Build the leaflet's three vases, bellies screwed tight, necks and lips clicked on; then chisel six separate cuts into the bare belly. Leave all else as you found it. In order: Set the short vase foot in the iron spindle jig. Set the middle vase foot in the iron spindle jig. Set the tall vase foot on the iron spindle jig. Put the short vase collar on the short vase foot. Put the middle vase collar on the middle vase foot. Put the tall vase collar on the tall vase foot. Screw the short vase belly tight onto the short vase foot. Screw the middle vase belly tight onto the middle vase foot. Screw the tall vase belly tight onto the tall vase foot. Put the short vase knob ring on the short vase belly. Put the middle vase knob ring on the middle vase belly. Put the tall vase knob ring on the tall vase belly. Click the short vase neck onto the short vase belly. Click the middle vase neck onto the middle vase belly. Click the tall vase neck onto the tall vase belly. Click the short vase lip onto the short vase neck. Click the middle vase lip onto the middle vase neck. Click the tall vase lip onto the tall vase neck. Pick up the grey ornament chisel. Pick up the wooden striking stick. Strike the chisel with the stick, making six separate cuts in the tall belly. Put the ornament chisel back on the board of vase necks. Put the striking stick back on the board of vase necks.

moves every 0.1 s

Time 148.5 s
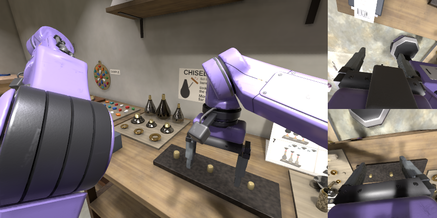C520 R526564315500600500414500550094e569532246 L429551347500600500586500450094e472520279 E530520

hold
E490510
E467535
E436567
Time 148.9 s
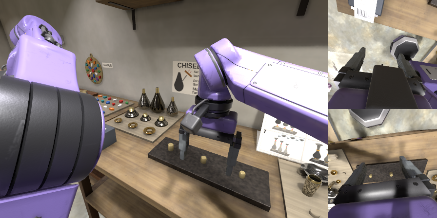C524 R520562316500600500410500544094e567531251 L421549342500600500590500456094e469518277 E526524

E411594
E402603
E414591
E442561
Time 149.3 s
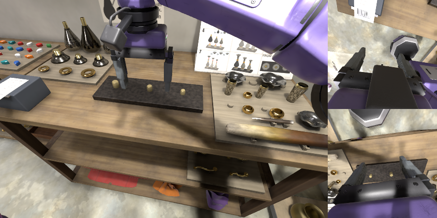C547 R484552322500600500400500507094e552521279 L383539308500600500600500493094e451509266 E504547

hold
hold
hold
hold
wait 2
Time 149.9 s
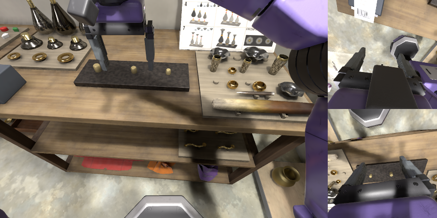C551 R478551321500600500400500500094e549520283 L377538301500600500600500500094e449507263 E500552

hold
R500498500 L500498500
R500495500e500495500 L500495500e500495500
R500490500e500490500 L500490500e500490500
R500485500e501484500 L500485500e501484500
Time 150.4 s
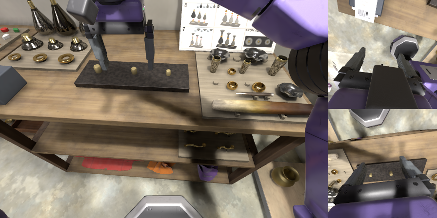C551 R478551321500600500400500500094e549520283 L377538301500600500600500500094e449508263 E500552

R500480500e501479501 L500480500e501479500
R500475500e500475500 L500475500e500475500
R500470500e499472499 L500470500e499472499
R500466500e497470498 L500465500e498471498
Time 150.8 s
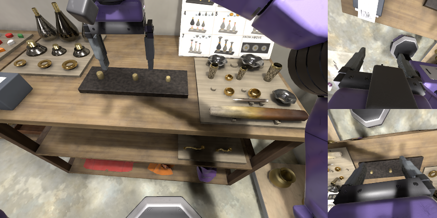C551 R478550321500600500400500500094e549521283 L377537301500600500600500500094e448508263 E500552

R500466499e498470498 L500465499e498470498
R500468499e499470499 L501468499e499471499
R500471500e500471500 L501471500e500471500
R500470500e500471499 L501470500e500471500
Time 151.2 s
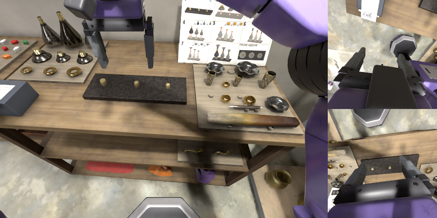C551 R478549321500600500400500500094e548520283 L377536301500600500600500500094e448508263 E500552

R500471500e500471500 L500472500e500471500
R500471500e500471500 L500471500e500471500
R500471500e500471500 L500471500e500471500
R500471500e500471500 L500471500e500471500
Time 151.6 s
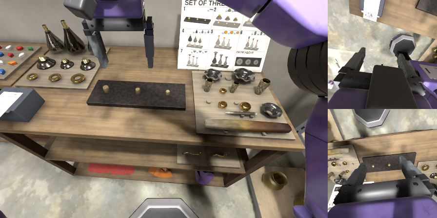C551 R478549321500600500400500500094e548520283 L377536301500600500600500500094e448508263 E500552

R501470500e500471500 L500470500e500471500
R501471500e501471500 L500471500e500471500
R500470500e500471500 L500470500e500471500
R500472500e500471500 L500471500e500471500
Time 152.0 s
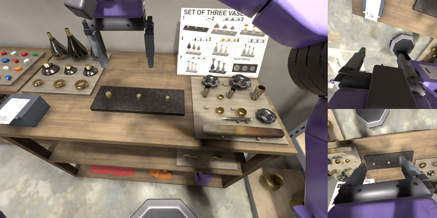C551 R478549321500600500400500500094e548520283 L377536301500600500600500500094e448508263 E500552

R500472500e500471500 L500472500e501471500
R500472500e500471500 L500472500e500471500
R500472500e501471500 L500472500e501471500
R500471500e500471500 L501471500e500471500
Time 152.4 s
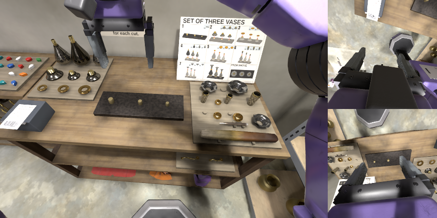C551 R478549321500600500400500500094e548520283 L377536301500600500600500500094e448508263 E500552

R500470500e500471500 L500470500e500471500
R500470500e500471500 L500470500e500471500
R500470500e500471500 L500470500e500471500
R500471500e500471500 L500471500e500471500
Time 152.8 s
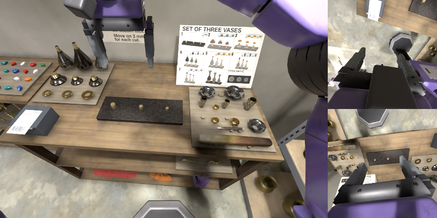C551 R478549321500600500400500500094e548520283 L377536301500600500600500500094e448508263 E500552

R500471500e500471500 L500471500e500471500
R500472500e501471500 L500472500e501471500
R500471500e501471500 L500471500e500471500
R501471500e501471500 L501471500e500471500
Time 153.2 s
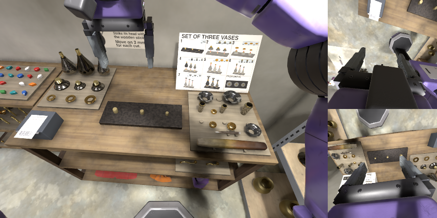C551 R478549321500600500400500500094e548520283 L377536301500600500600500500094e448508263 E500552

R501471500e501471500 L501471500e500472500
R501471500e500472500 L501471500e500472500
R500473499e501472500 L500473500e501472500
R500476499e502473502 L500476500e502473501
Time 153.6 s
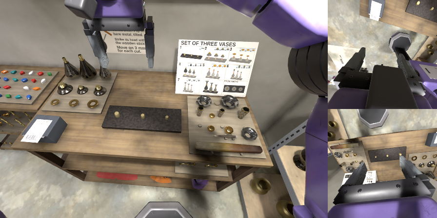C551 R478549321500600500400500500094e548520283 L377536301500600500600500500094e448508263 E500552

R500480500e503476503 L500480500e503475502
R500485500e502482502 L500485499e503481502
hold
hold
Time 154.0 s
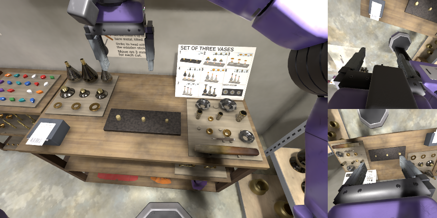C551 R478551321500600500400500500094e549520283 L377538301500600500600500500094e449507263 E500552

R500498500
hold
hold
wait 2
B500500505
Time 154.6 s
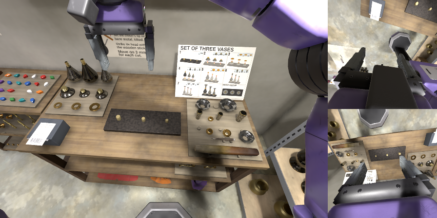C551 R478551321500600500400500500094e549520283 L377538301500600500600500500094e449507263 E500552

B500500513
B500500522
B500500530
B500500538
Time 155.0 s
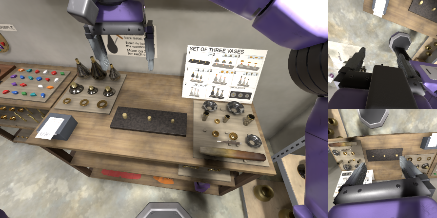C551 R478551321500600500400500500094e549520283 L377538301500600500600500500094e449507263 E500552

R499500499 L499499499 B500500546
L499499499 B500500553
B500500559
R499499499 B500500565
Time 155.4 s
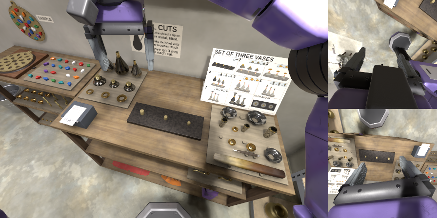C551 R478551321500600500400500500094e550520282 L377538300500600500600500500094e450507264 E500552

L499500499 B500500571
R499499500 B500500575
B500500579
L500500499 B500500582
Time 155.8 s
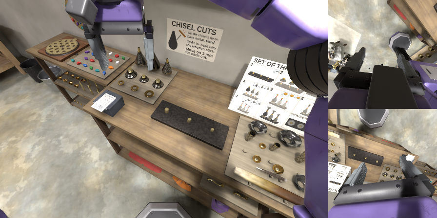C551 R477551321500600500400500500094e549520283 L377538300500600500600500500094e448507263 E500552

B500500584
R500500499 B500500585
B500500585
L500499499 B500500585
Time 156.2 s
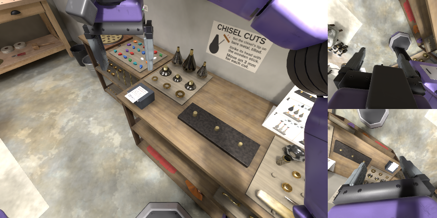C551 R477551321500600500400500500094e551520281 L377538300500600500600500500094e450507265 E500552

B500500583
B500500581
B500500577
B500500573
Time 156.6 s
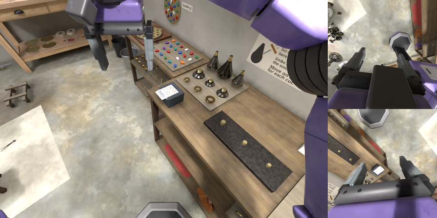C551 R477551321500600500400500500094e550520282 L377538300500600500600500500094e450507265 E500552

B500500568
B500500563
L501500500 B500500557
B500500550
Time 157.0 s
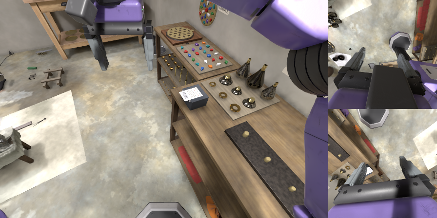C551 R477551321500600500400500500094e549520283 L377538300500600500600500500094e449507263 E500552

L502500501 B500500542
B500500534
R502500500 B500500526
B500500518
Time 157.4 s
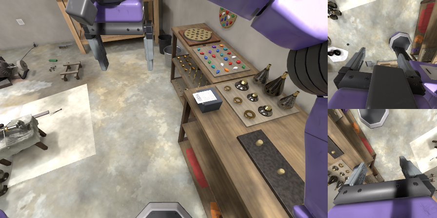C551 R478551321500600500400500500094e549520283 L377538301500600500600500500094e449507264 E500552

R502500501 L501499501 B500500509
B504500502
B516500500
R501500502 B531500500
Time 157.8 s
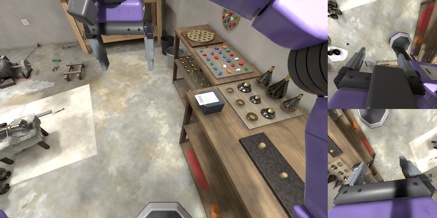C551 R478550322500600501400500500094e549520284 L377537301500600501600500500094e448507264 E500552

B545500500
B554500500
B559500500
B558500501
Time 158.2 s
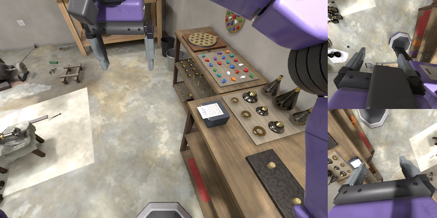C551 R478551321500600500400500500094e549520279 L377538301500600500600500500094e449507259 E500552

L501499497 B553500501
B544500501
B531500500
B515500500
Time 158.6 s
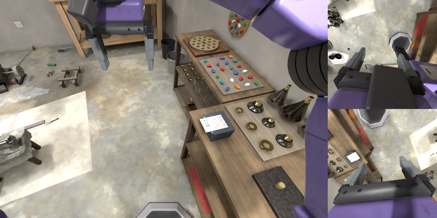C552 R478551321500600499400500500094e549520281 L377538300500600500600500500094e449507261 E500552

B503500497
B499500492
B499500485
B500500477
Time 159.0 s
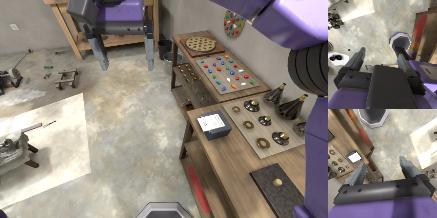C551 R478551322500600500400500500094e548520285 L377538301500600501600500500094e448507264 E500552

R502502505 L501501506 B500500470
B500500464
B500500458
L501499498 B500500451
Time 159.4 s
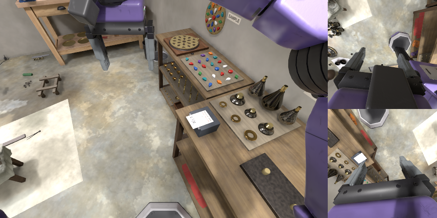C551 R478551321500600500400500500094e548520284 L377538301500600500600500500094e448507262 E500552

R501499498 B500500445
B500500440
B500500436
L501500501 B500500431
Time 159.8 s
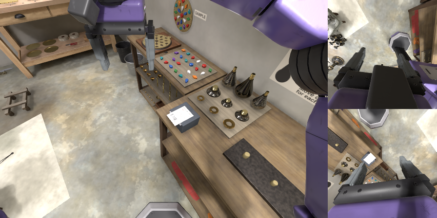C551 R478551321500600500400500500094e548520284 L378538301500600500600500500094e448507262 E500552

B500500427
R501499499 L502499499 B500500423
B500500420
B500500418
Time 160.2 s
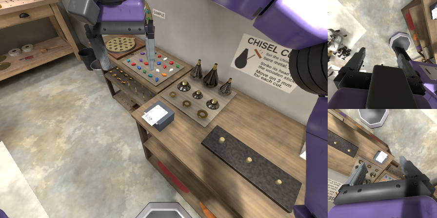C551 R478551321500600500400500500094e549520283 L378538301500600500600500500094e449507263 E500552

R501500500 B500500416
B500500414
B500500413
B500500413
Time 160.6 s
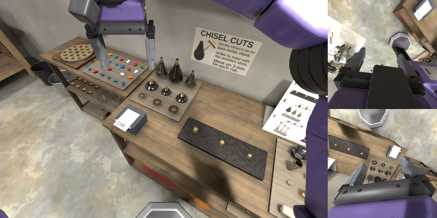C551 R478551321500600500400500500094e547520285 L378538301500600500600500500094e447507262 E500552

B500500413
B500500414
B500500416
B500500418
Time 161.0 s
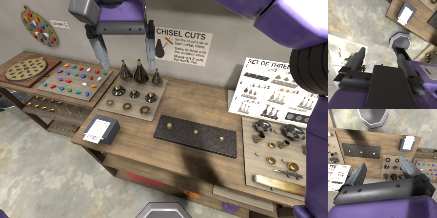C551 R478551321500600500400500500094e549520283 L378538301500600500600500500094e449507263 E500552

B500500420
B500500423
B500500427
B500500432
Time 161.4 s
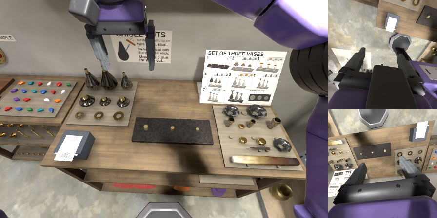C551 R478551321500600500400500500094e548520284 L378538301500600500600500500094e447507262 E500552

B500500436
B500500441
L499500499 B500500447
B500500453
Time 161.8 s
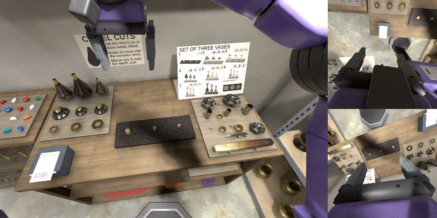C551 R478551321500600500400500500094e548520284 L378538301500600500600500500094e448507262 E500552

R499500500 B500500459
B500500465
B500500471
R499500499 L499500499 B500500478
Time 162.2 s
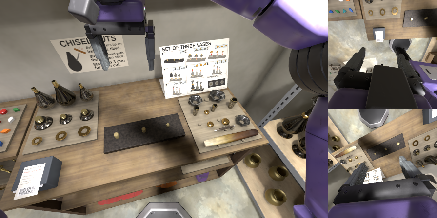C551 R478551321500600500400500500094e548520284 L378538301500600500600500500094e448507263 E500552

B500500486
L499500498 B500500493
hold
hold
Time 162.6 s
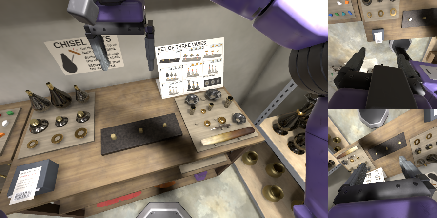C551 R478551321500600500400500500094e549520283 L377538301500600500600500500094e449507263 E500552

hold
hold
R501501502500501500500 L500501501500499501460
R504506510502504502500 L497510507498496503460
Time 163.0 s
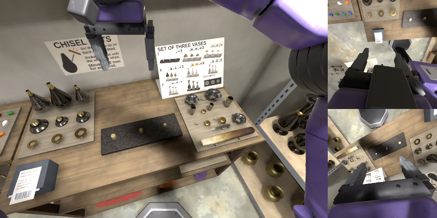C551 R478551321500600500400500500094e549520283 L377538301500600500600500500076e449507263 E500552

R509513520505509504500 L494522513495492506461
R514521532508514507500 L491535522493487509500
R517526540510518509500 L489545528492484512500
R519530543510520511500 L489553531492482514500e510520530
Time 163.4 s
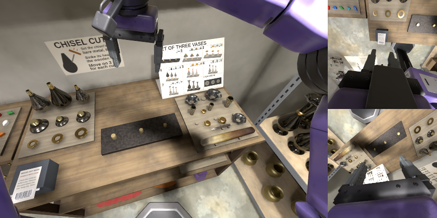C551 R481556330495600507401494513094e556522287 L375547306492600494599508512037e451511271 E500552

R519531543510521512500 L488558532492481516500e506517524
R518531541510521513500 L489562531493481516500e503517522
R517530539509521514500 L490564531494482516500e499517522
R517530538508520515500 L491566531496484514500e495516521
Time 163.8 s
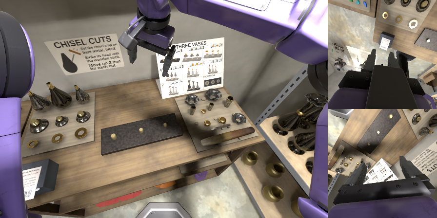C551 R487566343485597520408478533094e568529292 L371566316479596482592526530037e452517279 E500552

R518530537508520516500 L493567532497486513500e490515521
R518530535507520516500 L494568532499488511500e491520524
R517530533507520516500 L496569532500490510500
R517529532506520517500 L496569532501493508500
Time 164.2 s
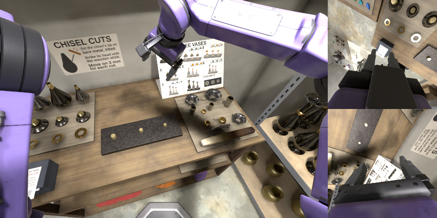C551 R493577356473590534425458551094e579537295 L369589327469592475581539543037e449523286 E500552

R517529531505519517500 L497570532503495506500
R518528530504519518500 L497570533504498503500
R518528528503519518500 L498570533506501501500
R518527526503519519500 L497570534507503497500
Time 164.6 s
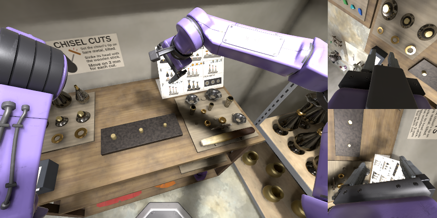C551 R499586365465582544447443563094e588546296 L368611338466591477579541546037e446534295 E500552

R518526524503519519500 L496570535509505494500e475531520
R519526523502518519500 L494569537511507490500e465530517
R519525522502518519500 L491567538513508486500e456530514
R520525521501518519500 L488563538515507483500
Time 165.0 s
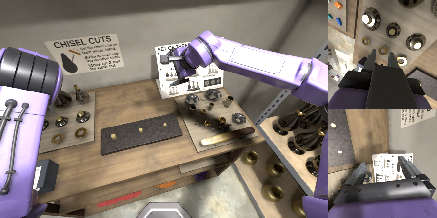C551 R504593372459574553470434569094e596555295 L366631348473596487585530544037e436544301 E500552

R520524519501518520500 L485556537515506481500
R520524517500517520500 L483545531514504482500
R520523515500517520500 L483533524511502484500
R521522514499517520500 L488519515508501489500
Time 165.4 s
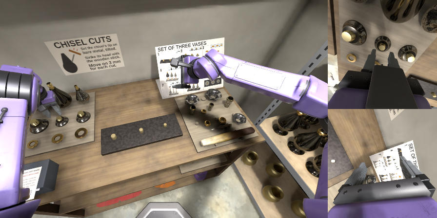C551 R511601378455565562499430572094e602564293 L362647358492600501590507542037e418554303 E500552

R523520513499517521500
R524519511499517521500
R524519509498517521500 L499500501
R524519507498516520500
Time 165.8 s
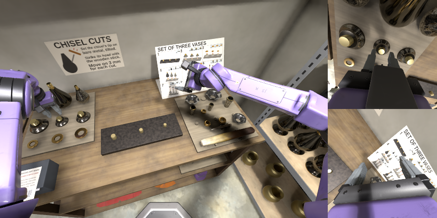C551 R518608382454554570531436570094e607572290 L360649360497600505591500542037e412557302 E500552

R524518505498516520500
R525517502498516520500
R525515500498517521500
R526513497498517521500
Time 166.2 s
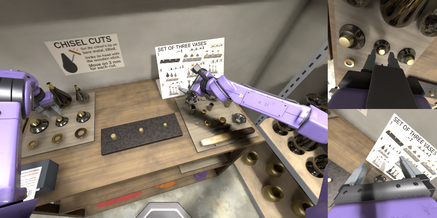C551 R526613383456546577556447563094e612580285 L360649360498600505591500542037e412557302 E500552

R526512494497516521500
R526511491497516521500e515527475
R526510487497515522500
R525508481497515522500
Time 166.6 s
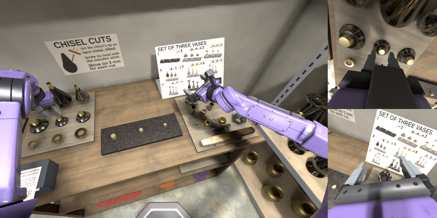C551 R535617379460539583577465553094e617588277 L360649360498600505591500542037e413557302 E500552

R525506475497515522500
R521504466496514522500
R517502459494513521500
R511500456494510519500
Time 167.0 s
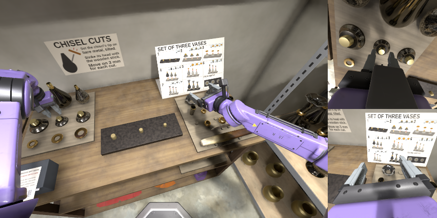C551 R540618371464534587589484543094e622592267 L360649360498600505591500542037e412557302 E500552

R506499459494507516500
R502499471495504511500
R500499484
hold
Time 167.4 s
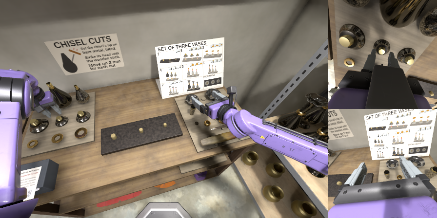C551 R542618360465534587593500538094e626590259 L360649360498600505591500542037e412557302 E500552

hold
hold
hold
L501508498498500499500
L501517497497500498500
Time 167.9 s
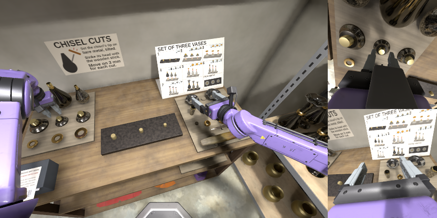C551 R542618360465534587593500538094e626590259 L360649360498600505591500542037e412557302 E500552

L501523497
L501523498498500499500
L500519499
L500515499
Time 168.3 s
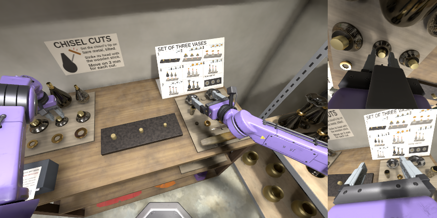C551 R542618360465534587593500538094e626590259 L360656359499600502591500542037e411563302 E500552

L500510500
hold
hold
hold
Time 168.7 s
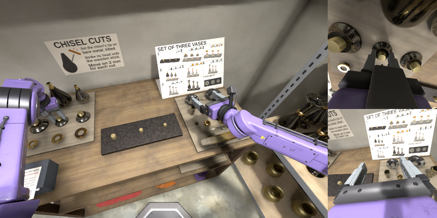C551 R542618360465534587593500538094e626590259 L360659359499600502591500542037e410565302 E500552

L500499500500500500463
hold
hold
L500500500
L500497500
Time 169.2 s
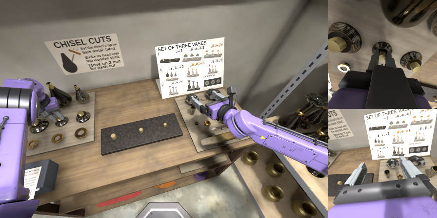C551 R542618360464534587593500538094e626590259 L360659359499600502591500542022e410565302 E500552

L500486500
L502471500
L507458499500501500500
L516452498500502500500e519460498
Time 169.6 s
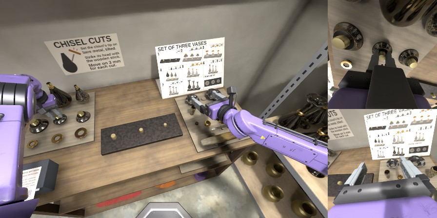C551 R542618360465534587593500538094e626590259 L361652359499600502591500542022e412560302 E500552

L530454497500503500500e530457498
L545461497500503500500
L559472496499503500500
L569482495499503500500
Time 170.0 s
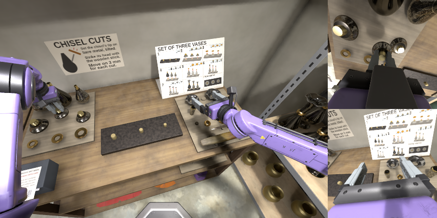C551 R542618360465534587593500538094e626590259 L372640358499600503592500539022e422546301 E500552

L575491494499503500500
L577498494499504500500e553478493
L578502494499504500500e553484491
L578504494499504500500
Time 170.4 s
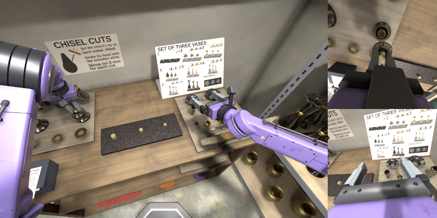C551 R542618360465534587593500538094e626590259 L396638357499600502593500536022e439538299 E500552

L577504493500504499500e540485487
L577504493500503499500e529483485
L577504493500503499500e520482485
L577504494499504500500e515484486
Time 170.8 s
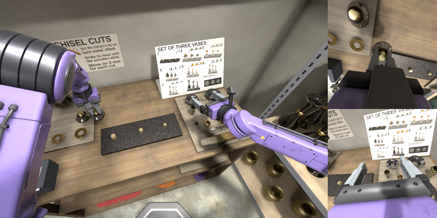C551 R542618360465534587593500538094e626590259 L417639355499600502594500533022e450533294 E500552

L578503495500504500500e512487488
L578503495500504500500e511490490
L578503495500504499500e510494492
L578503495500504499500e510498495
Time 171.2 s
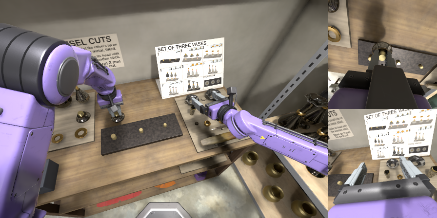C551 R542618360465534587593500538094e626590259 L445641353499600502596501528022e454530290 E500552

L577503495500504499500e510501497
L577503495e510504499
L577504494500503500500e510508502
L578505494500504500500e511512505
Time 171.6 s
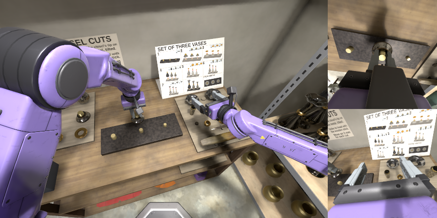C551 R542618360465534587593500538094e626590259 L466642352499600502597501525022e458530290 E500552

L577507494500504499500e511517508
L574510495500504499500e512521510
L563514496e509525512
L549517497501502499500e506525513
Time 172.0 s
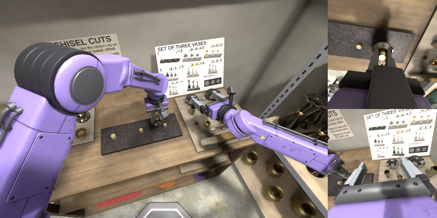C551 R542618360465534587593500538094e626590259 L490645350499600501598501521022e462537293 E500552

L530513498e502518510
L515508499e500510506
Le500504502
hold
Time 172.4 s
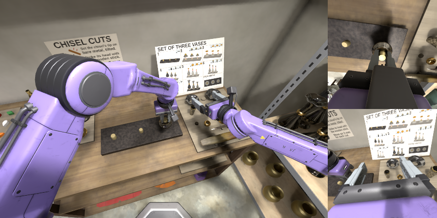C551 R542618360465534587593500538094e626590259 L500649349500600502598500520022e462541295 E500552

L500499500
hold
hold
L498505501
L497510501e498508506
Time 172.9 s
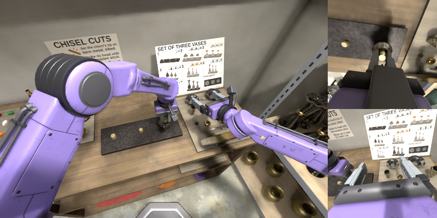C551 R542618360464534587593500538094e626590259 L500649350500600502598500520022e462541295 E500552

L497516501e495511508
L499517500499500500500e495514509
L500517500e496514508
L500515500e496513507
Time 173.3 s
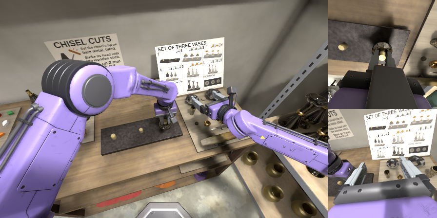C551 R542618360465534587593500538094e626590259 L500653350500600502598500520022e461545297 E500552

L499511499e497509505
hold
hold
hold
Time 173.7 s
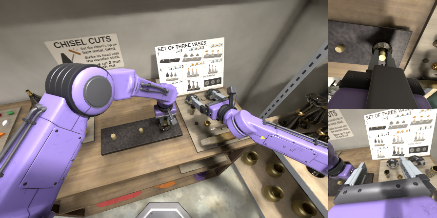C551 R542618360464534587593500538094e626590259 L500657350500600502598500520022e460547299 E500552

hold
L499501499500500501515
hold
hold
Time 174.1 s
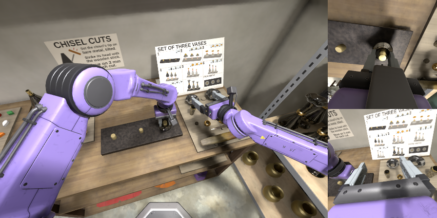C551 R542618360464534587593500538094e626590259 L499657350499600502598500520037e461547299 E500552

L500500500
L500493500e495497501
L500481500e489490500
L497473501
L491472502
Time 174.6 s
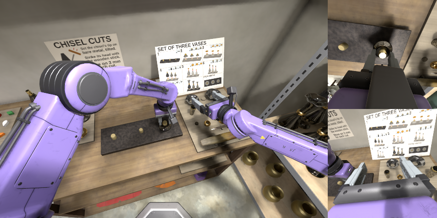C551 R542618360464534587593500538094e626590259 L499653350499600502598501520037e458545298 E500552

L477478504499500500504
L460486506499499500500
L444492508499498499500
L434496509
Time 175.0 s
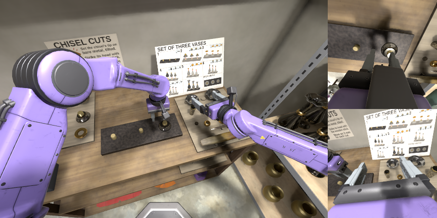C551 R542618360464534587593500538094e626590259 L489647352499600502598500520041e451540298 E500552

L430498509500498500500e455491501
L428499510500498500500e455494500
L428500510499497500500e455498500
L427501510e457500499
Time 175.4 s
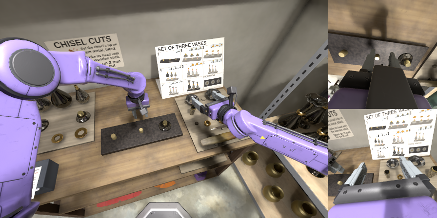C551 R542618360464534587593500538094e626590259 L470646355500600502597500522041e437537298 E500552

L427501510499497500500e458502498
L427501510e458504496
L427501510500498501500e459506495
L428501510500498501500
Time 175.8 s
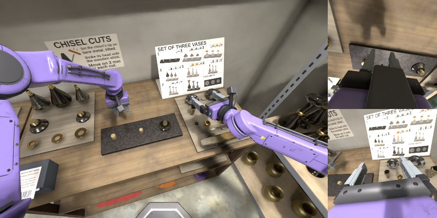C551 R542618360464534587593500538094e626590259 L447647358500600501597500525041e423538297 E500552

L427501510500497501500
L427501510
L427501510500497500500
L427501510
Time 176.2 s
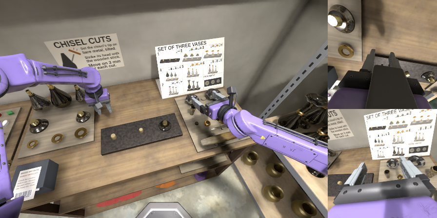C551 R542618360464534587593500538094e626590259 L424647361500600501596500527041e411541295 E500552

L427501510499498500500
L427501510499498500500
L431501509e474525496
L438500508500498501500e479523497
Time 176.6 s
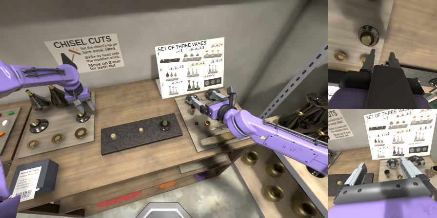C551 R542618360464534587593500538094e626590259 L401647365500600500596500530041e402548294 E500552

L453500506
L472500504
hold
hold
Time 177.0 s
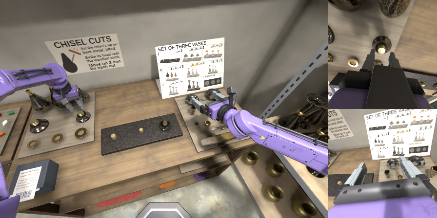C551 R542618360465534587593500538094e626590259 L387648367500600500595500531041e399553294 E500552

hold
hold
hold
L500509499
L500518499
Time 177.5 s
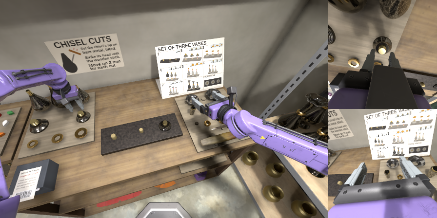C551 R542618360465534587593500538094e626590259 L386648367500600500595500531041e399553294 E500552

L500524498
L500524499
L500521499
L500517499
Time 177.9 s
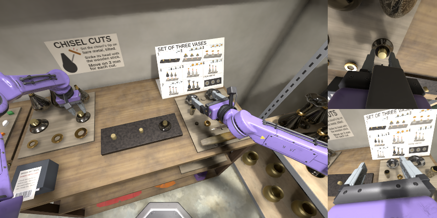C551 R542618360464534587593500538094e626590259 L386655366500600499595501531041e399557295 E500552

L501511499
L501506499
hold
hold
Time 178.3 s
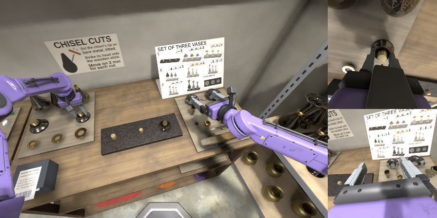C551 R542618360464534587593500538094e626590259 L386658366499600500595501531041e399559296 E500552

L500500500500499499460
hold
hold
L500500500500500500500
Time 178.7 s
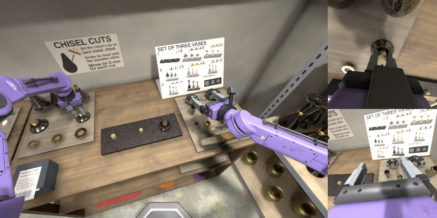C551 R542618360464534587593500538094e626590259 L386658366500600500595500532026e399559296 E500552

L500498500
L500488500
L501478499
L509474497
L520476493
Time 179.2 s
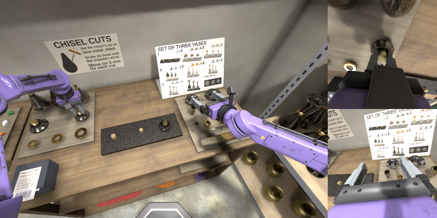C551 R542618360465534587593500538094e626590259 L387655366500600500595500532026e399555294 E500552

L537482489
L551485486e511469494
L560489483500500500500
L565490481
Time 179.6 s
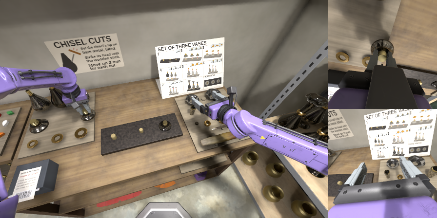C551 R542618360465534587593500538094e626590259 L401649362500600500595500532026e402546293 E500552

L567491480
L568492479
L568493479
L568493479e531479501
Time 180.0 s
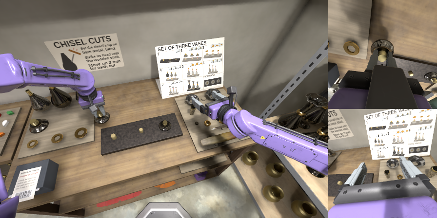C551 R542618360465534587593500538094e626590259 L422646356500600500595500532026e411537293 E500552

L567493480
L568493480
L567494480
L568495480
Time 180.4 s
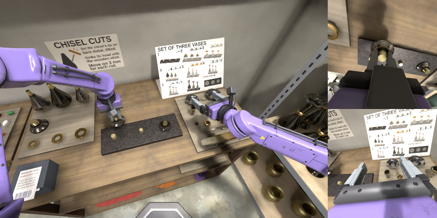C551 R542618360465534587593500538094e626590259 L443645350500600500595500532026e422531293 E500552

L567497480
L565500480
L554506483e532501502
L541510487
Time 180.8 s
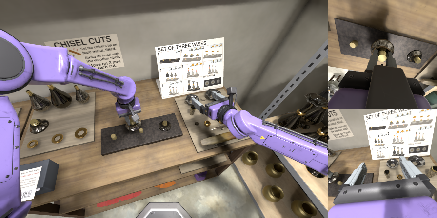C551 R542618360465534587593500538094e626590259 L463645344500600500595500532026e435529293 E500552

L525509492
hold
hold
hold
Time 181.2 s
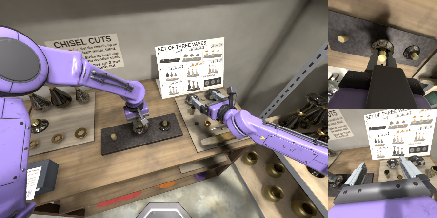C551 R542618360464534587593500538094e626590259 L470647342500600500595500532026e439530294 E500552

hold
L500506500
L500513500
L500518500
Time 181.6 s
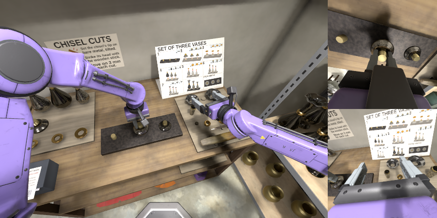C551 R542618360464534587593500538094e626590259 L470648342500600500595500532026e440531294 E500552

L500520500
L500519499
L501517499
L501512500
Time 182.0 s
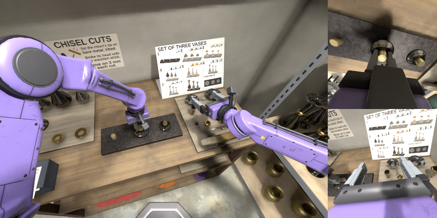C551 R542618360465534587593500538094e626590259 L470655342500600500595500532026e441535297 E500552

hold
hold
hold
hold
L501503499500500500515
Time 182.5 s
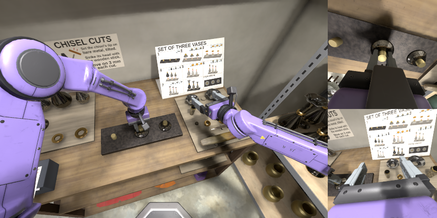C551 R542618360465534587593500538094e626590259 L470656342500600500595500532026e442536297 E500552

hold
hold
hold
L500495500
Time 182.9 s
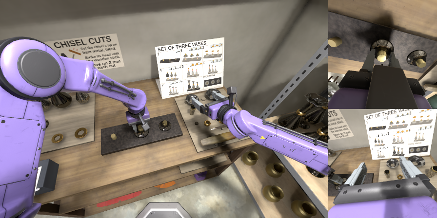C551 R542618360464534587593500538094e626590259 L470656342500600500595500532041e442536297 E500552

L500483500
L497473501
L493470500
L481475500501499500504
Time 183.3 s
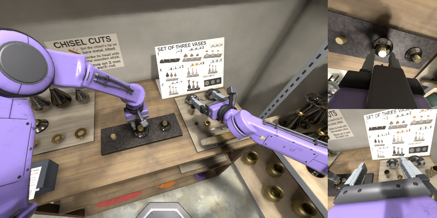C551 R542618360464534587593500538094e626590259 L469649342500600500595500532041e440532295 E500552

L465484502501498500500
L448491504502497501500e468490491
L437496504502497501500
L431498504503497502500
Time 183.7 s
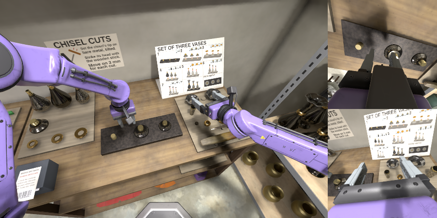C551 R542618360464534587593500538094e626590259 L453645343499600502594500534045e431528292 E500552

L428499503503497502500
L427500503503497502500
L427500503503497502500
L427501504503497502500e460503489
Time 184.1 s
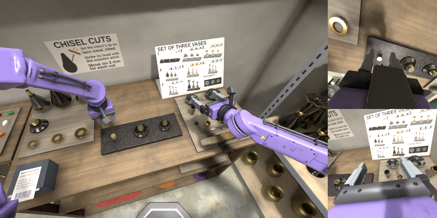C551 R542618360464534587593500538094e626590259 L430645344497600506593500537045e420527289 E500552

L427501504503496502500
L427501503503496502500
L427501503503496502500
L427501503503497502500
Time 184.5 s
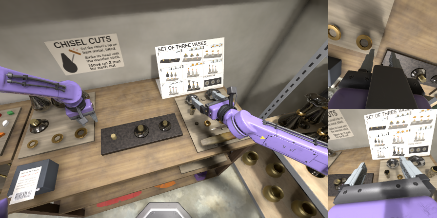C551 R542618360464534587593500538094e626590259 L407646346496599509591500541045e407529285 E500552

L427500504503497502500
L427500504503497502500e464515485
L427500503503496502500e464518485
L427501503503496502500
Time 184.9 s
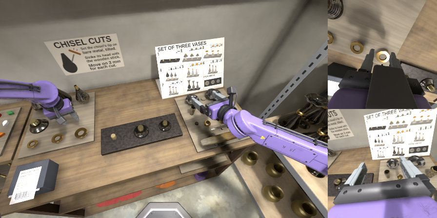C551 R542618360464534587593500538094e626590259 L384646347494599512590500544045e396533280 E500552

L427501503503496502500
L427501504503497502500
R500500500 L427500504503497502500
L426501503503497502500
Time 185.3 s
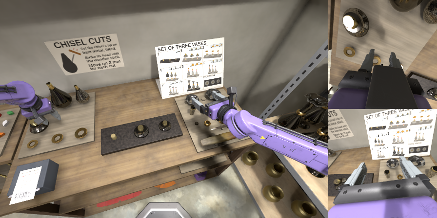C551 R542618360464534587593500538094e626590259 L361646348492599515588500547045e386541276 E500552

L426500503504496502500
L430501503
L438500503503497502500
L453500502
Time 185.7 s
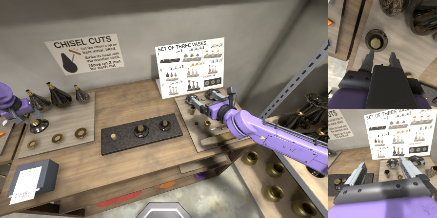C551 R542618360464534587593500538094e626590259 L340646349490598517587500550045e380550275 E500552

L472499501502498501500
L487499501
hold
hold
hold
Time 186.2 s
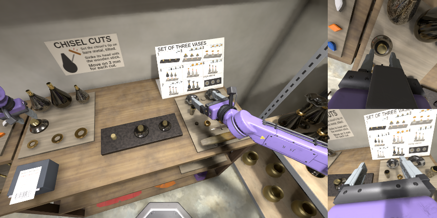C551 R542618360464534587593500538094e626590259 L335646350489598519586500551045e379554275 E500552

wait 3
L501500501
hold
L501500501
hold
hold
L499509501499500500500
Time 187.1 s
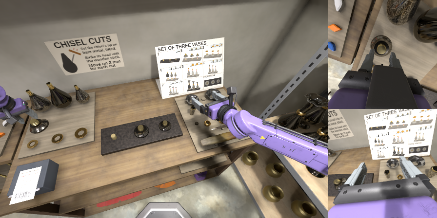C551 R542618360464534587593500538094e626590259 L335646350489598519586500551045e379554275 E500552

L498518502498500500500
L498524503
L498524504
L498520504
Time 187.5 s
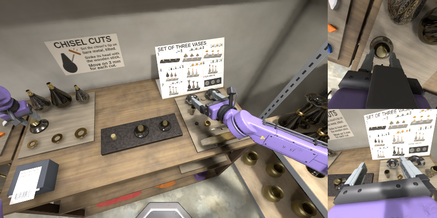C551 R542618360465534587593500538094e626590259 L334652351489598517586501551045e380559278 E500552

L498516503
L499510501
L499506501
hold
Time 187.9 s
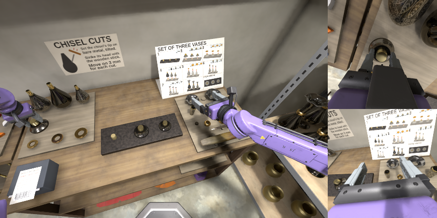C551 R542618360465534587593500538094e626590259 L334657351489598517586501551045e381563280 E500552

hold
hold
L500499499500500499460
L500499499500500499460
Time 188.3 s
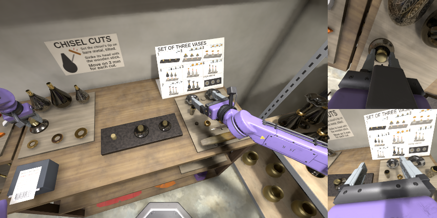C551 R542618360464534587593500538094e626590259 L334657351489598517586500551031e381563280 E500552

L500500499500500500460
L500500500
L500498500
L500488500
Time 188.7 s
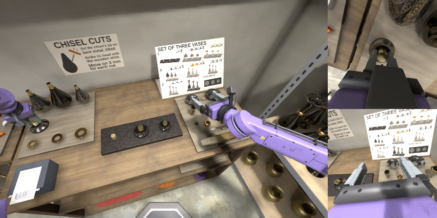C551 R542618360464534587593500538094e626590259 L334657351489598517586500551031e381563280 E500552

L502477500e496485490
L512472498500501500500e496475486
L525474496e498469486
L544481493500502500500
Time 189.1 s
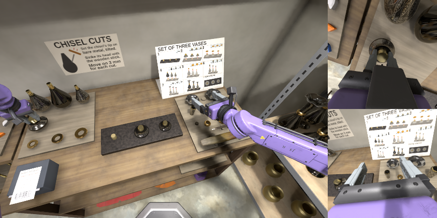C551 R542618360465534587593500538094e626590259 L338649351489598517586501551031e380557277 E500552

L558486490500502500500
L568489488500503500500
L572490485500503499500
L574491484500503499500
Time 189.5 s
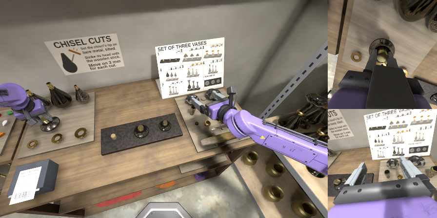C551 R542618360465534587593500538094e626590259 L359646347490598518588500548031e383543274 E500552

L574492484499503499500
L574493485499503500500e533464505
L574493485499503500500
L575493485500503500500
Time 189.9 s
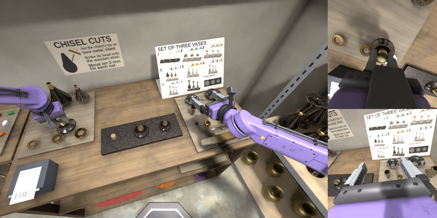C551 R542618360465534587593500538094e626590259 L382644343490598518589501545031e393531275 E500552

L575493485500503500500
L575493485500503499500
L575494485499503499500
L574494485499503499500e548481506
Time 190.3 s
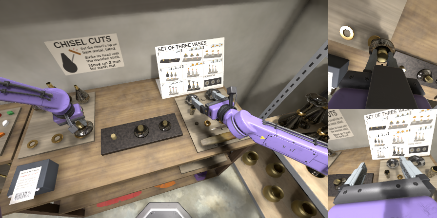C551 R542618360465534587593500538094e626590259 L405642339491598518591500542031e408522278 E500552

L574496486500503500500e550484506
L574498486500503500500
L572501486500503500500
L561506488
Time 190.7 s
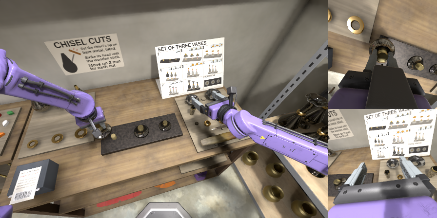C551 R542618360465534587593500538094e626590259 L428642335492598519592500540031e425517280 E500552

L547510490499502499500
L528510493
L514506496500501499500
hold
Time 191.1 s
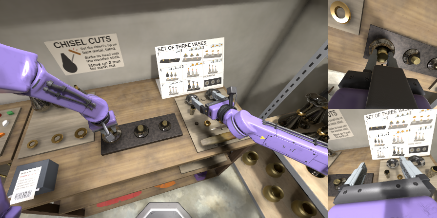C551 R542618360465534587593500538094e626590259 L437645332492598518592500538031e434518282 E500552

hold
L501499500
hold
hold
hold
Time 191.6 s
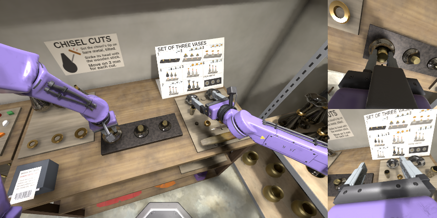C551 R542618360464534587593500538094e626590259 L438645332493598518592500538031e434518282 E500552

hold
hold
L500498499
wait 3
L499505500
L499511501
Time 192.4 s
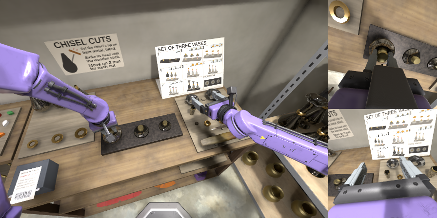C551 R542618360465534587593500538094e626590259 L437646332493598518592500538031e434518282 E500552

L499517501
L499519501
L500519500
L501517499
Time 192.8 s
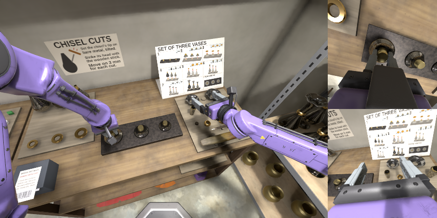C551 R542618360465534587593500538094e626590259 L437651333492598519592500538031e437521286 E500552

L501511499
hold
hold
hold
hold
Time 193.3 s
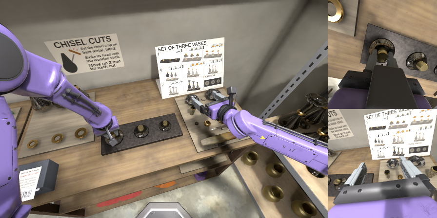C551 R542618360465534587593500538094e626590259 L437654333492598519592500538031e439524288 E500552

L501500499499500500515
hold
hold
hold
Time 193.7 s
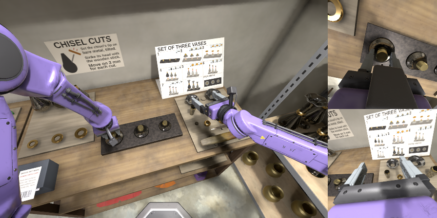C551 R542618360464534587593500538094e626590259 L437654333492598518592500538046e438524288 E500552

L499494500
L499482500
L497473500
L494470499
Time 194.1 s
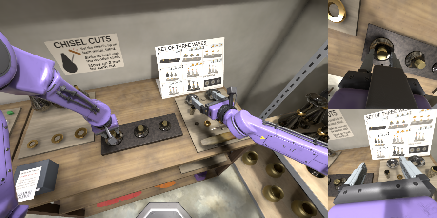C551 R542618360464534587593500538094e626590259 L437650333492598518592500538046e436521286 E500552

L483477498499499500512
L467487497498498499500
L451497496497497499500
L439503495497496498500e445506492
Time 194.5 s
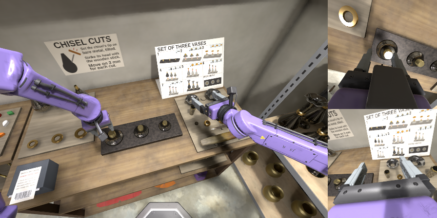C551 R542618360464534587593500538094e626590259 L429644332493598516592500540058e427518281 E500552

L433506494497496498500e441511491
L431508494496496498500e440514488
L430508494496496499500e444517486
L430509493496496499500e448519484
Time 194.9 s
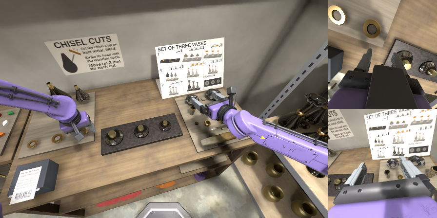C551 R542618360464534587593500538094e626590259 L408646331495599512590499543058e408522278 E500552

L430509493496495499500
L430509493496495498500
L430509493496496498500
L430509494497496498500
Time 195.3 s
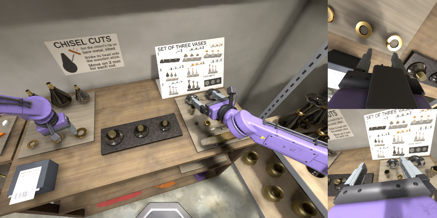C551 R542618360464534587593500538094e626590259 L386649329496600508588499548058e393529272 E500552

L430509494497496499500e464529484
L429509493496495499500e467531486
L429509493496495499500e470533488
L429509493496496499500e474535491
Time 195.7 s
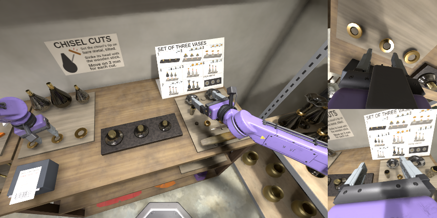C551 R542618360464534587593500538094e626590259 L363652327498600504585500552058e381538267 E500552

L434509494497496499500e479534493
L441508495497496499500
L455506495
L473503497
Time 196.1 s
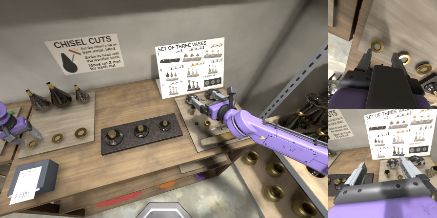C551 R542618360464534587593500538094e626590259 L344655325500600500583500555058e375549266 E500552

hold
hold
hold
hold
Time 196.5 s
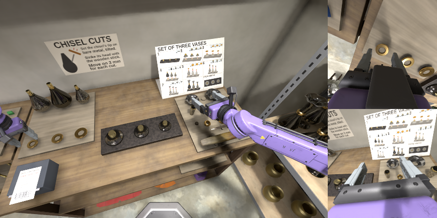C551 R542618360464534587593500538094e626590259 L341655325500600500583500556058e375550266 E500552

hold
hold
hold
L500500501
hold
L500500501
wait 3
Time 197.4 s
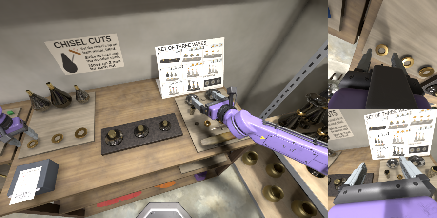C551 R542618360464534587593500538094e626590259 L341655325500600500583501556058e375551266 E500552

L500510500
L500520499500500499500
L500526499
L500523499
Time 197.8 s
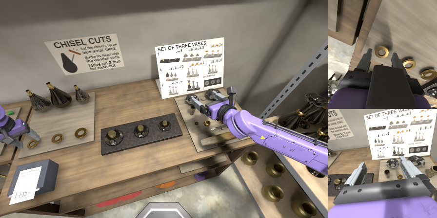C551 R542618360464534587593500538094e626590259 L341659325500600500583500556058e374554268 E500552

L500515499
hold
hold
hold
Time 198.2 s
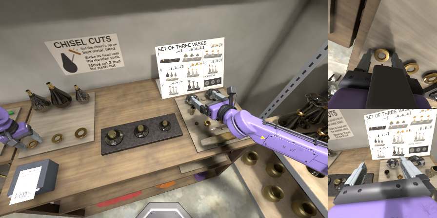C551 R542618360465534587593500538094e626590259 L341663325500600500583500556058e374556269 E500552

hold
L500500500500500500460
L500500500500500500460
L500500500500500500460
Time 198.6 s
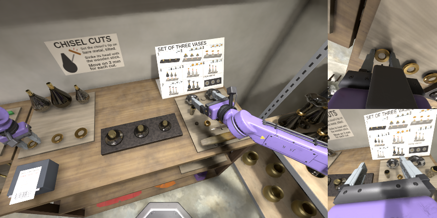C551 R542618360465534587593500538094e626590259 L341663325500600500583500556043e374556269 E500552

L500500500500500500490
L500493500500500500490
L500481500500500500490
L505473502
L515470504500501500500
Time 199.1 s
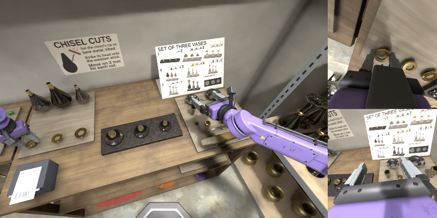C551 R542618360465534587593500538094e626590259 L341659325500600500583500556043e375553267 E500552

L529474508500502500500e507476497
L546479513500504500500e512474503
L559485516499505500500e517474509
L567489519499505500500
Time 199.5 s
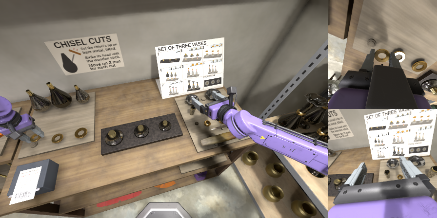C551 R542618360465534587593500538094e626590259 L353652329500600500585500553043e378545268 E500552

L570492520500505500500
L571494520500505499500
L572496519500505499500
L572496519500505499500e529486523
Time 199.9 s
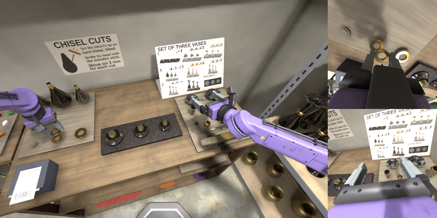C551 R542618360465534587593500538094e626590259 L375650335500600500588500548043e387538275 E500552

L572496520500505500500e530488523
L573496520500505500500
L573496519500505499500
L573497518500506499500
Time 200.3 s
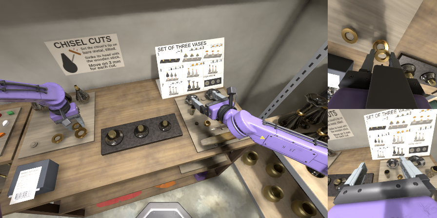C551 R542618360465534587593500538094e626590259 L398649341500600500590501543043e397534282 E500552

L573497518500506499500
L573497517500505500500
L573496516500505500500e538499519
L573497514500505499500e538501518
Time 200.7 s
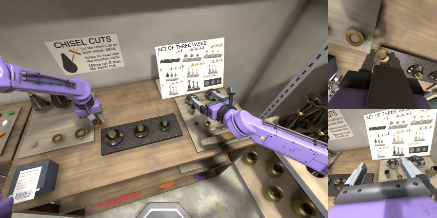C551 R542618360465534587593500538094e626590259 L421648347499600499592501538043e410533290 E500552

L573496513500505499500e538502516
L574497511500505499500e540502515
L574496509501505500500e542503513
L575497507501505500500
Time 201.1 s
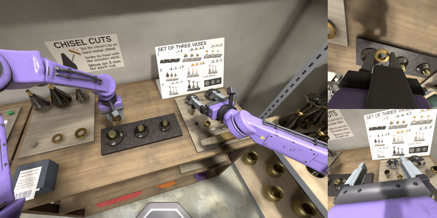C551 R542618360465534587593500538094e626590259 L444647351500600499594500533043e423534295 E500552

L575496505501505499500
L575496502500505499500
L574497500500506499500
L574497497500506499500
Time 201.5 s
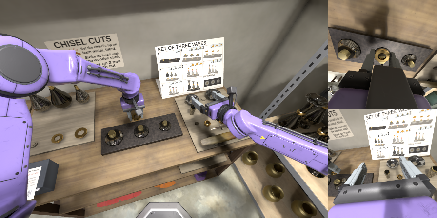C551 R542618360465534587593500538094e626590259 L468646352500600500596500528043e437535297 E500552

L574499496500505500500
L574501495500505500500e542516503
L567506495500505500500
L555512496500504499500
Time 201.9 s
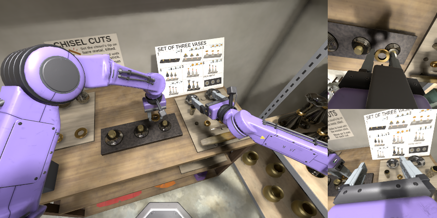C551 R542618360465534587593500538094e626590259 L490646351499600499598501522043e450540298 E500552

L537512497
L520509498
hold
hold
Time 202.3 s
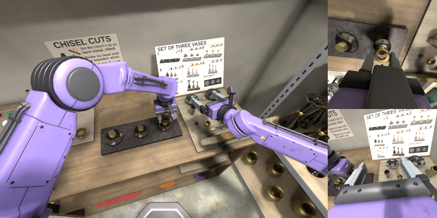C551 R542618360465534587593500538094e626590259 L500649350500600500598500520043e456544299 E500552

hold
L500500500
hold
hold
hold
hold
L499500499
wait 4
L499505500
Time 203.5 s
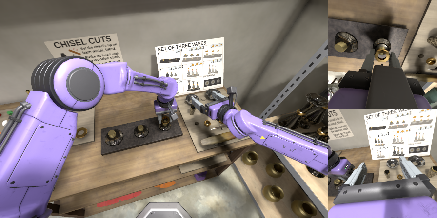C551 R542618360464534587593500538094e626590259 L500649350500600500598500520043e456544299 E500552

L498511500501501501500
L498516500
L499518500
L500517500500500500500
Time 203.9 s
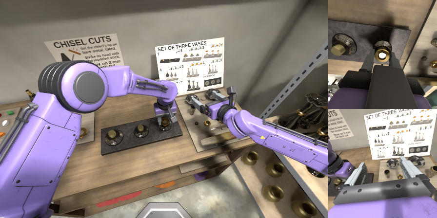C551 R542618360465534587593500538094e626590259 L499654350500600500598500519043e457546299 E500552

L500515500
L500510500
hold
L500502499
hold
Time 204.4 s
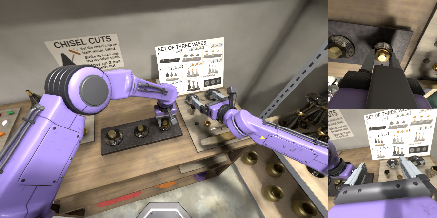C551 R542618360464534587593500538094e626590259 L500657350500600500598500519043e458549300 E500552

hold
hold
L499502499500500500514
hold
hold
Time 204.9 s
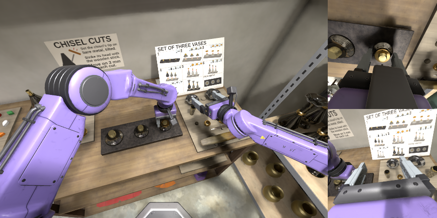C551 R542618360464534587593500538094e626590259 L499658350500600500598500519057e458549300 E500552

L500500500
L500492500
L500480500
L498470501
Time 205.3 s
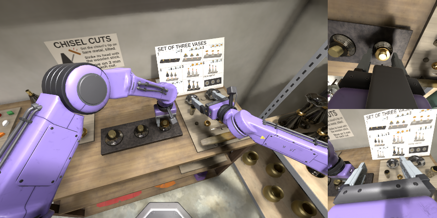C551 R542618360464534587593500538094e626590259 L499655350500600500598500519057e458548300 E500552

L495466501500499500500
L484470502500498500507
L468477506
L451487509500497500500e466484500
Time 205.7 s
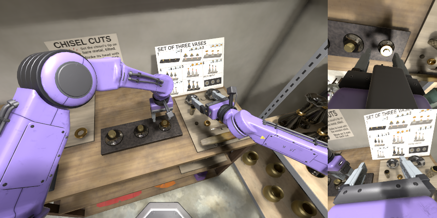C551 R542618360464534587593500538094e626590259 L493646351500600501598500521064e454541298 E500552

L438494511500496500500
L431500510499496500500
L428503507499496500500
L427505503499496500500
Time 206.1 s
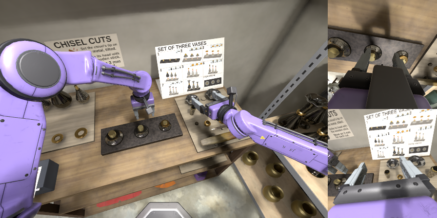C551 R542618360464534587593500538094e626590259 L472645354500600500597500525064e441537298 E500552

L427506498500496500500
L426507495500496500500e456494493
L427506492500496500500e456495491
L427507489500496500500e456496489
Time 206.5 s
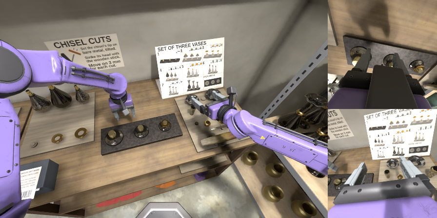C551 R542618360464534587593500538094e626590259 L449647353500600500596499529064e427535296 E500552

L428506487500495501500e457496487
L428506486500495501500e458497485
L429506484500495501500
L429506483500496500500
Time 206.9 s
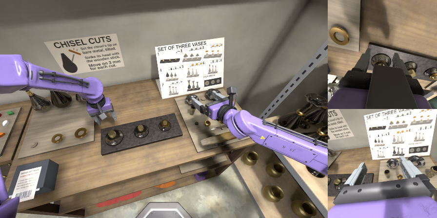C551 R542618360464534587593500538094e626590259 L426649349500600501594500534064e413534292 E500552

L429506482500496500500
L429506481499496500500
L429507481499496501500
L429507481500496501500e462508478
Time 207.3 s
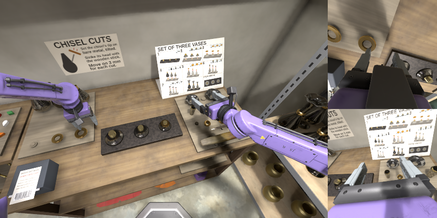C551 R542618360464534587593500538094e626590259 L407651343500600500593500538064e401535286 E500552

L429507481500496501500
L429506480500496500500
L429506480500495500500
L433506481
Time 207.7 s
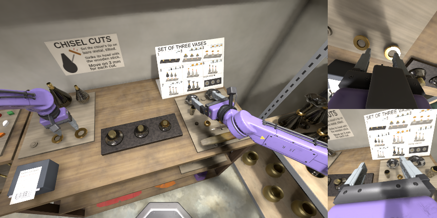C551 R542618360464534587593500538094e626590259 L384653338500600500591500542064e389539278 E500552

L440506483500496501500
L455504487e481513485
L472503492e488509490
L487501496e494505495
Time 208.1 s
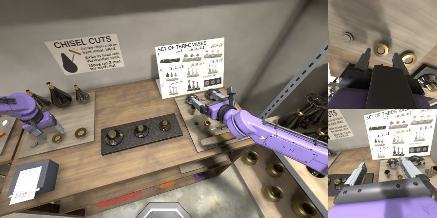C551 R542618360464534587593500538094e626590259 L368655333500600500589500545064e383542273 E500552

hold
hold
hold
hold
L501508499
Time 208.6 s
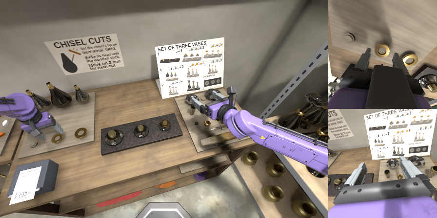C551 R542618360464534587593500538094e626590259 L367655333499600500589500545064e382543272 E500552

L502516498499500499500
L502520498
L501519499
L501516499
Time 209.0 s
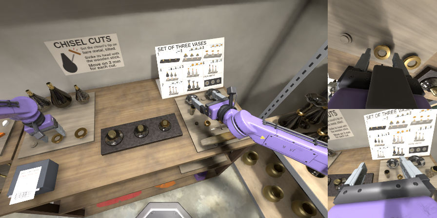C551 R542618360465534587593500538094e626590259 L367660332500600499589500545064e382546274 E500552

L500513499
L500509500
L500505500
hold
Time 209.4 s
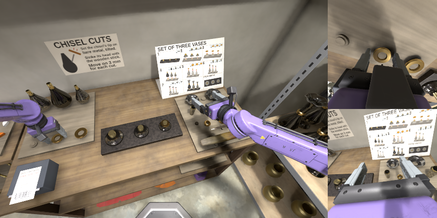C551 R542618360465534587593500538094e626590259 L367663332500600499589500545064e382548276 E500552

hold
L500500500500500500460
L500500500500500500460
L500500500500500500460
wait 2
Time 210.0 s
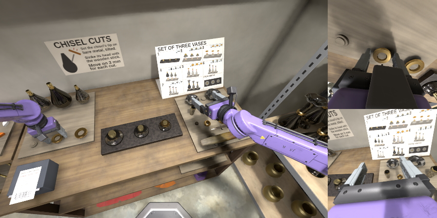C551 R542618360464534587593500538094e626590259 L367663332500600499589500545064e382548276 E500552

hold
L500499500500500500490
L500499500500500500490
L500497500500500500490
L501487500
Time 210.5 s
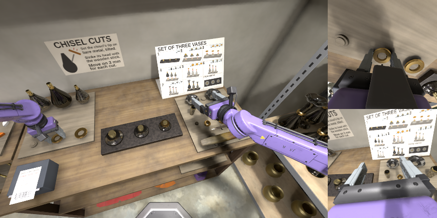C551 R542618360464534587593500538094e626590259 L367663332500600499589500545051e382548276 E500552

L502475500
L511469501
L523469501
L541473504500501500500e516473500
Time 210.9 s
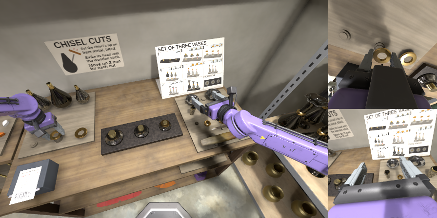C551 R542618360465534587593500538094e626590259 L372654333500600500589500545051e384542274 E500552

L557477506e523472506
L568481507e529473511
L573485506500501500500e533476514
L575487506500501500500
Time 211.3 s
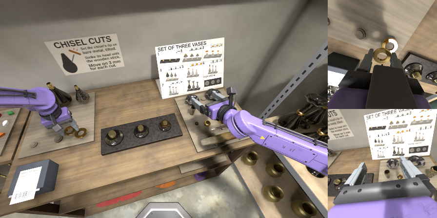C551 R542618360465534587593500538094e626590259 L392648335500600500590500544051e392533276 E500552

L576489506500502500500
L576489507
L576490506499502499500
L576490506e539489515
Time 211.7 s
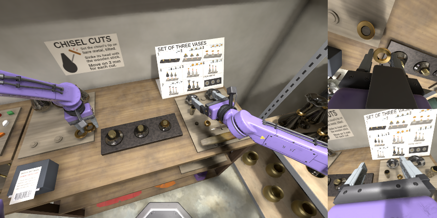C551 R542618360465534587593500538094e626590259 L416645337500600500590501543051e405527282 E500552

L576490506500502499500e539492514
L576490506e541493513
L576490507e543495512
L576492507500501499500e544498512
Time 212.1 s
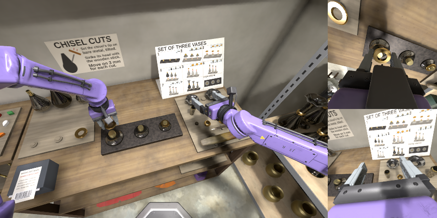C551 R542618360465534587593500538094e626590259 L440642339500600500591500541051e418525286 E500552

L576495507e544502512
L573501506500502499500e544507513
L568507506e542512514
L554516504e535516515
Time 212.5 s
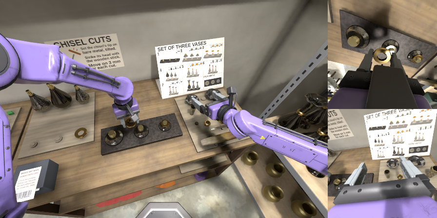C551 R542618360465534587593500538094e626590259 L462642341500600500592500540051e433526290 E500552

L537521503e526518514
L520518502e515514510
L509511501e507508506
hold
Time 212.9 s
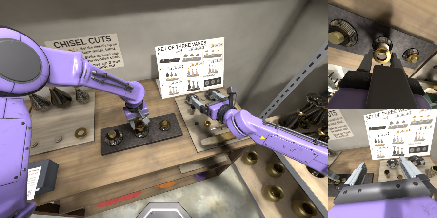C551 R542618360465534587593500538094e626590259 L470648342500600500592500540051e439531294 E500552

L501501500500501500500
hold
hold
hold
hold
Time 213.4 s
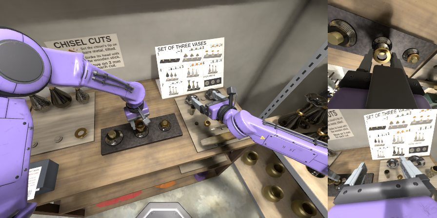C551 R542618360464534587593500538094e626590259 L470648342500600500592500539051e439531294 E500552

L499506499
L499512500501500501500
L499517500
L499519500
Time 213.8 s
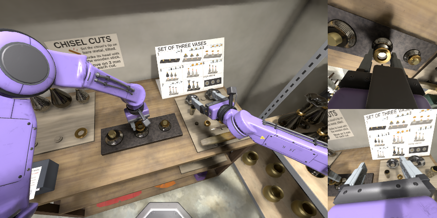C551 R542618360465534587593500538094e626590259 L470651342500600500592500539051e441533295 E500552

L500518500
L500516500
L500511500
hold
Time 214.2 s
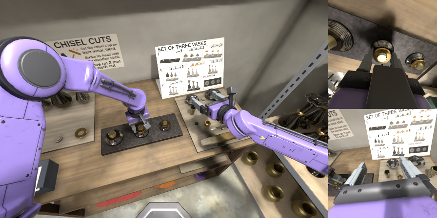C551 R542618360465534587593500538094e626590259 L470656342499600500592500539051e442536297 E500552

hold
hold
L500501499500500499514
hold
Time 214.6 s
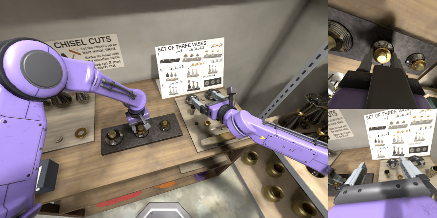C551 R542618360464534587593500538094e626590259 L470657342499600500592500539053e442536297 E500552

hold
hold
L500498500
L500486500
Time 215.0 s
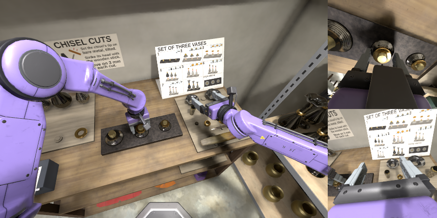C551 R542618360464534587593500538094e626590259 L470657342500600500592500539065e442536297 E500552

L499474500
L497464500
L491462500500500500508
L477467499
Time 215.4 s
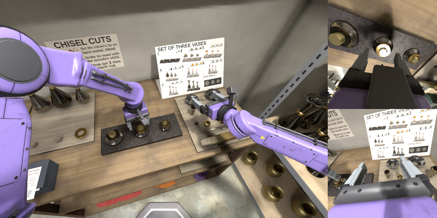C551 R542618360464534587593500538094e626590259 L469648342500600501592499539073e440530294 E500552

L461475499499501500500e468484486
L445486498e459489488
L433495498499502501500e454494489
L427503497
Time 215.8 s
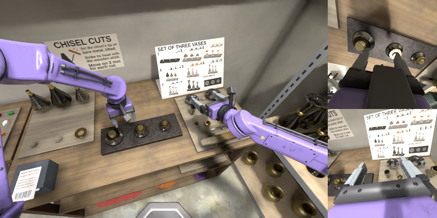C551 R542618360464534587593500538094e626590259 L451641342500600500593500538073e428526290 E500552

L424507497500502501500
L424510497
L424511496500502500500
L424512496e454512488
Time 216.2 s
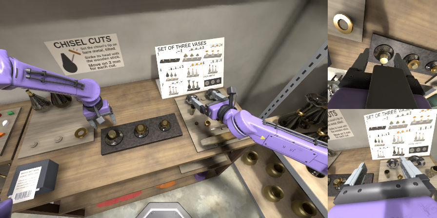C551 R542618360464534587593500538094e626590259 L427644341500600500593500536073e414527286 E500552

L423513497e454515487
L424515497500501501500e456519488
L426518497500502501500e460521489
L438521497
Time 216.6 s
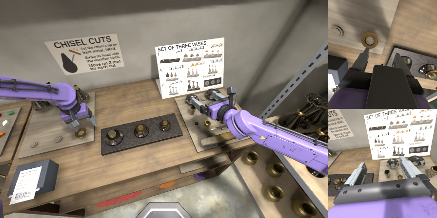C551 R542618360464534587593500538094e626590259 L404649340500600500594500534073e399533283 E500552

L452522497
L470517498
hold
hold
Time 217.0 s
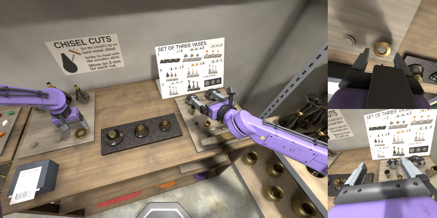C551 R542618360465534587593500538094e626590259 L394654339500600500594500533073e393538282 E500552

hold
hold
hold
L500509500
L500516500
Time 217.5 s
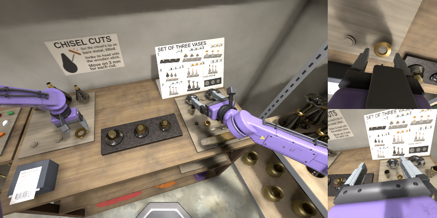C551 R542618360465534587593500538094e626590259 L394655339500600500594500534073e393538282 E500552

L500521500
L500520500
L500517500
L500514500
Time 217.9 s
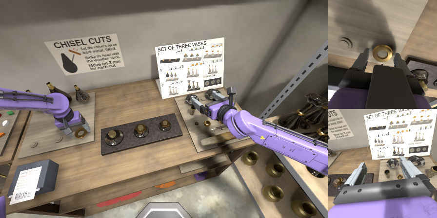C551 R542618360464534587593500538094e626590259 L394661339500600500594500534073e394542285 E500552

L500509500
hold
hold
hold
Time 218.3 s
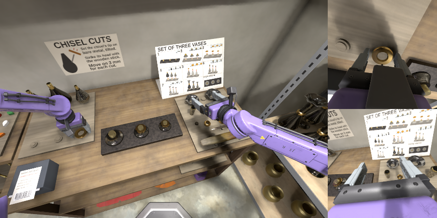C551 R542618360464534587593500538094e626590259 L394664339500600500594500533073e394544286 E500552

L500500500500500500460
L500500500500500500460
L500500500500500500460
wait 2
L500500500500500500490
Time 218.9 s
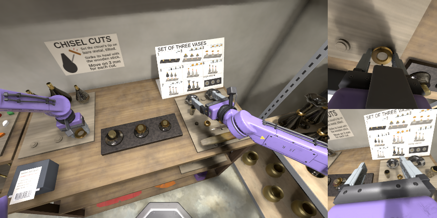C551 R542618360464534587593500538094e626590259 L394664339500600500594500533060e394544286 E500552

L500498500500500500490
L500488500500500500490
L502477499
L511471498
L524471496e508478491
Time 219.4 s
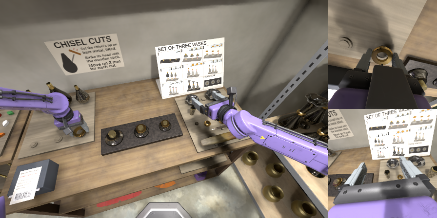C551 R542618360465534587593500538094e626590259 L395659339500600501594500534060e394540284 E500552

L541473493
L555475491
L564476490
L569477489
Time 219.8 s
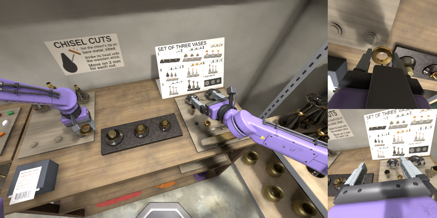C551 R542618360465534587593500538094e626590259 L407651337500600501594500534060e402531283 E500552

L570480488
L568484489e536481503
L557494490e530490505
L543502493e523497508
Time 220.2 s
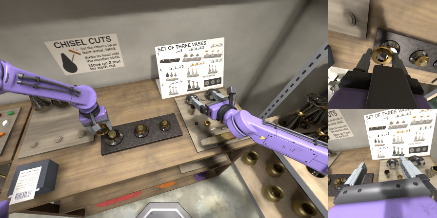C551 R542618360465534587593500538094e626590259 L430645334499600500594501534060e414524284 E500552

L526505495e515501507
L513504497e507501504
L505501499500500499500e502501501
hold
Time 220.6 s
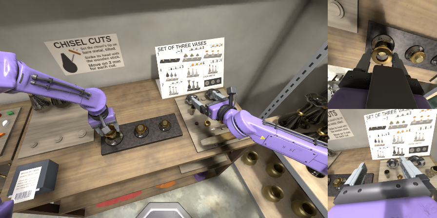C551 R542618360465534587593500538094e626590259 L437647333500600500594500534060e418524286 E500552

hold
hold
hold
L500506501
L500512501
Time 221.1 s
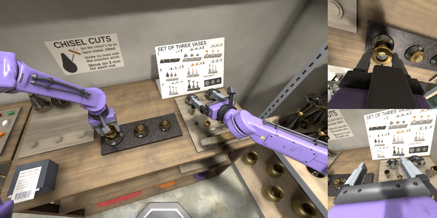C551 R542618360464534587593500538094e626590259 L437646333500600500594500534060e418525286 E500552

L500518501
L500519500
L500519500
L500517500
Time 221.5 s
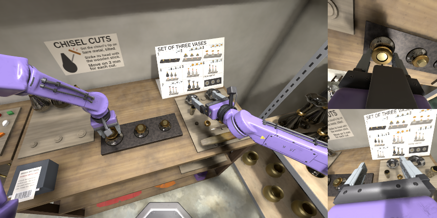C551 R542618360465534587593500538094e626590259 L437653333500600500594500534060e419528289 E500552

hold
L500506500
hold
hold
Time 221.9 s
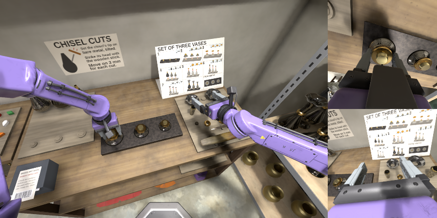C551 R542618360465534587593500538094e626590259 L437655333500600500594500534060e420530291 E500552

hold
hold
L500501499500500500513
hold
hold
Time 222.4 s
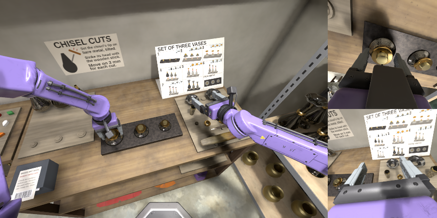C551 R542618360464534587593500538094e626590259 L437656333500600500594500533073e420530291 E500552

L500500500
R496500497 L500492500
R490499492 L500479500
R479506485500500500488 L498469502
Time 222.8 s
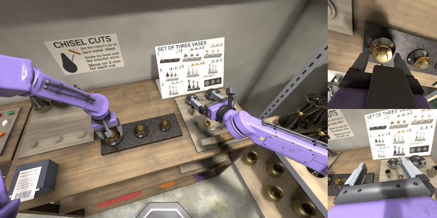C551 R540618358465534587593500538094e626590259 L437652333500600500594500533073e419529290 E500552

R468518477 L496466505501500500500
R460531471e485532510 L487469514503500501460
R455539468 L474475527505500502460
R454544467 L462479540508500503471
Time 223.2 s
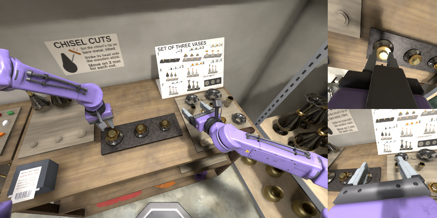C551 R528627350464534587593500538082e622598262 L432643338499600504594500533029e417524285 E500552

R454547467 L453482549510500504500e481506498
R454549467 L448483553511500504500
R455550467 L446484554511500505500
R460549470e468543497 L445484556512500505500
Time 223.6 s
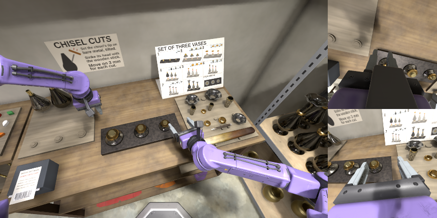C551 R514643340465534587593500538082e613612265 L417638355495599515594500533029e411527285 E500552

R467547475e471537494 L445485556512500505500
R477538482 L445485556512499504500
R487524490 L445485556512499504500
R494511495500500499500 L445484557512499505500
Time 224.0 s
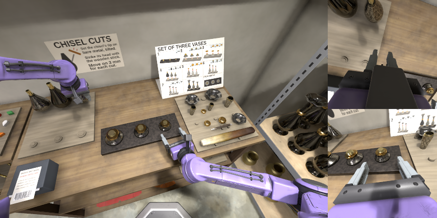C551 R507654334465534587593500538082e606622263 L399633372491596527594500534029e405533287 E500552

L445484557513500505500
L448485554512500505500
L453486548511500504500
L464489536509500503500
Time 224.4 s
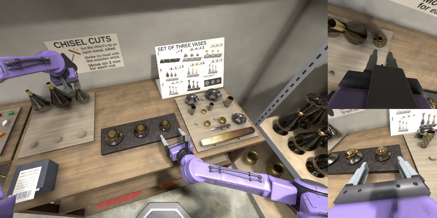C551 R506654334465535587593499537082e605622263 L385629387487592537594500534029e402543291 E500552

L478493522
hold
hold
hold
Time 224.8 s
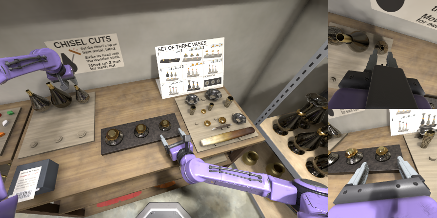C551 R506654334465535587593499538082e605622263 L379627393485590541594500534029e401547293 E500552

L500500501
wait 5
L501500501
hold
hold
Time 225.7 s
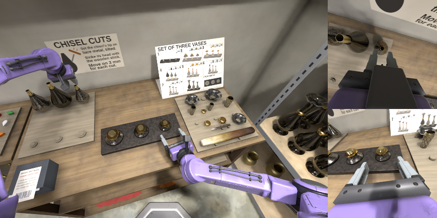C551 R506654334465535587593499538082e605622263 L380627393485590542594500534029e401547293 E500552

L501499500
hold
R500500500
hold
R500501502 L500502501
R496503510500500501500 L498510505
R492505519 L496519509
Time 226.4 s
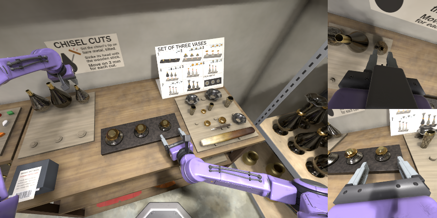C551 R506655335465534587593500538082e605622263 L380628394485590542594500534029e401548294 E500552

R489507527500501501500 L495527512
R487508531 L495529513
R487508532 L495525511
R488507530 L497519508
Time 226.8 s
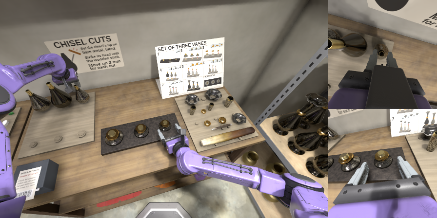C551 R502657344465534587593500537082e599624268 L378636397485590541594500534029e403557297 E500552

R490505526e484504511 L498511504
R492505520 L499506502
R495503513
hold
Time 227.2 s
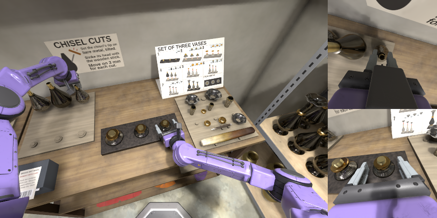C551 R500659351466534587593500537082e595625271 L378639398485590541594500534029e404561299 E500552

hold
hold
hold
R500500500500500500474 L500500500500500501471
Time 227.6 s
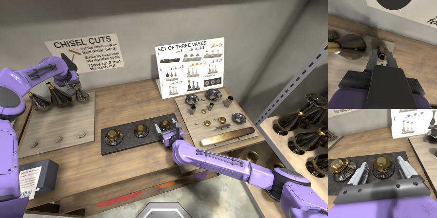C551 R499659352465534587593500537082e594625272 L378639398485590542594500534028e404561299 E500552

hold
hold
L500500500500500500500
L501494500
L502485499
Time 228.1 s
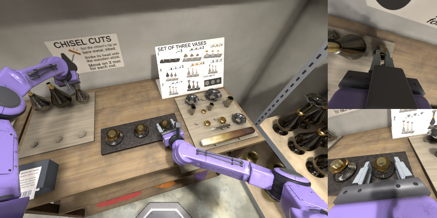C551 R499659352465534587593500537066e594625272 L378639398485590541594500534014e404561299 E500552

L510479497500501500500
L523480492500503500500e498470490
L538485485500506500500e499463489
L552489480500508500500
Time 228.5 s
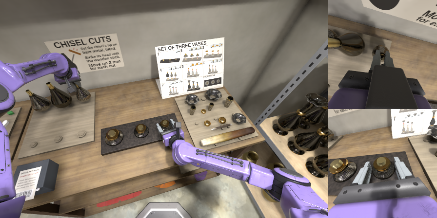C551 R499659352465534587593500537066e594625272 L382634397485590542595500532014e404553297 E500552

L562491476500510500500
L567492474500510500500
L568494473500511500500
L568494473499511499500
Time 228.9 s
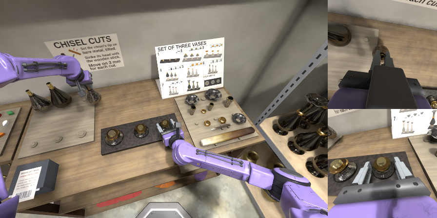C551 R499659352465534587593500537066e594625272 L403631389490589544598501521014e408539293 E500552

L568495473499511499500
L569494473499511499500e526473492
L569495473499511500500e528475492
L569495473500511500500e530478492
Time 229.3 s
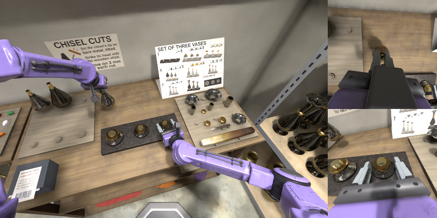C551 R499659352465534587593500537066e594625272 L422630382495590544599500511014e417530290 E500552

L569495473500511500500
L569494473500511500500
L568494473499511500500
L568495473499511500500
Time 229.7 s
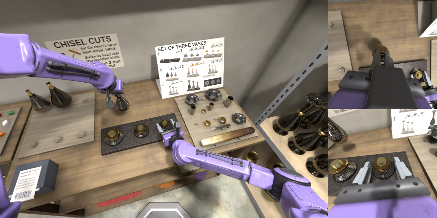C551 R499659352465534587593500537066e594625272 L446627372501589545600500497014e428523287 E500552

L568495473500511500500
L568495473500512500500
L568495473500511500500
L568495474500511500500
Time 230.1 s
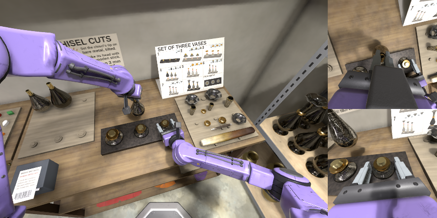C551 R499659352465534587593500537066e594625272 L468626364506590544599501485014e439519284 E500552

L568495473500511500500e528495492
L568494473500511499500e526497492
L564495474499511499500
L558495477500510499500
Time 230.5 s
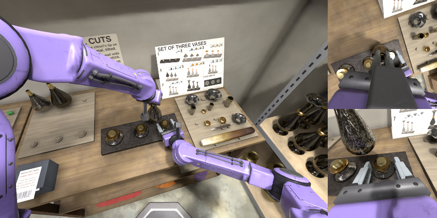C551 R499659352465534587593500537066e594625272 L487625357511590543597501475014e449518281 E500552

L544496483500508500500
L527497489
hold
hold
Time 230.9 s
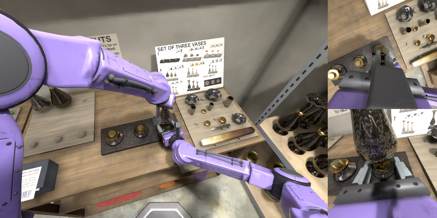C551 R499659352465534587593500537066e594625272 L500624351514590542594500467014e453518280 E500552

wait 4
L499500500
hold
hold
L498504500
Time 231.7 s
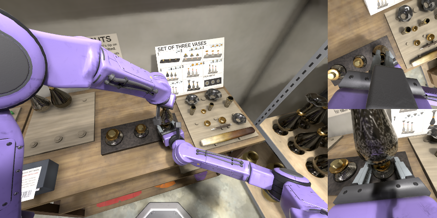C551 R499659352465534587593500537066e594625272 L501624351514590542594500467014e453518280 E500552

L498509500
L498512500
L499512500
L500508500
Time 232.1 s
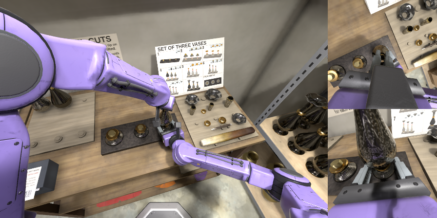C551 R499659352465534587593500537066e594625272 L500626351514590542594500467014e455519280 E500552

hold
hold
hold
L499502500499500499540
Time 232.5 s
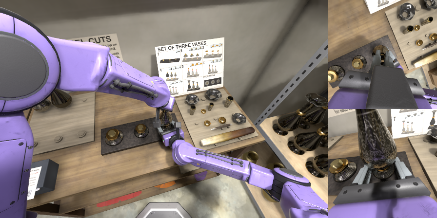C551 R499659352465534587593500537066e594625272 L500628351514589542594500467014e456520281 E500552

L499502500499500499540
L499502500500500500540
L500500500500500500515
hold
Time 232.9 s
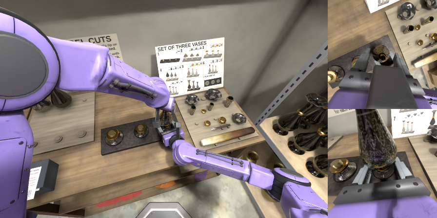C551 R499659352465534587593500537066e594625272 L500628351515590542594500467068e456520281 E500552

hold
hold
L500503500495498501500
L500507499491495502500
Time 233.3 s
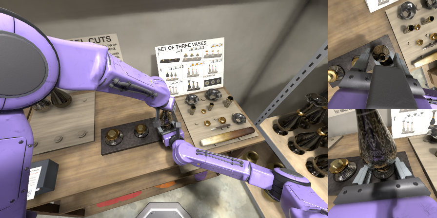C551 R499659352465534587593500537066e594625272 L500629351514591540595500468068e455520282 E500552

L499510499486493503500
L500511499484492503500
L500511499483492504500
L500512498483492504500
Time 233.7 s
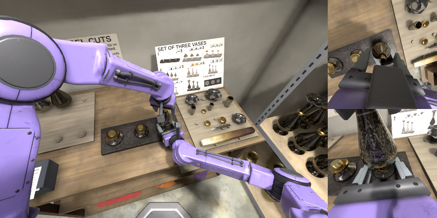C551 R499659352465534587593500537066e594625272 L500632351509596527597498475068e451526288 E500552

L500512498483492504500
L499512498484492504500
L499511498485492503500
L499511497486493503500
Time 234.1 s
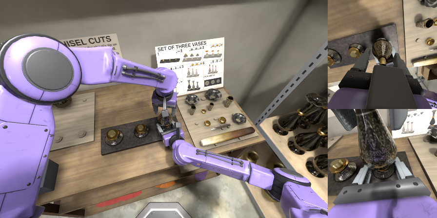C551 R499659352465534587593500537066e594625272 L500635350503599510599499484068e451533294 E500552

L500514497489495502500
L500517498493493502500
L500515499496478501500
L500509499499459500500e513502498
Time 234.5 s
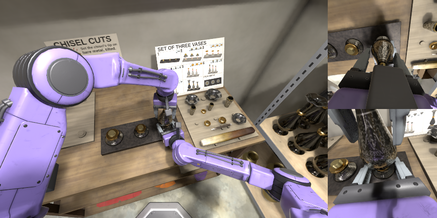C551 R499659352465534587593500537066e594625272 L500641350500600500600500499068e453539297 E500552

L500503500500444500500e514497494
L500501500500437500500e511496494
L500500500500434500500e507498497
L500500501500433500500e501499499
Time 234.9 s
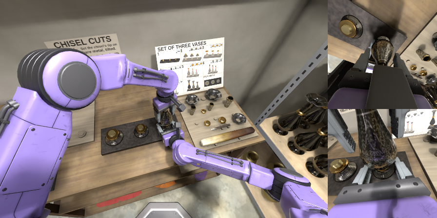C551 R499659352465534587593500537066e594625272 L500641350500600500578500562068e457538296 E500552

L500500500500433500500e499500500
L500500500500433500500e503499498
L499500500500434500500
L500500500500437500500
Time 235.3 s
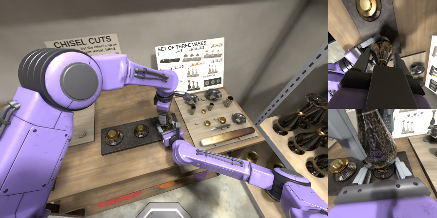C551 R499659352465534587593500537066e594625272 L500641350500600500517500599068e458538295 E500552

L500500500500454500500
L500500500500473500500
hold
L499500500500497500460
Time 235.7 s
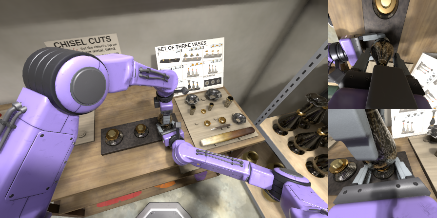C551 R499659352465534587593500537066e594625272 L500641350500600500485500599068e462537293 E500552

L500499500500499500460
L500499500500500500460
L500502500500500500460
L500505500500504500490
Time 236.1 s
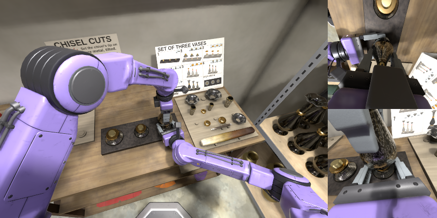C551 R499659352466534587593500537066e594625272 L500640350500600500484500599053e462537293 E500552

L500505500500524500490e491504506
L500505500500546500490e483506510
L500505500500564500500e478508513
L500505500500573500500e475510514
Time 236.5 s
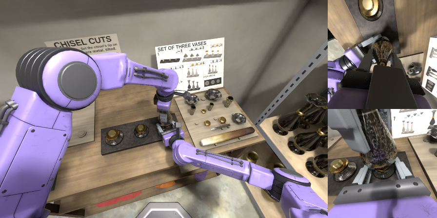C551 R499659352466534587593500537066e594625272 L500640350500600500521500598053e458537295 E500552

L500505500500576500500e475512514
L500505500500577500500e475514514
L500505500499577500500e475516513
L500505500499578500500e476518513
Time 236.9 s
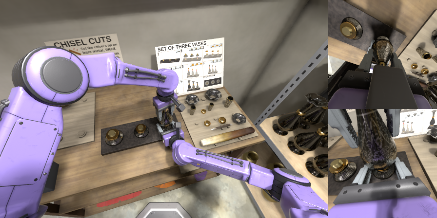C551 R499659352465534587593500537066e594625272 L500640350500600501586500551053e450541299 E500552

L500505500499578500500e476519512
L499505500500578500500e477519511
L499505500500577500500e478521511
L499505500500577500500e479522510
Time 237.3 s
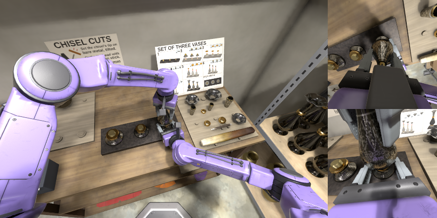C551 R499659352465534587593500537066e594625272 L500640350500600501592500460052e443546302 E500552

L499505500499577500500e481521508
L499505500499578500500e482523508
L499505500500578500500e482523507
L498505500500578500500e484524507
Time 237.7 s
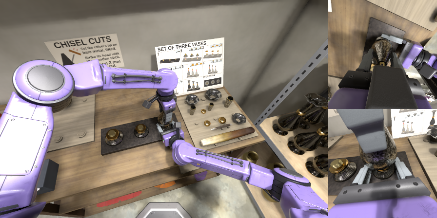C551 R499659352465534587593500537066e594625272 L500640350500600500532500405052e437552305 E500552

L498505500500577500500e485524506
L498505500500577500500e487523505
L498505501500577500500e488523504
L498505501500577500500e490524504
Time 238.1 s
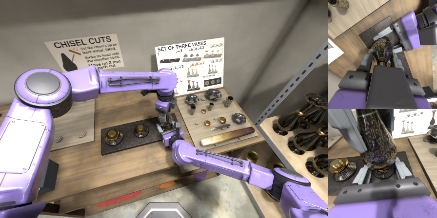C551 R499659352465534587593500537066e594625272 L500640350501600500451500413052e433558306 E500552

L498505501500577501500e491524503
L498505501500577500500e492524503
L498505501501578500500e494522503
L499505501501578500500e494522502
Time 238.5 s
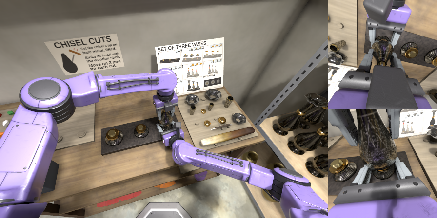C551 R499659352465534587593500537066e594625272 L500640350500600500403500478051e431565307 E500552

L499505501501578500500e494521501
L499505501500577500500e495523501
L499505501500577500500e496522500
L499505501500573500500e496520500
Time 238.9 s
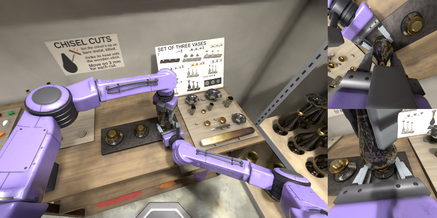C551 R499659352466534587593500537066e594625272 L500640350500600500418500557051e429571307 E500552

L499505501500554500500e498517500
L499505501500532500500e499510500
hold
hold
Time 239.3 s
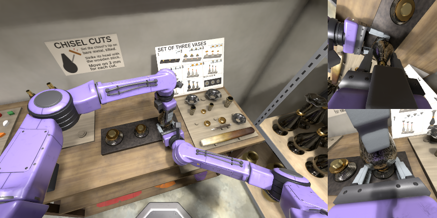C551 R499660352466534587593500537066e594625272 L500640350500600500444500583051e428574308 E500552

hold
hold
L500505501500501500518
hold
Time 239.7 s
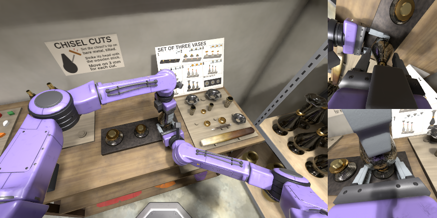C551 R499660352466534587593500537066e594625272 L500641350500600500444500583063e428575307 E500552

hold
hold
L499499500500496500500
L499499500500477500500
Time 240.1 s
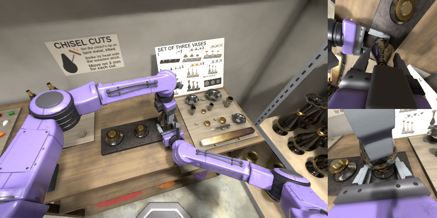C551 R499660352465534587593500537066e594625272 L500642350500600500443500582069e428575307 E500552

L499500500500454500500e502489500
L500500500500436500500
L500500500500428500500e504484500
L500499500500425500500
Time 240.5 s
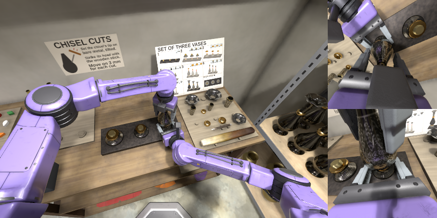C551 R499659352465534587593500537066e594625272 L500642350500600500405500530069e429571307 E500552

L500500500500424500500e504483499
L500500500500424500500
L500500500500424500500
L500500500500424500500e507481498
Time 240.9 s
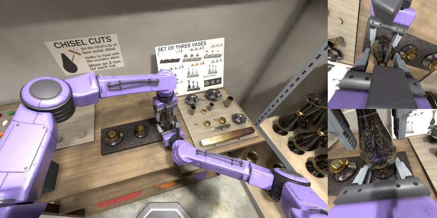C551 R499659352465534587593500537066e594625272 L500642350500600500409500459069e431565307 E500552

L499500500500424500500
L500500500500424500500e508482497
L500499500500423500500
L500499500500423500500
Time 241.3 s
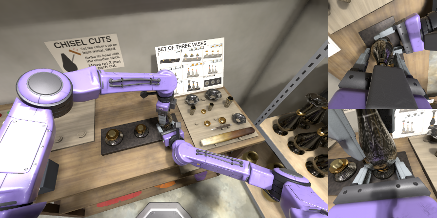C551 R499659352465534587593500537066e594625272 L500641350500600500480500402069e434558306 E500552

L500499500500424500500e512480495
L500500500500424500500
L499500500500424500500
L499500500500424500500e515482494
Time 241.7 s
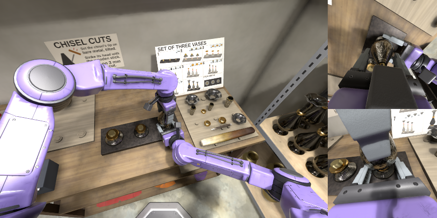C551 R499659352465534587593500537066e594625272 L500641350500600500559500419069e438551304 E500552

L500500500500424500500
L500500500500424499500
L500499501500423500500
L499499500500424500500e520484491
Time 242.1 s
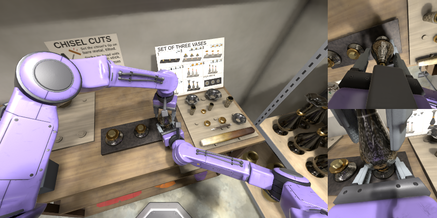C551 R499659352465534587593500537066e594625272 L500641350500600500598500479069e444546302 E500552

L500499500500424500500
L500500500500424500500
L500500501500424500500
L500500501500424500500e522489489
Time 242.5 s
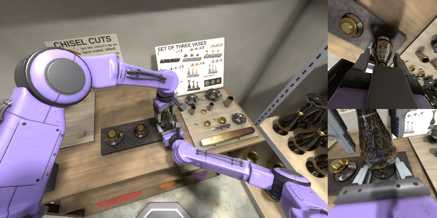C551 R499659352465534587593500537066e594625272 L500641350500600500575500567069e451541299 E500552

L499500500500424500500
L499500500500424500500
L499500500500427500500
L500499500500447500500
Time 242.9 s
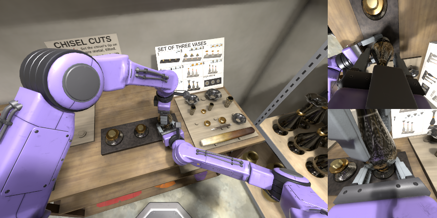C551 R499659352465534587593500537066e594625272 L499641350500600500512501599069e459538295 E500552

L500499500500469500500
hold
L500500500500496500460
L500500500501499500460
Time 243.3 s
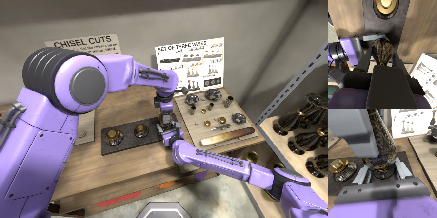C551 R499659352465534587593500537066e594625272 L500641350500600499484501599060e461537293 E500552

L500500500501500500460
L500502500500500500490
L500505500499505500490
L500505500499524500490e490505507
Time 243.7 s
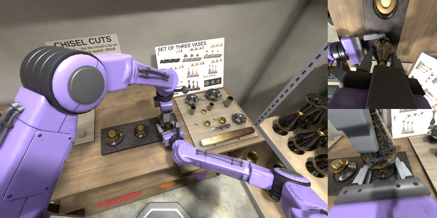C551 R499659352465534587593500537066e594625272 L500640350500600500486500599051e461537293 E500552

L500505500500546500490e483507511
L500505500500564500500e477509513
L500505500500573500500e475511514
L500505500500576500500e475513514
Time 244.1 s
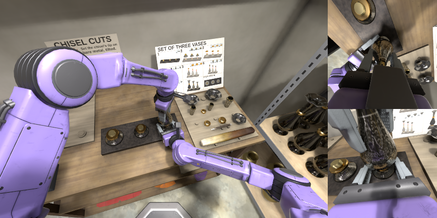C551 R499659352465534587593500537066e594625272 L500640350500600500549500587051e456538296 E500552

L500505500499577500500e475515514
L500505500499578500500e475516513
L500505500499578500500e476518513
L500505500500578500500e477519512
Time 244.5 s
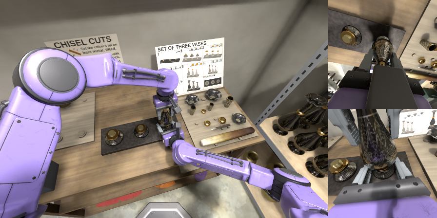C551 R499659352465534587593500537066e594625272 L500640350500600500598500522051e448542300 E500552

L500505500500577500500e477520511
L499504500500577500500
L499504500499577500500
L499504500499578500500e481521508
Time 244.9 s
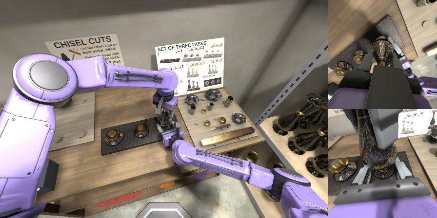C551 R499659352465534587593500537066e594625272 L500640350500600500582500442050e441547303 E500552

L499505500500578500500e483524509
L499505500500578500500e483525508
L499505500500577500500e484525507
L499505500500577500500e486524506
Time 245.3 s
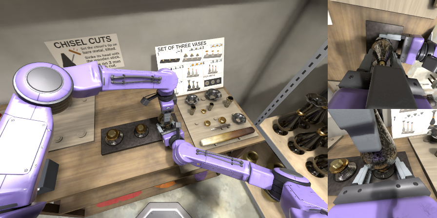C551 R499659352465534587593500537066e594625272 L500640350500600500512500401050e436554305 E500552

L499505500500577500500e487524505
L499505500500577500500e487524504
L499505501500578500500e490524504
L499505501500578500500e491523503
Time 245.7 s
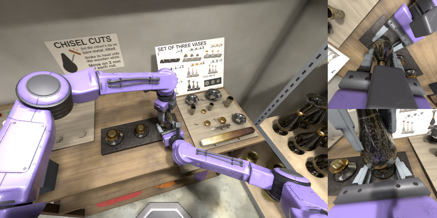C551 R499659352465534587593500537066e594625272 L500640350500600500443500418050e432560307 E500552

L499505501500578500500e491523502
L499505501500577500500e493523502
L499505501500577500500e493521501
L499505501500577500500e494523501
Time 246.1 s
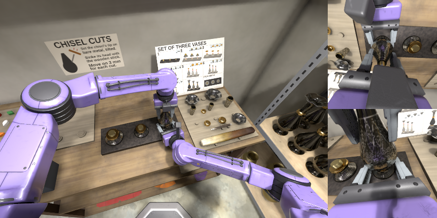C551 R499659352465534587593500537066e594625272 L500640350500600500400500498050e430566307 E500552

L499505501500577500500e495523501
L499505501500577500500e496521500
L499505501500574499500e496520500
L499505501500555499500e497515500
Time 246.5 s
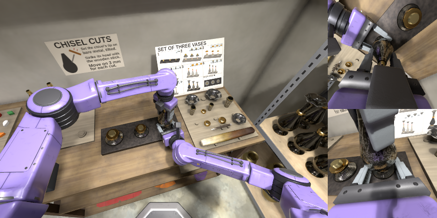C551 R499659352465534587593500537066e594625272 L500640350500600500430500571049e429573308 E500552

Le498511500
hold
L500505501500505500500
hold
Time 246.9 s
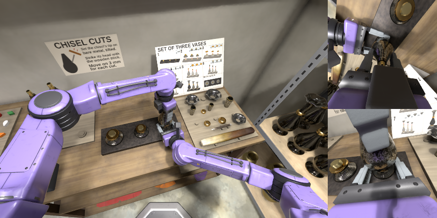C551 R499660352465534587593500537066e594625272 L500640350500600500444500583049e428575307 E500552

hold
L500505501500501500519
hold
hold
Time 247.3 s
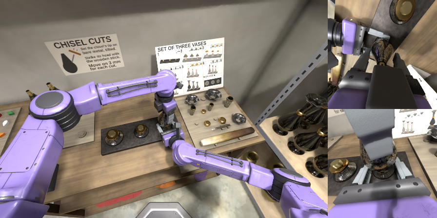C551 R499659351465534587593500537066e594625271 L500642350500600500445500583068e428575307 E500552

hold
L499499499500496500500
L499500500500477500500
L500500500500454500500e501490501
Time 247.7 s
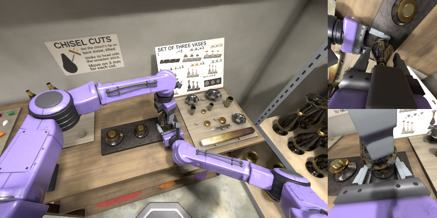C551 R499660352465534587593500537066e594625271 L499642350500600500435500576068e428575307 E500552

L500500500500437500500
L500499500500428500500
L500499500500425500500e505481500
L500499500500424500500
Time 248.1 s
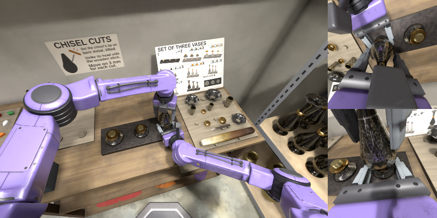C551 R499659352465534587593500537066e594625272 L500641350500600500400500510068e429569307 E500552

L500500500500424500500e506482499
L500500500500424500500
L500500500500424500500e507482498
L499500500499423500500
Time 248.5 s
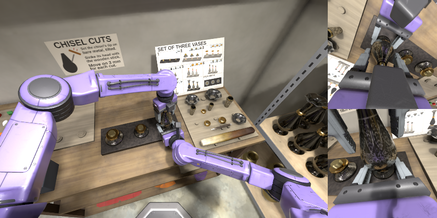C551 R499659352465534587593500537066e594625272 L500641350500600500419500441068e431563307 E500552

L499500500499423500500e509483498
L500499500500423500500
L500499500500424500500
L500500500500424500500e512481496
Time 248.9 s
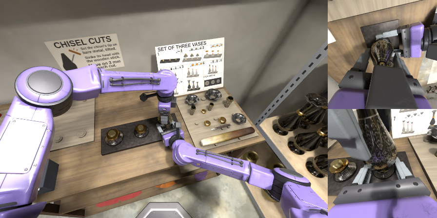C551 R499659352465534587593500537066e594625272 L500641350500600500500500400068e434557306 E500552

L500500500500424500500
L499500501500424500500
L499499500500424500500e516481494
L499499500500424500500
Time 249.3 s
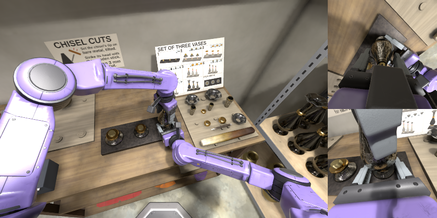C551 R499659352465534587593500537066e594625272 L500641350500600500574500433068e439550304 E500552

L500500500499424500500
L500500500499424500500e519483492
L500500501500424500500
L500500500500423500500
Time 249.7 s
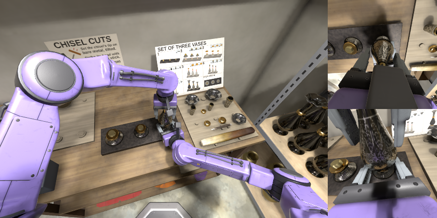C551 R499659352465534587593500537066e594625272 L500641350500600500599500510068e445545301 E500552

L500500500500424500500e521485489
L500499500500424500500
L499500500500424500500
L499499501500424500500e523489488
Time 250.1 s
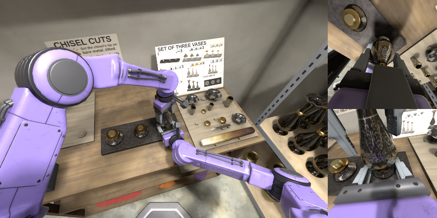C551 R499659352465534587593500537066e594625272 L500641350500600499567500574068e453540298 E500552

L500500500500424500500
L500500500500428500500
L500500500500447500500
L500499501500469500500
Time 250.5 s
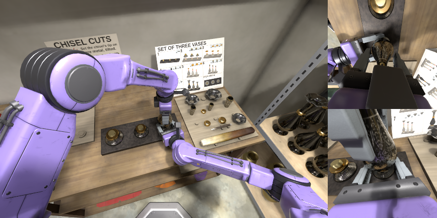C551 R499659352465534587593500537066e594625272 L499641350500600500491500600068e460538294 E500552

hold
L500500500500496500460
L500500500500499500460
L500500500500500500460
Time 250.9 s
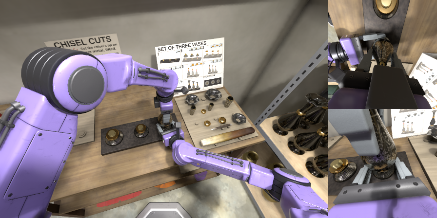C551 R499659352465534587593500537066e594625272 L500641350500600500484500599054e461537294 E500552

L500501500500500500490
L500503500500501500490
L500504500500501501490
L500504500500504501490
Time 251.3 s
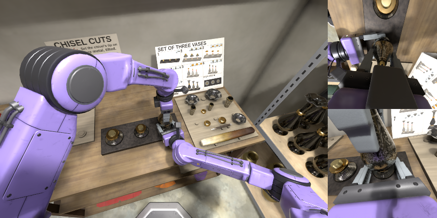C551 R499659352465534587593500537066e594625272 L500640350500600500485500599050e461537293 E500552

L500504500500523500500e490504506
L500504500500546500500e482507511
L500504500500565500500
L499505500500573500500
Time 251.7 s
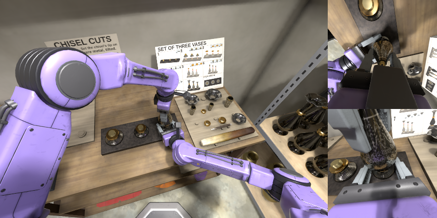C551 R499659352465534587593500537066e594625272 L500640350500600501531500595050e457538295 E500552

L500504500499576500500
L500504500499577500500e474515514
L500504500499578500500e474517514
L500505500500578500500e474518513
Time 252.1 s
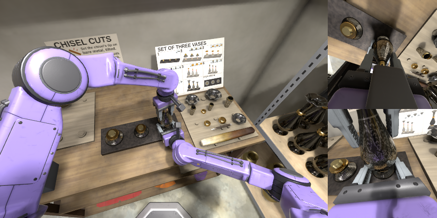C551 R499659352465534587593500537066e594625272 L500640350500600500591500541049e450541299 E500552

L499505500500577500500e476519512
L499505500500577500500e477520511
L499505500499577500500e478521510
L499505500499578500500e480523510
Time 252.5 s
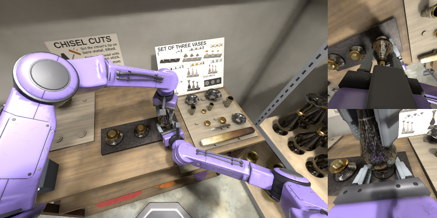C551 R499659352465534587593500537066e594625272 L500640350500600500592500461049e442546302 E500552

L499505500499578500500e481522508
L499505500500578500500e482523508
L499505500500577500500e484525508
L499505500500577500500
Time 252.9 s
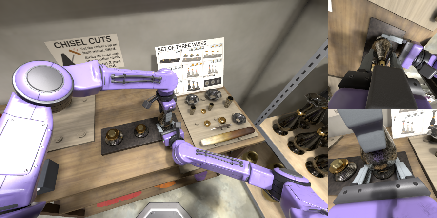C551 R499659352465534587593500537066e594625272 L500640350500600500542500409049e437553305 E500552

L499505500500577500500
L499505500500578500500e488524505
L499505500500578500500e490524505
L499505501500578500500e490525504
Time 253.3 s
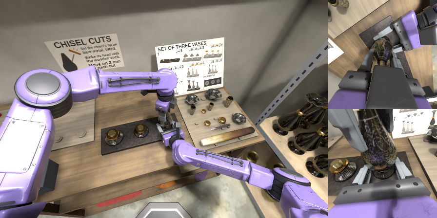C551 R499659352465534587593500537066e594625272 L500640350500600500451500413048e433559306 E500552

L499505501500577500500e491523503
L499505501500577500500e493524503
L499505501500577500500e493523502
L499505501500577500500e493522501
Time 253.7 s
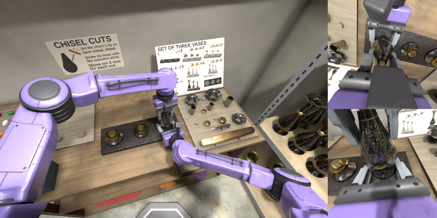C551 R499659352465534587593500537066e594625272 L500640350500600500403500477048e430565307 E500552

L499505501500578500490e494523501
L499505501500578500500e494523500
L499505501500577500500e495521499
L499505501500573500500e495520499
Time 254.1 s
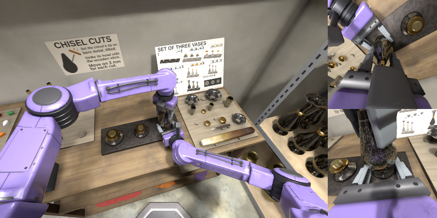C551 R499659352465534587593500537066e594625272 L500640350500600500418500557047e429572307 E500552

L499505501500554500500
L499505501500532500500
hold
hold
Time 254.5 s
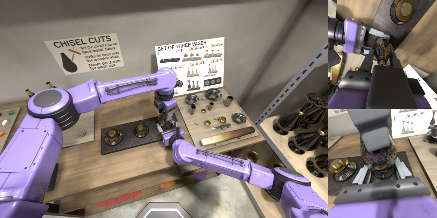C551 R499658352465534587593500537066e594625272 L500639350500600500444500583047e428574308 E500552

hold
hold
L499505501500501500521
hold
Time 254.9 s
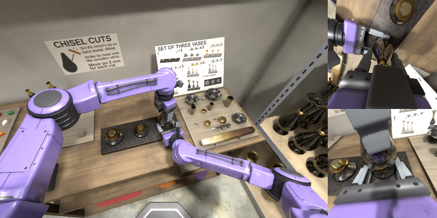C551 R499658352465534587593500537066e594625272 L500640350500600500444500583068e428574307 E500552

hold
L500500500
L500499499500496500500
L500500500500477500500
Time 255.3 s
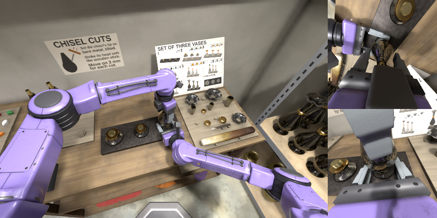C551 R499658352465534587593500537066e594625272 L500640350500600500443500582068e428574307 E500552

L500500500500454500500e500490500
L500500500500437500500
L500500499500428500500
L500500500500425500500e504483500
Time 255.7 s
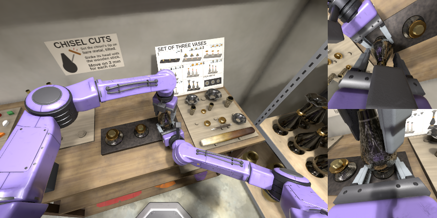C551 R499659352465534587593500537066e594625272 L500641350500600500405500530068e429571307 E500552

L500500500500424500500
L500500500500424500500e505483499
L500499500500424500500
L500499500500424500500e507480498
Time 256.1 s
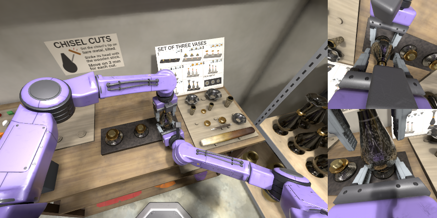C551 R499659352465534587593500537066e594625272 L500641350500600500414500450068e430565307 E500552

L500499500500423500500
L500500500500423500500e509482498
L500500500500424500500
L499500500499424500500
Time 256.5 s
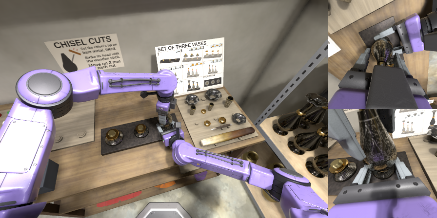C551 R499659352465534587593500537066e594625272 L500641350500600500480500402068e433559306 E500552

L499500500499424500500e512481496
L500500500499424500500
L500500501500424500500
L500499500500424500500e515481494
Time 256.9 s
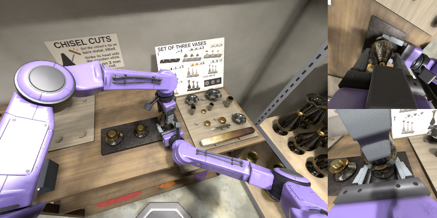C551 R499659352465534587593500537066e594625272 L500641350500600500559500419068e438552305 E500552

L499499500500423500500
L499499500500423500500
L500500500500424500500e519483492
L500500501500424500500
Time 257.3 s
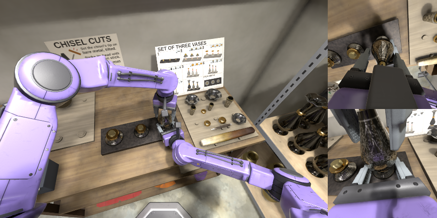C551 R499659352465534587593500537066e594625272 L500641350500600500599500490068e443546302 E500552

L500500501500424500500
L500500501500424500500e522486490
L500500500500424500500
L500500500500424500500
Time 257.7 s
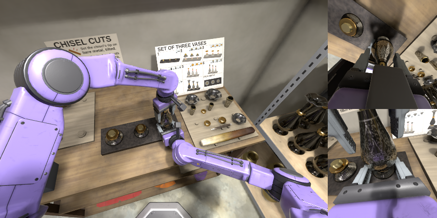C551 R499659352465534587593500537066e594625272 L500641350500600500581500559068e450541299 E500552

L500499500500424500500
L499499500500424500500e523490488
L499499500500428500500
L500500500500447500500
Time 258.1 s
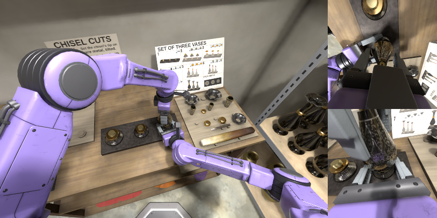C551 R499659352465534587593500537066e594625272 L499641350500600500512500599068e458538295 E500552

L500500500500469500500
hold
L500500500500496500460
L500500500500499500460
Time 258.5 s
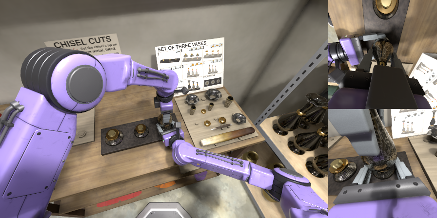C551 R499659352465534587593500537066e594625272 L500641350500600500484500599052e460538294 E500552

L500500500500500500460
L500503500500500500490
L500504500500504500490
L500504500500524500490
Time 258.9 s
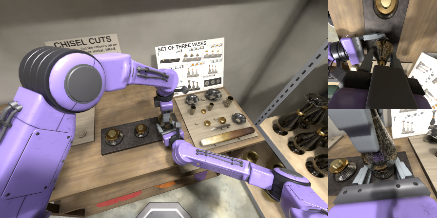C551 R499659352465534587593500537066e594625272 L500640350500600500486500599048e460537294 E500552

L500504500500546500490
L500504500500564500500e478509513
L500504500500573500500e474512515
L500504500499576500500e473514515
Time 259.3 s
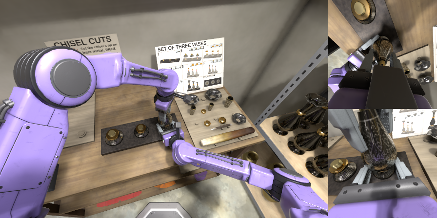C551 R499659352465534587593500537066e594625272 L500640350500600501549500587048e455538296 E500552

L500504500499577500500e474516514
L500505500499577500500e475517513
L500505500500577500500e476518512
L500505500500577500500e477519511
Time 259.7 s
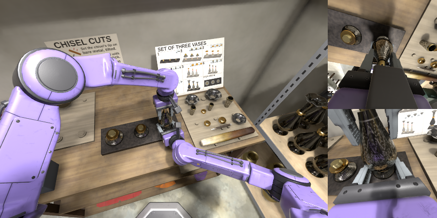C551 R499659352465534587593500537066e594625272 L500640350500600500597500523047e447543300 E500552

L499505500500578500500e478520511
L499505500500578500500e479520510
R500500500500499500500 L499507500499579500490e480523510
L499509500499579500490e482524509
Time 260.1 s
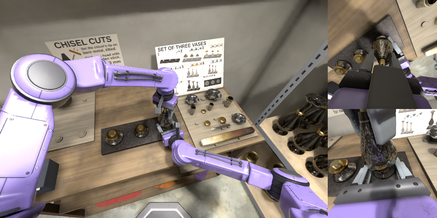C551 R499659352467534588593500535066e594626272 L500639351500600500583500444042e441548304 E500552

L499509500500579500490e483526509
L499511500500579501490e484526507
L498512500500579501500e486527507
L499513500500579501490e488526506
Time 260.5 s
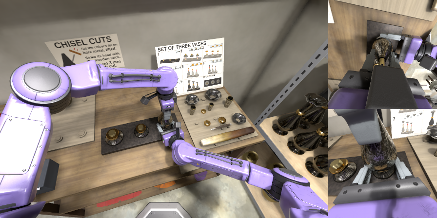C551 R499659352466534588593500536065e594625273 L500638351501600501515501401040e435554306 E500552

L498513500500576501490e488525505
L498514501500557501490e492522504
L498515501499534501500
hold
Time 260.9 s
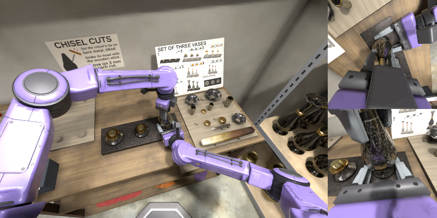C551 R500659353466534588593500536065e594625273 L500637351501600501460501408039e432558307 E500552

L498515501
hold
hold
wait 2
L498515501499503501530
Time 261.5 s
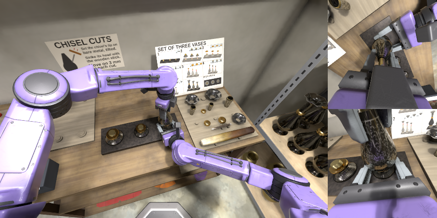C551 R499659353466534588593500536065e594626273 L500637351501600500458501409039e432559307 E500552

hold
hold
hold
R500500500500500500517 L500498499501488500500
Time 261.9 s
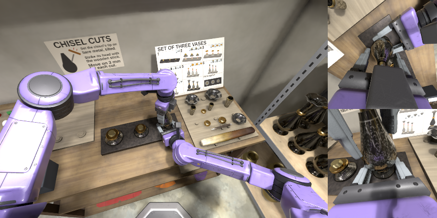C551 R499659352465534587593500537065e595625272 L500641350500600500457499410069e433561307 E500552

L500499500501466500500
R503499494 L500500501500444500500e507484497
R508496482500498500500 L500500500500431500500
R511492468499496500500 L500500500500426500500
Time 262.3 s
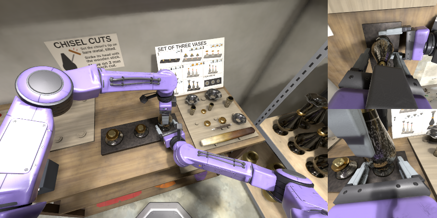C551 R501658349464534587592500538082e596625271 L500641350500600500512500401069e435557306 E500552

R513490458499495500500 L500499499500425500500e513481495
R507490457499495500500 L500500500500424500500
R496492461500495500500 L500500500500424500500
R480494469500496500511 L500493500500436500500e512481493
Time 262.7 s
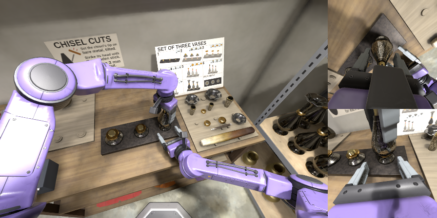C551 R502655336460535585590500543082e603622266 L500641350500600500581500442069e439550304 E500552

R464497475500496500500e480516500 L499480501500458500500
R453498479 L499468500
R446499482500498500500 L499459500
R449499484 L499456500
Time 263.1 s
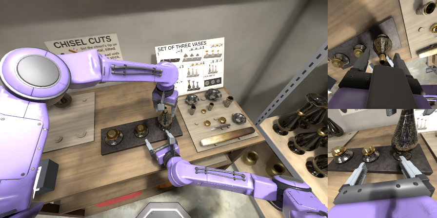C551 R488655329457535583589500546093e595628267 L500631350500600500594500465069e440544301 E500552

R456499487 L498457500500499500500
R468499491 L489465502502498500463
L475477504504496501500
R492500497 L457488507506493501500e468483489
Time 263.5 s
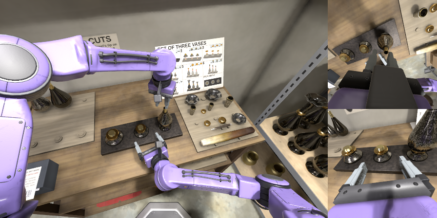C551 R478654327457535583589500546093e585632269 L495621351500600503595501468032e437537298 E500552

L442496509508491501500e459484487
L432499511509489501500e454485485
L428501512510489502500e455486482
L426502512510489502500e457488481
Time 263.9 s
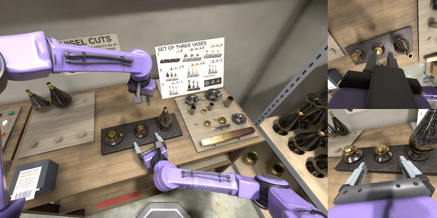C551 R478654326457535583589500546093e584632269 L474621354498599513598505480032e424532294 E500552

L426503511510488502500e460490480
R500500500 L426503511510488502500e462492479
L426503511510488502500e464494479
Re499503497 L426503512510488502500e465497479
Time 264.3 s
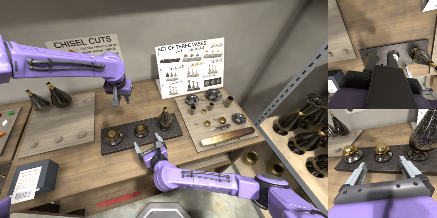C551 R478655326457535583589500546093e584632269 L451622358494597523599508493032e411529287 E500552

L426502512510488502500e467499479
L426502511510488502500e469501479
L426502511510488502500e470502479
L425502511510488502500e472504480
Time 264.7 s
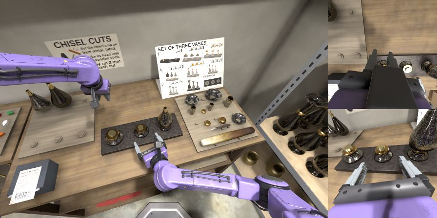C551 R478654327457535583589500546093e584633268 L430622362489594531599510506032e400529280 E500552

L425502511510488502500e474505481
L425503511510488502500e475507483
L425502511511488502500e477508484
L425502511511488502500e478510486
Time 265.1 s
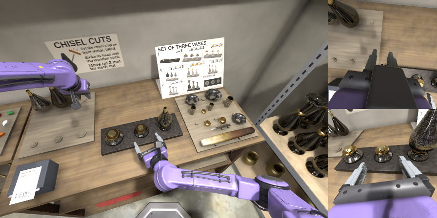C551 R478654327457535583589500546093e584633268 L404623366482590541597510521032e392531275 E500552

L425502511511488502500e480511487
L425502511510488502500e481513489
L425502511510488502500e483515491
L425502511510488502500e484516493
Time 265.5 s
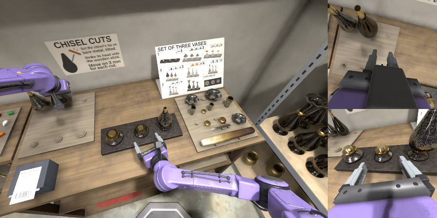C551 R478655326457535583589500546093e584633268 L380624369475584548593508535032e386535271 E500552

L425502511511488502500e486517495
L424501511511488503500e487518498
L424501511511488503500e489519500
L424501510511488502500e490521503
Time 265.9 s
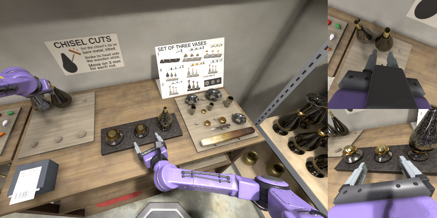C551 R478654327457535583589500546093e584633268 L359624372468579553589506546032e381541270 E500552

L424501510511488502500e492523506
L428501510510489502500e494524508
L436500509509490502500e496523510
L451500507507492502500e497520509
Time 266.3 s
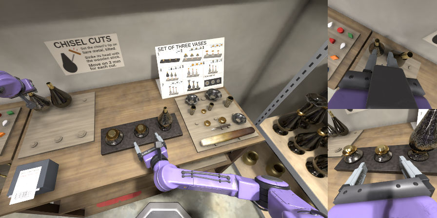C551 R478654326457535583589500546093e584633268 L334625376459572556582501558032e379549272 E500552

L471499504e499512506
hold
L496499501
hold
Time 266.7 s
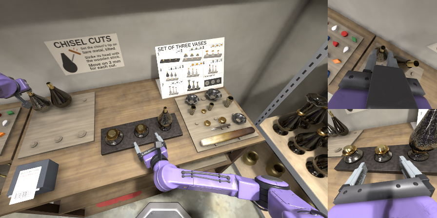C551 R478654326457535583589500546093e584633268 L329625376457570557580500560032e378552273 E500552

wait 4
L501499501
hold
hold
hold
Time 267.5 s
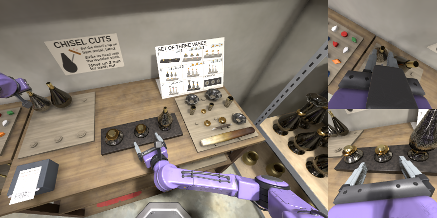C551 R478654326457535583589500546093e584633268 L329625377457570557580500560032e379552273 E500552

R496502509 L496508507499500499500
R491505519501501500500 L492515513499500498500
R487507527 L489522518
R485509531 L487523520
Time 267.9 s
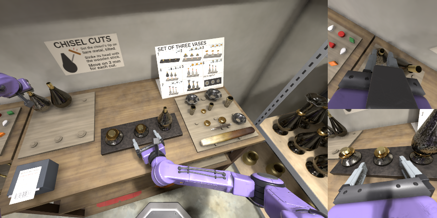C551 R475656332458534584589500545093e581633270 L327629381458571556580500560032e380557277 E500552

R484508531500501500500 L489520517
R485507529 L491515512
R487506525 L495509507
R490505520
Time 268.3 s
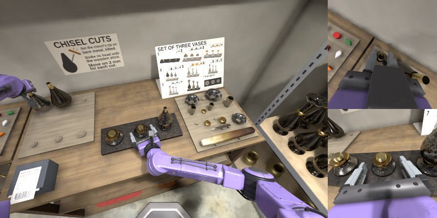C551 R470658341458534584590500544093e575632274 L324634385458571556580500560032e382566283 E500552

R494503512
hold
hold
R500500500
R500500500500500500474 L500500500500500500468
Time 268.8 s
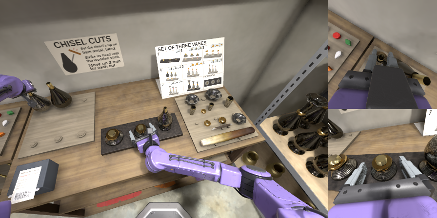C551 R469659344458534584590500544093e573631276 L324634385458571557580499560032e383566283 E500552

hold
hold
hold
L501498500
L501487500
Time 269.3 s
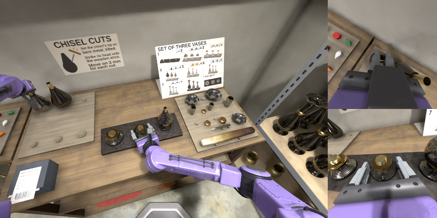C551 R469659344458534584590500544076e573631276 L324634385458571557580499560017e383567283 E500552

L501473499500501500500
L504458496500503500500
L509450491500506500500
L518451483500509500500e480467461
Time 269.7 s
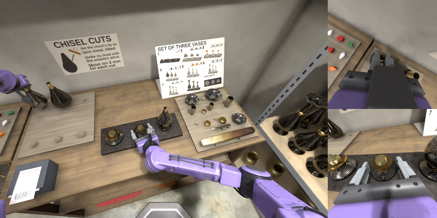C551 R469659344458534584590500544076e573631276 L325624384459571557581500558017e381560279 E500552

L527457474500510500500e476469448
L538468464500511500500e472478437
Re500502496 L545478458501511500500e472491431
L544488462501511500500
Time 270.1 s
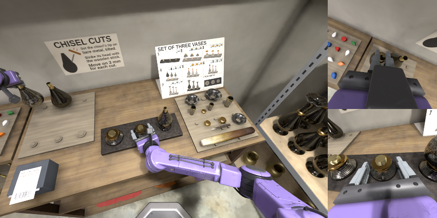C551 R469659344458534584590500545076e573631276 L332613376465571561587500550017e372551261 E500552

L539495470501509499500
L533499476500507499500e484526462
L532501481500507499500e484551466
L537501480500508500500e486586468
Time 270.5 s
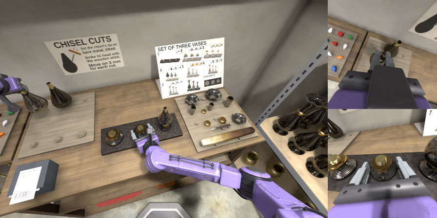C551 R469659344458534584590500544076e572632275 L344612365471571564591500542017e366559247 E500552

L547500476500510500500e494601470
L553497471501510501500e501584469
L559495469502510501500e504552471
L564496472501511501500e504526478
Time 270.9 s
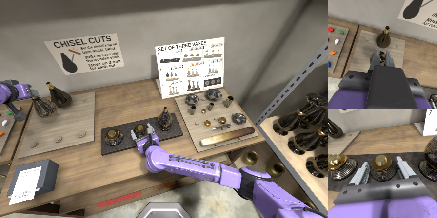C551 R469659343458534584590500544076e573632275 L362612357479571567595500530017e365585237 E500552

L569498476500512500500e502511483
L572499481500512500500e501505491
L574500485500513500500e500499498
L576500488500513500500
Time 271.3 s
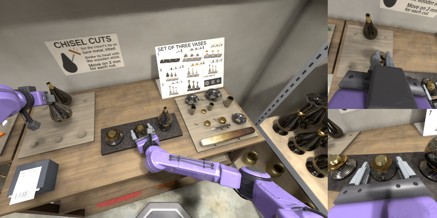C551 R469659344458534584590500544076e573632275 L383611350487571569598500518017e365588234 E500552

L577500490500513500500
L577500492500513499500
L577500493500513500500
L577500495500513500500
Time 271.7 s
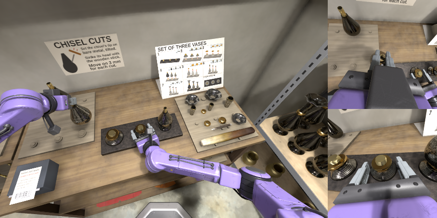C551 R469659344458534584590500544076e572632275 L407612348497571571600500505017e364580238 E500552

L577500495500513500500
L577501495500513500500
L577501495499514500500
L577501495499514500500
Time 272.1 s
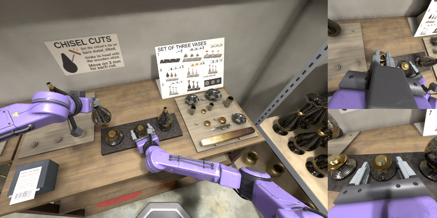C551 R469659344458534584590500544076e572632275 L431611347506570571600500491017e367559251 E500552

L578502495499514499500
L578503495500513499500
L577506495500513499500
L571509495500513500500
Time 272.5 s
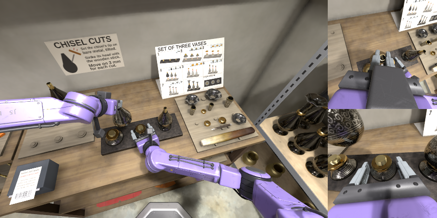C551 R469659344458534584590500544076e572632275 L452612346515571569598500479017e379543267 E500552

L559514495500511500500
L542514496500509500500
L525510497
hold
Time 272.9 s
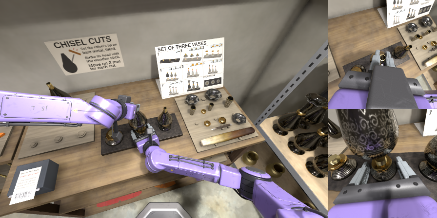C551 R469659343458534584590500545076e572632275 L470616344522571567595500468017e388540278 E500552

L505502499
hold
hold
L500499500
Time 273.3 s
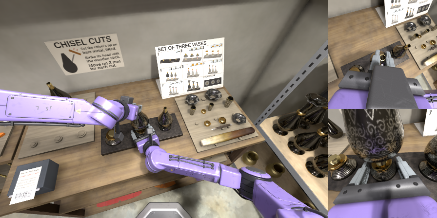C551 R469659344458534584590500545076e572632275 L471617344523571567594500467017e389540279 E500552

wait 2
L499505499
L499510499
L499514499
L500514499499500500500
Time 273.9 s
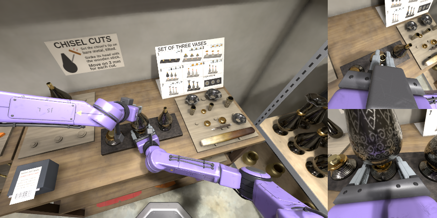C551 R469659344458534584590500544076e572632275 L471619344523571567594500467017e389541280 E500552

L500510499
hold
hold
hold
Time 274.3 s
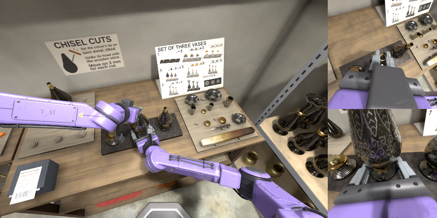C551 R469659344458534584590500544076e572632275 L471621345523570567594500467017e389542281 E500552

L500500499
L500495499
L500490499
L500486500
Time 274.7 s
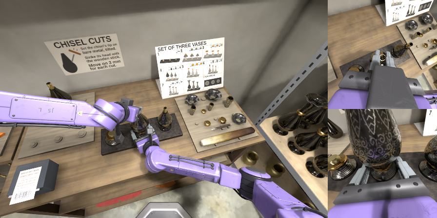C551 R469659343458534584590500544076e573632275 L471619344523572566594500467017e389541280 E500552

L500488500
hold
hold
hold
hold
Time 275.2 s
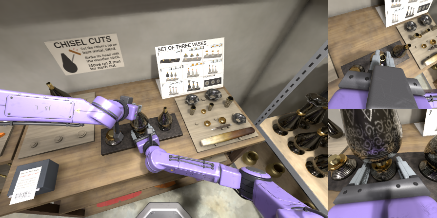C551 R469659344458534584590500544076e573632275 L471617344523571566594500467017e389540279 E500552

hold
hold
L500499499
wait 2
L499505498501500500500
L499510498
L499514497501500499500
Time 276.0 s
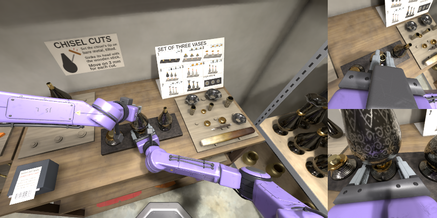C551 R469659344458534584590500544076e572632275 L470619344523571567594500467017e389540279 E500552

L500513498
L500509498
L500505499
hold
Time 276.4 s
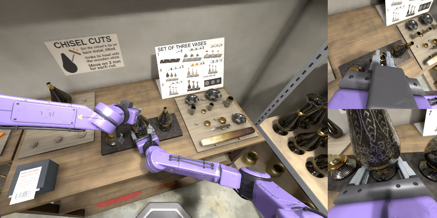C551 R469659344458534584590500544076e572632275 L470622344524570567594500467017e388543280 E500552

L500501499
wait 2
L500501499500500500540
L500501499500500500540
L500501500500500500540
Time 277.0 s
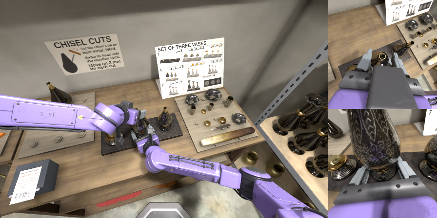C551 R469659344458534584590500544076e572632275 L470622343524570567594500467057e389543281 E500552

L500500500500500500516
hold
hold
L500501500497499501500
L500504501493496501500
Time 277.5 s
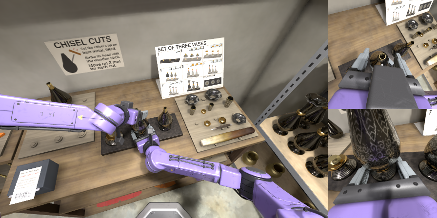C551 R469659344458534584590500544076e572632275 L470622343524570567594499467073e389543281 E500552

L500506501488494502500
L500508501485492502500
L499509500483492503500
L499509500482492502500
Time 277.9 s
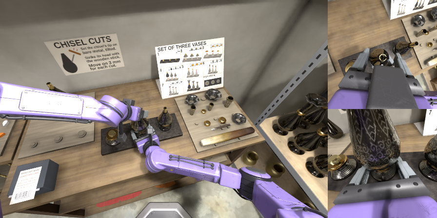C551 R469659344458534584590500544076e572632275 L470625344517580557597498474073e394538283 E500552

L499509499482491502500
L500508499482491502500
L500508499482491503500
L500508498481492503500
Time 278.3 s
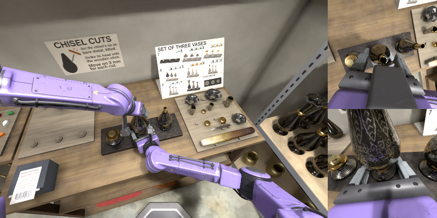C551 R469659344458534584590500544076e572632275 L470627344510590542599496485073e401535286 E500552

L500508498481492502500e515506513
L500508497481492502500e512508513
L500509497482491502500e512510513
L500508497482491502500
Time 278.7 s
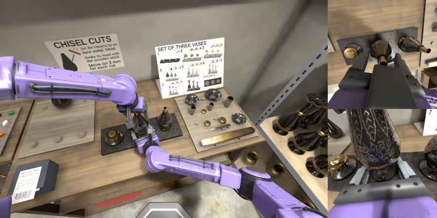C551 R469659344458534584590500544076e573632275 L470630343505597523600497495073e405537290 E500552

L500508496482492502500
L500507496483493502500
L500510497486494502500
L500515498490495501500
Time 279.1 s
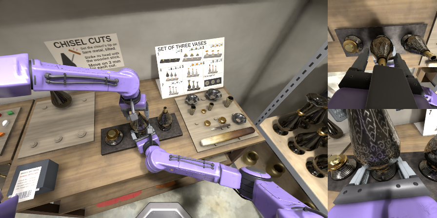C551 R469659343458534584590500544076e572632275 L470632342501600505600499503073e409540294 E500552

L500516499494487501500
L500512499497469500500e511498504
L500506499499452500500e514489500
L500502499500441500500e516484497
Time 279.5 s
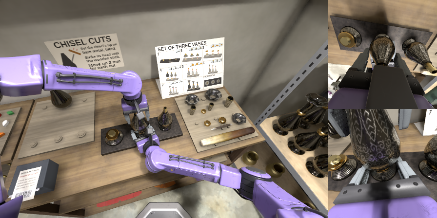C551 R469659343458534584590500544076e572632275 L470637342500600500596500530073e413540295 E500552

L500501500500438500500
L500500500500436500500
L500500501500436500500e523480494
L500499500500435500500
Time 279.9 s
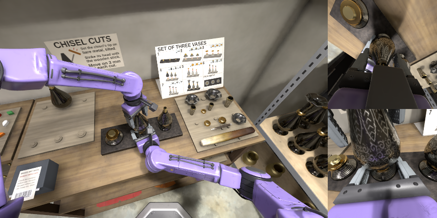C551 R469659344458534584590500544076e572632275 L470637342500600500555500584073e420534294 E500552

L499499500500446500500e519485495
L499499500500465500500
hold
L500500500500494500500
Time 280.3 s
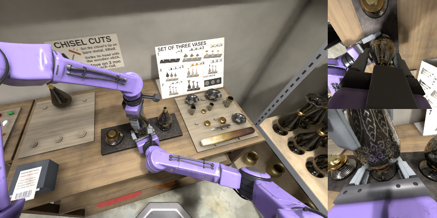C551 R469659344458534584590500544076e572632275 L470637342500600500511500599073e425530293 E500552

L500500500500498500460
L500500500501500500460
L500500500501500500460
L500504500500501500490
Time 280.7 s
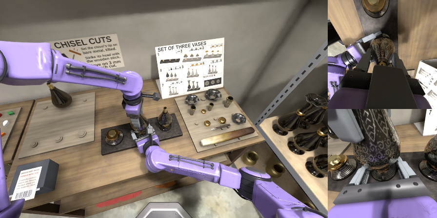C551 R469659344458534584590500544076e572632275 L470636342500600501509499600060e425530293 E500552

R500500500 L500505500499513500490
L501505500499535500490e486513506
L501505500500556500500e478520508
L500505500500569500500e473524508
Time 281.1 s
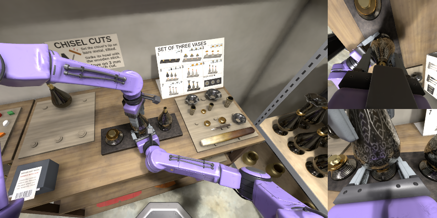C551 R469659344458534584590500544076e572632275 L470636342500600500528500596059e422532293 E500552

L500506500500575500500e472527508
L501506500500577500500e474528508
L501506501500577500500e476528507
L501506501500577500500e478527506
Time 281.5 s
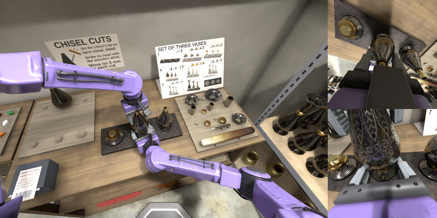C551 R469659344458534584590500544076e573632275 L470635342499600501592500538059e414539295 E500552

L501506501500577500500e480528506
L501506501500578500500e481528505
L501506501499578500500e483527504
L501506501499577500500e485528504
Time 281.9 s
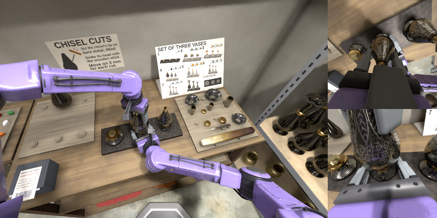C551 R469659344458534584590500544076e573632275 L470636342499600501590501457059e408547297 E500552

L501506501499577500500e486527503
L501506501500577499500e487525502
L501506501500577499500e489525502
L500506500500577499500e489524501
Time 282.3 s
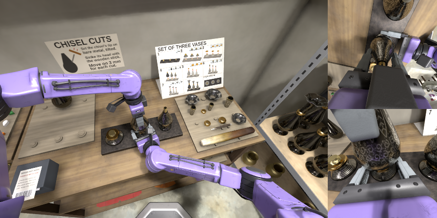C551 R469659344458534584590500544076e573632275 L470635342500600500529500404058e404554297 E500552

L500506500500577500500e492524502
L501506500500578500500e492523501
L501505500500578500500e493524501
L501505500500578500500e494523501
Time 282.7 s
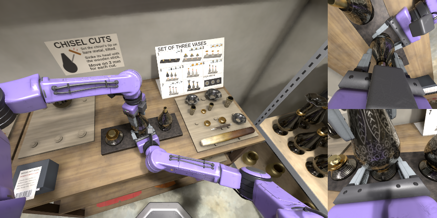C551 R469659344458534584590500544076e573632275 L470635342500600500448500414058e402560298 E500552

L501505500500577500500e494522500
L500505500500577500500e495521500
L500506500500577500500e496521500
L500506500500577500500e495521499
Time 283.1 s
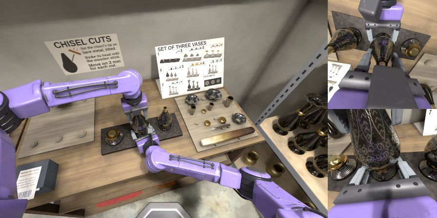C551 R469659344458534584590500544076e573632275 L470635342500600500402500481058e400566298 E500552

L500506500500578500500e497522500
L500506500500578500500e497522500
L500505500500577500500e498520499
L500505500500577500500e497520498
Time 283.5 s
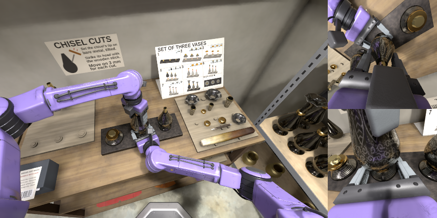C551 R469659344458534584590500544076e573632275 L470636342500600500414500552058e399572297 E500552

L500505500500565500500
L500505500500543500500
L500505500500522500490
hold
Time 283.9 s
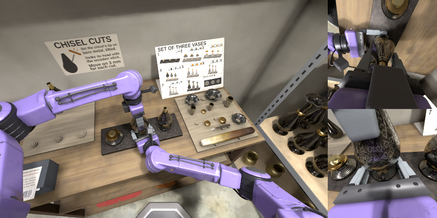C551 R469659344458534584590500544076e572632275 L470636342500600501464500593057e399575297 E500552

hold
hold
hold
hold
hold
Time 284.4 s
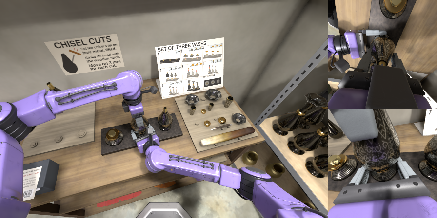C551 R469659344458534584590500544076e572632275 L470636342500600501466499594057e399575297 E500552

L500505500500500500516
hold
hold
L499500500
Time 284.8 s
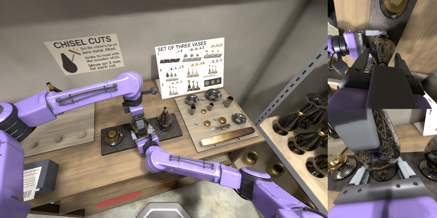C551 R469659343458534584590500544076e572632275 L470637341500600500466500594073e399576297 E500552

L499500500500488500500
L499500500500466500500e501493501
L500500501499445500500
L500500500499431500500e500486500
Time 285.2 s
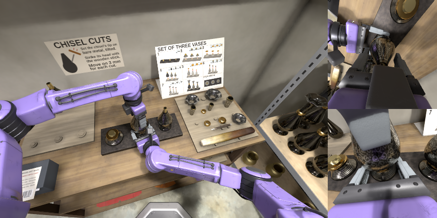C551 R469659344458534584590500544076e573632275 L470637342500600500442500581073e399574297 E500552

L500500500500426499500
L500500500500424500500e501485500
L500500500500424500500
L500500500500424500500
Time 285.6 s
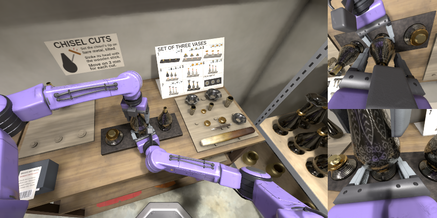C551 R469659344458534584590500544076e573632275 L470637342500600500400500503073e399569297 E500552

L500500500500424500500e503482500
L500499499500424500500
L500499500500424499500e504484500
L500500500500424500500
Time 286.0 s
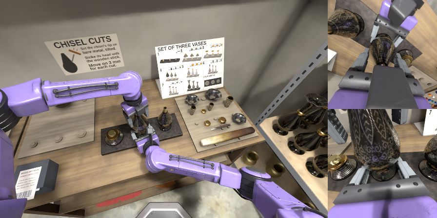C551 R469659344458534584590500544076e572632275 L470637342500600501431501428073e401563297 E500552

L500500500499423500500e506483500
L500500500499423500500
L500500500500423499500e507481499
L500500500500424500500
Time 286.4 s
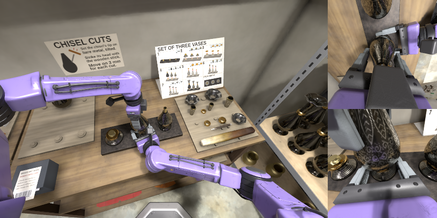C551 R469659344458534584590500544076e572632275 L470637342500600500508500400073e403557297 E500552

L500500500500424500500e509480499
L500500500499424500500
L500500500500424499500e510480498
L500500500500424499500
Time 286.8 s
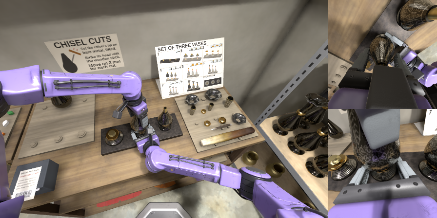C551 R469659344458534584590500544076e572632275 L470637342500600500579500438073e406550297 E500552

L500499500500424500500e513478497
L499499500500424500500
L499499500499424500500
L499500500500424499500e519477496
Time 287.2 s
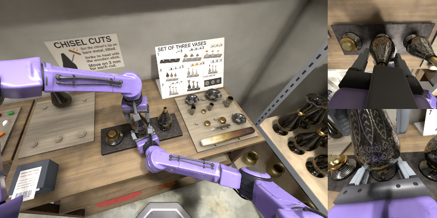C551 R469659344458534584590500544076e572632275 L470637341500600500600500507073e411543296 E500552

L500500500500423499500
L500500500500423500500e522478495
L500500500500424500500
L500500501500424500500
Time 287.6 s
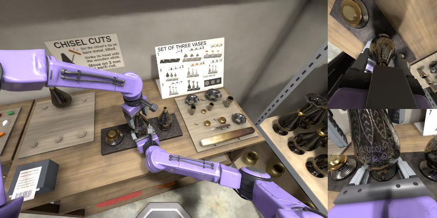C551 R469659344458534584590500544076e572632275 L470637341500600500553500585073e418535294 E500552

L500499501500436500500e524482494
L499499501500458500500
hold
hold
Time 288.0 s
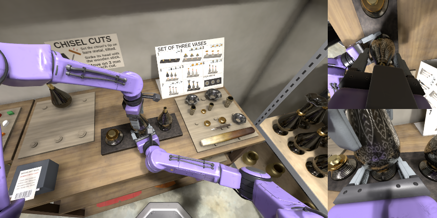C551 R469659344458534584590500544076e572632275 L470637342500600500510500600073e424531293 E500552

L500500500500499500460
L500500500500500500460
L500500500500500500460
L500504500500500500490
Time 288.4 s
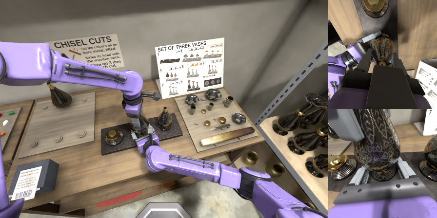C551 R469659344458534584590500544076e572632276 L470636342500600501509499600058e424530293 E500552

L501506500500513500490
L501506500500535500490
L501506500500556500490e479519507
L501505500500569500500e473524508
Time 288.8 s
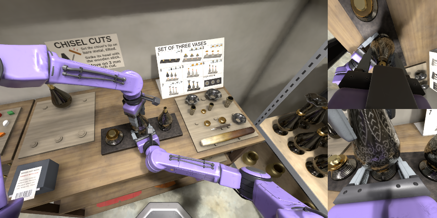C551 R469659344458534584590500544076e573632275 L470636342500600501536499593057e422532293 E500552

L501505500499575500500e472528509
L501505500499577500500e474528508
L501506500499577500500e476528507
L501506500500577500500e478528506
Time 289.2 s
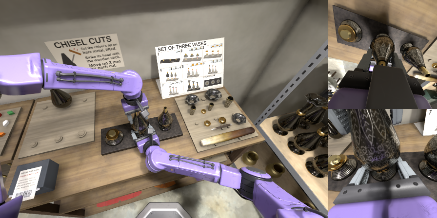C551 R469659344458534584590500544076e573632275 L470635342499600500592500538057e414539296 E500552

L501506500500577499500e480528505
L501506500500577499500e482529505
L501506500499578500500e484528504
L500506500499577500500e486527504
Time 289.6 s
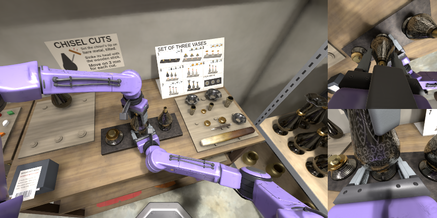C551 R469659344458534584590500544076e573632275 L470635342500600501585501448057e408547297 E500552

L500506500499577500500e487526503
L500506500500577500500e487525502
L500506500500578499500e489525502
L500506500500578500500e490526502
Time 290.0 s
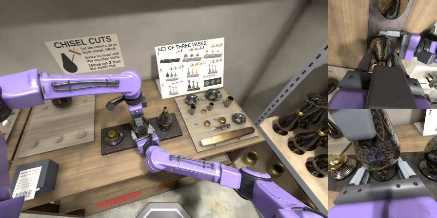C551 R469659344458534584590500544076e573632275 L470635342500600501519501402056e404554297 E500552

L500506500500577500500e492525502
L500506500500577500500e494523502
L500506500500577500500e494522501
L500506500500577500500e495522501
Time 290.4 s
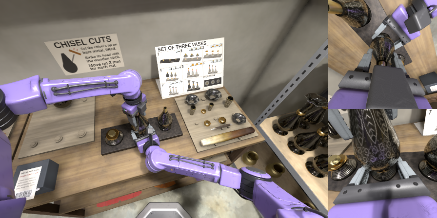C551 R469659344458534584590500544076e573632275 L470635342500600501440501420056e401560297 E500552

L500506500500578500500e494523500
L500506500500578500500e495522500
L500506500500577500500e496522500
L500506500500577500500e497521500
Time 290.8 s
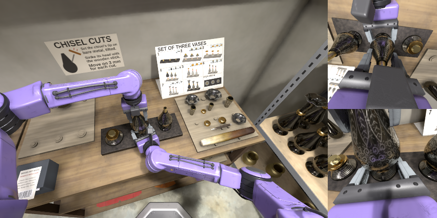C551 R469659344458534584590500544076e573632275 L470635342500600500400500491056e400566298 E500552

L500506500500577500500e496521499
L500506500500578500500e497520500
L500506500500578500500e498520499
L500506500500577500500e500520500
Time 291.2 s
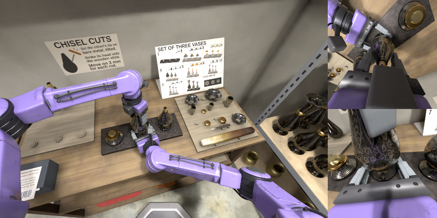C551 R469659344458534584590500544076e573632275 L470635342500600500420500560056e399572297 E500552

L500506500500565500500e499517499
L500506500500542500500e499513499
L500506500500522500500
hold
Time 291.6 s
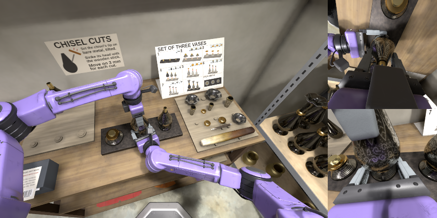C551 R469659344458534584590500544076e572632275 L470635342500600500465500594056e399575297 E500552

hold
hold
hold
L500506500500500500518
hold
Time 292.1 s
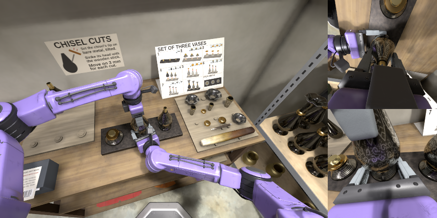C551 R469659344458534584590500544076e572632275 L470635342500600500466500594056e399576297 E500552

hold
hold
L499499500500488500500
L499499500500466500500
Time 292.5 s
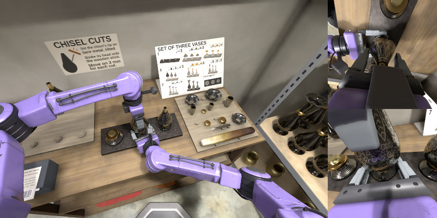C551 R469659344458534584590500544076e573632275 L470637342500600500464500593074e399576297 E500552

L499499500500445500500e501488501
L500499500500431500500
L500500500500426500500e502485501
L500500500500424500500
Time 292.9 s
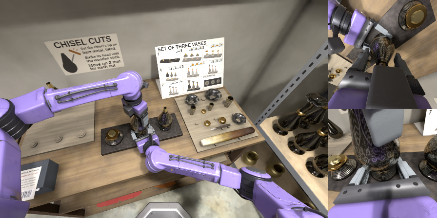C551 R469659344458534584590500544076e572632275 L470637342500600500415500552074e399572297 E500552

L500500500500424500500e503484501
L500500500500424500500
L500500500500424500500e503483500
L500500500500424499500
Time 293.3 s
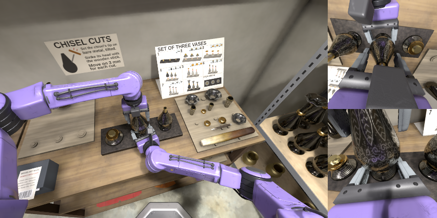C551 R469659344458534584590500544076e572632275 L470637342500600500404500472074e400566297 E500552

L500500500500424499500e504483500
L500500500500424500500
L499500500499424500500e506482500
L500500500499423500500
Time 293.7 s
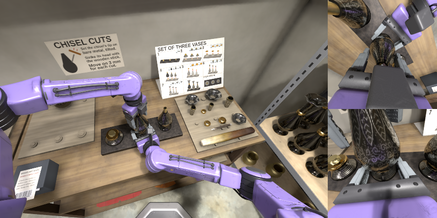C551 R469659344458534584590500544076e573632275 L470637342500600501447501415074e402560297 E500552

L500500500499423499500e508482500
L500500500500423500500
L499500500500424500500e508482499
L500499500500424500500
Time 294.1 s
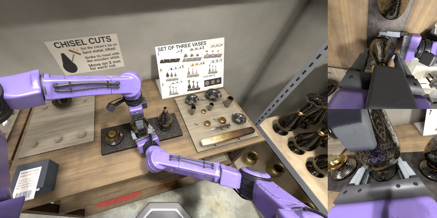C551 R469659344458534584590500544076e572632275 L470637342500600500538500407074e404554297 E500552

L500499500500424499500e510480498
L500499500500424500500
L500500500499424500500e513478497
L499500500499424500500
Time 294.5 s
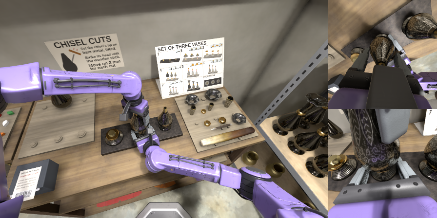C551 R469659344458534584590500544076e572632275 L470637342500600500594500466074e408547297 E500552

L499500500500424499500e516477496
L500500500500424500500e518477496
L500500500500424500500
L500500500500423500500e522477495
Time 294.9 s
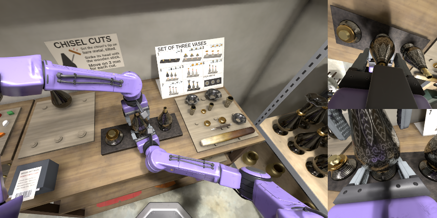C551 R469659344458534584590500544076e572632275 L470637342500600500589500546074e414539296 E500552

L500500500500423500500
L500499500500424499500
L499499500500436499500e523482494
L499499501500459500500
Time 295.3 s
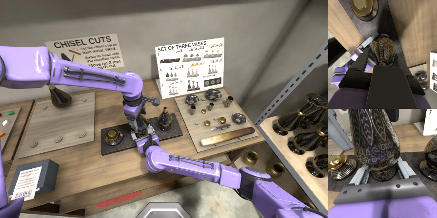C551 R469659344458534584590500544076e572632275 L470637342500600500527500596074e422532293 E500552

L499500501500480500500
L500500501500493500500
L500500500500498500460
L500500499500500500460
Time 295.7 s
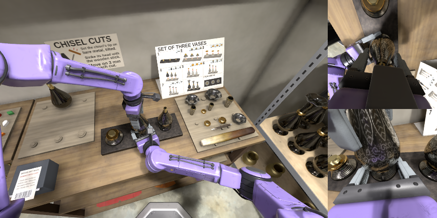C551 R469659344458534584590500544076e573632275 L470637342500600500509500600062e424531293 E500552

L500500500500500500460
L500503500500500500490
L500505500500513500490
L500505500500535500490e486512505
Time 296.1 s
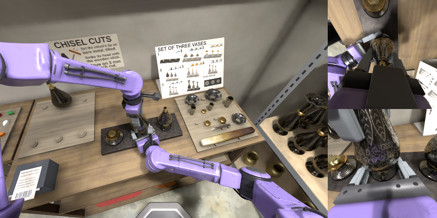C551 R469659344458534584590501544076e572632275 L470636342500600500511500599056e424531293 E500552

L501505500500556500490e478519507
L501505500500569500500e474524508
L500505500500575500500e474527508
L500506500500577500500e475528507
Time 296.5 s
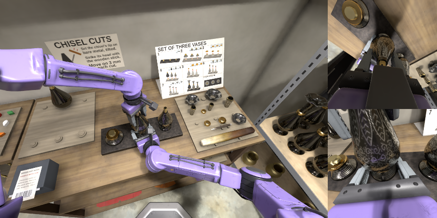C551 R469659344458534584590501544076e573632275 L470635342500600501569500572056e417536295 E500552

L501506501500577500500e477528507
L501506501500577500500e479528506
L501506501500577500500e482528506
L501506501500578500500e483528505
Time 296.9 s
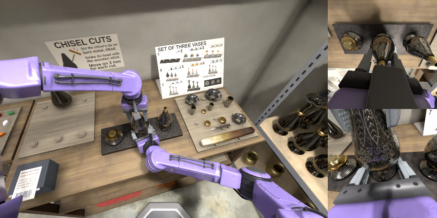C551 R469659344458534584590501544076e573632275 L470635342500600501600500498055e410544296 E500552

L501506501500578500500e484528504
L501506501500578500500e486528504
L501506501500577500500e488526503
L501506501500577500490e488525502
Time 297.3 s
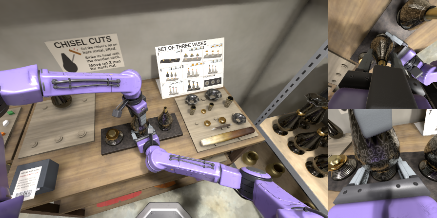C551 R469659344458534584590501544076e573632275 L470635342500600501565501424054e405551297 E500552

L500507500500577500500e490525502
L500507500500577500500e491525502
L500507500500577500500e493523502
L500507500500578500500e492524501
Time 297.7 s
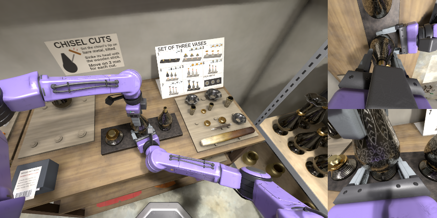C551 R469659344458534584590501544076e573632275 L470635342500600501488501401054e402558297 E500552

L500507500500578500500e494522501
L500507500500578500500e495522501
L500506500500577500500e496522501
L500506500500577500500e495523500
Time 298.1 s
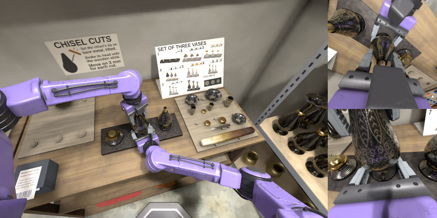C551 R469659344458534584590501544076e573632275 L470635342500600501418501443054e400563297 E500552

L500506500500577500500e496522500
L500507500500577501500e497521500
L500507500500577501500e499522501
L500507500500578500500e498521500
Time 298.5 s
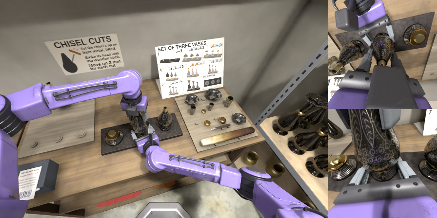C551 R469659344458534584590501544076e573632275 L470635342500600501402500522053e399569298 E500552

L500507500500578500500e498521499
L500507500500578500500e499522499
L500507500500565500500
L500507500500542500500
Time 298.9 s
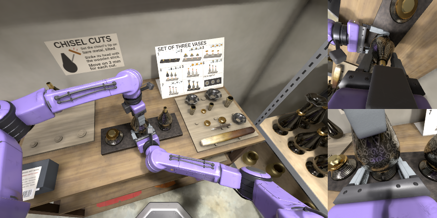C551 R469659344458534584590501544076e573632275 L470635342500600500450500586053e399575297 E500552

L500507500500521500500
hold
hold
hold
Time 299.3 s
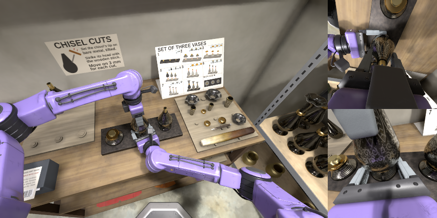C551 R469659344458534584590501544076e572632275 L470636342500600500466500594053e399576297 E500552

hold
L500507500500501500520
hold
hold
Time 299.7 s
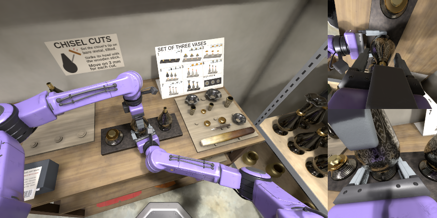C551 R469659343458534584590501544076e572632275 L470637341500600500466500594073e399577297 E500552

hold
L499499500500488500500
L499499500500466500500
L500499500500444500500e502488502
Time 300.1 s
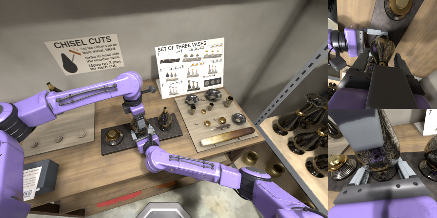C551 R469659344458534584590500544076e572632275 L470637342500600500456500590073e399576297 E500552

L500500500500431500500
L500500500500426500500e502485501
L499500500500425500500
L500500500500424500500e503484501
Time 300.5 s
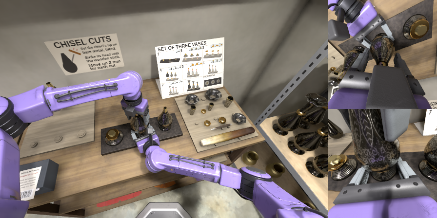C551 R469659344458534584590500544076e573632275 L470637342500600500403500524073e399571297 E500552

L500500500500424499500
L500500500500423499500e504484501
L500499500500424500500
L500499500499424500500e504483500
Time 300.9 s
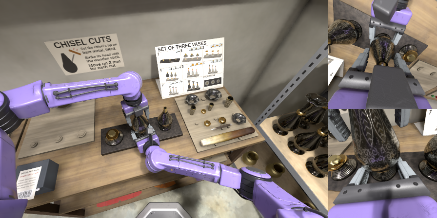C551 R469659344458534584590500544076e573632275 L470637342500600501417500444073e400565297 E500552

L500499500499424500500
L500500500500423499500e505484500
L500500500500423500500
L500500500500424500500
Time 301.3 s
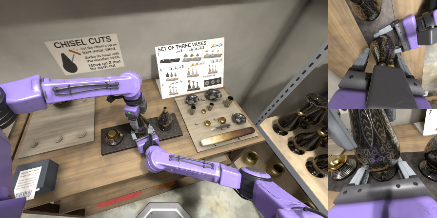C551 R469659344458534584590500544076e573632275 L470637342500600500487500401073e402559297 E500552

L500500500499424500500e508480499
L499500500500424499500
L499500500500424499500e509482499
L499499500500424500500
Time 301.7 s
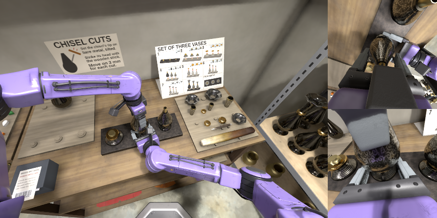C551 R469659344458534584590501544076e573632275 L470637342500600501564500423073e405553297 E500552

L500499500499424500500e512479498
L500500500499424500500
L500500500500423499500e515477497
L500500500500423500500
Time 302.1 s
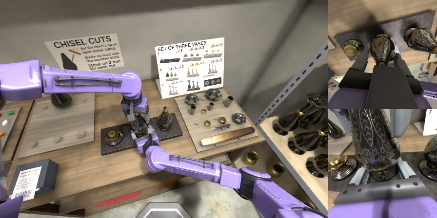C551 R469659344458534584590501544076e572632275 L470637342500600500599500486073e409545296 E500552

L500500500500424500500e518477496
L500500500500424500500
L499500500500424500500e520478495
L499500500500424499500
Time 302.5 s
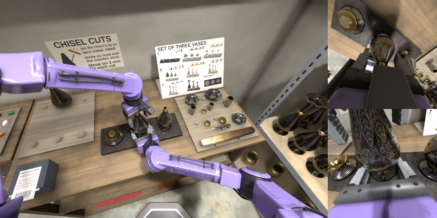C551 R469659344458534584590501544076e572632275 L470637342500600500570500572073e415538295 E500552

L499500500500424499500e525478494
L500499500500436500500
L500499501500458500500
hold
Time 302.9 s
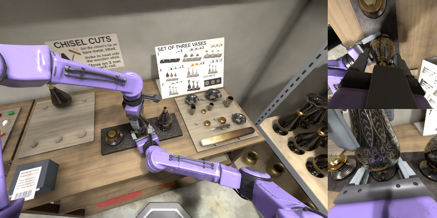C551 R469659344458534584590501544076e572632275 L470637342500600500512500599073e423532293 E500552

hold
L500500500500498500460
L500500499500500500460
L500500499500500500460
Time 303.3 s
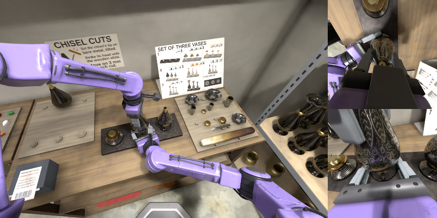C551 R469659344458534584590501544076e573632275 L470636342500600500509500600058e424531293 E500552

L500502500500500500490
L501505500500512500490
L501505500500531500490e486513505
L501505500500550500490e479519507
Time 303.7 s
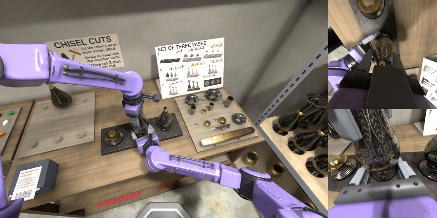C551 R469659344458534584590501544076e572632275 L470636342500600501525499597054e422531293 E500552

L500505500500561500500e476523508
L500505500499566500500e476524508
L501505500499568500500e477525507
L501505500500568500500e479525506
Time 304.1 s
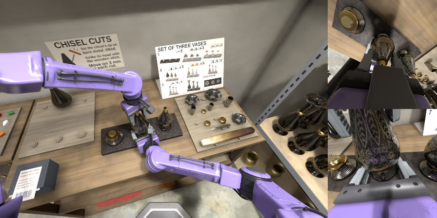C551 R469659344458534584590501544076e573632275 L470636342500600500582500557054e415538295 E500552

L501506500500568500500e481526506
L501506500500568500500e482525505
L501506500500568500500e484525505
L501506500499569500500e485525504
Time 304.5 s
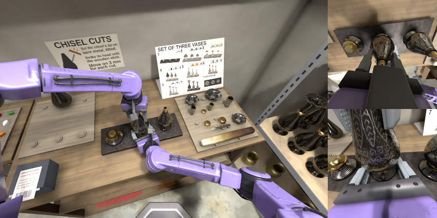C551 R469659344458534584590501544076e573632275 L470635342500600501599500488053e409544296 E500552

L500506500499569500500e487525504
L500507500499569500490e488526504
L500508500499569500490
L499510500499570500490
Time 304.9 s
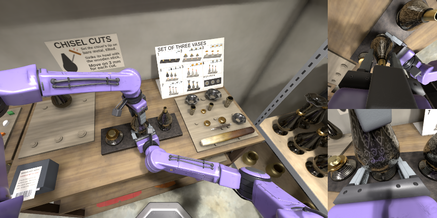C551 R469659344459534585590501543076e572632275 L470634342500600501566500425048e405551297 E500552

L499511499500570501490e491524503
L499512499500560500490
L498513500499540500490
L498514500499521500490
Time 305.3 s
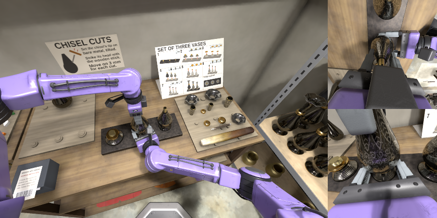C551 R469658345459532585590500544068e572632276 L470634343501600502516502401046e402556298 E500552

L498514500498509500490
L498515500498505500490
hold
hold
hold
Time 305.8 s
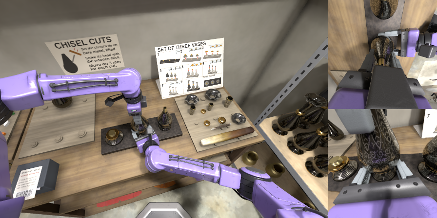C551 R469658345459532585590500544068e572632276 L470634343501600502511501401045e402556298 E500552

L498515500498502501528
hold
hold
hold
hold
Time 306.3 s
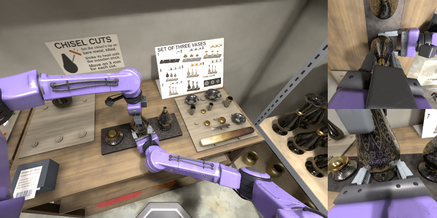C551 R469658345459532585590500544068e572632276 L470635342500600501511501401057e402556298 E500552

L499510502
hold
hold
R500507501498499500524 L500500501500488500500
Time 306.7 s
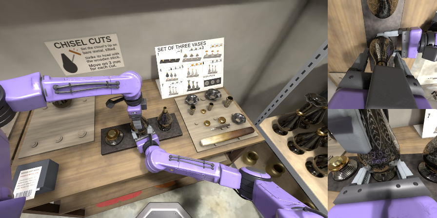C551 R469658344458532585590500544068e572632276 L470637342500600500510500400073e403557298 E500552

L500501501500465500500e503491499
R503505494 L500501501500444499500
R510496480 L500500500500431500500e507482498
R515493466499500499500 L500493499500439500500
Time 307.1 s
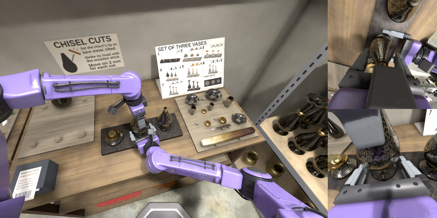C551 R470659342458534584589500545092e574632274 L470637341500600500554500416073e405553297 E500552

R517492458499500499500 L500481499500459500500
R508493458 L501468500
R494495462499500500500 L500460500
R476497469499500500500e480511491 L500455500e497481490
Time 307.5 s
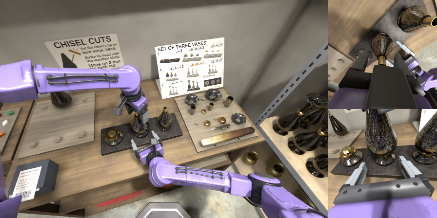C551 R473656329458535584589500545092e579633270 L470629342500600500580500440073e405546295 E500552

R459498475e462512494 L500454500e497483490
R447499479499499500500e450511496 L494458502500499500462
R441500481e444508497 L486466505501499500500
R444500483e446505497 L472475510503495500500
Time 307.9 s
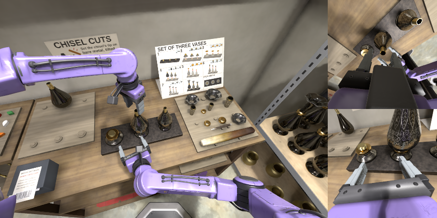C551 R459656322457536583589501546092e566637269 L468615342500600501581500441037e403541292 E500552

R452499485e453502496 L457482516506490500500
R465499489 L443488521508484500500
R479499493 L436492524510481499500
L432496526510480499500e465508474
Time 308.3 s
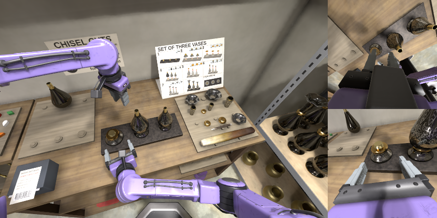C551 R446656318457536583589500546092e553637268 L453611348500600508588504453035e395541285 E500552

L431498526511480499500e467512475
L431499527511480500500e470514477
L430500526511480500500
L430500526511480500500
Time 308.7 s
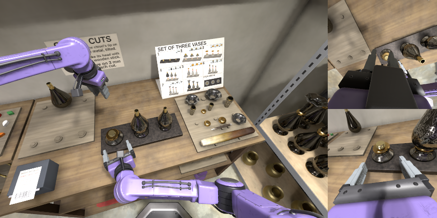C551 R445656318457536583589501546092e552637268 L434610355499598518596506471035e385545277 E500552

L429500526511480500500
L429499526512479500500e483513484
L429499526512479500500e485514486
L429499526512479500500e487514488
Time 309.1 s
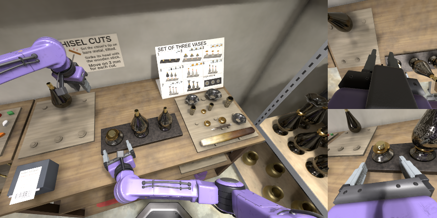C551 R445656318457536583589501546092e553637268 L412610364494595529600508494035e379549272 E500552

L429500526511480500500e490513491
L429499526511480500500
L429499526511480500500
L429501526512479500500
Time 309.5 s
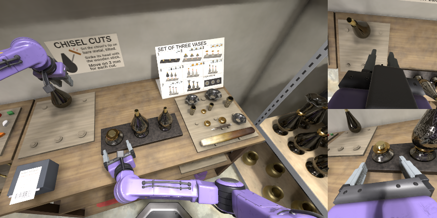C551 R445656318457536583589501546092e553637268 L387610373486591539598506520035e376552270 E500552

L429503525512479500500
L431507525512480500500e502511509
L435512523510482500500
L446518519508486500500
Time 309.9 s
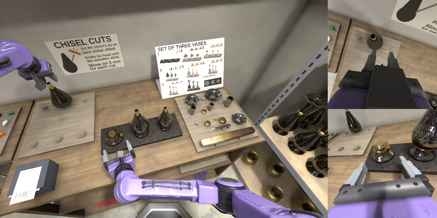C551 R445656318457536583589501546092e553637268 L367611380479586545592502539035e377555272 E500552

L460524514
L476523509
L488516505502499501500
hold
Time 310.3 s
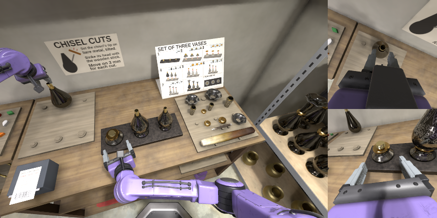C551 R445656318457536583589501546092e553637268 L354618384474584547588500548035e378558276 E500552

hold
hold
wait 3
L501500501
hold
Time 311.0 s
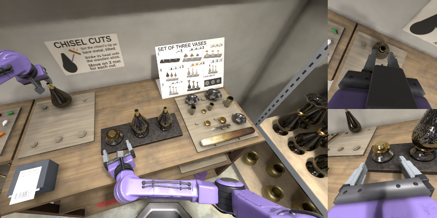C551 R445656318457536583589501546092e553637268 L354619385474584548588500548035e378559276 E500552

hold
hold
hold
R496502510501501500500 L498509505498500499500
R491504519502502500500 L496518511496500498500
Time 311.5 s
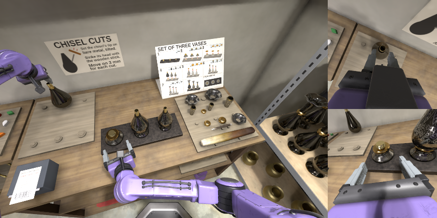C551 R445656318457536583589501546092e552637268 L354619385474584548588500548035e379559277 E500552

R487505528 L494526515
R486507531 L494528516498500498500
R485506531 L495524513
R486505529e482492506 L496518509
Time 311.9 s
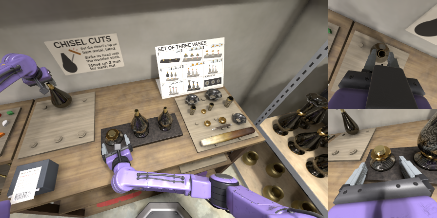C551 R441658326459535584590500544092e547635271 L352627389476586545588500548035e385564284 E500552

R488504524 L498510506
R491503519
R495502512 L499502501
hold
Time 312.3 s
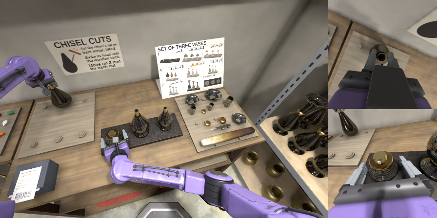C551 R437659334459535584590500544092e542633272 L351631391476586545588499548035e386566287 E500552

R499500502
hold
hold
R500500500500500500487 L501500500500500500465
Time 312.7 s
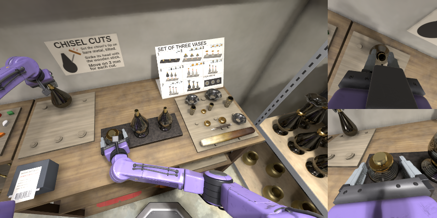C551 R437659335458535584590500544092e542632272 L351631391476586545588499548035e386566287 E500552

hold
hold
hold
R501500501 L502497501
L501488501
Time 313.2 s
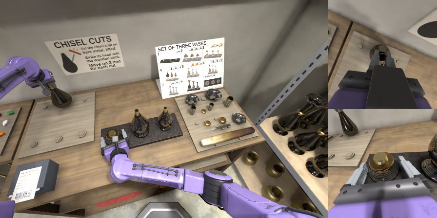C551 R437659335458535584590499544089e542632272 L351631391476586545588500548020e386566287 E500552

L502477500
L509473496500503500500
L519475489500506500500e483484479
R501500500 L532481479500509500500
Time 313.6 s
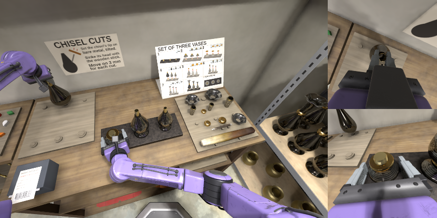C551 R437659335458535584590499545089e542632272 L354624390477586545589500546020e385562285 E500552

L545484470500512500500
L555487465500515500500
L560489462500517500500
L562491461500517499500e477501459
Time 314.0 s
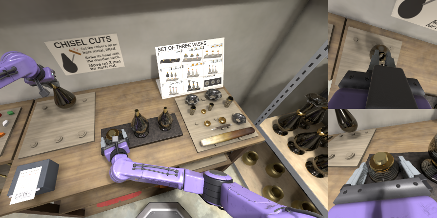C551 R437659335458535584589499545089e542632273 L368620381483586548594500533020e376558271 E500552

L563491461500517499500e480507463
L563491461500517499500
L563491461500517500500
L563491460500517500500
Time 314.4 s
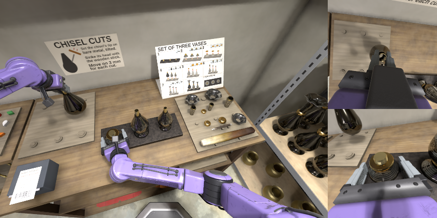C551 R437659335458535584589499545089e542632273 L388617368492586551599500515020e370560260 E500552

L563492460500517500500
L562492460500517500500
L562492460500517500500
L562492460500517500500
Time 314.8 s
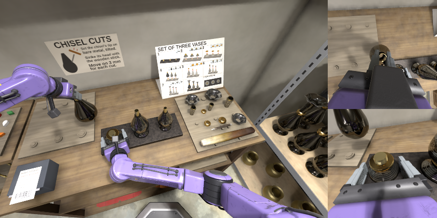C551 R437659335458535584589499545089e542632273 L407615356501586551600500497020e367562253 E500552

L563492460500517499500
L563492460500517499500
L562492460500517499500
L556492463500515500500
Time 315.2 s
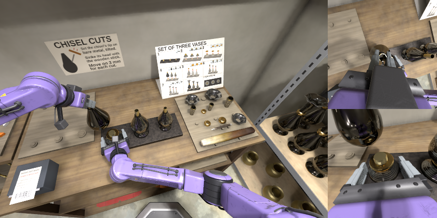C551 R437659335458535584589499545089e542632273 L426613343511586550598500479020e367563251 E500552

L547494468500513500500
L532496479500509500500
hold
hold
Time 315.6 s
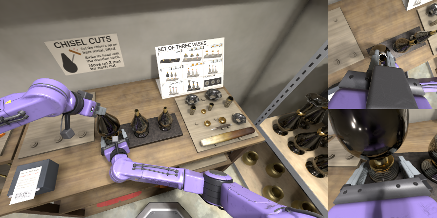C551 R437659335458535584589499545089e542632273 L438611336516586549595500469020e367561252 E500552

L503499498
hold
hold
hold
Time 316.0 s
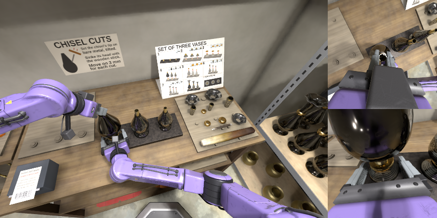C551 R437659335458535584589499545089e542632273 L439611335517586549595500467020e367561252 E500552

hold
L499505499
L499510498500500501500
L499515498
L500515498
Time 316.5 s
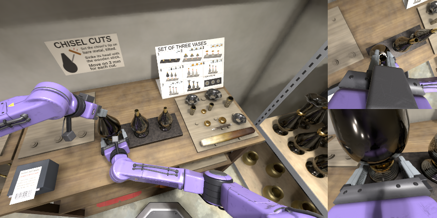C551 R437659335458535584589499545089e542632272 L438614335517586549595500468020e367562252 E500552

L500511499
hold
hold
hold
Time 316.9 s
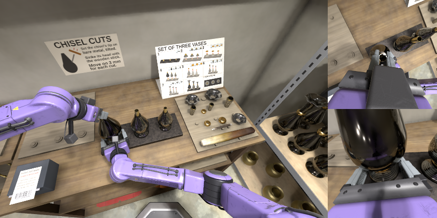C551 R437659335458535584590499545089e542632273 L438617334517586549595500467020e367563252 E500552

hold
L501501500500500500540
L501501500500500500540
L501501500500500500540
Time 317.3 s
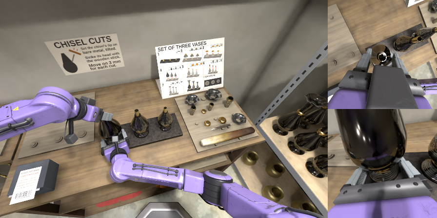C551 R437659335458535584589499545089e542632273 L438617334517586549595500467066e367563252 E500552

L501500500500500500518
hold
hold
L500501500498499501500
L500504500493497502500e505493513
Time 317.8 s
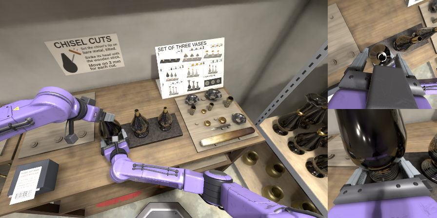C551 R437659335458535584589499545089e542632273 L438617334516586548595500468079e367563252 E500552

L500508500489494503500e508485520
L500510500485493503500
L500511500484492503500
L500511500483492503500
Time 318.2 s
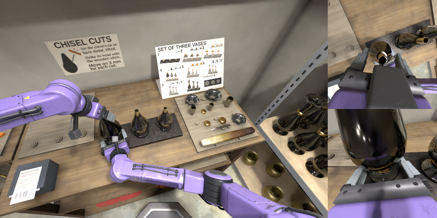C551 R437659335458534584590499545089e542632273 L438621334510593535597499475079e370558259 E500552

L500511499483492504500
L500511499483492504500
L500511498483491504500
L500511498483491503500
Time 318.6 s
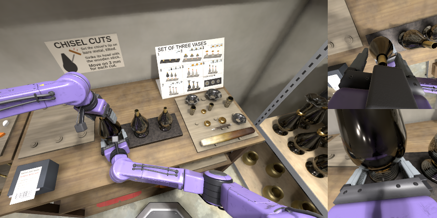C551 R437659335458534584590499545089e542632273 L438624334504598518599499485079e375551267 E500552

L500510498484492503500
L500509498486493503500
L500511498489494502500
L500516498492496502500e508503513
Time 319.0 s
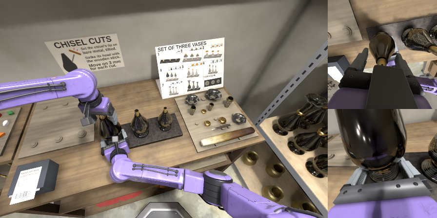C551 R437659335459534584590499545089e542632272 L438627333501600504600500492079e381548274 E500552

L500517499495486501500
L501512500498466500500
L501506500500447500500e508489503
L501502500500434500500e509484501
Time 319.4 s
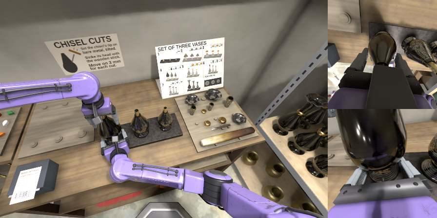C551 R437659335458534584590499545089e542632273 L438631333500600500596500529079e383547277 E500552

L501500500500430500500
L500500500500428500500e512480500
L500499500501427500500
L500500500500427500500e514479500
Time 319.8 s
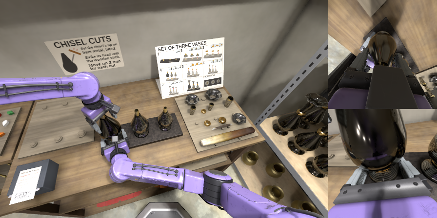C551 R437659335458534584590499545089e542632273 L438631333500600500547500588079e387540277 E500552

L500500500500439500500
L500500501500460500500
hold
hold
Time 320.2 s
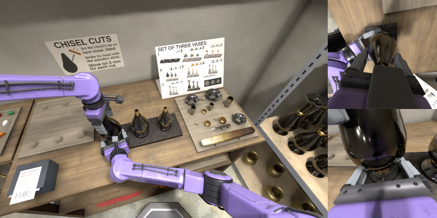C551 R437659335459534584590499544089e542632273 L438631333500600500505500600079e391535277 E500552

L500499500500498500460
L501500500500500500460
L501500500500500500460
L501502500500501500490
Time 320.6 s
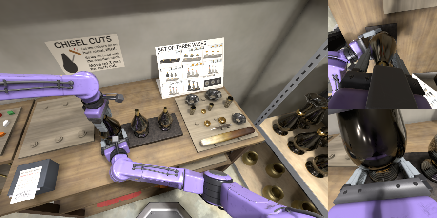C551 R437659335458534584590499545089e542632273 L438630333500600500503500600065e391535277 E500552

L501504501500513500490
L501505501500535500490e490515501
L501505501500556500490e485522501
L501505501499569500500e483526501
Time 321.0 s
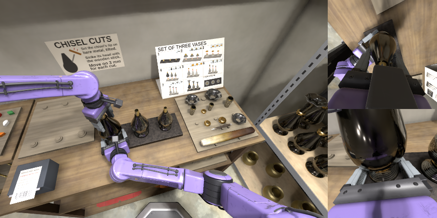C551 R437659335458534584590499545089e542632273 L438630333499600500531500595064e389537277 E500552

L501505501499575500500e484526501
L501505501499577500500e486525501
L501505501500577500500e488524501
L501505501500577500500e489522500
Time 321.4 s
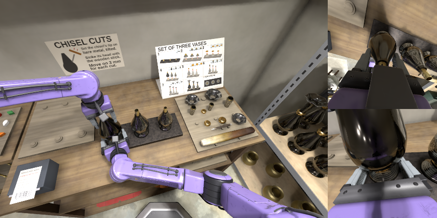C551 R437659335458534584590499545089e542632273 L438630333499600500594501533064e384545277 E500552

L501505501500577500500e490521500
L501505501499577500500e491519500
L501505501499577500500e492520501
L501505501499577500500e493519501
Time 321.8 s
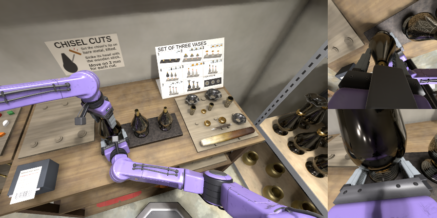C551 R437659335458534584590499545089e542632273 L438630333499600500588501452063e381551277 E500552

L501505500500577500500e494518500
L501506500500577500500e494517499
L501506500500577500500e495517500
L501506500499577500500e496517501
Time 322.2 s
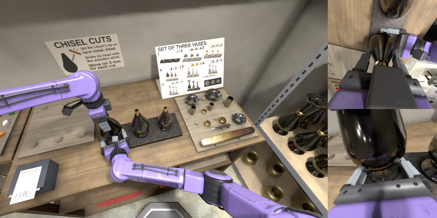C551 R437659335458534584590499545089e542632273 L438630333499600501524501403063e379555276 E500552

L501505500499577500500
L501505500499578500500
L501505500499578500500
L501506500499577500500e497513500
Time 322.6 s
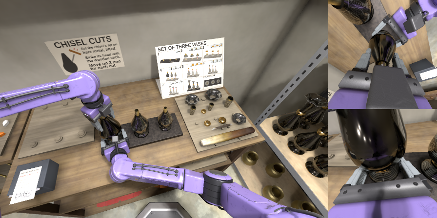C551 R437659335459534584590499545089e542632273 L438630333500600500444500417063e378559276 E500552

L501506500499577500500e497514500
L501506500499577500500e497515500
L501505500499577500500e498515501
L501505500500577500500
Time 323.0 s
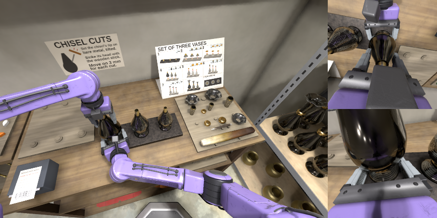C551 R437659335459534584590499545089e542632273 L438630333500600500403500476063e378563276 E500552

L501505500500577500490
L501505500500578500500
L501506500499578500500
L501506500499578500500e499511500
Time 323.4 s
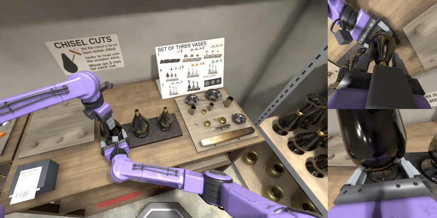C551 R437659335459534584590499545089e542632273 L438630333500600500423500564062e377566276 E500552

L501506500499565500500e499511500
L501506500500542500500e499511500
L501506500500521500500
hold
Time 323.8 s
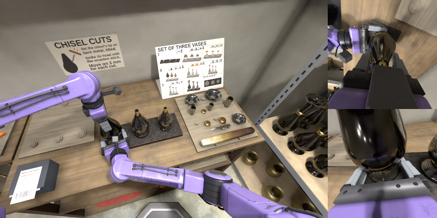C551 R437660335459534584590499545089e542633273 L438630333500600501460499591062e377569276 E500552

hold
hold
hold
L501506500499501500517
hold
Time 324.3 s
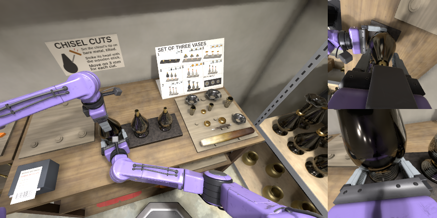C551 R437660335459534584590499545089e542632273 L438630333500600501461499592062e377569276 E500552

L500504501
hold
L500499500500488500500
L501499500500466500500
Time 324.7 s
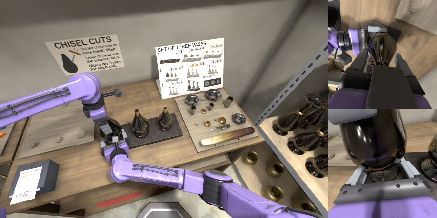C551 R437660335459534584590499545089e542632273 L438632333500600500459500591079e377569276 E500552

L501500501500444500500
L501500500500431500500
L501500500500426500500e501492500
L500500500500425501500
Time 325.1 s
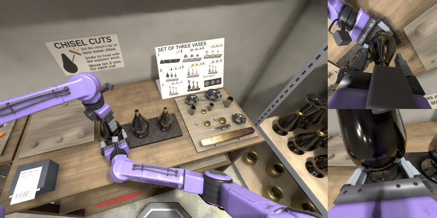C551 R437660335459534584590499545089e542632272 L438632333500600500417500556079e377566276 E500552

L500500500500424500500
L500500500500424500500e502490500
L501499500500424500500
L501500500500424500500e502490500
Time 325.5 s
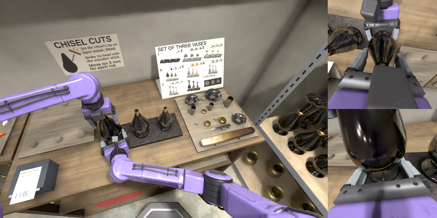C551 R437659335459534584590499545089e542632273 L438631333500600500406500467079e378562276 E500552

L501500500500423500500
L500500500500423500500e503490501
L500500500500424501500
L500500500500424500500e503490501
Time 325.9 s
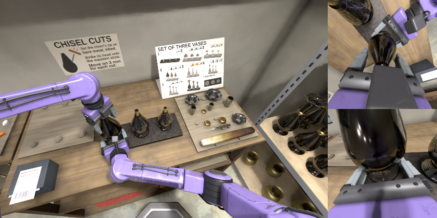C551 R437659335459534584590499544089e542632273 L438631333500600500462500408079e378559276 E500552

L501500501500424500500
L501500500500424500500e504489501
L501500500500424500500
L500499500500424500500e504488500
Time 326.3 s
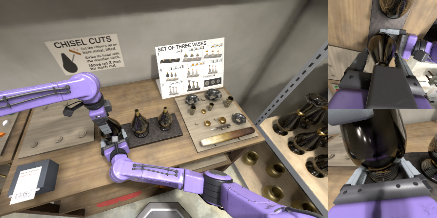C551 R437659335459534584590499544089e542632273 L438631333500600500542500409079e380555276 E500552

L500499500500423500500
L500500500500423500500
L501500500500423500500e507484501
L500500500500424500500
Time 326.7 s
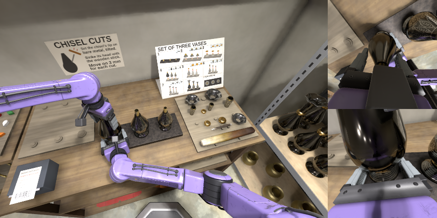C551 R437659335459534584590499545089e542632273 L438631333499600500596501471079e382550277 E500552

L500500500500424500500e507484500
L500500500500424500500
L500500500500424500500e510481500
L501500501500424500500
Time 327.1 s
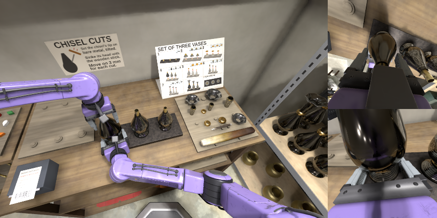C551 R437659335459534584590499544089e542632273 L438631333499600500591501542079e384544277 E500552

L501500501500424500500e513479500
L500500501501424500500
L500499500501436500500e512481499
L500499500501458500500
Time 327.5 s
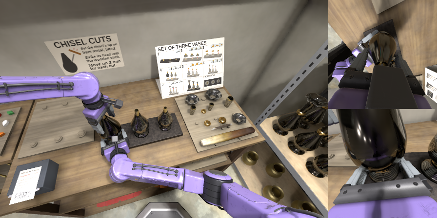C551 R437659335459534584590499544089e542632273 L438631333499600500522500598079e389537277 E500552

hold
hold
L501500500500498500460
L500500500500500500460
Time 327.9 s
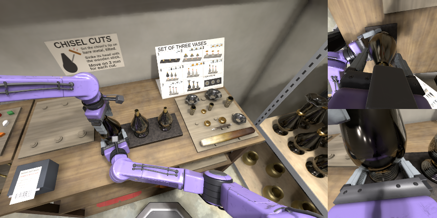C551 R437659335459534584590499544089e542632273 L438631333500600500504500600079e390536277 E500552

L500500500500500500460
L500502500500500500490
L501505501499513500490
L501505501499535500490e492514502
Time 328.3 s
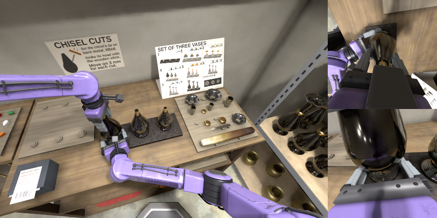C551 R437659335459534584590499544089e541632273 L438630333500600501506499600062e390536277 E500552

L501505501499556500490e487521502
L501506501499570500500e485525502
L501506501500575500500e485525501
L501506501500577500500e487524501
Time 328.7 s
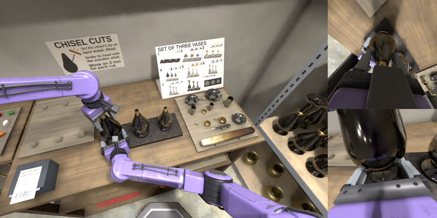C551 R437659335459534584590499544089e542632273 L438630333499600500565500576062e386542277 E500552

L501506501499577500500e488524501
L501506501499577500500e489523501
L501506501499577500500e491522501
L501506501499577500500e491520500
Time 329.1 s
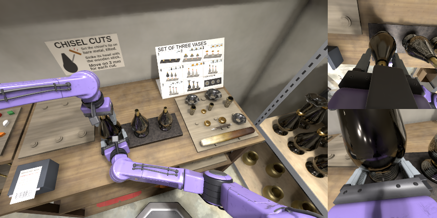C551 R437659335459534584590499544089e542632273 L438630333499600500600501502061e382548277 E500552

L501506501500577500500e493518500
L501506501500577500500e493518500
L501505501500577500500e494517500
L501505501499577500500e495517501
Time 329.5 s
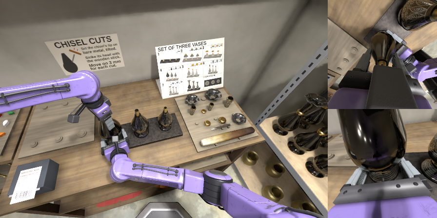C551 R437659335459534584590499544089e542632273 L438630333499600500576501435061e380553277 E500552

L502505501499577500500e496516501
L501505501499577500500e495517500
L501506500500577500500
L501506500500577499500
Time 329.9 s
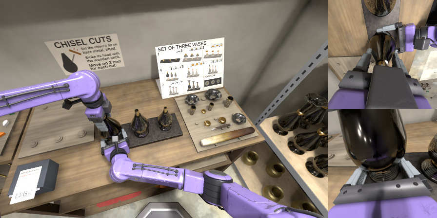C551 R437659335459534584590499544089e542632273 L438630333499600500493500400061e379558277 E500552

L501506500500577500500
L501505500499577500500e497514500
L501505500499578500500
L501505500499578500500
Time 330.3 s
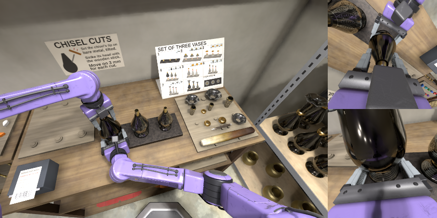C551 R437659335459534584590499544089e542632273 L437630333499600500421500438061e378561276 E500552

L501505500499577500500
L501505500500577500500e498514500
L501505500500577500500
L501505500500577500500
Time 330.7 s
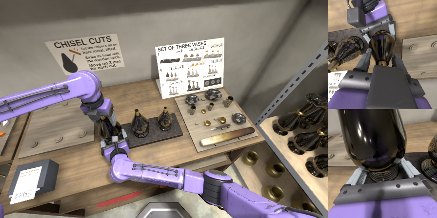C551 R437659335459534584590499544089e542632273 L438630333500600500402499517061e377565276 E500552

L501505500499577500500
L501505500499577500500e499511500
L500505500499565500500e499511500
L500505500500543500500
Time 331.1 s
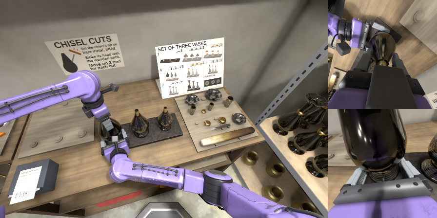C551 R437659335459534584590499544089e542632273 L438630333500600500438500578061e377567276 E500552

hold
hold
hold
hold
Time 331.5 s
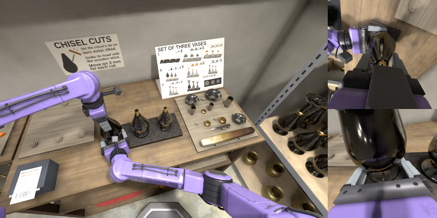C551 R437659335459534584590499544089e541632273 L438630333500600501461499592060e377568276 E500552

hold
L500505500499501500518
hold
hold
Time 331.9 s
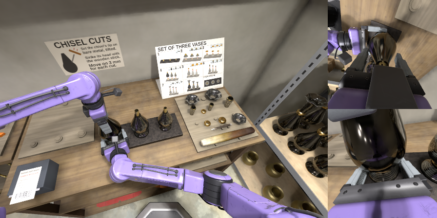C551 R437659335459534584590499544089e542632272 L438631333500600500461500592078e377569276 E500552

hold
L501500500500488500500
L501500500500465500500
L501500501500444500500
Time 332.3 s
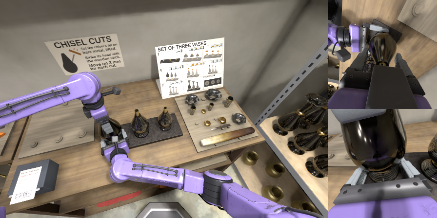C551 R437659335459534584590499544089e542632273 L438631333500600500444500583078e377568276 E500552

L501499501500431501500e501493501
L501500500500426501500
L500500500500425500500
L500500500501424500500
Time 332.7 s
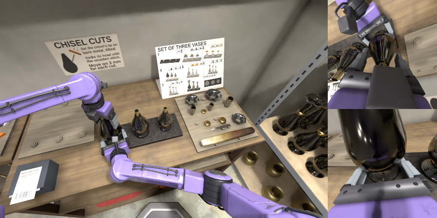C551 R437659335459534584590499544089e542632273 L438632333500600500402500518078e377566276 E500552

L500500500501424500500e501491499
L500500500500424500500
L501500500500424500500
L501500500500423500500e503489501
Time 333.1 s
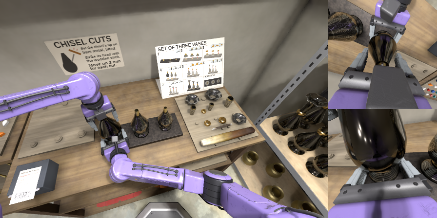C551 R437659335459534584590499544089e542632273 L438631333500600500414500448078e378562276 E500552

L501500500500423500500
L500500500500424500500e503490501
L500499500500424500500
L500499500500424500500
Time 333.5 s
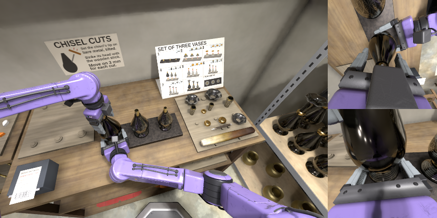C551 R437659335459534584590499544089e542632273 L438631333500600500492500400078e379558276 E500552

L501500500500424500500e504488501
L501500500500424500500
L501500500500423500500e504489501
L500500500500423500500
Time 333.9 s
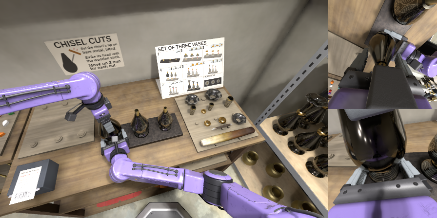C551 R437659335459534584590499544089e542632273 L438631333499600500568500427078e380554276 E500552

L500500500500423500500
L500500500500424500500e506485500
L500500501500424500500
L501500501500424499500e507484500
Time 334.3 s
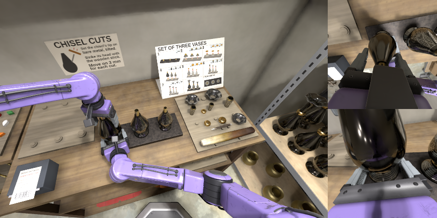C551 R437659335459534584590499544089e542632273 L438631333499600500600501502078e382549277 E500552

L501499500500424500500
L501499500500424500500e509481500
L500500500500424500500
L500500500500424500500e512480500
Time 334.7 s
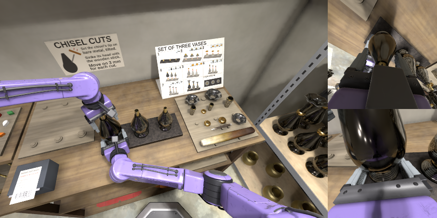C551 R437659335459534584590499544089e542632273 L438631333500600500566500575078e385543277 E500552

L500500500500424500500
L500500500500436500500e513481500
L500500501501458500500
hold
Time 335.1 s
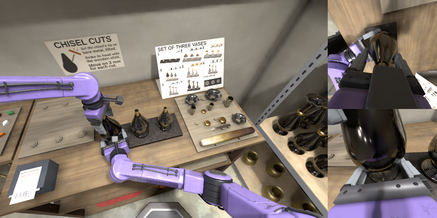C551 R437659335459534584590499544089e541632273 L437631333500600500507500600078e389537277 E500552

hold
L501500500500498500460
L501500500500500500460
L501500500500500500460
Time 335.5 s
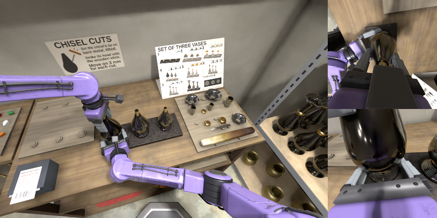C551 R437659335459534584590499545089e542632273 L438630333500600501504499600062e390536277 E500552

L501502500500500500490
L501504501499513500490
L501504501499535500490e492514502
L501505501499556500490e487521502
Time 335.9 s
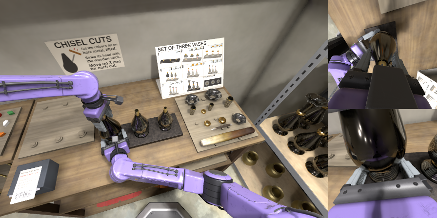C551 R437659335459534584590499545089e542632273 L438630333500600500523500597061e389537277 E500552

L501505501500569500500e485525501
L501505501500575500500e486525501
L501505501500577500500e487525501
L501505501500577500500e488523500
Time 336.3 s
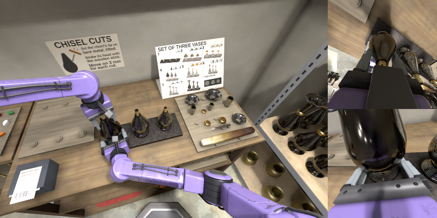C551 R437659335459534584590499545089e542632273 L438630333499600500585501552060e385544277 E500552

L501505501500577500500e489522500
L501505501499577500500e491521501
L501505501499577500500e491520500
L501505501499577500500e492519500
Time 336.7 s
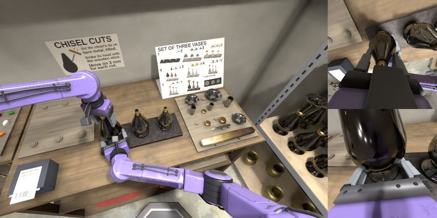C551 R437659335459534584590499545089e542632273 L438630333499600500598501482060e382550277 E500552

L501505501500577500500e493519500
L501505501500577500500
L501505500499577500500
L501505500499577500500
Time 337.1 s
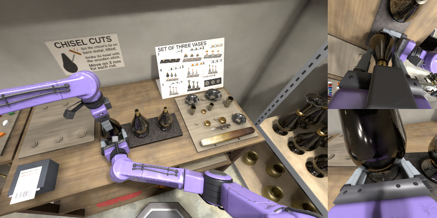C551 R437659335459534584590499544089e542632273 L438630333499600500544501410060e380555277 E500552

L501505500499577500500e496515500
L501505500499578500500e495516499
L501505500499578500500e496516500
L501505500499578500500e496516500
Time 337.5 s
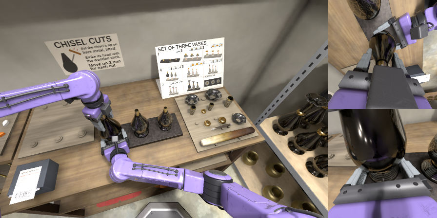C551 R437659335459534584590499545089e542632273 L438630333499600500462500407059e379559276 E500552

L501505500499577500500
L501505500499577500500
L501505500499577500500
L501505500499577500500e498512500
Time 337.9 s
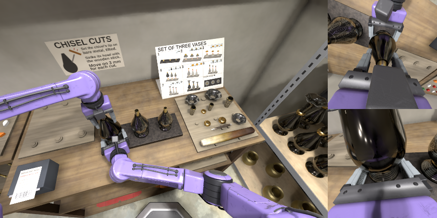C551 R437659335459534584590499545089e542632273 L438630333499600500406499466059e378562276 E500552

L501505500499577500500e497514499
L501505500499577500500e498514500
L501505500499578500490e498514500
L501505500500578500500
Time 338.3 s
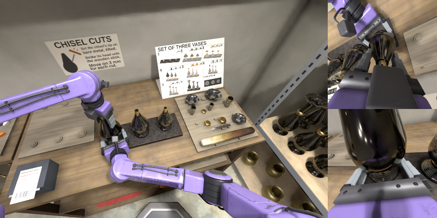C551 R437659335459534584590499545089e542632273 L438630333499600500412499547059e377566276 E500552

L501505500500577500500
L500506500499565500500
L500506500499543500500
hold
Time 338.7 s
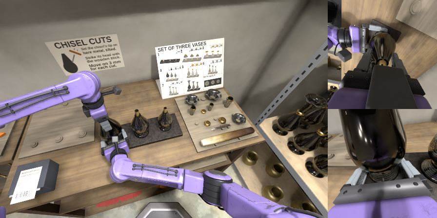C551 R437659335459534584590498545089e541632273 L438630333500600501457499591058e377568276 E500552

hold
hold
hold
hold
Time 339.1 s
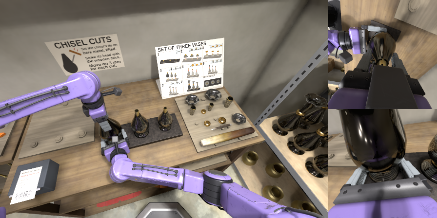C551 R437659335459534584590498545089e541632273 L438630333500600501461499592058e377568276 E500552

L501505500499501500520
hold
L501503501
L500500500500500500500
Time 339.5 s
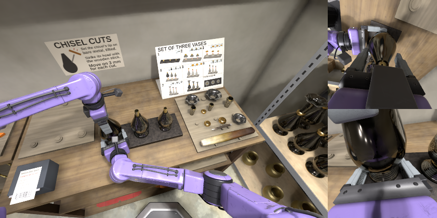C551 R437659335459534584590499545089e542632272 L438632333500600500462500592078e377569276 E500552

L500500500500487500500
L500500500500465500500e500499500
L500500501500444500500
L501500501501432500500
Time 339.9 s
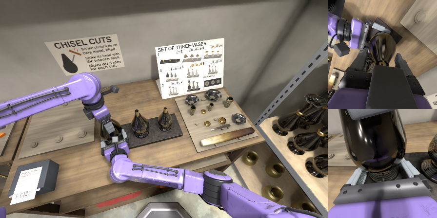C551 R437660335459534584590499545089e542632272 L438632333500600499430500571078e377569276 E500552

L501500500501426500500
L501500500500425500500e501492500
L500500500500424500500
L500500500500424500500
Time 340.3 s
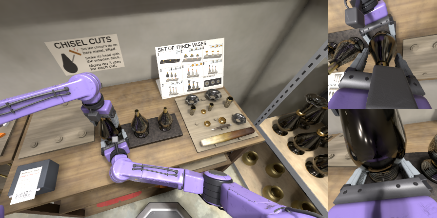C551 R437659335459534584590499545089e542632272 L438632333500600500400500498078e377565276 E500552

L500499500500424500500
L501499500500423500500e503489501
L501500500500423500500
L501500500500423500500
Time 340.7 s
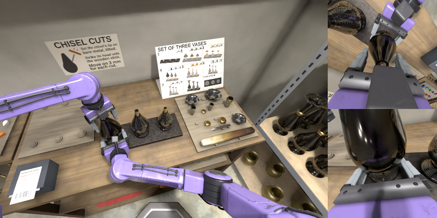C551 R437659335459534584590499545089e542632273 L438631333500600500435500424078e378561276 E500552

L501500500500424500500e503490501
L501499500500424500500
L500500500500424500500
L500500501500424500500e504489501
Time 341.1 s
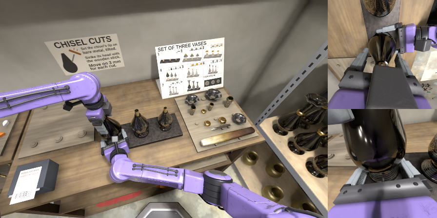C551 R437659335459534584590499545089e542632273 L438631333500600500502500400078e379558276 E500552

L500500501500424500500
L500500500500424500500
L500500500500424500500e505487501
L501500500500424500500
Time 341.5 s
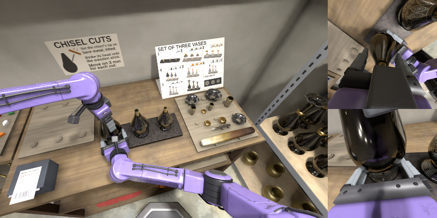C551 R437659335459534584590499545089e542632273 L437631333500600500575500434078e380553276 E500552

L501500500500424500500e506486501
L501499501500423500500
L500500500500423500500e507484500
L500500500500423500500
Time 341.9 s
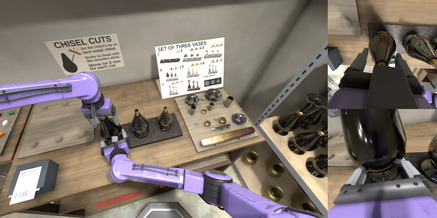C551 R437659335459534584590499545089e542632273 L438631333499600500597501523078e383548277 E500552

L500500500500424500500e509482500
L501499500501424500500
L501499500501424500500e512480500
L501500500500424500500
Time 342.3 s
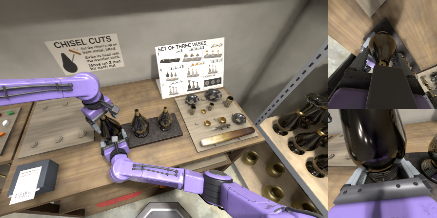C551 R437659335459534584590499545089e542632273 L438631333499600500549500587078e386542277 E500552

L500500501500436500500
L500500501500458500500
hold
hold
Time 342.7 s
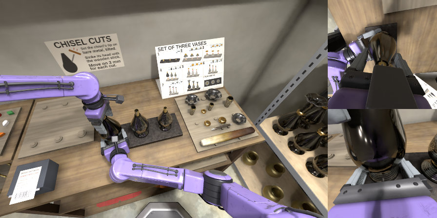C551 R437659335459534584590499545089e542632273 L438631333500600500504500600078e390536277 E500552

L500500500500498500460
L500500500500500500460e497503499
L500500500500500500460
L500503500500500500490
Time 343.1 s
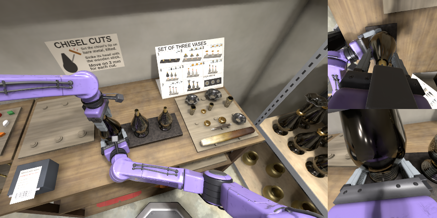C551 R437659335458534584589498545089e541632273 L438630333500600500503500600059e389536277 E500552

L501505501500512500490
L501505501500531500490e493512502
L501505501500550500490e489518502
L501505501499561500500e486522501
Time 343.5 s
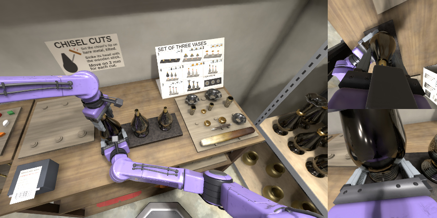C551 R437659335458534584589499545089e542632273 L438630333499600500536500593059e388539277 E500552

L501505501499566500500e486523501
R502501501 L501505501499567500500e488522501
L501505501499568500500e489521501
L501506501500568500500
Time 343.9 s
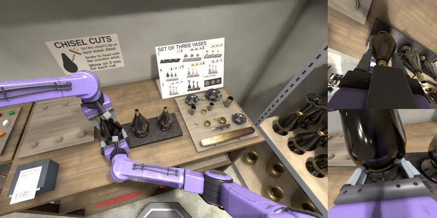C551 R437659335458534584589499545089e542632273 L438630333499600500589501546058e384545277 E500552

L501506501500568500500
L501506501500568500500e492518500
L501506501499569500500e493519501
L501506501499569500500e493518500
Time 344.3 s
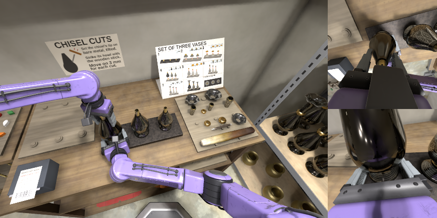C551 R437659336459534585590499544089e542632273 L438629334499600501597501476057e382550277 E500552

L501506501499570500500e494517500
L501508500499570500490e495517501
L501509500499570500490e495517501
L500510499499570500490e496516501
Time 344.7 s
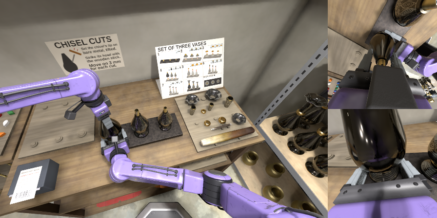C551 R437659336459534585590498544088e541632273 L438628334500600501556501417052e380554277 E500552

R502502501 L499512499499560500490e497514501
L499513500499540501460e498510501
R501502501 L498513500498521501490e498509501
L498514500498510500490e499506501
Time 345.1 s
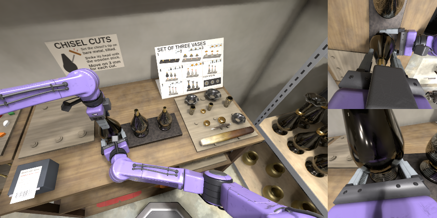C551 R436657336458533585590500544081e541632274 L437628334499600501519502402051e378556277 E500552

L498514500498506500490e499506501
hold
hold
hold
hold
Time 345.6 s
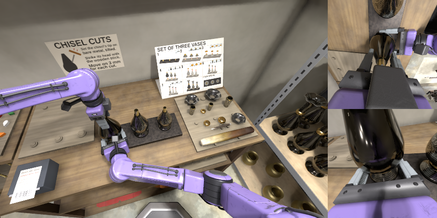C551 R436657336458533585590500544081e541632274 L437628334499600501518501402050e378557277 E500552

R500508502498500499513 L498514500498503500529
hold
hold
L500503501500502499500
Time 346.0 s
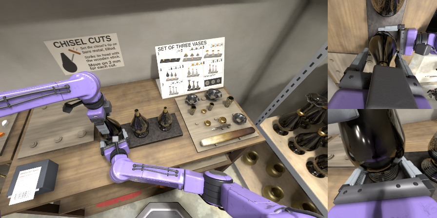C551 R437659334459535584590500544094e542632272 L438631333499600499516500401079e379557276 E500552

R503498495 L501499499501489500500
R507496486 L501499499501466500500
R512496477 L500493500500457500500
R516495469 L500480501500466500500
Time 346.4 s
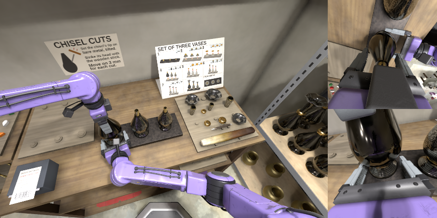C551 R439658330458535584590500544094e544633272 L438630333500600500546500411079e379556276 E500552

R518493464 L500466500e500487494
R519493463e521511487 L500457499e499487492
R515491470502498499460 L500453499e500486492
R509488481506493498460 L500452500e501484493
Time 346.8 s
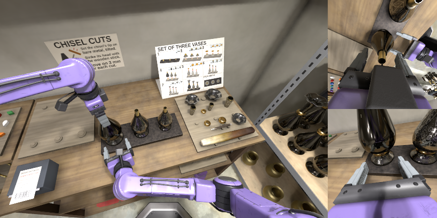C551 R444655320457534584589499545070e551637269 L437617333500600500554500416079e379551274 E500552

R504484490509488497465 L499458498500496500481
R503482495512484496500 L497471495500490500500
R503481496513481495500 L493484490500483500500
R504482494514480494500 L490493486499478500500
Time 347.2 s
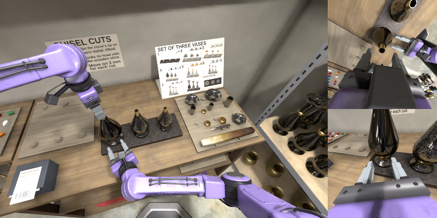C551 R445650318445526579580489559050e558635272 L436608331500600501564501423060e379548271 E500552

R506484494514479494500 L487498483499476500500
R508487493513479493500 L486500482500474500500
R510490493513479493500e535483517 L486502482500474500500
R512492492513479492500e535481517 L486502482500474500500
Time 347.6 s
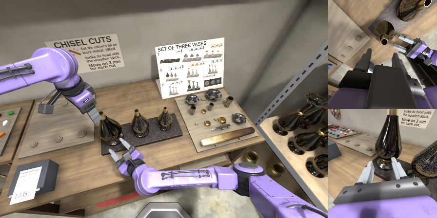C551 R448646316430520568563474573050e569630278 L432608326500600501582500443060e375548265 E500552

R515495492512479491500e536479516 L487503481500474500500
R518497493512479491500e536474517 L487502481500474500500
R521499495511479490500e536470517 L487503481500474500500
R524501496511479490500 L486503482499473500500
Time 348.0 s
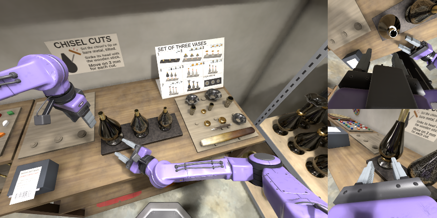C551 R453645313418520553542458580050e580623283 L428608320500600501595500469060e371551258 E500552

R527503498510480489500 L486503482499473500500
R530505500510480488500 L486503482499474500500
R533506501509480487500 L487503482500475500500
R536507503509480486500 L489503484500478500500
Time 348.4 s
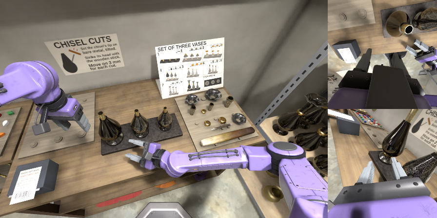C551 R461646313412525539521446582050e591611288 L424609315500600500600500494060e368556252 E500552

R540508505508480486500 L492502488500483501500
R543508508508480485500 L495501493
R546508510507481484500
R549507512507481484500 L500500499500498500500
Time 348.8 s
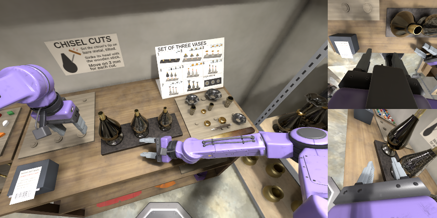C551 R476649315410538521491437577050e600595291 L421610312499600501600501509060e366559248 E500552

R552507513506482483500 L500500499
R555505515506482482500
R558503517506483481500
R561502519506483481500
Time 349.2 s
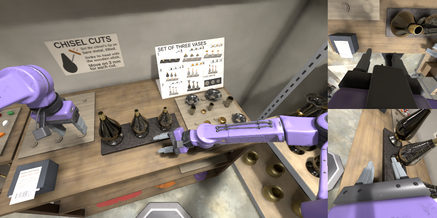C551 R493650319416554507465436569050e605577291 L421610312500600501600500510060e366560248 E500552

R564500519505484480500
R566498520505484479500e506454490
R568496519504485478500
R570494520504486478500
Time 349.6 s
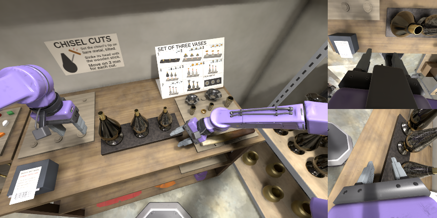C551 R511649324427568498444441559050e608562288 L421610311500600501600500510060e366560248 E500552

R573491519504487477500
R575488519505488477500
R576485517505489477500e504467482
R577483515504490477500e505471481
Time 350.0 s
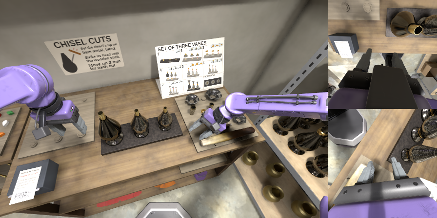C551 R534646329445583493425454547050e610551283 L421610312500600501600500510060e366560248 E500552

R577481512504491476500e504472480
R577479510504492476500e504473479
R577477507504493476500
R577476503504494477500
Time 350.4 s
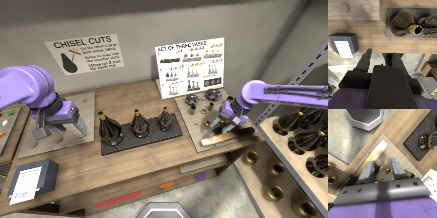C551 R561639333471595494410475537050e612543275 L421610312500600501600500510060e366560248 E500552

R576475499504494478500e506477471
R575474495504495478500e508480467
R569475492504496480500
R560478491504497483500
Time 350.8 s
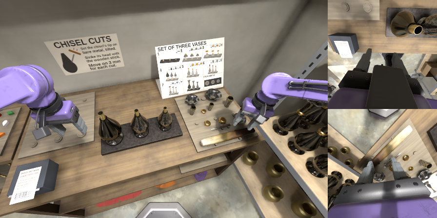C551 R583631331492600497405493531050e615536265 L421610312500600501600500510060e366560248 E500552

R544484492503498488500
R526491495
R512496498500499496500
hold
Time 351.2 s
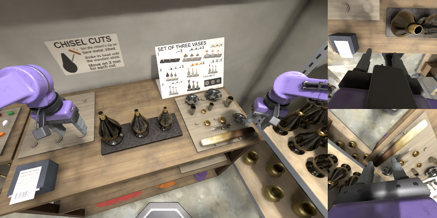C551 R592628329500600499404500529050e616534259 L421610312500600501600500510060e366560248 E500552

hold
hold
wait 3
L499500500
hold
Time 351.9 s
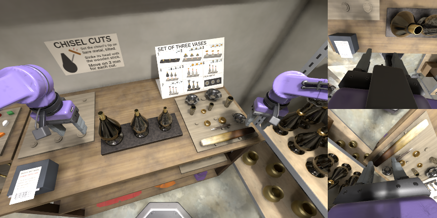C551 R592628329501600499404501529050e615533260 L421610312500600501600500510060e366560248 E500552

hold
hold
hold
B500500504
B500500517
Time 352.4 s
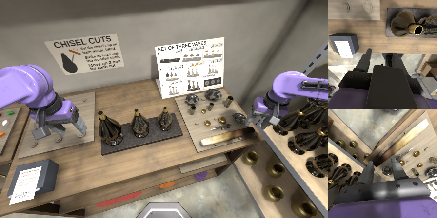C551 R592628329501600499404501529050e615533260 L421610312499600501600500510060e366560248 E500552

B500500535
L498500499 B500500551
R498499500 B500500562
R498499501 B500500567
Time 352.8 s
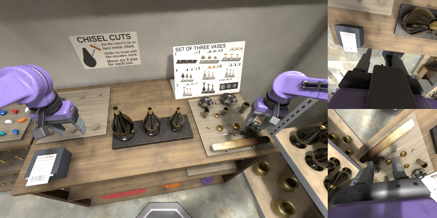C551 R592628329501600499404501529050e615533260 L421610311499600501600501510060e366560248 E500552

B500500564
B500500556
B500500542
R501500499 B500500525
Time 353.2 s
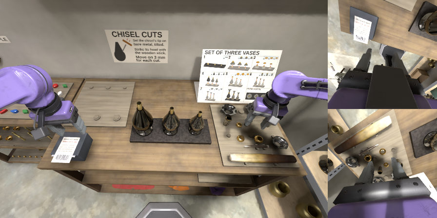C551 R592628329501600498404501529050e615533260 L421610311500600501600500510060e366560248 E500552

hold
R502500498 L502499500
R502500499
hold
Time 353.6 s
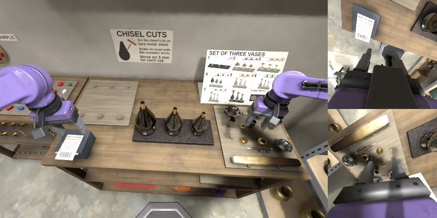C551 R592628329501600499404501529050e615533260 L421609311500600501600500510060e366560248 E500552

R500500500
hold
hold
hold
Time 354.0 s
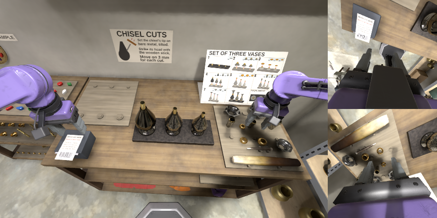C551 R592628329501600499404501529050e615533260 L421610311500600501600500510060e366560248 E500552

R503500506500504500500
R506501513500508500494
R510507523501515500500
R514515531501519500500
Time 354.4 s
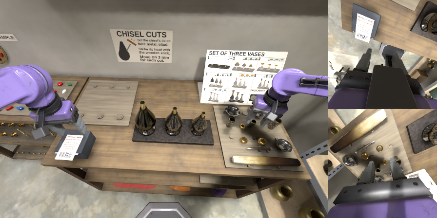C551 R594629334500600499408501539044e614533263 L421609311500600501600500510060e366560248 E500552

R516523535501523500500
R517529536501524500500e488516535
R515535533501525500500e489520535
R513539528501525500500e490522531
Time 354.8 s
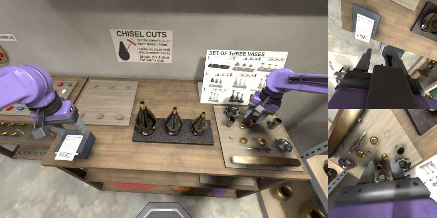C551 R599638344500600499421501561044e610537273 L421610311499600501600500510060e366560248 E500552

R510539520501523500500
R506536513502520500500
R503525507502514500500
hold
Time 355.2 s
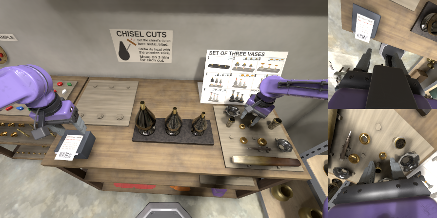C551 R601648348500600500435500576044e607543281 L421609311500600501600500510060e366560248 E500552

hold
hold
hold
R500513500
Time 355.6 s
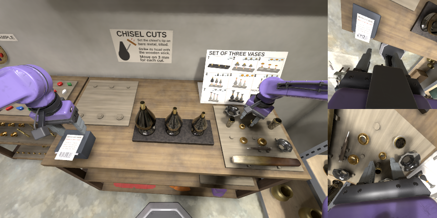C551 R601649349500600500436500577044e607544282 L421609311500600501600500510060e366560248 E500552

R500526500
R500536500
R500539500
R500534500
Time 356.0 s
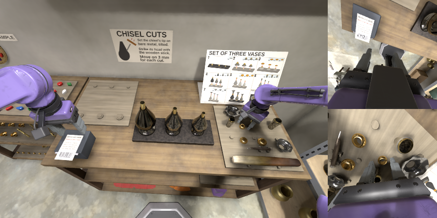C551 R601658349500600500436500577044e606548285 L421609311499600501600500510060e366560248 E500552

R500526500e499517508
R500515500e501511504
hold
R500503499500500500500
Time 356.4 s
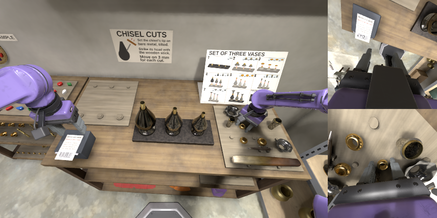C551 R601665349500600500436500577044e606553287 L421609311500600501600500510060e366560248 E500552

hold
hold
R500501500500500500460
R500501500500500500460
R500501500500500500464
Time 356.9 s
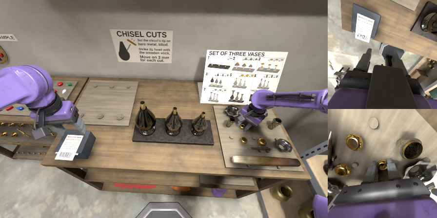C551 R601665349500600500436500577029e606553288 L421610311500600501600500510060e366560248 E500552

hold
R500499500
R500490500
R500478500
R500466500
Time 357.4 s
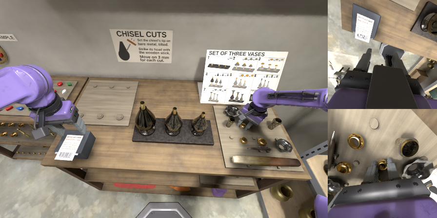C551 R601663349500600500436500577029e606551287 L421610311499600501600500510060e366560248 E500552

R498460499
R489461498500498500500e501478487
R478463498499495500500
R463465496499493500500
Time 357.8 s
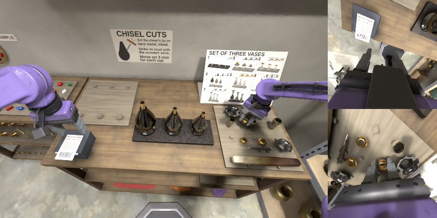C551 R597649348500600500434500575029e606544283 L421609311499600501600500510060e366560248 E500552

R451463495499491500500
R443463494500490500500e482472496
R439463493500490500500e480474497
R438464493500490500500e479476498
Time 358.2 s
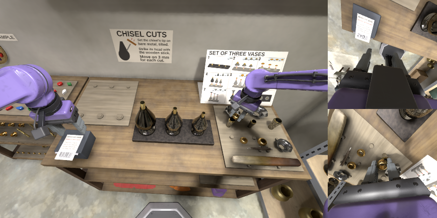C551 R580638347500600500427500568029e601535281 L421609311499600501600500510060e366560248 E500552

R438465493499490500500e477478500
R437466493499490500500
R436467493499490500500
R435469493500490501500
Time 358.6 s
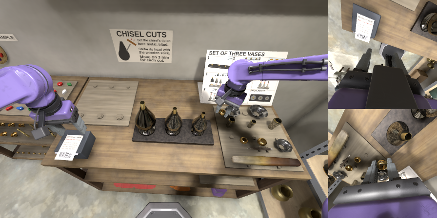C551 R562628345501600500420501561029e592528281 L421609311499600501600501510060e366560248 E500552

R437472493500490501500e473486503
R447482494500491501500e477492505
R459492495500493500500e482497506
R475499497e488500506
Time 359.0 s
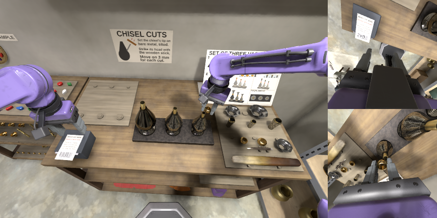C551 R544621343501600500414500552029e585524283 L421609311499600501600500510060e366560248 E500552

Re494500503
hold
hold
hold
R498504499
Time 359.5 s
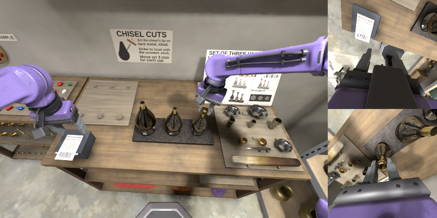C551 R541622343500600500414500551029e583524283 L421609311500600501600500510060e366560248 E500552

R497508500500500501500
R497511500
R498511500
hold
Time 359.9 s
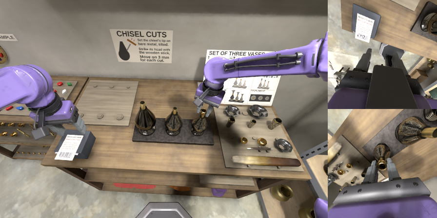C551 R541625343500600500414500551029e582525285 L421609311500600501600500510060e366560248 E500552

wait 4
R500501500
hold
R500500501
hold
R499500501
R499500500
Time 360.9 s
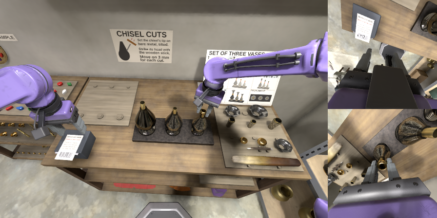C551 R541625343500600500414500551029e582525285 L421609311500600501600500510060e366560248 E500552

hold
R499501499
R500500498
hold
R501500498
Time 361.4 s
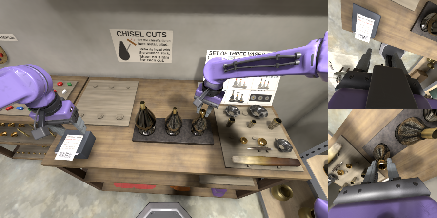C551 R540625343500600500414499551029e582525285 L421609311500600501600500510060e366560248 E500552

R502500499
hold
R502500501
hold
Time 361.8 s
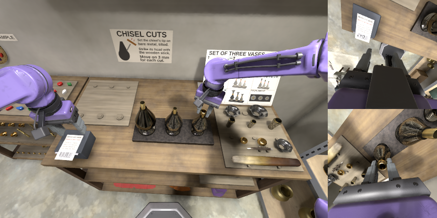C551 R541625342499600500414499551029e582525285 L421609311500600501600500510060e366560248 E500552

R501500502
hold
hold
R499500501
R499500500
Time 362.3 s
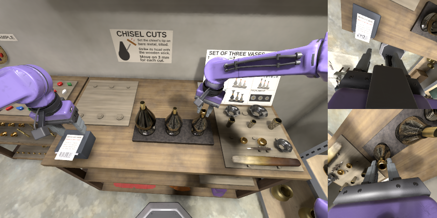C551 R541625343500600500414500551029e582525285 L421609311500600501600500510060e366560248 E500552

R499501499
R499502499
R500504499
hold
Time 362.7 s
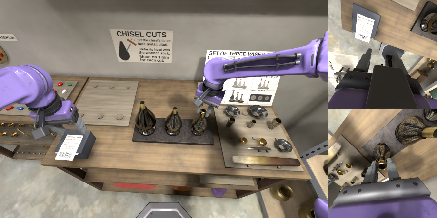C551 R541625343500600501414499551029e582525285 L421609311500600501600500510060e366560248 E500552

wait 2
R500502499
R500501499
R500500500
R500500501
R499500501
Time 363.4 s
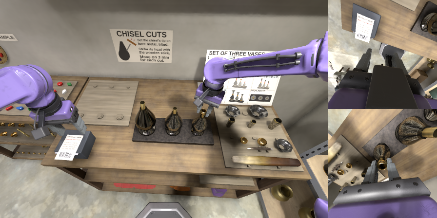C551 R541625343500600500414500551029e582525285 L421609311500600501600500510060e366560248 E500552

R498500501
R498500500
R498501499
R499501498
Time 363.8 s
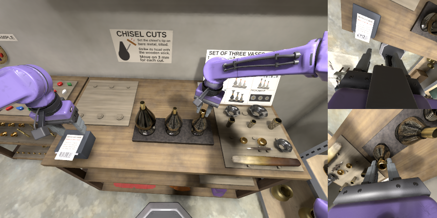C551 R540625343500600500414500551029e581525285 L421609311500600501600500510060e366560248 E500552

hold
R501500497
R502500498
hold
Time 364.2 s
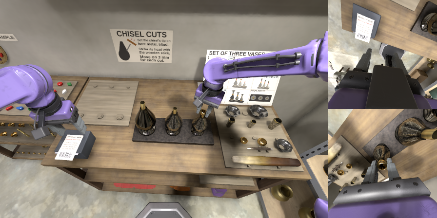C551 R540625342499600500414499551029e582525285 L421609311500600501600500510060e366560248 E500552

R503500500
hold
R502500502
hold
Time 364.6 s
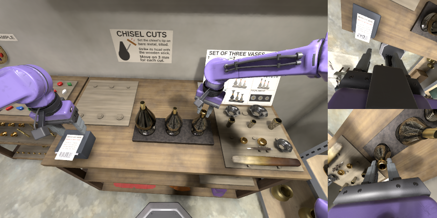C551 R541625342499600500414499551029e582525284 L421609311500600501600500510060e366560248 E500552

R500500503
hold
R498500502
R499500500
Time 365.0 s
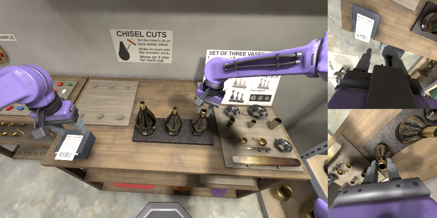C551 R541625343500600500414500551029e582525285 L421609311500600501600500510060e366560248 E500552

R499501499
R499502499
R499504499
hold
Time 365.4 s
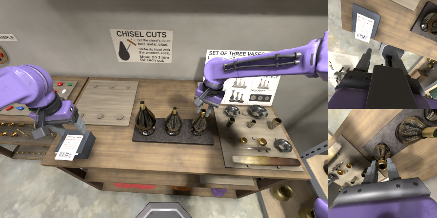C551 R541625343500600500414500551029e582525285 L421609311500600501600500510060e366560248 E500552

hold
hold
R500499499
R500494499
R500490500e505499497
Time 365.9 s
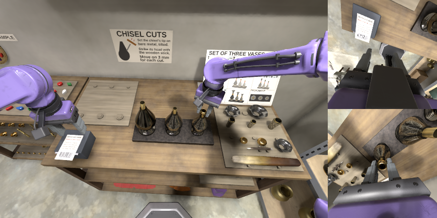C551 R541625343500600500414500551029e582525285 L421610311500600501600500510060e366560248 E500552

R500487500
R500490500
hold
hold
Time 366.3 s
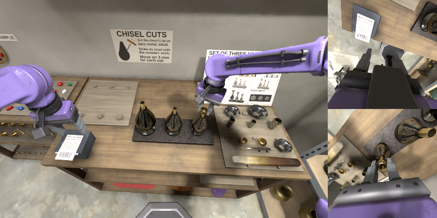C551 R541621343499600500414499551029e583524284 L421609311500600501600500510060e366560248 E500552

hold
R501504500
R502508499499500499500
R502512499
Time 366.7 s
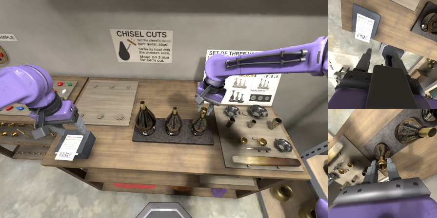C551 R541622343500600500414500551029e583524284 L421610311500600501600500510060e366560248 E500552

R501512500
hold
hold
hold
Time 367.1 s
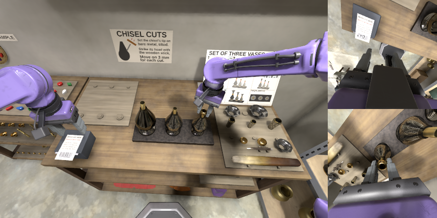C551 R541625343500600499414501551029e582525285 L421610311500600501600500510060e366560248 E500552

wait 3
R501500500
R501500501
hold
R500500501
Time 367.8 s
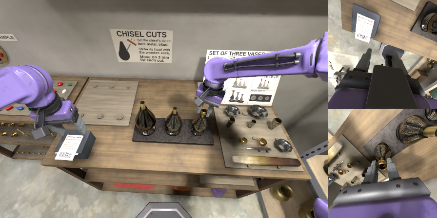C551 R541625343500600499414501551029e582525285 L421610311500600501600500510060e366560248 E500552

R499500500
hold
R499500499
R499500498
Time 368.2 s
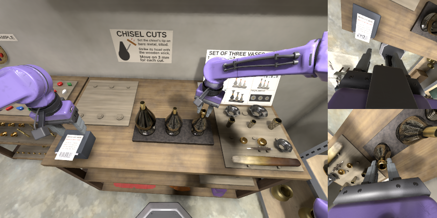C551 R541625343500600499414501551029e582525285 L421610311500600501600500510060e366560248 E500552

hold
R500499498
R501499499
hold
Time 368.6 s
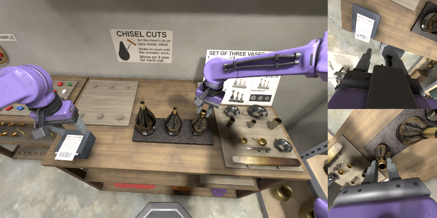C551 R541625342500600499414501551029e582525285 L421610311500600501600500510060e366560248 E500552

R502500500
hold
hold
R501500501
hold
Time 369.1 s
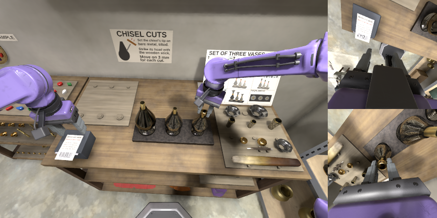C551 R541625343500600499414501551029e582525285 L421610311500600501600500510060e366560248 E500552

R500500501
R499500501
hold
R499500499
R499501499
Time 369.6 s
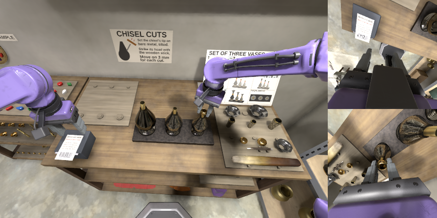C551 R541625343500600499414501551029e582525285 L421610311500600501600500510060e366560248 E500552

R500502499
hold
hold
R500501500
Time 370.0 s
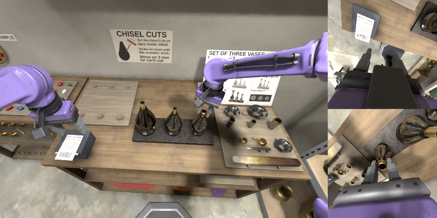C551 R541626343500600499414501551029e582525285 L421610311500600501600500510060e366560248 E500552

hold
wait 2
R500505500
R500510499
R500514499
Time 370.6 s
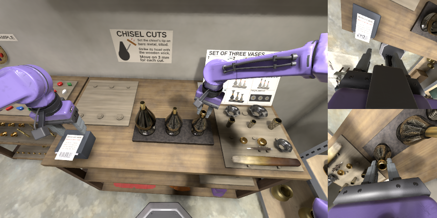C551 R541627343500600499414501551029e581526286 L421610311500600501600500510060e366560248 E500552

R500514499501499500521
R500510500
hold
R500502500500500500500
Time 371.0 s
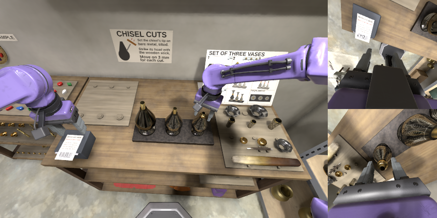C551 R541630343500600500414500550050e581527287 L421610311500600501600500510060e366560248 E500552

R500499500
R500489500e505498496
R500477500
R502468499
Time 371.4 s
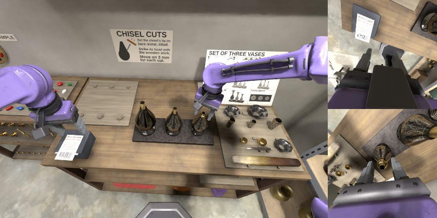C551 R541628343500600500414500550050e582526286 L421610311500600501600500510060e366560248 E500552

R505467498500499500500
R515476496500497500500
R527490493500494500500
R542506490500492500500e534506485
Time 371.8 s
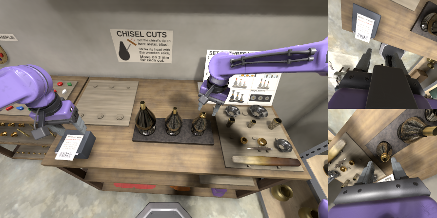C551 R544620342500600500413500549050e586523281 L421610311500600501600500510060e366560248 E500552

R553517488500490500500
R559525486500489500500
R560528485500488500500
R560531485500488500500e542521482
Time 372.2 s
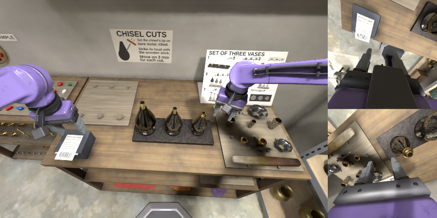C551 R562626338500600500407500538050e598527276 L421609311500600501600500510060e366560248 E500552

R559532485500488500500e540524482
R558535485500488500500e539527482
R557537486500488500500e535528482
R555540486500488499500e531530485
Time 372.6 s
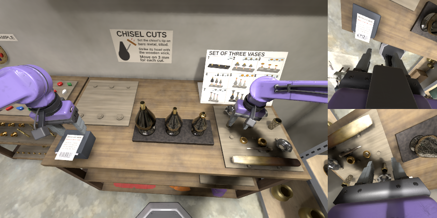C551 R581637333499600501403499525050e611535270 L421610311500600501600500510060e366560248 E500552

R550543488500488499500e526531488
R539543490500490499500e519528495
R527540493500491499500e512524501
R515528496
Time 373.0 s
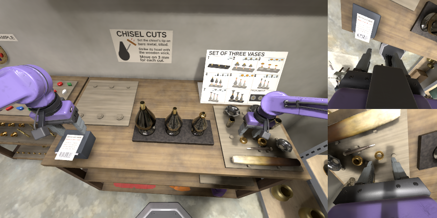C551 R594650330500600500401500513050e618544267 L421610311500600501600500510060e366560248 E500552

R507516498
hold
hold
R500500500
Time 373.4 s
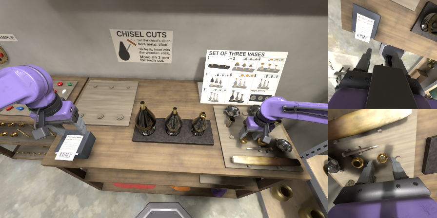C551 R596654329500600500401500511050e619547268 L421610311500600501600500510060e366560248 E500552

hold
hold
R499509500
R499518499500500501500
R500524499
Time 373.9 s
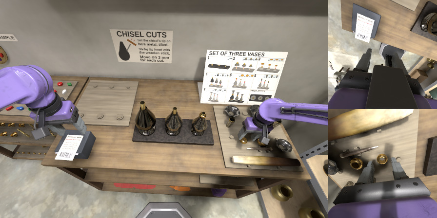C551 R596658329500600500401500511050e619547269 L421610311500600501600500510060e366560248 E500552

R500524499
R500521499500500500500
R500516499
R499510500
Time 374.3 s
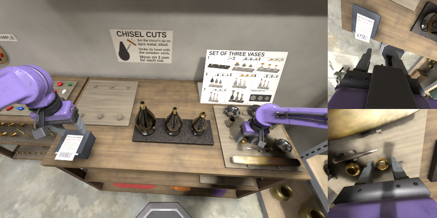C551 R596664329500600500401500511050e617550273 L421610311500600501600500510060e366560248 E500552

hold
hold
hold
hold
R500500499500500500460
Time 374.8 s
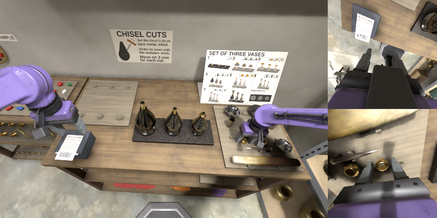C551 R596665329500600500401500511050e617551273 L421610311500600501600500510060e366560248 E500552

R500500500500500500460
R500500500500500500460
R500500500500500500490
R500493500500500500490e503499494
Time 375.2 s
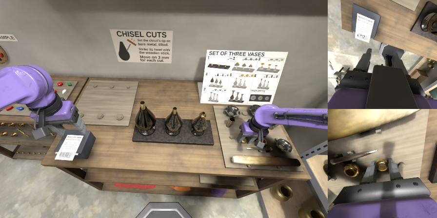C551 R596665329500600500401500511034e617551273 L421610311500600501600500510060e366560248 E500552

R500479500500500500490e505494488
R496463500e505485482
R488450499e501477481
R476446498e496472485
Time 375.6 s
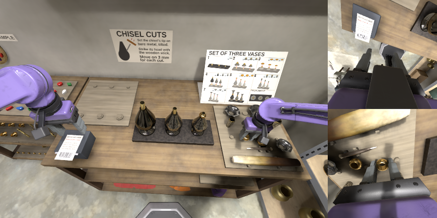C551 R594653329500600501401499511034e618547269 L421609311499600501600500510060e366560248 E500552

R464446498e489470491
R453451498e483469499
R445457497e477470506
R439463497e473471511
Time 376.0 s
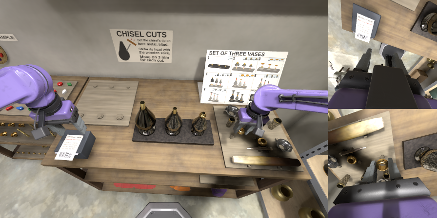C551 R579638329500600501401500511034e614537267 L421609311499600501600501510060e366560248 E500552

R436468497e469473515
R433471497e466475517
R432473498e464477518
R432474500e461480519
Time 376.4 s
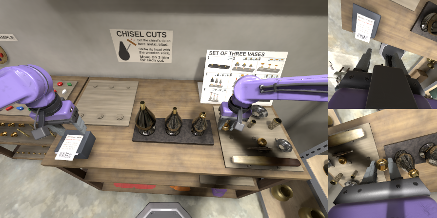C551 R559629328500600500401500511034e604529272 L421610311499600501600501510060e366560248 E500552

R432474503e459483519
R432474507e457486520
R433474511e456489520
R434475516e455492521
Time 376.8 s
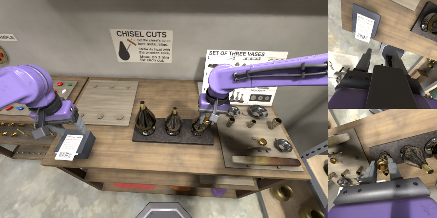C551 R538621331501600500401500511034e591523278 L421609311499600501600501510060e366560248 E500552

R435475522e453497522
R438477527e453502523
R440480531e453507523
R448488529
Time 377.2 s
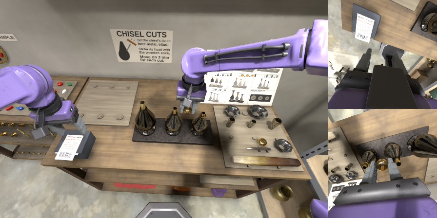C551 R519614339500600500401500511034e576523285 L421609311499600501600501510060e366560248 E500552

R459498524
R473504516
R485505509
hold
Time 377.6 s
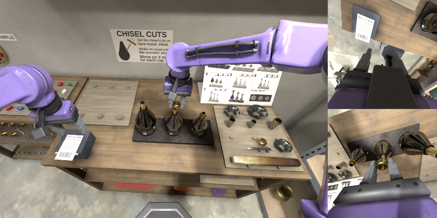C551 R511614344500600500401500511034e567526290 L421609311499600501600500510060e366560248 E500552

hold
hold
hold
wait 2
R500505499
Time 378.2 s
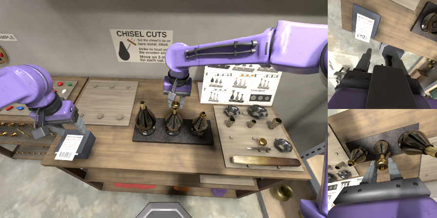C551 R510614344500600500401500511034e566527290 L421609311500600501600500510060e366560248 E500552

R500510499
R500513499
R500513499
R500509499
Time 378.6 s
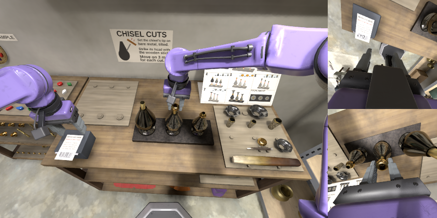C551 R510618344500600500401500511034e565528291 L421609311500600501600500510060e366560248 E500552

hold
R500501500
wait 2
R500504500
R500509500
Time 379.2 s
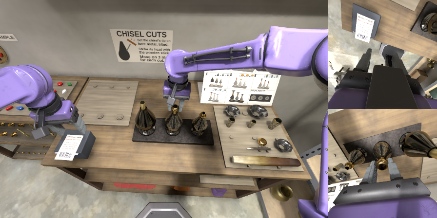C551 R510619344500600500401500511034e565528292 L421609311500600501600500510060e366560248 E500552

R500513500
R500514500
R500513500
R500512499500500500520e500507505
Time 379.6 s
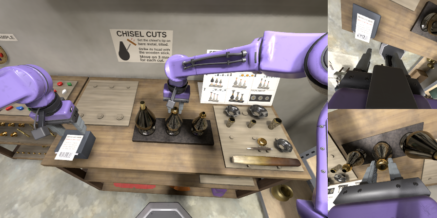C551 R510623344500600500401500511034e564530293 L421609311500600501600500510060e366560248 E500552

R500508500
hold
hold
R500499500
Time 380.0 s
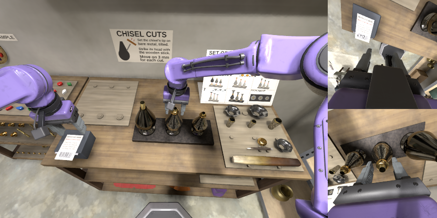C551 R510626344500600500401500511054e564531294 L421609311500600501600500510060e366560248 E500552

R500488499
R501475499
R502466499
R506466497
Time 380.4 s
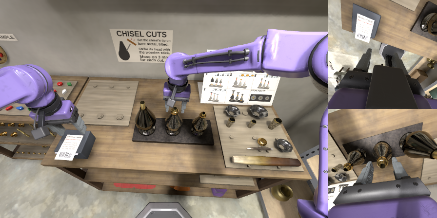C551 R510620344500600500401500511054e565528292 L421609311500600501600500510060e366560248 E500552

R517477490500499500500
R531491482500497499500e530489485
R545504474499496500500
R555512470499496500500
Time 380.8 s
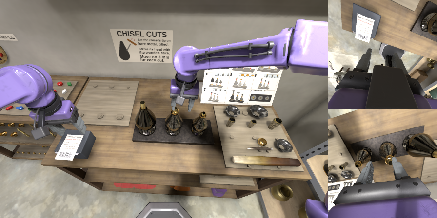C551 R518615340500600501400500509054e573524287 L421609311500600501600500510060e366560248 E500552

R561517470499496500500
R564519473500495500500e552501476
R566520478500495499500e552507476
R568520483499495499500e552512476
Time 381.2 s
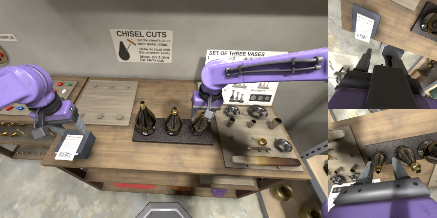C551 R538620331499600501400499504054e590524280 L421609311500600501600500510060e366560248 E500552

R570521487499495499500e550516475
R571521490499495500500e548519474
R571521493500495500500e545521473
R571521495500495499500e543524472
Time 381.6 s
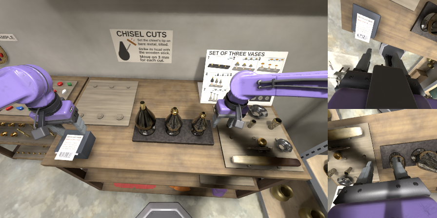C551 R559627328499600500400499498054e605529271 L421609311500600501600500510060e366560248 E500552

R571521497500495499500e539526473
R571521498500496499500e535528473
R572521499500496499500e532529473
R572522500500496499500e529531474
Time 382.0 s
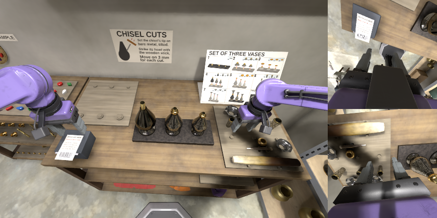C551 R579632327499600500400499494054e618538262 L421610311500600501600500510060e366560248 E500552

R572523500499495499500e525532477
R570526500499495499500e522532479
R568530500500495499500e518532484
R562535500500496499500e514530490
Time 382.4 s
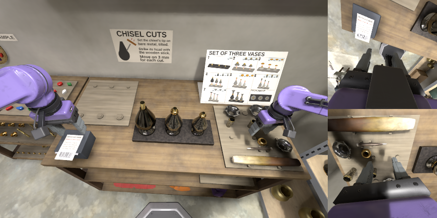C551 R603641327499600500401499488054e625549255 L421609311500600501600500510060e366560248 E500552

R550538499500496498500e509526497
R536537499500497498500
R521527499
R511515500500499499500
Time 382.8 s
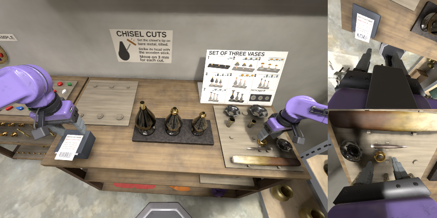C551 R616652327500600500401500484054e627556255 L421609311500600501600500510060e366560248 E500552

hold
hold
hold
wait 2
R501500499500504500500
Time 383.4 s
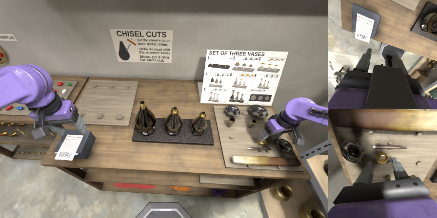C551 R617653327500600500401500484054e627556255 L421609311500600501600500510060e366560248 E500552

R501500499500507500500
R501500499500507500500
R500502499
R500510499
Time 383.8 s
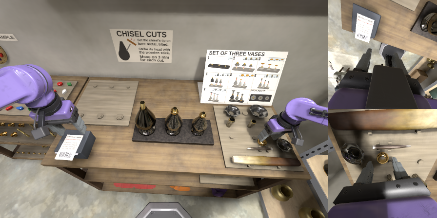C551 R617653327500600500401500489054e627555255 L421609311500600501600500510060e366560248 E500552

R500520499
R500525500
R500526500
R500523500
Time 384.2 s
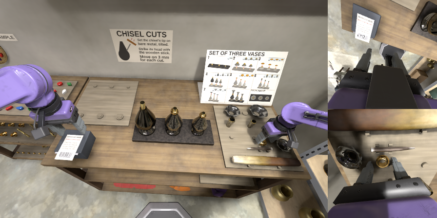C551 R617659327500600500400500491054e626557259 L421609311499600501600500510060e366560248 E500552

R500518500
R500512500e500505503
hold
hold
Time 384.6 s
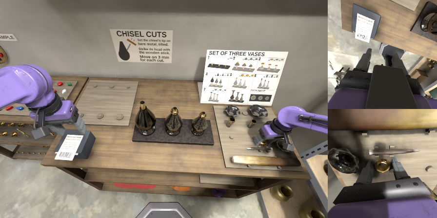C551 R617665327500600500400500490054e626558261 L421609311500600501600500510060e366560248 E500552

hold
hold
R500500500500500500460
R500500500500500500460
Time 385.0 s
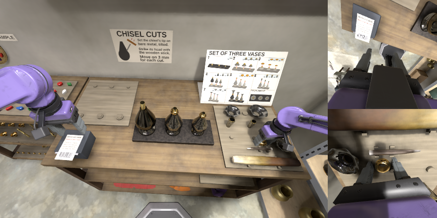C551 R617665327500600500400500490054e626559261 L421609311500600501600500510060e366560248 E500552

R500500500500500500460
R500500500500500500490
R500497500500500500490
R500485500500500500490
R498470500
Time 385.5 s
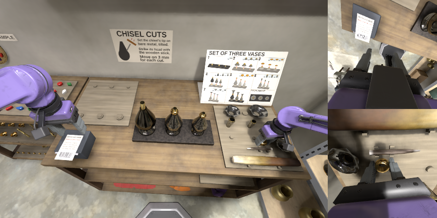C551 R617664327500600500400500490040e626558260 L421609311499600501600500510060e366560248 E500552

R490455500e504488480
R480447500e502484481
R466446499
R453450499
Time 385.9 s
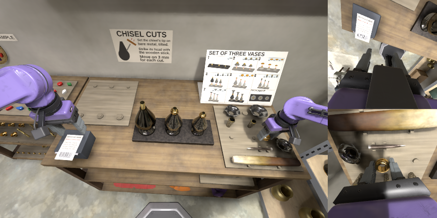C551 R612649327500600501400500491040e627554255 L421609311499600501600500510060e366560248 E500552

R443458499e487469507
R436464499e483468514
R431471499e479469520
R429475499e475469524
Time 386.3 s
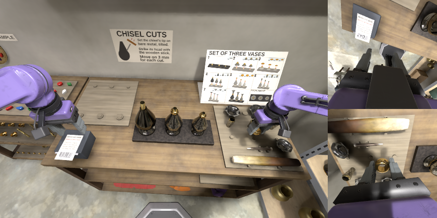C551 R594637327501600500400501490040e622544258 L421609311499600501600501510060e366560248 E500552

R427478499e471470527
R427479499e468471528
R426479499e465473528
R426479499e462475528
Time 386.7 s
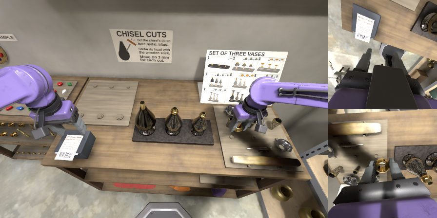C551 R574631327501600500400501491040e612534267 L421609311499600501600501510060e366560248 E500552

R426479501e459477528
R426480501e456479527
R426480503e453481526
R426480504e451484525
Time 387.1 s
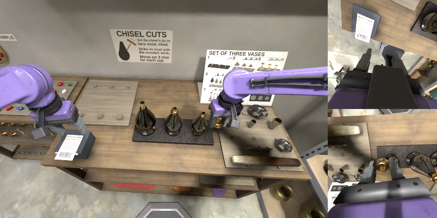C551 R549624328501600500400501491040e599527275 L421609311499600501600501510060e366560248 E500552

R426479506e450487524
R426479507e449490522
R427479509e448493521
R427480512e446497519
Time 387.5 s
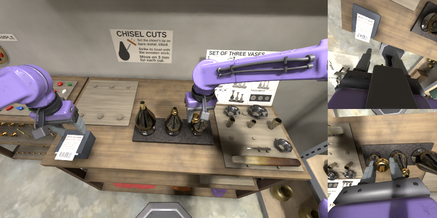C551 R526617330501600500400501491040e583523283 L421610311499600501600501510060e366560248 E500552

R428480515e445501518
R428480518e444506517
R428480521e444510517
R429480523e443515516
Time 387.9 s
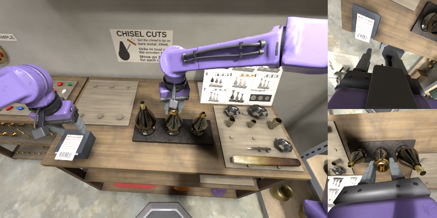C551 R507611335501600500400501491040e565524288 L421609311499600501600501510060e366560248 E500552

R430483524e441520515
R433487524e441525513
R443495521e448527511
R455502516
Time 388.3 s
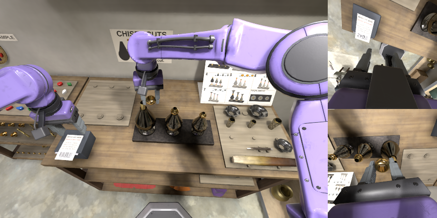C551 R484606344501600499400501491040e547531293 L421610311499600501600500510060e366560248 E500552

R473505509
R486504504
hold
hold
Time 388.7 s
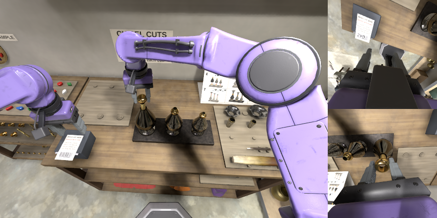C551 R477608346500600500400500490040e541535294 L421610311500600501600500510060e366560248 E500552

hold
hold
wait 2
R500504500
R500509500
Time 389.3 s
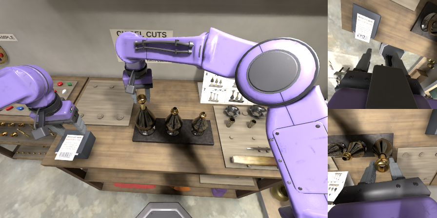C551 R477608346500600500400500490040e540536294 L421610311500600501600500510060e366560248 E500552

R500512500
R500512500
R500508500
hold
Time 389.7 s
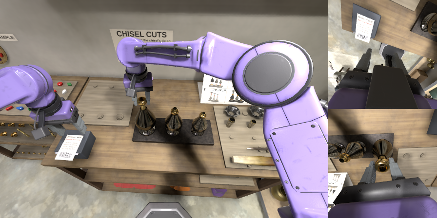C551 R477612346500600500400500490040e540537295 L421610311500600501600500510060e366560248 E500552

hold
hold
hold
R500505499
R501510499
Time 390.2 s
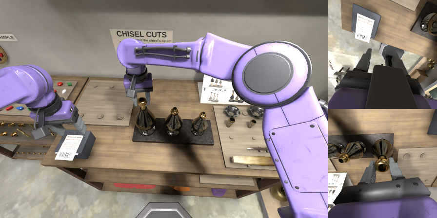C551 R477612346500600500400500490040e540537295 L421610311500600501600500510060e366560248 E500552

R501515499
R500516499
R500516500
R500514500500500500520
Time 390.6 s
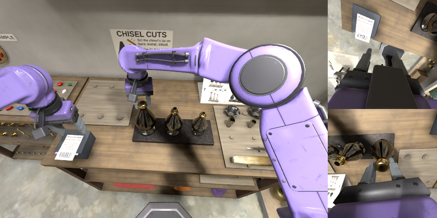C551 R477617346500600500400500490040e539539295 L421610311500600501600500510060e366560248 E500552

R500510500
hold
hold
R500498500
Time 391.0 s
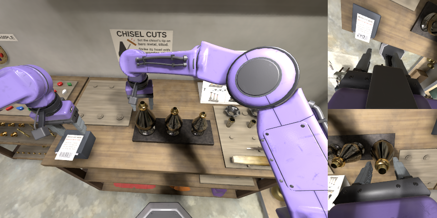C551 R477620346500600500400500490060e539540296 L421610311500600501600500510060e366560248 E500552

R500487499
R501474499
R502464500e506488495
R505462500500500500482
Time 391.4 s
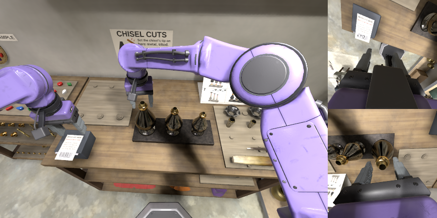C551 R477614346500600500400500490060e540537295 L421610311500600501600500510060e366560248 E500552

R519473501500501500500
R535486501500502500500
R553498502500503500500
R565505502500503500500e551484497
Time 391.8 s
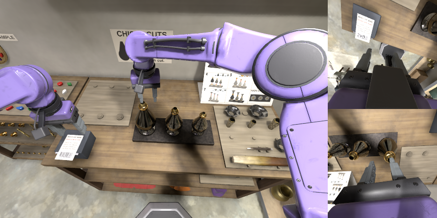C551 R485608346500600500400500492042e548532293 L421610311500600501600500510060e366560248 E500552

R572509502500503500500e556488496
R574512502499503500500e557491494
R574513502499504500500e555494492
R575513502e553497490
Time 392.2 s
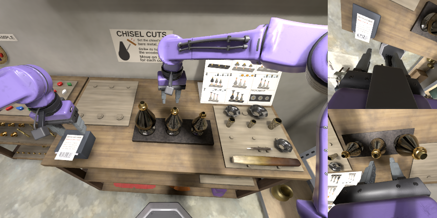C551 R508611347499600500400499495042e565528292 L421609311500600501600500510060e366560248 E500552

R575513501500504499500e552499488
R575513502
R575513501500504499500
R575513502
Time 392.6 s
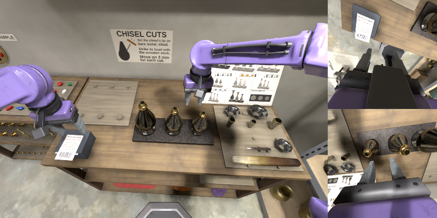C551 R532615348500600501400500499042e582528288 L421609311500600501600500510060e366560248 E500552

R575513502499504500500e545510484
R575514502e544513484
R575513502499504500500e543515483
R575513502500504499500e539515482
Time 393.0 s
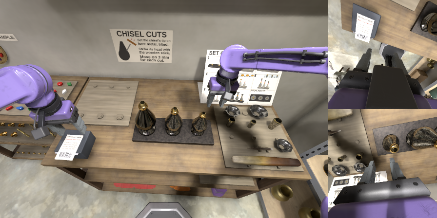C551 R555619349499600500400499503042e596531282 L421609311500600501600500510060e366560248 E500552

R575513502500504499500e536516482
R575514502500503499500e533517482
R574515502500503499500e530518483
R574516502500503499500e528520485
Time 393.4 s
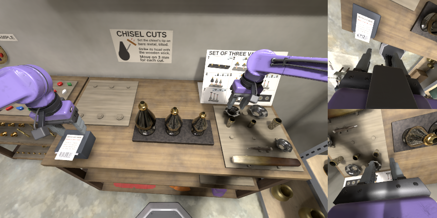C551 R579623349499600500400499507042e607537277 L421610311500600501600500510060e366560248 E500552

R573520502500504499500e525523488
R570526502500504500500
R563535502500504500500
R554542502
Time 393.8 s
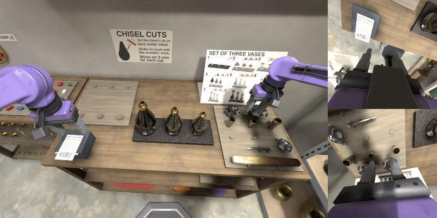C551 R601631350499600500401499511042e614544273 L421609311500600501600500510060e366560248 E500552

R539547501500503499500
R526546501
R513533500
R505518500
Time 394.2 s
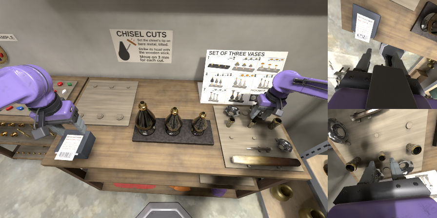C551 R611643350500600499401500513042e615551276 L421609311500600501600500510060e366560248 E500552

hold
R500502500
hold
hold
hold
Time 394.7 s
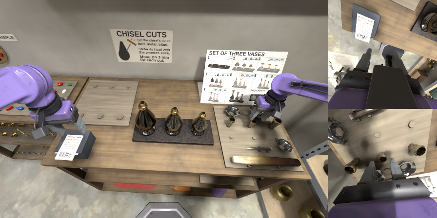C551 R612646350500600500401500513042e615552276 L421609311500600501600500510060e366560248 E500552

R500510500
R499521500500501500500e500511505
R499529500
R499531500
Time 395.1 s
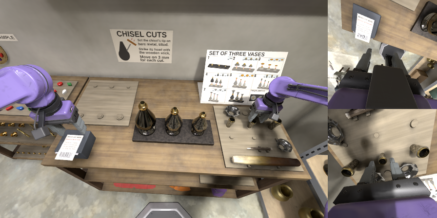C551 R612650350500600500401500514042e615554278 L421610311500600501600500510060e366560248 E500552

R500527500
R500521499
R500513499
hold
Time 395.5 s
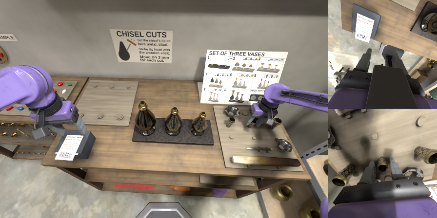C551 R612659350500600500401500514042e614558280 L421610311500600501600500510060e366560248 E500552

R500502500
hold
hold
R500500500500500500460
R500500500500500500460
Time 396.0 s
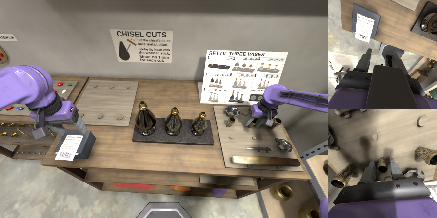C551 R612660350500600500401500514042e614558280 L421610311500600501600500510060e366560248 E500552

R500500500500500500470
hold
R500496500
R500490500
R500483500
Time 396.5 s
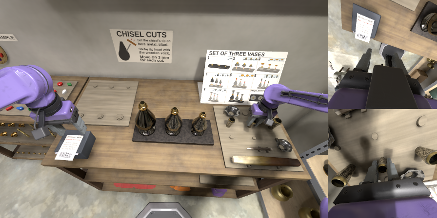C551 R612659350500600500401500514027e614557280 L421610311500600501600500510060e366560248 E500552

R500478500
R500480500
R500486500
hold
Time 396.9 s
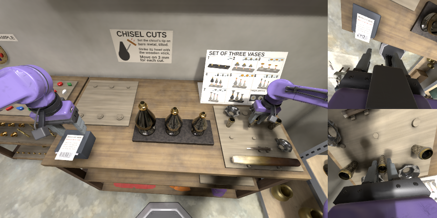C551 R612653350500600500401500514027e615554278 L421610311500600501600500510060e366560248 E500552

hold
hold
R492490499
R482480498
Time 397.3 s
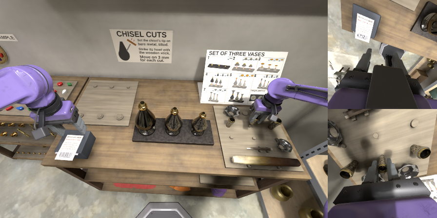C551 R611651350500600500401500514027e615554278 L421610311499600501600500510060e366560248 E500552

R467470496e498482493
R454466495
R445466494
R440467493
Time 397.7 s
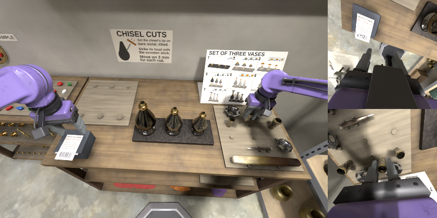C551 R597640349500600500401500514027e613547276 L421609311499600501600500510060e366560248 E500552

R438470493e483475504
R437471492e481476505
R436472492e478477507
R436472493e474476508
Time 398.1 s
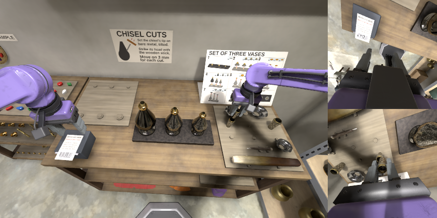C551 R577631347500600500401500514027e607539278 L421609311499600501600500510060e366560248 E500552

R435472493e472477508
R435472493e470478508
R436472493e469479508
R437473492e468480508
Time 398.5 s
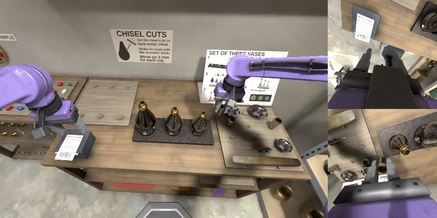C551 R557622345501600500401500514027e598531281 L421609311499600501600500510060e366560248 E500552

R443475493e470483507
R451479494e473487506
R467486496
hold
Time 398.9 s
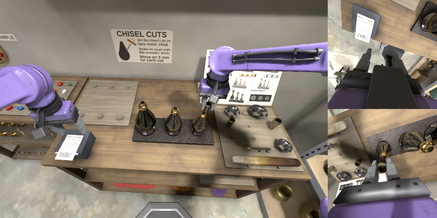C551 R542616343501600500401501514027e589527283 L421610311500600501600500510060e366560248 E500552

hold
hold
hold
hold
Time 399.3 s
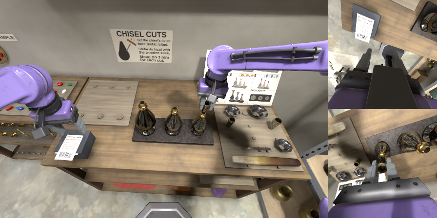C551 R541616343500600500401500514027e588526283 L421609311499600501600500510060e366560248 E500552

hold
R500501500498500500500
R500502499496500501500
R500503499495500501500
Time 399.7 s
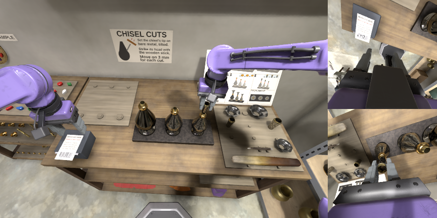C551 R541616343500600498401500514027e588527283 L421609311500600501600500510060e366560248 E500552

R500504499494500501500
R500506499495500501500
R501510499496500501500
R501513499
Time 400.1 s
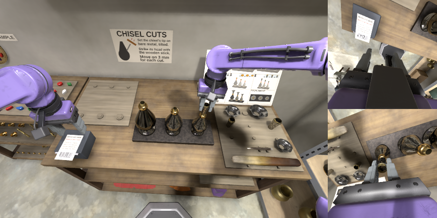C551 R541618343499600492401500514027e588529285 L421609311500600501600500510060e366560248 E500552

R501513499
R500510500
hold
hold
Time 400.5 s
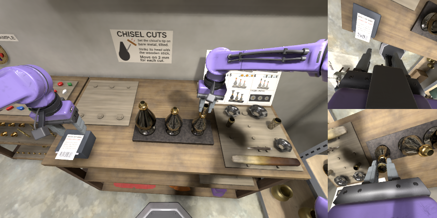C551 R541620343499600492401500514027e587529287 L421609312500600501600500510060e366560249 E500552

hold
hold
R501504501
R501501501
R501501502
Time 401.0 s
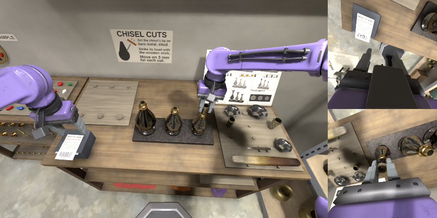C551 R541619343498600492401499514027e587529286 L421609311500600501600500510060e366560248 E500552

hold
R500501502
hold
R499501500
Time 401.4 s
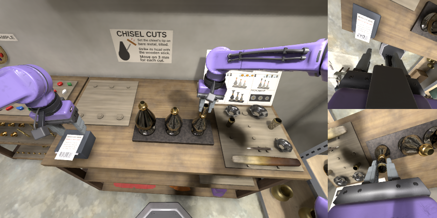C551 R541619343498600492401500514027e587529286 L421609311500600501600500510060e366560248 E500552

R499500499
R499499498
R500499498
R500499498
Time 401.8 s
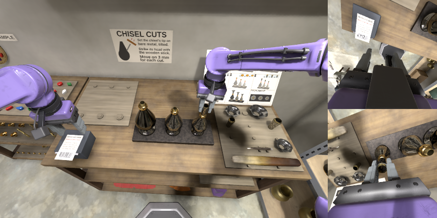C551 R541619342498600492401500514027e587529286 L421609311500600501600500510060e366560248 E500552

R501500498
R502500499
hold
R502499501
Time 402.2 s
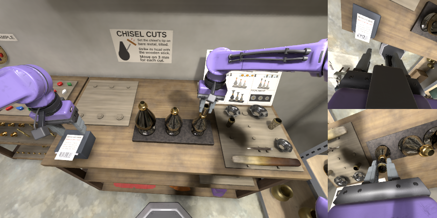C551 R541620342498600492401499514027e588529286 L421609311500600501600500510060e366560248 E500552

hold
R501500502
hold
R499500501
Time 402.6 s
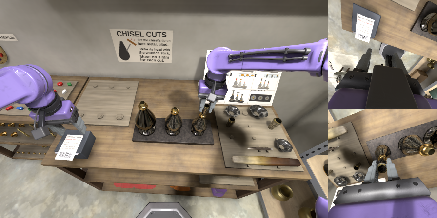C551 R542619343498600492401499514027e587529286 L421609311500600501600500510060e366560248 E500552

R499500501
R499500500
R499501499
R499504498
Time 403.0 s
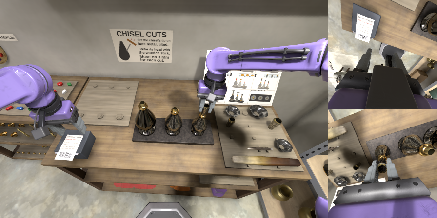C551 R541620343498600492401500514027e587529286 L421609311500600501600500510060e366560248 E500552

R500506499
R500506499
R500504500
hold
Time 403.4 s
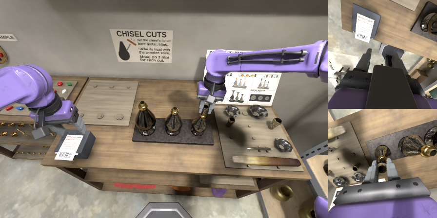C551 R541621343498600492401500514027e587530286 L421609311500600501600500510060e366560248 E500552

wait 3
R500503500e502504502
R500506500
R500509500
R500511500
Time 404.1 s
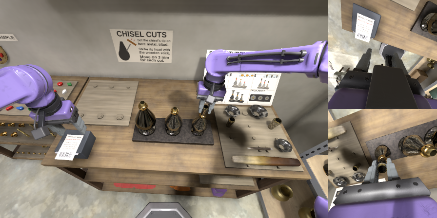C551 R541621343499600492401500514027e587530287 L421609311500600501600500510060e366560248 E500552

R500512500
hold
hold
hold
R500506500
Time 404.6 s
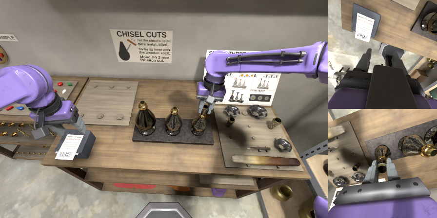C551 R541622343498600493401499514027e587530288 L421609312500600501600500510060e366560249 E500552

R500501500
R500497500
R500493500
R500492499
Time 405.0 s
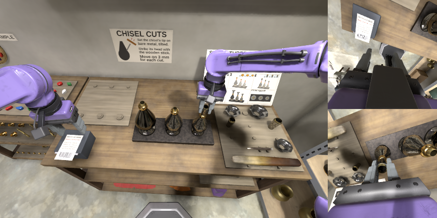C551 R541621342498600492401500514027e587530286 L421609311500600501600500510060e366560248 E500552

hold
R500495499
hold
hold
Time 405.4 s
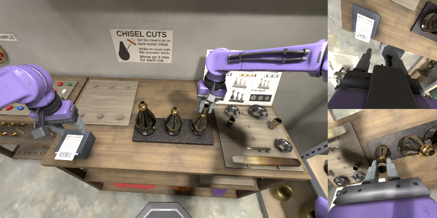C551 R541620342498600492401500514027e587529286 L421609311500600501600500510060e366560248 E500552

R500502500
R500504500
R500504500
R500502499500500500522
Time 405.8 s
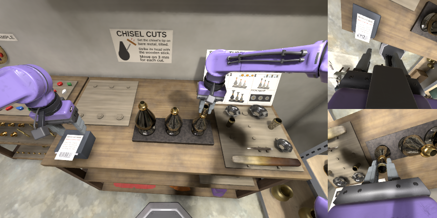C551 R541621343498600492401499514027e587530286 L421609311500600501600500510060e366560248 E500552

hold
hold
hold
R500499500
R500488500
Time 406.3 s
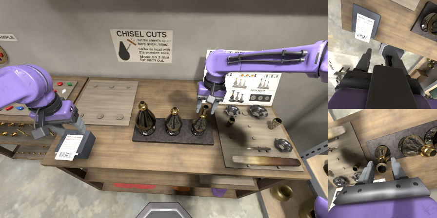C551 R541621342498600492401499514049e587530286 L421609311500600501600500510060e366560248 E500552

R500475500e502493493
R501465500e503490490
R504463501500499499500e504490489
R515473503
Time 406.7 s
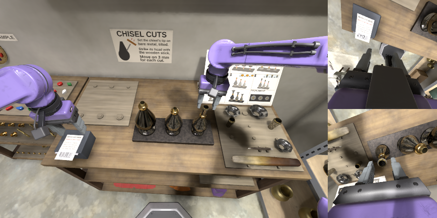C551 R541612343498600492401500514049e588527284 L421609311500600501600500510060e366560248 E500552

R528487506501498499500
R543504510502497500500
R555517512503497500500
R562526513503497500500e532520494
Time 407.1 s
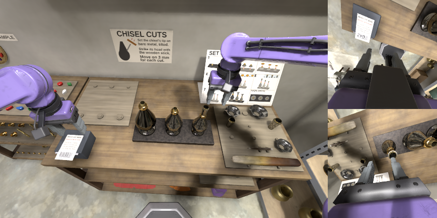C551 R553611345499600494401500511049e594528281 L421610311500600501600500510060e366560248 E500552

R564532513503497500500e532525496
R561538513503496499500e530528498
R558543512503496499500
R550550511503496499500
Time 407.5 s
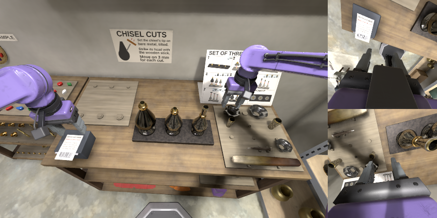C551 R570620349499600496400499508049e604536280 L421609311500600501600500510060e366560248 E500552

R543555509503496499500
R530556506
R519551504503497499500e507526509
R510536502e504518507
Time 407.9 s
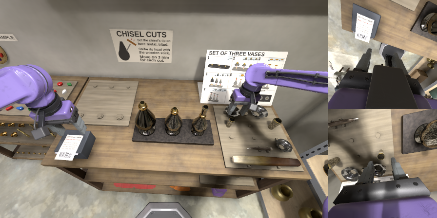C551 R583639352500600499400500504049e607545282 L421609311500600501600500510060e366560248 E500552

R504520501
hold
hold
hold
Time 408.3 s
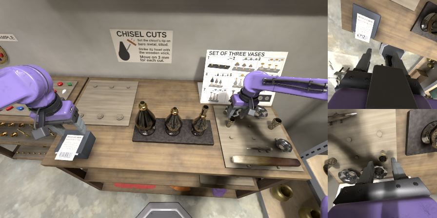C551 R584644352500600500400500503049e608547283 L421610311500600501600500510060e366560248 E500552

hold
hold
R499511500
R499522499499500501500
R499531499
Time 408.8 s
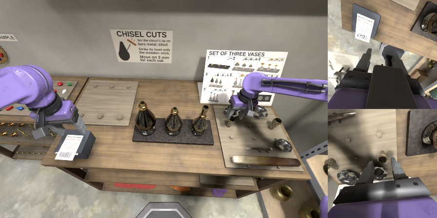C551 R584645352500600500400500503049e607548284 L421610311500600501600500510060e366560248 E500552

R500532499
R500528499
R500522499
R499513499
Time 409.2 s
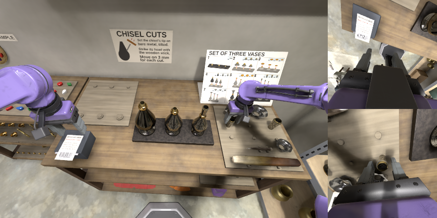C551 R584656351500600499400500503049e606552287 L421610311499600501600500510060e366560248 E500552

hold
hold
R500501500
R500501500500500500460
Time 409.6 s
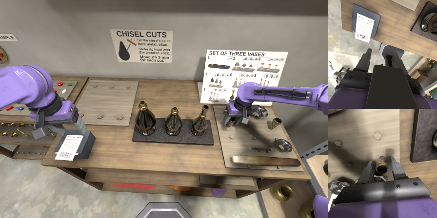C551 R584658351500600499400500503049e606553287 L421610311500600501600500510060e366560248 E500552

R500500500500500500460
R500500500500500500466
hold
R500499500
R500493500e504499496
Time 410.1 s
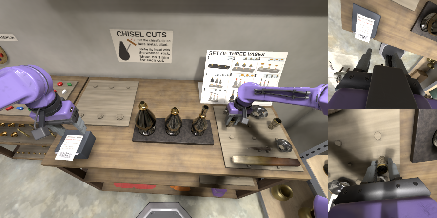C551 R584658351500600499400500503032e606553288 L421610311500600501600500510060e366560248 E500552

R500486500
R500480500
R500478500
R500482500
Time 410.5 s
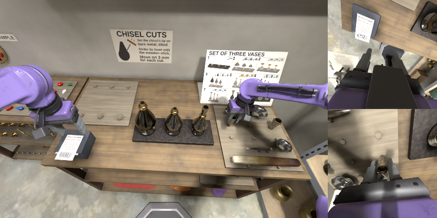C551 R584652352500600500400500503032e607551286 L421610311500600501600500510060e366560248 E500552

hold
hold
hold
hold
R490491504
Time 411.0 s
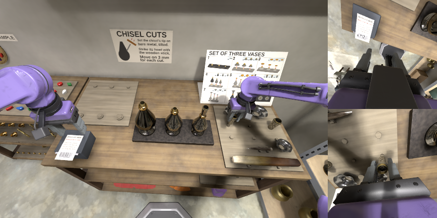C551 R584650351500600499400500503032e607550285 L421610311499600501600500510060e366560248 E500552

R479482508
R464472514
R453468518e475488514
R445467521500500501500
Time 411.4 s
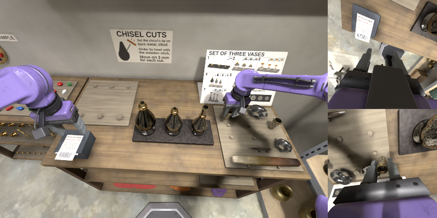C551 R575643355500600500400500503032e602547288 L421610311499600501600500510060e366560248 E500552

R441468522
R440469522
R439469519
R437468513e463490513
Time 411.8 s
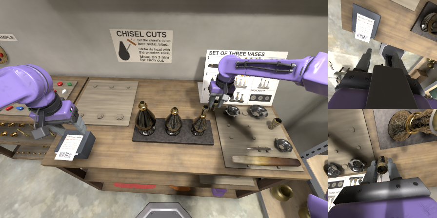C551 R557633362499600499400499503032e590543294 L421609311499600501600501510060e366560248 E500552

R437467506501500501500
R437467497
R439467489500500502500
R441467480
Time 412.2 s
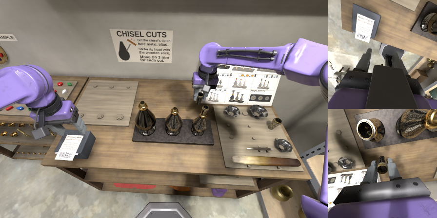C551 R537623363498600500400498503032e580539296 L421610311499600501600500510060e366560248 E500552

R443468474e478479493
R446469466500500501500
R449471462
R456474462
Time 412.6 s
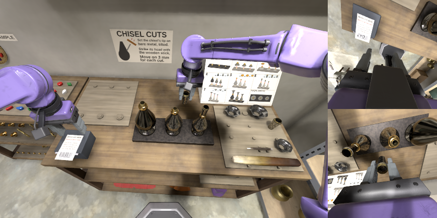C551 R519613353497600500400497503032e573531293 L421610311500600501600500510060e366560248 E500552

R464479465
R477486476499500501500
hold
R496498495
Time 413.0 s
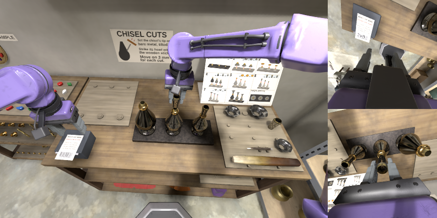C551 R510608345497600500400497503032e570526290 L421610311500600501600500510060e366560248 E500552

hold
hold
hold
hold
R501504499501500500500
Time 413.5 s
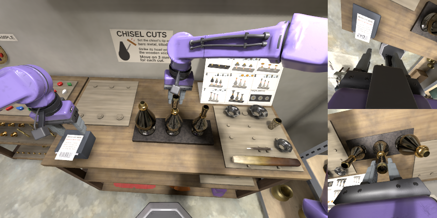C551 R510608344496600499400496503032e569526290 L421610311500600501600500510060e366560248 E500552

R501508499
R501512498
R501513499e502505504
R500513499e502506504
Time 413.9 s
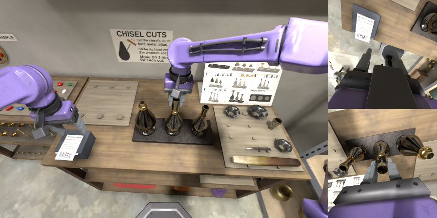C551 R510611344496600500400496503032e569527290 L421610311500600501600500510060e366560248 E500552

R500511500
R500510500
hold
hold
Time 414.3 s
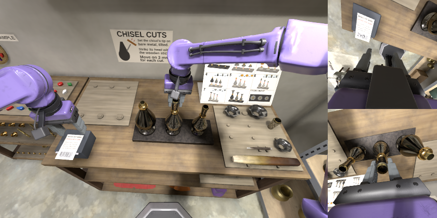C551 R510611344496600501400496503032e570527291 L421609312500600501600500510060e366560249 E500552

hold
hold
hold
R502505501
R502501501
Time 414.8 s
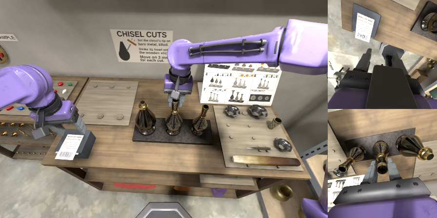C551 R510611344496600501400496503032e570527291 L421609312500600501600500510060e366560249 E500552

R502500502
R502500503
R501500502
R499500501
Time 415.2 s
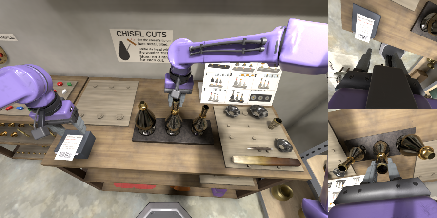C551 R510611344496600500400496503032e570527290 L421609311500600501600500510060e366560248 E500552

R498499499
hold
R499500498
R500500498
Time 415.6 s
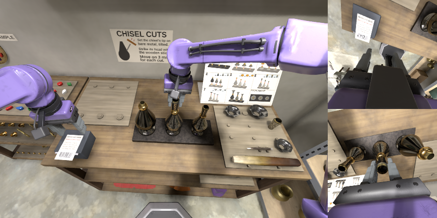C551 R509611344496600500400496503032e569527290 L421609311500600501600500510060e366560248 E500552

R501500498
hold
R502500499
R502500500
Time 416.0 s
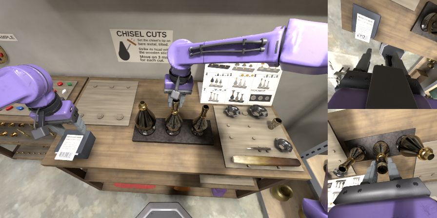C551 R510612344496600500400496503032e570527290 L421609311500600501600500510060e366560248 E500552

R502500500
R502500501
R501500501
R501500502
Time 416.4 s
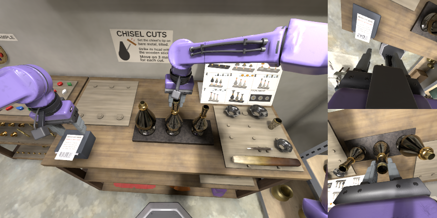C551 R510612344496600500400496503032e570527290 L421609311500600501600500510060e366560248 E500552

R500500502
hold
R499500500
hold
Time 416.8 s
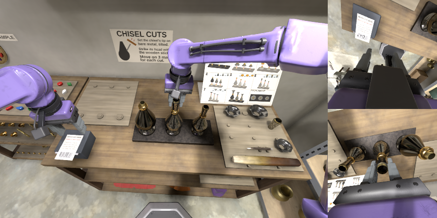C551 R510612344496600500400496503032e570527291 L421609311500600501600500510060e366560248 E500552

R500502499
R500504499
R500505499
R500506500
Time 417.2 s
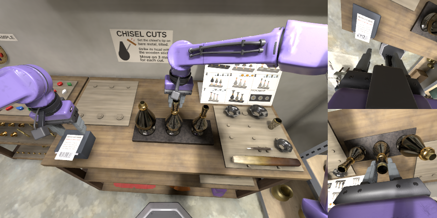C551 R510613344496600500400496503032e570527291 L421609311500600501600500510060e366560248 E500552

hold
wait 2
R500504500
R500507500
R500510500
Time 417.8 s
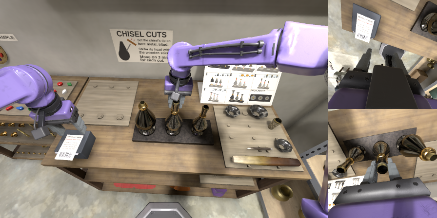C551 R510614344496600500400496503032e569528291 L421609311500600501600500510060e366560248 E500552

R500512500
R500512500
hold
hold
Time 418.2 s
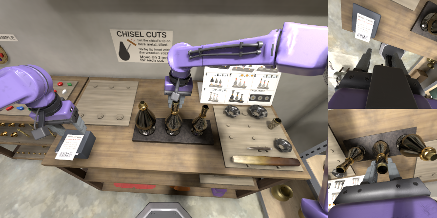C551 R510614345496600501400496503032e569528292 L421609312500600501600500510060e366560249 E500552

hold
R500507499
R500502499
R500497499
R500493499e503499499
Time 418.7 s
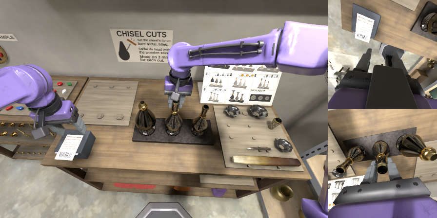C551 R510614344496600500400496503032e569527291 L421609311500600501600500510060e366560248 E500552

hold
hold
R501494499
hold
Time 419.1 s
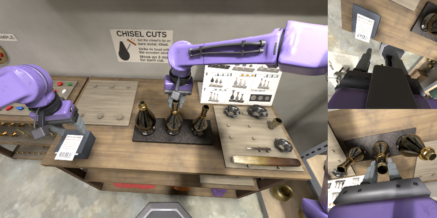C551 R510613344496600500400496503032e570528291 L421609311500600501600500510060e366560248 E500552

hold
R500497499
R500498499
R500501499
R500504499
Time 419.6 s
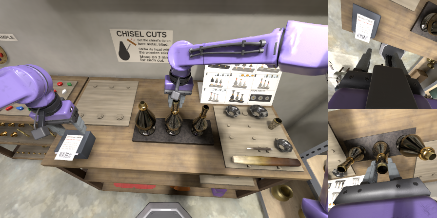C551 R510613344496600500400496503032e570528291 L421609311500600501600500510060e366560248 E500552

hold
R500502499500500499521
hold
hold
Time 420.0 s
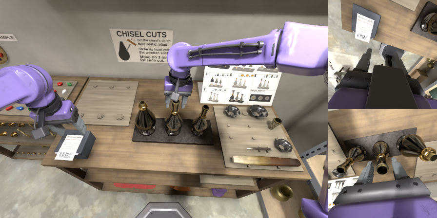C551 R510614344496600500400496503053e569528291 L421610311500600501600500510060e366560248 E500552

R501500500500500500500
R501498500
R501488500
R500475500
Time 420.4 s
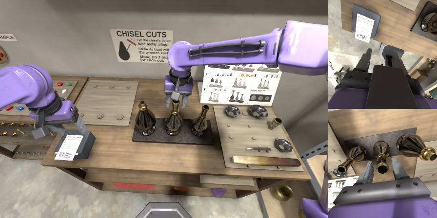C551 R510612344496600500400496503053e570527290 L421610311500600501600500510060e366560248 E500552

R500464500
R503460500
R511466500500501500500e510491489
R522475500e518494490
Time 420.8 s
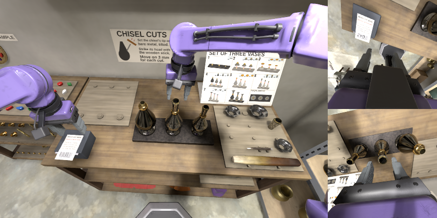C551 R512600344496600501400496503053e571523287 L421610311500600501600500510060e366560248 E500552

R539488501500502500500e529497489
R554498502500502499500e537500488
R564508502500503499500e542504487
R568514502499503499500e543508487
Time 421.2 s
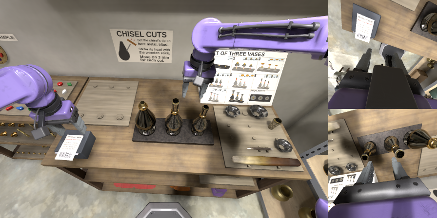C551 R525599345497600501400496505053e581523283 L421610311500600501600500510060e366560248 E500552

R569519502499503499500e543510486
R569522503499503499500e541513486
R569523503500503499500e540515486
R569523502500503499500e538517485
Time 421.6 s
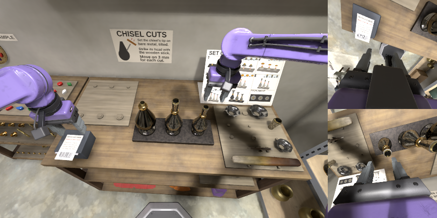C551 R550606346497600501400497509053e595527279 L421609311500600501600500510060e366560248 E500552

R569523502500503499500e536518485
R569523502500503499500e533519485
R569523503500503499500e531520486
R569523503500503499500e529521486
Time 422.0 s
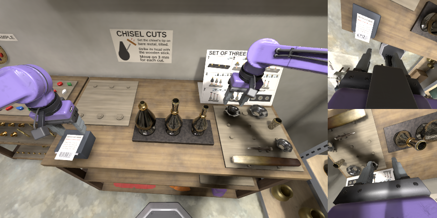C551 R571614346497600501401497512053e606533274 L421609311500600501600500510060e366560248 E500552

R569524502500503499500e527522487
R569524502500503499500e524522488
R569524502500503498500e522523489
R569523503500503498500
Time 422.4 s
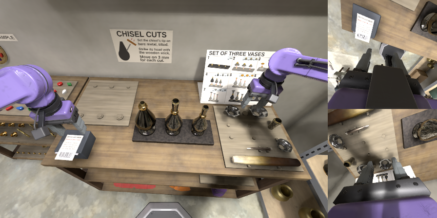C551 R593621347498600501401498516053e614540270 L421610311500600501600500510060e366560248 E500552

R569523502500503499500
R569523502500503499500
R569524502500503499500
R569525503500503499500e509523501
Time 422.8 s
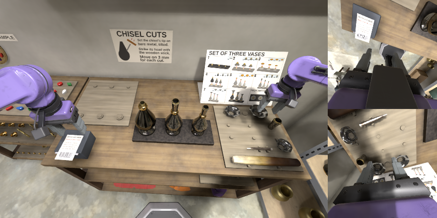C551 R615629348499600500402498519053e619547268 L421610311500600501600500510060e366560248 E500552

R568527503500503499500e506524505
R565529503500503499500e504525507
R555530502500503498500
R542528502
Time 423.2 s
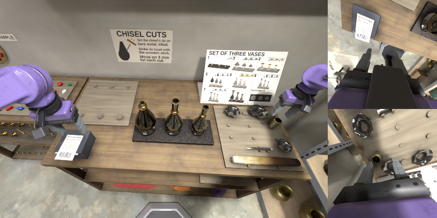C551 R635638348499600500402499522053e620555270 L421609311500600501600500510060e366560248 E500552

R525520501
R512511501501501499500
hold
hold
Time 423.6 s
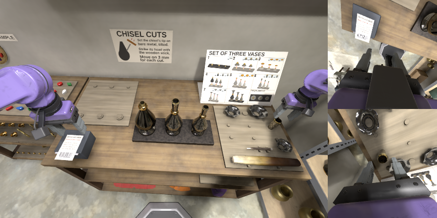C551 R639642349500600500403500523053e620558272 L421610311500600501600500510060e366560248 E500552

hold
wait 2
R500511500
R499522500499500500500
R499531500
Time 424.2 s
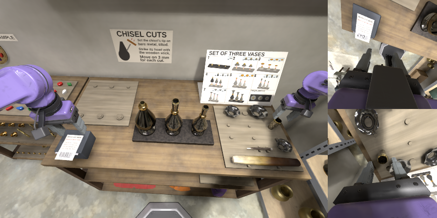C551 R639644349500600500403500523053e620559273 L421610311500600501600500510060e366560248 E500552

R499532500
R500528500
R500521500
R500513500
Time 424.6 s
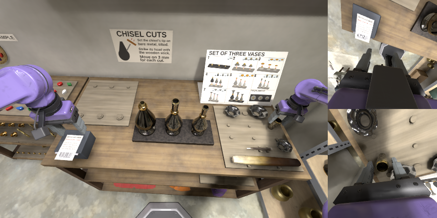C551 R639654349500600499403500523053e618562276 L421610311499600501600500510060e366560248 E500552

hold
hold
hold
hold
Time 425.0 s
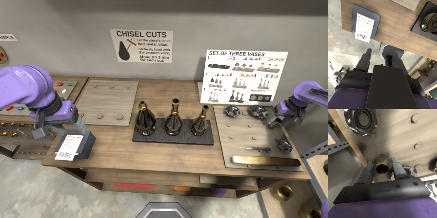C551 R639655349500600500403500523053e618563277 L421610311500600501600500510060e366560248 E500552

R500500499500500500460
R500500499500500500460
R500500500500500500463
hold
R500496500
R500490500
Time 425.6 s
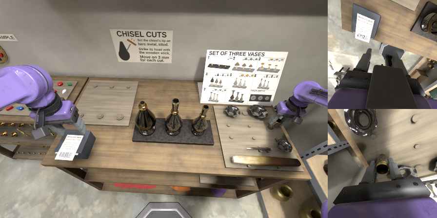C551 R639655349500600500403500523037e618563277 L421610311500600501600500510060e366560248 E500552

R500483500
R500478500
R500479500
hold
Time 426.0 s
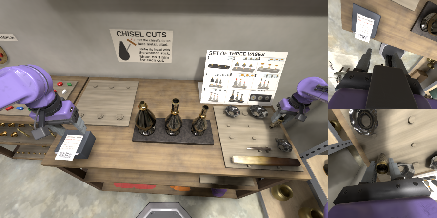C551 R639650349500600500403500523037e619560275 L421610311500600501600500510060e366560248 E500552

R500493500
hold
hold
hold
R488491502e501496497
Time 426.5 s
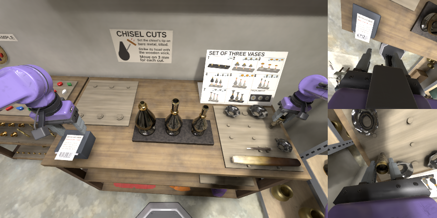C551 R639648349500600500403500523037e619559275 L421610311499600501600500510060e366560248 E500552

R475484505500499500500e500491496
R458477509
R445475512500498500500
R436474514
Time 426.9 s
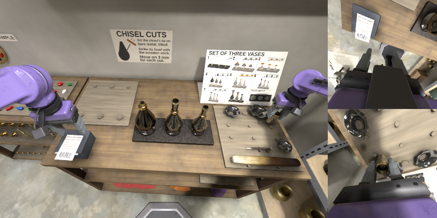C551 R629642351500600500402500522037e618555274 L421609311499600501600500510060e366560248 E500552

R432475514500498501500
R431476514500498501500e482480513
R431477514500497501500e480482515
R431478514e476483518
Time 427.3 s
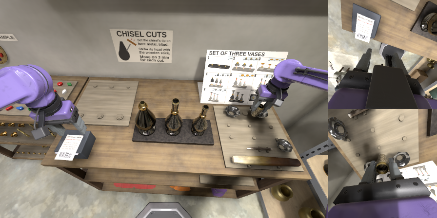C551 R607635356500600500402500520037e613548278 L421610311499600501600500510060e366560248 E500552

R430478515500498500500e473483519
R430478515500498500500
R430478515500498500500
R430478514500498501500
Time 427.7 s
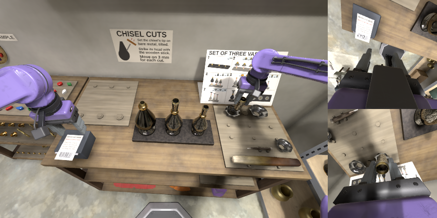C551 R586628361500600500402500518037e604543284 L421609311499600501600500510060e366560248 E500552

R430478513500498501500e464488520
R430478512500498501500e464490518
R430478510500498500500e462491517
R429478508500497500500e461492516
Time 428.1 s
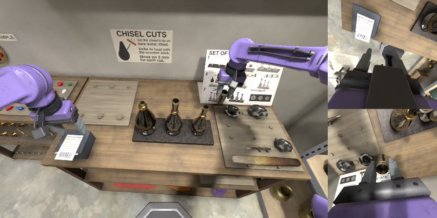C551 R563621365500600500401500515037e592539291 L421609311499600501600501510060e366560248 E500552

R429477505
R428478502500498501500
R429477500500498501500
R429477497
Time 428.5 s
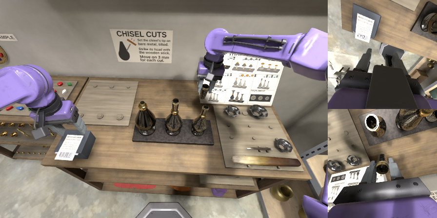C551 R541614366500600500401500513037e578536295 L421610311499600501600500510060e366560248 E500552

R430477494500498500500e459494505
R430478489501498500500e460494503
R431478485500497500500e461495501
R432479480e461493498
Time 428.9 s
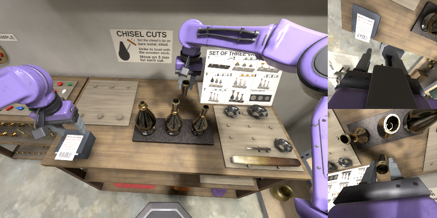C551 R519607364500600500401500511037e565534296 L421610311499600501600500510060e366560248 E500552

R433478477500498501500e462492495
R434480473500498500500e462492493
R434480471500498500500e461494492
R434483470500498500500
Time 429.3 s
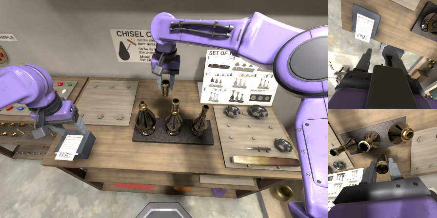C551 R498600356500600500400500508037e553532294 L421610311499600501600500510060e366560248 E500552

R437487471500498501500
R446494475500498501500
R459501480
R475504488
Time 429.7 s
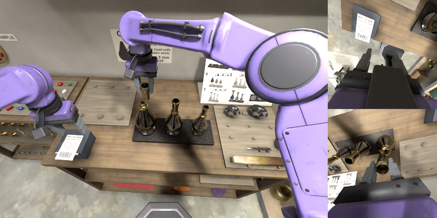C551 R480597348500600500400500506037e542532292 L421610311500600501600500510060e366560248 E500552

hold
R496501498
R499500499
hold
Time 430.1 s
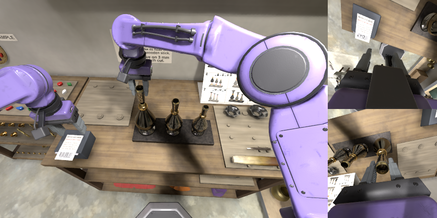C551 R476598346499600500400499506037e539533292 L421610311500600501600500510060e366560248 E500552

hold
hold
R501504500
R501509499501499500500
R501513499
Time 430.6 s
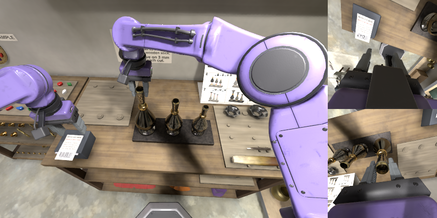C551 R476600346499600500400499506037e539533292 L421610311500600501600500510060e366560248 E500552

R500514499
R500513499500500500500
R500511500
R500508500
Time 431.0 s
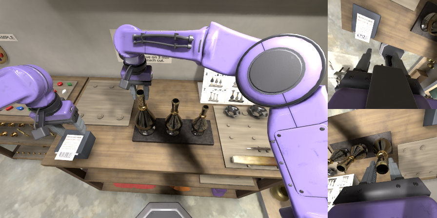C551 R476604346499600500400499506037e539533292 L421610311500600501600500510060e366560248 E500552

hold
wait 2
R500504500
R500506500
R500508500
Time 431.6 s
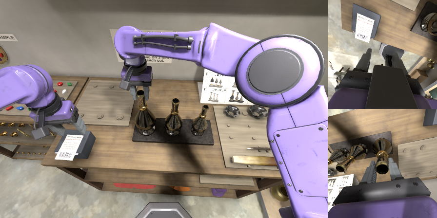C551 R476604347499600500400499506037e539534293 L421610311500600501600500510060e366560248 E500552

R500510500e502505504
R500512500
R500514500
hold
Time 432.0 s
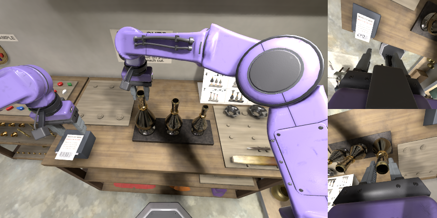C551 R476605347499600501400499506037e540534294 L421610312499600501600500510060e366560249 E500552

hold
R500513499
hold
hold
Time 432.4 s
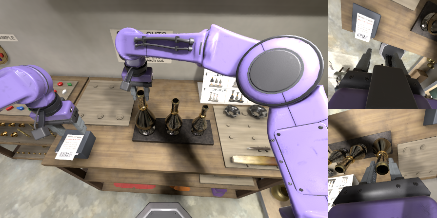C551 R476605347499600501400499506037e540534294 L421610312500600501600500510060e366560249 E500552

hold
R500507499
R499503499
R499499499
R499495499
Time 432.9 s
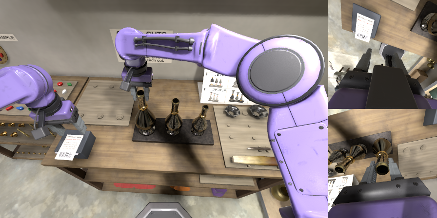C551 R476605347499600501400499506037e540534293 L421609311500600501600500510060e366560248 E500552

hold
hold
hold
R501495499
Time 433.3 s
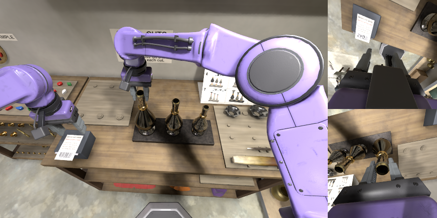C551 R476605346500600500400500506037e540534292 L421609311500600501600500510060e366560248 E500552

hold
hold
hold
R500498499
R501500499
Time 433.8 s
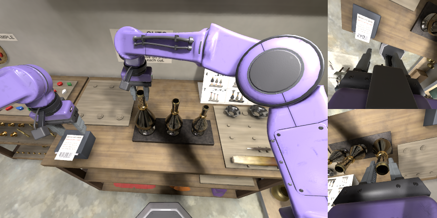C551 R476605346499600500400499506037e540534292 L421610311500600501600500510060e366560248 E500552

R501501499
R501500499500500500522
hold
hold
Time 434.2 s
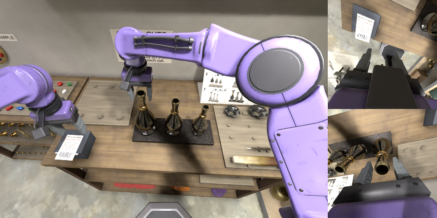C551 R476605346499600500400499506059e540534293 L421609311500600501600500510060e366560248 E500552

hold
R500499500
R500487499
R500474499
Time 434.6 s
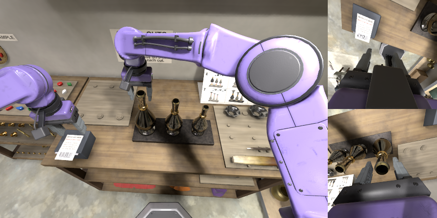C551 R476604346499600500400499506059e540534293 L421610311500600501600500510060e366560248 E500552

R501462499
R503458498500501500524
R511463495
R522473491e523481492
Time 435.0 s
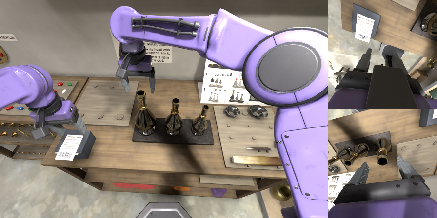C551 R477594346499600500400499506082e540530290 L421610311500600501600500510060e366560248 E500552

R539488484500502500500e540475490
R553500478e554473487
R563510474500503500500e560474483
R567517473e562479481
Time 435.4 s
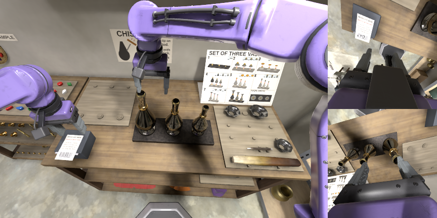C551 R489590341499600501400499508083e555522286 L421610311500600501600500510060e366560248 E500552

R569522474499503499500e561485481
R569524476499503499500e559491481
R570526478499503499500e557496480
R570526481499503500500e556501480
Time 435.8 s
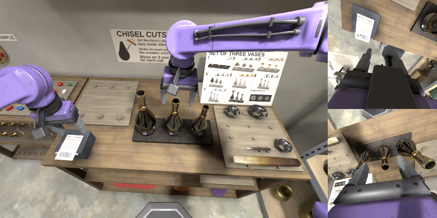C551 R513597333499600501401499511083e574518280 L421610311500600501600500510060e366560248 E500552

R571527483499503500500e555505479
R572526486499503500500e553509479
R572526488499503499500e552512478
R572527490e550516477
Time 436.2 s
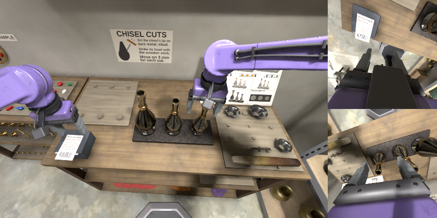C551 R535605328499600501401499515083e592520273 L421610311500600501600500510060e366560248 E500552

R572527492500503499500e548519476
R572527493e546522474
R573526494500503499500e544525473
R573526494499503499500e542528473
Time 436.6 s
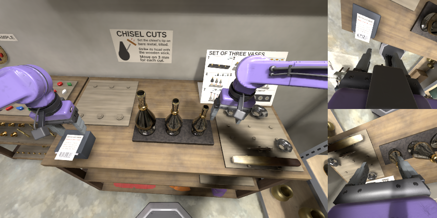C551 R558613326499600501402499518083e607526265 L421609311500600501600500510060e366560248 E500552

R573527495499503499500e539530473
R573527496499503499500e536532472
R573527497500503499500e532533472
R574527497500503499500e529534472
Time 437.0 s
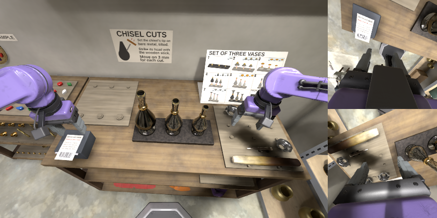C551 R577620325499600500402499520083e619536256 L421609311500600501600500510060e366560248 E500552

R574527497500503499500e525534473
R574527497e520530476
R573527496499503499500e508510485
R573527496499503498500e500496494
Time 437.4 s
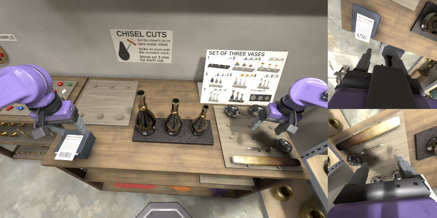C551 R603630324498600501403498523083e626546248 L421609311500600501600500510060e366560248 E500552

R573529496499503498500e494487502
R573530497500503498500e494490509
R571534497500503499500e494495516
R566537497500503499500e496502520
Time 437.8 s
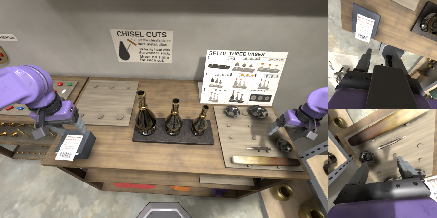C551 R625639323499600500404499527083e625543250 L421610311500600501600500510060e366560248 E500552

R553540498e499511520
R538539499501502498500e503518516
R522528499
R511516499
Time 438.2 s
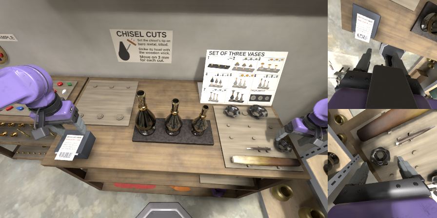C551 R638651322499600500404499529083e625548255 L421610311500600501600500510060e366560248 E500552

hold
hold
hold
R500509498
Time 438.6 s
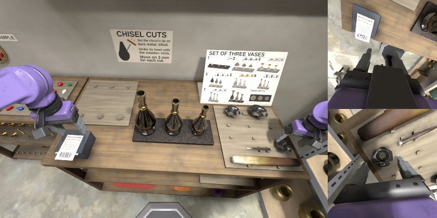C551 R640653322500600501404500529083e625549255 L421610311500600501600500510060e366560248 E500552

R500517496
R500523496499500500500
R500523497
R500520498
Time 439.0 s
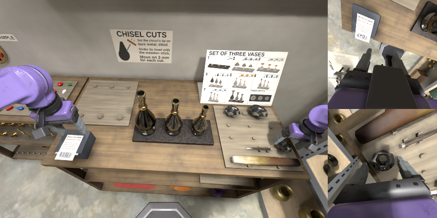C551 R640659321500600500404500529083e625551257 L421610311499600501600500510060e366560248 E500552

R500516499
R500510499
R500505500
hold
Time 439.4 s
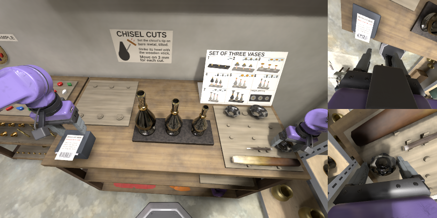C551 R640663321500600500404500529083e626553258 L421610311500600501600500510060e366560248 E500552

hold
hold
R500500500500500500460
R500500500500500500460
R500500500500500500460
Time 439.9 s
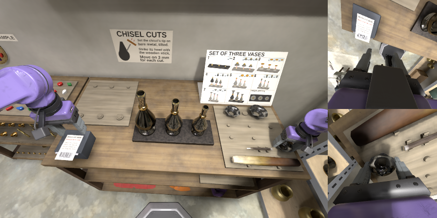C551 R640663321500600500404500529066e626554259 L421610311500600501600500510060e366560248 E500552

R500500500500500500490
R499496500500500500490
R496487501500500500490e500494494
R485478503
R470470507
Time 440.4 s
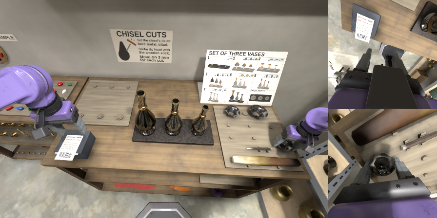C551 R639661321500600500404500529066e625552257 L421610311499600501600500510060e366560248 E500552

R455466510
R444464512e482466507
R438464513e480467509
R436463513e478468510
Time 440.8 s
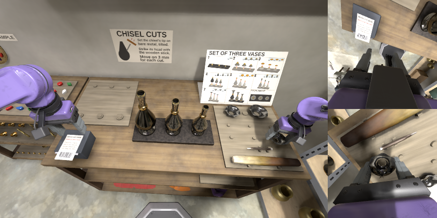C551 R623649325501600500404501529066e620541259 L421609311499600501600500510060e366560248 E500552

R435463514e476469511
R435464514e475471512
R434464514e473473513
R434464514e471474513
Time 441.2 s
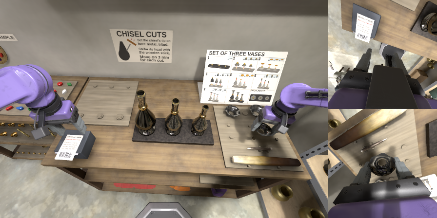C551 R603637329501600500404501529066e612532263 L421609311499600501600501510060e366560248 E500552

R434464514e470475513
R434464514e469477513
R433464514e467479513
R434464514e466481513
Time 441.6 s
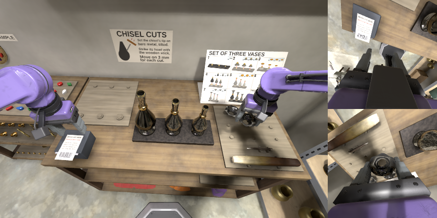C551 R582626334501600500404501529066e602524268 L421610311499600501600501510060e366560248 E500552

R434464514e465483513
R434465514e464485513
R433466514e463487514
R433468515e462489514
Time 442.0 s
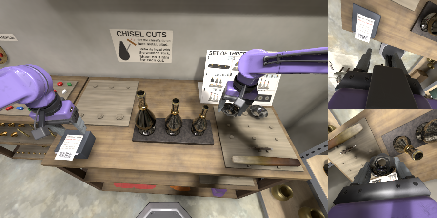C551 R561615339501600500404501529066e591519272 L421609311499600501600501510060e366560248 E500552

R438475513e464493515
R449487511
R464495508
R480500504
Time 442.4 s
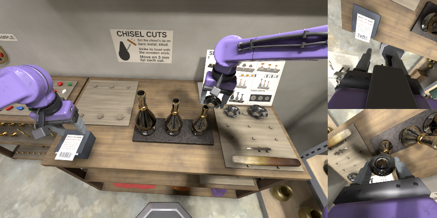C551 R544609342501600499404501529066e580517277 L421610311500600501600500510060e366560248 E500552

R492500502
hold
hold
hold
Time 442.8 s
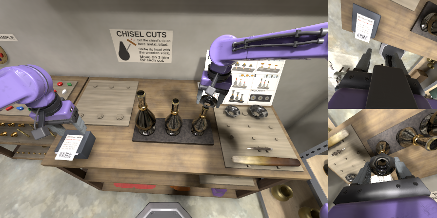C551 R542609343500600500404500529066e579517277 L421610311499600501600500510060e366560248 E500552

hold
hold
R499505500
R498509499
R498512499
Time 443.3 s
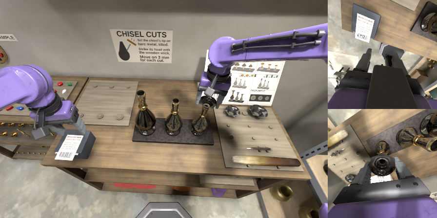C551 R541611343500600500404500529066e578517278 L421610311500600501600500510060e366560248 E500552

R499512499
R500509500
hold
hold
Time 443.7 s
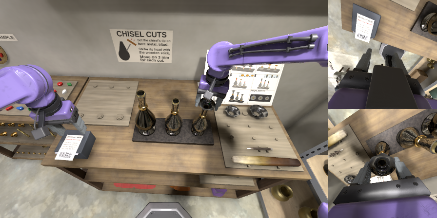C551 R541613343500600500404500529066e578518279 L421610311500600501600500510060e366560248 E500552

hold
R500503500
R500505500
R500507500
R500509499
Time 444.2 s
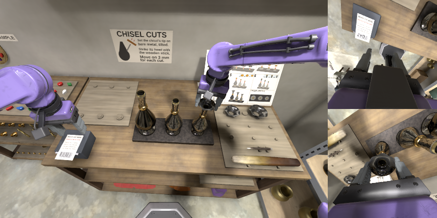C551 R541613343500600500404500529066e578518279 L421610311500600501600500510060e366560248 E500552

R500511500
R500513500
hold
hold
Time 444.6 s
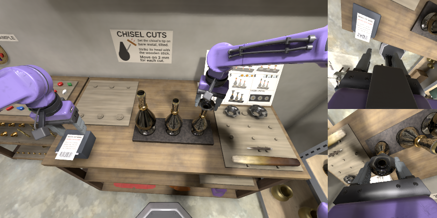C551 R541614344500600501404500529066e578518280 L421610312500600501600500510060e366560249 E500552

hold
R501512499499500500500
hold
R500512499
R500511499
R500507499
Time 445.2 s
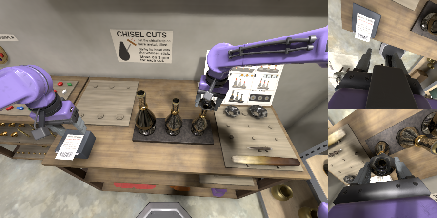C551 R541614344500600501404500529066e578518280 L421610312500600501600500510060e366560249 E500552

R500503499
R500498500
R500494499
R500493499
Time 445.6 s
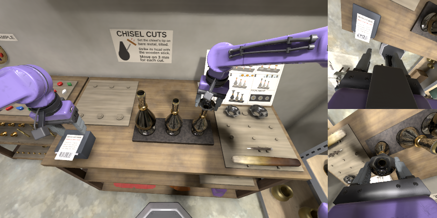C551 R541614343500600500404500529066e578518279 L421609311500600501600500510060e366560248 E500552

hold
hold
hold
hold
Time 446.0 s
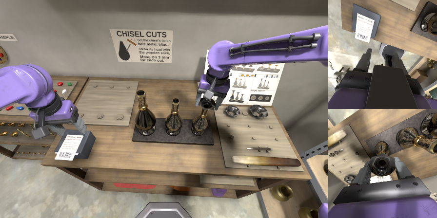C551 R541612343500600500404500529066e578517278 L421609311499600501600500510060e366560248 E500552

hold
R500502500
R500504499
R500505499
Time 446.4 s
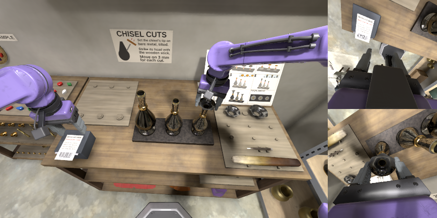C551 R541613343500600500404500529066e578518279 L421609311500600501600500510060e366560248 E500552

R500502499500500500523
hold
hold
hold
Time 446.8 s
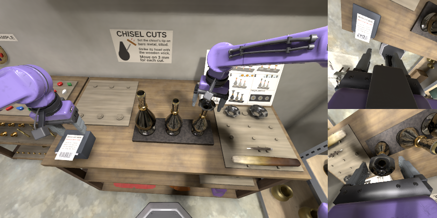C551 R541614343500600500404500529089e578518279 L421610311500600501600500510060e366560248 E500552

R501501502e503503502
R504501513e502508508
R508501525e501513514
R511501534e499516518
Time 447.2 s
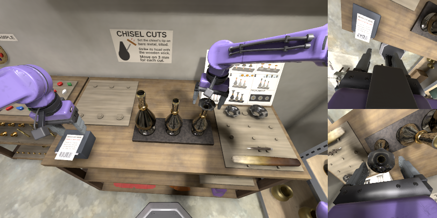C551 R543614347500600500404500529089e578520281 L421609311500600501600500510060e366560248 E500552

R515503536500500500505e499518520
R523510532500498500500e505520518
R534519526500497500500e512521515
R545528522501494500500e519524514
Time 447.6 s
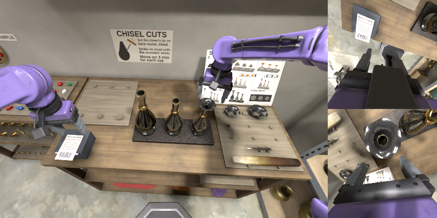C551 R550617357500600499404500527094e580526286 L421610311500600501600500510060e366560248 E500552

R553535521501493500500e523528513
R558539520501492500500e525530512
R559540520500492500500e525534512
R559541519500492499500e523536512
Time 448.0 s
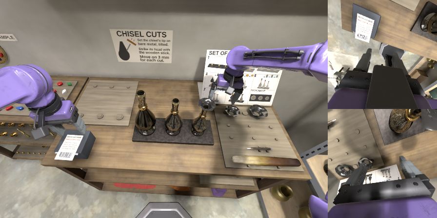C551 R568629363499600500402499519094e587535291 L421609311500600501600500510060e366560248 E500552

R559542519500492499500
R559544518501492499500
R556544517501492500500
R548543515501493500500
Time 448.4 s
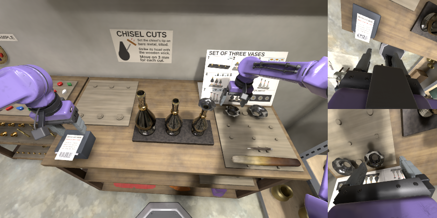C551 R586643369500600499401500510094e593548295 L421610311500600501600500510060e366560248 E500552

R537539512501493500500
R523528507
hold
hold
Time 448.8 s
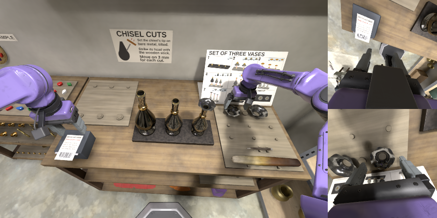C551 R594651371500600500400500505094e594557297 L421610311500600501600500510060e366560248 E500552

R501501500500500499500
hold
hold
hold
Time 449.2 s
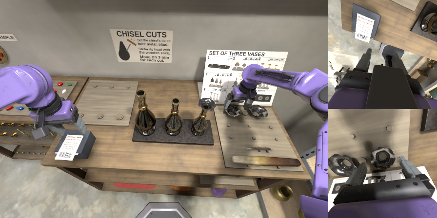C551 R594652371500600500400500505094e594558297 L421610311500600501600500510060e366560248 E500552

R499509501
R499517501
R499522500
R500522500501500501500
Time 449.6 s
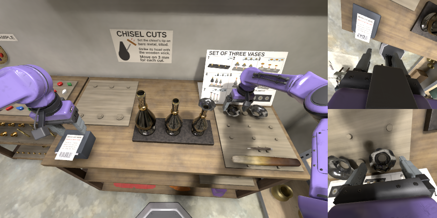C551 R594656372500600499400500505094e593560298 L421610311500600501600500510060e366560248 E500552

R500519500
R500515500
R500509500
hold
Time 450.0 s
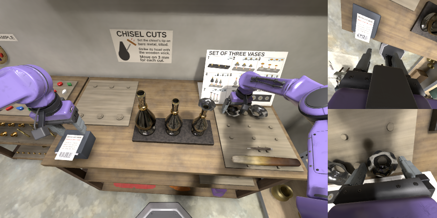C551 R594661372500600500400500505094e593563299 L421610311500600501600500510060e366560248 E500552

hold
hold
R500500500500500500460
R500500500500500500460
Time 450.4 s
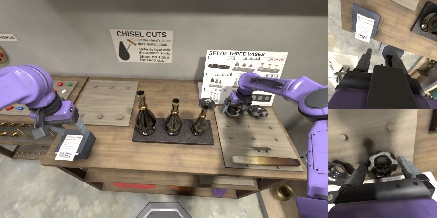C551 R594661372500600500400500505094e593564299 L421610311500600501600500510060e366560248 E500552

R500500500500500500460
R500500500500500500490
R500497500500500500490
R500484500500500500490
R499468500
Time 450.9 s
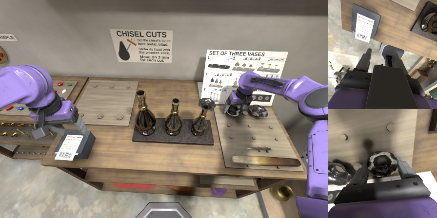C551 R593660371500600500400500505078e593563299 L421610311500600501600500510060e366560248 E500552

R494450500e506470490
R487437500e503464490
R476433502e497463490
R466434503e490464493
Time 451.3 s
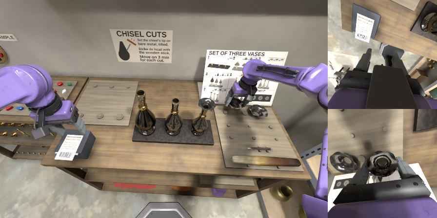C551 R590643372499600501400499505078e594552296 L421609311499600501600500510060e366560248 E500552

R455440504e483468496
R447446505e477472499
R440453505e471477503
R436459505e468482505
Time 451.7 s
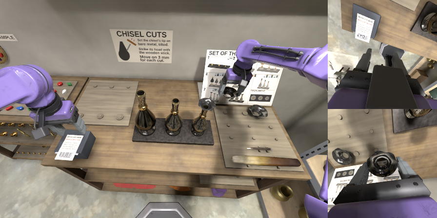C551 R578627373500600501400500505078e588543295 L421610311499600501600500510060e366560248 E500552

R432464505e464485506
R431466504e463488506
R430467500e463488504
R431467496500500500500e464487502
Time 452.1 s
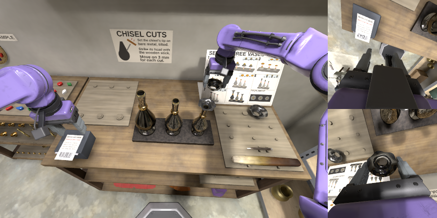C551 R554614375500600500400500505078e576538296 L421610311499600501600500510060e366560248 E500552

R432467489e466485498
R434467482
R438467473
R443468463
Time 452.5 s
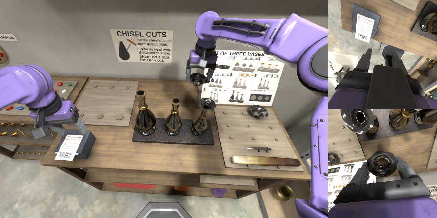C551 R533604370500600500400500505078e566532295 L421610311499600501600500510060e366560248 E500552

R449470453
R455474446
R462483445e496470473
R468493449e497477477
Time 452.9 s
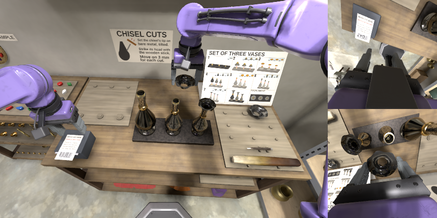C551 R517595355500600501400500505078e562522286 L421609311500600501600500510060e366560248 E500552

R476507461e498486486
R484517474e497494493
R491517486e498499499
R496511493
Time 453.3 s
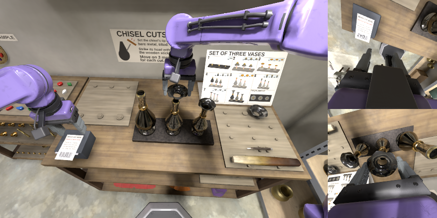C551 R511598345500600500400500505078e561518283 L421609311500600501600500510060e366560248 E500552

hold
hold
hold
hold
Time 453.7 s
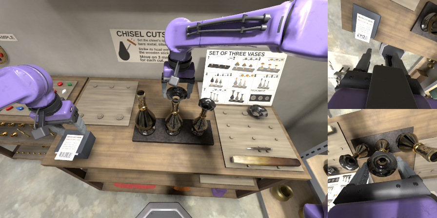C551 R510599344500600500400500505078e561518283 L421609311500600501600500510060e366560248 E500552

hold
R500505501
R501511500
R501515500
R501515500
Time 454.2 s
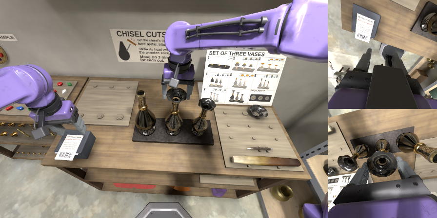C551 R510602344500600500400500505078e561519284 L421609311500600501600500510060e366560248 E500552

R500511500
hold
hold
hold
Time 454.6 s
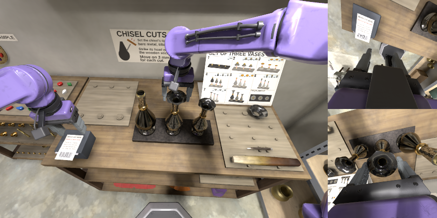C551 R510604345500600500400500505078e561520284 L421609311500600501600500510060e366560248 E500552

hold
R500505500
R500508500
R500511500
R500513500
hold
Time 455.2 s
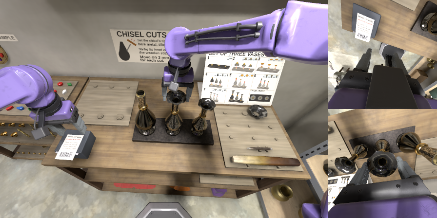C551 R510605345499600501400499505078e561520285 L421609312500600501600500510060e366560249 E500552

R501513500
hold
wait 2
R501507500
R501503500
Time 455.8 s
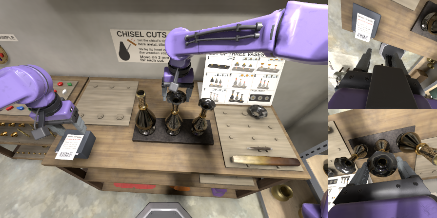C551 R510605345499600501400499505078e561520285 L421609312500600501600500510060e366560249 E500552

R501498500
R501494500
R500493500
hold
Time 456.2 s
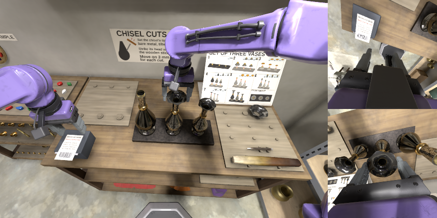C551 R510604344499600500400499505078e561519284 L421609311500600501600500510060e366560248 E500552

R500493499
hold
hold
hold
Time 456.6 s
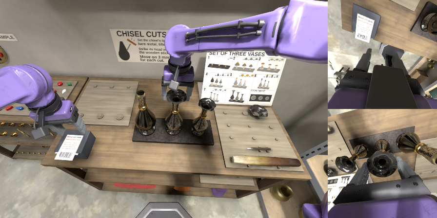C551 R510603344500600500400499505078e561519284 L421609311500600501600500510060e366560248 E500552

R501501499
R501504499
R500504499
R500502499500500499517
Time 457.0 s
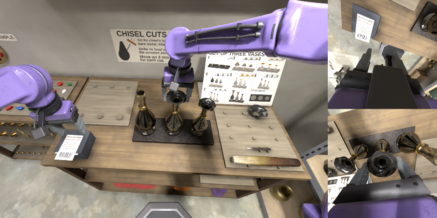C551 R510605345499600500400499505079e561519284 L421609311500600501600500510060e366560248 E500552

hold
hold
hold
R501501502
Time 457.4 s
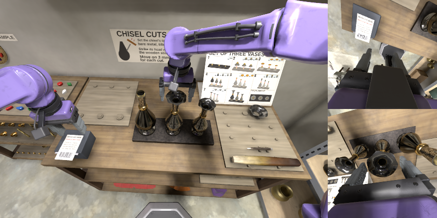C551 R510605345500600500400500505094e560519284 L421609311500600501600500510060e366560248 E500552

R501501512
R502500524
R502500535e494520520
R505502538
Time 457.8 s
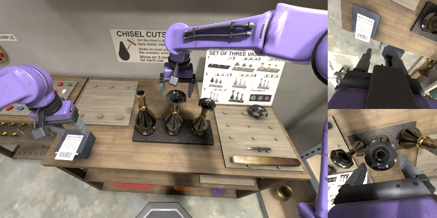C551 R511604350500600500400500505094e559523287 L421609311500600501600500510060e366560248 E500552

R515506535
R527510530501501500500
R542515526502501500500
R553519525503502500500
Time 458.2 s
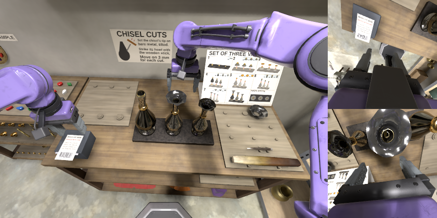C551 R520608362500600501400500506094e561528292 L421610311500600501600500510060e366560248 E500552

R561522524503502500500
R564523521503502500500e534512504
R566524516503502500500e536511502
R567524511503502499500e537510499
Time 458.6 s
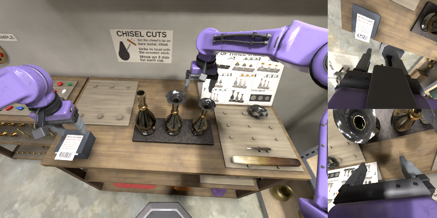C551 R537614368500600503400500508094e570532294 L421610311500600501600500510060e366560248 E500552

R567524506503502499500
R568524503
R568524501503502500500
R568525499503502500500
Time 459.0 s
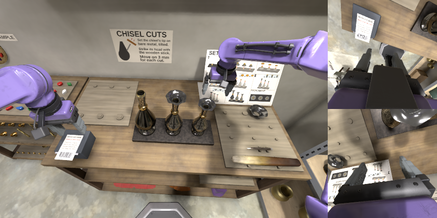C551 R558622369501600506400500510094e582534292 L421609311500600501600500510060e366560248 E500552

R568525497503502499500
R568524495503502499500e536512489
R568524494e536514488
R567524493503502500500e536516487
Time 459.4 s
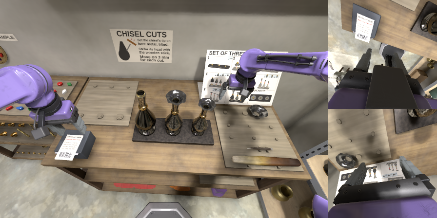C551 R582631368501600509401500512094e593538289 L421609311500600501600500510060e366560248 E500552

R568524492e533516487
R567525492503502499500e531518487
R567525492503502499500
R567526492503502499500
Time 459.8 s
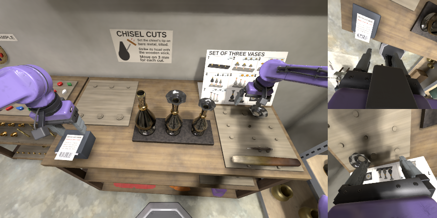C551 R603638366502599512401500514094e603544285 L421609311500600501600500510060e366560248 E500552

R566527492
R564529492502502499500
R554530494502502499500
R541529495502502499500
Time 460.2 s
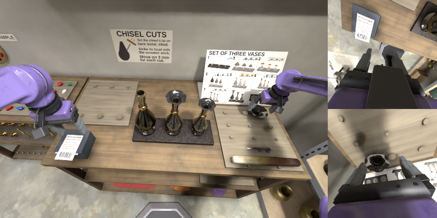C551 R622648363502599514401500516094e610552283 L421609311500600501600500510060e366560248 E500552

R525521497
hold
hold
R501501500501500500500
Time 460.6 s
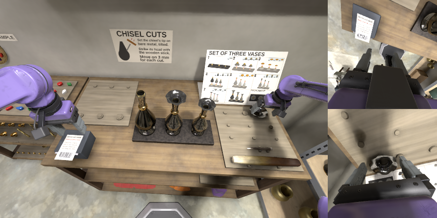C551 R627652363503599515401500516094e611556283 L421609311500600501600500510060e366560248 E500552

hold
hold
hold
hold
R500510502
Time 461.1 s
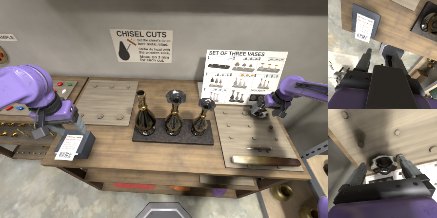C551 R627652363503599516401500516094e612556283 L421609311500600501600500510060e366560248 E500552

R500520505
R501525511
R502522518
R503514520
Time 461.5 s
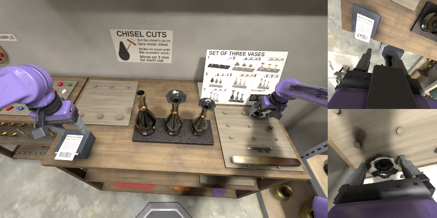C551 R628658365502599515401500516094e609561287 L421609311499600501600500510060e366560248 E500552

R503508519
R501503513
hold
hold
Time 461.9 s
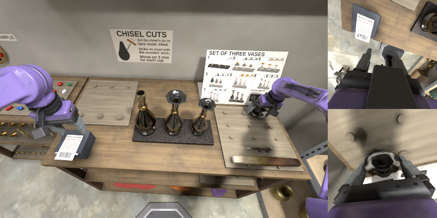C551 R628660370502599515401500516094e606567290 L421609311500600501600500510060e366560248 E500552

hold
hold
R500500500500500500460
R500500500500500500460
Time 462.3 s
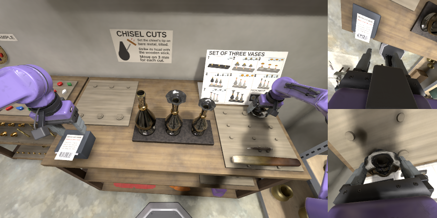C551 R628660370503599516401500516091e606567290 L421609311500600501600500510060e366560248 E500552

R500500500500500500490
R500500500500500500490
R500492500500500500490
R500477500500499500500
R495461500e507476491
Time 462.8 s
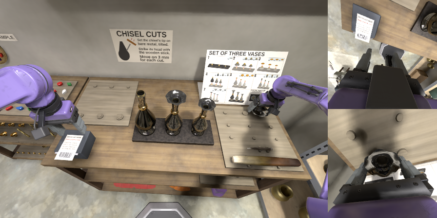C551 R628658370502599516401500516091e606565290 L421609311499600501600500510060e366560248 E500552

R486448501500497500500e506467487
R473444502500496500500e502463488
R460444503500495500500e497461490
R449450504499495500500e491463493
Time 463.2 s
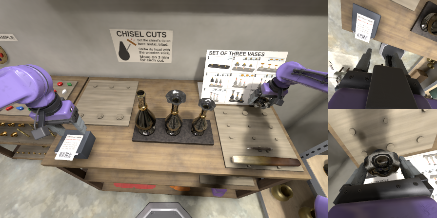C551 R620640371502599517401500512091e608554286 L421609311499600501600500510060e366560248 E500552

R440456504499495500500
R435463505499495500500
R432467505499495500500
R430470505500495500500
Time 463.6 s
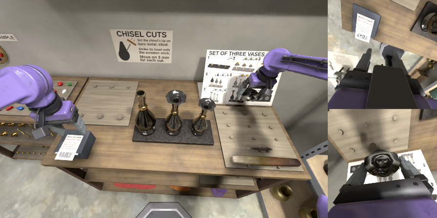C551 R600628373501599516400500507091e602544286 L421610311499600501600500510060e366560248 E500552

R429472506500495500500e474479507
R429473505500495500500
R430474505500495500500
R430473505500495501500
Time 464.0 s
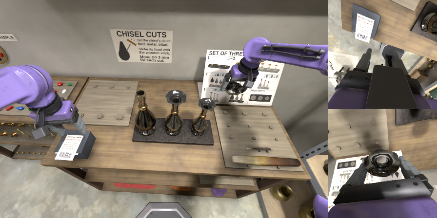C551 R577620375501599516400501501091e594537288 L421610311499600501600501510060e366560248 E500552

R429473505500496501500
R429473503500495500500e466488508
R429473501500495500500e466490508
R430473499500495500500
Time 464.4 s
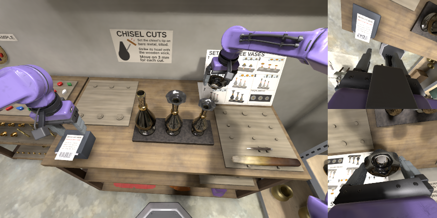C551 R555611376500599516400501496091e583533291 L421610311499600501600500510060e366560248 E500552

R430473497500495501500
R430473494500495501500
R430473492500495500500
R431473488500496500500
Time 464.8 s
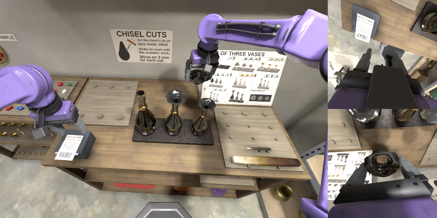C551 R536604375499599516400500492091e571530292 L421610311499600501600501510060e366560248 E500552

R432473485500495500500e465493498
R432473480500495500500e467492496
R434473476500495500500
R436474471500495500500
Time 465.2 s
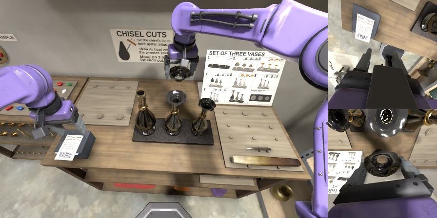C551 R512594368498599516401501486091e560527291 L421609311499600501600500510060e366560248 E500552

R438475467500495501500
R439476463500495501500
R440478461499495500500
R442483460499496500500
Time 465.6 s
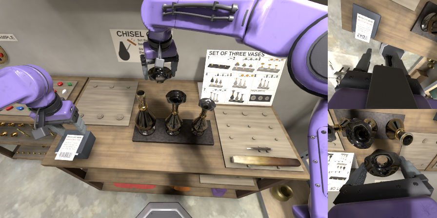C551 R492587357497599516402500481091e550523287 L421610311499600501600500510060e366560248 E500552

R445490462500496500500e473496489
R454501468500496500500e478499492
R466512477
R479516486
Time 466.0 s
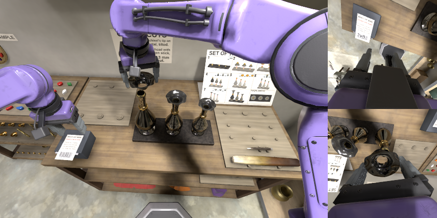C551 R478587348497599516403501477091e542522284 L421610311500600501600500510060e366560248 E500552

R490512493500499501500
R496506497
hold
hold
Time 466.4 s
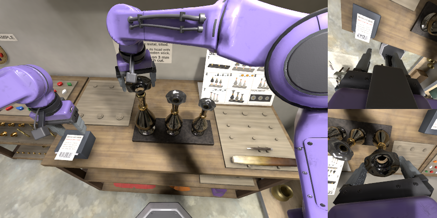C551 R476589346496599516403500476091e541522283 L421610311500600501600500510060e366560248 E500552

hold
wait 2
R501505500
R501511500
R501515500
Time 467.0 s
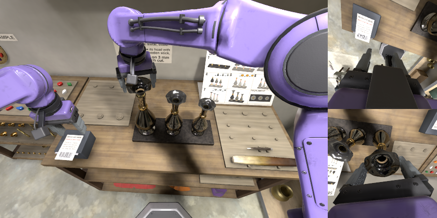C551 R476590346496599516403500476091e541522284 L421610311500600501600500510060e366560248 E500552

R501515500
R501511500
hold
hold
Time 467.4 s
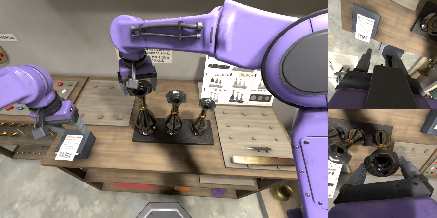C551 R476594347496599516403500476091e541523284 L421610311500600501600500510060e366560248 E500552

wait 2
R500504500
R500507500
R500510500
R500513500
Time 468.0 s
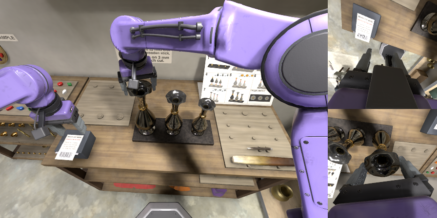C551 R476594347496599516403500476091e541523285 L421609311500600501600500510060e366560248 E500552

hold
R500513500
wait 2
R500508500
R500504500
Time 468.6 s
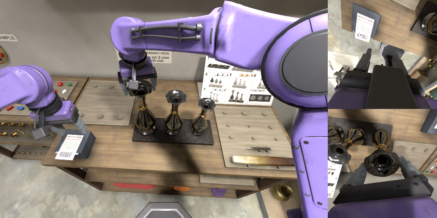C551 R476595347496598517403500476091e541523285 L421610312500600501600500510060e366560249 E500552

R500499500
R500496499
R500495499
hold
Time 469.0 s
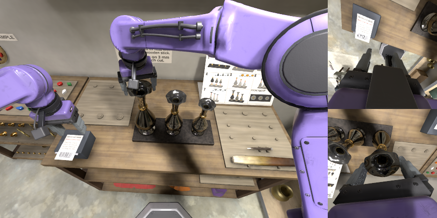C551 R476594347496599516403500476091e541523284 L421609311500600501600500510060e366560248 E500552

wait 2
R501497499
R501499499
R501500499
R500500499500500500510
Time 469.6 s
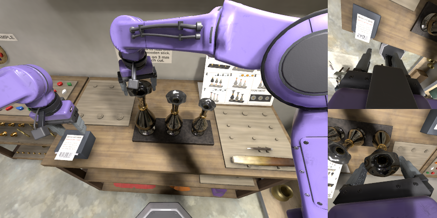C551 R476595347496599516403500476091e541523284 L421609311500600501600500510060e366560248 E500552

hold
R501499498
R503496488
R507491477
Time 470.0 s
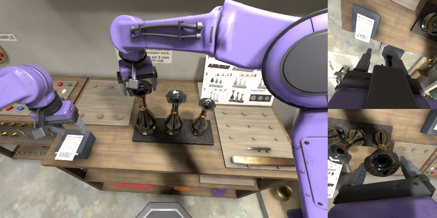C551 R476594346496599516403500476094e541522283 L421610311500600501600500510060e366560248 E500552

R511488467e518479482
R515488462499499499468
R521492461498493499500
R527496462497486498500
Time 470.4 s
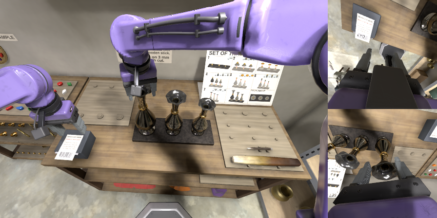C551 R480591337496599516403500476067e547515277 L421609311500600501600500510060e366560248 E500552

R534501464496480497500
R538504464495477497500
R541506465494476496500
R542508467494476496500e547499497
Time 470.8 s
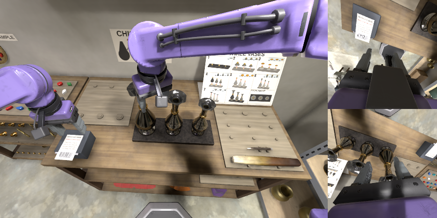C551 R491591324496599510411501453062e560511274 L421609311500600501600500510060e366560248 E500552

R544509471494475496500e548503498
R547510476495475496500e549507499
R550510482495475496500
R551511486495475497500
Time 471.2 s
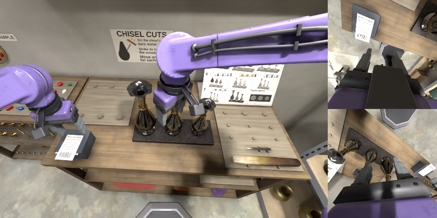C551 R505594316498600505427501432062e576513273 L421610311500600501600500510060e366560248 E500552

R552511492495475497500
R553511497496475497500
R553511501498475498500e547523496
R553511504499475498500e548526495 L500499500500501500500
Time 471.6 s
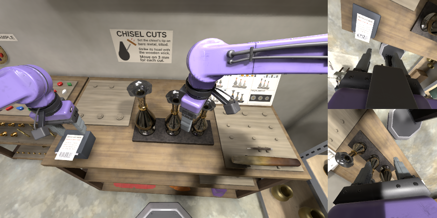C551 R520597314499600500445500416062e591518271 L421610311500600501600500510060e366560248 E500552

R552511507500475499500 L503493502501505500500
R552511509500474499500 L506485504502510500476
R552511512500474499500 L510477507503515499500
R551511513500474499500 L514472509504519499500
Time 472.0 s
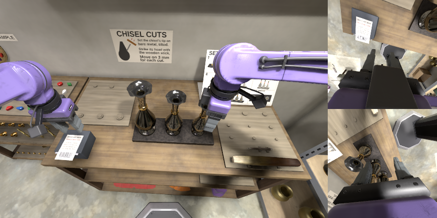C551 R536600316499600500470500405062e605527269 L422607312500600502600500504040e367558249 E500552

R551511515499475499500 L516469510504522499500
R550511515499475499500e531534490 L518467511505523499500
R551511516500475499500 L519467512505524499500
R551511517500475499500 L519467513505524498500
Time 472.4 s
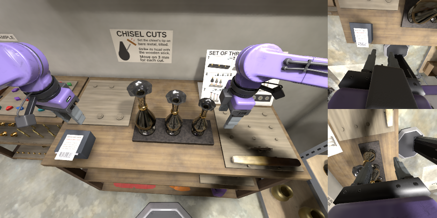C551 R553603321500600500501500400062e615537265 L428596316502600507597499477036e369551251 E500552

R550512517500475499500 L519467513504524498500
R550513516500475499500 L519468512504524498500
R549516516500475500500 L518471511504522499500
R548519516500474500500 L516476509504518499500
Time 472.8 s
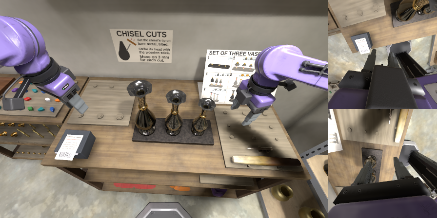C551 R569607326500600500528500404062e622546261 L434586320507599510588499453036e373544254 E500552

R545523515500474500500 L511484506503512499500
R542527514500475499500
R537533512500475499500
R531538510500476499500
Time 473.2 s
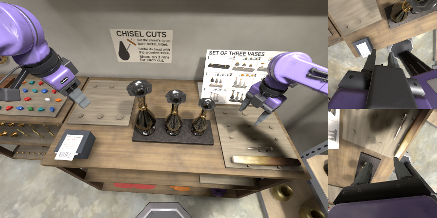C551 R582615331500600499554500416062e625554259 L436582321508599512583500444036e374542256 E500552

R522539507500478500500
R514536504501481500500
R507526502501487500500
hold
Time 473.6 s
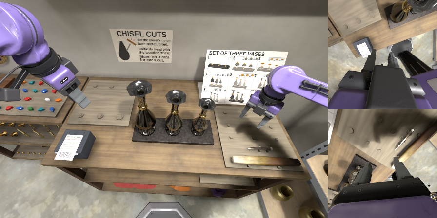C551 R588625332500600499570500428062e627559259 L436582321509599512583500444036e374542256 E500552

L499500500
hold
hold
hold
hold
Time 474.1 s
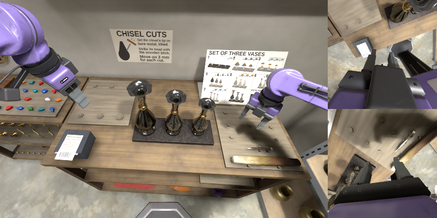C551 R588628333500600500572500431062e627559259 L436582321509599512583500444036e374542256 E500552

B500500495
B500500485
B500500473
R502500499 L502499500 B500500463
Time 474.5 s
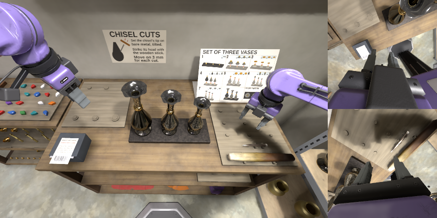C551 R589628333500600500572500431062e627559261 L436582321509599512583500444036e374542254 E500552

B500500454
B500500445
R501500499 L501500500 B500500437
B500500430
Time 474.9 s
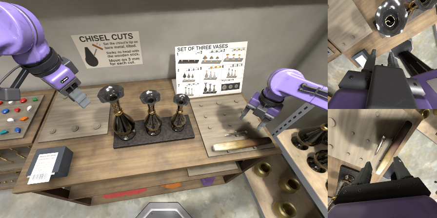C551 R589628332500600500572500431062e626559262 L437581321509599512583500444036e373542253 E500552

B500500425
L501500500 B500500422
L501500500500501500500 B500500419
R500500499 B500500418
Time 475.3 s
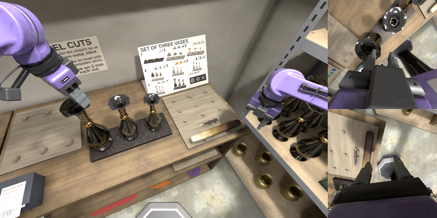C551 R589628332500600500572500431062e626559263 L437582321509599512582500443036e373542252 E500552

B500500418
B500500421
B500500424
B500500429
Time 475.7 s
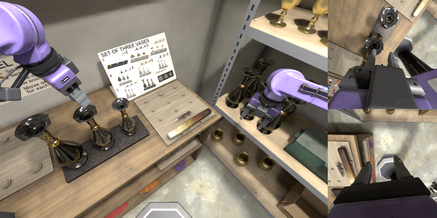C551 R589628332500600500572500431062e626559262 L437582321509599512582500443036e373542253 E500552

B500500435
B500500443
B500500452
R499499500 B500500461
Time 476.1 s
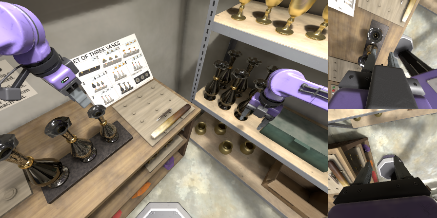C551 R589628332500600500572500431062e627559259 L437582322509599512582500443036e374542256 E500552

R499499501 L498500500 B500500471
L498500499500499500500 B500500482
R499500501
R498500501 L498500499
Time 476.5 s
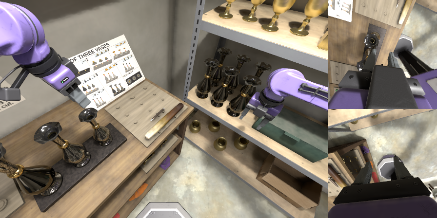C551 R589628332500600500572500431062e627559259 L437582321508599512583500444036e374542256 E500552

hold
hold
hold
hold
L506500505
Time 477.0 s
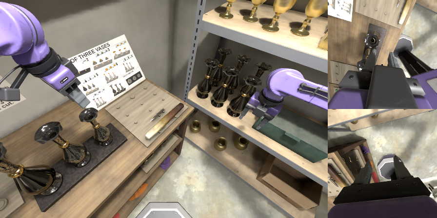C551 R588628333500600500572500431062e627559259 L436582321508599512583500444036e374542256 E500552

L513502511499501501500
L524511520
L533523528498502501500
L538534533498502501500
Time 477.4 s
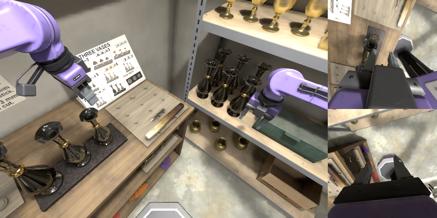C551 R588628333500600500572500431062e627559259 L442584326507599510582500443036e379538262 E500552

L541541535498503501500
L541545535499503501500e535499548
L541547535499503501500e537505549
L541547535499503501500e539509548
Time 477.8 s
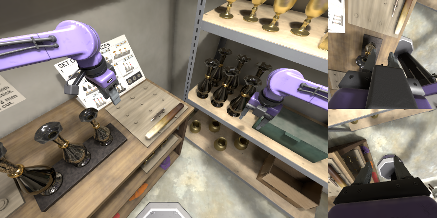C551 R588628333500600500572500431062e627559259 L455597337506600507580500440036e390536277 E500552

L542547535499503501500e542513546
L542547534499503501500e545516544
L541548534499503501500e547521542
L540549533498502501500e548525539
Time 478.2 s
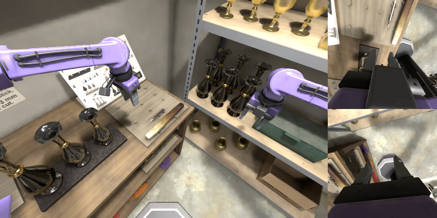C551 R588628333500600500572500431062e627559259 L466610347504600505579500438036e404540291 E500552

L539551533499502501500e548530536
L537553531499502501500e548533532
L535556529499503502500e547538527
L530559525499503502500e545541523
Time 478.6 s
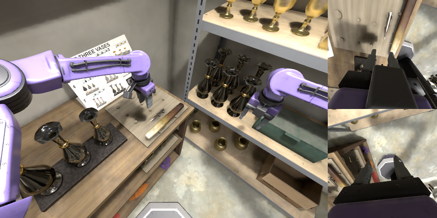C551 R588628333500600500572500431062e627559259 L478626357502600502577500436036e419550302 E500552

L525561521499503501500e541544519
L518559515499502501500e533541513
L511552509499502501500e526536509
L506536505e516523504
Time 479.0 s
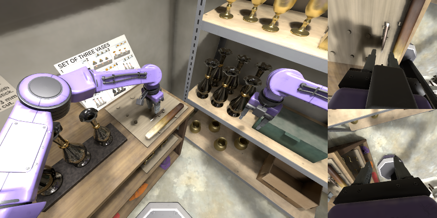C551 R588628333500600500572500431062e627559259 L486647364500600500575500434036e431563307 E500552

Le507514502
hold
hold
hold
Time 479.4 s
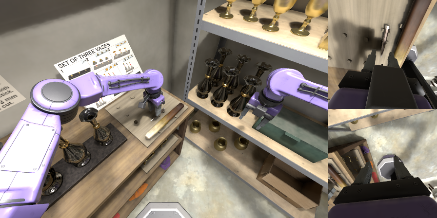C551 R588628333500600500572500431062e627559259 L487652364500600500574500433036e433566307 E500552

hold
L500511499
L499522497
L499529497
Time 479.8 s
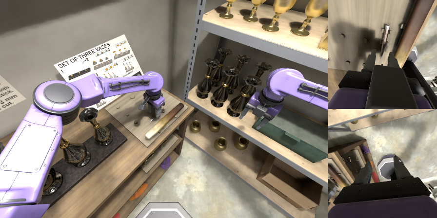C551 R588628333500600500572500431062e627559259 L487655364500600500575500433036e433568307 E500552

L499530498
L500525499
L500521499
hold
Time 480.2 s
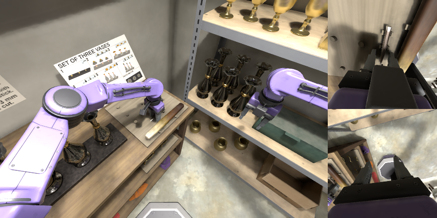C551 R588628333500600500572500431062e627559259 L486663364500600500575500433036e435572308 E500552

L500507499
hold
hold
L500500500
L500500500500501500464
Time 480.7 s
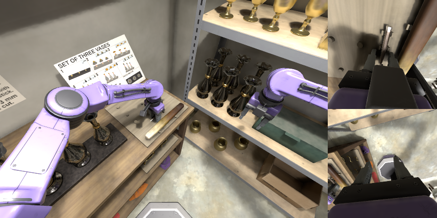C551 R588628333500600500572500431062e627559259 L487665363500600500575500433036e435573308 E500552

hold
hold
hold
R498500500 L500497500
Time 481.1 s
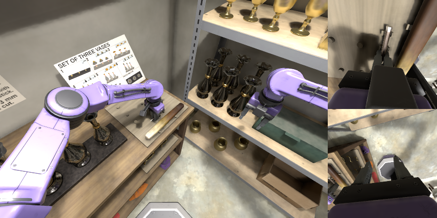C551 R588628333500600500572500431062e627559259 L487665363500600500574500433009e436573308 E500552

R490499504 L500487500
R479499508 L499473500501500499500e489486500
R463502514 L495461499502503496500e477476498
R450507518500499500500 L489453498503507492500e463472495
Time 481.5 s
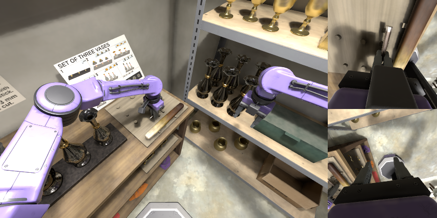C551 R581628335500600500572500431062e624556264 L486657363502600501573500432009e432569307 E500552

R441512522 L481447496505511488500e447469489
R437516523 L472444495506514486500e435473482
R435518524 L466442493507516484500
R434519523 L463442491507517483500
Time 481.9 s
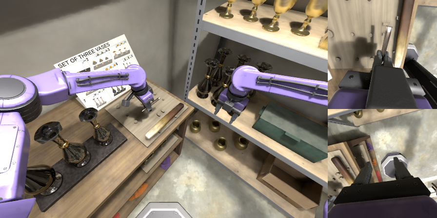C551 R562633343500600499573499432062e613551279 L478639362517598507562494421009e414560303 E500552

R435519524501499501500 L461442490507518483500
R435519524e452506542 L460442490507518483500
R435519524e449510539 L459442489507518483500e443503461
R435520524501499500500e447514536 L459443488507517483500e449507460
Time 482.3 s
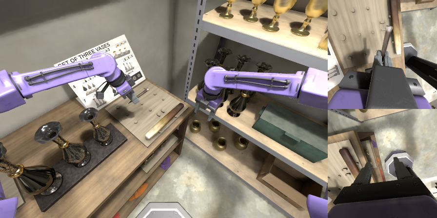C551 R542639351500600499573499432062e598552293 L465621359537593509544491411009e394558292 E500552

R435520524 L460443485507517483500
R435519524 L460442483507518483500
R435519524501499501500 L462442480507518483500
R436519523 L463441478507518483500
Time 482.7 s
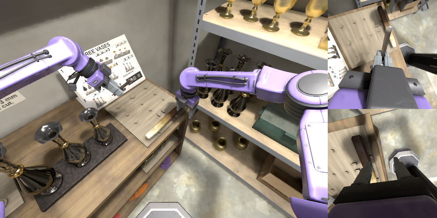C551 R525644357501600499574499433062e579557303 L455605354552585508527492404009e381560279 E500552

R442517521 L465441475507518482500
R451515518 L466441472507518482500
R467509512 L467442469507518482500
R482505507 L468441467507518483500
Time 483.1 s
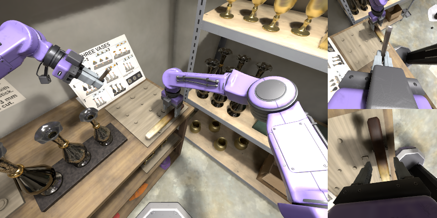C551 R507650363500600499574499433062e563564307 L443585345570571502506497400009e373561268 E500552

L470442465507518483500
L471442464507518483500
L475448465507516484500
L478455469506514486500
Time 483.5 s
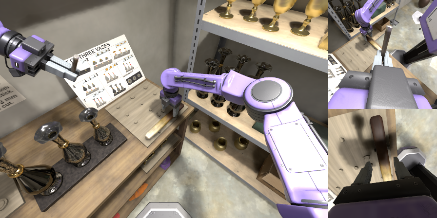C551 R506650364500600500574500433062e560565307 L434569335580560495490505401009e369561261 E500552

L485470478504510490500
hold
hold
hold
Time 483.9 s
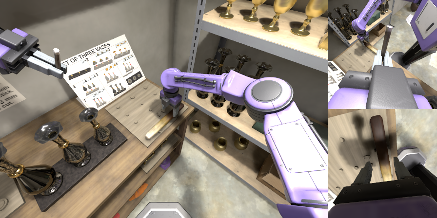C551 R506650364500600500574500433062e561565307 L431562330584553490482510402009e369562258 E500552

hold
hold
R500510497e501507501
R501520496500500499500e500512501 Le500503502
R501528495e499517501
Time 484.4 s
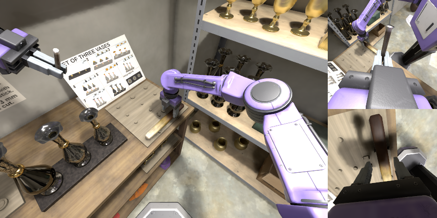C551 R506652364500600500574500433062e561567307 L431562330584553489482510402009e369562259 E500552

R501528497
R500525498
R500520499
hold
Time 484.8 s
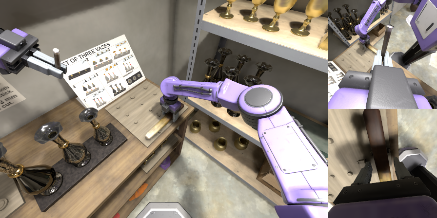C551 R507661363501600500574499433062e560572307 L431562330584553489482510402009e369563259 E500552

R500506499
hold
R500501500
hold
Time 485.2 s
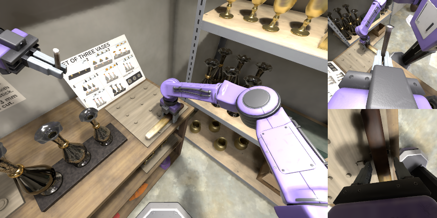C551 R506662363501600500574499433062e559573307 L431562330584553489482510402009e369563259 E500552

R500500500500500500460
R500500500500500500460
R500500500500500500460
R500500500500500500463
R500498500
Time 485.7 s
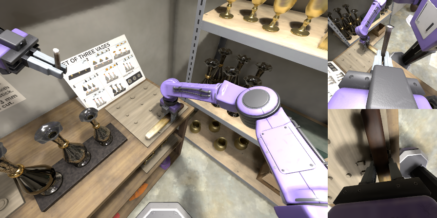C551 R506662363501600500574499433037e559573307 L431562330584553489482510402009e369563259 E500552

R500488500
R499476498
R496468491498502502500
R490464481495505503500
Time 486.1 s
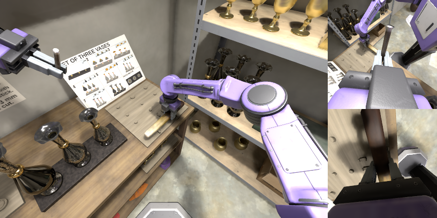C551 R506657362500600500574500433037e560569307 L431562330584553489482510402009e369563259 E500552

R483462468491509505500
R477458458487513506500
R473456451484515507500e511477496
R471454447483516508500
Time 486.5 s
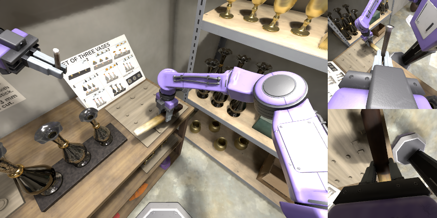C551 R499643349492599487564495423037e564560306 L431562330584553489482510402009e369563259 E500552

R470454446483516508500
R469453446483516508500
R469453445482516508500
R469453446482516508500
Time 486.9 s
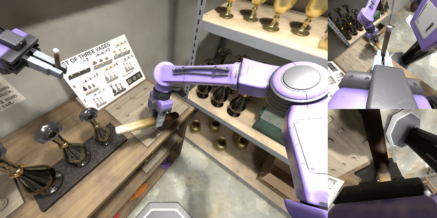C551 R489629332480594473550486415037e567553304 L431562330584553489482510402009e369563259 E500552

R469453446482516508500e512483493
R469453446482517508500e513485493
R469453446483517509500e513488494
R469453447483517509500
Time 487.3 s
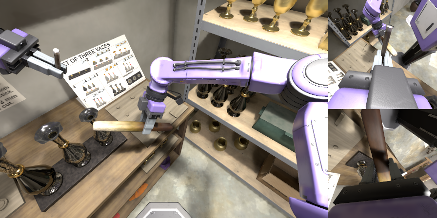C551 R480616318468587462538475411037e571548302 L431562330584553489482510402009e369563259 E500552

R469452447483516509500
R468452448482516508500
R468451448482516509500
R468452448482516509500
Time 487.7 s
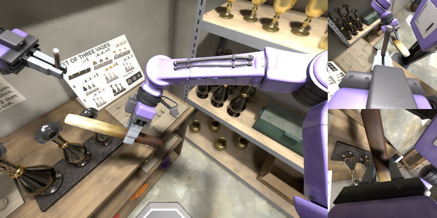C551 R469600299451574454523460411037e574543300 L431562330584553489482510402009e369563259 E500552

R469451448483516509500
R469452449483516509500
R469451450483517508500
R470452450483516508500
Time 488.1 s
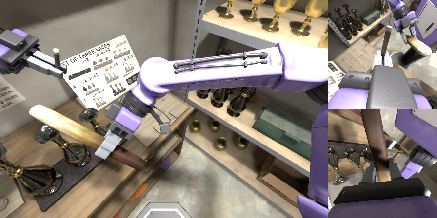C551 R460587285438563452513448415037e576538297 L431562330584553489482510402009e369563259 E500552

R472456455485515508500
R477463462487513507500
R485475474491509505500
R492486486
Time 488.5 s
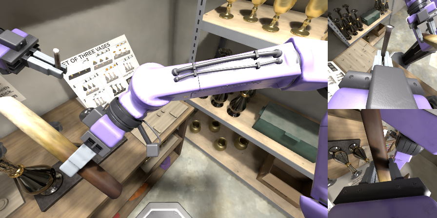C551 R452575273427551454505437422037e575534294 L431562330584553489482510402009e369563259 E500552

hold
hold
hold
hold
hold
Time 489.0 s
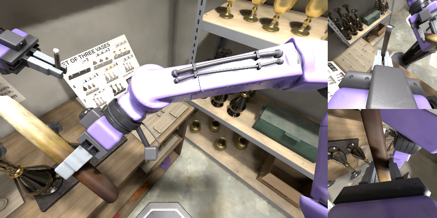C551 R452573271426549454504436424037e575534294 L431562330584553489482510402009e369563259 E500552

B500500506
B500500516
R500499500 B500500530
R499499499 L498499499 B500500542
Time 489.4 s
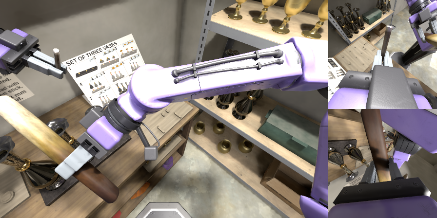C551 R451573271426549454505436424037e576534292 L431562330584553489482510402009e369563261 E500552

B500500552
L498499498 B500500560
B500500568
R500499499 B500500574
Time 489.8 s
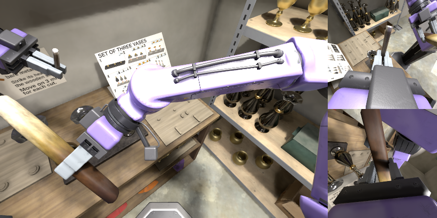C551 R451573271426549454504436424037e577533292 L430562329584553489482510402009e370563262 E500552

L499500499 B500500578
B500500580
B500500580
R500500499500499501500 B500500578
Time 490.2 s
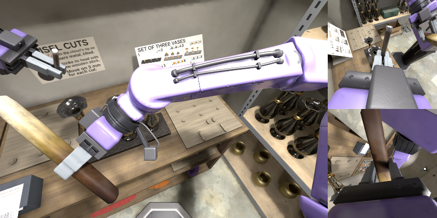C551 R451573271426549454504436424037e577533292 L430562329584553489482510402009e370563262 E500552

B500500573
B500500567
R501499500 B500500560
L502499500 B500500551
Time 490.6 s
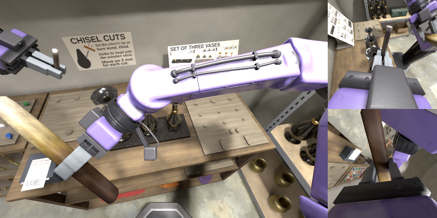C551 R451573271426549454505436424037e575534294 L430562329584553490482510402009e369563258 E500552

B500500541
R502499501500501500500 B500500529
B500500517
L503500501
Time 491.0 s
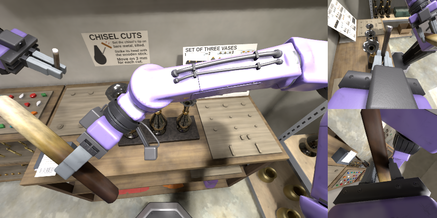C551 R451573271426549454505436424037e576534294 L430562330584553490482510402009e369563259 E500552

hold
hold
hold
hold
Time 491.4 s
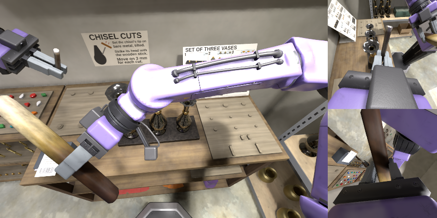C551 R451573271426549454505436424037e575534294 L431562330584553489482510402009e369563259 E500552

L503498498501502498500
L506499497502504495500
L511512496503507492500
L513528495504510488500
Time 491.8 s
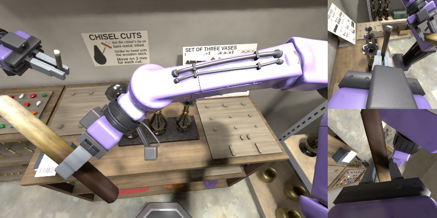C551 R451573272426549454505436424037e575534294 L433563329586549486478513403009e369563259 E500552

L515543494504512486500
L515550493505514484500
L515554493505514483500
L515556492506515483500
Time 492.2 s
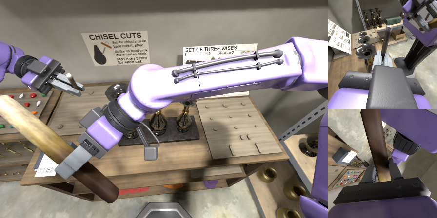C551 R451573272426549454505436424037e575534294 L437577327590536477468521408009e368568259 E500552

L516556492506515483500
L515556492506515483500
L515557493505514483500
L515557493505514483500
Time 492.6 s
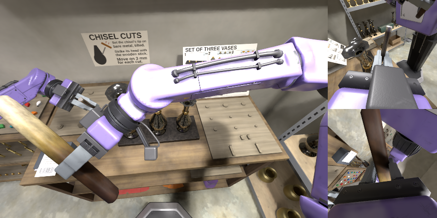C551 R451573272426549454505436424037e575534294 L442595325591521463458534416009e370573265 E500552

L517556494505514483500e518525533
L518554495506514483500e522530535
L520547498505513485500
L520539500504511487500
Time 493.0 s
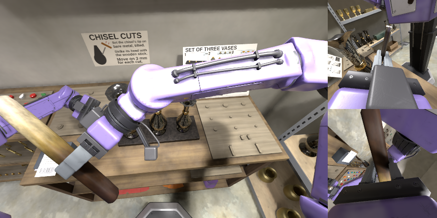C551 R451573271426549454505436424037e575534294 L448614323586505449453548426009e377581275 E500552

L515525501503507492500
hold
hold
hold
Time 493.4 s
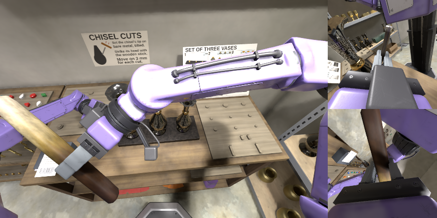C551 R451573271426549454505436424037e575534294 L451618324583502445452552429009e381585280 E500552

hold
hold
L501499500500500499500
hold
hold
L500500500
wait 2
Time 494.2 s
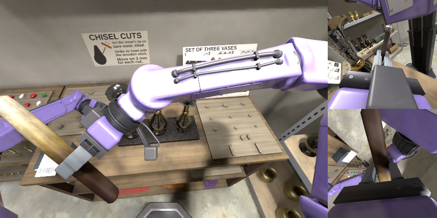C551 R451573272426549454505436424037e575534294 L451618324583501445453553429009e381585280 E500552

R501499500 L503502505
L506505510500500501500
R501499501 L508507514
R502499501500501501500 L509508515
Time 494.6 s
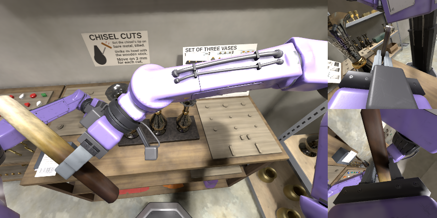C551 R452573272426549454505436424037e575534294 L452620326583501445452552429009e383586283 E500552

L508507513
R504505504498502499500 L507506510
R513535519489507494500
R526575540477515486500
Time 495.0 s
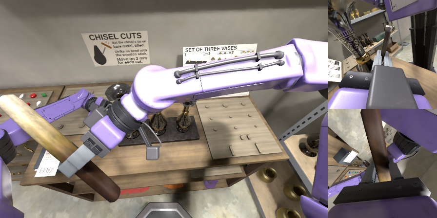C551 R453575273425549455502433425037e577535295 L454622330583502445452552429009e387588286 E500552

R543624566463524478500
R550642573458528474500
R524564531481512488500
R488461476513492507500
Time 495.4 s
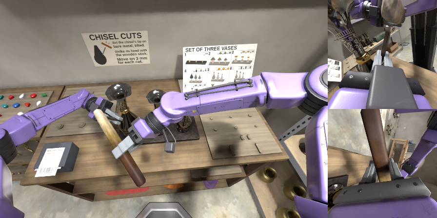C551 R465611292425547454472414458037e582552301 L454622330583502445452552429009e387588286 E500552

R462391440534480519500 L499498498
R457379430538476522500 L498496495
R470414448527482516500 L498498495
R485452471 L499501498
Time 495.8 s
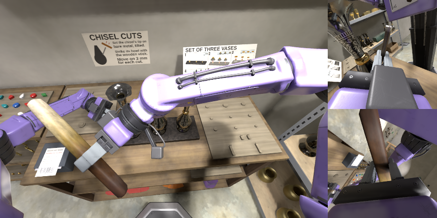C551 R453579275426550455499432427037e577535295 L454621329583502445452552429009e387587286 E500552

L501505502
R502499500500500501500 L503506504
R513534518490506495500
R526575538478514487500
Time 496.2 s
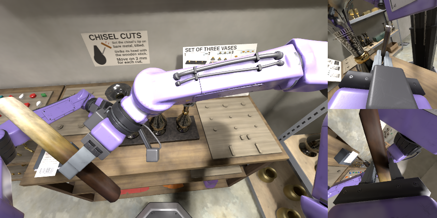C551 R453577273425549455501434425037e576534294 L454622329583502445452552429009e387588286 E500552

R543624564462524478500e520564525
R550641573457528475500e518571524 L501501502
R524564531481513488500e509532510
R489461476513492507500 L501500501
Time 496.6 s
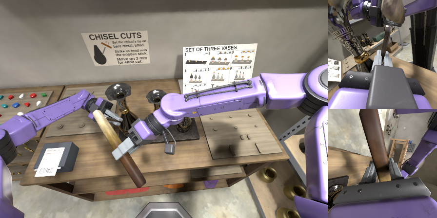C551 R464610291425547454473414456037e582553301 L454622329583502445452552429009e387588286 E500552

R463391439534479518500 L499498498
R457379431538476522500 L497496495
R470415448527482517500 L497498495
R485452471 L498502498
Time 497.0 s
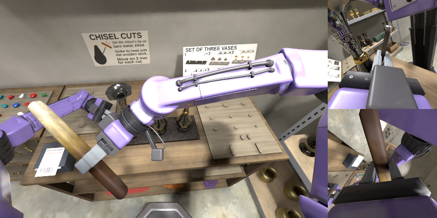C551 R454580274426550455498432427037e577536295 L454622329583502445452552429009e386587285 E500552

R495480488 L502505502
R501498500500500501500 L504506504
R512534518490507494500 L503504504
R526575538478514486500
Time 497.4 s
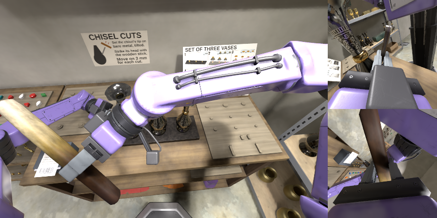C551 R452576271425549455503435424037e576535294 L454623329583502445452552429009e387588285 E500552

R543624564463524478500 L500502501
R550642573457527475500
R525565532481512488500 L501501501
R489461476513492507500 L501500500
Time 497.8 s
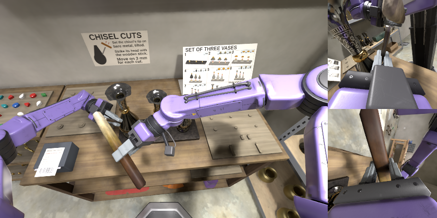C551 R465613290425547454472414458037e581553301 L453624329583502445452552429009e387588285 E500552

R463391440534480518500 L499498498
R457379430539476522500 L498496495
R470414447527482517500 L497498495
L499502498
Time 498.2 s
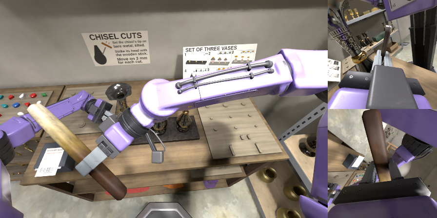C551 R454581273426550455499432427037e577535295 L453623328583502445452552429009e386588285 E500552

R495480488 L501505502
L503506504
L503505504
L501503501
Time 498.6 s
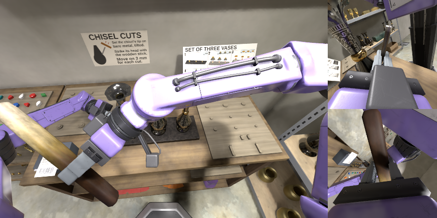C551 R452576270425548455504435424037e575534294 L453624328583502445452552429009e387588285 E500552

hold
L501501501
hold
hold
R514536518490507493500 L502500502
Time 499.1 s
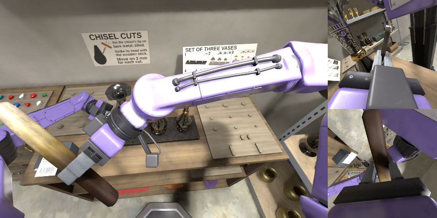C551 R452576270425548455504435424037e576534294 L453625329583502445452552429009e387588286 E500552

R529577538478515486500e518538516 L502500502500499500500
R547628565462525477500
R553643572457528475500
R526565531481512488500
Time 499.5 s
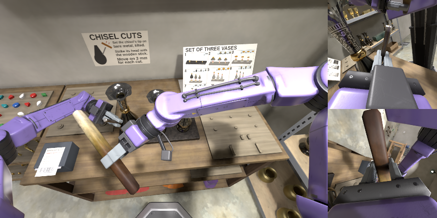C551 R463607286425548455477416451037e582550301 L454625329584502445452552429009e387588286 E500552

R489461476513492507500
R462391440534479519500 L500499499
R457379430538476522500 L498497496
R470415448527482517500 L498498496
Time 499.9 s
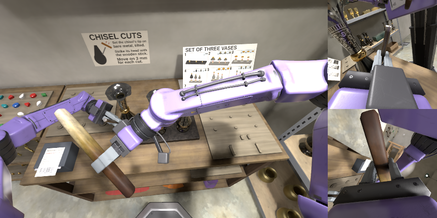C551 R457589276425549455492427433037e579539297 L454624329584502445453552429009e387588286 E500552

R485452471 L499502498
R495480488 L502505501500500500500
R501498500500499501500 L503506503
R512533518490506494500 L502505503
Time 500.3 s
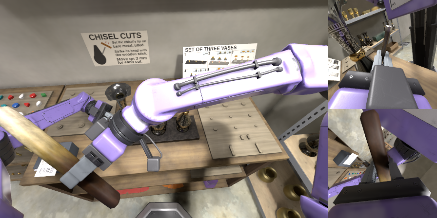C551 R452578269425549455504435424037e576534294 L453625328584502445453552429009e386588285 E500552

R526574538478514487500
R543624565462524478500 L501502502
R551642573457528475500
R525565532481513488500
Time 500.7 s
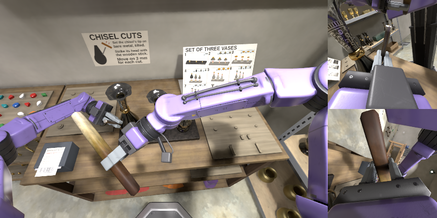C551 R463608285425547454477416451037e581550301 L453626328584502445453552429009e387589286 E500552

R489461477513493506500
R463391440535479519500 L500498499
R457379430539476521500e478437477 L498497496
R470415448527481517500e484461484 L498498496
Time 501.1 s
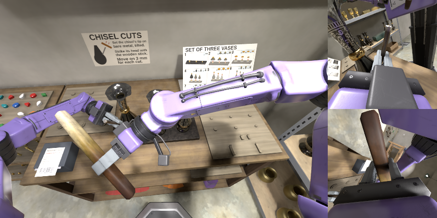C551 R457591275425550456491427432037e578539297 L453625328584502445453552429009e387589285 E500552

R485452470e491481492 L499502498
Re497495498 L501505501
R501498500500500501500 L503506504
R512534518490507494500
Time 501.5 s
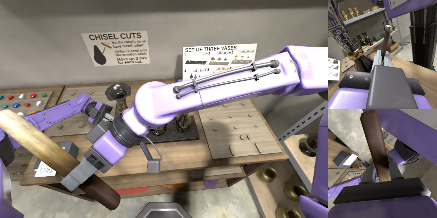C551 R453579268425549455504435424037e576535295 L453626327584502446453552429009e386589285 E500552

R526574538478515487500 L501502502
R543624565463524478500
R551642574457527475500
R525565532481512488500 L502501502
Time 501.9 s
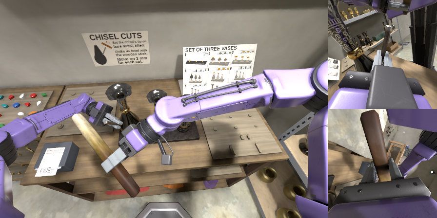C551 R463609284425548455477416450037e581551301 L453627328584502445453552429009e387589286 E500552

R489461477513492507500
R463388440534480519500 L500499499
R458375432538476522500 L498497496
R472412449527482516500e485458482 L498496496
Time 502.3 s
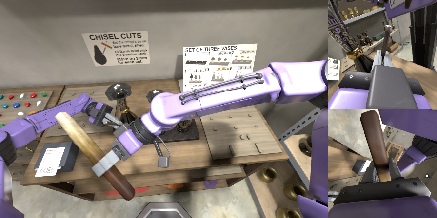C551 R457591275425549456492426433037e578539297 L453627328584502445453552429009e387589285 E500552

R486450471515489510500
hold
hold
L499500500
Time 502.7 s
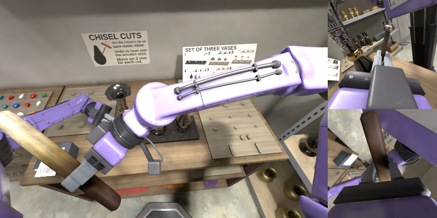C551 R453579267425549455504436424037e576535294 L453626327584502446453552429009e385588284 E500552

hold
hold
hold
L498497493500499501500
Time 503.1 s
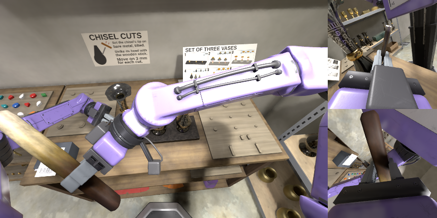C551 R453579267425549455504436424037e576535295 L452626327584502446453552429009e385588284 E500552

L496494486499497502500
L497494483498493505500
L500495484497489508500
L505497486496487510500
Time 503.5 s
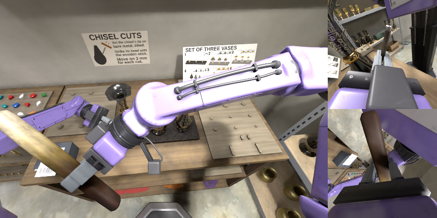C551 R453579267425549455504436424037e576535295 L452625322587504451455549425009e380586278 E500552

L509499489495485511500
L512501490495484512500
L513502491495484512500
L513503492495484512500
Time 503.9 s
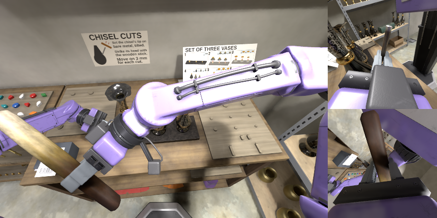C551 R453579267425549455504436424037e576535294 L454624319592512463461540417009e373582269 E500552

L514504493495484512500
L515504494495484512500
L515504495495484512500
L514504495495485511500
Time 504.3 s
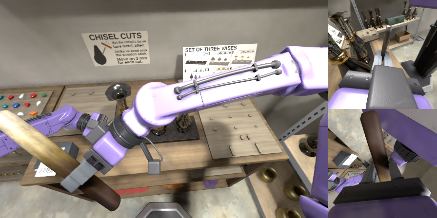C551 R453579267425549455504436424037e576535294 L459626317595525480473530408009e369579261 E500552

L512503496496487510500
L508502497497491507500
hold
hold
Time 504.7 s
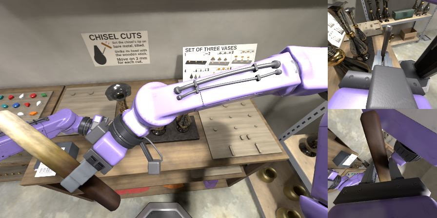C551 R453579267425549455504436424037e576535295 L462627316594532490481525405009e367578257 E500552

hold
hold
R500498501 L498498500501503497500
R500497502 L496496501502507495500
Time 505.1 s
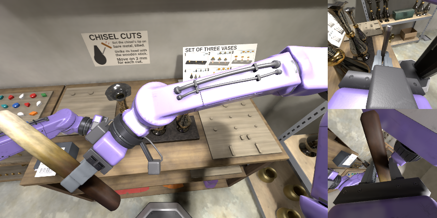C551 R453579267425549455504436423037e576535295 L462627316594532490481525405009e367578257 E500552

R500497503 L494494503503511492500
R500497504500501501500 L493493504504513490500
R501497504 L492493504504513489500
R501497503 L492493503505514489500
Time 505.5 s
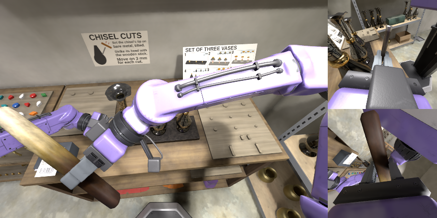C551 R453578268425548455504436423037e576535294 L460625317595523478472531409009e369579261 E500552

R501497503 L491492503505514489500
R500496503 L491492503505514489500
R500496503499500500500 L491492504504514489500
R500496503 L491493504504514490500e512511520
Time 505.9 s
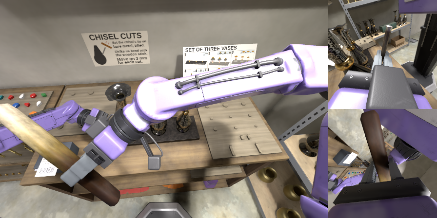C551 R453577269425548455504435424037e577535294 L457622318593513464462540416009e372581268 E500552

R501497503 L491493504504514490500e513510521
R501497504500501501500 L490493503505514489500
R501497504 L490493503505513490500
R500497503 L490493504504512490500
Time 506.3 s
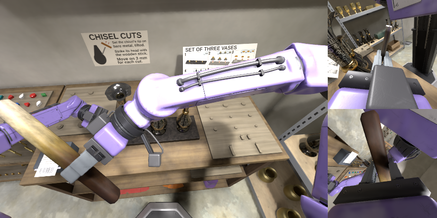C551 R453576271424548456504435424037e577535294 L454620319587505451455548425009e376583274 E500552

R500497503 L490493508503509493500
R500497503 L491494513
R501497503 L498500520501503498500
R501496503 L506507525
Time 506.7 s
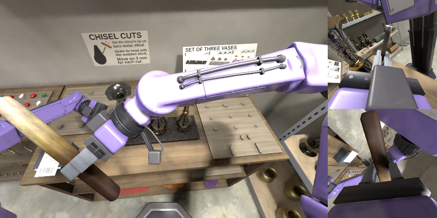C551 R453575272424548456504435424037e578535294 L451619324584502446453552429009e380584279 E500552

R501496503 L512510524
R501496503499501501500 L512510519
L508507511
R500499501 L504504505
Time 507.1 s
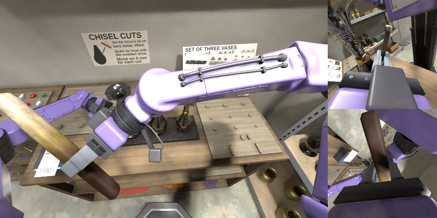C551 R453574272424547456503435424037e578535294 L454621330584501445453552429009e387587286 E500552

R500499500500500500500
hold
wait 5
R501500502
hold
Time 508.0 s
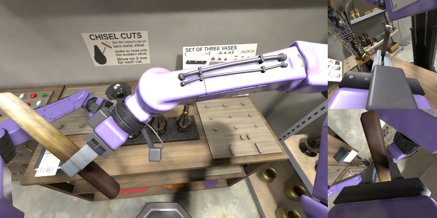C551 R453574273424547456503435424037e578535295 L455621330584501445453552429009e387587287 E500552

hold
R513536521489507494500
R527576542477515486500
R544627569462525477500
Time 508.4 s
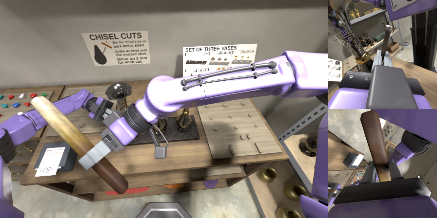C551 R456583278424547456495428430037e580539297 L455622330584501445453552429009e387587287 E500552

R551643574457528474500
R524565532481513488500
R489461477513492507500
R463392441533481517500 L500498499
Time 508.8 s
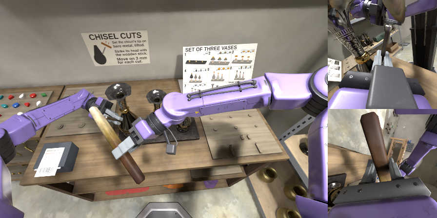C551 R462602288423547456479417448037e583551300 L454622330584502445452552429009e387587286 E500552

R457379431538477520500 L498496496
R470415448527483514500 L498498496
R485452470515490509500 L498501497
L501505501
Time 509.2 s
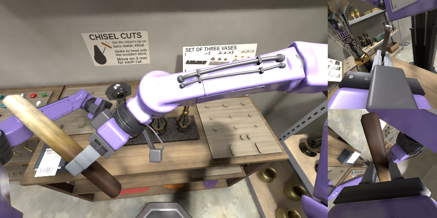C551 R453576273424549457501434425037e578534294 L454621329584502446453552429009e386587285 E500552

R501498500500500501500 L502506504
R512534518489507495500 L503505504
R525575539477514487500
R542625565463524479500
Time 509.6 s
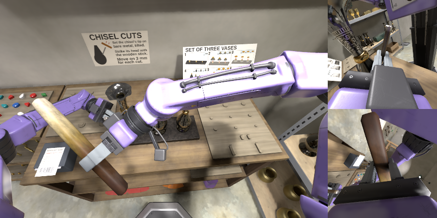C551 R456584277424548457494428431037e579538296 L454623330584502446453552429009e387587287 E500552

R550642574458527475500
R524565532481512488500e510531510
R489461477513492507500 L501500501
R463394440533481518500 L500498498
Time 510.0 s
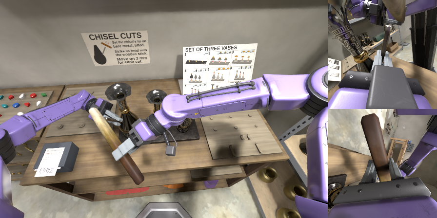C551 R462603288423547456479417448037e583552300 L454623329584502445452552429009e387587286 E500552

R456382430537478520500 L498496496
R469418446527483515500 L497500495
R484454469 L497505496
L500509499
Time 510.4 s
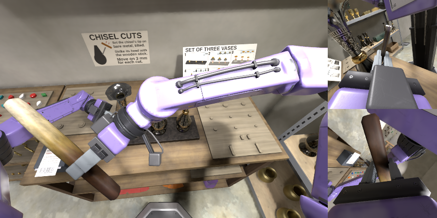C551 R453578272424548456501434425037e577536295 L453623328584502446453552429009e386587285 E500552

R499493497 L503508503
L503505504
L501502502
hold
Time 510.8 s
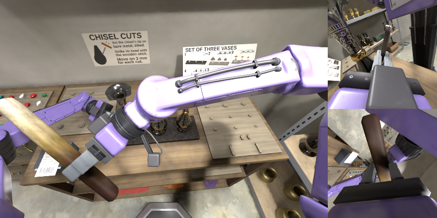C551 R452578272424547456503435424037e577535295 L454625329584501445453552429009e387588286 E500552

hold
hold
R514536519490506494500
R528577540477514486500
R545628567462524477500
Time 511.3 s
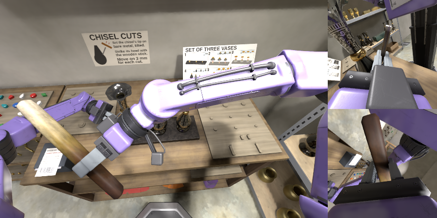C551 R454582274424548456499431427036e579539297 L454625329584502446453552429009e387588286 E500552

R551643574457527474500
R525565531481512488500
R489461476513492507500
R464393440532481516500 L500497498
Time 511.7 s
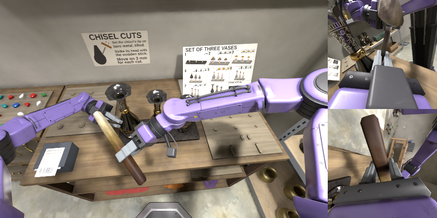C551 R464611289423546455476415453037e582553301 L453625328584502445452552429009e386588285 E500552

R457379430537478519500 L498496496
R470415448527483514500 L498498496
R485453470 L498502498
R495480488 L501505501
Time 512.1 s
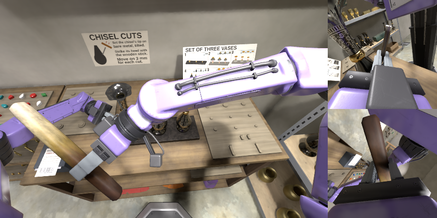C551 R453580272425549456500434425036e577535295 L453625328584502446453552429009e386588285 E500552

R501499501500500501500 L503506504
R512534519489507495500
R525575539478515487500
R542624565463524479500e520567525
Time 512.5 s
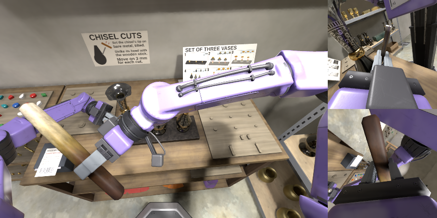C551 R455587276424548456494428431036e578539297 L454626329584502446453552429009e387588286 E500552

R550642573458527475500e516577524
R525565532481512489500e510535510
R489461476513492507500e497479493
R463392441533481517500 L500498498
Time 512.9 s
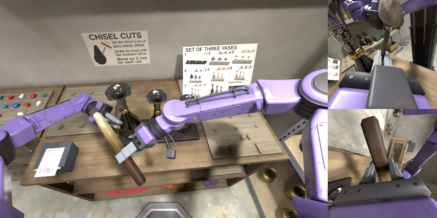C551 R465615290424546455473414457037e582554301 L453626328584502445452552429009e386588285 E500552

R457379430537478519500 L498496496
R470415447527483514500 L497498495
R485452469 L498501498
L501505501
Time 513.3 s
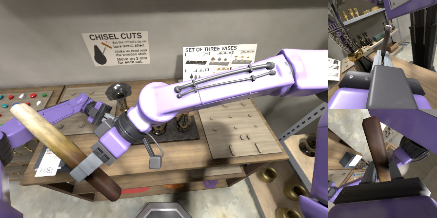C551 R453582271425549456500434425036e576535295 L453626327584502446453552429009e386588285 E500552

R502498501500499501500 L504506504
R513534519490507495500 L503505504
R525575540478515488500
R542624565463524479500
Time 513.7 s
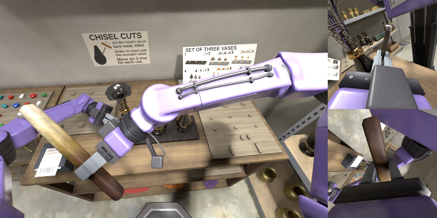C551 R455589275424549456494428431036e578540297 L453627328584502446453552429009e387589286 E500552

R549642573457527475500
R524565532481512488500
R489460476513492507500 L501500501
R464390442533481517500 L500497498
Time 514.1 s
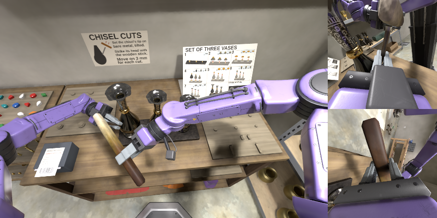C551 R463613288424547455475415453036e581554301 L453627327584502445452552429009e386589285 E500552

R458375432537478519500 L498496496
R471412449527483514500 L498496495
R485450470515490509500 L498497497
hold
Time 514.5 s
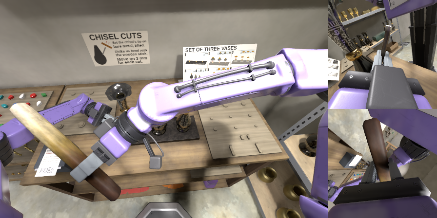C551 R453583272425549456498432426036e576535295 L453626327584502446453552429009e386588285 E500552

hold
hold
hold
R500499499501499501500
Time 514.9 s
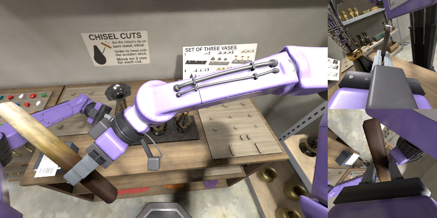C551 R452580270425548456502434425036e576535294 L452626326584502446453552429009e385588284 E500552

hold
L499498496500499501500
R501499500500500501500 L496495490499498501500
R500499500 L496494485498495504500
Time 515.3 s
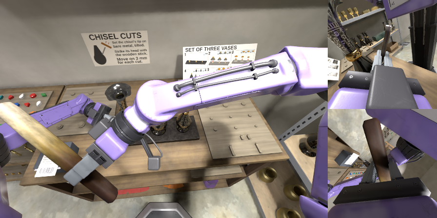C551 R452580270425548455503435424036e576535294 L452626325584502446453552428009e384587283 E500552

L498494483497491506500
L503497485496488509500
L507499487495486511500
L510500489495485512500
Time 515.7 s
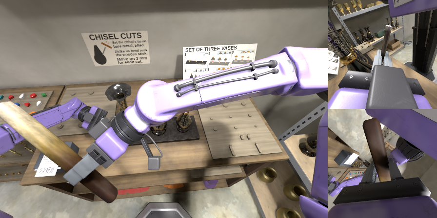C551 R452580270424548456503435424036e576535295 L452624321589507456457545422009e377584275 E500552

R501500500 L512501491495484512500
L513503492495484512500
L514503493495484512500
L515504493495484512500
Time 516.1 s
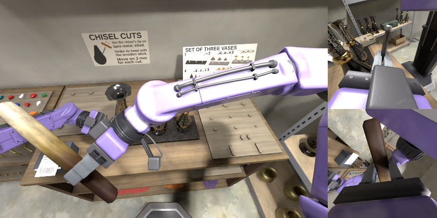C551 R453580270424548456503435424036e576535295 L456625318594517471466535413009e371580266 E500552

L515504494495484512500
L514504495495485512500
L513504495495486511500
L510503497496489509500
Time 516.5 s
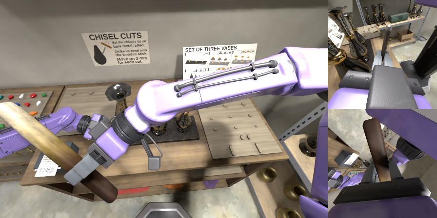C551 R453580270424548456503435424036e576535295 L461627316595529485478526406009e368578259 E500552

L507502497498493505500
L503500499
hold
hold
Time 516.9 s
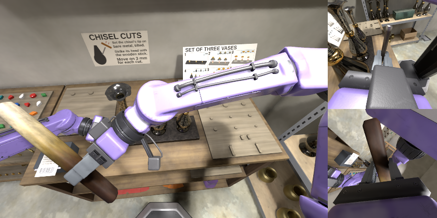C551 R453580270424548456503435424036e576535295 L463627316594533491482524404009e367577256 E500552

hold
L497487501499500501500
L493474503499500503500
L487458506498500504500
L482448508498500505500
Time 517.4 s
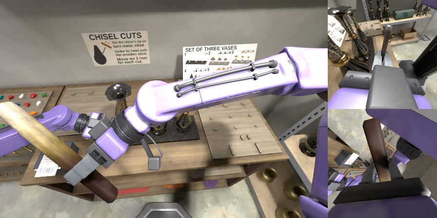C551 R453580270424548456503435424036e576535295 L461621317593535491482522404009e367576254 E500552

L478442510497499506500
L475440512497499506500
L474439513497499506500
L473439513497500506500
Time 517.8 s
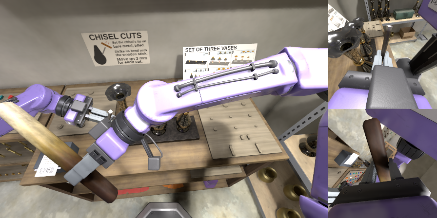C551 R453580270424548456503435424036e576535295 L453602320591541491482518403009e366572251 E500552

L473440512497500506500
L473439513497500506500
L473440513498500506500e503491513
L472440513498500506500
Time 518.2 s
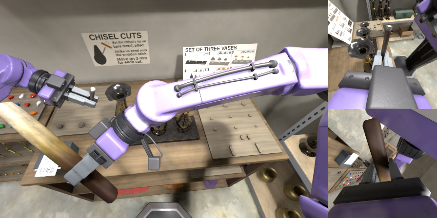C551 R453580270424548456503435424036e576535295 L446586324588546490481515403009e366569252 E500552

L472441513497500506500
L472443513497500505500
L474454512498500505500
L478467510498500504500
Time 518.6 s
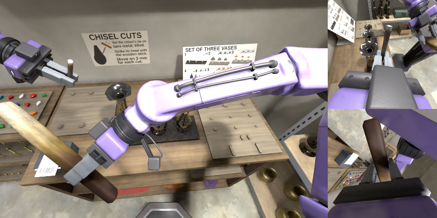C551 R453580270424548456503435424036e576535295 L435566328585552489481510402009e368565258 E500552

L486481507
hold
hold
hold
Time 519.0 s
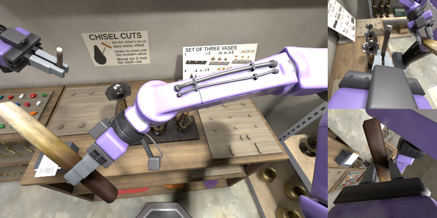C551 R453580270424548456503435424036e576535295 L432561330584553488481509402009e369562260 E500552

hold
hold
B500500494
B500500483
B500500469
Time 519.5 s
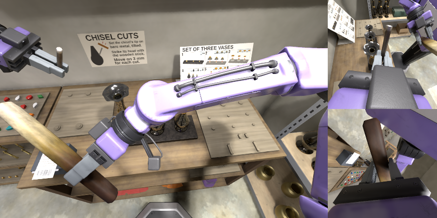C551 R453580270424548456503435424036e576535296 L432561330584553488481509402009e369562259 E500552

B500500457
L503500501 B500500446
B500500438
R501499500 B500500431
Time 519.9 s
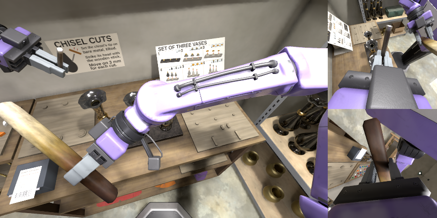C551 R453580270424548456503435424036e574535297 L432561330584553488480509402009e368562257 E500552

R501499500 L501499500 B500500425
B500500422
L502499500 B500500421
B500500422
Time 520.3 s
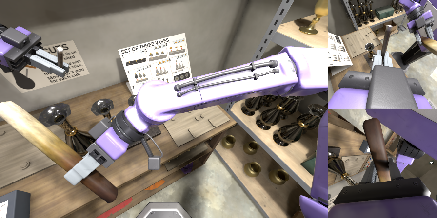C551 R453580270424548456503435424036e574535297 L432561331584553488480509402009e368562257 E500552

B500500425
B500500431
B500500439
B500500448
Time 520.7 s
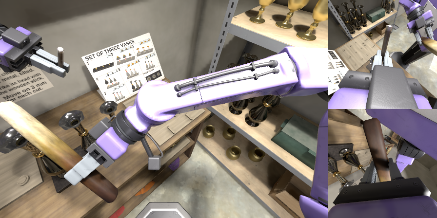C551 R453580270424548456503435424036e575535296 L432561331584553488480509402009e369562258 E500552

L499499499 B500500458
B500500469
L498500499 B500500482
L498500499
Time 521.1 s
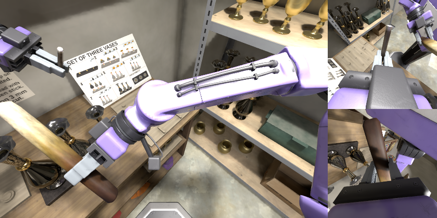C551 R453580270424548456503435424036e576535295 L432561330584553488480509402009e369562260 E500552

R499500499
hold
hold
hold
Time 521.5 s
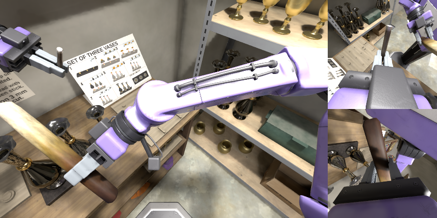C551 R453580270424548456503435424036e576535295 L432561330584553488480509402009e370562261 E500552

R506498507502498499500
R511499516505495498500
R520508530509491496500
R527519541512488494500
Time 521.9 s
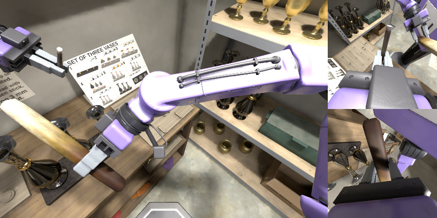C551 R456581276428553454506439421036e578535295 L432561330584553488480509402009e370562261 E500552

R533530548514486493500
R535536552515485492500
R536540553516485491500
R536542554517485491500
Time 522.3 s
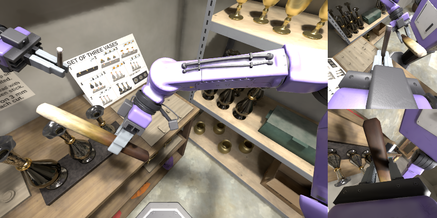C551 R467592292441566453515452414036e579539296 L432561330584553488480509402009e369562260 E500552

R536543554517485491500
R536542554517484491500
R536542555517484491500
R536542555517484491500
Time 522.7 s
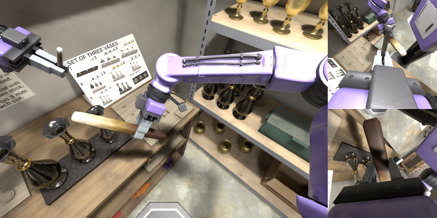C551 R477604307454577456525464410036e577542298 L432561330584553488480509402009e369562260 E500552

R536542555517484491500
R536542555516484491500e491516509
R536542555516484491500e491518509
R536542556517484491500
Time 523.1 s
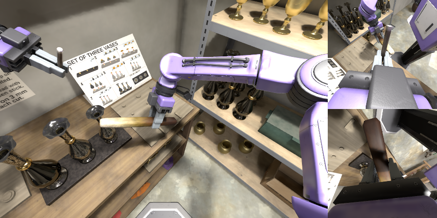C551 R488617324469588464538477410036e574547301 L432561330584553488480509402009e369562261 E500552

R536542556517484492500
R536541556517484492500
R535541556517484492500
R535541556517484491500
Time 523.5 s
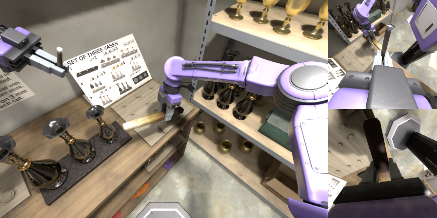C551 R501632344484596478553489416036e571553304 L432561330584553488480509402009e369562261 E500552

R534543555517484491500
R533544553517485492500e490527508
R527543545516486493500e492527507
R522539535513488494500e493524505
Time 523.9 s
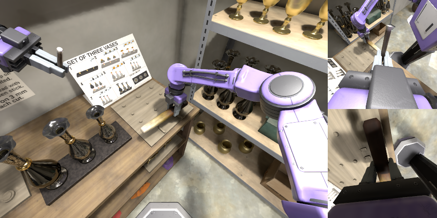C551 R511645360496600493566498425036e568561306 L432561330584553488480509402009e369562260 E500552

R513527522509492496500e495516503
hold
R502505504503498499500
hold
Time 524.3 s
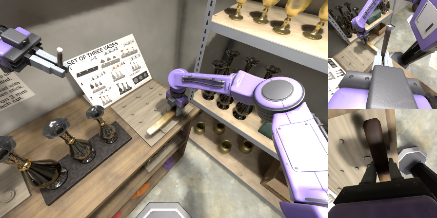C551 R513651364499600499570500428036e566565307 L432562330584553488480509402009e369562260 E500552

hold
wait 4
R499499499
hold
hold
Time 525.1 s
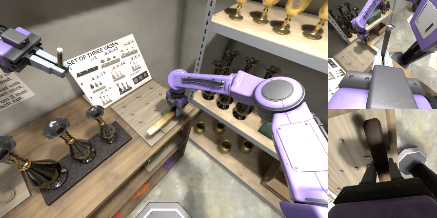C551 R513651364499600499570500428036e566565307 L432562330584553488480509402009e369562260 E500552

R500507499
R500515499499500501500 L501499500
R500523499 L505497503499498502500
R500525499 L512497506498495505500
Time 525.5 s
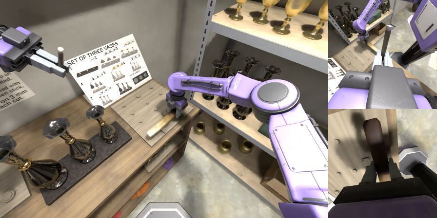C551 R513656364499600498570500428036e566567307 L433561331583554488481508402009e370562261 E500552

R500522500 L522509512497491509500
R500519499 L532525517495488512500
L538541521494486515500
R500507499500500500526 L540552523494484516500
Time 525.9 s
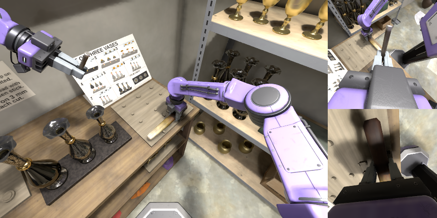C551 R513662363499600498570500428036e564571307 L442569336576564495493500400009e371561264 E500552

R500502500 L541559524494483518500
R500499500 L540562523494482518500e513499524
R500488500 L540562523494482518500e517497528
R501476500 L540562522494482518500e521497532
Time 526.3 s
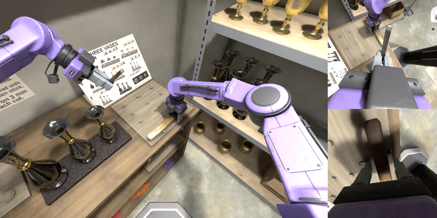C551 R513660363499600498570500428062e564570307 L455588344562578502512493401009e375560271 E500552

R502467499 L540562522494482518500e526494535
R506466498 L539562521494482518500e532494539
R517470492 L539562521494482518500e539492541
R531474487 L539562521493483518500e546494543
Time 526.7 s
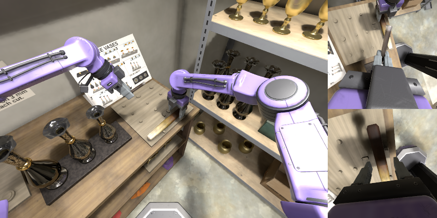C551 R516650362499600499570500428062e568564306 L467608351545589506532490406009e385558283 E500552

R545478481 L539561521494483518500e553496544
R555479477 L540561521494482519500e560499543
R561480474e559479476 L539561520494482519500
R563481473e560483471 L538562520494482518500
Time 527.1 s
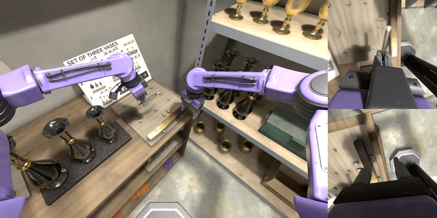C551 R532643356498600499570501428062e584556301 L479627357525597505551491414009e402557297 E500552

R564482472e558486467 L537562519494482518500
R564482472e556490463 L535562518494483518500
R564483472 L530558515495484517500
R565483472 L524551511496487514500
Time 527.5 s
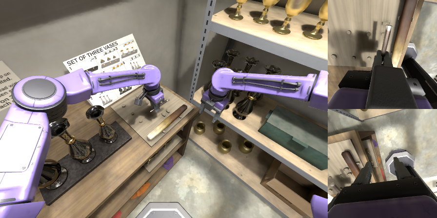C551 R550638348498600499570501428062e602552290 L489644362507600501565496424009e427563306 E500552

R564482473 L515535507498491510500
R564482472 L507519503499495505500
R563482472e542510449
R562483472 L500502500
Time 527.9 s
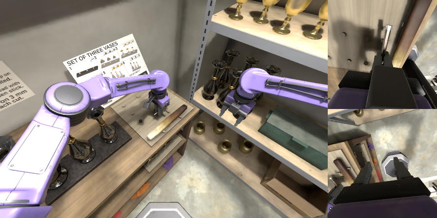C551 R570633340498600499570501428062e617552274 L492653364499600499571500430009e438569307 E500552

R557485475
R550488479
R533492486
R518496492
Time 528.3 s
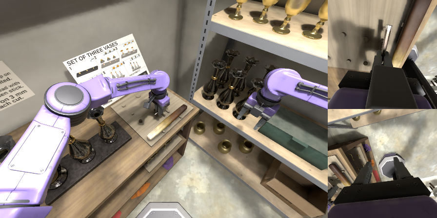C551 R587628332498600499570501428062e626557261 L492653364499600499571500430009e438569308 E500552

hold
hold
hold
hold
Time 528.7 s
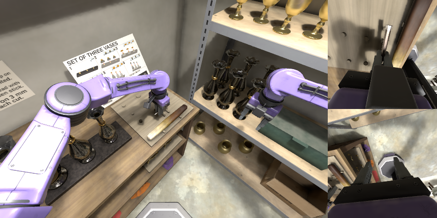C551 R588628332498600498570500428062e627558259 L492653364499600499571500430009e439569307 E500552

hold
hold
L500508500
L500516500
L500523500
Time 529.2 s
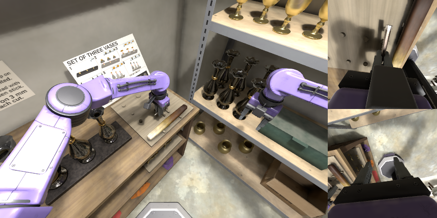C551 R588628332499600498570500428062e626558259 L493655364499600499571500430009e439570308 E500552

L500524501
L500523501
L500519500
L500513500
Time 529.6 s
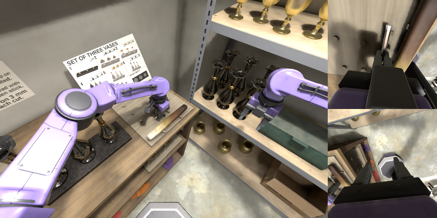C551 R588628332499600498570500428062e626557259 L493662364499600498571500430009e441575307 E500552

L500507500500500500527
hold
hold
L500500500
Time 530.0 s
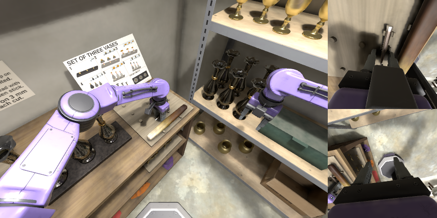C551 R588628332499600498570500428062e626558259 L493664364499600499571500430036e442576307 E500552

L500497500
L500486500
L500474499e491486501
L501465497
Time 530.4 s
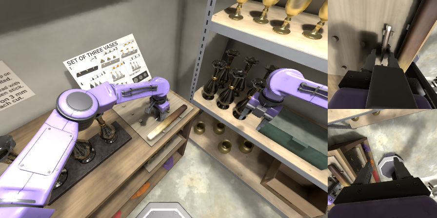C551 R588628332499600498570500428062e626558259 L493661364499600499571500430036e441574307 E500552

L502461492
L506459480
L510457466
L514456454e481457493
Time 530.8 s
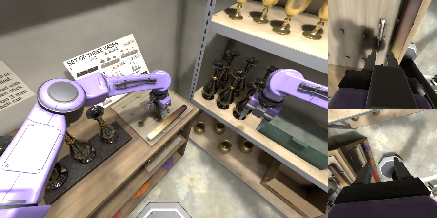C551 R588628332499600498570500428062e626558259 L494649359499600499571500430036e436564307 E500552

L515455448e483457491
L514458448e487461490
L513464454e491467490
L509476468
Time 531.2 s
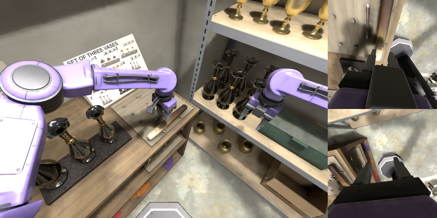C551 R588628332499600498570500428062e626558260 L499635344499600499571500430036e431551304 E500552

hold
hold
hold
hold
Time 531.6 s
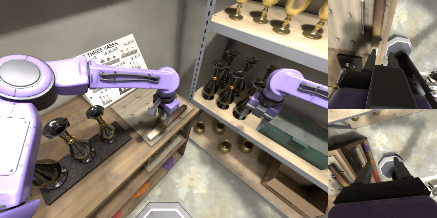C551 R588628332499600498570500428062e626558259 L500632340499600499571500430036e431548303 E500552

hold
hold
hold
hold
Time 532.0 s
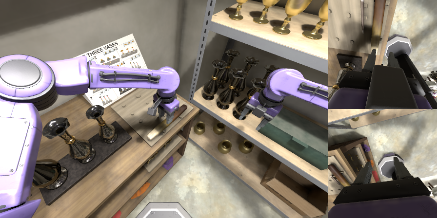C551 R588628332499600498570500428062e626558259 L500632340499600498571500430036e431548303 E500552

hold
hold
hold
hold
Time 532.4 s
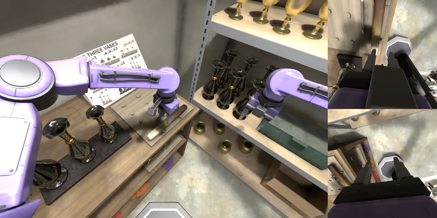C551 R588628332499600498570500428062e626558259 L500632340499600498571500430036e431548303 E500552

done
